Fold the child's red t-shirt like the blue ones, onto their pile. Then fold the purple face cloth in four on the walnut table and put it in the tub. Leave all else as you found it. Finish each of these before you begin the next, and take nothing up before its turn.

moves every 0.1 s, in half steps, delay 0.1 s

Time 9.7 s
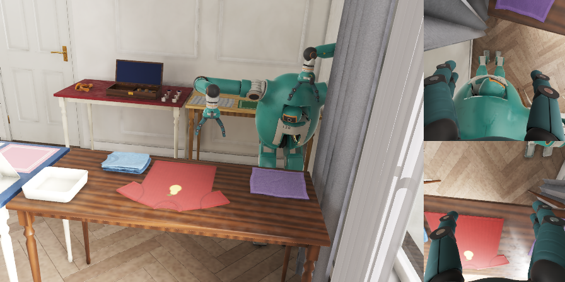C522 R506669700500600499600500506126t500425646i512574647m488574647e489620773 L628617715500600499400500494126t500575645i512426647m488426647e700551734

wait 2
R502500498
R504502498500498498500
R506504496500496498500e500506494
R510506495500494498500e501508490
R514504493500492496500e498512492
R517504489498492496500e499514490
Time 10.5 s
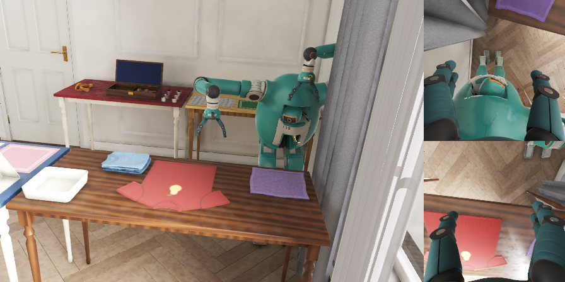C522 R508670699502600500600498510126t500425646i512574647m488574647e489622771 L628617715500600500400500494126t500575645i512426647m488426647e700551734

R519508487498490496500e501510484
R523510489500488494500e501514480
R525506485500488494500e499518480
R527504484498486494500e499512478
R531506484498484494500e503512476 Le500500500
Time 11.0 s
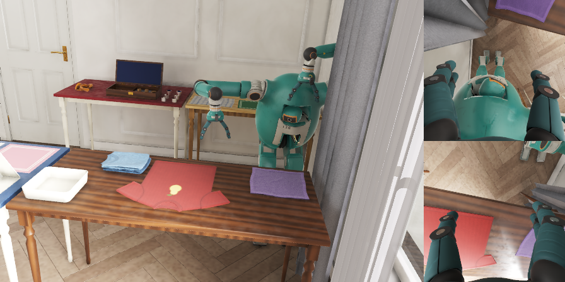C522 R514672696507600500598494520126t500425646i512574647m488574647e489625766 L628617715500600499400500494126t500575645i512426647m488426647e700551734

R535506482500482494500e504516472
R537504478500480494500e506514468
R537504478498480494500e506516466
R539500478496478494500e506508470
R541502480498476494500e508510462
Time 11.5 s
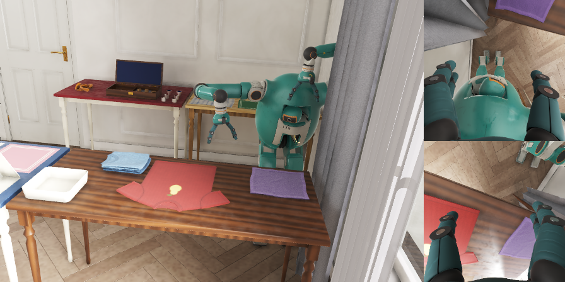C522 R524673690512599500592489537126t500425646i512574647m488574647e490628758 L628617715500600499400500494126t500575645i512426647m488426647e700551734

R543496477498476496500e508506462
R545494477498476496500e510504459
R545492479498476496500
R543492481498476498500
R543488479498474498500e512492461
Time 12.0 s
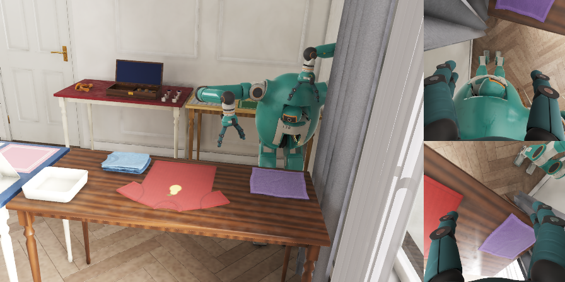C522 R536672685515599502581486557126t500425646i512574647m488574647e493629747 L628617715500600500400500494126t500575645i512426647m488426647e700551734

R543486481498474500500e512486461
R539484482496476500500e514486463
R539484484496476500500e514488465
R537478484496476502500e516476465
R535482486498476504500e516478465
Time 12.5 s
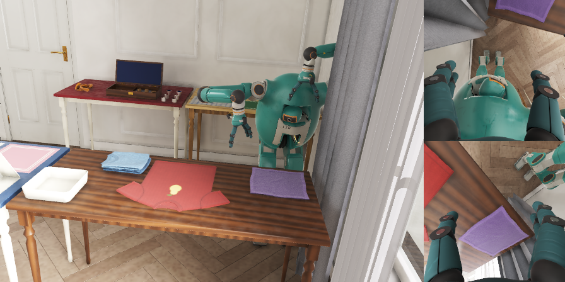C522 R547668680514599503565488575126t500425646i512574647m488574647e497625736 L628617715500600499400500494126t500575645i512426647m488426647e700551734

R531476486496478504500e516476469
R529482490498478504500e516478471
R525476491498480504500e513474477
R522478493498482504500e513476479
R518478493498482506500e513474481
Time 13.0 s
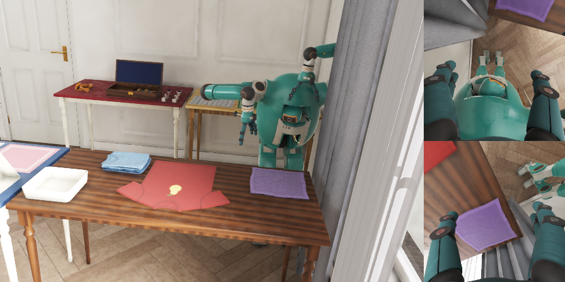C522 R555662677509600503548493587126t500425646i512574647m488574647e502619729 L628617715500600500400500494126t500575645i512426647m488426647e700552734

R516480493498484506500e513472483
R514482495498486504500e513474485
R512482497498488504500e511478489
R510482497498488506500e511478489
R508484496498490506500e508476492
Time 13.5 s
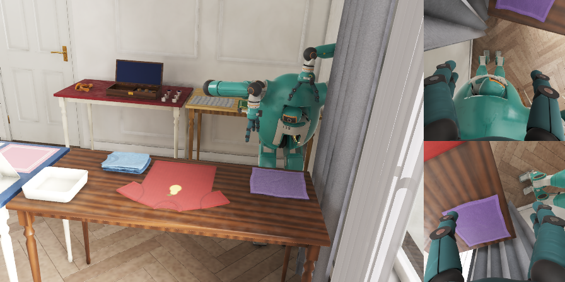C522 R559657676505600502537496593126t500425646i512574647m488574647e504613725 L628617715500600500400500494126t500575645i512426647m488426647e700552734

R508488496498492504500e506482494
R506486496498492502500e506486494
R504492500500494502500e504490496
R502492500500496502500e502490498
R502494500e502492498
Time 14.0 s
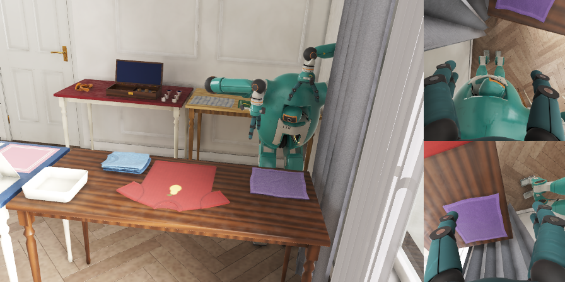C522 R561653675501600501529499596126t500425646i512574647m488574647e506608724 L628617715500600499400500494126t500575645i512426647m488426647e700551734

R502498500
R502498500498500500500
R500500500
hold
hold
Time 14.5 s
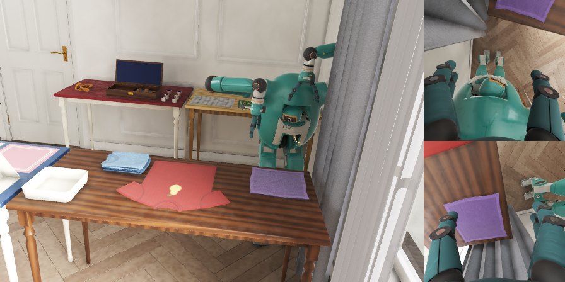C522 R561652675500600500529500596126t500425646i512574647m488574647e506608724 L628617715500600499400500494126t500575645i512426647m488426647e700551734

B500499500
B501495500
B503488500
B504485500
B503487500
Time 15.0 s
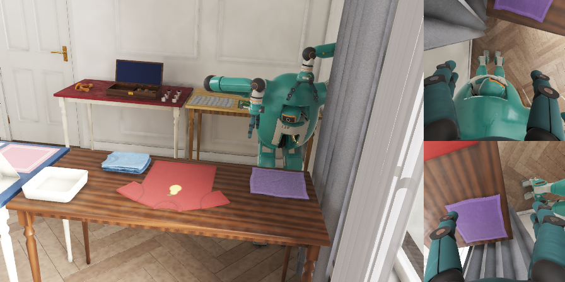C522 R557652674500600500529500596126t500425646i512574647m488574647e502608722 L624617714499600499400499494126t500575645i512426647m488426647e696551733

R500500498
hold
B500500500
B501498500
B501497500
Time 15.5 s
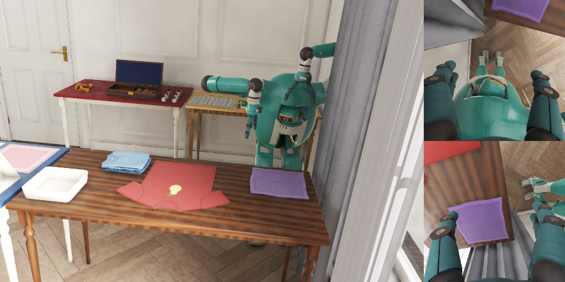C522 R556652673500600500529500596126t500425646i512574647m488574647e500608722 L623617713499600499400499494126t500575645i512426647m488426647e694551732

B501496500
B501495500
B501494500
B502493500
B502493500
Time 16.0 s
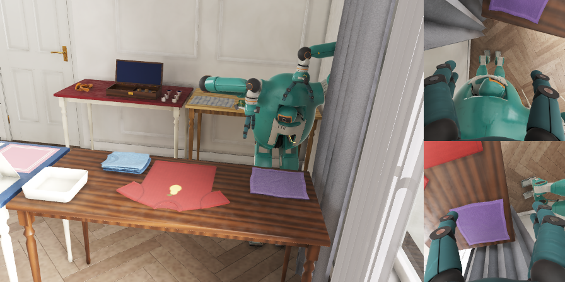C522 R553652672500600500529500596126t500425646i512574647m488574647e498608721 L620617713500600499400499494126t500575645i512426647m488426647e692551732

B502492500
B502491500
B502491500
B502491500
B502491500
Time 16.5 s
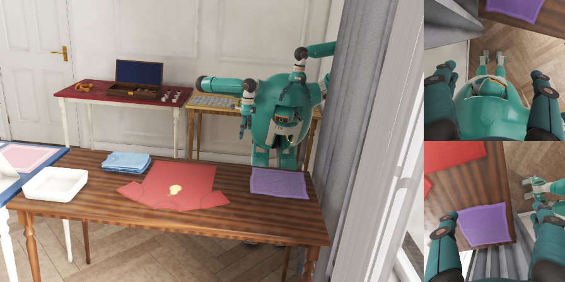C522 R548652670500600500529500596126t500425646i512574647m488574647e493608719 L615617711500600499400500494126t500575645i512426647m488426647e687551730

B502490500
B503490499
B503489499
B503489500
B502490500
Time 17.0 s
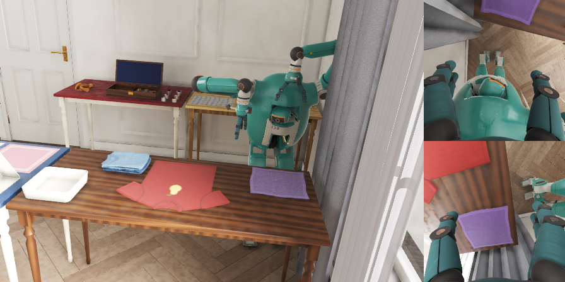C522 R542652669500600500529500596126t500425646i512574647m488574647e487608718 L609617709500600500400500494126t500575645i512426647m488426647e681551728

B502490500
B502490500
B503490500
B503491500
B502491500
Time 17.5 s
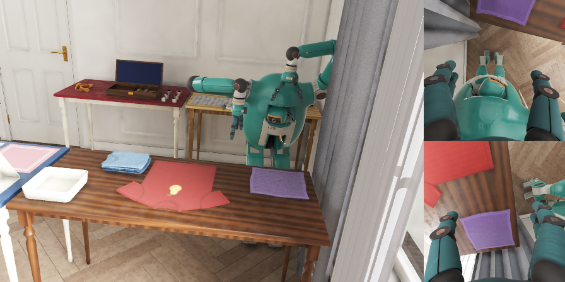C522 R537652667500600500529500596126t500425646i512574647m488574647e482608716 L604617707500600499400500494126t500575645i512426647m488426647e676551726

B502491500
B502492500
B502493500
B501493500
B501494500
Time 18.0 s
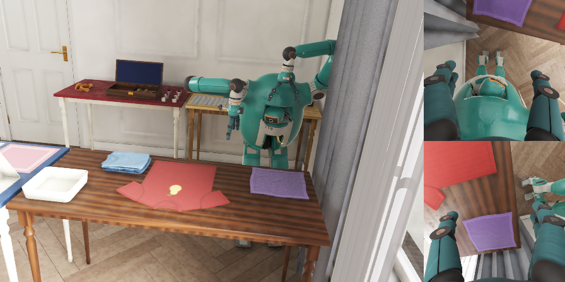C522 R532652666500600500529500596126t500425646i512574647m488574647e478608715 L600617706500600500400500494126t500575645i512426647m488426647e671551725

B501495500
B501496500
B501496500
hold
B501498500
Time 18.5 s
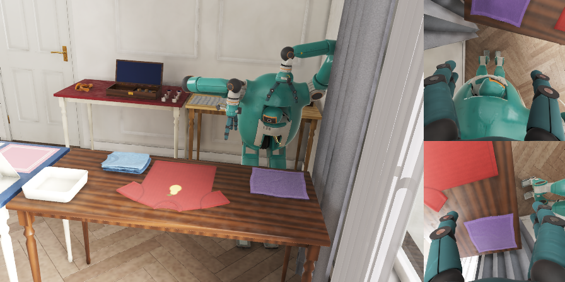C522 R530652665500600500529500596126t500425646i512574647m488574647e476608714 L597617706500600500400500494126t500575645i512426647m488426647e669551725

hold
hold
hold
hold
hold
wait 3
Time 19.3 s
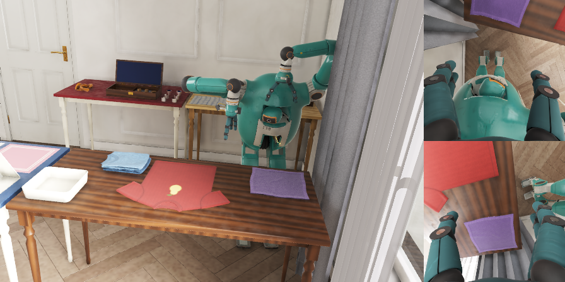C522 R530652665500600500529500596126t500425646i512574647m488574647e475608714 L597617705500600499400500494126t500575645i512426647m488426647e669551724

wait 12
B500498500
B500496500
hold
hold
hold
hold
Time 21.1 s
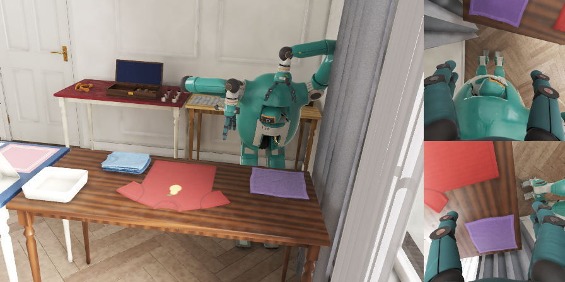C522 R529653665500600500529500596126t500425646i512574647m488574647e474608714 L596617705500600499400500494126t500575645i512426647m488426647e668551724

hold
hold
hold
hold
hold
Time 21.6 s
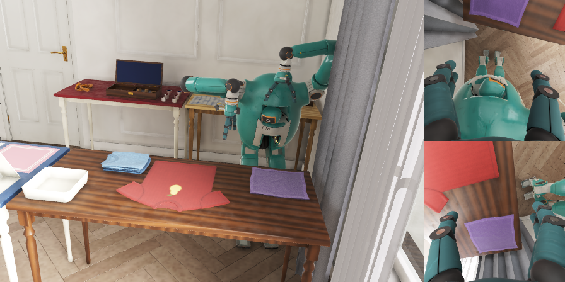C522 R529652665500600500529500596126t500425646i512574647m488574647e474608714 L596617705500600499400500494126t500575645i512426647m488426647e668551724

hold
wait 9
B498497500
B493491500
B486483500
B481475500
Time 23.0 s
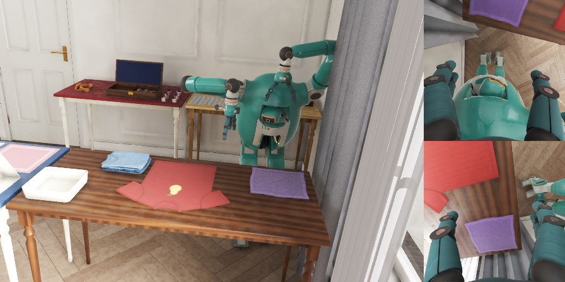C522 R527652666500600500529500596126t500425646i512574647m488574647e470608717 L594617707499600500400499494126t500575645i512426647m488426647e664551727

B478471500
B477470500
B478471500
B481475500
B485481500
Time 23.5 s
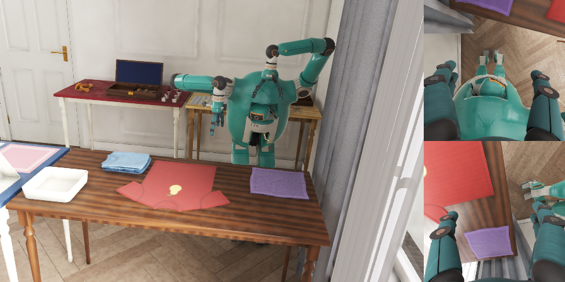C522 R510652678500600500529500596126t500425646i512574647m488574647e454608728 L577617718500600499400500494126t500575645i512426647m488426647e648551738

B491489500
hold
B501497500
B503493500
B503488500
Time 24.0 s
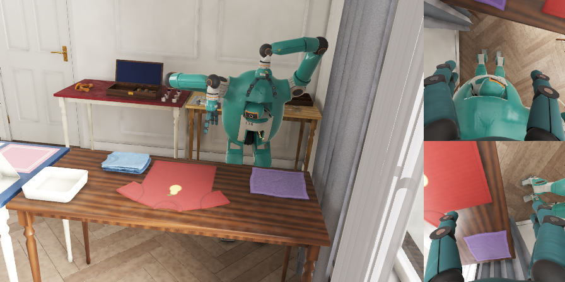C522 R506652680500600500529500596126t500425646i512574647m488574647e450608729 L573617721499600499400499494126t500575645i512426647m488426647e644551740

B503483500
B504478500
B505474500
B505471500
B505469500
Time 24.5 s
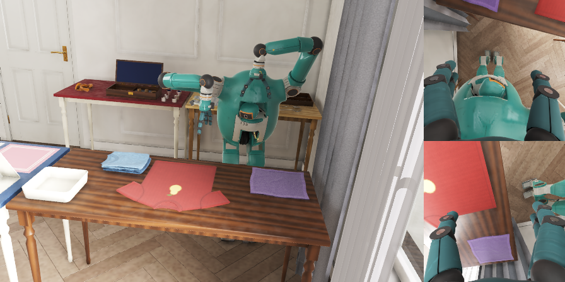C522 R494652677500600500529500596126t500425646i512574647m488574647e438608726 L561617718499600499400499494126t500575645i512426647m488426647e631551736

B506467500
B507465500
B507464500
B507463500
B507463500
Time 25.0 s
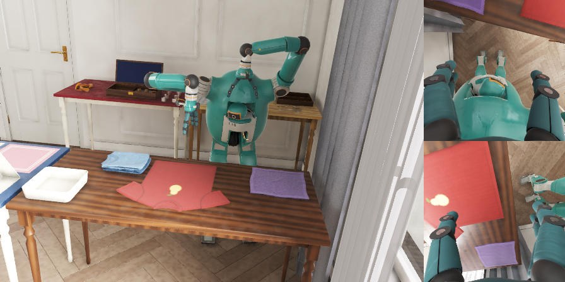C522 R475652673500600500529500596126t500425646i512574647m488574647e419608721 L543617713500600500400500494126t500575645i512426647m488426647e612551732

B507463500
B507464500
B507466500
B506469500
B505471500
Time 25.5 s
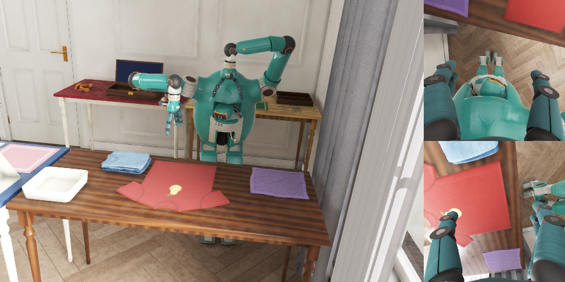C522 R456652668500600500529500596126t500425646i512574647m488574647e400608717 L523617708500600500400500494126t500575645i512426647m488426647e593551727

B505474500
B504478500
B503482500
B503487500
B502491500
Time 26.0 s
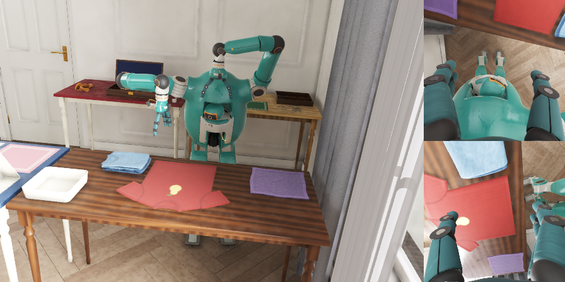C522 R443653665500600500529500596126t500425646i512574647m488574647e389608714 L511617705500600500400500494126t500575645i512426647m488426647e582551724

hold
B501499497
B503500490
B506499479
B509498468
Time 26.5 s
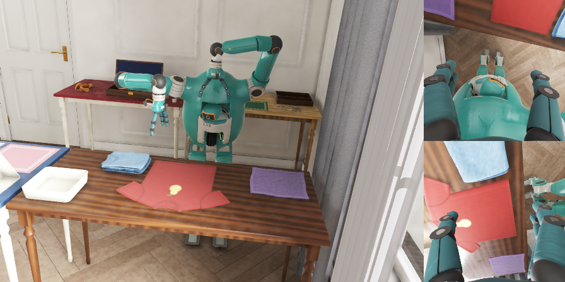C522 R441652665500600500530500595126t500425646i512574647m488574647e387608715 L509617705500600499400500495126t500575645i512426647m488426647e580551722

B512498457
B514498449
B516498441
B518497434
B520497429
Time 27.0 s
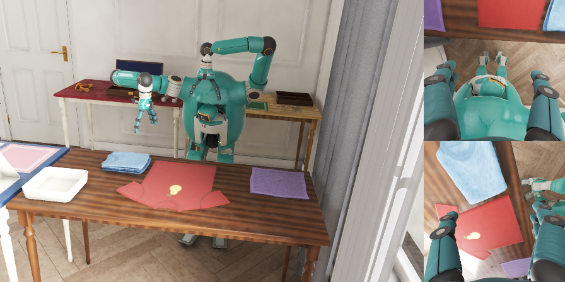C522 R418652673500600499548500588126t500425646i512574647m488574647e374608735 L493617699499600500401500515126t500575645i512426647m488426647e564551700

B521496425
B521496423
B521496422
B521497422
B520497424
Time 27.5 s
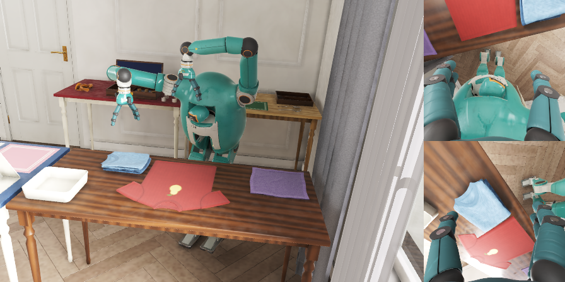C522 R389652693500600499571500570126t500425646i512574647m488574647e364608765 L467617696500600500410500543126t500575645i512426647m488426647e536551676

B519497428
B518497433
B517497439
B515498447
B512498456
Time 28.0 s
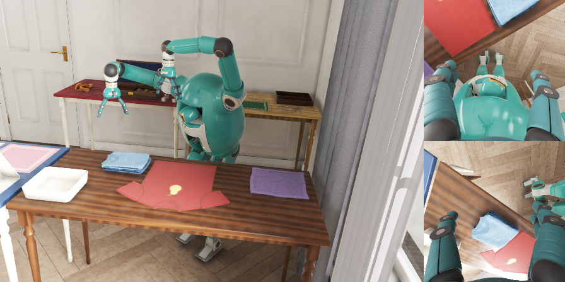C522 R368652717500600499587500550126t500425646i512574647m488574647e363608792 L445617700499600500423500564126t500575645i512426647m488426647e508551663

B509499465
B507499475
B504500486
hold
hold
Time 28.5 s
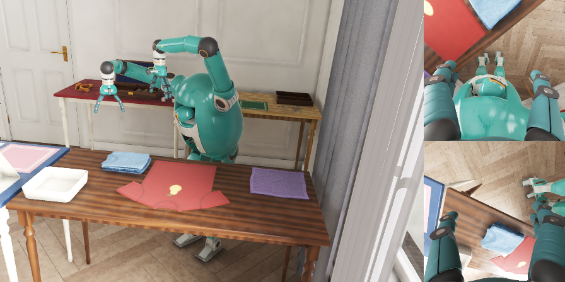C522 R362653727500600499591500541126t500425646i512574647m488574647e364608801 L436617703500600500430500572126t500575645i512426647m488426647e498551660

hold
hold
hold
hold
hold
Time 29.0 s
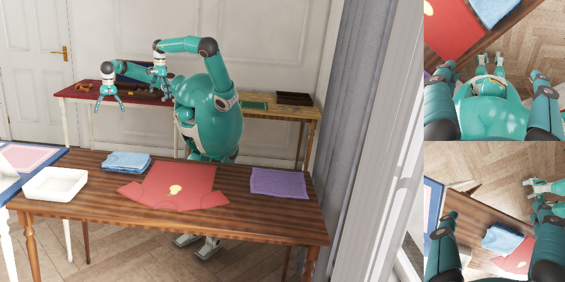C522 R362652727500600500591500541126t500425646i512574647m488574647e364608800 L437617702499600500430500572126t500575645i512426647m488426647e498551660

hold
B497504500
B490511500
B483520500
B479525500
B478525500
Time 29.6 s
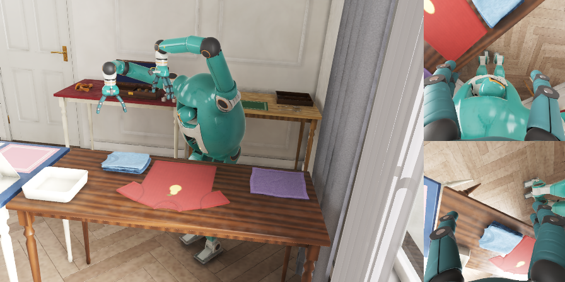C522 R370653726500600500591500541126t500425646i512574647m488574647e374608799 L444617702500600500430500572126t500575645i512426647m488426647e508551660

B482521500
B489513500
hold
hold
hold
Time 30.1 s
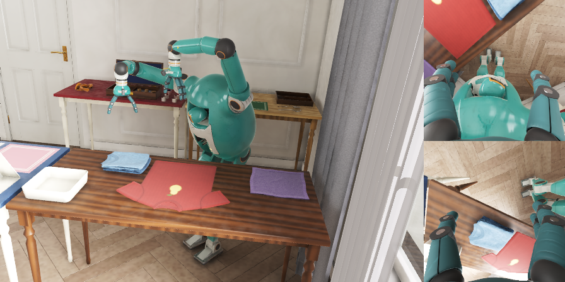C522 R381652725500600500591500541126t500425646i512574647m488574647e382608799 L455617701499600500430499572126t500575645i512426647m488426647e516551659

hold
hold
hold
hold
hold
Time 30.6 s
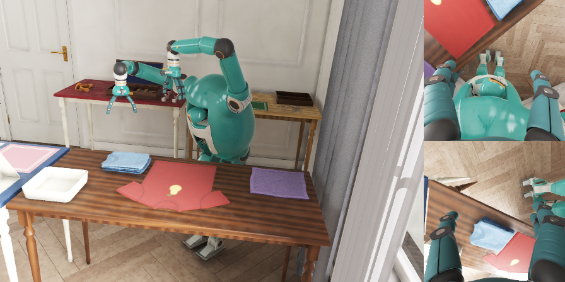C522 R380652725500600500591500541126t500425646i512574647m488574647e381608799 L455617701499600500430500572126t500575645i512426647m488426647e516551659

L498500500
L496502498500502502500
L488506497500506506500
L480512495499508510500
L474514492499512512500
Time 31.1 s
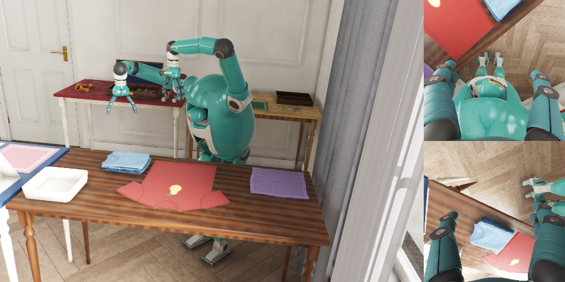C522 R380652725500600500591500541126t500425646i512574647m488574647e381608799 L453618701497600500432498573126t500575645i512426647m488426647e515552658

L468516492499516514500
L460518494499520518500
L454522493499524522500
L450522495498528526500
L446522497498532528500
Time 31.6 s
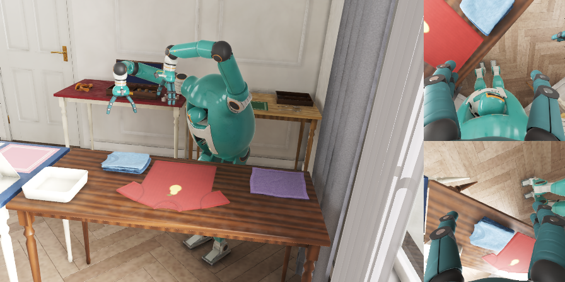C522 R380652725500600500591500541126t500425646i512574647m488574647e381608799 L443623699482598500445490583126t500575645i512426647m488426647e513555655

L444520499498536530500
L442516505498540534500
L437512510496546538500
L437508514495552542500
L439500520493556546500
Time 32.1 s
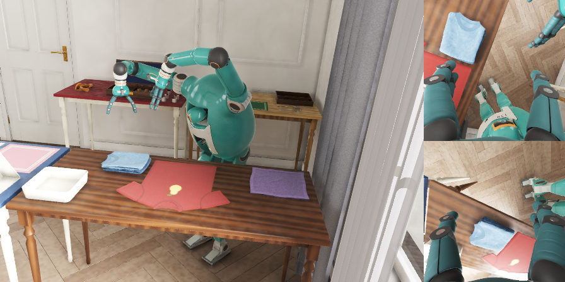C522 R380652725500600500591500541126t500425646i512574647m488574647e381608799 L425627700453587511489482598126t500575645i512426647m488426647e509563647

L440490524493560552500e488548459
L446482529491562558500e491554455
L454474531488564561500e493558455
L464468534484564567500e493562457
L478464531482564573500e497566458
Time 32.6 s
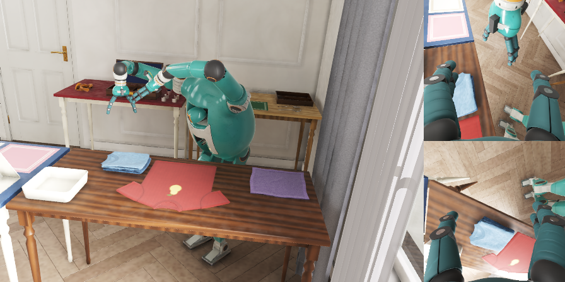C522 R380652725500600500591500541126t500425646i512574647m488574647e381608799 L409622708428558539550504587126t500575645i512426647m488426647e506578636

L492460528477562579500
L503456520475556585500
L509454511469550588500
L506456494462542592500
L499460478454534593500
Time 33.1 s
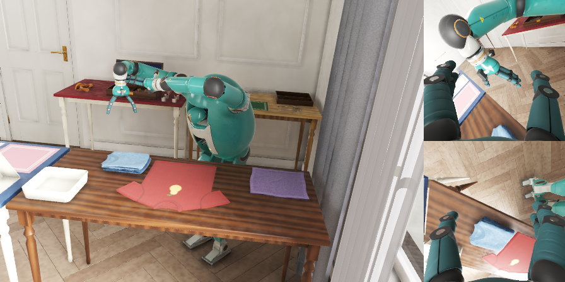C522 R380652725500600500591500541126t500425646i512574647m488574647e381608799 L408610713429516568557569544126t500575645i512426647m488426647e508593627

L494470464446526593500
L491482453440520593500
L491498447435518588500
L493514442429518584500e506518492
L496530438427518578500
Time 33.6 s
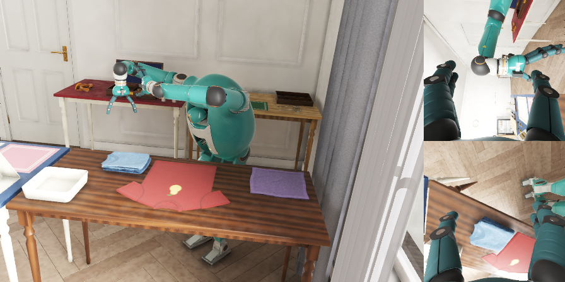C522 R380652725500600500591500541126t500425646i512574647m488574647e381608799 L407604702440503580483597484126t500575645i512426647m488426647e510599624

L496548432426518572500
L499560424422520563500
L503572414421522555500e506510494
L506578406421524547500e504514494
L508586396424526539500e506514494
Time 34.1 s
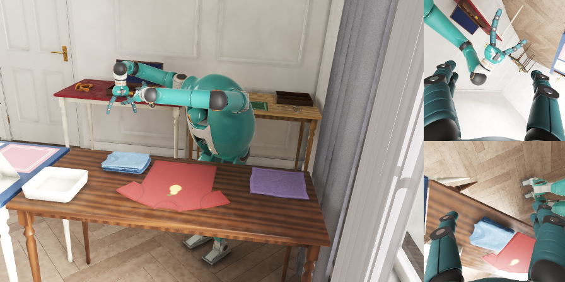C522 R380652725500600500591500541126t500425646i512574647m488574647e381608799 L408621681447529580430539440126t500575645i512426647m488426647e512603622

L513586391424526532500e504506496
L519590383427526522500e504506496
L525580377429528514500e504508496
L531576376434528506500e504510496
L537570376440526500500e504508496
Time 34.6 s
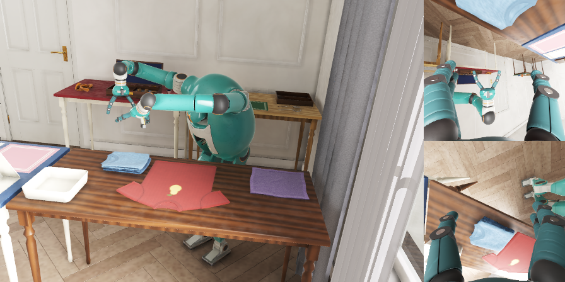C522 R380653725500600500591500541126t500425646i512574647m488574647e381608799 L413645649456568558413482455126t500575645i512426647m488426647e513606620

L545560376444526497500e506504496
L551554381448524491500e506506496
L553546387455522485500e502508498
L554538395461520484500e502506498
L556530405465518482500e504504498
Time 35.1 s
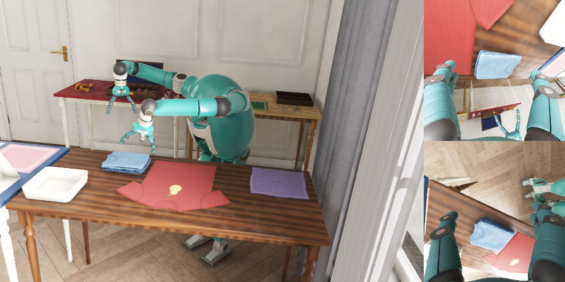C522 R380652725500600500591500541126t500425646i512574647m488574647e381608799 L428661615473592528404475487126t500575645i512426647m488426647e515608620

L555522415469516482500e504500498
L550516427475514482500e502504498
L546512437479510483500e500506498
L541510446483508483500e500504500
L537504458487508485500e500502500
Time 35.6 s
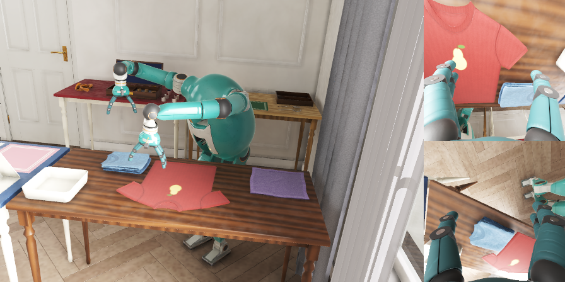C522 R380652725500600500591500541126t500425646i512574647m488574647e381608799 L443667594491599507400491504126t500575645i512426647m488426647e516609619

L530504468491506489500
L521502477492504492500
L513502485
hold
hold
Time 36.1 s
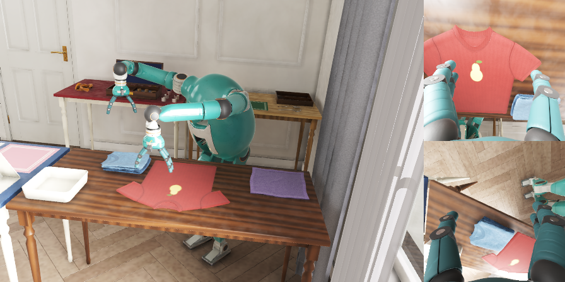C522 R380652725500600500591500541126t500425646i512574647m488574647e381608799 L449667587500600500400500509126t500575645i512426647m488426647e516609619

hold
R515502487500504500500
R532504472500506500500
R543506458500508500500
R549508453500512500500
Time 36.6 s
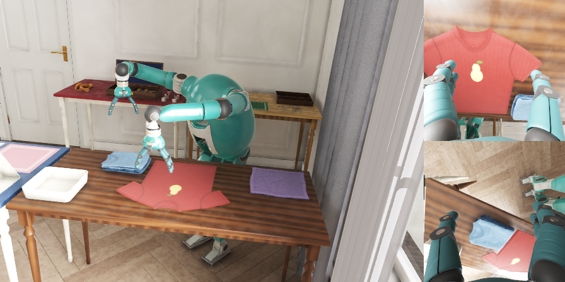C522 R386653720500600500593500537126t500425646i512574647m488574647e380609793 L449667587500600500400500509126t500575645i512426647m488426647e516609619

R555510449500512500500
R557508445500512500500
R559508445500514500500
R559510445500514500500
R555508447498512500500
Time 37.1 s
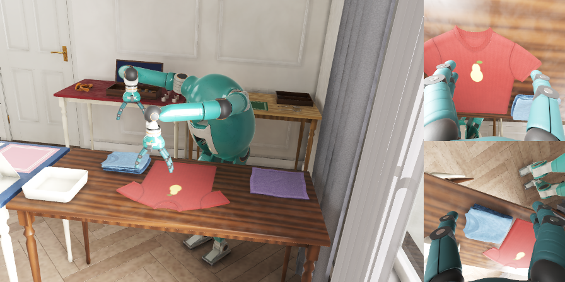C522 R400655707500600500596500526126t500425646i512574647m488574647e378611778 L449667587500600500400500509126t500575645i512426647m488426647e516609619

R551508451498512500500
R545506459500510500500e507496448
R536506468500508500500
R521502481
hold
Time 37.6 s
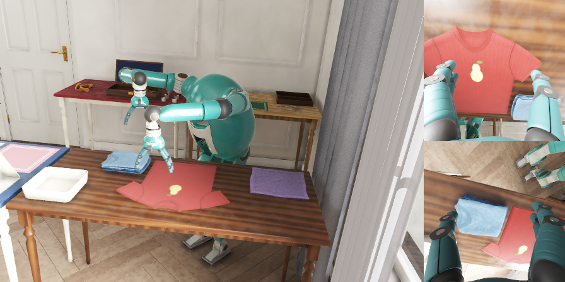C522 R413657695500600500599500517126t500425646i512574647m488574647e380611761 L449667587500600500400500509126t500575645i512426647m488426647e516609619

hold
R498500502
hold
hold
R510502495t500508500i500492500m500492500 L498504498t500492500i500509500m500509500
R523506489500502500500t500512500i500488500m500488500 L496510496t500488500i500512500m500512500
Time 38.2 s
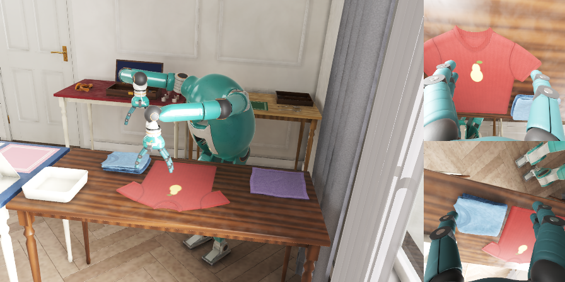C522 R412657695500600500599500517126t500425646i512574647m488574647e380611761 L449667587500600500400500509126t500575645i512426647m488426647e516609619

R531508484t500511500i500489500m500489500 L496514494t500489500i500511500m500511500
R533508482500502500500t500509499i500490499m500490499 L496514494t500491499i500511499m500511499
R535510482500504500500t500507500i500489500m500489500 L494514494498500500500t500493500i500511500m500511500
R537512482t500506500i500489500m500489500 L494516494t500494500i500511500m500511500
R539514482500504500500t500506500i500488500m500488500 L494518494t500494500i500512500m500512500
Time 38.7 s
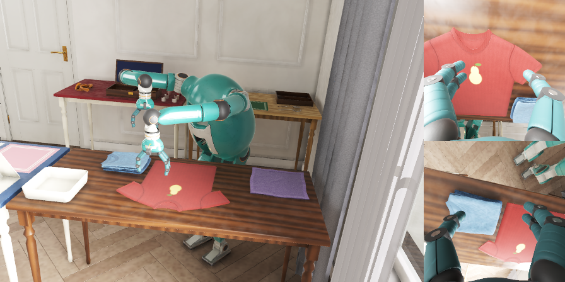C522 R421660691500600500599500514097t500441646i512555647m488555647e383613752 L448671585500600500400500509097t500559646i512445647m488445647e514612619

R539516480t500507500i500489500m500489500 L494520492t500493500i500512500m500512500
R539520480498504500500t500507500i500489500m500489500 L494522492t500493500i500512500m500512500
R539522480498504500500t500508500i500488500m500488500 L494522492t500492500i500512500m500512500
R539524480500504500500t500508500i500490500m500490500 L494522494t500491500i500505500m500505500
R539524480500504498500t500509500i500495500m500495500 L494522494t500491500i500505500m500505500
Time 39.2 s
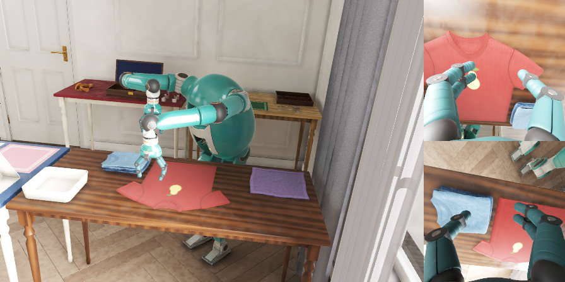C522 R432665686499600500599501511070t500451646i512538647m488538647e387615742 L446677583500600500400500509070t500549646i512462647m488462647e511615620

R537526480500504498500t500509500i500496500m500496500 L494522494t500491500i500504500m500504500
R535530482500506500500t500509500 L496524494t500490500
R533530484t500503499i500496499m500496499 L496524496t500493499i500507499m500507499
R531530484498504500500t500512498i500488498m500488498 L496524496t500498500i500501500m500501500
R529532486500504500500t500502500i500498500m500498500 L496524496t500493499i500505499m500505499
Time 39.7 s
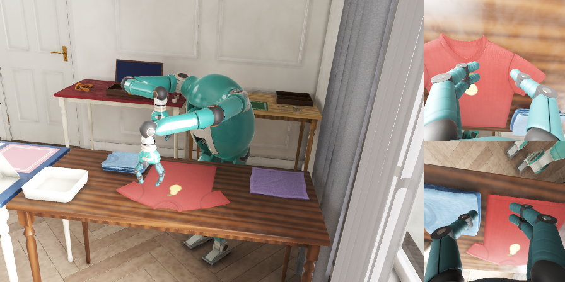C522 R442673680500600500600500507053t500462645i512532646m488532646e392620734 L445683581500600500400500509050t500536645i512468646m488468646e508619621

R527534488500504500500t500511498i500495499m500495499 L498524496t500498500i500498500m500498500
R525534487500504500500t500498501i500506501m500506501 L500524498t500499500
R521532487498506500500 L500524498
R519532489 L500524498
R514534493500504498500 L500522498
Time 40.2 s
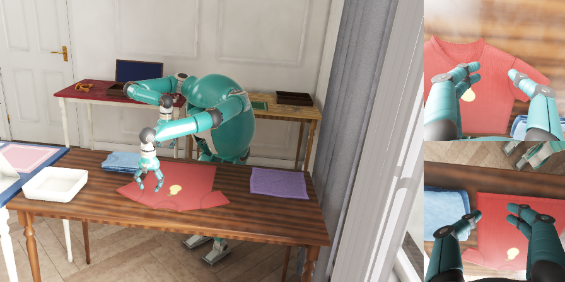C522 R449682677500600500600500502048t500467645i512532647m488532647e396625728 L445690580500600500400500509049t500534645i512467646m488467646e507623622

R512536493 L498522498
R512536493500502500500 L498520498
R510536495 L500520498
R508536494500502500500 L502520498
R508534494 L500518500
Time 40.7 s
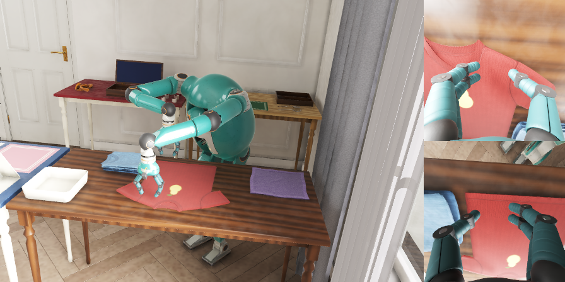C522 R452692675500600500600500500050t500466646i512533647m488533647e398631726 L445696580500600500400500508050t500534645i512467646m488467646e505626622

R506532496498502500500 L498516500
R504528498 L500514500
R504524498500502500500 L500512500
R502514498
R500506500
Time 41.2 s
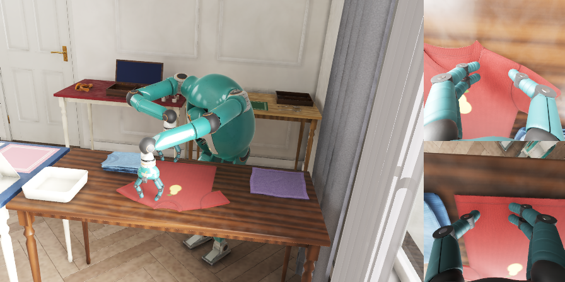C522 R453699674500600500600500498050t500466646i512533647m488533647e400635725 L445700580500600500400500509050t500534645i512467646m488467646e505628623

hold
hold
R500504500 L502506500
R500510500 L504510500
R500514500 L504514498
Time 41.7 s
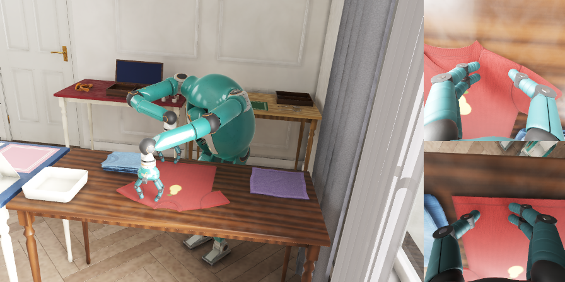C522 R453701674500600500600500498050t500466646i512533647m488533647e400636725 L445701580500600500400500509050t500534645i512467646m488467646e505628623

R500514500 L504514498
R500512502 L504514500
R500510502 L504512500
R500508502
hold
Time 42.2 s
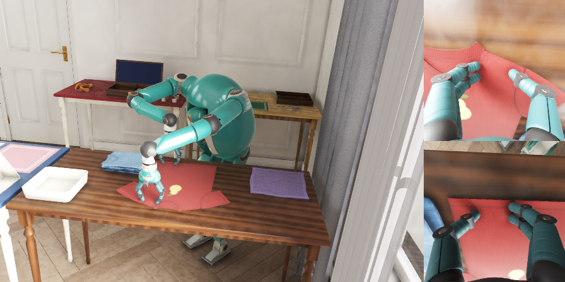C522 R453703674500600500600500498050t500465646i512532646m488532646e400637726 L446703580500600499400500509050t500534645i512468646m488468646e506630622

Li500499501m500499501
Rm500501500
Ri500501500
Rt500505499i500496500m500496500 Lt500496500i500503500m500503500
R500506500 Lt500495500i500505500m500505500
R500504500t500505500 L500504500
Rt500504500i500496500m500496500 Lt500495500i500505500m500505500
Rt500504500i500496500m500496500 Lt500495500i500504500m500505500
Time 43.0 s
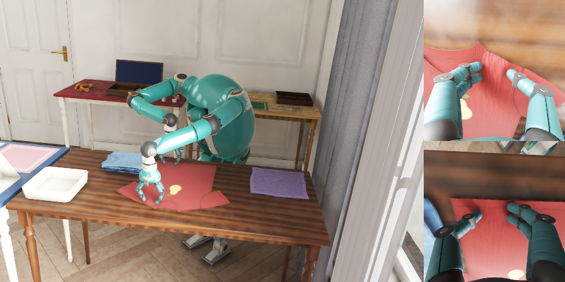C522 R454703674500600500600500498042t500470645i512529646m488529646e400638726 L446703580500600499400500509041t500530645i512472646m488472646e505630622

Rt500505500i500496500m500496500 Lt500495500i500504500m500505500
Ri500496500m500496500 Lt500495500i500504500m500505500
Rt500504500i500496500m500496500 Lt500495500i500504500m500505500
Rt500504500i500496500m500496500 Lt500495500i500504500m500505500
Rt500504500i500496500m500496500 Lt500495500i500504500m500505500
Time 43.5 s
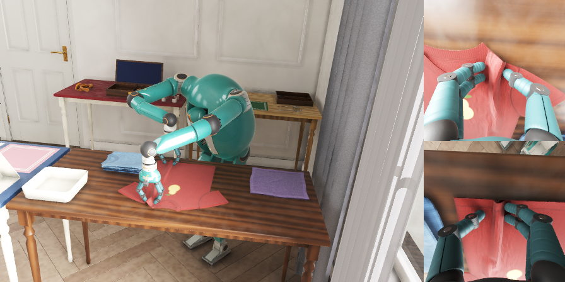C522 R454703674500600500600500498032t500476645i512525646m488525646e400638726 L446703580500600499400500509028t500523645i512477646m488477646e505630622

Rt500504500i500496500m500496500 Lt500495500i500504500m500505500
Rt500504500i500496500m500496500 Lt500495500i500504500m500505500
Rt500504500i500496500m500496500 Lt500495500i500504501m500505500
Rt500504500i500496500m500496500 Lt500495500i500504501m500505500
Rt500504501i500496501m500496501 Lt500495500i500504500m500505500
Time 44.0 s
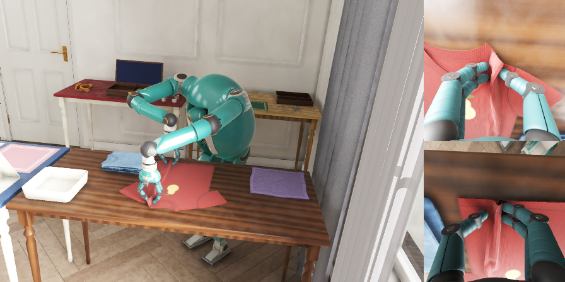C522 R453703674500600500600500498022t500481645i512520646m488520646e400638725 L446703580500600499400500509017t500516645i512482646m488483647e505630622

Rt500504501i500496501m500496501 Lt500495500i500505500m500505500
Rt500505500i500496500m500496500 Lt500495500i500505500m500505500
Rt500506500i500495500m500495500 Lt500495500i500504500m500505500
Rt500506500i500495500m500495500 Lt500495500i500505500m500505500
Rt500505500i500495500m500495500 Lt500495500i500504500m500505500
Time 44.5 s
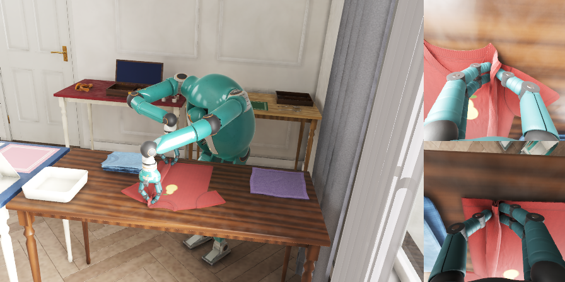C522 R453703674500600500600500498009t500488646i512514647m488514647e400637725 L446703580500600499400500509003t500509646i512489646m488489647e506630622

Rt500506500i500495500m500495500 Lt500495500i500505500m500506500
Rt500506500i500495500m500495500 Lt500494500i500505500
Rt500506500i500495500m500495500 Lt500499499i500506499m500502499
Rt500502500i500495500m500494500 Li500507499
Rt500501499i500494499m500494499 Lt500485493i500511495m500513495
Ri500493499m500493499 Lt500473485i500519490m500521490
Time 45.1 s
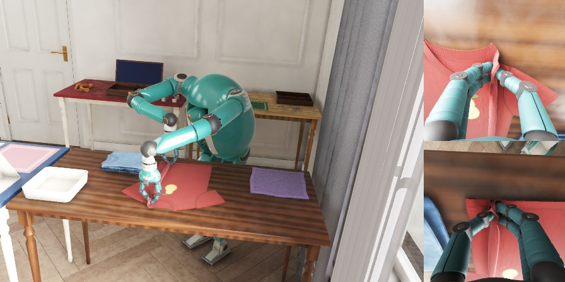C522 R454703674500600500600500498000t500492647i512508647m488508648e400637725 L446703580500600499400500508000t500508646i512491647m488490647e506630622

Ri500493499m500492499 Lt500465477i500526485m500528485
Ri500496499m500498499
Rt500516493i500489495m500489495
Rt500527484i500480489m500480489
Rt500534478i500474485m500474485
Ri500475485
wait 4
R500494502e498488500 L500494500498502500500
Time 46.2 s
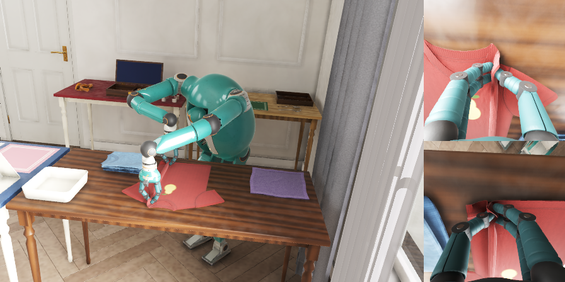C522 R453703674500600500600500498000t500493646i512505647m488506647e400637725 L446703580500600499400500508000t500507646i512491647m488491647e506630622

R498480502 L500480500496502500500
R498468500 L498466500496500500500
R500462502 L500460502496500500500
R498456502 L500456500494500502500
R498452500 L498454500494500502500
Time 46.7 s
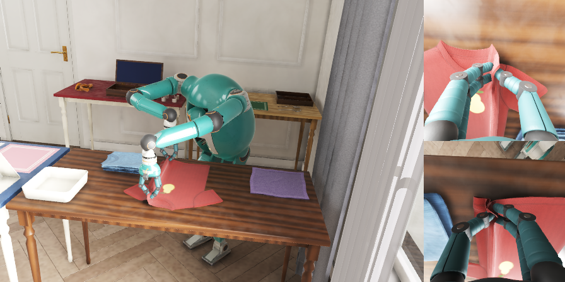C522 R453694675500600500600500498000t500493646i512505647m488506647e399632725 L446694580500600495400500509000t500507646i512491647m488491647e509623620

R500450500 L498452500494500500500
R498448500 L498448502492500500500
R498446500 L500446500492500502500
R498446502 L500446500492500502500
R500448500 L498448500494500500500
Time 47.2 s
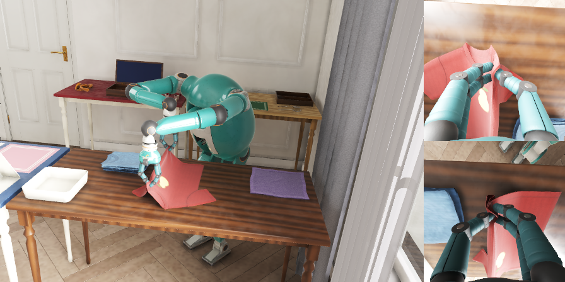C522 R453680675500600500600500498000t500493646i512505647m488506647e398623725 L446680580499599488400500509000t500507646i512491647m488491647e513615619

R498448500 L496448502494500500500
R498450500 L498450500492500500500
R498452502 L500452500492500500500
R500456500 L498456500494500502500
R498460500 L498460502496500502500
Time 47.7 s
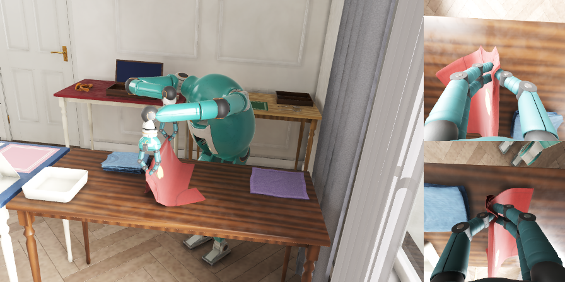C522 R453666675500600500600500498000t500493646i512505647m488506647e399616725 L445666580498598481400500509000t500507646i512491647m488491647e514608620

R498466500 L500464500496500500500
R500472500 L500470500496500500500
R500484500 L498484500
R500494500
L500502500
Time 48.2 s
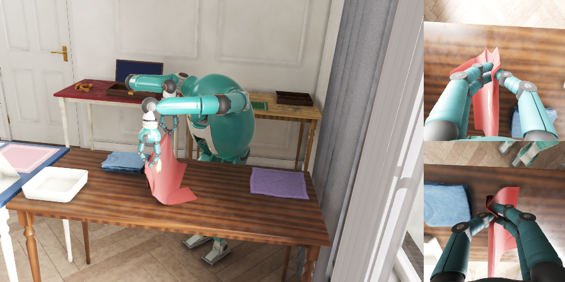C522 R452660675500600500600500498000t500493646i512505647m488506647e399612725 L445660580498598479400500509000t500507646i512491647m488491647e515605620

hold
hold
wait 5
R498490502 L496490500498500500500
R494480504500500502500 L494478502
R490472503 L492470504498500500500
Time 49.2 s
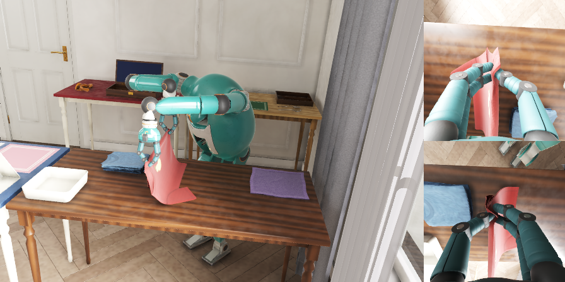C522 R452658675500600500600500498000t500493646i512505647m488506647e399612726 L444658580498598478400500509000t500507646i512491647m488491647e514605620

R490468503498500500500 L490468503498500500500
R488464505e495462516 L488464503496500500500
R488462505e497450518 L486462505
R488458505e497458518 L488458507496500502500
R488458505498500500500e497474514 L488458505
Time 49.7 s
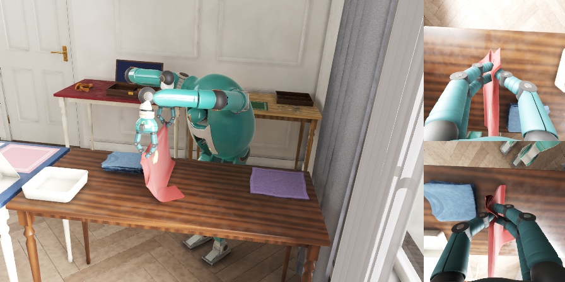C522 R449648676500600499600500498000t500493646i512505647m488506647e398602730 L441648582498597476400500509000t500507646i512491647m488491647e511600623

R486454505e497476514 L486452503496500500500
R484456505e499468516 L486456505496500500500
R484454505e503454520 L486454507496500500500
R486452505498500502500 L486452505496500500500
R488456505 L486456505496500500500
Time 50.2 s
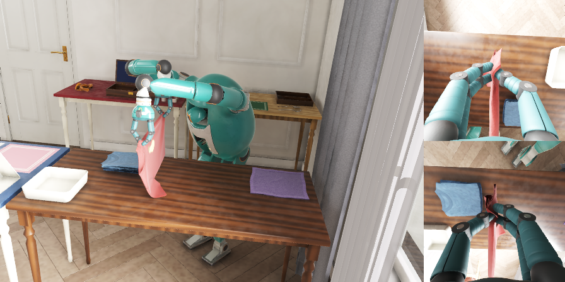C522 R445635677500600497600500499000t500493646i512505647m488506647e398592734 L437635583498596473400501509000t500507646i512491647m488491647e505594628

R488456505 L486456505
R488458503498502500500e505468516 L486458505496500502500
R488462505e505460524 L486460505
R488464505e507466518 L490462503496500500500
R490464503e503480512 L490462503
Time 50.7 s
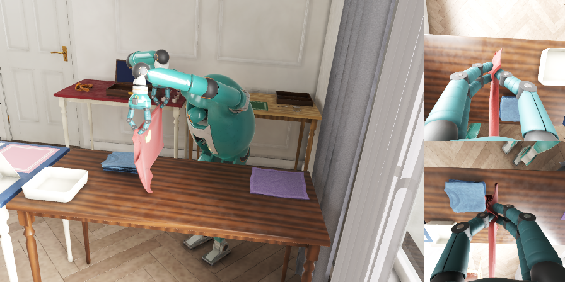C522 R442625679500600495600500498000t500493646i512505647m488506647e398586738 L434625584497595470400500509000t500507646i512491647m488491647e500591632

R490472503500500500500 L492476504498500500500
R492476502 L492474504
R496488502 L496490502
L498494500498500500500
hold
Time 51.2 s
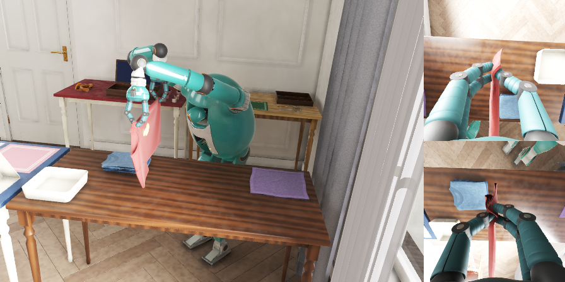C522 R440619679500600495600500498000t500493646i512505647m488506647e399582740 L432619585497595469400500509000t500507646i512491647m488491647e495588637

hold
hold
hold
hold
hold
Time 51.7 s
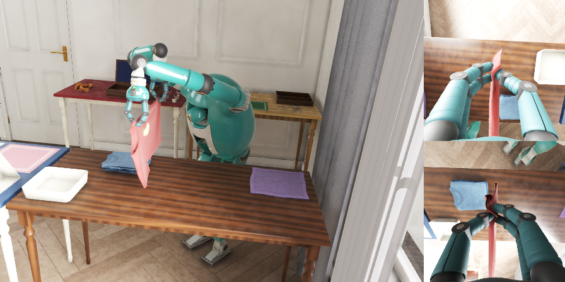C522 R440619679500600495600500498000t500493646i512505647m488506647e399582740 L432619585497595468400500509000t500507646i512491647m488491647e495588637

hold
R500500500498500500500
hold
hold
hold
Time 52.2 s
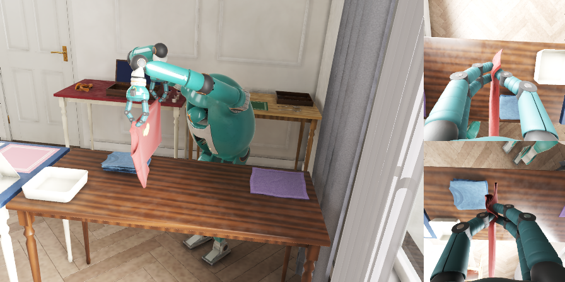C522 R440619679500600494600500498000t500493646i512505647m488506647e399582740 L432619585497595468400500509000t500507646i512491647m488491647e495588637

hold
R508504498 L508506496502500500500
R518510497502500500500 L518510495
R524514495 L526514494504500500500
R526514496 L528514496
R528516496 L528516496504500498500
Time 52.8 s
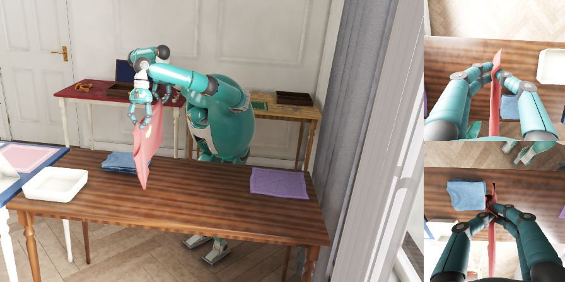C522 R444621678500600495600500498000t500493646i512505647m488506647e401583738 L437621584497595470400500509000t500507646i512491647m488491647e502588632

R530518496502500500500 L530516494504500498500
R532520494 L533520492504500500500
R535520492 L535522492506500500500
R534522494 L535524492506500498500
R534526494 L535526492504500498500
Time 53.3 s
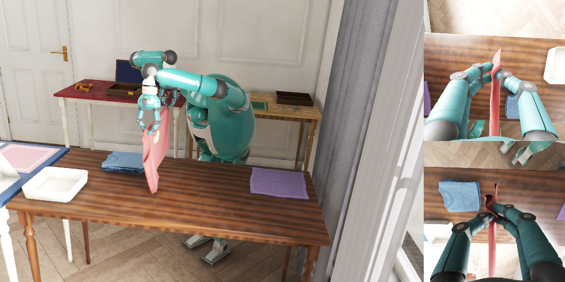C522 R454627677499600496600501498000t500493646i512505647m488506647e404584732 L446627582498597475400500509000t500507646i512491647m488491647e512590626

R534528494502500498500 L535530492504500500500
R537530492 L535530490506500500500
R535532492502500500500 L537532490506500498500
R535534492 L537532492506500498500
R537534492 L535532492506500500500
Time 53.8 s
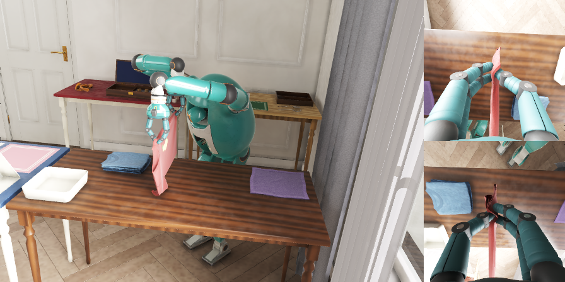C522 R462634675499600498600500498000t500493646i512505647m488506647e408586727 L454634580499598479400501509000t500507646i512491647m488491647e521593622

R537534492502500498500 L535534490506500500500
R537534492 L537536490506500498500
R537534492 L537534490506500498500
R536534494 L537534492
R534534494502498500500 L537532492504500500500e532508494
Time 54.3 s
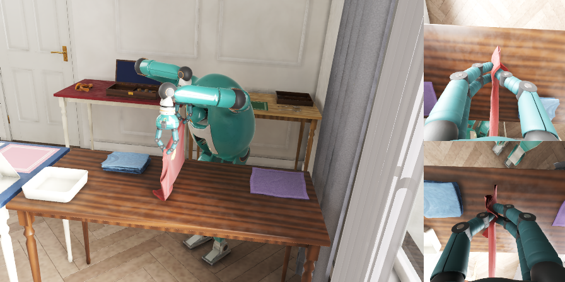C522 R473645672500600499600500498000t500493646i512505647m488506647e415590719 L465645578499599484400501509000t500507646i512491647m488491647e533598618

R534532494 L537532492506500500500e530506496
R534530494 L535530492506500500500
R534530496 L534532494
R534528496 L532528494504500500500
R532528496 L532528494
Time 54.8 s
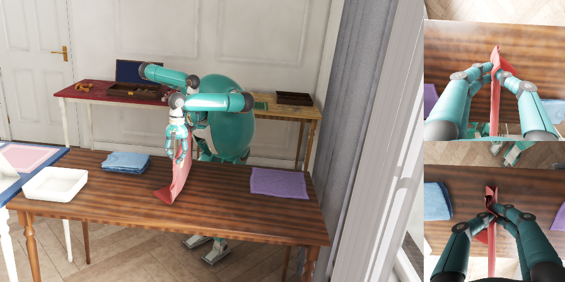C522 R482653671500600500600500498000t500493646i512505647m488506647e420593714 L474652576499599487400500509000t500507646i512491647m488491647e540600617

R530526496 L530528494504500498500
R528526496 L528526496
R526526498 L526524496504500500500
R526522498 L526522496
R524520497 L524520497502500500500
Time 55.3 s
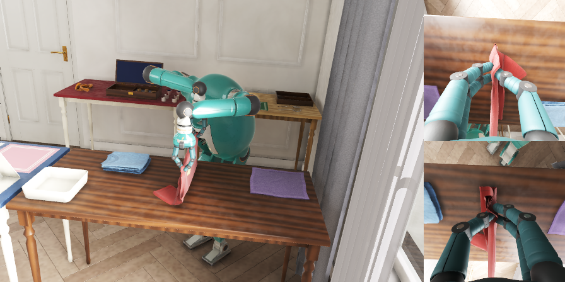C522 R490660670500600500600500498000t500493646i512505647m488506647e426596709 L482660575499600491400500509000t500507646i512491647m488491647e547603617

R520518497 L520518497
R516516499 L516516497502500500500
R508508498
R504502500 L504502500
L500500500
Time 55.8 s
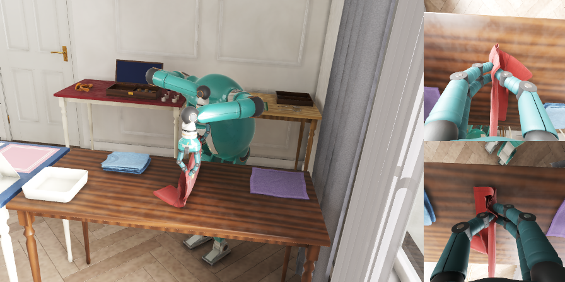C522 R494664669500600500600500498000t500493646i512505647m488506647e430598707 L486663574499600492400500509000t500507646i512491647m488491647e551604617

hold
hold
hold
hold
hold
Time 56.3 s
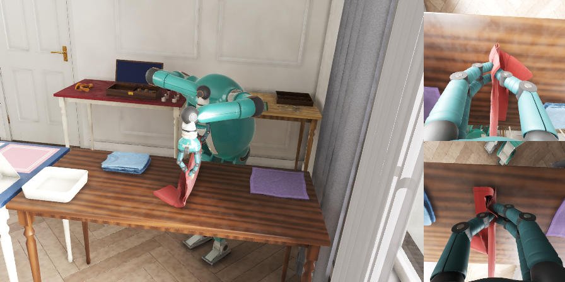C522 R494664669500600500600500498000t500493646i512505647m488506647e430598707 L486664574499600492400500509000t500507646i512491647m488491647e551604617

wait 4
R498502500 L498500500
R492506502 L494506502
R486512501500500498500 L488512501500500498500
R482518501 L482518501
R480520503500500498500 L480520501498498498500
R478520503 L478520503
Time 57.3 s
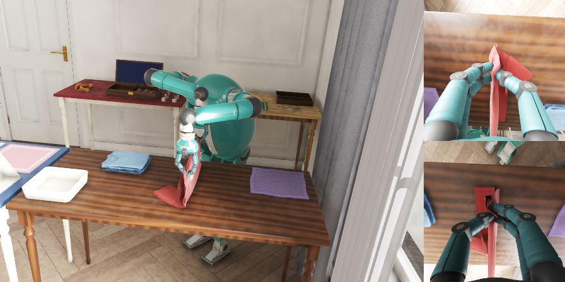C522 R491667669501600500600499498000t500493646i512505647m488506647e426601708 L483667575501600492400501509000t500507646i512491647m488491647e547606616

R478522503500500496500 L476522503498500498500
R476524503 L474526502498500496500
R472526502498500498500 L474528502498500496500
R472528504498500496500 L474528502498500498500
R472530504500500494500 L472528502496500496500
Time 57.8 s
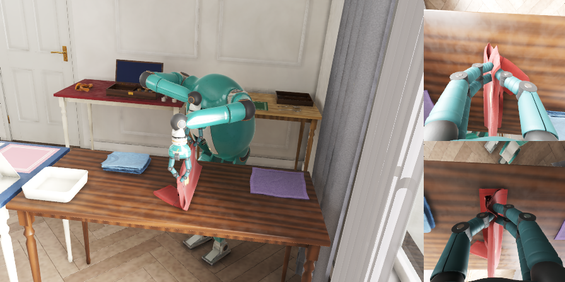C522 R484673670504600499600496498000t500493646i512505647m488506647e419605710 L476673575503600491400504509000t500507646i512491647m488491647e539609615

R472532504 L470530502496500496500
R472532502500500496500 L470532502496502496500
R470532502498500494500 L472532502496500496500
R470532504498500494500 L470534504498500496500
R470532504500500496500 L470534502498500496500
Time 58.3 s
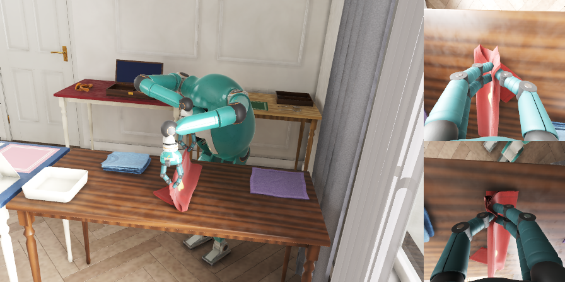C522 R476682671509600499600491498000t500493646i512505647m488506647e411612715 L469682576507599488401509509000t500507646i512491647m488491647e529614615

R470532502500500496500 L470532502496500496500
R468530502500500494500 L468528502496500496500
R468528504500500494500 L466526504496500494500
R466526504498500494500 L466526504496502494500
R468526504498500492500 L468526502496502494500
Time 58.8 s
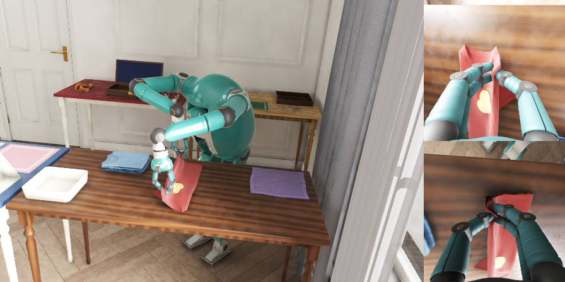C522 R467691672513599499599487498000t500493646i512505647m488506647e403618720 L460690577513598486401514509000t500507646i512491647m488491647e517619618

R468524504500500492500 L468524502494500494500
R468522502500500494500 L468522504494500494500
R470520502498500494500 L470520502496500494500
R472518502498500494500 L472518502496502494500
R474516504500500494500 L472516502496502496500
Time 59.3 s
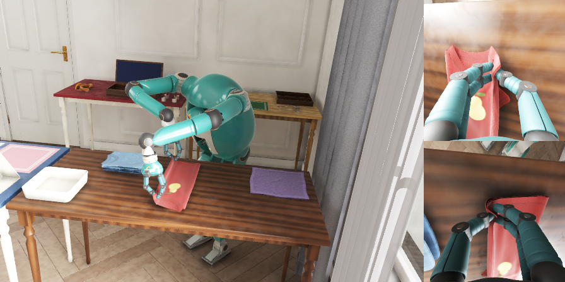C522 R459697672520598498598480499000t500493646i512505647m488506647e397624727 L451697577519597482402520509000t500507646i512491647m488491647e503625623

R474514502500500496500 L474514502496500496500
R478514503500500496500 L476512501496500496500
R482512503500500496500 L480510501
R490506501 L488506501498500498500
hold
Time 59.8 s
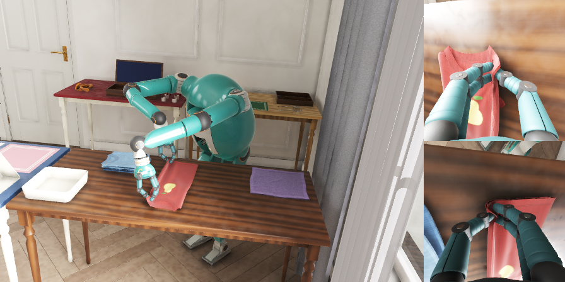C522 R453700673524597498597476499000t500493646i512505647m488506647e394626731 L445700578522596480403524509000t500507646i512491647m488491647e493629630

R500500500
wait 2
Rt500531479i500476486m500475486 Lt500467478i500526486m500527486
R498500500t500518488i500488492m500487492 L498500500t500480487i500514492m500515492
R496498500t500492498i500512499m500511499 L496500500t500507497i500492498m500492498
Rt500473500i500524500m500524500 Lt500527500i500476500m500476500
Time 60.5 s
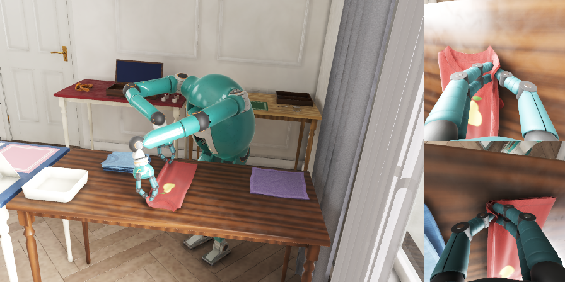C522 R452700673524597498597476499000t500493645i512506647m488506647e394626731 L445700578522595480403524508000t500507646i512490647m488491647e493629630

R496498502t500468501i500529501m500528501 L496498500t500531500i500473500m500472500
Ri500524501m500525501 L496498500t500526501m500477501
R496498500t500489500i500512500m500513500 L496498502t500511500i500490500m500490500
R496498500t500498500m500505500 L496498502t500502500i500497500
R496496500 L496496500
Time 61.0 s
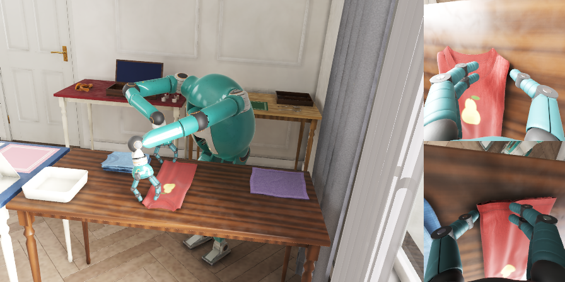C522 R451700673524597498597476499056t500462645i512535647m488536647e393626732 L444700578522595480403524508057t500538645i512464647m488464647e491629631

R496492500500500502500 L496494500502500502500
R494486500500500504500 L494486502502500504500
R494478500500500506500 L494478504500500506500
R494472502500500506500 L496472504500500506500
R494468502500500506500 L496470504502500506500
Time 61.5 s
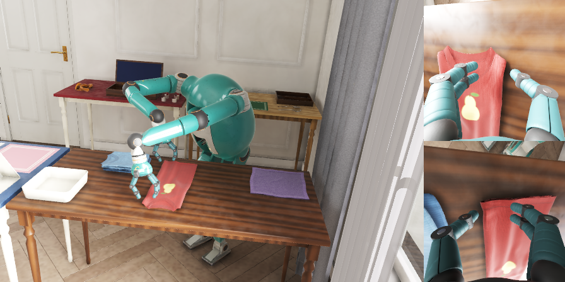C522 R450697673521598498598479499056t500463646i512536647m488536647e393623732 L442697579520596480403522509056t500537645i512464647m488464647e492627630

R496468500502500506500 L496468506502498506500
R498468500502498506500 L500470506502496506500
R500472498500492506500 L506472506502492506500
R500474498500488506500 L510474507504486506500
R504474496500488506500 L513474509504484506500
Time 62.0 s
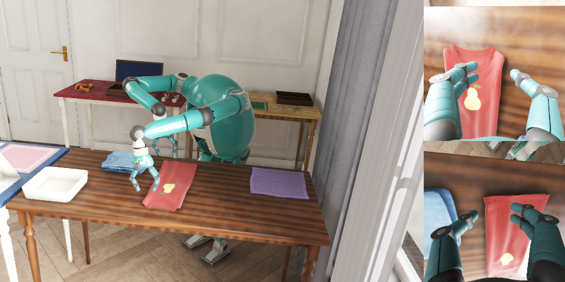C522 R449688673516599499599484501056t500463646i512536647m488536647e394617731 L442688580515597482401516506056t500537645i512464647m488464647e498621626

R506474494500488506500e513474487 L519476511504484508500e537474478
R506474492500486506500 L527476514506484508500e547470477
R508476492500486506500 L531476516506484508500
R510476493500486506500 L535474518504484506500
R511474491500486508500 L541474518504484506500
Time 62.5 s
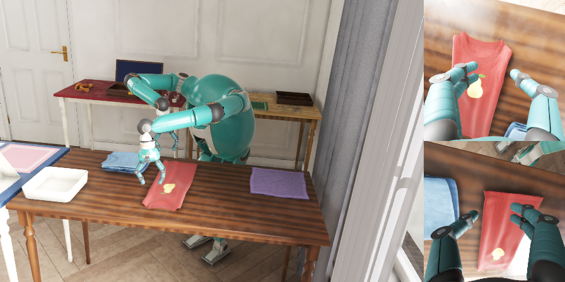C522 R451681672510600500598490515056t500463646i512536647m488536647e398610727 L448681584509599487401508490056t500537645i512464647m488464647e513613620

R511474489500488508500 L545476521506484508500
R515476489500488506500 L549476523506484508500
R517476487500486506500 L555476525504484506500
R517476487500486506500 L557476525504484506500
R519476487500488506500 L561474526506484506500
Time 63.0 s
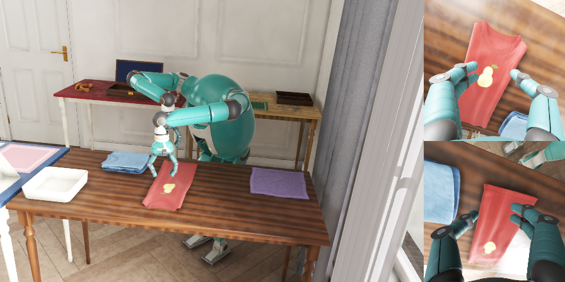C522 R455674668503600500596497527056t500463646i512536647m488536647e403606722 L462674590503600491403501475056t500537645i512464647m488464647e533607616

R519478487500488506500 L559476526506484506500
R511486491500492504500 L537486516504490504500
hold
R498500500 L498502502
hold
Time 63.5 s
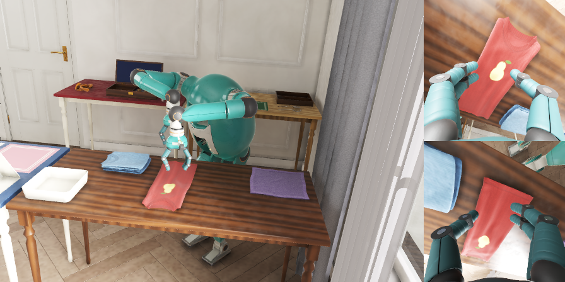C522 R457670666500600500594500534056t500463646i512536647m488536647e406604720 L471670595500600494406498466056t500537645i512464647m488464647e543605616

L500500500
B502497503
B505492509
B509486516
B513480522
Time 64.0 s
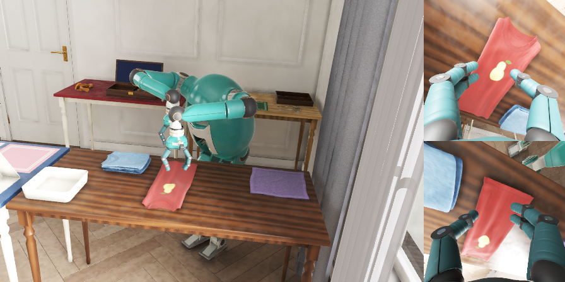C522 R457670666500600500593500536056t500463646i512536647m488536647e404604718 L472670595500600495407498464056t500537645i512464647m488464647e543605618

B517476527
B520472532
B521469535
B523467538
B524466539
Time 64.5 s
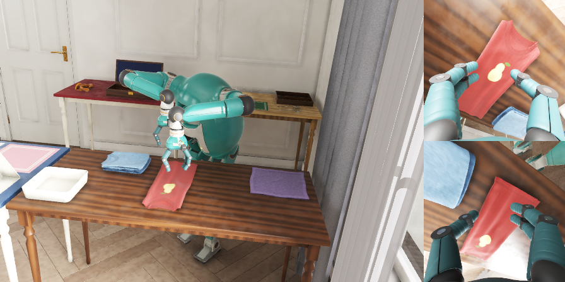C522 R449670663500600500589500546056t500463646i512536647m488536647e390604708 L472670594501600495411498454056t500537645i512464647m488464647e540605625

B524466540
B523467539
B522468537
B521470534
B519473530
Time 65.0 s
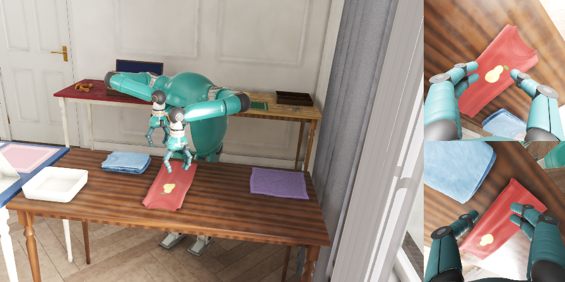C522 R440670658500600500581500559056t500463646i512536647m488536647e375604694 L473670593501600495419498441056t500537645i512464647m488464647e536605634

B516478526
B512483521
B508488514
B504493508
hold
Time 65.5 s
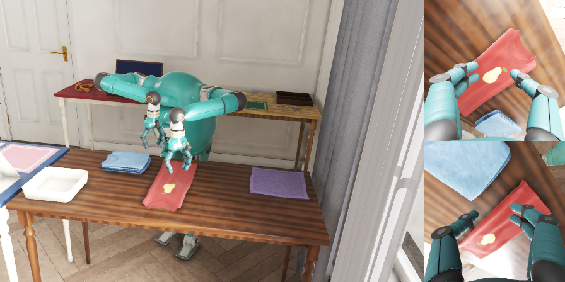C522 R436670654500600500576500565056t500463646i512536647m488536647e369604686 L474670592502600495424498435056t500537645i512464647m488464647e534605638

hold
hold
hold
hold
R500500492500494500500 L504500508500494500500
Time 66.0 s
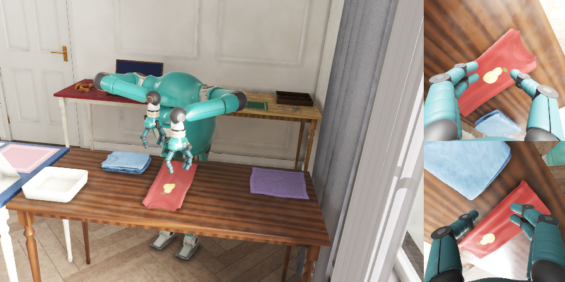C522 R436670654500600500576500565056t500463646i512536647m488536647e369604686 L474670592502600495424498435056t500537645i512464647m488464647e534605638

R505500484500490500500 L511500515500490500500
R507502478500486500500 L513502519502486500500
R507504476500484500500 L513504521502484500500
R508506472500482500500 L513506525502482502500
R508508470500480500500 L512508527500480502500
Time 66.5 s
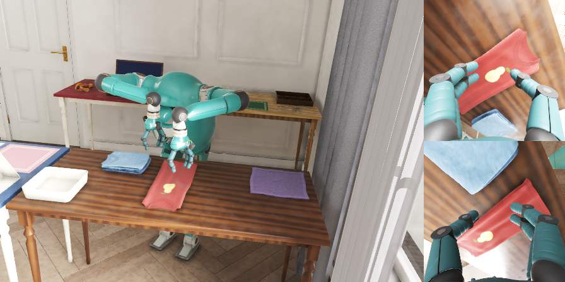C522 R437670649500600500568500574056t500463646i512536647m488536647e373606684 L477670597502600496432498427056t500537645i512464647m488464647e539605640

R510510471500478500500 L512510527500478500500
R508512470500478500500 L512512529502478500500
R510514471500476500500 L510514529502476500500
R510518469500476500500 L508516529502476500500
R512520469498476500500 L508520531502476502500
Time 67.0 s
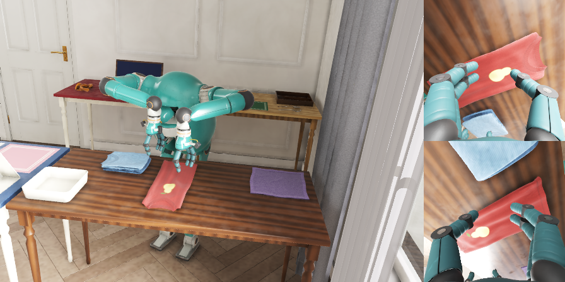C522 R440674641500600501550499586056t500463646i512536647m488536647e379610682 L480674605502600497450498414056t500537645i512464647m488464647e543605643

R512522469498476500500 L506522530502476502500
R512522471500476500500 L506522528502476500500
R512524471500476500500 L504524528502476500500
R512526473500476500500 L504526528502476502500
R512528475500478500500 L502528526502478502500
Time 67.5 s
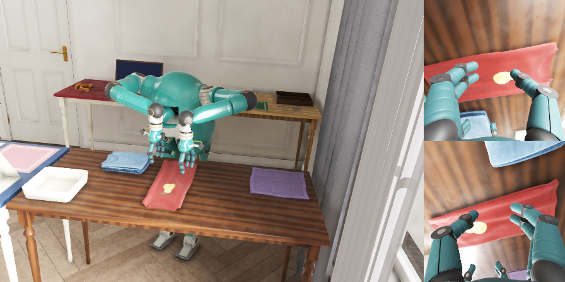C522 R443680633500600500529500596056t500463646i512536647m488536647e387615680 L481680613501600499470499404056t500537645i512464647m488464647e547606644

R511530477498482500500 L503530524502480500500
R509534477498484500500 L501534524500484500500
R509540481500486500500 L497540522500486500500
R511544483500488500500 L495544518500488500500e494508494
R509544485500490500500 L495544516500490500500
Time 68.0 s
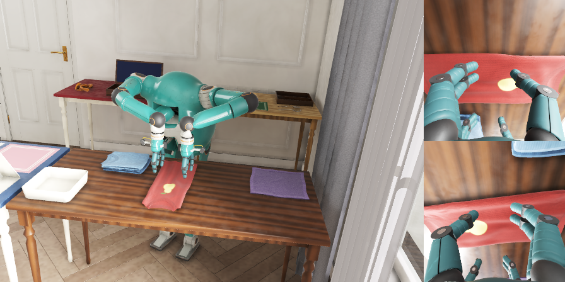C522 R446690627500600500513500599056t500463646i512536647m488536647e395622679 L481690619500600500487500401056t500537645i512464647m488464647e547609644

R507538488498492498500 L495538514500494500500
R504522494 L495524510500496500500
R502508498500500500500
hold
hold
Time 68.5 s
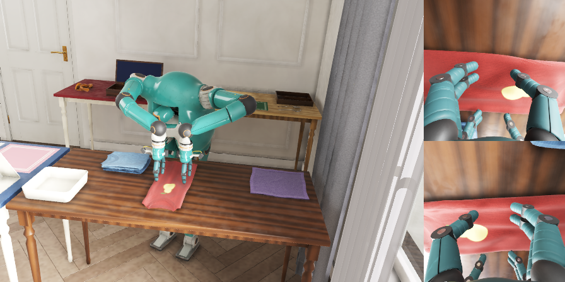C522 R447696625500600500509500600056t500463646i512536647m488536647e398626679 L480696622500600500492500400056t500537645i512464647m488464647e546610643

R500504500 L502504498
R500510500 L502510498
R502516500 L502516500
R502518500 L502518500
R502518500 L500520500
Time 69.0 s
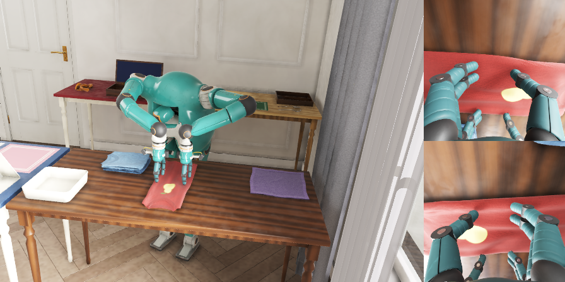C522 R447699625500600500509500600056t500463646i512536647m488536647e399628679 L480699622500600500491500400056t500537645i512464647m488464647e546612642

R502518498 L500518500
R502516500 L502516500
R502514500 L502514500
hold
R500506500
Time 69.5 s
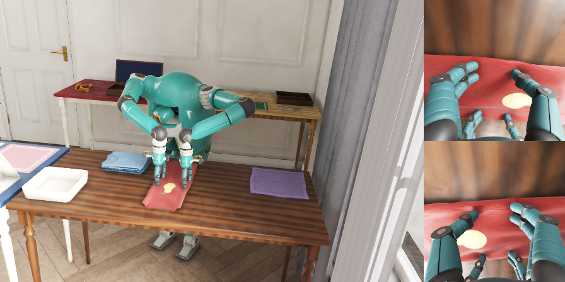C522 R448702624500600500509500600056t500463646i512536646m488536647e400629680 L480703622500600500491500400056t500537645i512464647m488464647e545613642

hold
Li500501500
Rt500504500i500496500m500496500 Lt500496500i500504500m500504500
Rt500505500i500495500m500495500 L502506500t500495500i500505500m500505500
Li500505500
Rt500505500i500495500m500495500 Lt500495500i500505500m500505500
Rt500505500i500495500m500495500 Lt500495500i500505500m500505500
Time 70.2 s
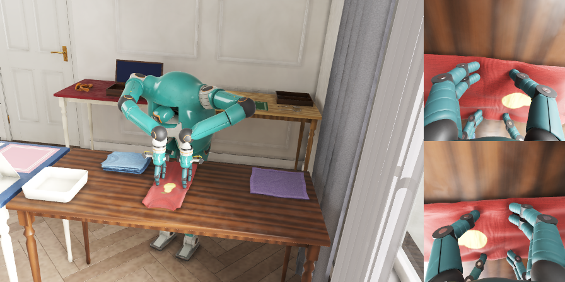C522 R448702625500600500509500600049t500466646i512532646m488533647e400630680 L481703622500600499491499400050t500534645i512468647m488467647e545613642

Rt500505500m500495500 Lt500495500i500505500m500505500
Rt500505500i500495500m500495500 Lt500495500i500505500m500505500
Rt500505500i500495500m500495500 Lt500495500i500505500m500505500
Rt500505500m500495500 Lt500495500i500505500m500505500
Rt500505500i500495500m500495500 Lt500495500i500505500m500505500
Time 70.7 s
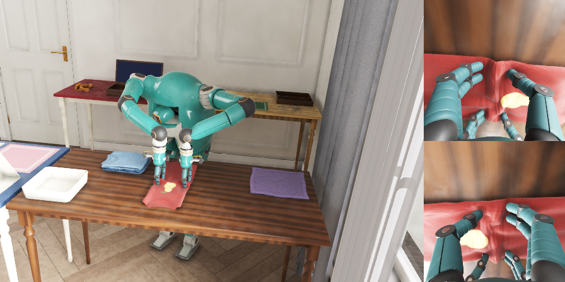C522 R448702624500600500509500600040t500471646i512528646m488528646e400630680 L481703622500600499491499400040t500530646i512473647m488472646e545613642

Rt500505500m500495500 Lt500495500i500505500m500505500
Rt500505500i500496500m500495500 Lt500495500i500505500m500505500
Rt500505500i500496500m500495500 Lt500495500i500505500m500504500
Rt500505500i500496500 Lt500495500i500505500m500504500
Rt500505500i500496500m500496500 Lt500495500i500505500m500504500
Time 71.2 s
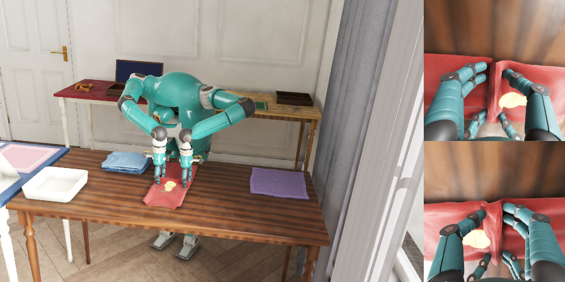C522 R448702624500600500509500600027t500478646i512522646m488522646e400630680 L481703622500600499491499400027t500523645i512480647m488479646e545613642

Rt500506500i500496500m500496500 Lt500495500i500505500m500504500
Rt500506500i500496500m500496500 Lt500495500i500505500m500504500
Rt500506499i500496500m500496500 Lt500495500i500505500m500504500
Rt500506499i500496500m500496500 Lt500495500i500506500m500504501
Rt500505500i500496500m500495500 Lt500495500i500506500m500504501
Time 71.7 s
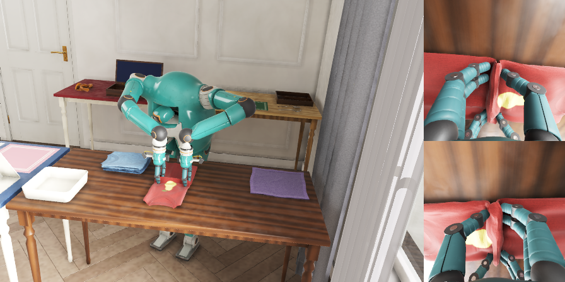C522 R448702624500600500509500600016t500484646i512517646m488518646e400630680 L481703622500600499491499400015t500517645i512486647m488484646e545613642

Rt500505500i500495500 Lt500495500i500506500m500504500
Rt500505500m500495500 Lt500495500i500506500m500506500
Rt500500499i500495500m500494500 Lt500495500i500507500m500506500
Ri500494500 Lt500499500i500507499
Rt500500499m500493499 Lt500500499i500504498m500507499
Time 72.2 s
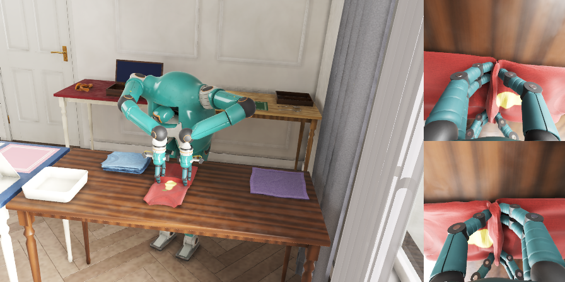C522 R448702624500600500509500600011t500487646i512515647m488515647e400629680 L480702622500600499491499400008t500514646i512491648m488488647e545613642

Ri500494499m500493499 Li500503498m500508499
Rt500501500i500493499m500493499
Rm500499500 Lt500491497i500508497m500506497
Ri500494499m500499499 Lt500479491i500517493m500515493
Rt500508497i500494497m500493497 Lt500469483i500524487m500523487
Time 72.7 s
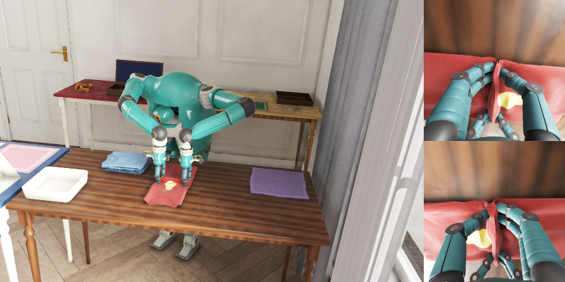C522 R448702625500600500509500600009t500484646i512510647m488512647e400629680 L481702622500600499491499400005t500514646i512493647m488492647e545613642

Rt500520491i500485493m500483493 Lt500468481i500526485m500525486
Rt500530483i500477487m500475488
Rt500532481i500476487m500475487
Rt500531481 Lm500524487
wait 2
Rt500530482
hold
R500500500 L500502498
R498492500 L500492498
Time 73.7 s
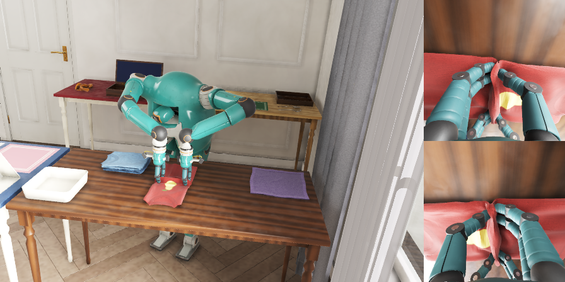C522 R448702625500600500509500600004t500487645i512508646m488508646e400630680 L481703622500600500491500400003t500513645i512493647m488492646e545613642

R498482500 L502482500
R498474500 L500474500
R500470500 L500470500
R500468500 L500468500
R500466500 L500466500
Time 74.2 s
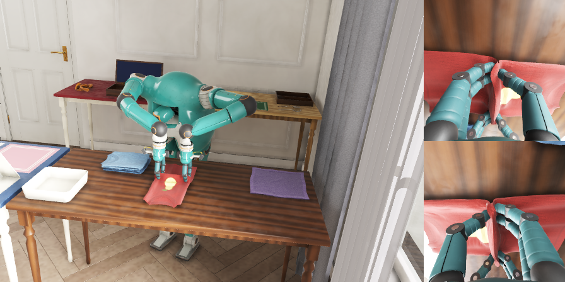C522 R448696624500600500509500600004t500487645i512507646m488508646e399626679 L481696622500600500491500400003t500513645i512493647m488493646e546611643

R500464500 L500464500
R500462500 L500462500
R500460500 L500460500
R498460500 L500458500e502480508
R498458500 L500458500e504476508
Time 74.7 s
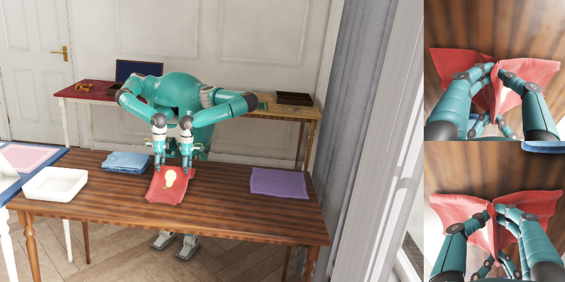C522 R448684624500600500509500600004t500487645i512507646m488508646e397619679 L481685622500600500491500400003t500513645i512493647m488493646e548606645

R500458500 L500456500e506482508
R500456500 L500456500
R500456500 L500456500
R500454498 L500454500
R500456498 L500456500
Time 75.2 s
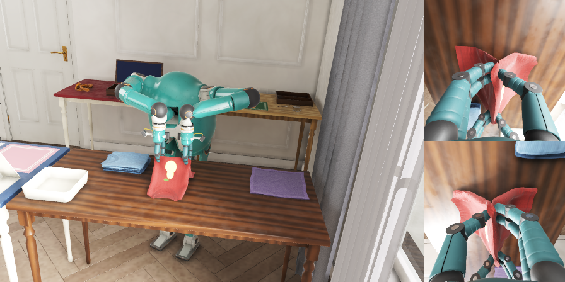C522 R448673625500600500509500600004t500487645i512507646m488508646e397614679 L481673622500600500492500400003t500513645i512493647m488493646e549603647

R500454500 L500454498
R500456500 L500456498
R498456500 L500456500
R498458500 L500458500
R500458500 L500458500
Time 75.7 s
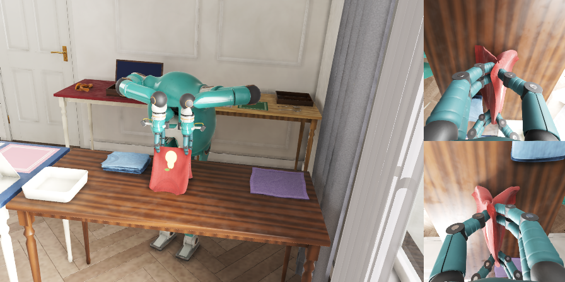C522 R447660624500600500509500600004t500487645i512507646m488508646e398606680 L481660622500600500492500400003t500513645i512493647m488493646e550599649

R500460500500500502500 L500460500
R500462500 L500462498
R500464500 L500464500
R500466500 L498464500
R500468500 L500468500
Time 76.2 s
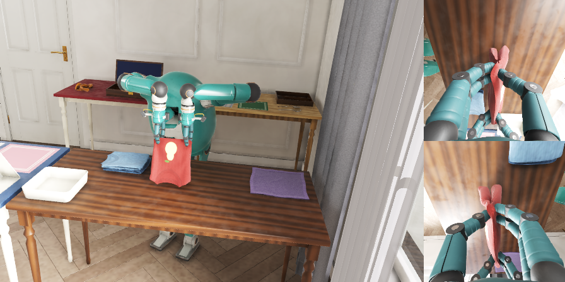C522 R447649624500600500509500600004t500487645i512507646m488508646e401601682 L481649622500600500492500400003t500513645i512493647m488493646e549597649

R500470500 L500470500
R500474500 L500474500e494486502
R500476500 L500476500
R500484500 L500484500
hold
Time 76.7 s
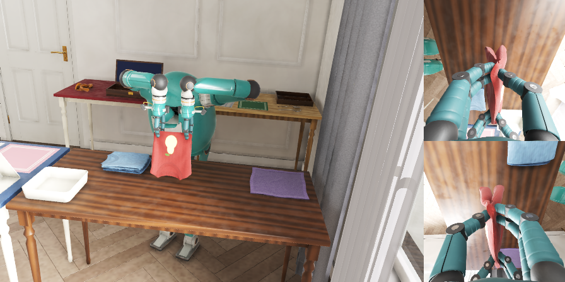C522 R448643625500600500509500600004t500487645i512507646m488508646e403598683 L481643622500600500492500400003t500513645i512493647m488493646e549594650

hold
hold
L500500500
hold
hold
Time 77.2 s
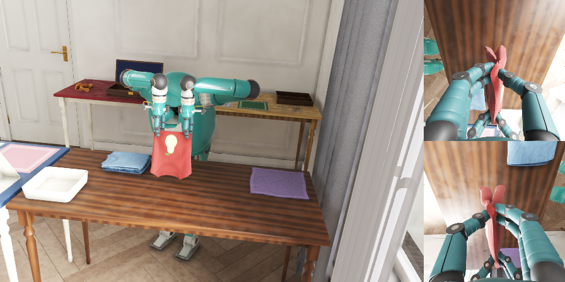C522 R448642625500600500509500600004t500487645i512507646m488508646e403597683 L481642622500600500492500400003t500513645i512493647m488493646e549594649

hold
hold
hold
hold
hold
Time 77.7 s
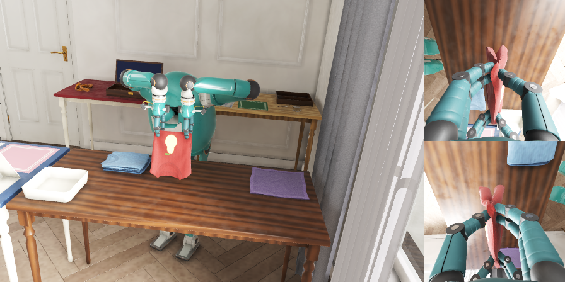C522 R448642625500600500509500600004t500487645i512507646m488508646e403597683 L481642622500600500492500400003t500513645i512493647m488493646e549594649

hold
hold
hold
hold
hold
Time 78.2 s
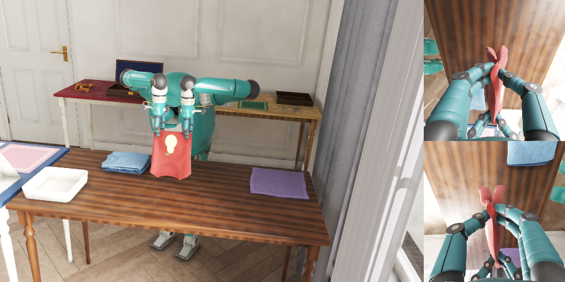C522 R448642625500600500509500600004t500487645i512507646m488508646e403597683 L481642622500600500492500400003t500513645i512493647m488493646e549594649

hold
hold
hold
R492496506500504500500 L492496502500504500500
R483494511500506500500 L484494503500508500500
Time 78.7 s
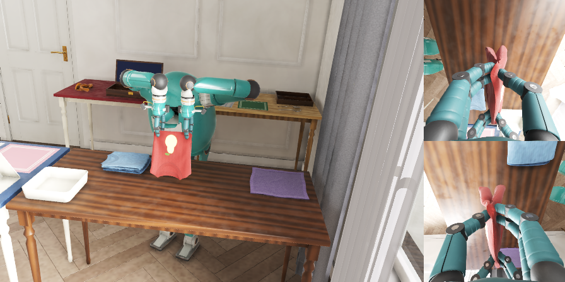C522 R447642625500600500510500599004t500487645i512507646m488508646e402597683 L480642622500600500491500400003t500513645i512493647m488493646e548594649

R477492517500508500500 L478492507500510500500
R475492519500512500500 L474492506500512502500
R473492522500514500500 L470490506500512502500
R470490524500514502500 L467490508500514502500
R466488526500516502500 L463488510500516502500
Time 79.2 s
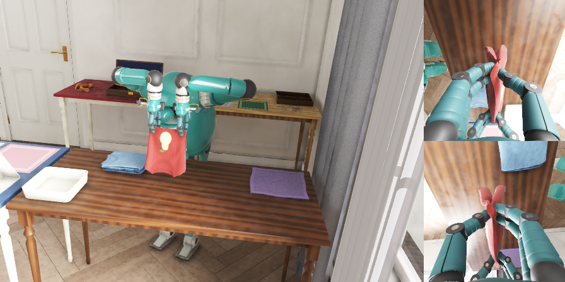C522 R440640630499600500521501598004t500487645i512507646m488508646e390594684 L472640623499600500479500402003t500512645i512493647m488493646e543593646

R464488530502518502500 L459488512500518502500
R462488532502518502500 L457488511500518502500
R460488532500518502500 L455488511500518504500
R458490534500520502500 L451490511500520504500
R458492534500522502500 L449494511500522504500e461490488
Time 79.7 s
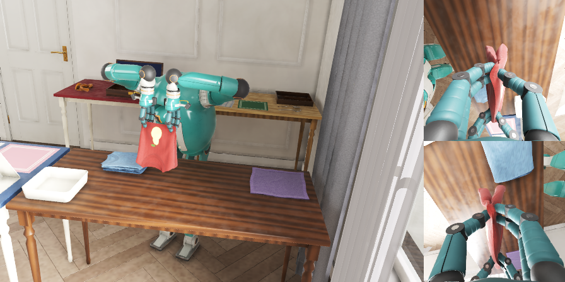C522 R431637638497600500535501594004t500487645i512507646m488508646e379592687 L462637626497600500465499406002t500512645i512493647m488493646e536592643

R456496535500524502500 L447496511500524504500
R456498535500524502500 L445496513500524506500
R458498538500526504500 L443498513498524506500
R458498540500526504500 L441500513498526506500
R458498540500528504500 L439500512498528506500
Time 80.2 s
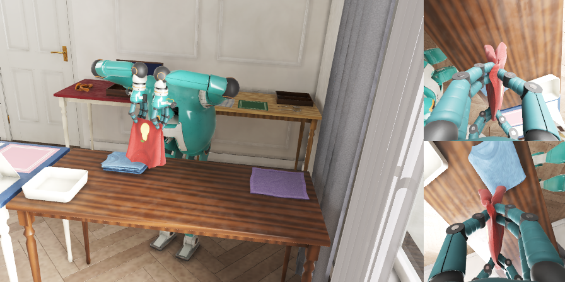C522 R419636648495600500556503583004t500487645i512507646m488508646e365589693 L446636629493600500445496417002t500512644i512493647m488493646e524591639

R458498538500528504500 L439498514498528508500
R458498538500528504500 L439498514498528508500
R460498538500528504500 L437500516498528508500
R460498538498530504500 L435500516497528510500
R460498538498530504500 L435500516497528510500e452500497
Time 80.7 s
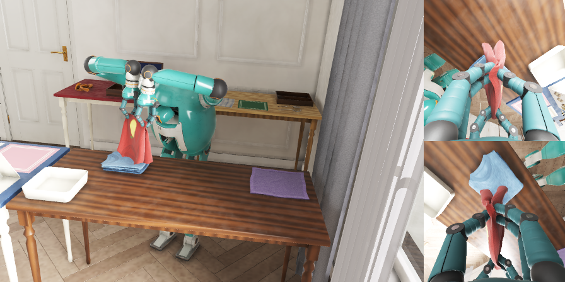C522 R407636658492600501575506565004t500487645i512507646m488508646e354587701 L429636634486599501425490435002t500511644i512493647m488493646e511592636

R460500536498528506500 L435498516498528508500e450500499
R458500534498528506500 L433498516496528508500e450500501
R458500532498526504500 L433502516495526510500
R458498530498526504500 L431500516495524510500
R456500527498524506500 L431500518496524508500
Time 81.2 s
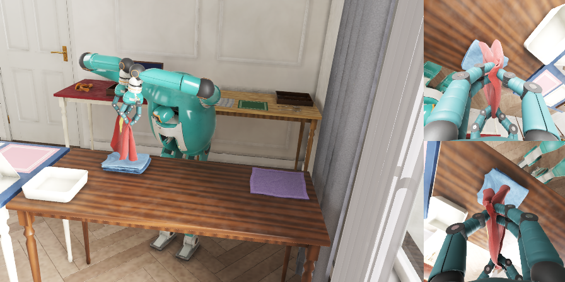C522 R395635669488599501591511541003t500487645i512507646m488508646e343585713 L408636638478598502411481459001t500511644i512493647m488493646e494593636

R454500525498524506500 L431498518496524508500
R454500525498522504500 L431500516496522508500
R455502523498520504500 L433502516496520508500
R455502521498520506500 L433504516494518508500
R457502519498520506500 L433504516494518508500
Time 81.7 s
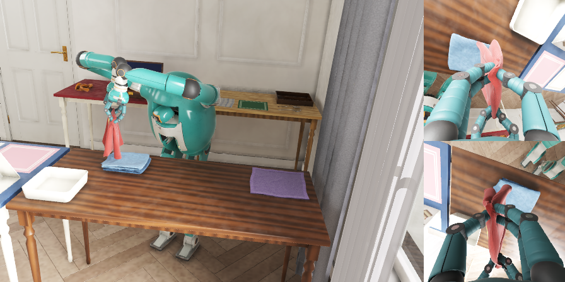C522 R382636675483599502596516521003t500487645i512507646m488507646e335585722 L389636643473596502406474478001t500511644i512493647m488493646e478595639

R457504519498518504500 L437504516496518508500
R457504517498516504500e480502537 L439504514496516508500
R459504516498516506500e484498535 L439504512496514508500
R461504514498516506500 L443504515496514506500
R463504514496514504500 L447504513496514506500
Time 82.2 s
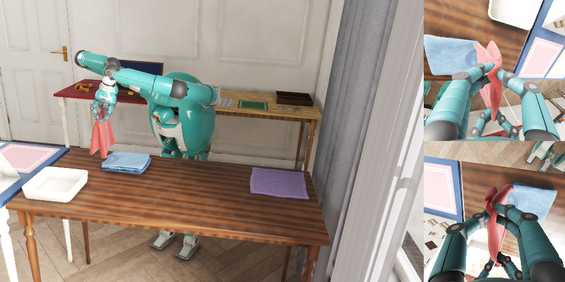C522 R370637680480598502598520506003t500487645i512507646m488507646e330585732 L372637647468595503405468494000t500510644i512493647m488493646e464597645

R463504514498512504500 L449504511496512506500
R465504510498512504500 L451504511496510506500
R469504508498510504500 L457504509496510506500
R473504508498508504500 L461504508498508504500
R476504507498508502500 L465502508498506504500
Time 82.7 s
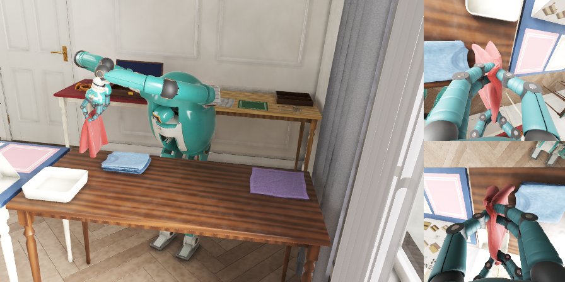C522 R362638682477597502597523496003t500487645i512506646m488507646e328587737 L360638649464593503407464504000t500510644i512493647m488493646e455599650

R478502507498508502500 L471502508498506504500
R482502505 L478502505498504504500
R492500504500502502500 L486502503498502502500
R498500500 L496500500
hold
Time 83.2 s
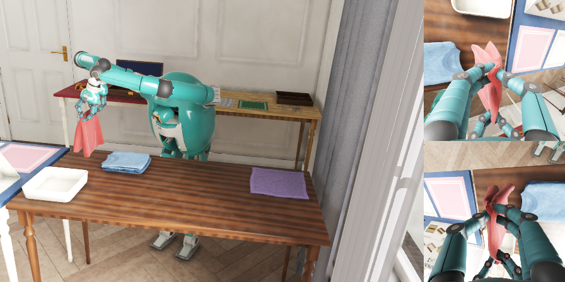C522 R357639684476597502597524491003t500487645i512506646m488507646e326588741 L354639651463593503408463508000t500510644i512493647m488493646e449600655

R500500500
hold
hold
hold
hold
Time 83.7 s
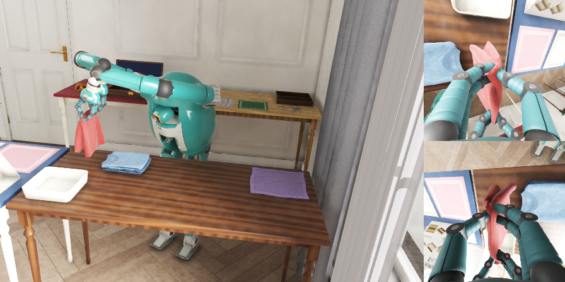C522 R357639684476597502597524492003t500487645i512506646m488507646e326588741 L354639651463593503408462508000t500510644i512493647m488493646e449600655

hold
hold
hold
hold
hold
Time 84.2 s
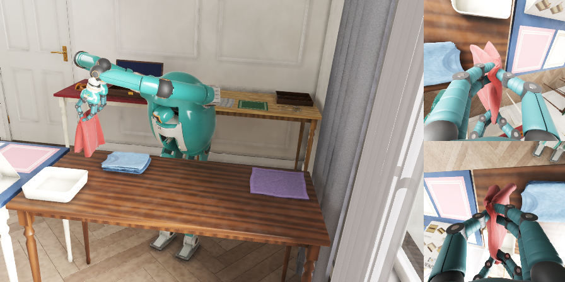C522 R357639684476597502597524492003t500487645i512506646m488507646e326588741 L354639651463593503408462508000t500510644i512493647m488493646e449600655

hold
hold
hold
R504506500 L504506498
R508510500 L508512498500500498500
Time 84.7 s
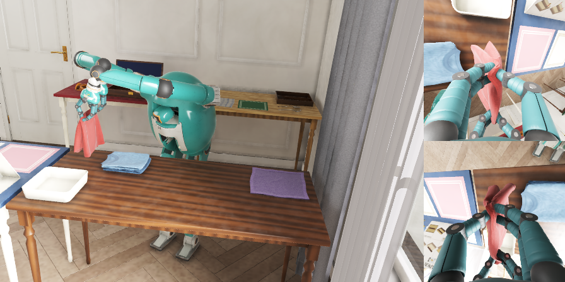C522 R358639684476597502597524491003t500487645i512506646m488507646e326588741 L355639651463593503408462508000t500510644i512493647m488493646e449600654

R512516499 L512516499
R514518499 L514516499
R518520499 L516520497500500498500
R520522499 L518522497
R522524499 L522524497500502498500
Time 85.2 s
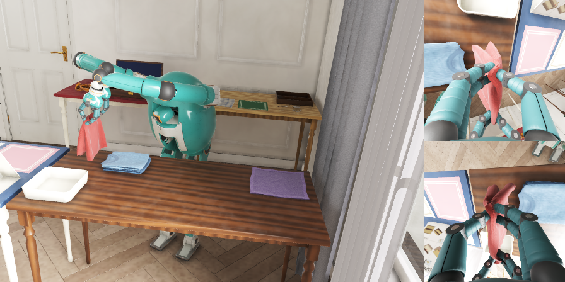C522 R362644683475597502597525492003t500487645i512506646m488507646e326589737 L359644650464593503407464508000t500510644i512493647m488493646e453602650

R524526497 L524526497500500496500
R526526498 L528526496500500496500
R528526498e509496479 L530526498
R532526498e512496475 L532526496500500498500
R536526496 L534526496500500496500
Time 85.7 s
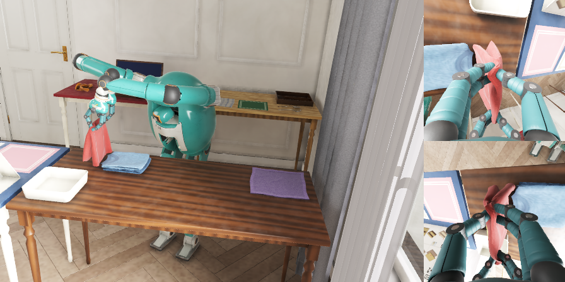C522 R369651682475597502596525491003t500487645i512506646m488507646e329590731 L366651649467594503406466508000t500510644i512493647m488493646e460605645

R538526496 L536528496500500496500e527502482
R538526498 L538528496500500496500
R540528498 L542526497500500496500
R542530497 L542528495500500496500
R540528496 L540528494
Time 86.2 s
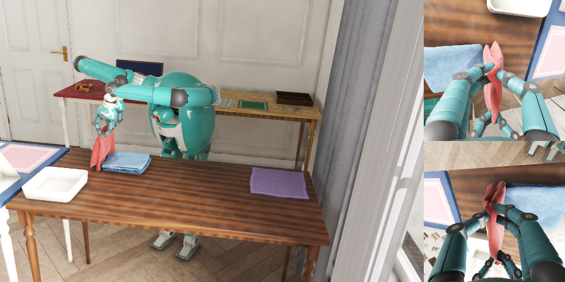C522 R380659681475597502596525491003t500487645i512506646m488507646e333591720 L377659649470595503405470508000t500510644i512493647m488493646e469606639

R540530496 L540530496500500498500
R540532496 L540532496
R540532496 L540534496500500498500
R538532498 L540534494500500498500
R538534498498500498500 L538534494
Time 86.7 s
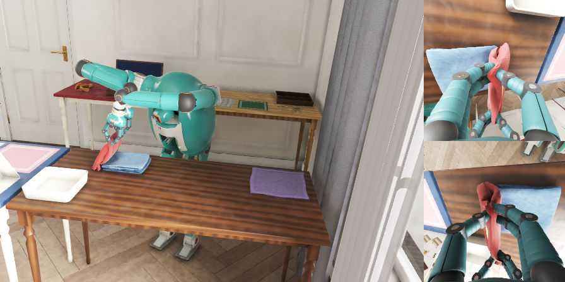C522 R390667681475597503596525491003t500487645i512506646m488507646e338594711 L387667648471596503405471508000t500510644i512493647m488493646e477609635

R538534496 L538532496500500498500
R536532498 L538532496
R536530498e536498468 L536530496
R536530498502500500500e564436474 L534530496e518504495
R534528498e591392481 L532528496e526510494
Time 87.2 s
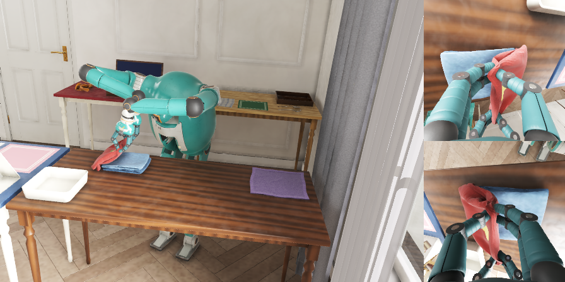C522 R402677680476597503597524492003t500487645i512506646m488507646e351593700 L398677647472596502404472508000t500510644i512493647m488493646e487613632

R532526498e599398488 L536528496500500498500
R530524498e595426490 L534526498
R528526498e585452489 L532526496
R528524498500502500500e579468489 L530522496
R528522498e571482488 L528522498
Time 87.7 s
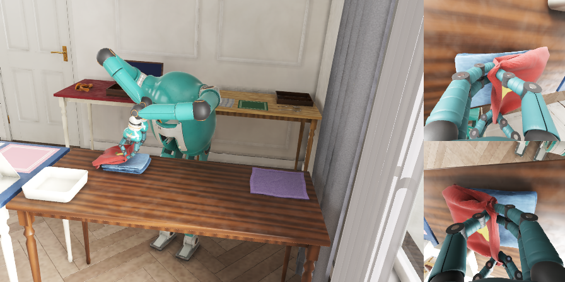C522 R409683679476597502597524492003t500487645i512506646m488507646e372576698 L407683646473596502404473508000t500510644i512493647m488493646e494616631

R526520498e559486491 L526520498
R524518499e551492493 L524520497500500498500
R522516499e545498493 L522516497
R520514499e538500494 L520514497
R516514499e530500496 L516512499
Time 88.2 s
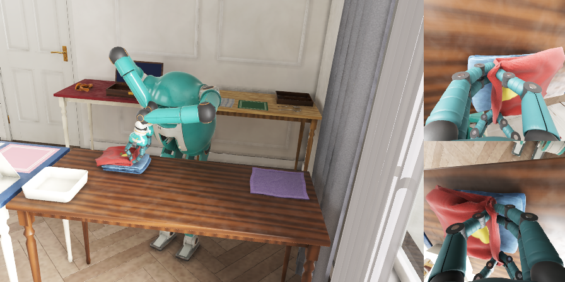C522 R416688678475597502597525491003t500487645i512506646m488507646e388573695 L413688645474596502404474508000t500510644i512493647m488493646e500618630

R514510499e524502495 L514512499
R508504498e514500499 L508506498
R504504500
hold
L500498498
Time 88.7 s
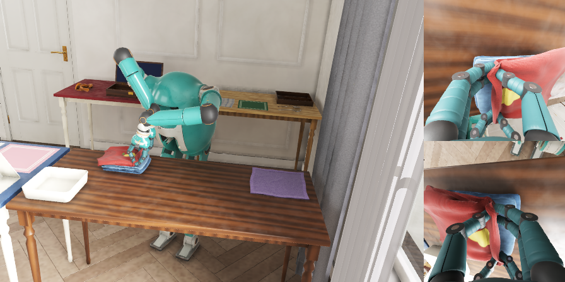C522 R419690678476597502597524491003t500487645i512507646m488507646e394573694 L416690645474596502404474508000t500510644i512493647m488493646e503619630

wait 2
R502502500500498498500 L504502500
R506502500500496498500 L508502500
R510502501502494498500 L510502499
R512502499502494496500 L512504499
R512504499500494496500 L512504499
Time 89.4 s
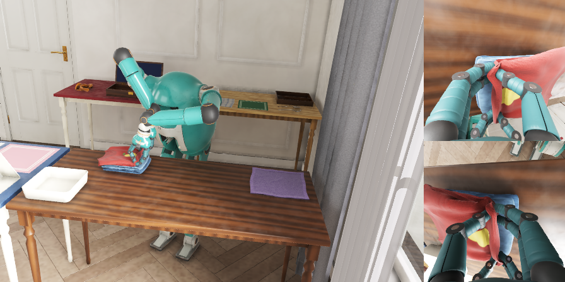C522 R420691678477597502597523495003t500487645i512507646m488507646e393574694 L417691645474596502404474508000t500510644i512493647m488493646e504619630

R510504499500494496500 L510502499
L506502500
R504502498
hold
hold
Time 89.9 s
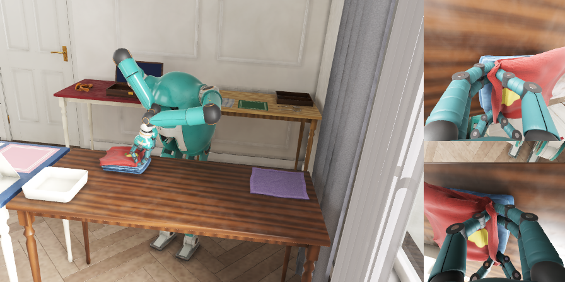C522 R422691678479598502598521498003t500487645i512507646m488507646e393574694 L419691645474596502404474508000t500510644i512493647m488493646e506619630

R502502500 L502500498t500473484
R504502498500498498500t500520489i500487493m500487493 L504500498t500482490i500516491m500514492
R506502498t500495499i500512500m500511500 L506500498t500507500i500490499m500489499
R506500498500498500500t500472501i500531501m500528502 L506500498t500530502i500467500m500470501
R506500498t500467501i500537500m500535501 L506500500t500536502m500464500
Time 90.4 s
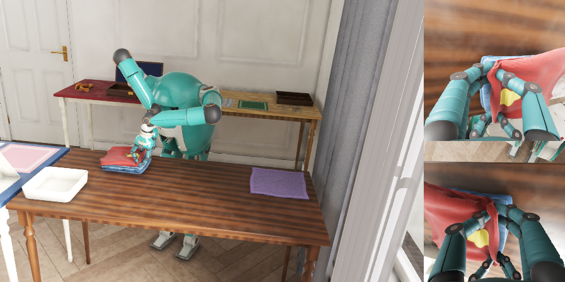C522 R423691678479598502598521500019t500481644i512517646m488516646e393575693 L420691645474597502404474508017t500517644i512484647m488483646e507619630

R506498498500498500500t500466500i500531500m500531500 L506498500t500533501i500469499m500470500
R506498498t500486499i500515499m500517499 L504498500t500515500i500485499m500485499
R504498498500498500500t500497500i500505500m500506500 L504496500t500504500
R504498500m500501500 L506496500t500499500m500499500
R506496500500498500500i500499500 L506496498
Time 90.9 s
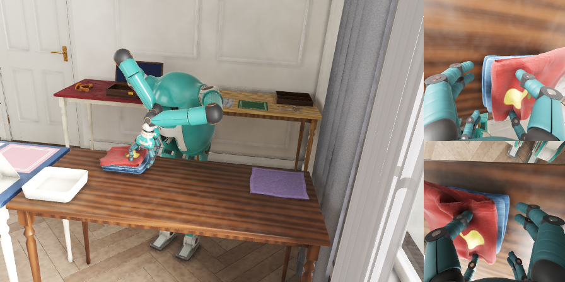C522 R424690677479598501598521501074t500453645i512545647m488545647e394575693 L422690645474597502404474508074t500547645i512456647m488455647e508619630

R508492500502498498500t500501500i500499500 L506492498500500498500
R508486498500496496500 L506488498500498496500
R506480498500496494500 L506480498500498496500
R506476500500496494500 L508474498500498496500
R508472500500496496500 L508472498500498496500
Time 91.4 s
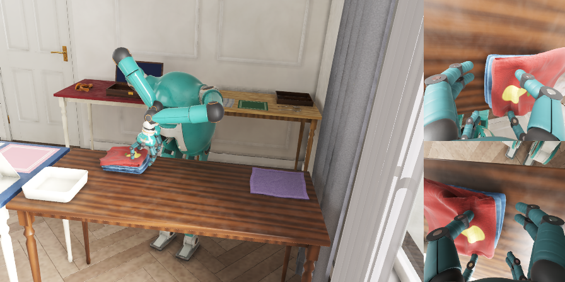C522 R427686677483599501598517505073t500454645i512544647m488544647e391572695 L424686644476597502403476507074t500546645i512456647m488455647e509616630

R506470498500498496500 L506470498500496496500
R504470498500498494500 L504470498500496496500
R500472500500496494500 L502472498500496496500
R496474502500496494500 L498472496500494496500
R494474502500498494500 L498472494502492498500
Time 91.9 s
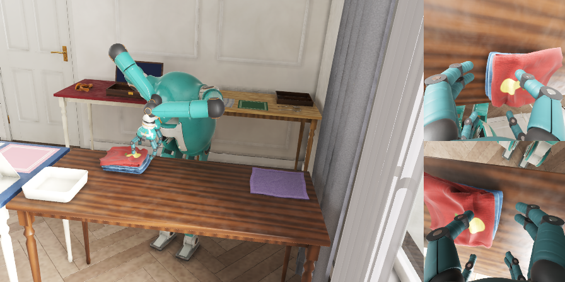C522 R427679677487599501599513507073t500454645i512544647m488544647e387569698 L425679644480598502402479504074t500546645i512456647m488455647e509612631

R490472499500498494500 L498474492502490498500
R486472501500498496500 L499474490502490498500e496480504
R482472503500498496500 L497472488502492498500
R478472503500498494500 L497470486502492498500
R474472502500498494500 L497472486502490498500
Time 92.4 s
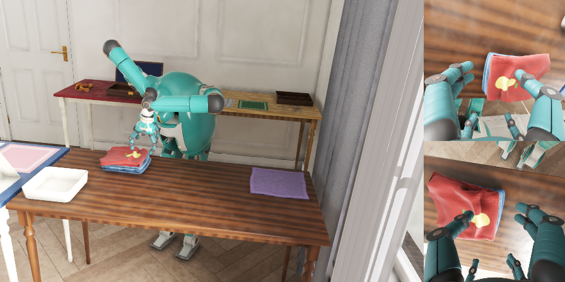C522 R424671678492600501599508509073t500454645i512544647m488544647e378566703 L424671641481598502402481495074t500546645i512456647m488455647e509607631

R470472504500498494500 L495470482500490498500
R468472504498498494500 L493472482500492498500
R466470504498498494500 L491470481500492498500
R462470506500498494500 L491470481502490498500
R462472506 L491472481502490498500
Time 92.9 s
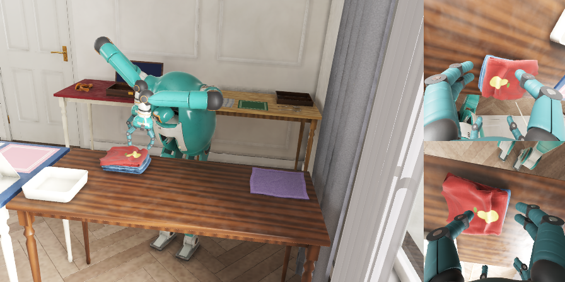C522 R415663679498600500599502511073t500454645i512544647m488544647e365564712 L423663637482598501402483486074t500546645i512456647m488455647e507604632

R476484503500500498500 L495482488
L498494496
hold
hold
hold
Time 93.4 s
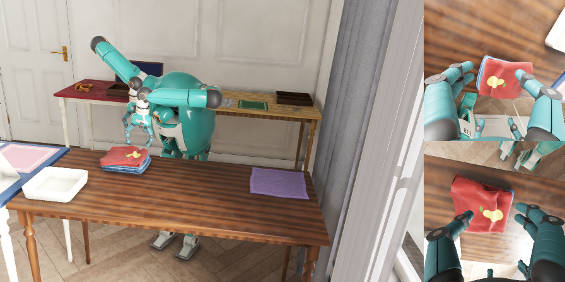C522 R411660679500600500599500512073t500454645i512544647m488544647e358564717 L422660634483599502403484483074t500546645i512456647m488455647e506603632

hold
R492502508t500508500i500491500m500492500 L486502497500502500500t500491500i500508500m500508500
R483508517t500512500i500488500m500488500 L470504492498506498500t500488500i500512500m500512500
R478512525t500512500i500488500m500488500 L461508490498508496500t500488500i500512500m500512500
R476516527t500512500i500488500m500488500e469514514 L457508489498510498500t500488500i500512500m500512500
R474518529t500505500i500497500m500496500e461524514 L457512489498512498500t500492500i500507500
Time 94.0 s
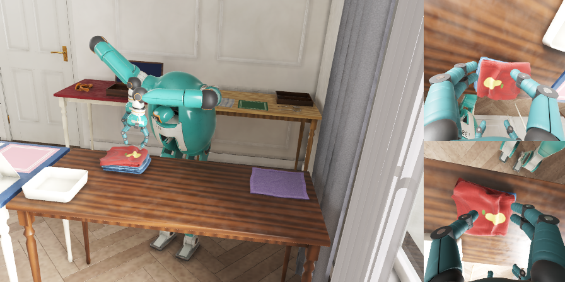C522 R407662683500600500599500512051t500466645i512533647m488534647e354565720 L415661633485599502402485487051t500534645i512466647m488466647e497604632

R474520529t500509498i500493499m500493499 L455516489498512496500t500492499i500507499m500507499
R474522529t500503500i500497500m500496500 L451518489498512496500t500497500i500503500m500503500
R472526530t500504500i500495500m500495500 L451520489498514496500t500494499i500505499m500505499
R472530530t500503500i500497500m500497500 L453524489498514496500t500484495i500513497m500513497
R474532527t500516495i500488497m500488497 L454528491496514496500t500498500i500502500m500502500
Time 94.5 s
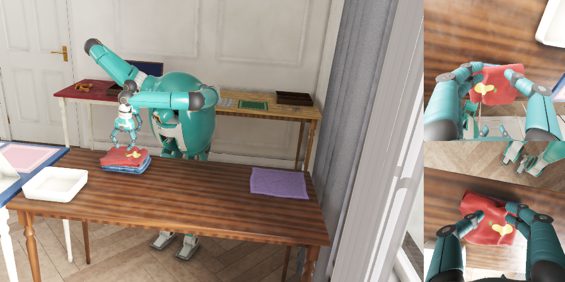C522 R400668691500600500599500512035t500474645i512526646m488526647e346569724 L403666630489599502401489500032t500524645i512475646m488475646e482608634

R477534523500498498500t500503499i500497499m500497499 L456530491496514496500t500491497i500508498m500508498
R477534521t500497501i500501500m500501500 L458532491498514496500t500508503i500495502m500495502
R479536519i500504502 L460532494498514496500
R481536517m500503501 L464532494496514496500
R483536513 L468534494496512496500
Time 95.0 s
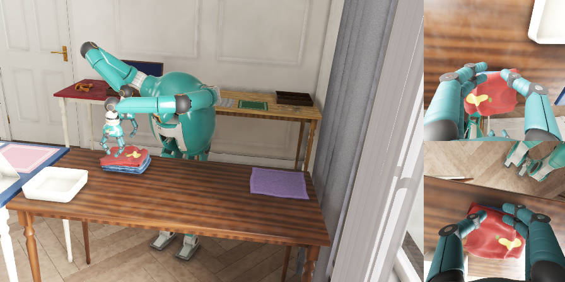C522 R394677697501600500599500512029t500477645i512523646m488523646e341574725 L392674627493600502401493512026t500522645i512478646m488478646e470613638

R485538509 L472536496498510498500
R487538509 L474536498498510498500
R490538507 L478538497498508496500
R492536506e485538487 L482540499500506496500
R492536504e474548492 L486538499500506496500
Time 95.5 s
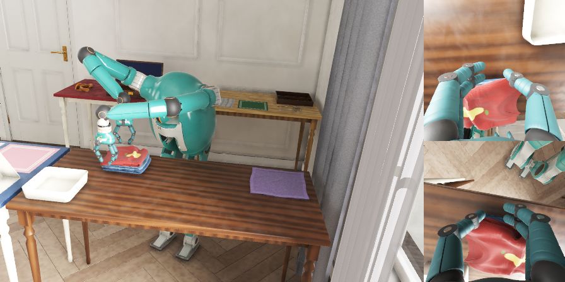C522 R389689699500600500599500512032t500475645i512524647m488524646e337582722 L385685626498600500403498522032t500525646i512476647m488476647e457620645

R494532502e480542493 L488534499498506498500
R496526502e484534495 L490530499498504498500
R498514502e490518499 L496516500
L498504500
R500500500
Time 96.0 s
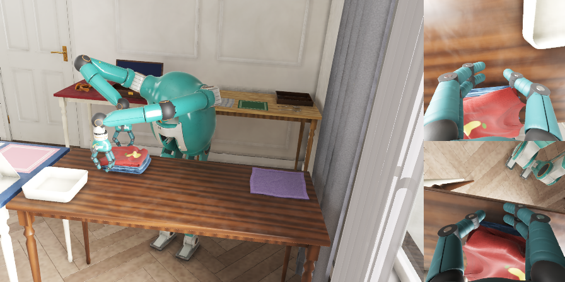C522 R388695700500600500599500512032t500475645i512524647m488524646e334590721 L382692626500600500403500526032t500525646i512476647m488476647e453624648

hold
hold
R500502498 L502502504
R500506494 L506504508
R500508492 L508506508
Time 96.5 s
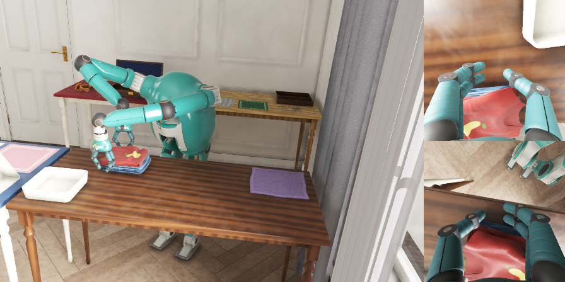C522 R388696700500600500599500512032t500475645i512524647m488524646e334590720 L383692627500600500403500526032t500525646i512476647m488476647e453624647

R502506492 L508504508
R502506494 L507504512
R500508494 L507506512
R500506492 L505506512
R501504490 L505506514
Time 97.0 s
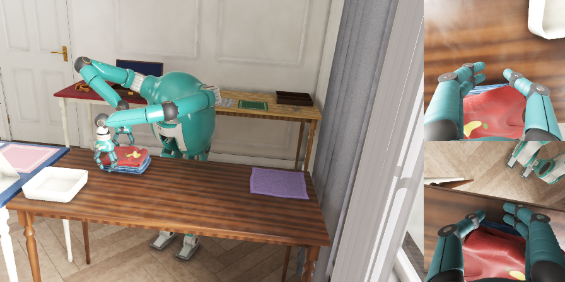C522 R388698698500600500599500512032t500475645i512524647m488524646e335592718 L384694630500600500403500526032t500525646i512476647m488476647e456624645

R501502488 L503504514
R499502488 L503504514
R499500488 L501504514
R499498488 L501504514
R499498488 L501504514
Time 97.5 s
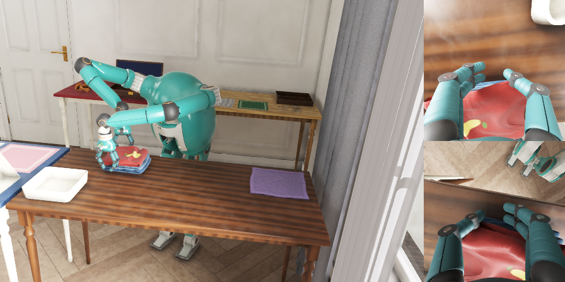C522 R388698694500600500599500512032t500475645i512524647m488524646e335592717 L385695634500600500403500526032t500525646i512476647m488476647e457624644

R499500488 L503504514
R501498488 L501502514
R501498488 L501502512
R499496488 L501502512
R497496488e508490496 L501502510
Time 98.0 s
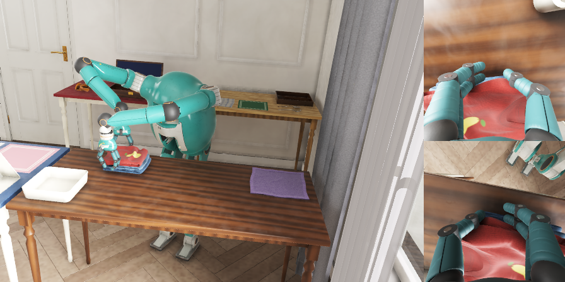C522 R388698691500600500599500512032t500475645i512524647m488524646e336592716 L385695637500600500403500526032t500525646i512476647m488476647e458624644

R497496488e508490496 L501502512
R499496488e500498500 L501502514
R499494484t500499501e500498500 L501502516
R499494482t500498501 L499502518
hold
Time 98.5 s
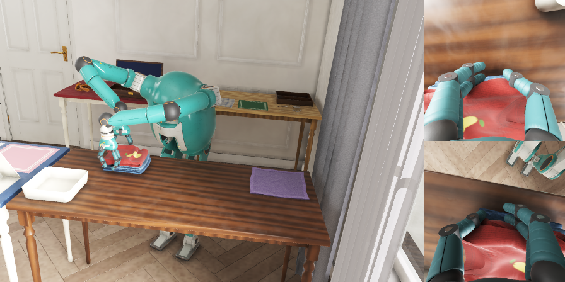C522 R388697690500600501599500512030t500478645i512524647m488526647e337591716 L386695638500600498403500524031t500524645i512476647m488476647e459623644

Rt500496501m500497500 Lt500502500
hold
Rt500495501 Lt500503500
Rm500496499
Rt500495501
Rt500495501
R499496488t500491501i500504500m500501499 L499502516t500508501i500496500m500496500
R500496502t500481501i500512500m500511500 L498502504t500519501i500488500m500488500
R501496516t500470499i500520500m500523500 L495500488t500530500i500480500m500480500
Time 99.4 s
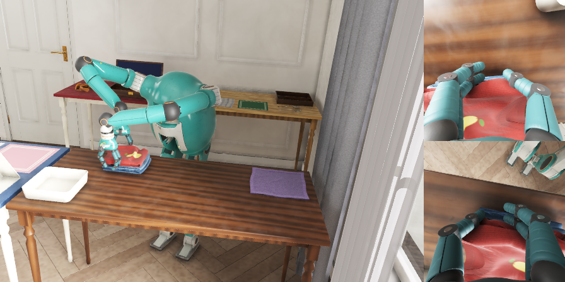C522 R388696690500600501599500512039t500470646i512527647m488526646e337590716 L386695638500600499403500524039t500528645i512472647m488472647e459624644

R502494528t500471498m500521500 L493494476t500530499
R502492532t500481497m500512500 L496488470t500520498
R503486520t500501500 L499482476500500500500t500500499
R504476508t500509501 L503476486500496500500t500491501
R506460502t500511501 L508462492500492500500t500490501
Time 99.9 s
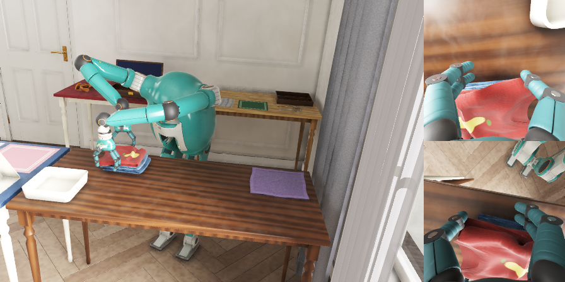C522 R389693696500600500599500512079t500448645i512544647m488545647e335588720 L385692632500600500403500524078t500551645i512456647m488456647e458622644

R508448500e505462524 L514450495500492500500
R512444499 L518446497500492500500
R512446499 L520448499500492500500
R512450493 L518450501500492500500e521462491
R511454487 L520456503500492498500
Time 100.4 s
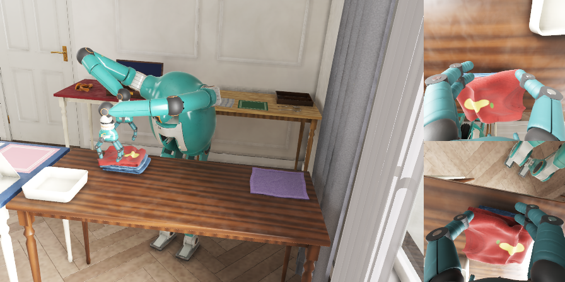C522 R392678695500600500599500512073t500454645i512544647m488545647e337580726 L390678631500600500401500517073t500546645i512456647m488456647e463614641

R511458481 L519460509500492500500
R511462477 L521464513500494500500
R514466475 L519466515500494500500
R512470475 L519470515
R509476477 L517474515500496498500
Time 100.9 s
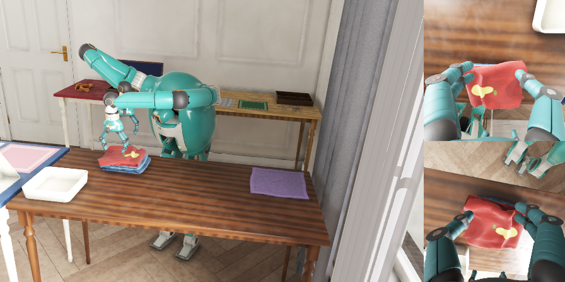C522 R395668689501600500599500512073t500454645i512544647m488545647e339575726 L395668635500600500401500511073t500546645i512456647m488456647e469607639

R509480481500500502500 L513478513500496498500
R505488488 L508488506
hold
hold
hold
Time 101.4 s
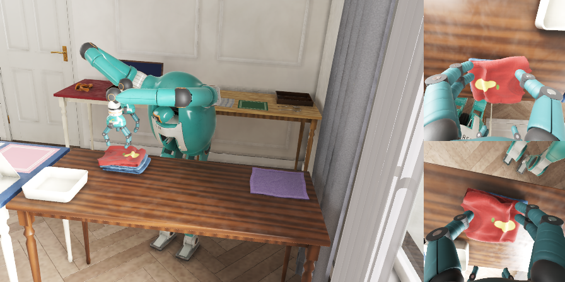C522 R396665687500600500599500512073t500454645i512544647m488545647e341574725 L397665636500600500400500509073t500546645i512456647m488456647e471605639

R496502498500494500500t500490500i500510500m500509500 L508502502500492500500t500509500i500490500m500490500
R492504496500488500500 L518504503500486500500t500511500i500488500m500488500
R488504493500484500500m500508500 L524504503500482500500
R488504493500482500500 L524504503500480500500
R486506493500480500500e496504504 L526506506500478500500
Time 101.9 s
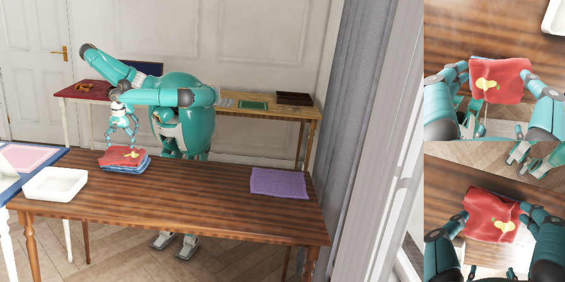C522 R394666686500600500597500523091t500445645i512553647m488553647e339576725 L401666637500600500400500496095t500556645i512445647m488445647e475604637

R487508491500478500500i500501500 L528508506500476500500
R487508491500478500500 L530508508500474500500
R487506489500476500500 L528508508500472500500
R489508489502474500500 L527508510500472500500
R489510489502474500500 L527510512500472500500
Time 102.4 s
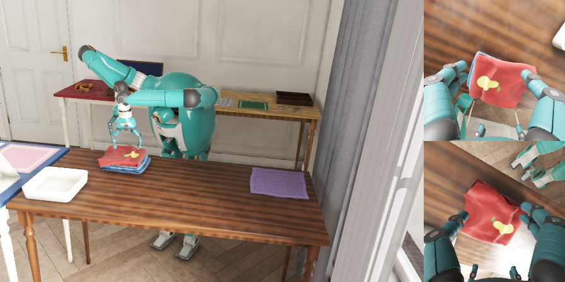C522 R390668683500600500590500544092t500445645i512554647m488554647e338578725 L409668640500600500404500472096t500557645i512444647m488444647e483604635

R491510487500472500500 L525510512500470500500
R491512485500472498500 L523510513500468500500
R493512484500472500500 L519512515500468500500
R495512482500470500500 L517512515500466500500
R499512482500470500500 L515512517500464498500
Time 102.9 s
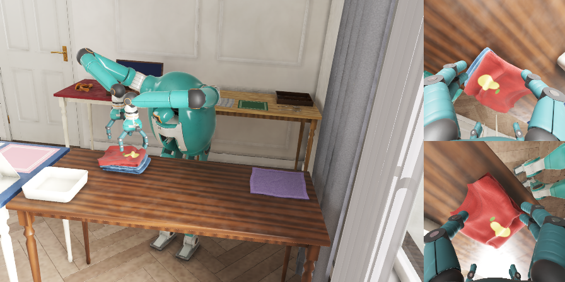C522 R388671679500600500574500567092t500445645i512554647m488554647e337582723 L415671644500600500417500444096t500557645i512444647m488444647e488604633

R499514480500470500500 L513514521500464498500
R501516476500470500500e507508480 L510516527500466500500e506496500
R504516474500470500500e509508479 L512516529500464500500e504492502
R504518472500470500500e509510477 L512516529498464500500
R504518470500472498500 L510516531498464500500
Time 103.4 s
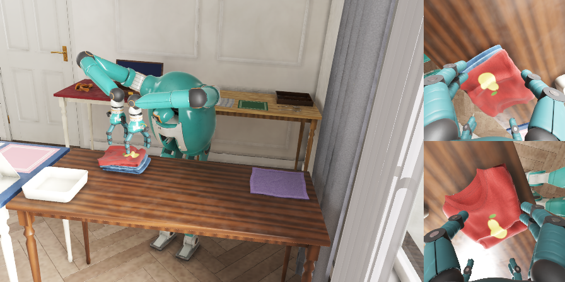C522 R388675673500600500554500584092t500445645i512554647m488554647e338585718 L418675650500600500438500421096t500557645i512444647m488444647e489603633

R504518472500472498500 L508518531500464500500
R506518474498470500500 L508518529500464500500
R505518478498470500500 L509518525500464500500
R505518480500472500500 L505518520500466500500
R503518486500474500500 L503520516500468500500
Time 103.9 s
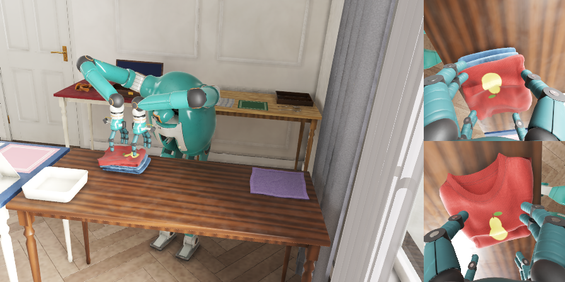C522 R390680666500600500527500596092t500445645i512554647m488554647e341590711 L420680658500600500471500404096t500557645i512444647m488444647e488604634

R501518490500476500500 L503520512500470500500
R502518492500484500500 L502518508500480500500
R502518494500492500500 L500518506500490500500
R500518496500496500500 L502520504500496500500
R500518498500496500500 L502520504500496500500
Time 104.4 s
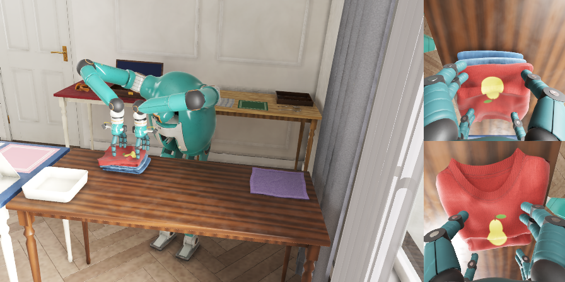C522 R390685663500600500513500599092t500445645i512554647m488554647e341594708 L420685660500600500487500401096t500557645i512444647m488444647e486606633

R502516498500496500500 L500518504
R502514498500496500500 L500516502500498500500
R500514498 L500516502500496500500
R500514500498498500500 L500516502
R500514500500496500500 L500516500500498500500
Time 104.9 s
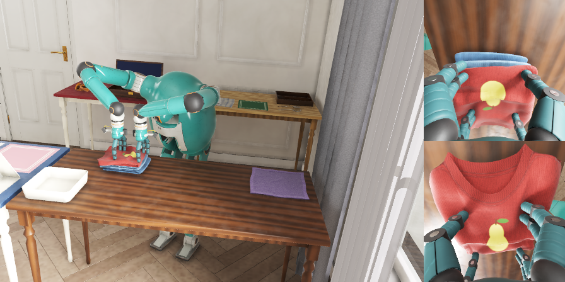C522 R390689663500600500510500599092t500445645i512554647m488554647e342596707 L420690661500600500490500401096t500557645i512444647m488444647e485609633

R500512500 L500514500500498500500
L500508500500498500500
Lt500501500
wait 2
R498502500
R496502500m500501499
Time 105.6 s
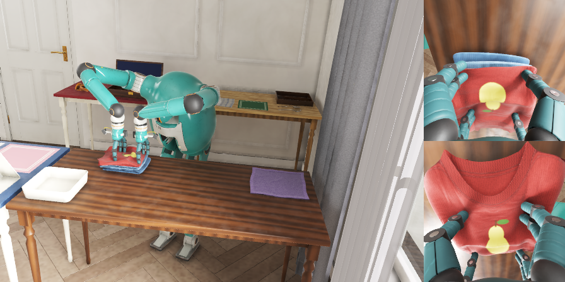C522 R390691663500600500509500600092t500444645i512554647m488554647e342597706 L420691661500600500491500400097t500558645i512444647m488444647e485610633

R492502502i500501499
R490502501
R490502501t500500501
R490500501
R490500503
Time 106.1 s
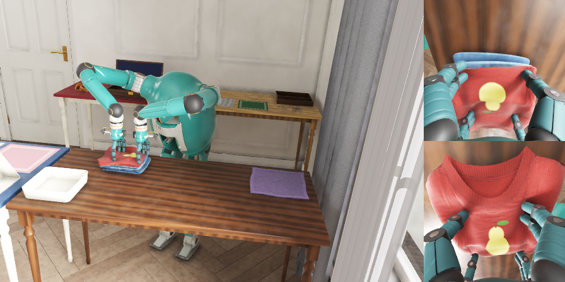C522 R389691663500600500509500600093t500444646i512555646m488555646e341597708 L420691661500600500491500400097t500558645i512444647m488444647e485610633

R490502501t500501500
R490502501i500500501m500500501
R492502502 Lt500500501
R492502502i500499501
hold
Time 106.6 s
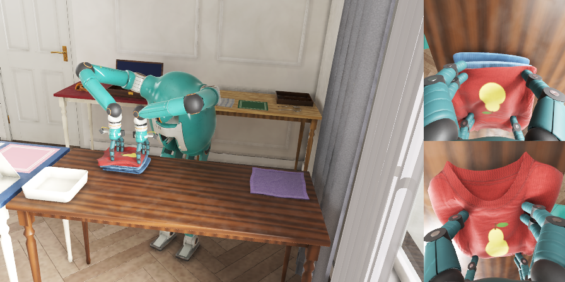C522 R387691664500600500509500600093t500445646i512555647m488555647e340597709 L420691661500600500491500400097t500558646i512444647m488444647e485610633

R496502500 Lt500499500
hold
hold
R498486500m500499500e500486506 L500490500
R498472500e497480510 L500474500
R500460500e497476514 L500460500
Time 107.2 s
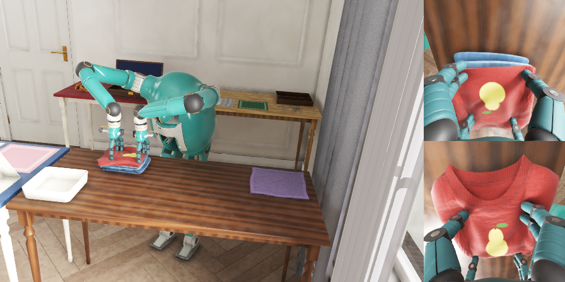C522 R386688664500600500509500600092t500445646i512554647m488554647e339595710 L420689661500600500491500400096t500557646i512444647m488444647e485608633

R500454500e499476516 L500452500e504480504
R500446496e499472516 L502444498e510466505
R498450496500498500500e499478516 L504448498500498500500e514464505
R497440490e501474516 L506440496e518460507
R495442488500498500500e503476512 L512442497500498498500
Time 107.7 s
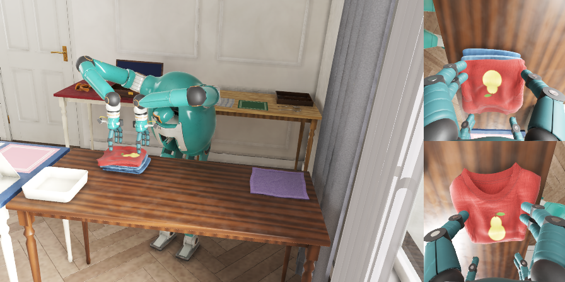C522 R386675663500600500508500600092t500445646i512554647m488554647e339590714 L421676661500600500492500400096t500557646i512444647m488444647e488601634

R493446484 L516442495
R491448479500498500500 L518444495500498500500
R491452479 L520450495
R491454477500498500500 L522454495500498500500
R491462479 L520460493
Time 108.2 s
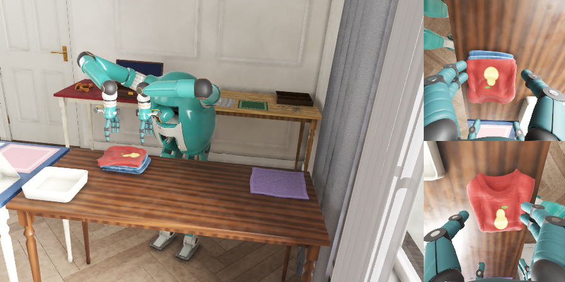C522 R383659658500600500506500600092t500445646i512554647m488554647e340584716 L427659660500600500494500400096t500557646i512444647m488444647e496591636

R491470483500498500500 L516468495500498500500
R495482490 L510484497
L504494498
L500500500
hold
hold
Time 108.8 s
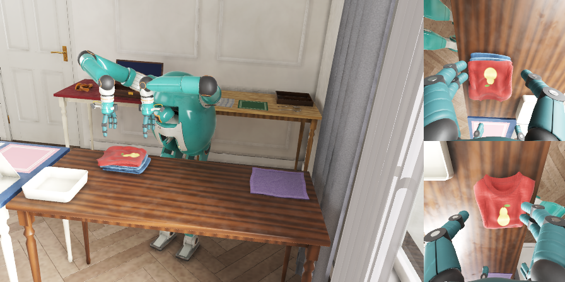C522 R382655655500600500505500600092t500445646i512554647m488554647e341583716 L429655659500600500494500400096t500557646i512444647m488444647e500590636

B500502504
B500504511
B501505520
B501507528
B501510536
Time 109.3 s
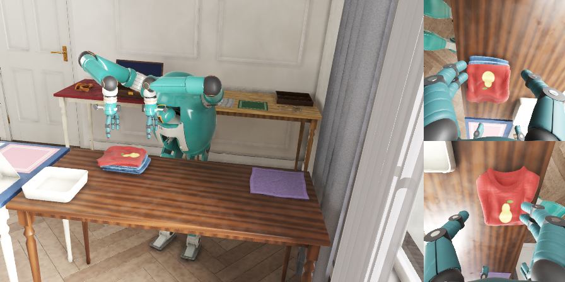C522 R389655650500600500500500600092t500445646i512554647m488554647e345583708 L436655656500600499500499400096t500557646i512444647m488444647e508590638

B501512543
B502514550
B502516556
B502518562
B501519567
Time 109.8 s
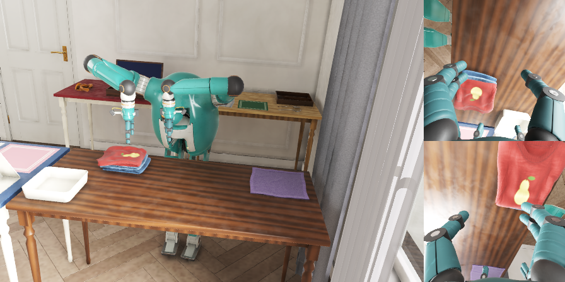C522 R414655636500600500483500598092t500445646i512554647m488554647e358583689 L459655650500600500517500402096t500557646i512444647m488444647e530590643

B501520571
B502521575
B502522578
B502522580
B501523581
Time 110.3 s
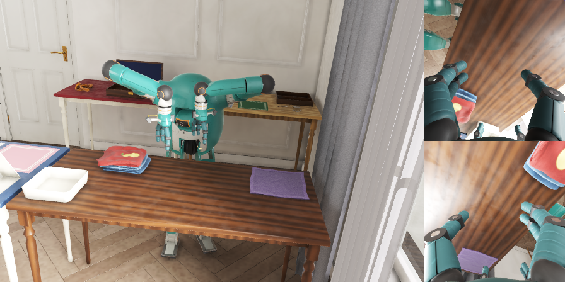C522 R464655623500600500453500588092t500445646i512554647m488554647e397583654 L502655650500600500547500412096t500557646i512444647m488444647e574590668

B501523582
B502523582
B502522581
L500500500502500500500 B502522578
B501521575
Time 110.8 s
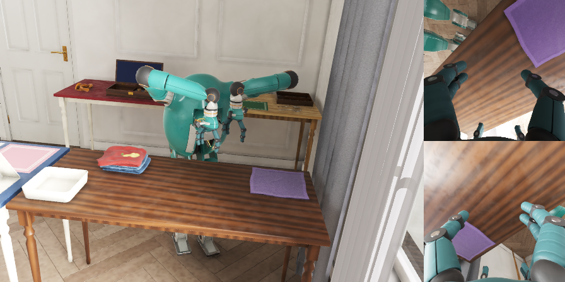C522 R510655625500600500430500572092t500445646i512554647m488554647e433583637 L539655662500600500570500428096t500557646i512444647m488444647e601590695

B501520572
R500500502500500500500 L498500500 B502519568
B502517563
B502516557
B501514551
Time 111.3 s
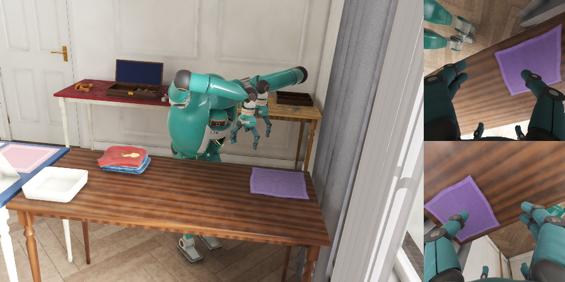C522 R551655638500600500414500551092t500445646i512554647m488554647e475583630 L569655681500600500586500449096t500557646i512444647m488444647e621590730

B501512544
B501510537
B501508529
B501506521
B501504513
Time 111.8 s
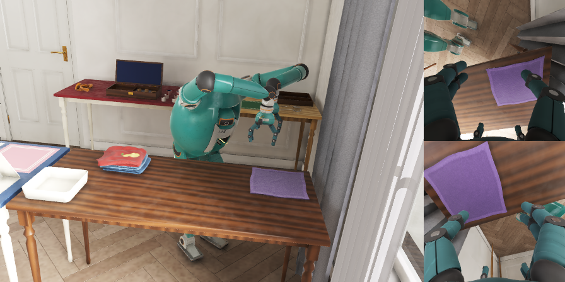C522 R572655651500600500407500538092t500445646i512554647m488554647e502583631 L584655696500600500593500462096t500557646i512444647m488444647e628590755

hold
hold
hold
R509504485500498500500t500508500i500493500m500492500 L505506488500498500500t500492500i500507500m500508500
R518508469500496500500t500511500i500489500m500488500 L514512475500496500500t500488500i500511500m500512500
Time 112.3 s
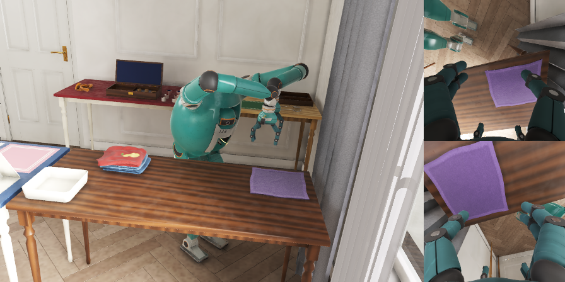C522 R573655651500600500407500537092t500445646i512554647m488554647e503583632 L585655696500600500593500463096t500557646i512444647m488444647e629590756

R522512459500494500500t500510500i500489500m500488500 L516516465500494500500i500511500m500512500
R525514455500492500500t500507500i500489500m500488500 L516518463500492500500t500493500i500511500m500512500
R527518454500492500500t500504500i500488500m500488500 L516522461500492500500i500511500m500512500
R529522452500492500500t500504500i500489500m500495500 L518524459500492500500t500496500i500512500m500512500
R529526450500492500500t500505500i500495500m500495500 L520528459498490500500t500494500i500505500m500505500
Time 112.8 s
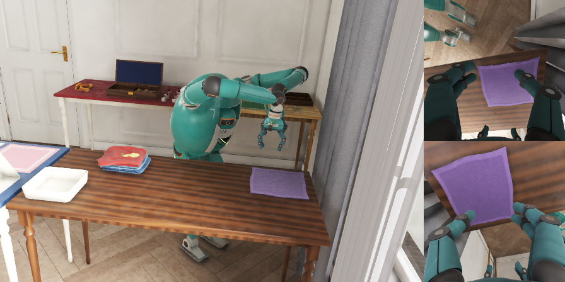C522 R580659639500600500405500531062t500457646i512537647m488536647e507588631 L589660687499600501595501469066t500544646i512461647m488462647e628593751

R527530450500490500500t500501500m500499500 L520532459498490498500t500492500i500505500m500505500
R527534452500490500500t500509499i500493499m500491499 L518536461500490498500t500497499i500503499
R527536454498490498500t500503500i500498500m500497500 L514538461500490500500t500487498i500513498m500512498
R525538457498490498500t500505500 L514538465498490500500t500495500i500502500m500501500
R520540461500490500500t500508499i500495499m500495499 L514540469498490500500t500488499i500508499m500507499
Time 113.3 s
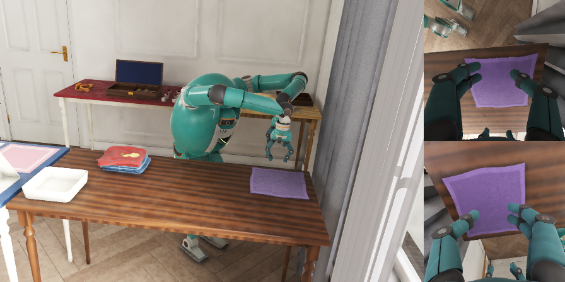C522 R588669625500600500402500521049t500464646i512531647m488531647e515598630 L595671675500600500598500480042t500532645i512472646m488473646e625601742

R518544465500490500500t500503500i500501500m500501500 L512542473500490500500t500501501i500496501m500495501
R516544469500490500500 L510542475500490498500
R514544473500492498500 L507544478498492498500
R511544477498494498500 L505544482498494500500m500498500
R509546483498494500500t500499500 L505544484500494500500
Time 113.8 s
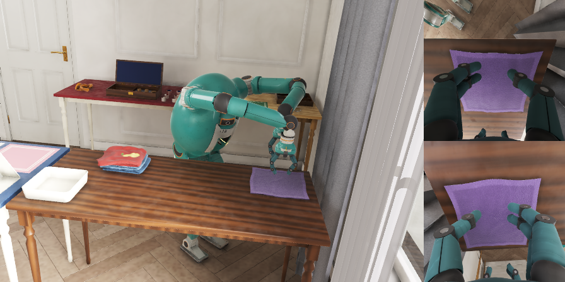C522 R592681616500600500401500513046t500468646i512531647m488531647e521608631 L598683669500600500599500488047t500532646i512469647m488468647e623608736

R507546484500496500500 L503542486500496500500
R505548486e514526505 L503542490
R505546488500498500500 L502540492498498500500
R504540492500496500500 L502536494
R500536496 L500530496500498500500
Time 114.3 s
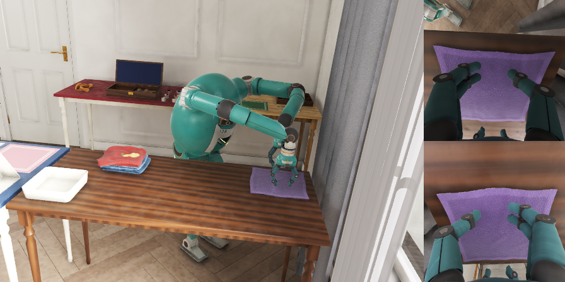C522 R594693613500600500400500509047t500467646i512531647m488531647e525616633 L598694666500600500600500490047t500532646i512469647m488468647e622615733

R500520498 L500518498
L500506500
R500500500
hold
hold
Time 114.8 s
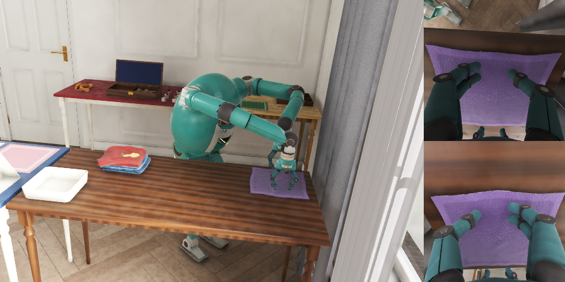C522 R594696613500600500400500509047t500467646i512531647m488531647e525618633 L598696666500600500600500491047t500532646i512469647m488468647e622617733

hold
hold
R502500500
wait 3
R498506500 L500506502
R498512500 L500512502
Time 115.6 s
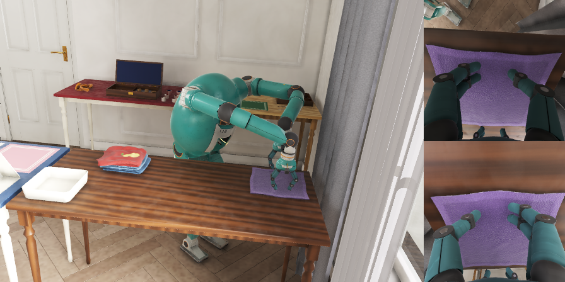C522 R594696613500600500400500509047t500467646i512531647m488531647e525618633 L598696666500600500600500491047t500532646i512469647m488468647e622617733

R496516500 L498518502
R496518500 L498518500e496502496
R494520500 L498520500
R496520500 L498518500
R496518500 L498518502
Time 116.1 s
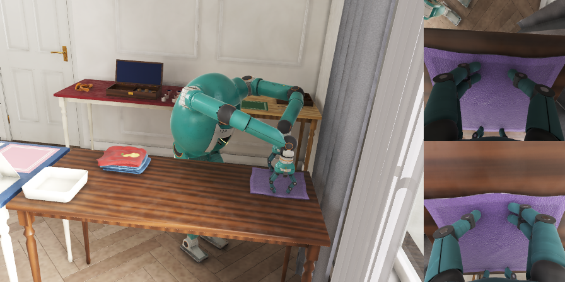C522 R592702613500600500400500509047t500467646i512531647m488531647e525620632 L598702666500600500600500491047t500532646i512469647m488468647e621619732

R498514500 L498514500
L498510500
Rm500501500 Li500499500
R498510498
Li500498500
R498508500t500504500i500496500m500497500 Lt500495499i500504500m500503500
Rt500505500i500495500m500496500 Lm500504500
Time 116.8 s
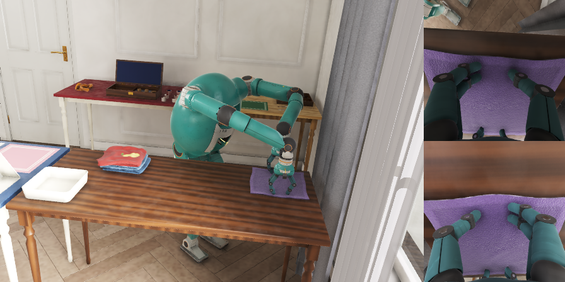C522 R592703613500600500400500509047t500467645i512531646m488531646e525621632 L598703666500600500600500491046t500533646i512470646m488469646e621620732

R498506498 L502504500t500495500
Rt500505500i500495500m500496500 Lt500496500i500504500m500504500
Rt500505500i500495500m500496500 Lt500496500i500504500m500504500
Rt500505500i500495500m500496500 L502504500t500495500i500504500m500504500
Rt500505500i500495500m500496500 Li500504500m500504500
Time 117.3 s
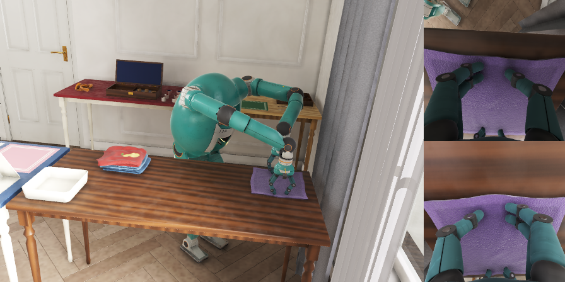C522 R592702612500600500400500509035t500473645i512525646m488526646e524621632 L598703666500600500600500491035t500526645i512475646m488474646e621620732

Rt500505500i500495500m500496500 Lt500496500i500504500m500504500
Rt500505500i500495500m500496500 Lt500495500i500504500m500504500
Rt500505500m500496500 Li500504500
Rt500505500i500496500m500496500 Lt500496500i500504500m500504500
Rt500505500i500496500m500496500 Lt500495500i500504500
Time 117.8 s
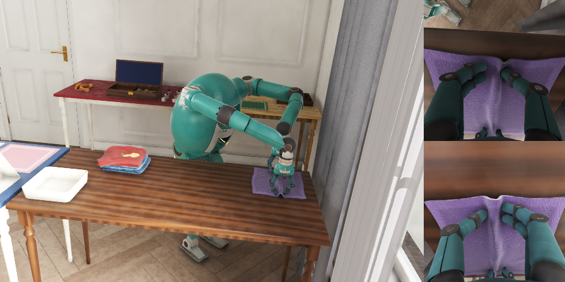C522 R592702612500600500400500509024t500480645i512520646m488521646e524621632 L598703666500600500600500491024t500520645i512480646m488479646e621619732

Rt500505500i500496500 Li500504500m500504500
Rt500505500i500496500m500496500 Lt500495500i500504500
Rt500504500i500496500 Lt500495500i500504500m500504500
Rt500504500i500496500m500497500 Li500504500
Rt500504500i500496500m500496500 Lt500495500i500504500m500503500
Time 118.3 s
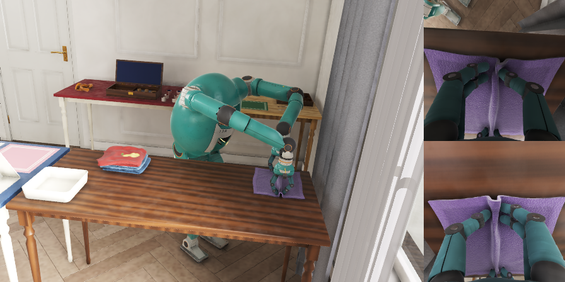C522 R592702612500600500400500509013t500486645i512515646m488516646e524621632 L598703666500600500600500491014t500514645i512484646m488483646e621619732

Rt500504500i500496500 Lt500495500i500504500m500504500
Rt500504500i500496500m500497500 Lt500495500i500504500
Rt500504500i500496500m500497500 Lt500495500i500504500m500504500
Rt500504500i500496500m500497500 Lt500495500i500505500m500504500
Rt500505500i500495500m500497501 Lt500494500i500505500m500505500
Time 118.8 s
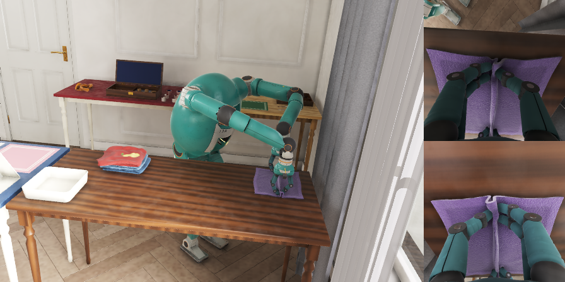C522 R592702612500600500400500509005t500490646i512512647m488513646e524621632 L598703666500600500600500491005t500509646i512488647m488485647e621619732

Rt500501500i500495500m500496501 Lt500494500i500505500m500505500
R498506500i500494500 Lt500499500i500506500m500506500
Rt500500499i500499499m500494499 Lt500500499i500507499m500507499
R500506500m500493499 L502506502i500508499m500507499
R502496500 L502496502i500503499m500508499
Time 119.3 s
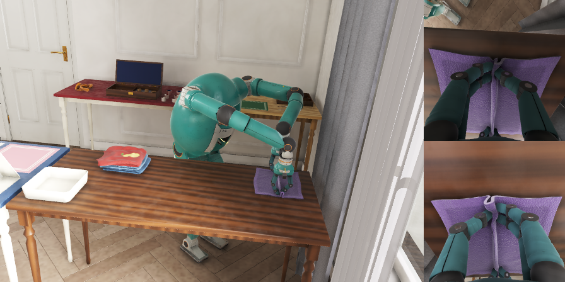C522 R592702612500600500400500509004t500489646i512510647m488509647e524621632 L597702666500600500600500491002t500510647i512491648m488489648e621619732

R502486500m500494500 L504486502
R500474498t500501500m500493499 L502474500m500508499
R500464498m500493499 L500466500m500508499
R500460500t500513494i500491496m500489494 L500462500t500485493i500512495m500511495
R500460500t500525487i500481492m500480489 L500460502t500474485i500521489m500520488
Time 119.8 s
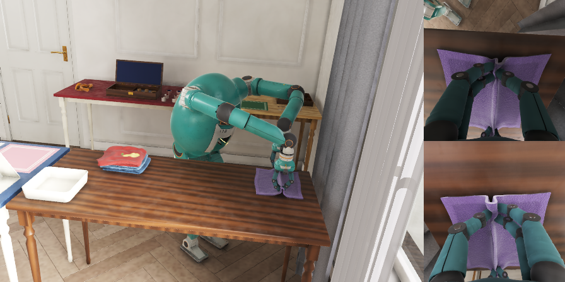C522 R592695612500600500400500509003t500488646i512510646m488506648e523616632 L598695666500600500600500491000t500510647i512493647m488494648e622615733

R500458498t500533479i500475487m500474484 L500456500t500465477i500528484m500526483
R498456498i500478488 L500456500t500467478i500526485
R498456500 L500456502
R500456500 L500456502m500526485
R500456498 L500458500
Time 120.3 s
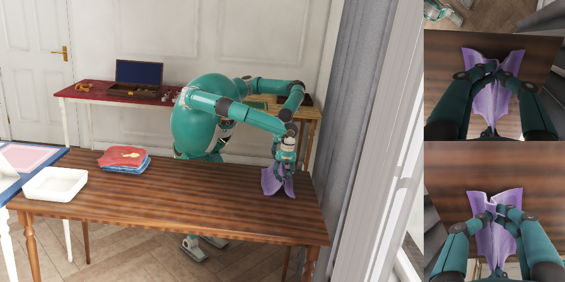C522 R592684613500600500400500509000t500491645i512507645m488506647e522611631 L598684666500600500600500491000t500508646i512495647m488494647e622610734

R500460498 L500460500
R500462498 L500462500
R500466498 L500466502
R500470500498500500500 L502470500
R500476500 L500476500
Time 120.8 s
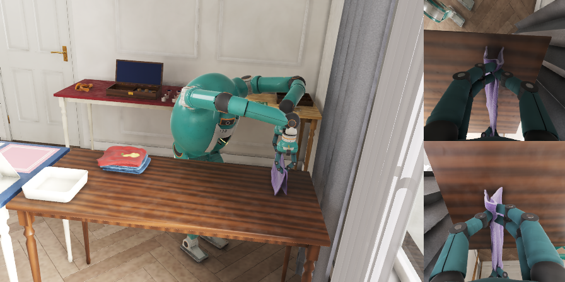C522 R592673612500600500400500509000t500491645i512507645m488506647e521606632 L598674666500600500600500491000t500508646i512495647m488494647e622604736

R498488498 L500486502
R500496498
L500500500
hold
hold
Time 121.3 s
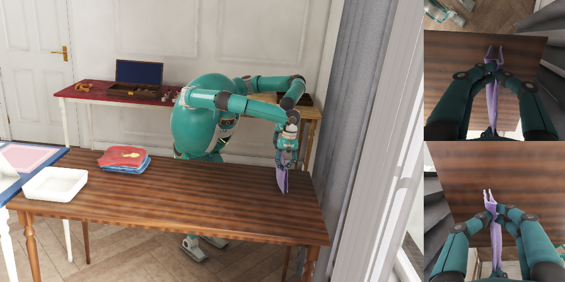C522 R592671612500600500400500509000t500491645i512507645m488506647e521604632 L598671666500600500600500491000t500508646i512495647m488494647e621603736

hold
hold
hold
hold
hold
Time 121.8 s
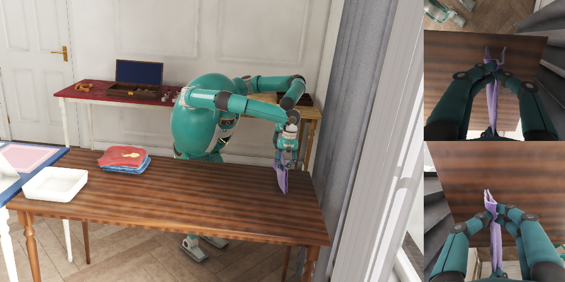C522 R592671612500600500400500509000t500491645i512507645m488506647e521604632 L598671666500600500600500491000t500508646i512495647m488494647e621602736

hold
hold
hold
hold
hold
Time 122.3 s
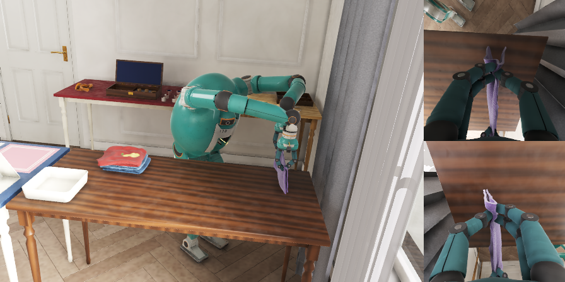C522 R592671612500600500400500509000t500491645i512507645m488506647e521604632 L598671666500600500600500491000t500508646i512495647m488494647e621603736

hold
hold
hold
hold
hold
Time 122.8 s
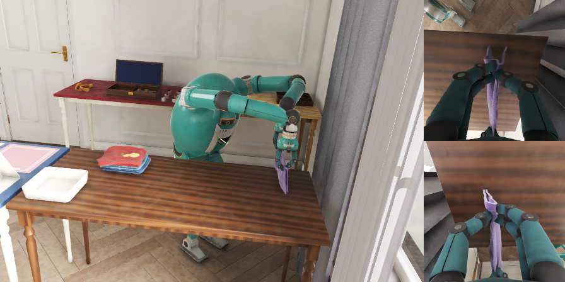C522 R592671612500600500400500509000t500491645i512507645m488506647e521604632 L598671666500600500600500491000t500508646i512495647m488494647e621603736

hold
hold
hold
hold
hold
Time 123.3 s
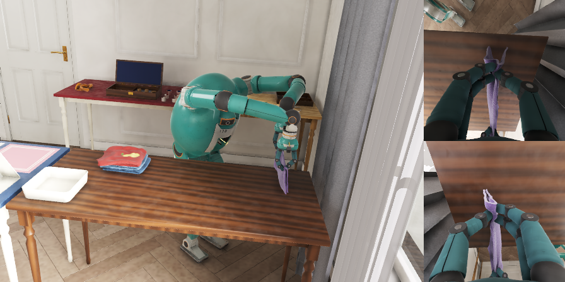C522 R592671612500600500400500509000t500491645i512507645m488506647e521604632 L598671666500600500600500491000t500508646i512495647m488494647e621603736

hold
hold
hold
hold
hold
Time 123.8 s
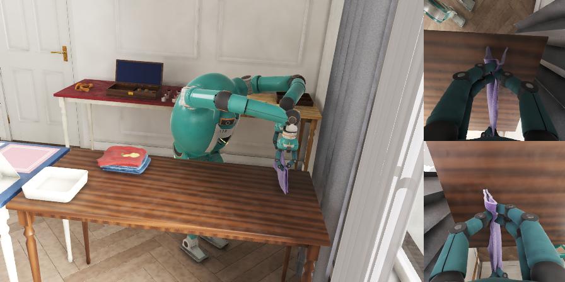C522 R592671612500600500400500509000t500491645i512507645m488506647e521604632 L598671666500600500600500491000t500508646i512495647m488494647e621603736

R490506499500500498500 L492506502500500498500
R482510501 L482510503
R474514500500500498500e469490486 L476512503500500496500
R472516502500500496500 L474514504
R470516504500500496500 L470518504500500496500
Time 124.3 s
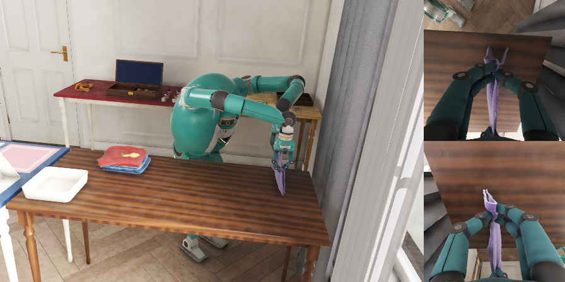C522 R588674613502600500400502509000t500491645i512507645m488506647e514603629 L593674666502600500600498491000t500508646i512495647m488494647e620603734

R466518502500500496500 L468518504500500496500
R464522502500500494500 L466520504500500496500
R462522504500500494500 L464522506498500494500
R460522504500500496500 L462524506498500494500
R460524504500500496500 L462522506500500494500
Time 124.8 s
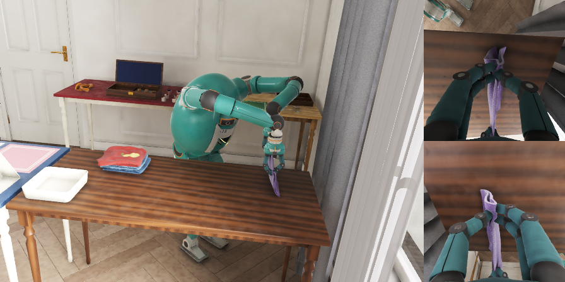C522 R578679614507600500401507509000t500491645i512507645m488506647e503602624 L583679667507600499599493491000t500508646i512495647m488494647e617604730

R458526503498500494500 L460524506500500494500
R456526503498500494500 L458526505500500494500e475500476
R456526503500500494500 L458526505500500494500
R458526503500500494500 L458524505498500494500
R458526503500500494500 L460526506498500496500
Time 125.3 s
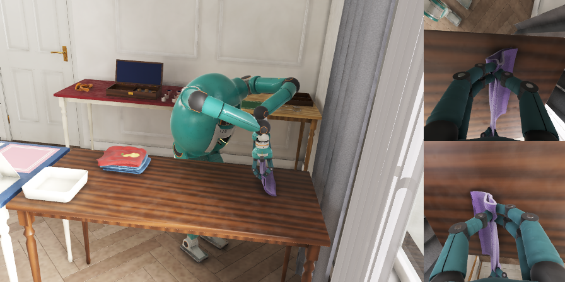C522 R568685615512599499401512509000t500490645i512507645m488506647e492603621 L573685668512599499599488491000t500509646i512495647m488494647e611604724

R458526503500500494500 L460526504500500496500
R458524503500500494500 L460526506500500494500
R458524503500500494500 L460526506498500492500
R460524504498500494500i500479489 L462524504498500494500
R464524504498500494500e466502500 L464524504500500494500
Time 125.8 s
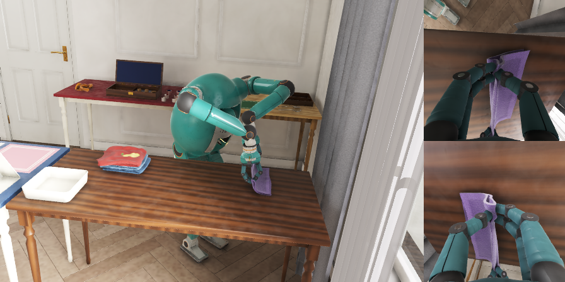C522 R556693616518598498402518509000t500490645i512507645m488505647e478605620 L561693669518598498598482491000t500509646i512495646m488494647e602608717

R466524502500500494500e468500502 L466522504500500494500
R466522502500500494500 L468522504500500494500
R470518502 L472518504498500496500
R472520502500500496500 L474520504500500496500
R476516503 L476516503500500496500
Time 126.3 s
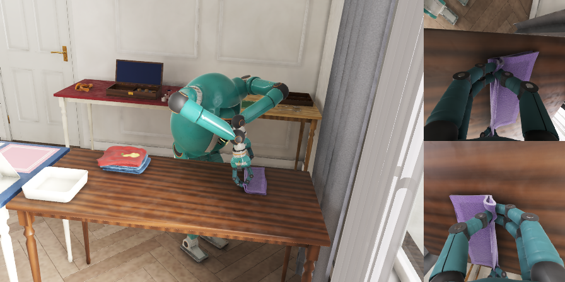C522 R548698616523597498403523509000t500490645i512507645m488505647e469606620 L553698670523597498597477491000t500509646i512495646m488494647e594610712

R478512501500500496500 L480514503500500496500
R488506501 L488508501
hold
hold
hold
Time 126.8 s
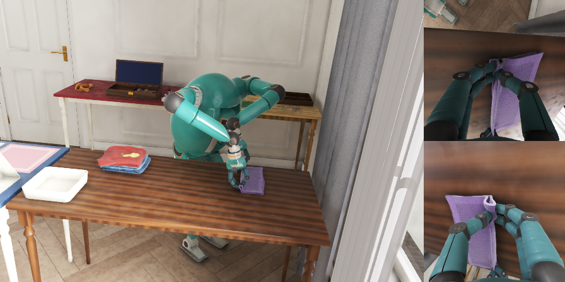C522 R545700617524597498403524509000t500490645i512507645m488505647e466606620 L550700670524597498597476491000t500509646i512495646m488494647e591612710

R498500498t500526484i500483491m500479488 L498500502t500472482i500520488m500521487
R496500498t500507494i500500498m500498496 L496500502t500492493i500502496m500503495
R494500500t500484500i500519502m500520500 L494500502t500516499i500480500m500481499
R494500500t500476501i500526502m500527500 L494500502t500526500i500475500m500476500
R494498500t500473501i500527501m500529500 L494498500t500529502i500471501m500471501
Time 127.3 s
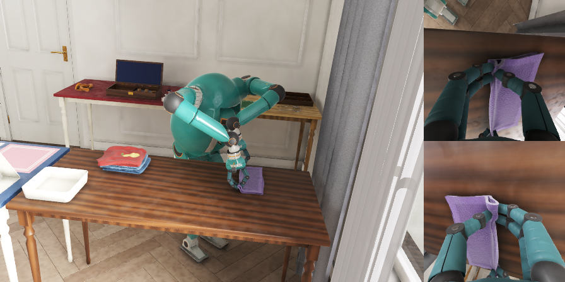C522 R544700616524597498403524509023t500480645i512520646m488519647e465606621 L549700671524597498597476491021t500520644i512482646m488482646e590612710

R494498502t500485501i500515500m500516500 L494496500t500516501i500484501m500484501
R496498502t500495500i500505500m500506500 L494498500t500505500i500493500m500493500
R496498502m500500501 L494498500
R496496502t500501500i500499500m500499500 L496496500t500499500i500501500
R496494500500500502500 L496494500m500501500
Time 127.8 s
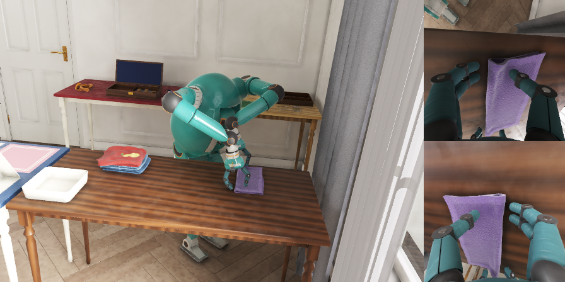C522 R542699617524597498403525509052t500465646i512534647m488534647e464606621 L547699671524597498597476491052t500535645i512466646m488466647e589611710

R496490500500498504500 L496490502500500504500
R496484500500496504500 L498484502500500506500
R496476502500494506500 L498478502500500504500
R494472500500494506500 L496472502502500504500
R496470500500496506500 L498470502502500506500
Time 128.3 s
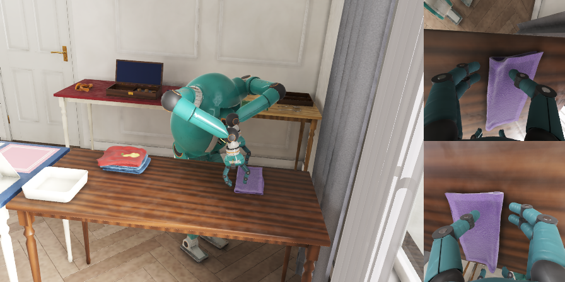C522 R541694617520598499402520505051t500465646i512533646m488533646e463604622 L546694671520598498597479491050t500534645i512467647m488467647e591609711

R498472500498494506500 L500470502500500506500
R502476500498488504500 L500474502500500504500
R502480502498482504500 L500478504502500504500
R504482504498476506500 L502480504502502504500
R508480506498474506500 L504478502
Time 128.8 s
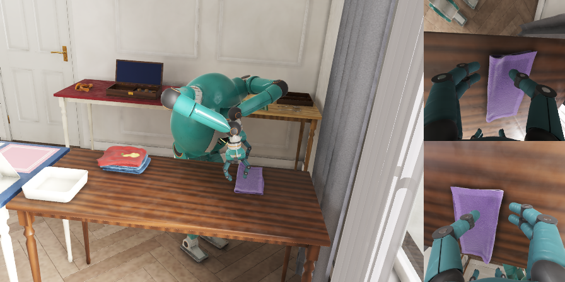C522 R541688618516599499402516491051t500465646i512533646m488533646e463602622 L546687672516599499598484490050t500534645i512467647m488467647e594605713

R510480509498474504500 L506480504500502502500
R511482513498474504500 L506480506500502504500
R513482515498474504500e520486501 L508480506
R515482515498472504500e522484501 L510480507502500502500
R515484517498472506500e520496497 L512480509502502504500
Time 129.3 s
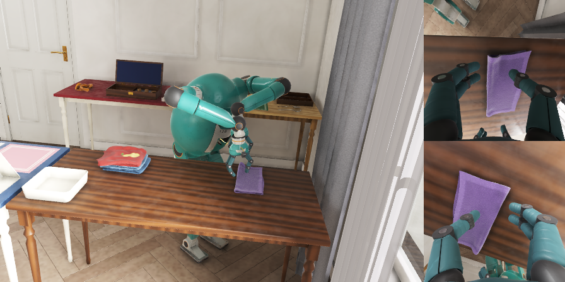C522 R544683621512599500407511466051t500465646i512533646m488533646e467599622 L548682674514599499598486489050t500534645i512467647m488467647e598603715

R515486517496474504500e520494499 L512478507
R515492519496474504500e524494499 L512482507
R513494519498474506500 L513484511502502504500
R513490515498474504500 L515478509
R511498515498474504500 L517484511502500504500
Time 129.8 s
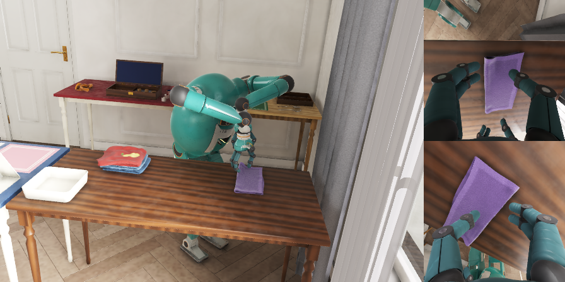C522 R548680626508600499418506444051t500465646i512533646m488533646e473598622 L552676676510599499599490487050t500534645i512467647m488467647e603600720

R511500517500472504500 L517482511
R511500517500472502500 L519482511500502502500
R511500515500474502500 L519484513500502504500
R509502515500474502500 L521484513502502504500
R509502515500474502500 L523484513
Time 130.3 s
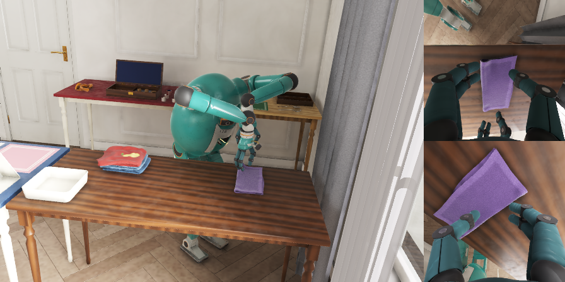C522 R551680630505600500435504424051t500465646i512533646m488533646e478599621 L557672679507600499599493486050t500534645i512467647m488467647e610598725

R509500517500474502500 L523484513502502502500
R511500517500474502500 L525484514500502504500e522486527
R511500517500474502500 L527484516500502504500e524488530
R511500517500474502500 L527484516
R509502517500474502500 L529488516502500504500
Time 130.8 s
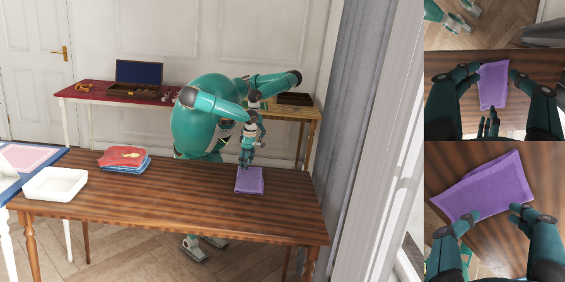C522 R554680635503600501456502410051t500465646i512533646m488533646e482599621 L564667683505600499599495484050t500534645i512467647m488467647e616595732

R509502515498474502500 L531486516502502504500
R509502517498474502500 L531486518
R511502519500474502500e520498501 L533486518502502502500
R509502517500474502500e520496501 L533488518502502504500
R509504517500474502500e520498503 L535490518
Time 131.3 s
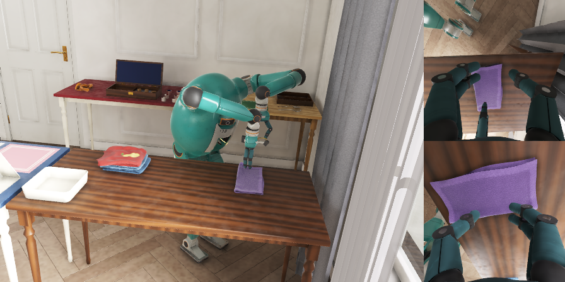C522 R556681639501600500479500402051t500465646i512533646m488533646e487599622 L573664688501600500598499483050t500534645i512467647m488467647e623595741

R509504517500476502500 L533490518500500502500
R505502510500484502500 L519492511500500502500
hold
L500500498
hold
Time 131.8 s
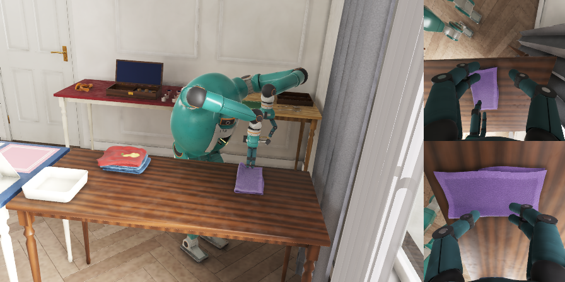C522 R557681642500600500491500400051t500465646i512533646m488533646e490599622 L577662691500600500598500483050t500534645i512467647m488467647e626595746

hold
hold
R502510500
R502522502 L500500500
R504530502
R504534502500502500500
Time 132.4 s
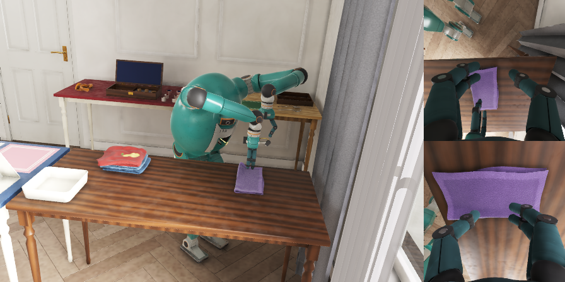C522 R558684642500600500491500400051t500465646i512533646m488533646e491601622 L577662691500600500598500483050t500534645i512467647m488467647e626595746

R504536502
R502534502
R502534504
R504532502500502498500
R502528500
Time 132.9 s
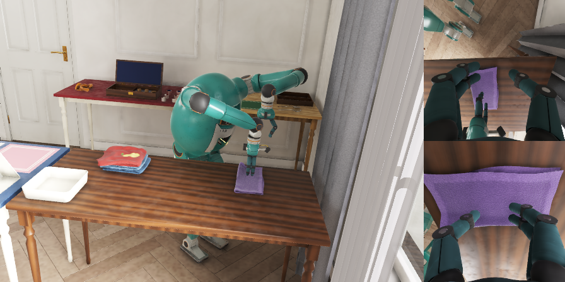C522 R559694643500600500490500401051t500465646i512533646m488533646e494606621 L577662691500600500598500483050t500534645i512467647m488467647e626595746

R500526500e508504500
R500524502e510506501
R500520500
R500516500
R500514500
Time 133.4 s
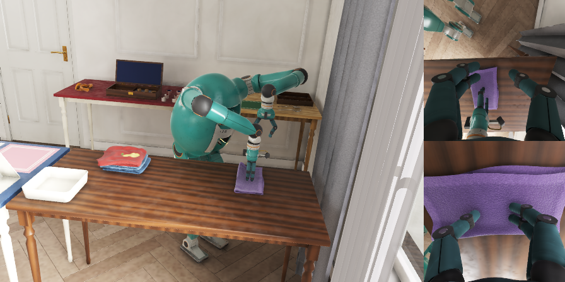C522 R559700643500600500489500401051t500465646i512533646m488533646e496608621 L577662691500600500598500483050t500534645i512467647m488467647e626595746

R500512500
R500508500
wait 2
R498504500t500504500i500496500m500496500
R498506500t500505500i500495500
Rt500505500m500495500
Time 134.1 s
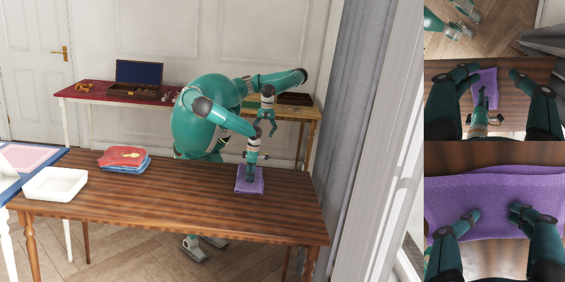C522 R559702643500600500489500401050t500466646i512533646m488533646e497609621 L577662691500600500598500483050t500534645i512467647m488467647e626595746

Rt500505500i500495500m500495500
Rt500505500i500495500
Rt500505500m500495500
Rt500505500i500495500
Rt500505500m500496500
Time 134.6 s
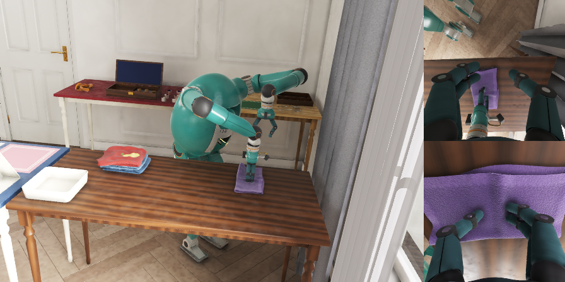C522 R559702642500600500489500401038t500472646i512528646m488527646e497609621 L577662691500600500598500483050t500534645i512467647m488467647e626595746

Rt500505500i500496500m500496500
Rt500506500i500496500m500496500
Ri500496500m500496500
Rt500506499i500496500m500496500
Rt500506499i500496500m500496500
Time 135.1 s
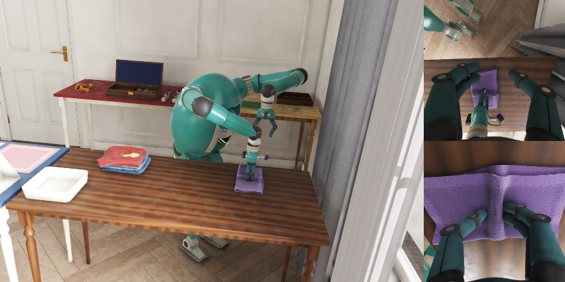C522 R559702643500600500489500401027t500479646i512523646m488523646e496609621 L577662691500600500598500483050t500534645i512467647m488467647e626595746

Rt500505500i500496500m500496500
Rt500504500i500496500m500496500
Rt500504500i500496500m500496500
Rt500505500i500496500m500496500
Rt500505500i500496500m500496500
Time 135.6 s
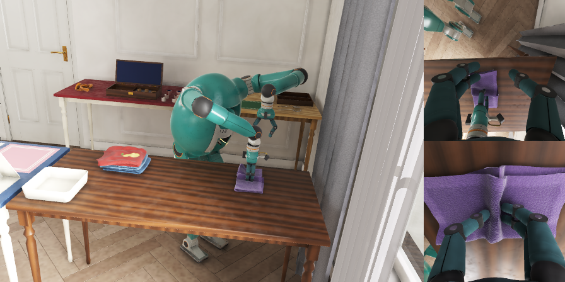C522 R559702642500600500489500401017t500484645i512519646m488518646e496609621 L577662691500600500598500483050t500534645i512467647m488467647e626595746

Rt500505500i500496500m500496500
Rt500505499i500496500m500496500
Rt500506499i500495500m500496500
Rt500501499m500495500
Ri500495500m500495500
Ri500494500m500494500
Rt500501500i500494500m500494500
Rt500501500i500493500m500494500
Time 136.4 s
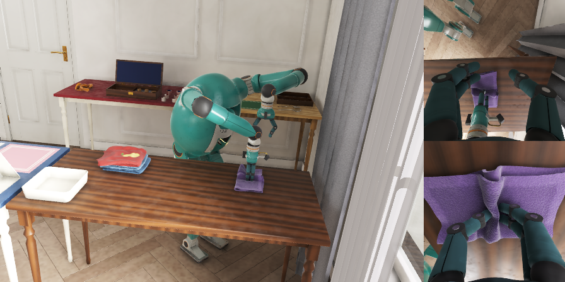C522 R559702642501600499489499401010t500486646i512513648m488513648e496609621 L577662691500600500598500483050t500534645i512467647m488467647e626595746

Ri500497499m500498499
Rt500515494i500488495m500488495
R500506504t500526486i500479490m500479490
R500498504t500533480i500473486m500473486
R498488504m500475487
R498478506t500530481i500476487
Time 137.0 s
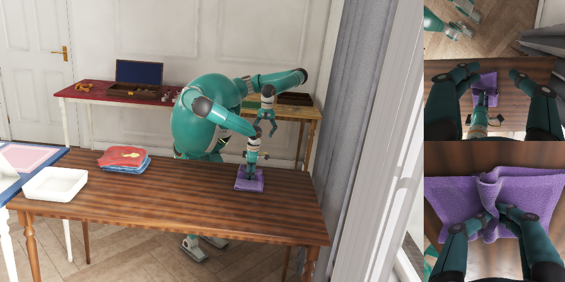C522 R559701643500600500489500401003t500489645i512509646m488509646e496609621 L577662691500600500598500483050t500534645i512467647m488467647e626595746

R498470506
R498466506
R500464506
R500462506
R498460506
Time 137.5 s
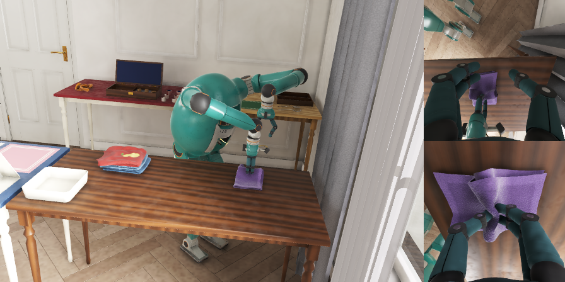C522 R558692645500600500489500401003t500489645i512509646m488509646e494604621 L577662691500600500598500483050t500534645i512467647m488467647e626595746

R498460506
R500460508e494472506
R500460508
R498460506
R498464506
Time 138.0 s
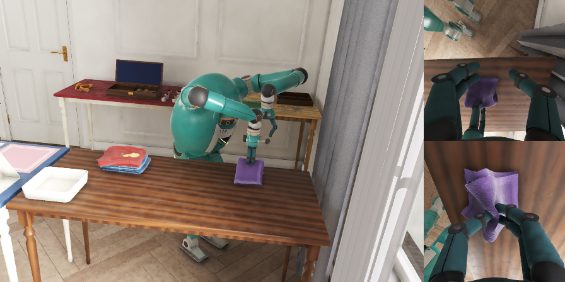C522 R558680647501600500489500401003t500489645i512509646m488509646e491598623 L577662691500600500598500483050t500534645i512467647m488467647e626595746

R498464506
R500466506
R500470506
R500474504
R498478504
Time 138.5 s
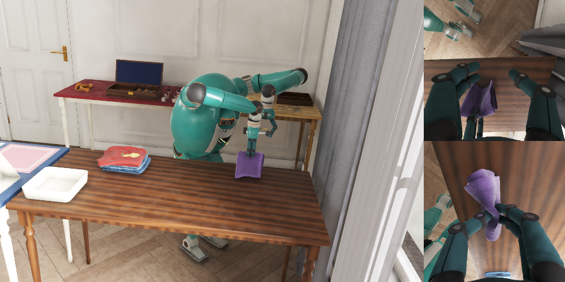C522 R558672648501600500489500401003t500489645i512509646m488509646e490595623 L577662691500600500598500483050t500534645i512467647m488467647e626595746

R498488502
hold
hold
hold
hold
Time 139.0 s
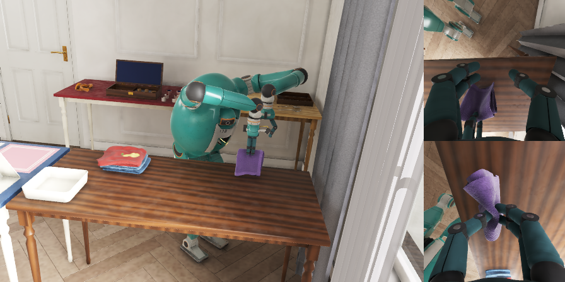C522 R557670648500600500489500401003t500489645i512509646m488509646e489594624 L577662691500600500598500483050t500534645i512467647m488467647e626595746

hold
hold
hold
hold
hold
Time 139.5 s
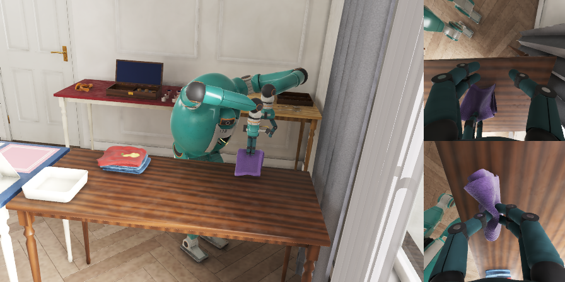C522 R557670648500600500489500401003t500489645i512509646m488510646e489594624 L577662691500600500598500483050t500534645i512467647m488467647e626595746

hold
hold
hold
hold
hold
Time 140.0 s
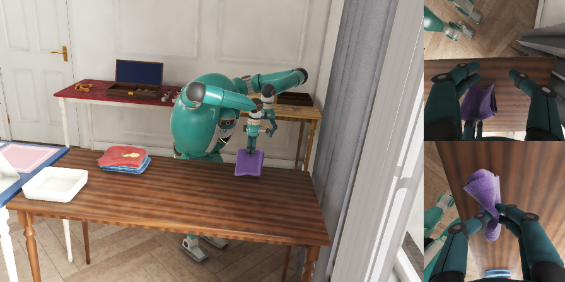C522 R557670648500600500489500401003t500489645i512509646m488510646e489594624 L577662691500600500598500483050t500534645i512467647m488467647e626595746

hold
hold
hold
hold
hold
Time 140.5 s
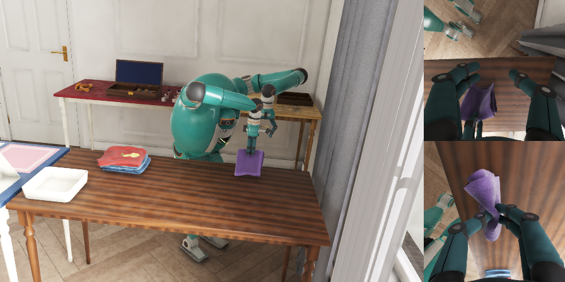C522 R557670648500600500489500401003t500489645i512509646m488510646e489594624 L577662691500600500598500483050t500534645i512467647m488467647e626595746

hold
hold
hold
hold
hold
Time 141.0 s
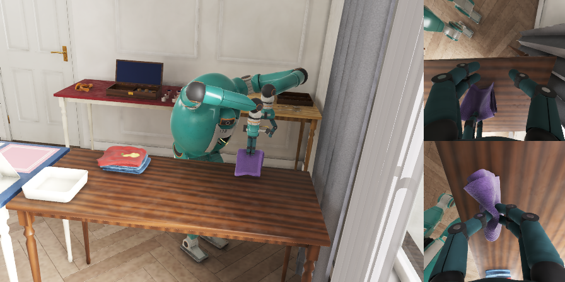C522 R557670648500600500489500401003t500489645i512509646m488510646e489594624 L577662691500600500598500483050t500534645i512467647m488467647e626595746

hold
hold
hold
hold
hold
R500504492
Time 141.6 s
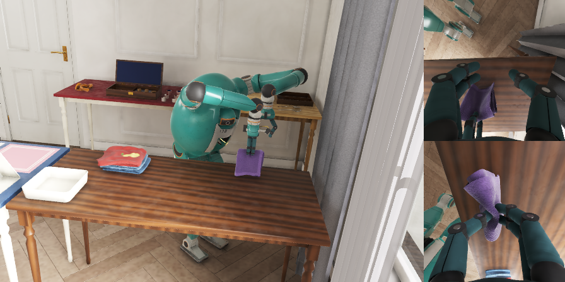C522 R557670648500600500489500401003t500489645i512509646m488510646e489594624 L577662691500600500598500483050t500534645i512467647m488467647e626595746

R499510484502500500500
R497516478504500500500
R496518474504500500500
R496518472504500500500
R496518470504500500500
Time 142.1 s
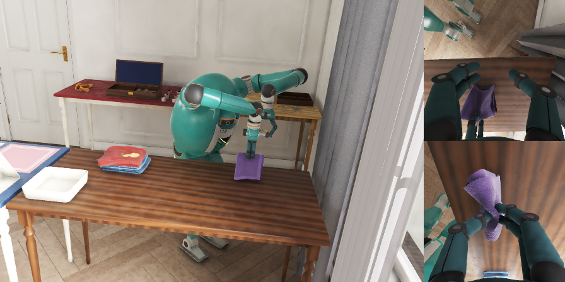C522 R557674643500600503490503401003t500489645i512509646m488509646e487596623 L577662691500600500598500483050t500534645i512467647m488467647e626595746

R496520466504500500500
R496522464504500498500
R496524464506502498500
R496524462506502498500
R496524460506500500500e496508498
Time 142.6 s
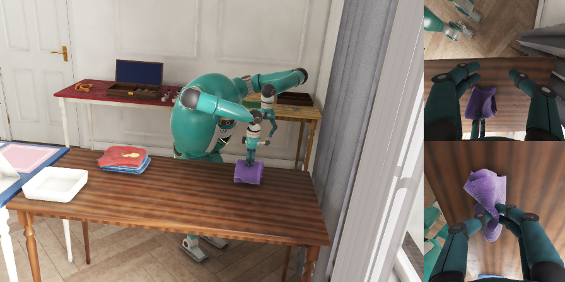C522 R555680632501600508489508401003t500489645i512509646m488509646e484601621 L577662691500600500598500483050t500534645i512467647m488467647e626595746

R496524460506500500500e498508498
R496522460506500498500e496518496
R493526457506500498500e496524494
R495522456506500498500e498518496
R494524460506500500500
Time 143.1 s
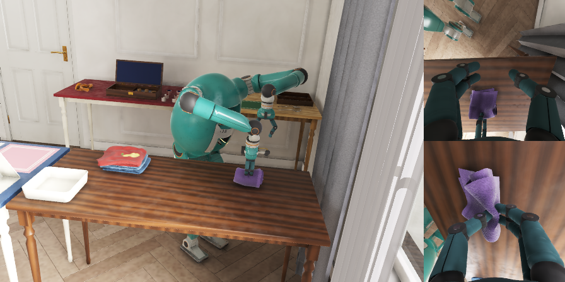C522 R554687621501599514489514402002t500489645i512508646m488509646e483606620 L577663691500600500598500483050t500534645i512467647m488467647e626595746

R498520462506500498500
R496526462508500500500
R496524462506500500500
R496524464506500498500
R496522466506500498500
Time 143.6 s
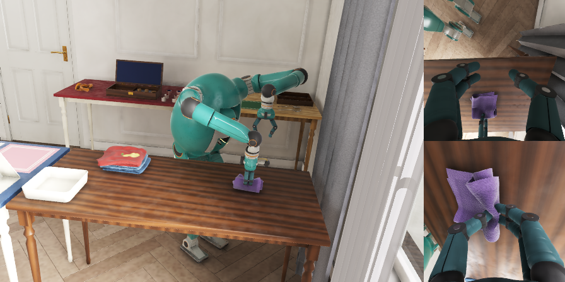C522 R553693610502598520489520403002t500489645i512508646m488509646e485611619 L577662691500600500598500483050t500534645i512467647m488467647e626595746

R496520468506500500500
R496518470504500500500
R498516474504500498500
R497514476504500498500
R497512480
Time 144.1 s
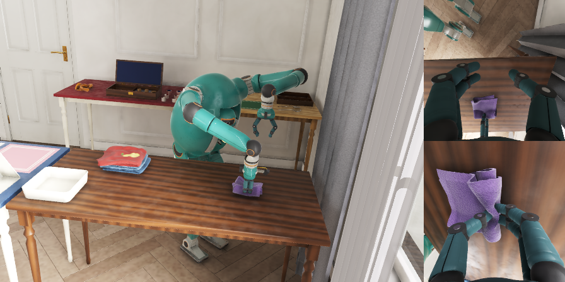C522 R552698603503597525490525404002t500489645i512508646m488509646e487616619 L577662691500600500598500483050t500534645i512467647m488467647e626595746

R499508490502500500500
hold
hold
hold
R500500494502500500500t500525485i500481490m500480490
R498500492504500500500t500507495i500498497m500497497
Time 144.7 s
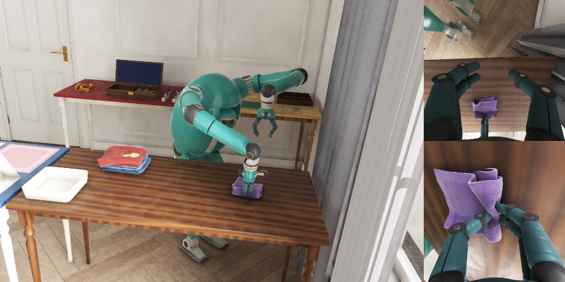C522 R552699601503597526490526404002t500489645i512508646m488509646e488618619 L577662691500600500598500483050t500534645i512467647m488467647e626595746

R498500492504500500500t500485500i500518500m500517500
R500500492504500500500t500477501i500524501m500524501
R500500492504500500500t500475501i500525501m500525501
R500500492504500498500t500485500i500514500m500514500
R498500492504500498500t500495500i500505500m500505500
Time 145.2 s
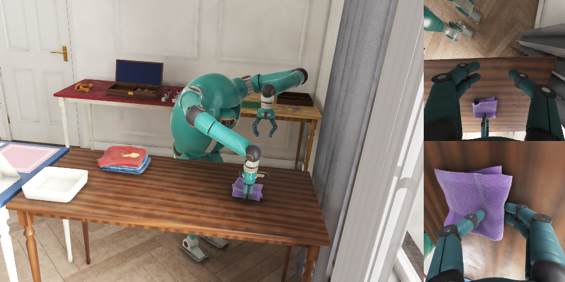C522 R552699599503595530490530405047t500467645i512531647m488531647e490620619 L577662691500600500598500483050t500534645i512467647m488467647e626595746

R498500492504500500500t500501500
R498498492504500500500m500499500
R500498492504500500500
R500496492
R500492492498500500500
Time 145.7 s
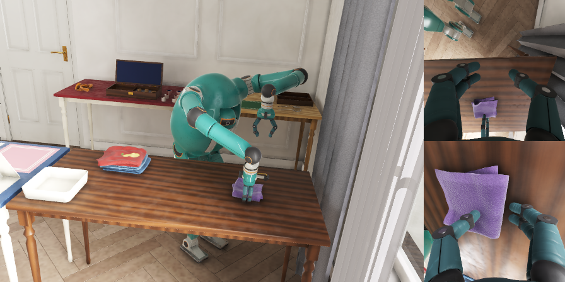C522 R551699597503594533490533406051t500466645i512534646m488534647e492621619 L577662691500600500598500483050t500534645i512467647m488467647e626595746

R499484490494500500500
R499478490494500500500
R498474492494500502500
R500472492492500502500
R500472494492500502500
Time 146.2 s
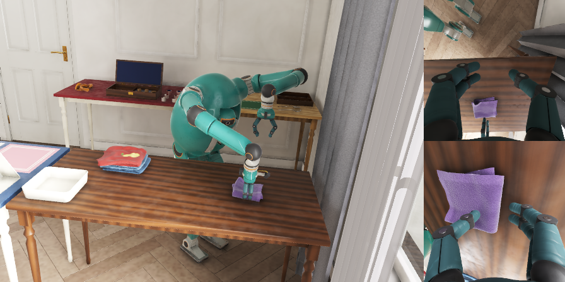C522 R551693594503596529490529405051t500466645i512533646m488533647e491617619 L577662691500600500598500483050t500534645i512467647m488467647e626595746

R498476498492500502500
R500480502490500499500
R502482504488500499500e488472501
R504482506488500501500
R504482508488500501500
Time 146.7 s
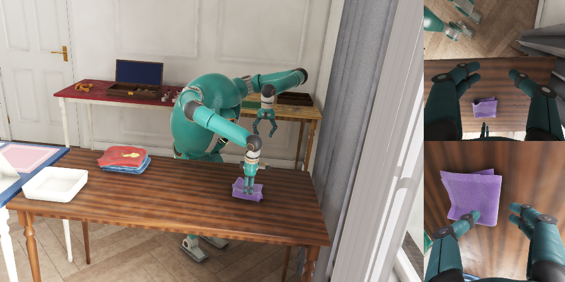C522 R551687594502598519490519402051t500466645i512533646m488533647e488611619 L577662691500600500598500483050t500534645i512467647m488467647e626595746

R504486508486500501500
R503484510486500501500
R505486514488500501500
R507486516488500501500
R507488518488500501500
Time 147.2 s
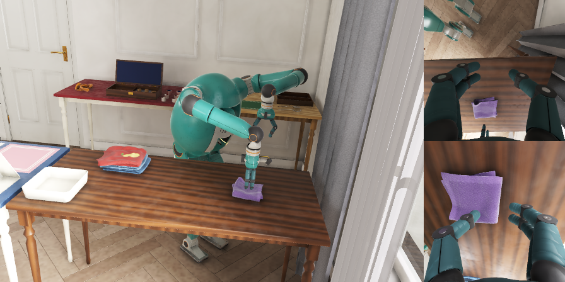C522 R553683597501600507489507401051t500466645i512533646m488533647e485606620 L577662691500600500598500483050t500534645i512467647m488467647e626595746

R507488518488500501500
hold
R502498502498500500500
R500500500
hold
R500502500t500504500i500496500m500496500
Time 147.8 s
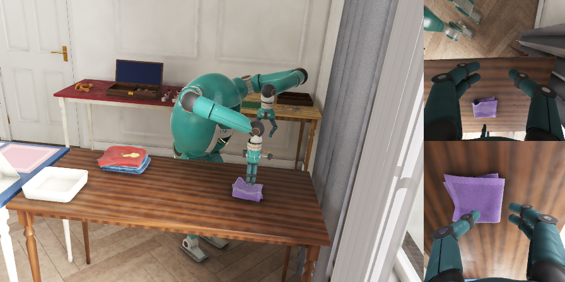C522 R554681600500600500489500401051t500466645i512533646m488533647e485604620 L577662691500600500598500483050t500534645i512467647m488467647e626595746

R498508500502502500500t500505500i500495500m500495500
R496516498504502500500t500505500m500495500
R496522496506502500500t500501500i500499500m500499500
R496526496508504500500t500507498i500495499m500495499
R496526496508504498500t500502500i500497500m500498500
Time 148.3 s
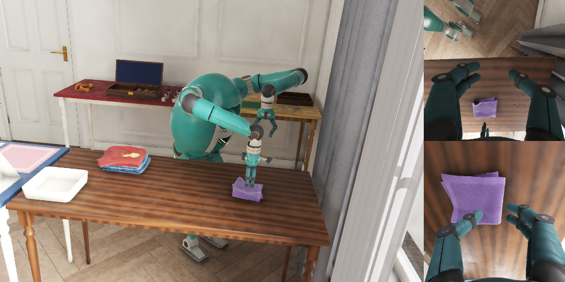C522 R553686599500600504487504401041t500471645i512529646m488529646e485607620 L577662691500600500598500483050t500534645i512467647m488467647e626595746

R496526496508504498500t500506499i500495499m500495499
R496528496510504501500t500499501i500501501m500500501
R496528498510504501500i500500501
R496528498508504498500
R498526500506504498500
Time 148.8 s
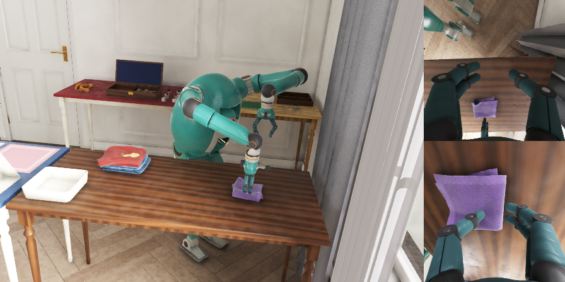C522 R552692598501599512484512402036t500473645i512527647m488527647e486611619 L577662691500600500598500483050t500534645i512467647m488467647e626595746

R498524500504504500500t500499500
R498524500504502500500
R500522500
R500518500
R500516500502502500500
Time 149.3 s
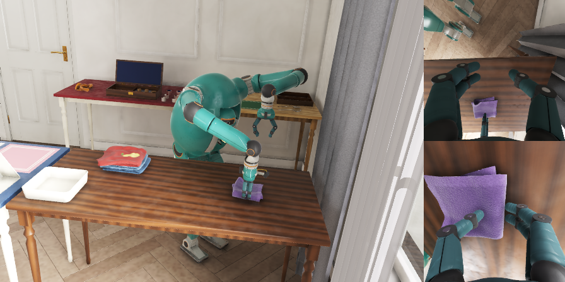C522 R552699598501599516482516403037t500472645i512526647m488527647e487615619 L577662691500600500598500483050t500534645i512467647m488467647e626595746

R500514500
R500512500
R500510500
R500506500502500500500
hold
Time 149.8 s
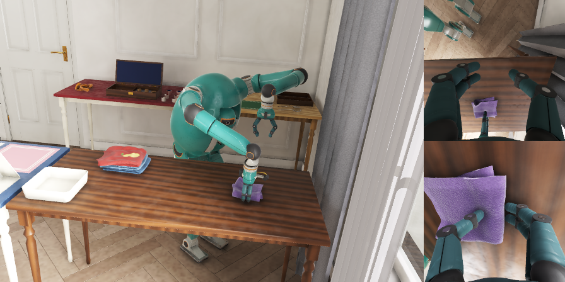C522 R552702598502599517481517403037t500473645i512526647m488527647e488617619 L577662691500600500598500483050t500534645i512467647m488467647e626595746

R500504500500500500500
Ri500501499
hold
hold
Rm500500499
Ri500500501
hold
Rt500499501
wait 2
R500504502t500503500i500496500m500498500
R500504504t500505500i500495500m500496501
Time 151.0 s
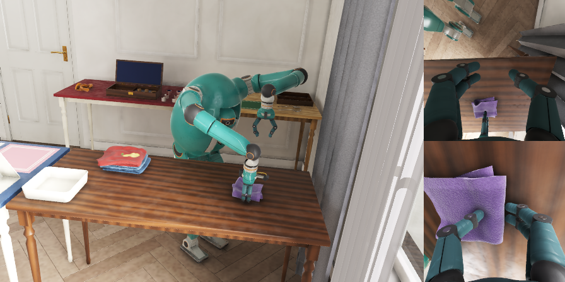C522 R552702598502598517481517403037t500472646i512526647m488527646e488617619 L577662691500600500598500483050t500534645i512467647m488467647e626595746

R500504504502500500500t500505500i500495500
R500502504t500505500i500495500m500496500
R500502504t500505500i500495500m500494500
R500502502502500500500t500505500i500495500m500494500
R500504502t500506500i500494500m500495500
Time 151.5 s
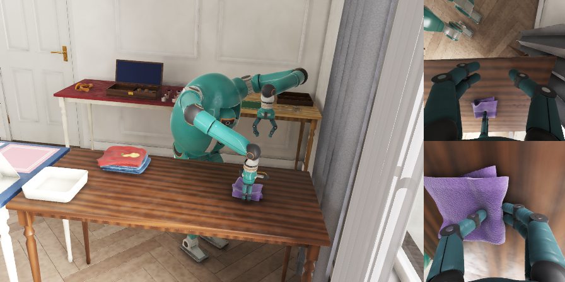C522 R552702600502598519481519404027t500478646i512520647m488522647e488617619 L577662691500600500598500483050t500534645i512467647m488467647e626595746

R500504504t500506500i500494500m500494500e504494500
R500504504t500501500i500494500m500494500
R500504502502500500500t500500499i500494499m500494499
R500504504i500493499m500493499
Ri500493499m500493499
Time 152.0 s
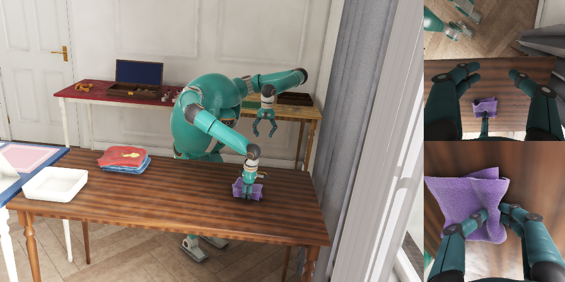C522 R552702600502598521481521404017t500480646i512514647m488515647e489617619 L577662691500600500598500483050t500534645i512467647m488467647e626595746

R500502504
Ri500494499m500494499
Rt500501500i500493499m500494499
Rt500501500m500494499
Rt500501500i500493499m500494499
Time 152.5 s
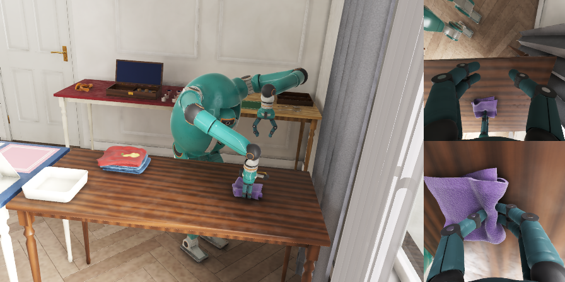C522 R552702601502598521481521404014t500478646i512509648m488509647e488617619 L577662691500600500598500483050t500534645i512467647m488467647e626595746

Rt500501500i500493499m500493499
Ri500492499m500493499
Rm500493499
Rt500505499i500495498m500496498
Rt500512496i500491495m500492496
Rt500518494i500487493m500488494
R500500502t500519493i500485493m500487494
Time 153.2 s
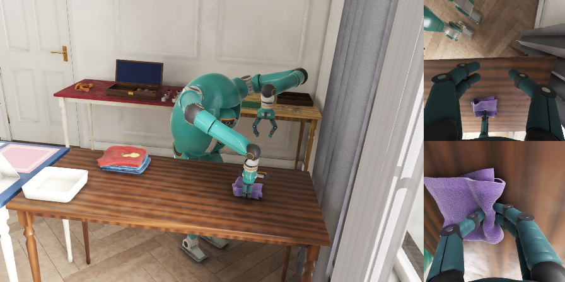C522 R552702601502598521481521404013t500476646i512505648m488506647e488617619 L577662691500600500598500483050t500534645i512467647m488467647e626595746

R500496502
R500490500
R500486502
R500482504
R502480506
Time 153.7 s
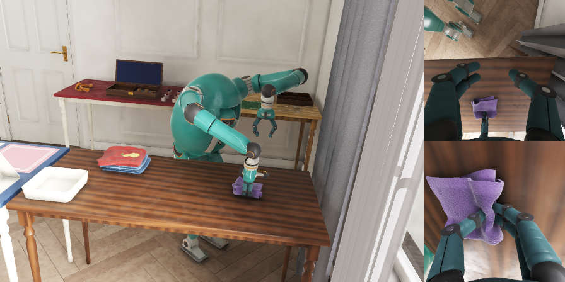C522 R552699602502598521481521404008t500478645i512503647m488504647e488615619 L577662691500600500598500483050t500534645i512467647m488467647e626595746

R502478506
R502474506500502500500
R501468510
R503462514498504502500
R505458518498506502500
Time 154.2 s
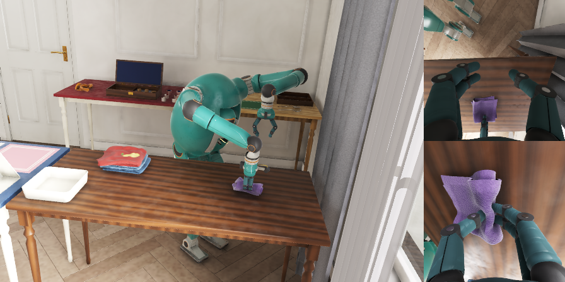C522 R553692604502598520480520404008t500478645i512503647m488504647e486611619 L577662691500600500598500483050t500534645i512467647m488467647e626595746

R505454518498504502500
R503450518498504502500
R503448518498506502500
R503450514498506502500
R501450510498506502500e496472506
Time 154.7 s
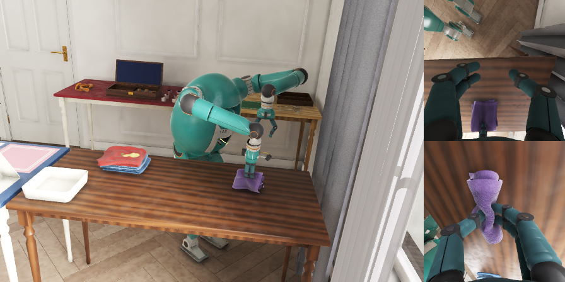C522 R554679609502598518475518405008t500478645i512503647m488504647e483604620 L577662691500600500598500483050t500534645i512467647m488467647e626595746

R500452506498506502500e498470506
R500452504496508502500
R500456504496508502500
R502454504496508502500
R502458502496508502500
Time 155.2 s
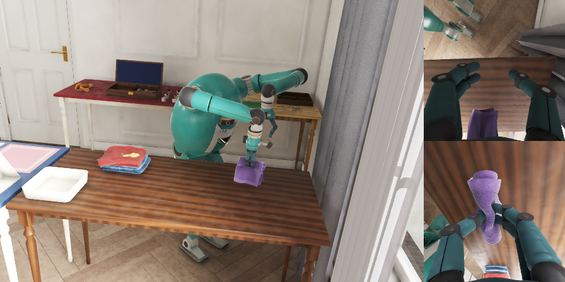C522 R554666611502599515468514406008t500479645i512503647m488504647e482598622 L577662691500600500598500483050t500534645i512467647m488467647e626595746

R502460502496508502500
R500462500496506502500
R500464500498506502500
R500468500498506502500
R500476502498504502500
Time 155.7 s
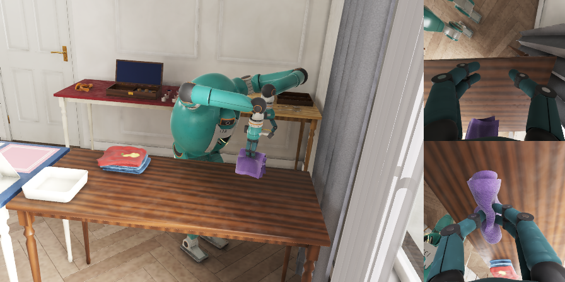C522 R554655611501599511462511408008t500479645i512504647m488504647e481594623 L577662691500600500598500483050t500534645i512467647m488467647e626595746

R500486500498502500500
hold
R500500500
hold
hold
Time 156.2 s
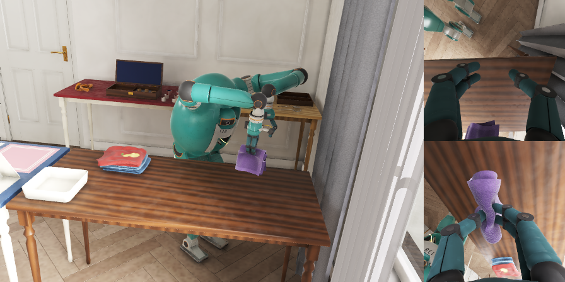C522 R554652611501599510461510408008t500479645i512504647m488504647e481593623 L577662691500600500598500483050t500534645i512467647m488467647e626595746

hold
hold
R500500500500502500500
hold
hold
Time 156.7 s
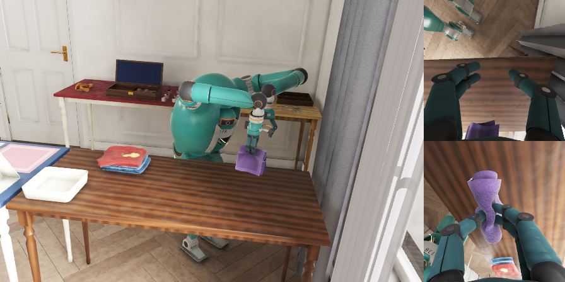C522 R554652611501599510460510409008t500479645i512504647m488504647e481593623 L577662691500600500598500483050t500534645i512467647m488467647e626595746

hold
hold
hold
hold
hold
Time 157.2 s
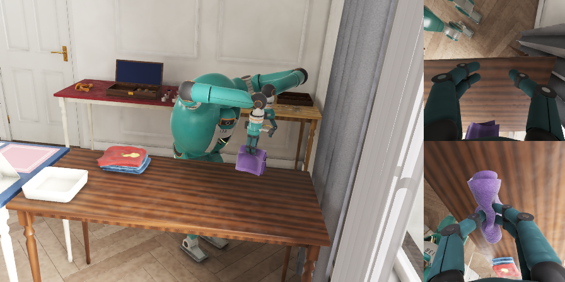C522 R554652611501599510460510409008t500479645i512504647m488504647e481593623 L577662691500600500598500483050t500534645i512467647m488467647e626595746

hold
hold
hold
hold
hold
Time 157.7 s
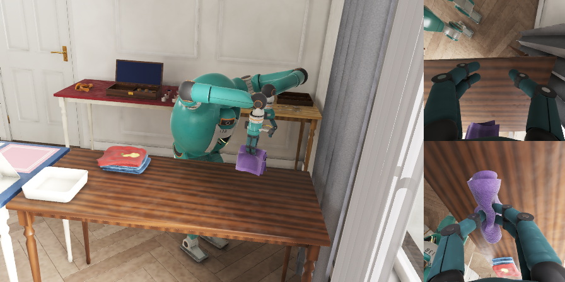C522 R554652611501599510460510409008t500479645i512504647m488504647e481593623 L577662691500600500598500483050t500534645i512467647m488467647e626595746

hold
hold
hold
hold
hold
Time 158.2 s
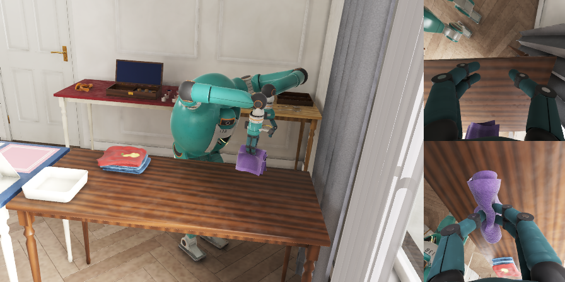C522 R554652611501599510460510409008t500479645i512504647m488504647e481593623 L577662691500600500598500483050t500534645i512467647m488467647e626595746

B498498497
B494493487
B488487474
B481480461
B476475451
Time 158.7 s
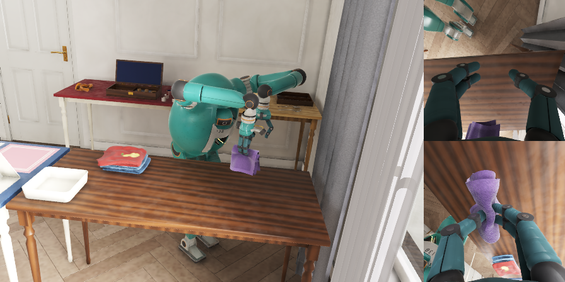C522 R537653608502599510454510412008t500479645i512503647m488504647e465593625 L566662685500600500597500476050t500534645i512467647m488467647e618595737

B473471444
B470469439
B469468437
B470469438
B472471442
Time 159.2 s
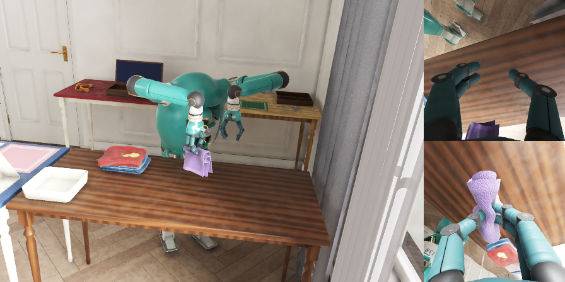C522 R479652604504599510435510425008t500479645i512503647m488504647e413593638 L525662674500600500589500454050t500534645i512467647m488467647e588595712

B475474449
B480479459
B486485470
B492492482
B498497493
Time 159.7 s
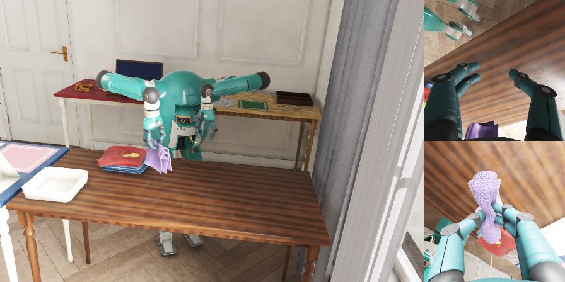C522 R443652610506599509425510434008t500479645i512503647m488504647e383593652 L499662671501600500582499442050t500534645i512467647m488467647e567595701

B500496495
B501491489
B500485481
B500479473
B500474467
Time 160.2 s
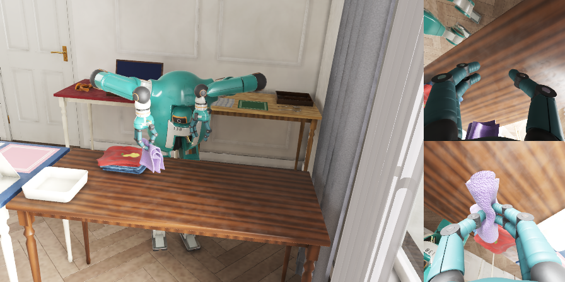C522 R430652609506599508422510439008t500479645i512503647m488504647e372593654 L489662667500600500578500438050t500534645i512467647m488467647e558595693

B500471462
B500468459
B499466456
B499465454
B499464453
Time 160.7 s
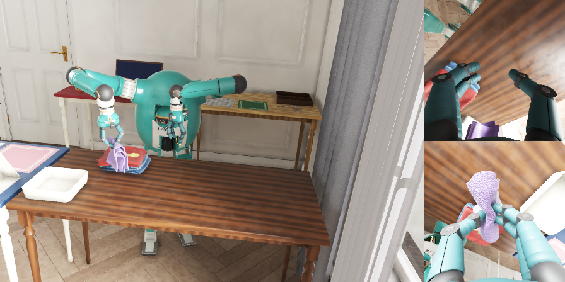C522 R394653609507599508414510450008t500479645i512503647m488504647e346593661 L460662659500600500569500427050t500534645i512467647m488467647e536595677

B500464453
B500466455
B500469458
B500471462
B500475467
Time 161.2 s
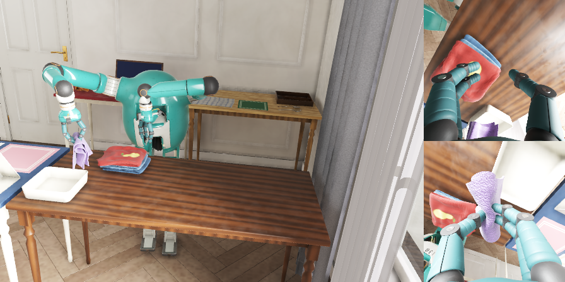C522 R348652618509599506406510467008t500479645i512503647m488504647e308593680 L423662655500600500554500416050t500534645i512467647m488467647e496595657

B500479473
B500484479
B500490486
B500495494
hold
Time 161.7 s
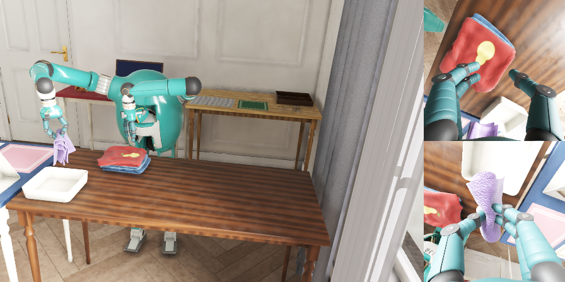C522 R331652624509599505404510474008t500479645i512503647m488504647e295593688 L408662655500600500548500412050t500534645i512467647m488467647e482595652

hold
hold
hold
hold
hold
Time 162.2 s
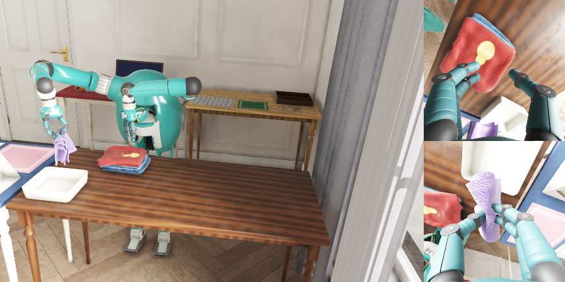C522 R332652624509599506404510474008t500479645i512503647m488504647e296593688 L409662655500600500548500412050t500534645i512467647m488467647e482595652

hold
hold
hold
hold
hold
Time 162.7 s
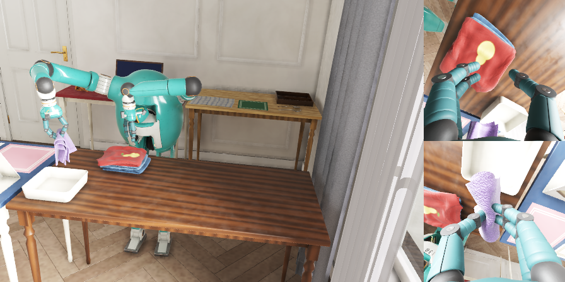C522 R332652624509599506404510474008t500479645i512503647m488504647e296593688 L408662655500600500548500412050t500534645i512467647m488467647e482595652

hold
hold
hold
hold
hold
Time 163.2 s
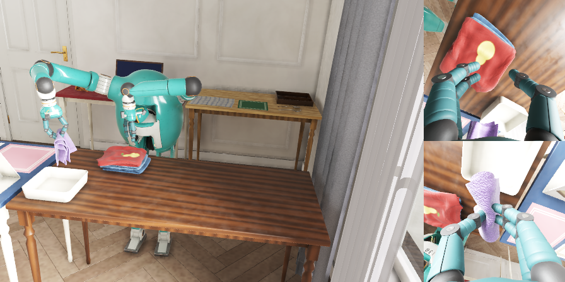C522 R332652624509599506404510474008t500479645i512503647m488504647e296593688 L408662655500600500548500412050t500534645i512467647m488467647e482595652

hold
hold
hold
R508502492500504500500
R517504485500506500500
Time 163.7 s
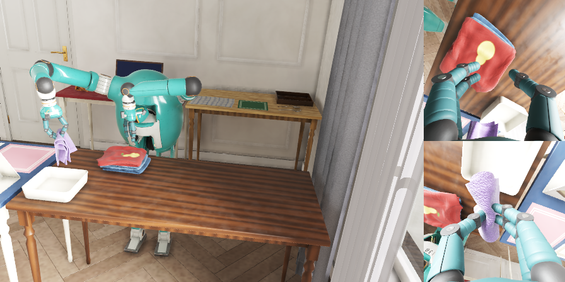C522 R332653623509599505404510475008t500479645i512503647m488504647e296593687 L408662655500600500548500412050t500534645i512467647m488467647e482595652

R521504479500508500500
R524504475498510498500
R526506471498510498500
R530508470500512498500
R532508468500514500500
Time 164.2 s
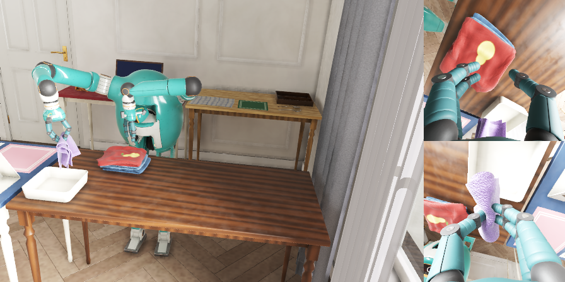C522 R339654616511599504402511483008t500479645i512503647m488504647e302594681 L408662655500600500548500412050t500534645i512467647m488467647e482595652

R532508468498512500500
R534508466498512498500
R534508466498514498500
R534508466498514498500
R534506464498514500500
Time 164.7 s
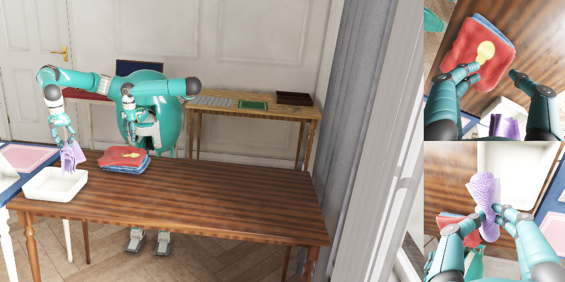C522 R348656608512599502401512494008t500479645i512503647m488504647e309596675 L408662655500600500548500412050t500534645i512467647m488467647e482595652

R534506466500514500500
R534508466500514498500
R532508468498512498500
R530508470498512500500
R526506471498510500500
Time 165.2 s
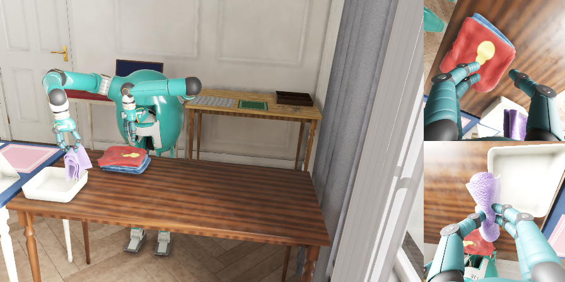C522 R357658598513599500401513506008t500479645i512503647m488504647e319599667 L408662655500600500548500412050t500534645i512467647m488467647e482595652

R524506475498510500500
R521504479498510498500
R519504481500508498500
R511502489500504500500
hold
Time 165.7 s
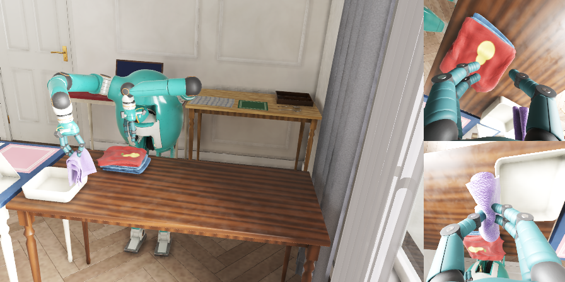C522 R363660592514599499402514514008t500479645i512503647m488504647e329602663 L409662655500600500548500412050t500534645i512467647m488467647e482595652

hold
hold
hold
hold
hold
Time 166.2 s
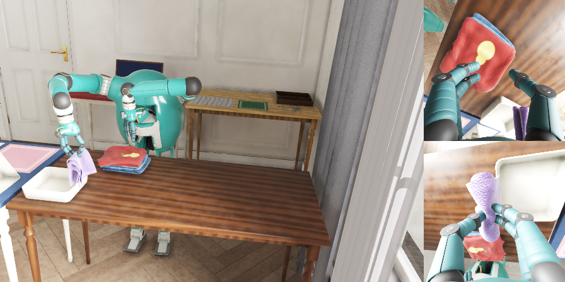C522 R363660592514599499402514514008t500479645i512503647m488504647e329602663 L408662655500600500548500412050t500534645i512467647m488467647e482595652

hold
hold
hold
hold
hold
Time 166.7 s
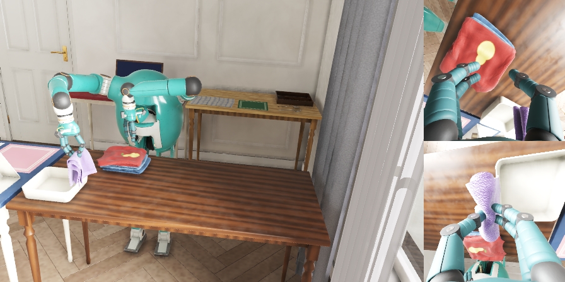C522 R363659592514599499402514514008t500479645i512503647m488504647e329602663 L408662655500600500548500412050t500534645i512467647m488467647e482595652

hold
hold
hold
hold
hold
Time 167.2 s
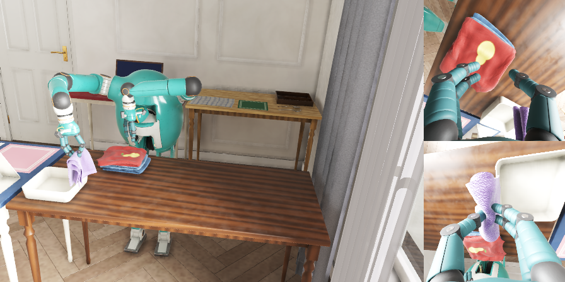C522 R363659592514599499402514514008t500479645i512503647m488504647e329602663 L408662655500600500548500412050t500534645i512467647m488467647e482595652

hold
R498508500
R494516502500500498500
R490520503
R488522503e490500503
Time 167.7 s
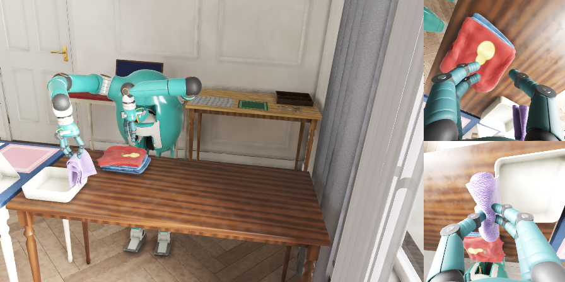C522 R361662592515599499402515514008t500479645i512503647m488504647e327603663 L408662655500600500548500412050t500534645i512467647m488467647e482595652

R488524503500500498500e490504501
R488524501
R484528503500500496500
R484528503
R482528505500502498500
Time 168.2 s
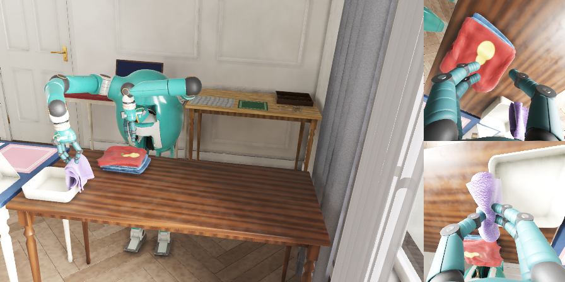C522 R358669593517599499402517514008t500479645i512503647m488504647e323605664 L408662655500600500548500412050t500534645i512467647m488467647e482595652

R480526505
R478526503500500498500
R474526502
R472526504
R472526504
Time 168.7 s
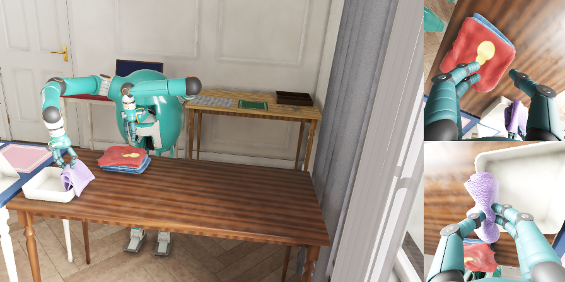C522 R351677594518598499403518514008t500479645i512503647m488504647e318609665 L408662655500600500548500412050t500534645i512467647m488467647e482595652

R470526504
R468524504
R468524504
R470524502
R470524502
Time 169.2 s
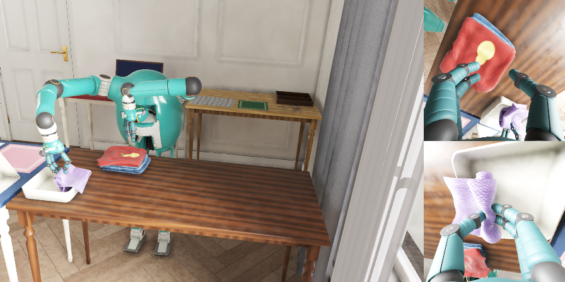C522 R342684595517598499402517514008t500479645i512503647m488504647e314613667 L408662655500600500548500412050t500534645i512467647m488467647e482595652

R472526502
R474526502500500502500
R476526503
R476524503500500502500
R478524503500502502500
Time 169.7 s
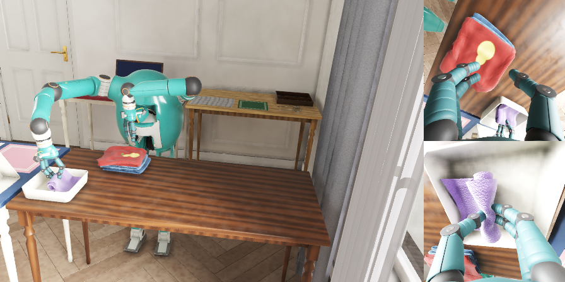C522 R336690596516599499402516513008t500479645i512503647m488504647e312616668 L408662655500600500548500412050t500534645i512467647m488467647e482595652

R480524503500502502500
R480522501500500502500
R482518501
R484518503
R484516501500500502500
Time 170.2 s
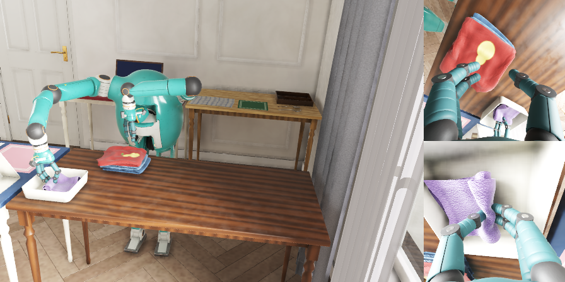C522 R330696596515599499402515514008t500479645i512503647m488504647e311619668 L408662655500600500548500412050t500534645i512467647m488467647e482595652

R488514501
R494508500
R498504500
hold
hold
hold
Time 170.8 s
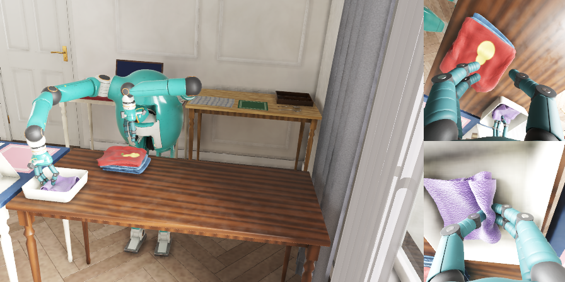C522 R328698596514599499402514514008t500479645i512503647m488504647e311621668 L408662655500600500548500412050t500534645i512467647m488467647e482595652

Ri500488494
Rt500511496i500496496m500496497
Rt500503499i500510499m500509499
Rt500497500i500519500m500518500
Rt500495501i500519500m500518500
Ri500516500m500516500
Ri500507500m500507500
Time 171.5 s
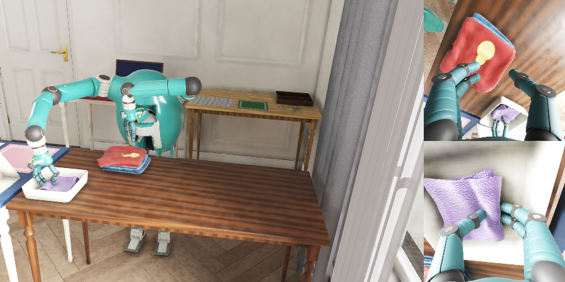C522 R328698596514599499402514514030t500476646i512523647m488523647e311621668 L408662655500600500548500412050t500534645i512467647m488467647e482595652

Rt500499500i500501500m500501500
hold
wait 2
R500498500
hold
R498498500
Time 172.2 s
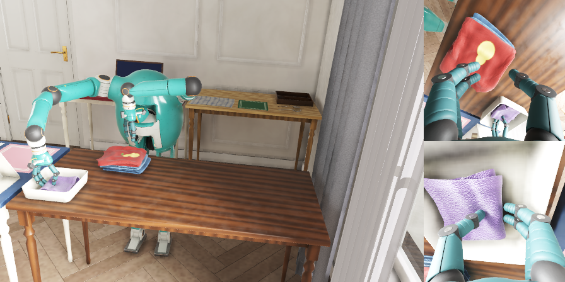C522 R328698596514599499402514514032t500475646i512524647m488524647e311621668 L408662655500600500548500412050t500534645i512467647m488467647e482595652

hold
hold
R500498500
R498494500
R498490500500500502500
R498484500500500504500
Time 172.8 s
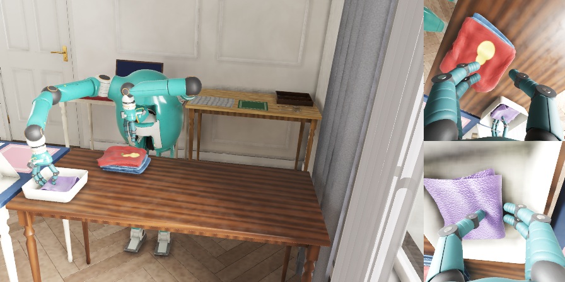C522 R328698596514599499402514514032t500475646i512524647m488524647e310620669 L408662655500600500548500412050t500534645i512467647m488467647e482595652

R498480500
R498474500502500502500
R498472500502500504500
R500472500
R502470500500500504500
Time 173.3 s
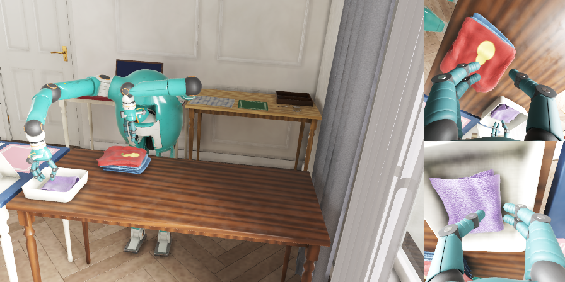C522 R327691596511599499402511514032t500475646i512524647m488524647e310616669 L408662655500600500548500412050t500534645i512467647m488467647e482595652

R504468498500498506500e506474498
R506466498500498506500e508474496
R508462498502498506500e510476499
R510458499502498504500
R514460499500498504500
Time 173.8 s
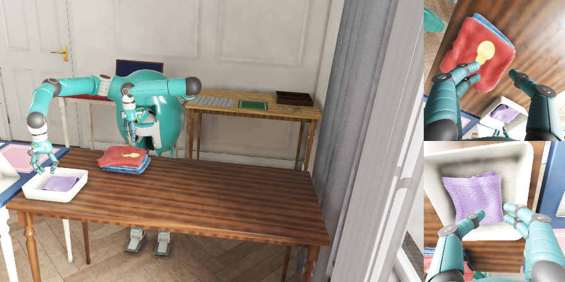C522 R329681596506600500401506512032t500475646i512524647m488524647e312609669 L408662655500600500548500412050t500534645i512467647m488467647e482595652

R516458497500498506500
R518454497500496506500
R522452497502496504500
R526450498502498504500
R526452498500498504500
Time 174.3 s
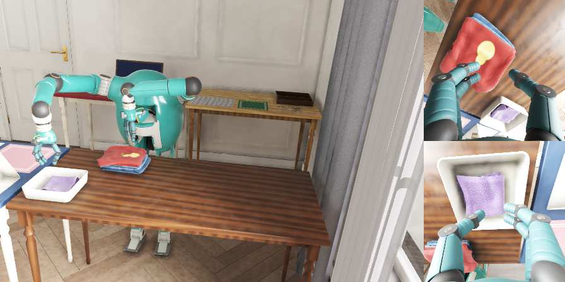C522 R334669596501600500400501510032t500475646i512524647m488524647e316603668 L408662655500600500548500412050t500534645i512467647m488467647e482595652

R516470499500498502500
hold
hold
hold
R496512502
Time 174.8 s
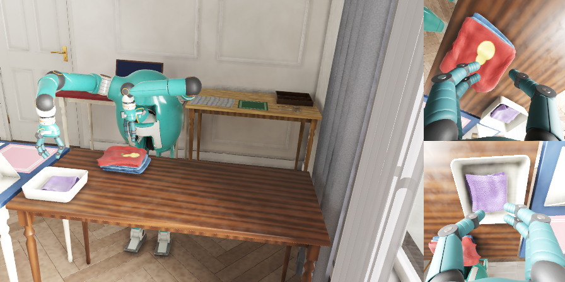C522 R337664596500600500400500509032t500475646i512524647m488524647e318601667 L408662655500600500548500412050t500534645i512467647m488467647e482595652

R490526501500500498500
R484536503500500496500
R484538503498500494500
R484540505
R484542505500500496500
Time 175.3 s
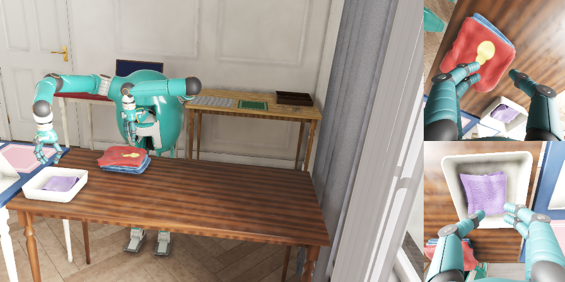C522 R333672596503600500400503509032t500475646i512524647m488524647e315605668 L408662655500600500548500412050t500534645i512467647m488467647e482595652

R484544505500500494500
R484544503498500494500
R486544503498500494500
R490540503500500494500
R494538502500500494500
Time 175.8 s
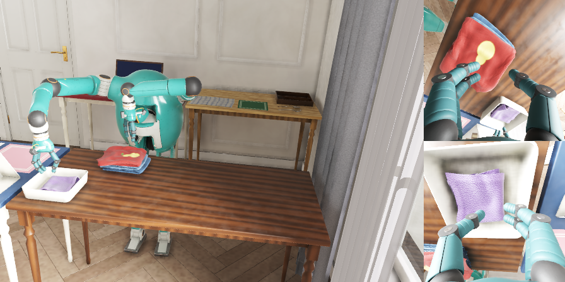C522 R329685597509600499401509509032t500475646i512524647m488524647e310612669 L408662655500600500548500412050t500534645i512467647m488467647e482595652

R498536502500500496500e500512500
R498534502498500496500
R500532502
R498532502500500498500
R500526500
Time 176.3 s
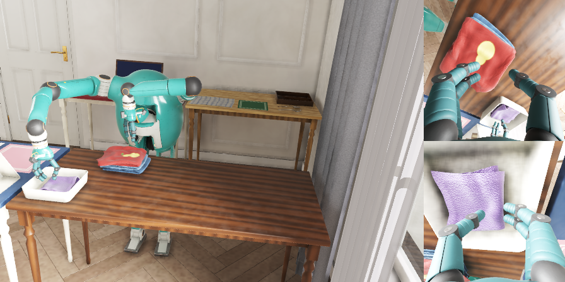C522 R329694598512599499401512509032t500475646i512524647m488524647e310616669 L408662655500600500548500412050t500534645i512467647m488467647e482595652

R500524500500500498500
R500520500
R500518500500500498500
R500516500
R500512500
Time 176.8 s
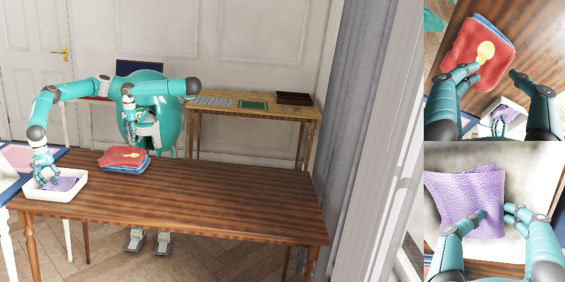C522 R329699598513599499401513509032t500475646i512524647m488524647e310620669 L408662655500600500548500412050t500534645i512467647m488467647e482595652

R500510500
hold
hold
R498504500500500500500
hold
Rt500504500i500495500m500496500
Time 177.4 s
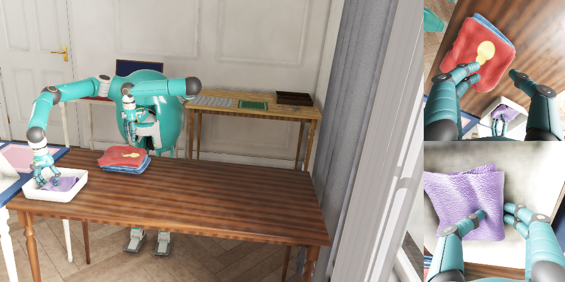C522 R329700598514599499401514509032t500475645i512524647m488524647e310621669 L409662655500600500548500412050t500534645i512467647m488467647e482595652

R502502500500500498500t500505500m500495500
Ri500494500m500495500
R502504500500500496500t500505500i500494500m500495500
R502504500t500505500i500494500m500495500
R502504500500500498500t500505500i500494500m500495500
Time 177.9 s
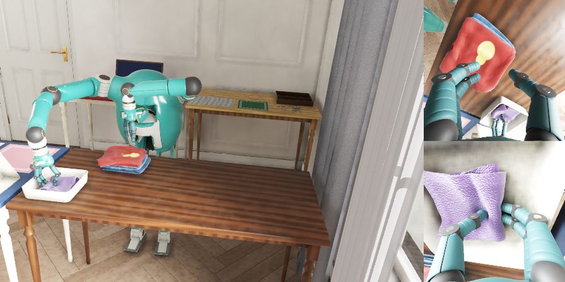C522 R330700598517599499402517508021t500479646i512518647m488518647e310621669 L409662655500600500548500412050t500534645i512467647m488467647e482595652

R502504500500500498500t500505500i500494500m500495500
R502504500500500496500t500506500i500494500m500495500
R502504500500502496500t500501500i500493500m500494500
R504504500500500496500i500493499m500494499
Ri500492499m500493499
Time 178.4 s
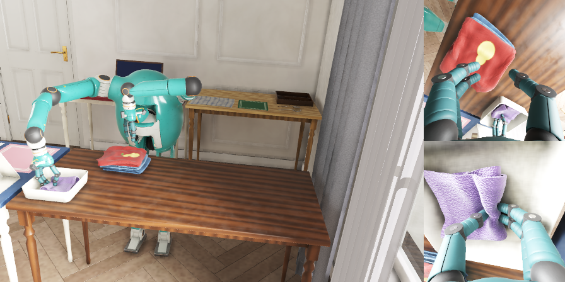C522 R330700597520598498402520509014t500482646i512512648m488514648e309622669 L408662655500600500548500412050t500534645i512467647m488467647e482595652

R504504500500500498500i500492499m500493499
Ri500492499m500493499
Rt500503499i500491498m500493499
Ri500496498m500493499
Rm500493499
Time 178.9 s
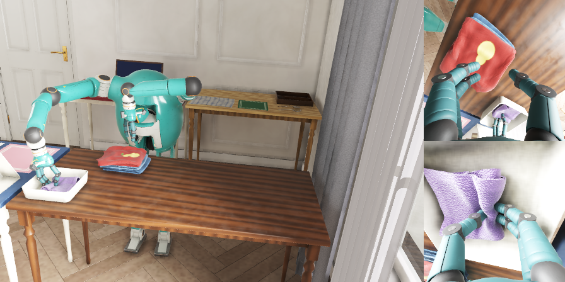C522 R331700597521598498403521509012t500479647i512508649m488509648e309622669 L408662655500600500548500412050t500534645i512467647m488467647e482595652

Rt500504499m500492499
Rt500507497i500493497m500495497
Rt500513495i500488495m500491495
Rt500519493i500484493m500487493
Rt500519493i500484493
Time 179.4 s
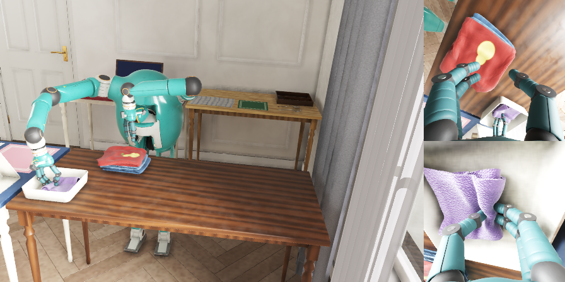C522 R331700597521598498403521508008t500480646i512506647m488506647e309622669 L409662655500600500548500412050t500534645i512467647m488467647e482595652

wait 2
R500500502
R502496502
R502490500
R504486498
R506484498
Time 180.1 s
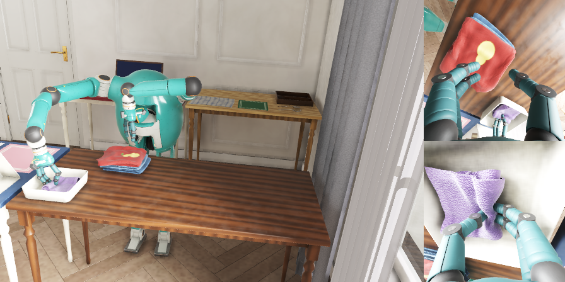C522 R331698597521598498403521509008t500481646i512506647m488506647e309621669 L408662655500600500548500412050t500534645i512467647m488467647e482595652

R506482500
R506478500
R508476498
R510472499500500502500
R512470499
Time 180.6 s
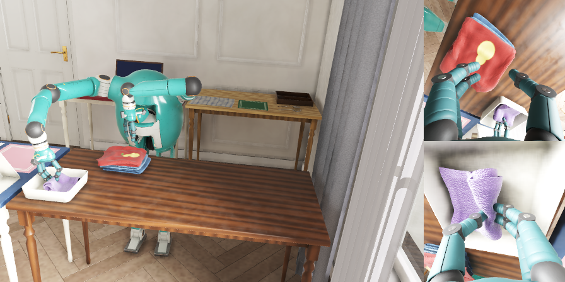C522 R333693597521598498403521508008t500481646i512506647m488506647e309618670 L408662655500600500548500412050t500534645i512467647m488467647e482595652

R514466499500500502500
R514462497
R516458497500500502500
R520458497502500502500
R522458497502500502500
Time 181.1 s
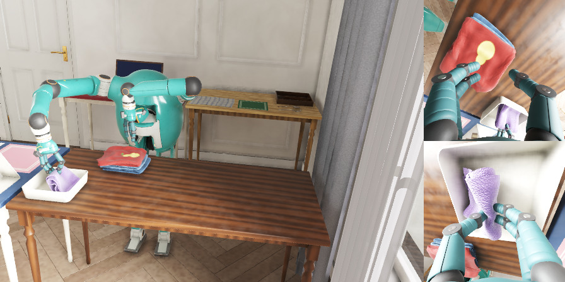C522 R338682597519598499402519508008t500481646i512506648m488506647e311612669 L408662655500600500548500412050t500534645i512467647m488467647e482595652

R524458497500500504500
R524456497
R524454495500500502500
R526452496502500502500
R528450496e524470493
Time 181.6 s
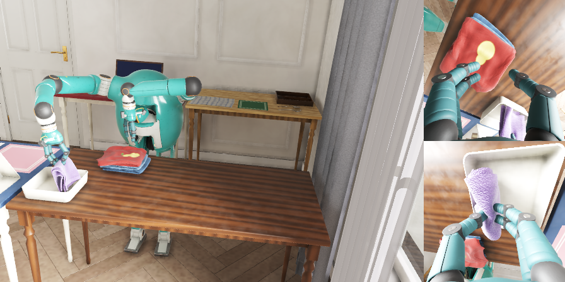C522 R345669596516599499402516508008t500481646i512506648m488506647e315606668 L408662655500600500548500412050t500534645i512467647m488467647e482595652

R530454496500500504500
R532462496
R534474496
R532488494500500502500
R534496496
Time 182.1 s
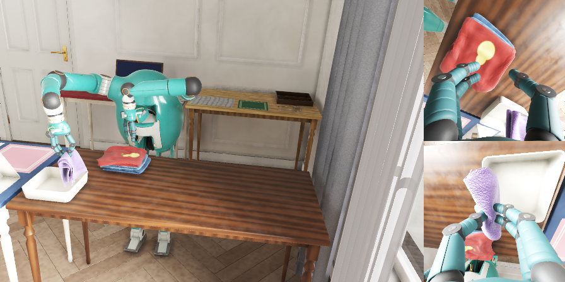C522 R354661595514599499401514508008t500481646i512506648m488506647e321601666 L408662655500600500548500412050t500534645i512467647m488467647e482595652

R536498496
R538500496
R536500496
R536500496
R536500496
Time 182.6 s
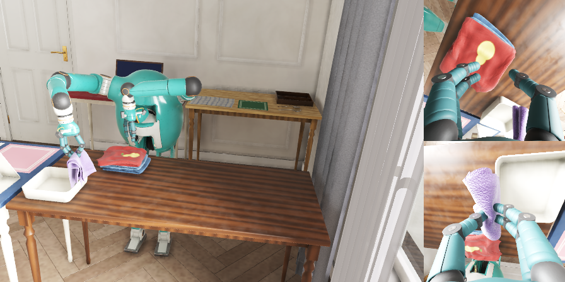C522 R363660594514599499401514508008t500481646i512506648m488506647e326601664 L408662655500600500548500412050t500534645i512467647m488467647e482595652

R536500496
R534500496
R534500498
R532500498
R528500498
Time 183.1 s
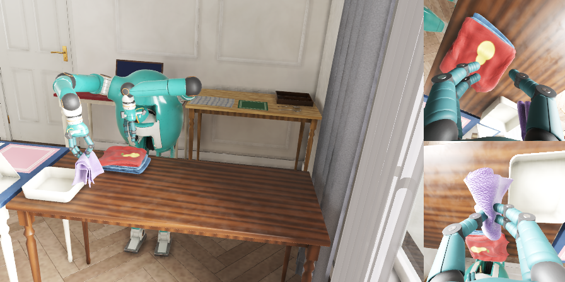C522 R373660593514599499401514508008t500481646i512506648m488506647e334601661 L408662655500600500548500412050t500534645i512467647m488467647e482595652

R524500497
R514500499
hold
R500500500
hold
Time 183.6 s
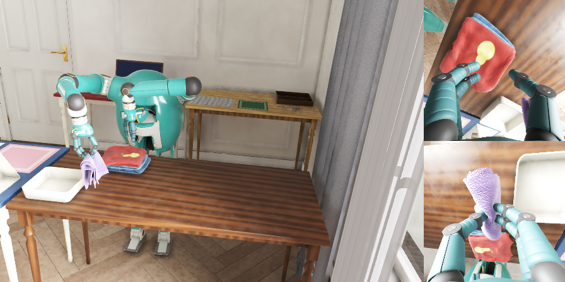C522 R377660593514599499401514508008t500481646i512506648m488506647e336602661 L408662655500600500548500412050t500534645i512467647m488467647e482595652

hold
hold
hold
hold
hold
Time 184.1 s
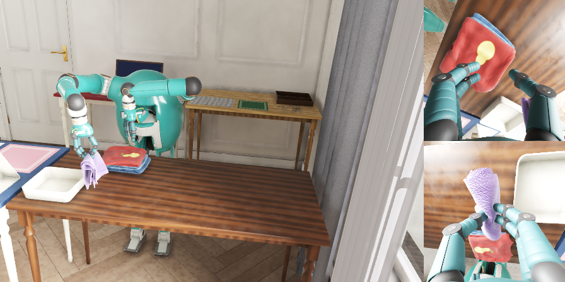C522 R377660593514599499401514508008t500481646i512506648m488506647e336602661 L408662655500600500548500412050t500534645i512467647m488467647e482595652

hold
hold
hold
hold
hold
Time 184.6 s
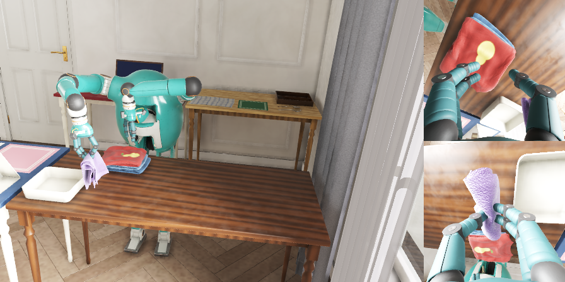C522 R377660593514599499401514508008t500481646i512506648m488506647e336602661 L408662655500600500548500412050t500534645i512467647m488467647e482595652

hold
hold
hold
hold
hold
hold
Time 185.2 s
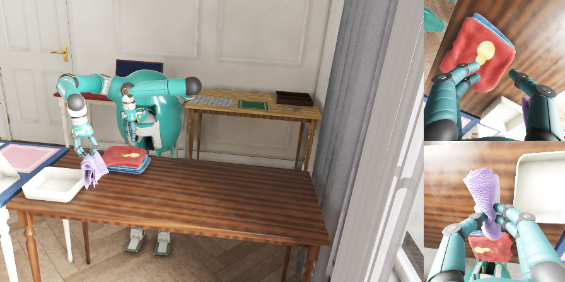C522 R377660593514599499401514508008t500481646i512506648m488506647e336602661 L408662655500600500548500412050t500534645i512467647m488467647e482595652

hold
hold
R500508500
R500518500
R498524500500500498500
R498526500
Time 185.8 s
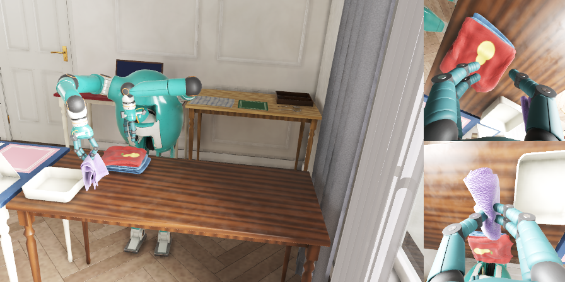C522 R376664593514599499401514508008t500481646i512506648m488506647e336603660 L409662655500600500548500412050t500534645i512467647m488467647e482595652

R496526500500500498500
R496526502500502498500
R496524502
R494524500498500498500
R492522500498498496500
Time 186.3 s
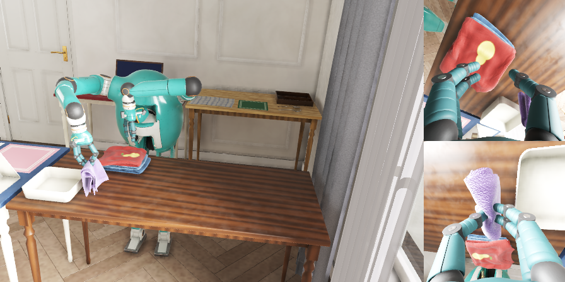C522 R376670593516599499402516509008t500481646i512506648m488506647e334606660 L408662655500600500548500412050t500534645i512467647m488467647e482595652

R490520501500500496500
R486518503500500496500
R478514503500500496500
R470514502500500496500
R466514502500500496500
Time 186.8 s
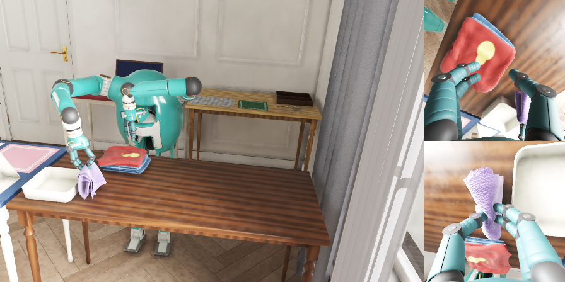C522 R370675593520598498402520509008t500481646i512506648m488506647e328610661 L408662655500600500548500412050t500534645i512467647m488467647e482595652

R462514504500500496500e471502512
R462514504500500496500
R462514504
R464516504500500498500
R462514504
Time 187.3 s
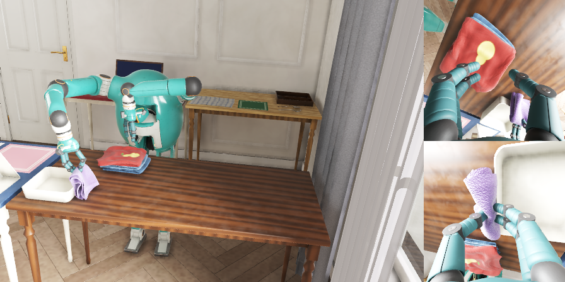C522 R360679594522597498403522509008t500481646i512506648m488506647e321611664 L409662655500600500548500412050t500534645i512467647m488467647e482595652

R462516504
R462516504
R462514504
R462516504
R464516502500500502500
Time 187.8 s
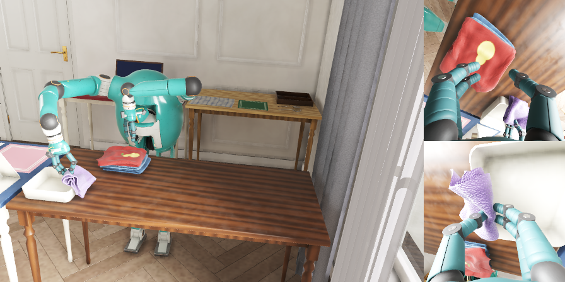C522 R349684595523597498403523509008t500481646i512506648m488506647e315614666 L408662655500600500548500412050t500534645i512467647m488467647e482595652

R464518502
R464518504500500504500
R466518504
R468518502500500504500
R470518502502500504500
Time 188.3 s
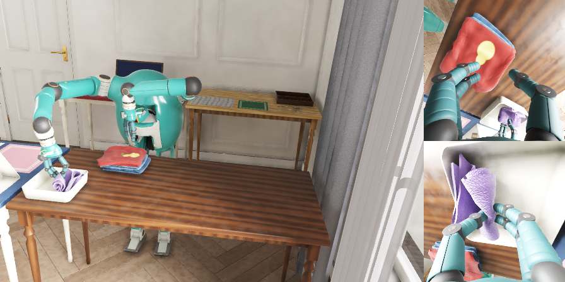C522 R341688596520598498402520509008t500481646i512506648m488506647e312615668 L408662655500600500548500412050t500534645i512467647m488467647e482595652

R472516502502500504500
R476516503500500504500
R478516503
R480514503500500504500
R480514501
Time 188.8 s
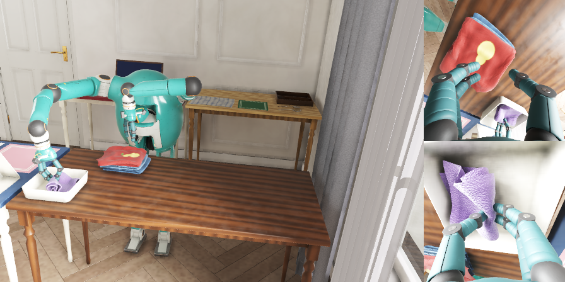C522 R333693596516599498402516509008t500481646i512506648m488506647e310618669 L408662655500600500548500412050t500534645i512467647m488467647e482595652

R484514501
R486512501500500502500
R486510501500500504500
R488510501
R490510501502500502500
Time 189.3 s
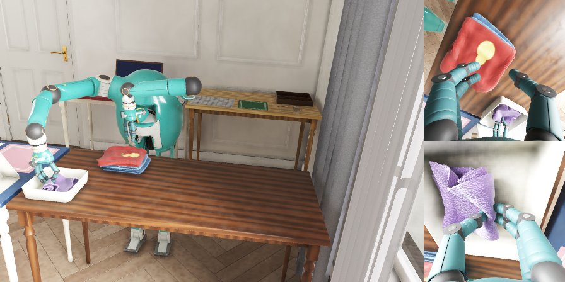C522 R329696597514599499401514509008t500481646i512506648m488506647e310620669 L408662655500600500548500412050t500534645i512467647m488467647e482595652

R492510500
R492508500500500502500
R494506502
R496504502500500502500
hold
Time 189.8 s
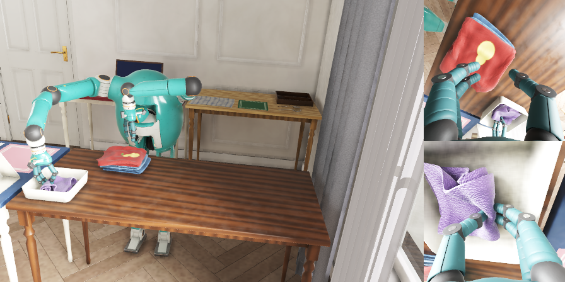C522 R327698597513599499401513509008t500481646i512506648m488506647e310621669 L408662655500600500548500412050t500534645i512467647m488467647e482595652

hold
hold
R500500500500502500500t500514494i500488494m500490495
Rt500507497i500499497m500500497
R500500500500502500500t500498499i500512498m500512499
R500498500500502500500t500495500i500515499m500516500
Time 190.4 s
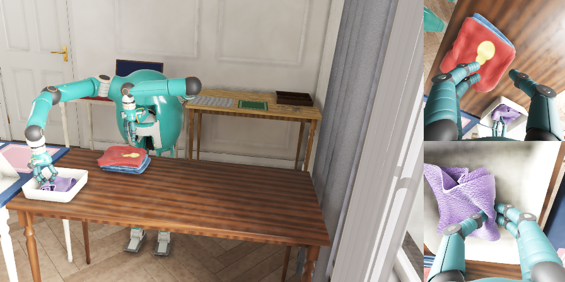C522 R327698597512599499401512510010t500482645i512508647m488508647e310621669 L408662655500600500548500412050t500534645i512467647m488467647e482595652

R500498500500504500500t500494501i500515499m500515500
R500498500t500495501
R500498500500502500500t500498500i500504500m500503500
R500498500500502500500i500500501
R500498500502504500500
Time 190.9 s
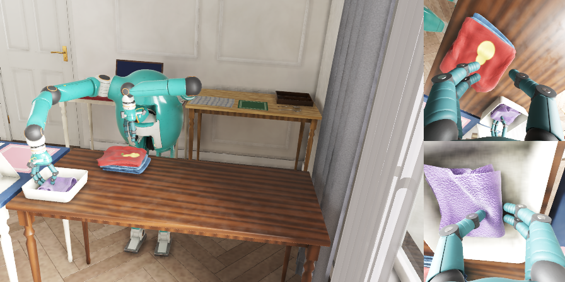C522 R327698597512599499402512512031t500476645i512524646m488524647e310620669 L408662655500600500548500412050t500534645i512467647m488467647e482595652

R500496500t500503500i500499500m500498500
R500494498t500506499i500496499m500496499
R498490500500500502500t500508498i500495498m500494498
R498482500t500498500i500501500m500501500
R498478500i500502501m500502501e500480502
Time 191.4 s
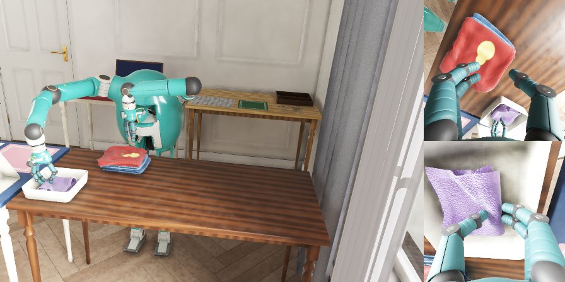C522 R326695597512599499402512514021t500482644i512520646m488519646e310619669 L408662655500600500548500412050t500534645i512467647m488467647e482595652

R498474500500500502500m500503501
R498474500i500501500
R498472498500500502500
R500474496500500504500
R502472494
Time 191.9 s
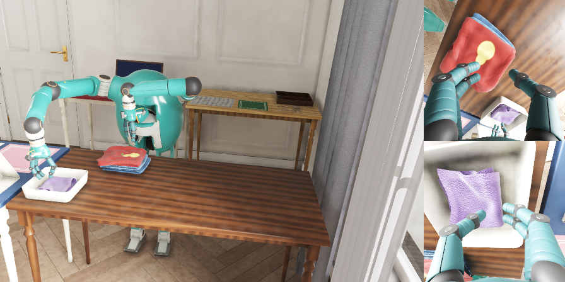C522 R326688596509600499401509514029t500477645i512522646m488522647e310614669 L408662655500600500548500412050t500534645i512467647m488467647e482595652

R504472492502498504500
R507472490502498506500
R509470487500498506500
R511468485500500506500
R511468487500500506500
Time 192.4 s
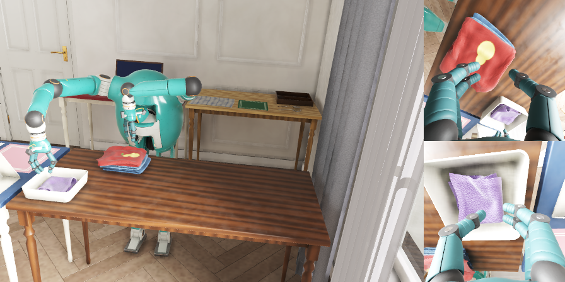C522 R328680593505600499401505513029t500477645i512523646m488522647e315611667 L408662655500600500548500412050t500534645i512467647m488467647e482595652

R508480492
hold
R500500498
hold
hold
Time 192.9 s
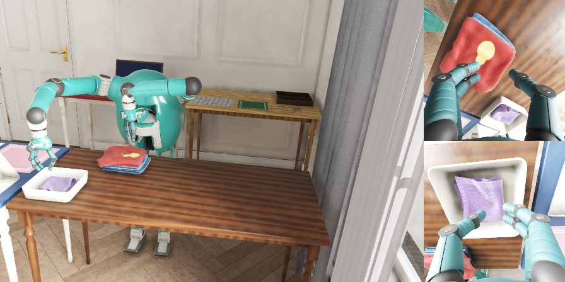C522 R329677592503600499401503512029t500477645i512523646m488522647e317610666 L408662655500600500548500412050t500534645i512467647m488467647e482595652

R508502500500490500500t500495500i500505500m500505500
R514502499500480500500t500487500i500513500m500513500
R518502499500476500500t500479500i500521500m500521500
R516504499500478502500t500477500i500523500m500523500
R516506499500478502500
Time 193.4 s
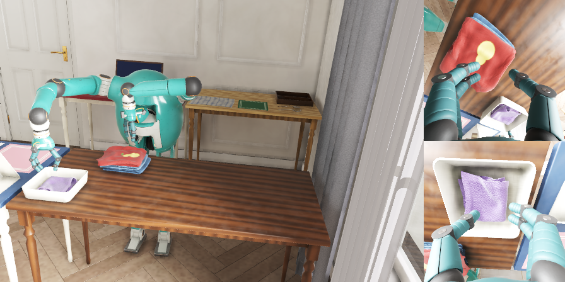C522 R332678592503600500400503497066t500458645i512541647m488540647e318610665 L408662655500600500548500412050t500534645i512467647m488467647e482595652

R514506499500478502500
R514506499500478500500t500497500
R514508499500478500500i500501500
R512510501500478500500
R510510501500476502500
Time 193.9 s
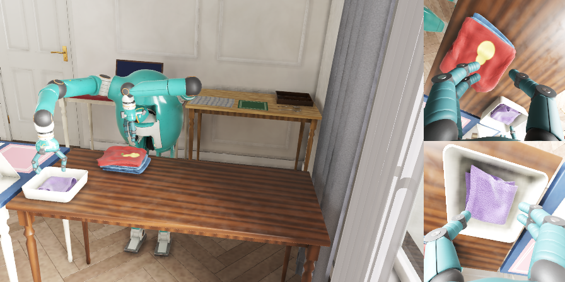C522 R336680592502600500403502476083t500449645i512549647m488549647e320611664 L408662655500600500548500412050t500534645i512467647m488467647e482595652

R508510498500476502500
R508510498500478500500
R508510500500478500500
R506510500500478502500
R506512498500482502500
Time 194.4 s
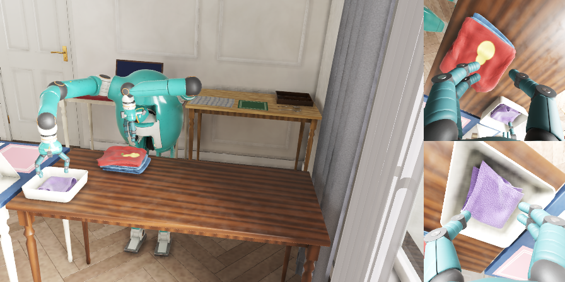C522 R338682592501600500410501457083t500449645i512549647m488549647e321613664 L408662655500600500548500412050t500534645i512467647m488467647e482595652

R504514498500486500500
R504516500500490500500
R502518500500492500500
R502520500500494500500
R502520500500494500500
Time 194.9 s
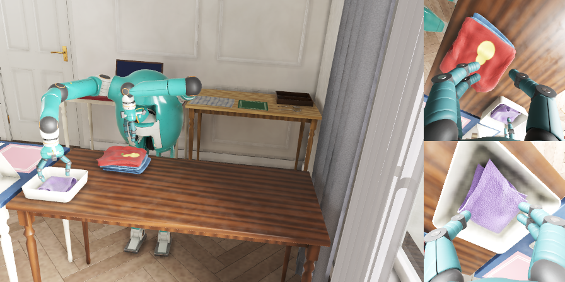C522 R339687592500600500415500447083t500449645i512549647m488549647e322616663 L408662655500600500548500412050t500534645i512467647m488467647e482595652

R502520500
R502520500500496500500
R500520500
R500520500
R502518500
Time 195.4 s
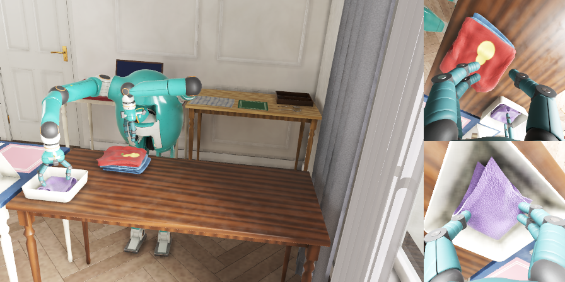C522 R339693592500600500417500444083t500449645i512549647m488549647e322619662 L408662655500600500548500412050t500534645i512467647m488467647e482595652

R502518502
R500520502
R500520502
R500520502
R500520502
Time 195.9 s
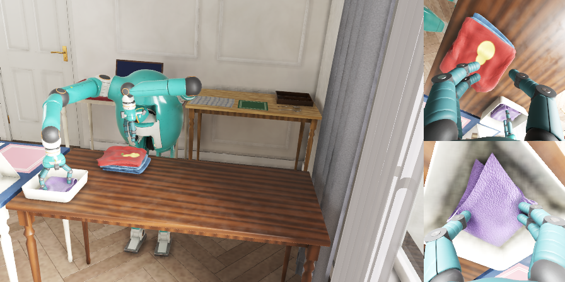C522 R340698592500600500417500444083t500449645i512549647m488550647e323621662 L408662655500600500548500412050t500534645i512467647m488467647e482595652

hold
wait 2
Rt500496500i500504500m500503500
Rt500490500i500510500m500508500
Rt500489500i500511500m500509500
Rt500491500i500510500m500508500
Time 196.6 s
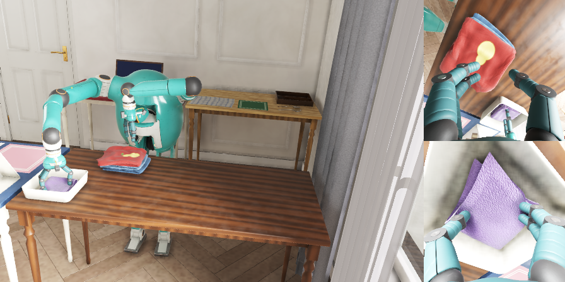C522 R340699592499600500417499444093t500444646i512554647m488554646e323622662 L409662655500600500548500412050t500534645i512467647m488467647e482595652

Rt500493499i500507499m500506500
Ri500506499
Rt500497499
Ri500503500
R496504502t500499500m500502500
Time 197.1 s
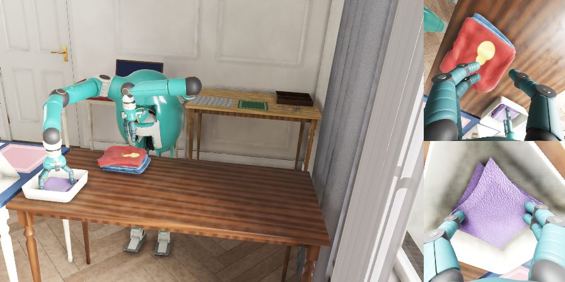C522 R340699592499600500417499444105t500438645i512560646m488560647e323622662 L409662655500600500548500412050t500534645i512467647m488467647e482595652

Rt500505501i500498501m500499501
R496504502t500511502i500493501m500494501
R496504504t500517501i500488501m500489501
Rt500517501i500487501m500487501
hold
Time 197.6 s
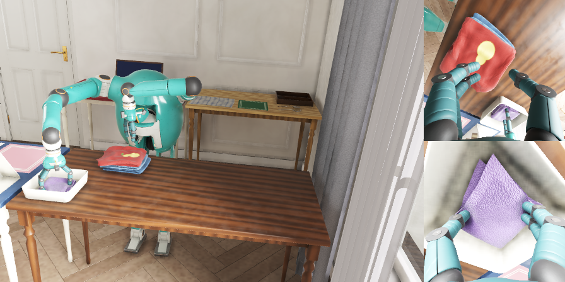C522 R339699593499600500417499444083t500453646i512552647m488553647e322621663 L408662655500600500548500412050t500534645i512467647m488467647e482595652

R500504502t500504500i500494500m500494500
Rt500499500i500498500m500497500
Rt500497499
R500504502t500498499i500499499m500498499
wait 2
R500494502i500498500
R500480502e498482502
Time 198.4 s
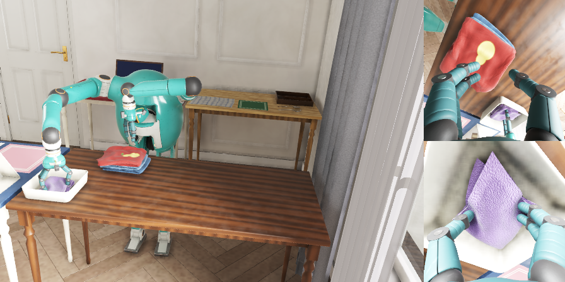C522 R339698593499600500417499444077t500455646i512548646m488548646e322621663 L408662655500600500548500412050t500534645i512467647m488467647e482595652

R500470502t500499500
R500464500
R500460500t500494500i500503500m500503500
R500456500500502500500t500487500i500511500m500510500
R500454500500508500500
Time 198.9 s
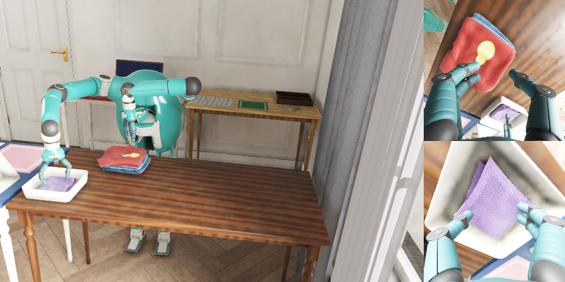C522 R339688593500600500417500444084t500449646i512550647m488550647e320615664 L408662655500600500548500412050t500534645i512467647m488467647e482595652

R500452500500512500500
R500454502500514500500
R500452504500516500500
R500454506500514500500
R500456506500514500500
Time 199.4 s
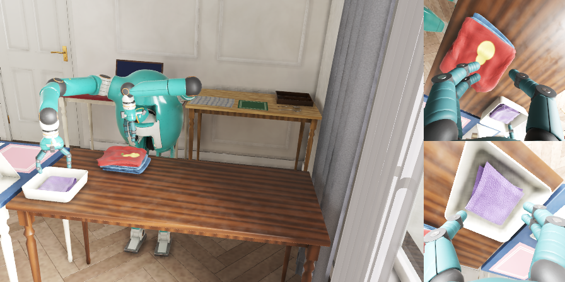C522 R339675594500600500410500456099t500442646i512557647m488557646e319608665 L408662655500600500548500412050t500534645i512467647m488467647e482595652

R500460506500514500500
R500464504500512500500
R500470504502510500500
R500474504500508500500
R500486502500504500500
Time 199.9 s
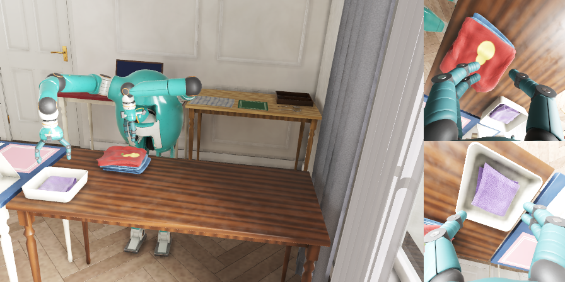C522 R339666595500600500406500465099t500441646i512557647m488557646e319604666 L408662655500600500548500412050t500534645i512467647m488467647e482595652

hold
R500500500
hold
R500500502t500497500i500503500m500503500 Lt500504500i500495500m500495500
R500498508500502500500t500489500i500511500m500512500 L504496500500502500500t500512500i500487500m500487500
R499494516500506500500t500484500i500516500m500516500 L508494500t500520500i500479500m500479500
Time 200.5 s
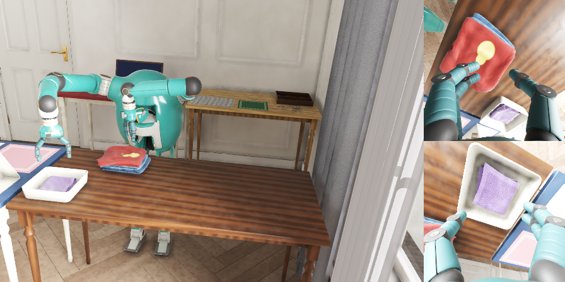C522 R339665596500600500406500466106t500438646i512561647m488561647e317602667 L409662655500600500548500412058t500538646i512463647m488463647e482595652

R501490520500508500500i500512500m500513500 L510492501500504500500t500523500i500474500m500474500
R501490522500508500500i500506500 L512492503500504500500t500528500i500477500m500477500
R500488526500508500500e481480517 L514490503500504500500t500523499i500482500m500482500
R500488530500510500500i500501500e481478517 L514488503500506500500t500515499i500487499m500487499
R500486530500510500500 L514488503500506500500t500507499i500491499m500491499
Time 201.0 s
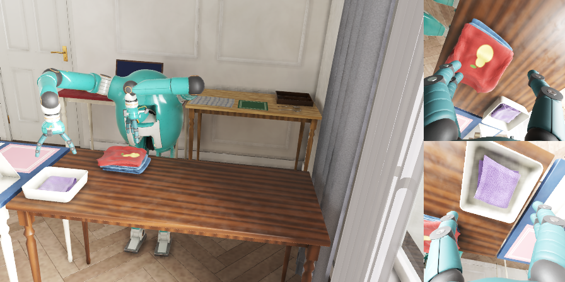C522 R339661603500600500403500474126t500425646i512574647m488574647e312598672 L412659656500600499544500410126t500574645i512431647m488431647e486593654

R500488532500510500500 L516490501500506500500t500502500
R500488534500512500500 L516488501502506500500i500498500m500498500
R500484534500512500500 L516486503502506500500t500499500
R500482536502512500500 L518486503500506500500
R500484538502512500500 L520486501500508500500
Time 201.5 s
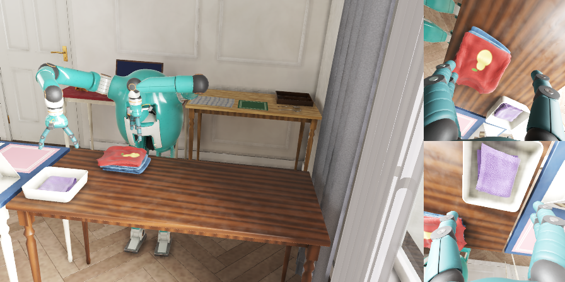C522 R339658612500600500401500485126t500425646i512574647m488574647e306594678 L417656656500600500539500408126t500575645i512426646m488426646e491592655

R502484538500514500500 L520486501500508500500
R502482538500514500500 L518486503500506498500
R500482538500512500500 L518484503500506498500
R500484538500512500500 L518484501500508500500
R500484538502514500500 L520486501500508500500
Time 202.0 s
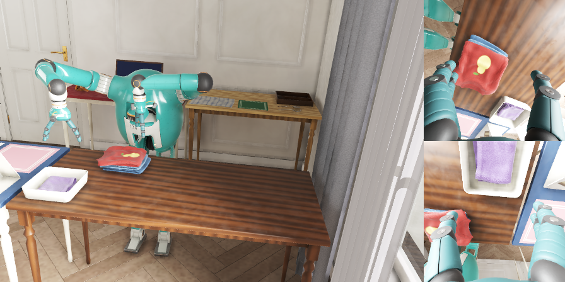C522 R340653622500600499400500497126t500425646i512574647m488574647e299590685 L422652657500600500532500405126t500575645i512426646m488426646e496591658

R500484538502514500500 L520486503500506500500
R502482538500512500500e486484527 L518486503500506500500
R502482536500512500500 L518486501500506500500
R500484536500512500500 L518486503502508500500
R500484534500512500500 L516484503500508500500
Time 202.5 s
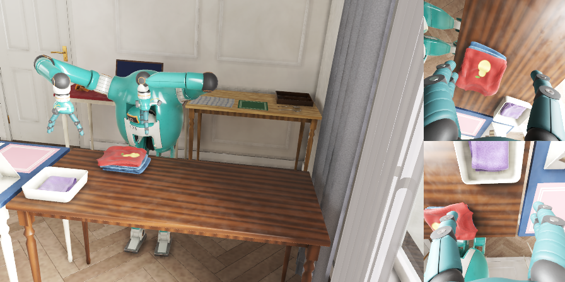C522 R340648633500600499400500509126t500425646i512574647m488574647e295587692 L427648658500600500526500403126t500575645i512426646m488426646e501590660

R500486534502512500500 L516488501500506500500
R500486532502512500500 L516488501500506500500
R500486530500510500500 L516488503
R500488528500510500500 L514488503500504500500
R500488526500510500500 L512488501500506500500
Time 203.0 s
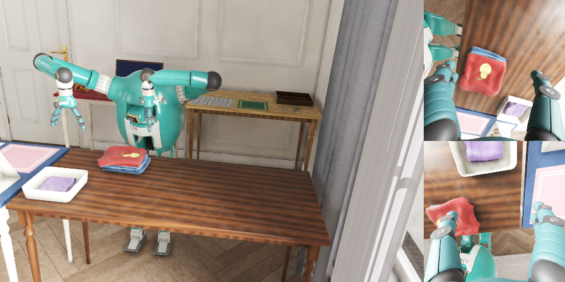C522 R340645641500600500402500520126t500425646i512574647m488574647e292586698 L431644658500600500521500402126t500575645i512426646m488426646e506589662

R501490524500508500500 L512490501
R501492522500506500500 L510492501500504500500
R499492518500506500500 L510494501
R499494510 L506496500502502498500
hold
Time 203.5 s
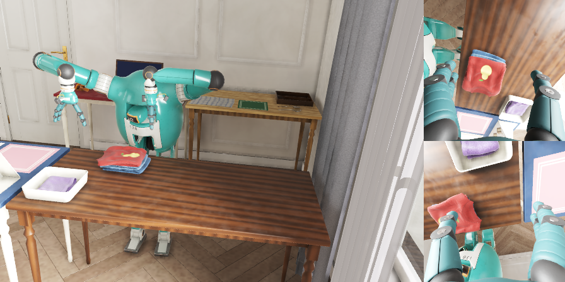C522 R340642647500600500403500526126t500425646i512574647m488574647e290586702 L434642658500600500517500402126t500575645i512426646m488426646e508589664

L498502500500500500500
hold
L500500500
hold
hold
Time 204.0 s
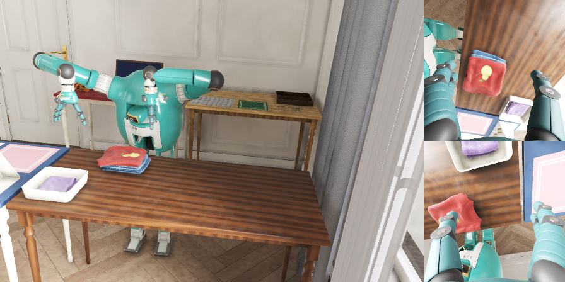C522 R340642647500600500403500526126t500425646i512574647m488574647e290586702 L434642658500600500517500402126t500575645i512426646m488426646e508589664

hold
hold
hold
hold
hold
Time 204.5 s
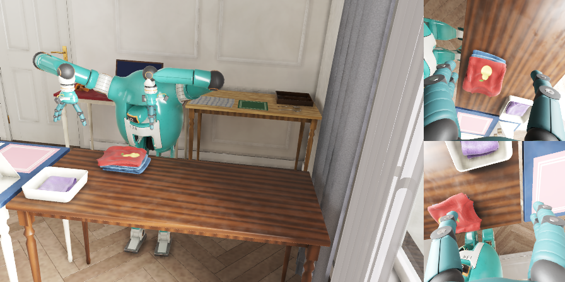C522 R340642647500600500403500526126t500425646i512574647m488574647e290586701 L434642658500600500517500402126t500575645i512426646m488426646e508589664

done
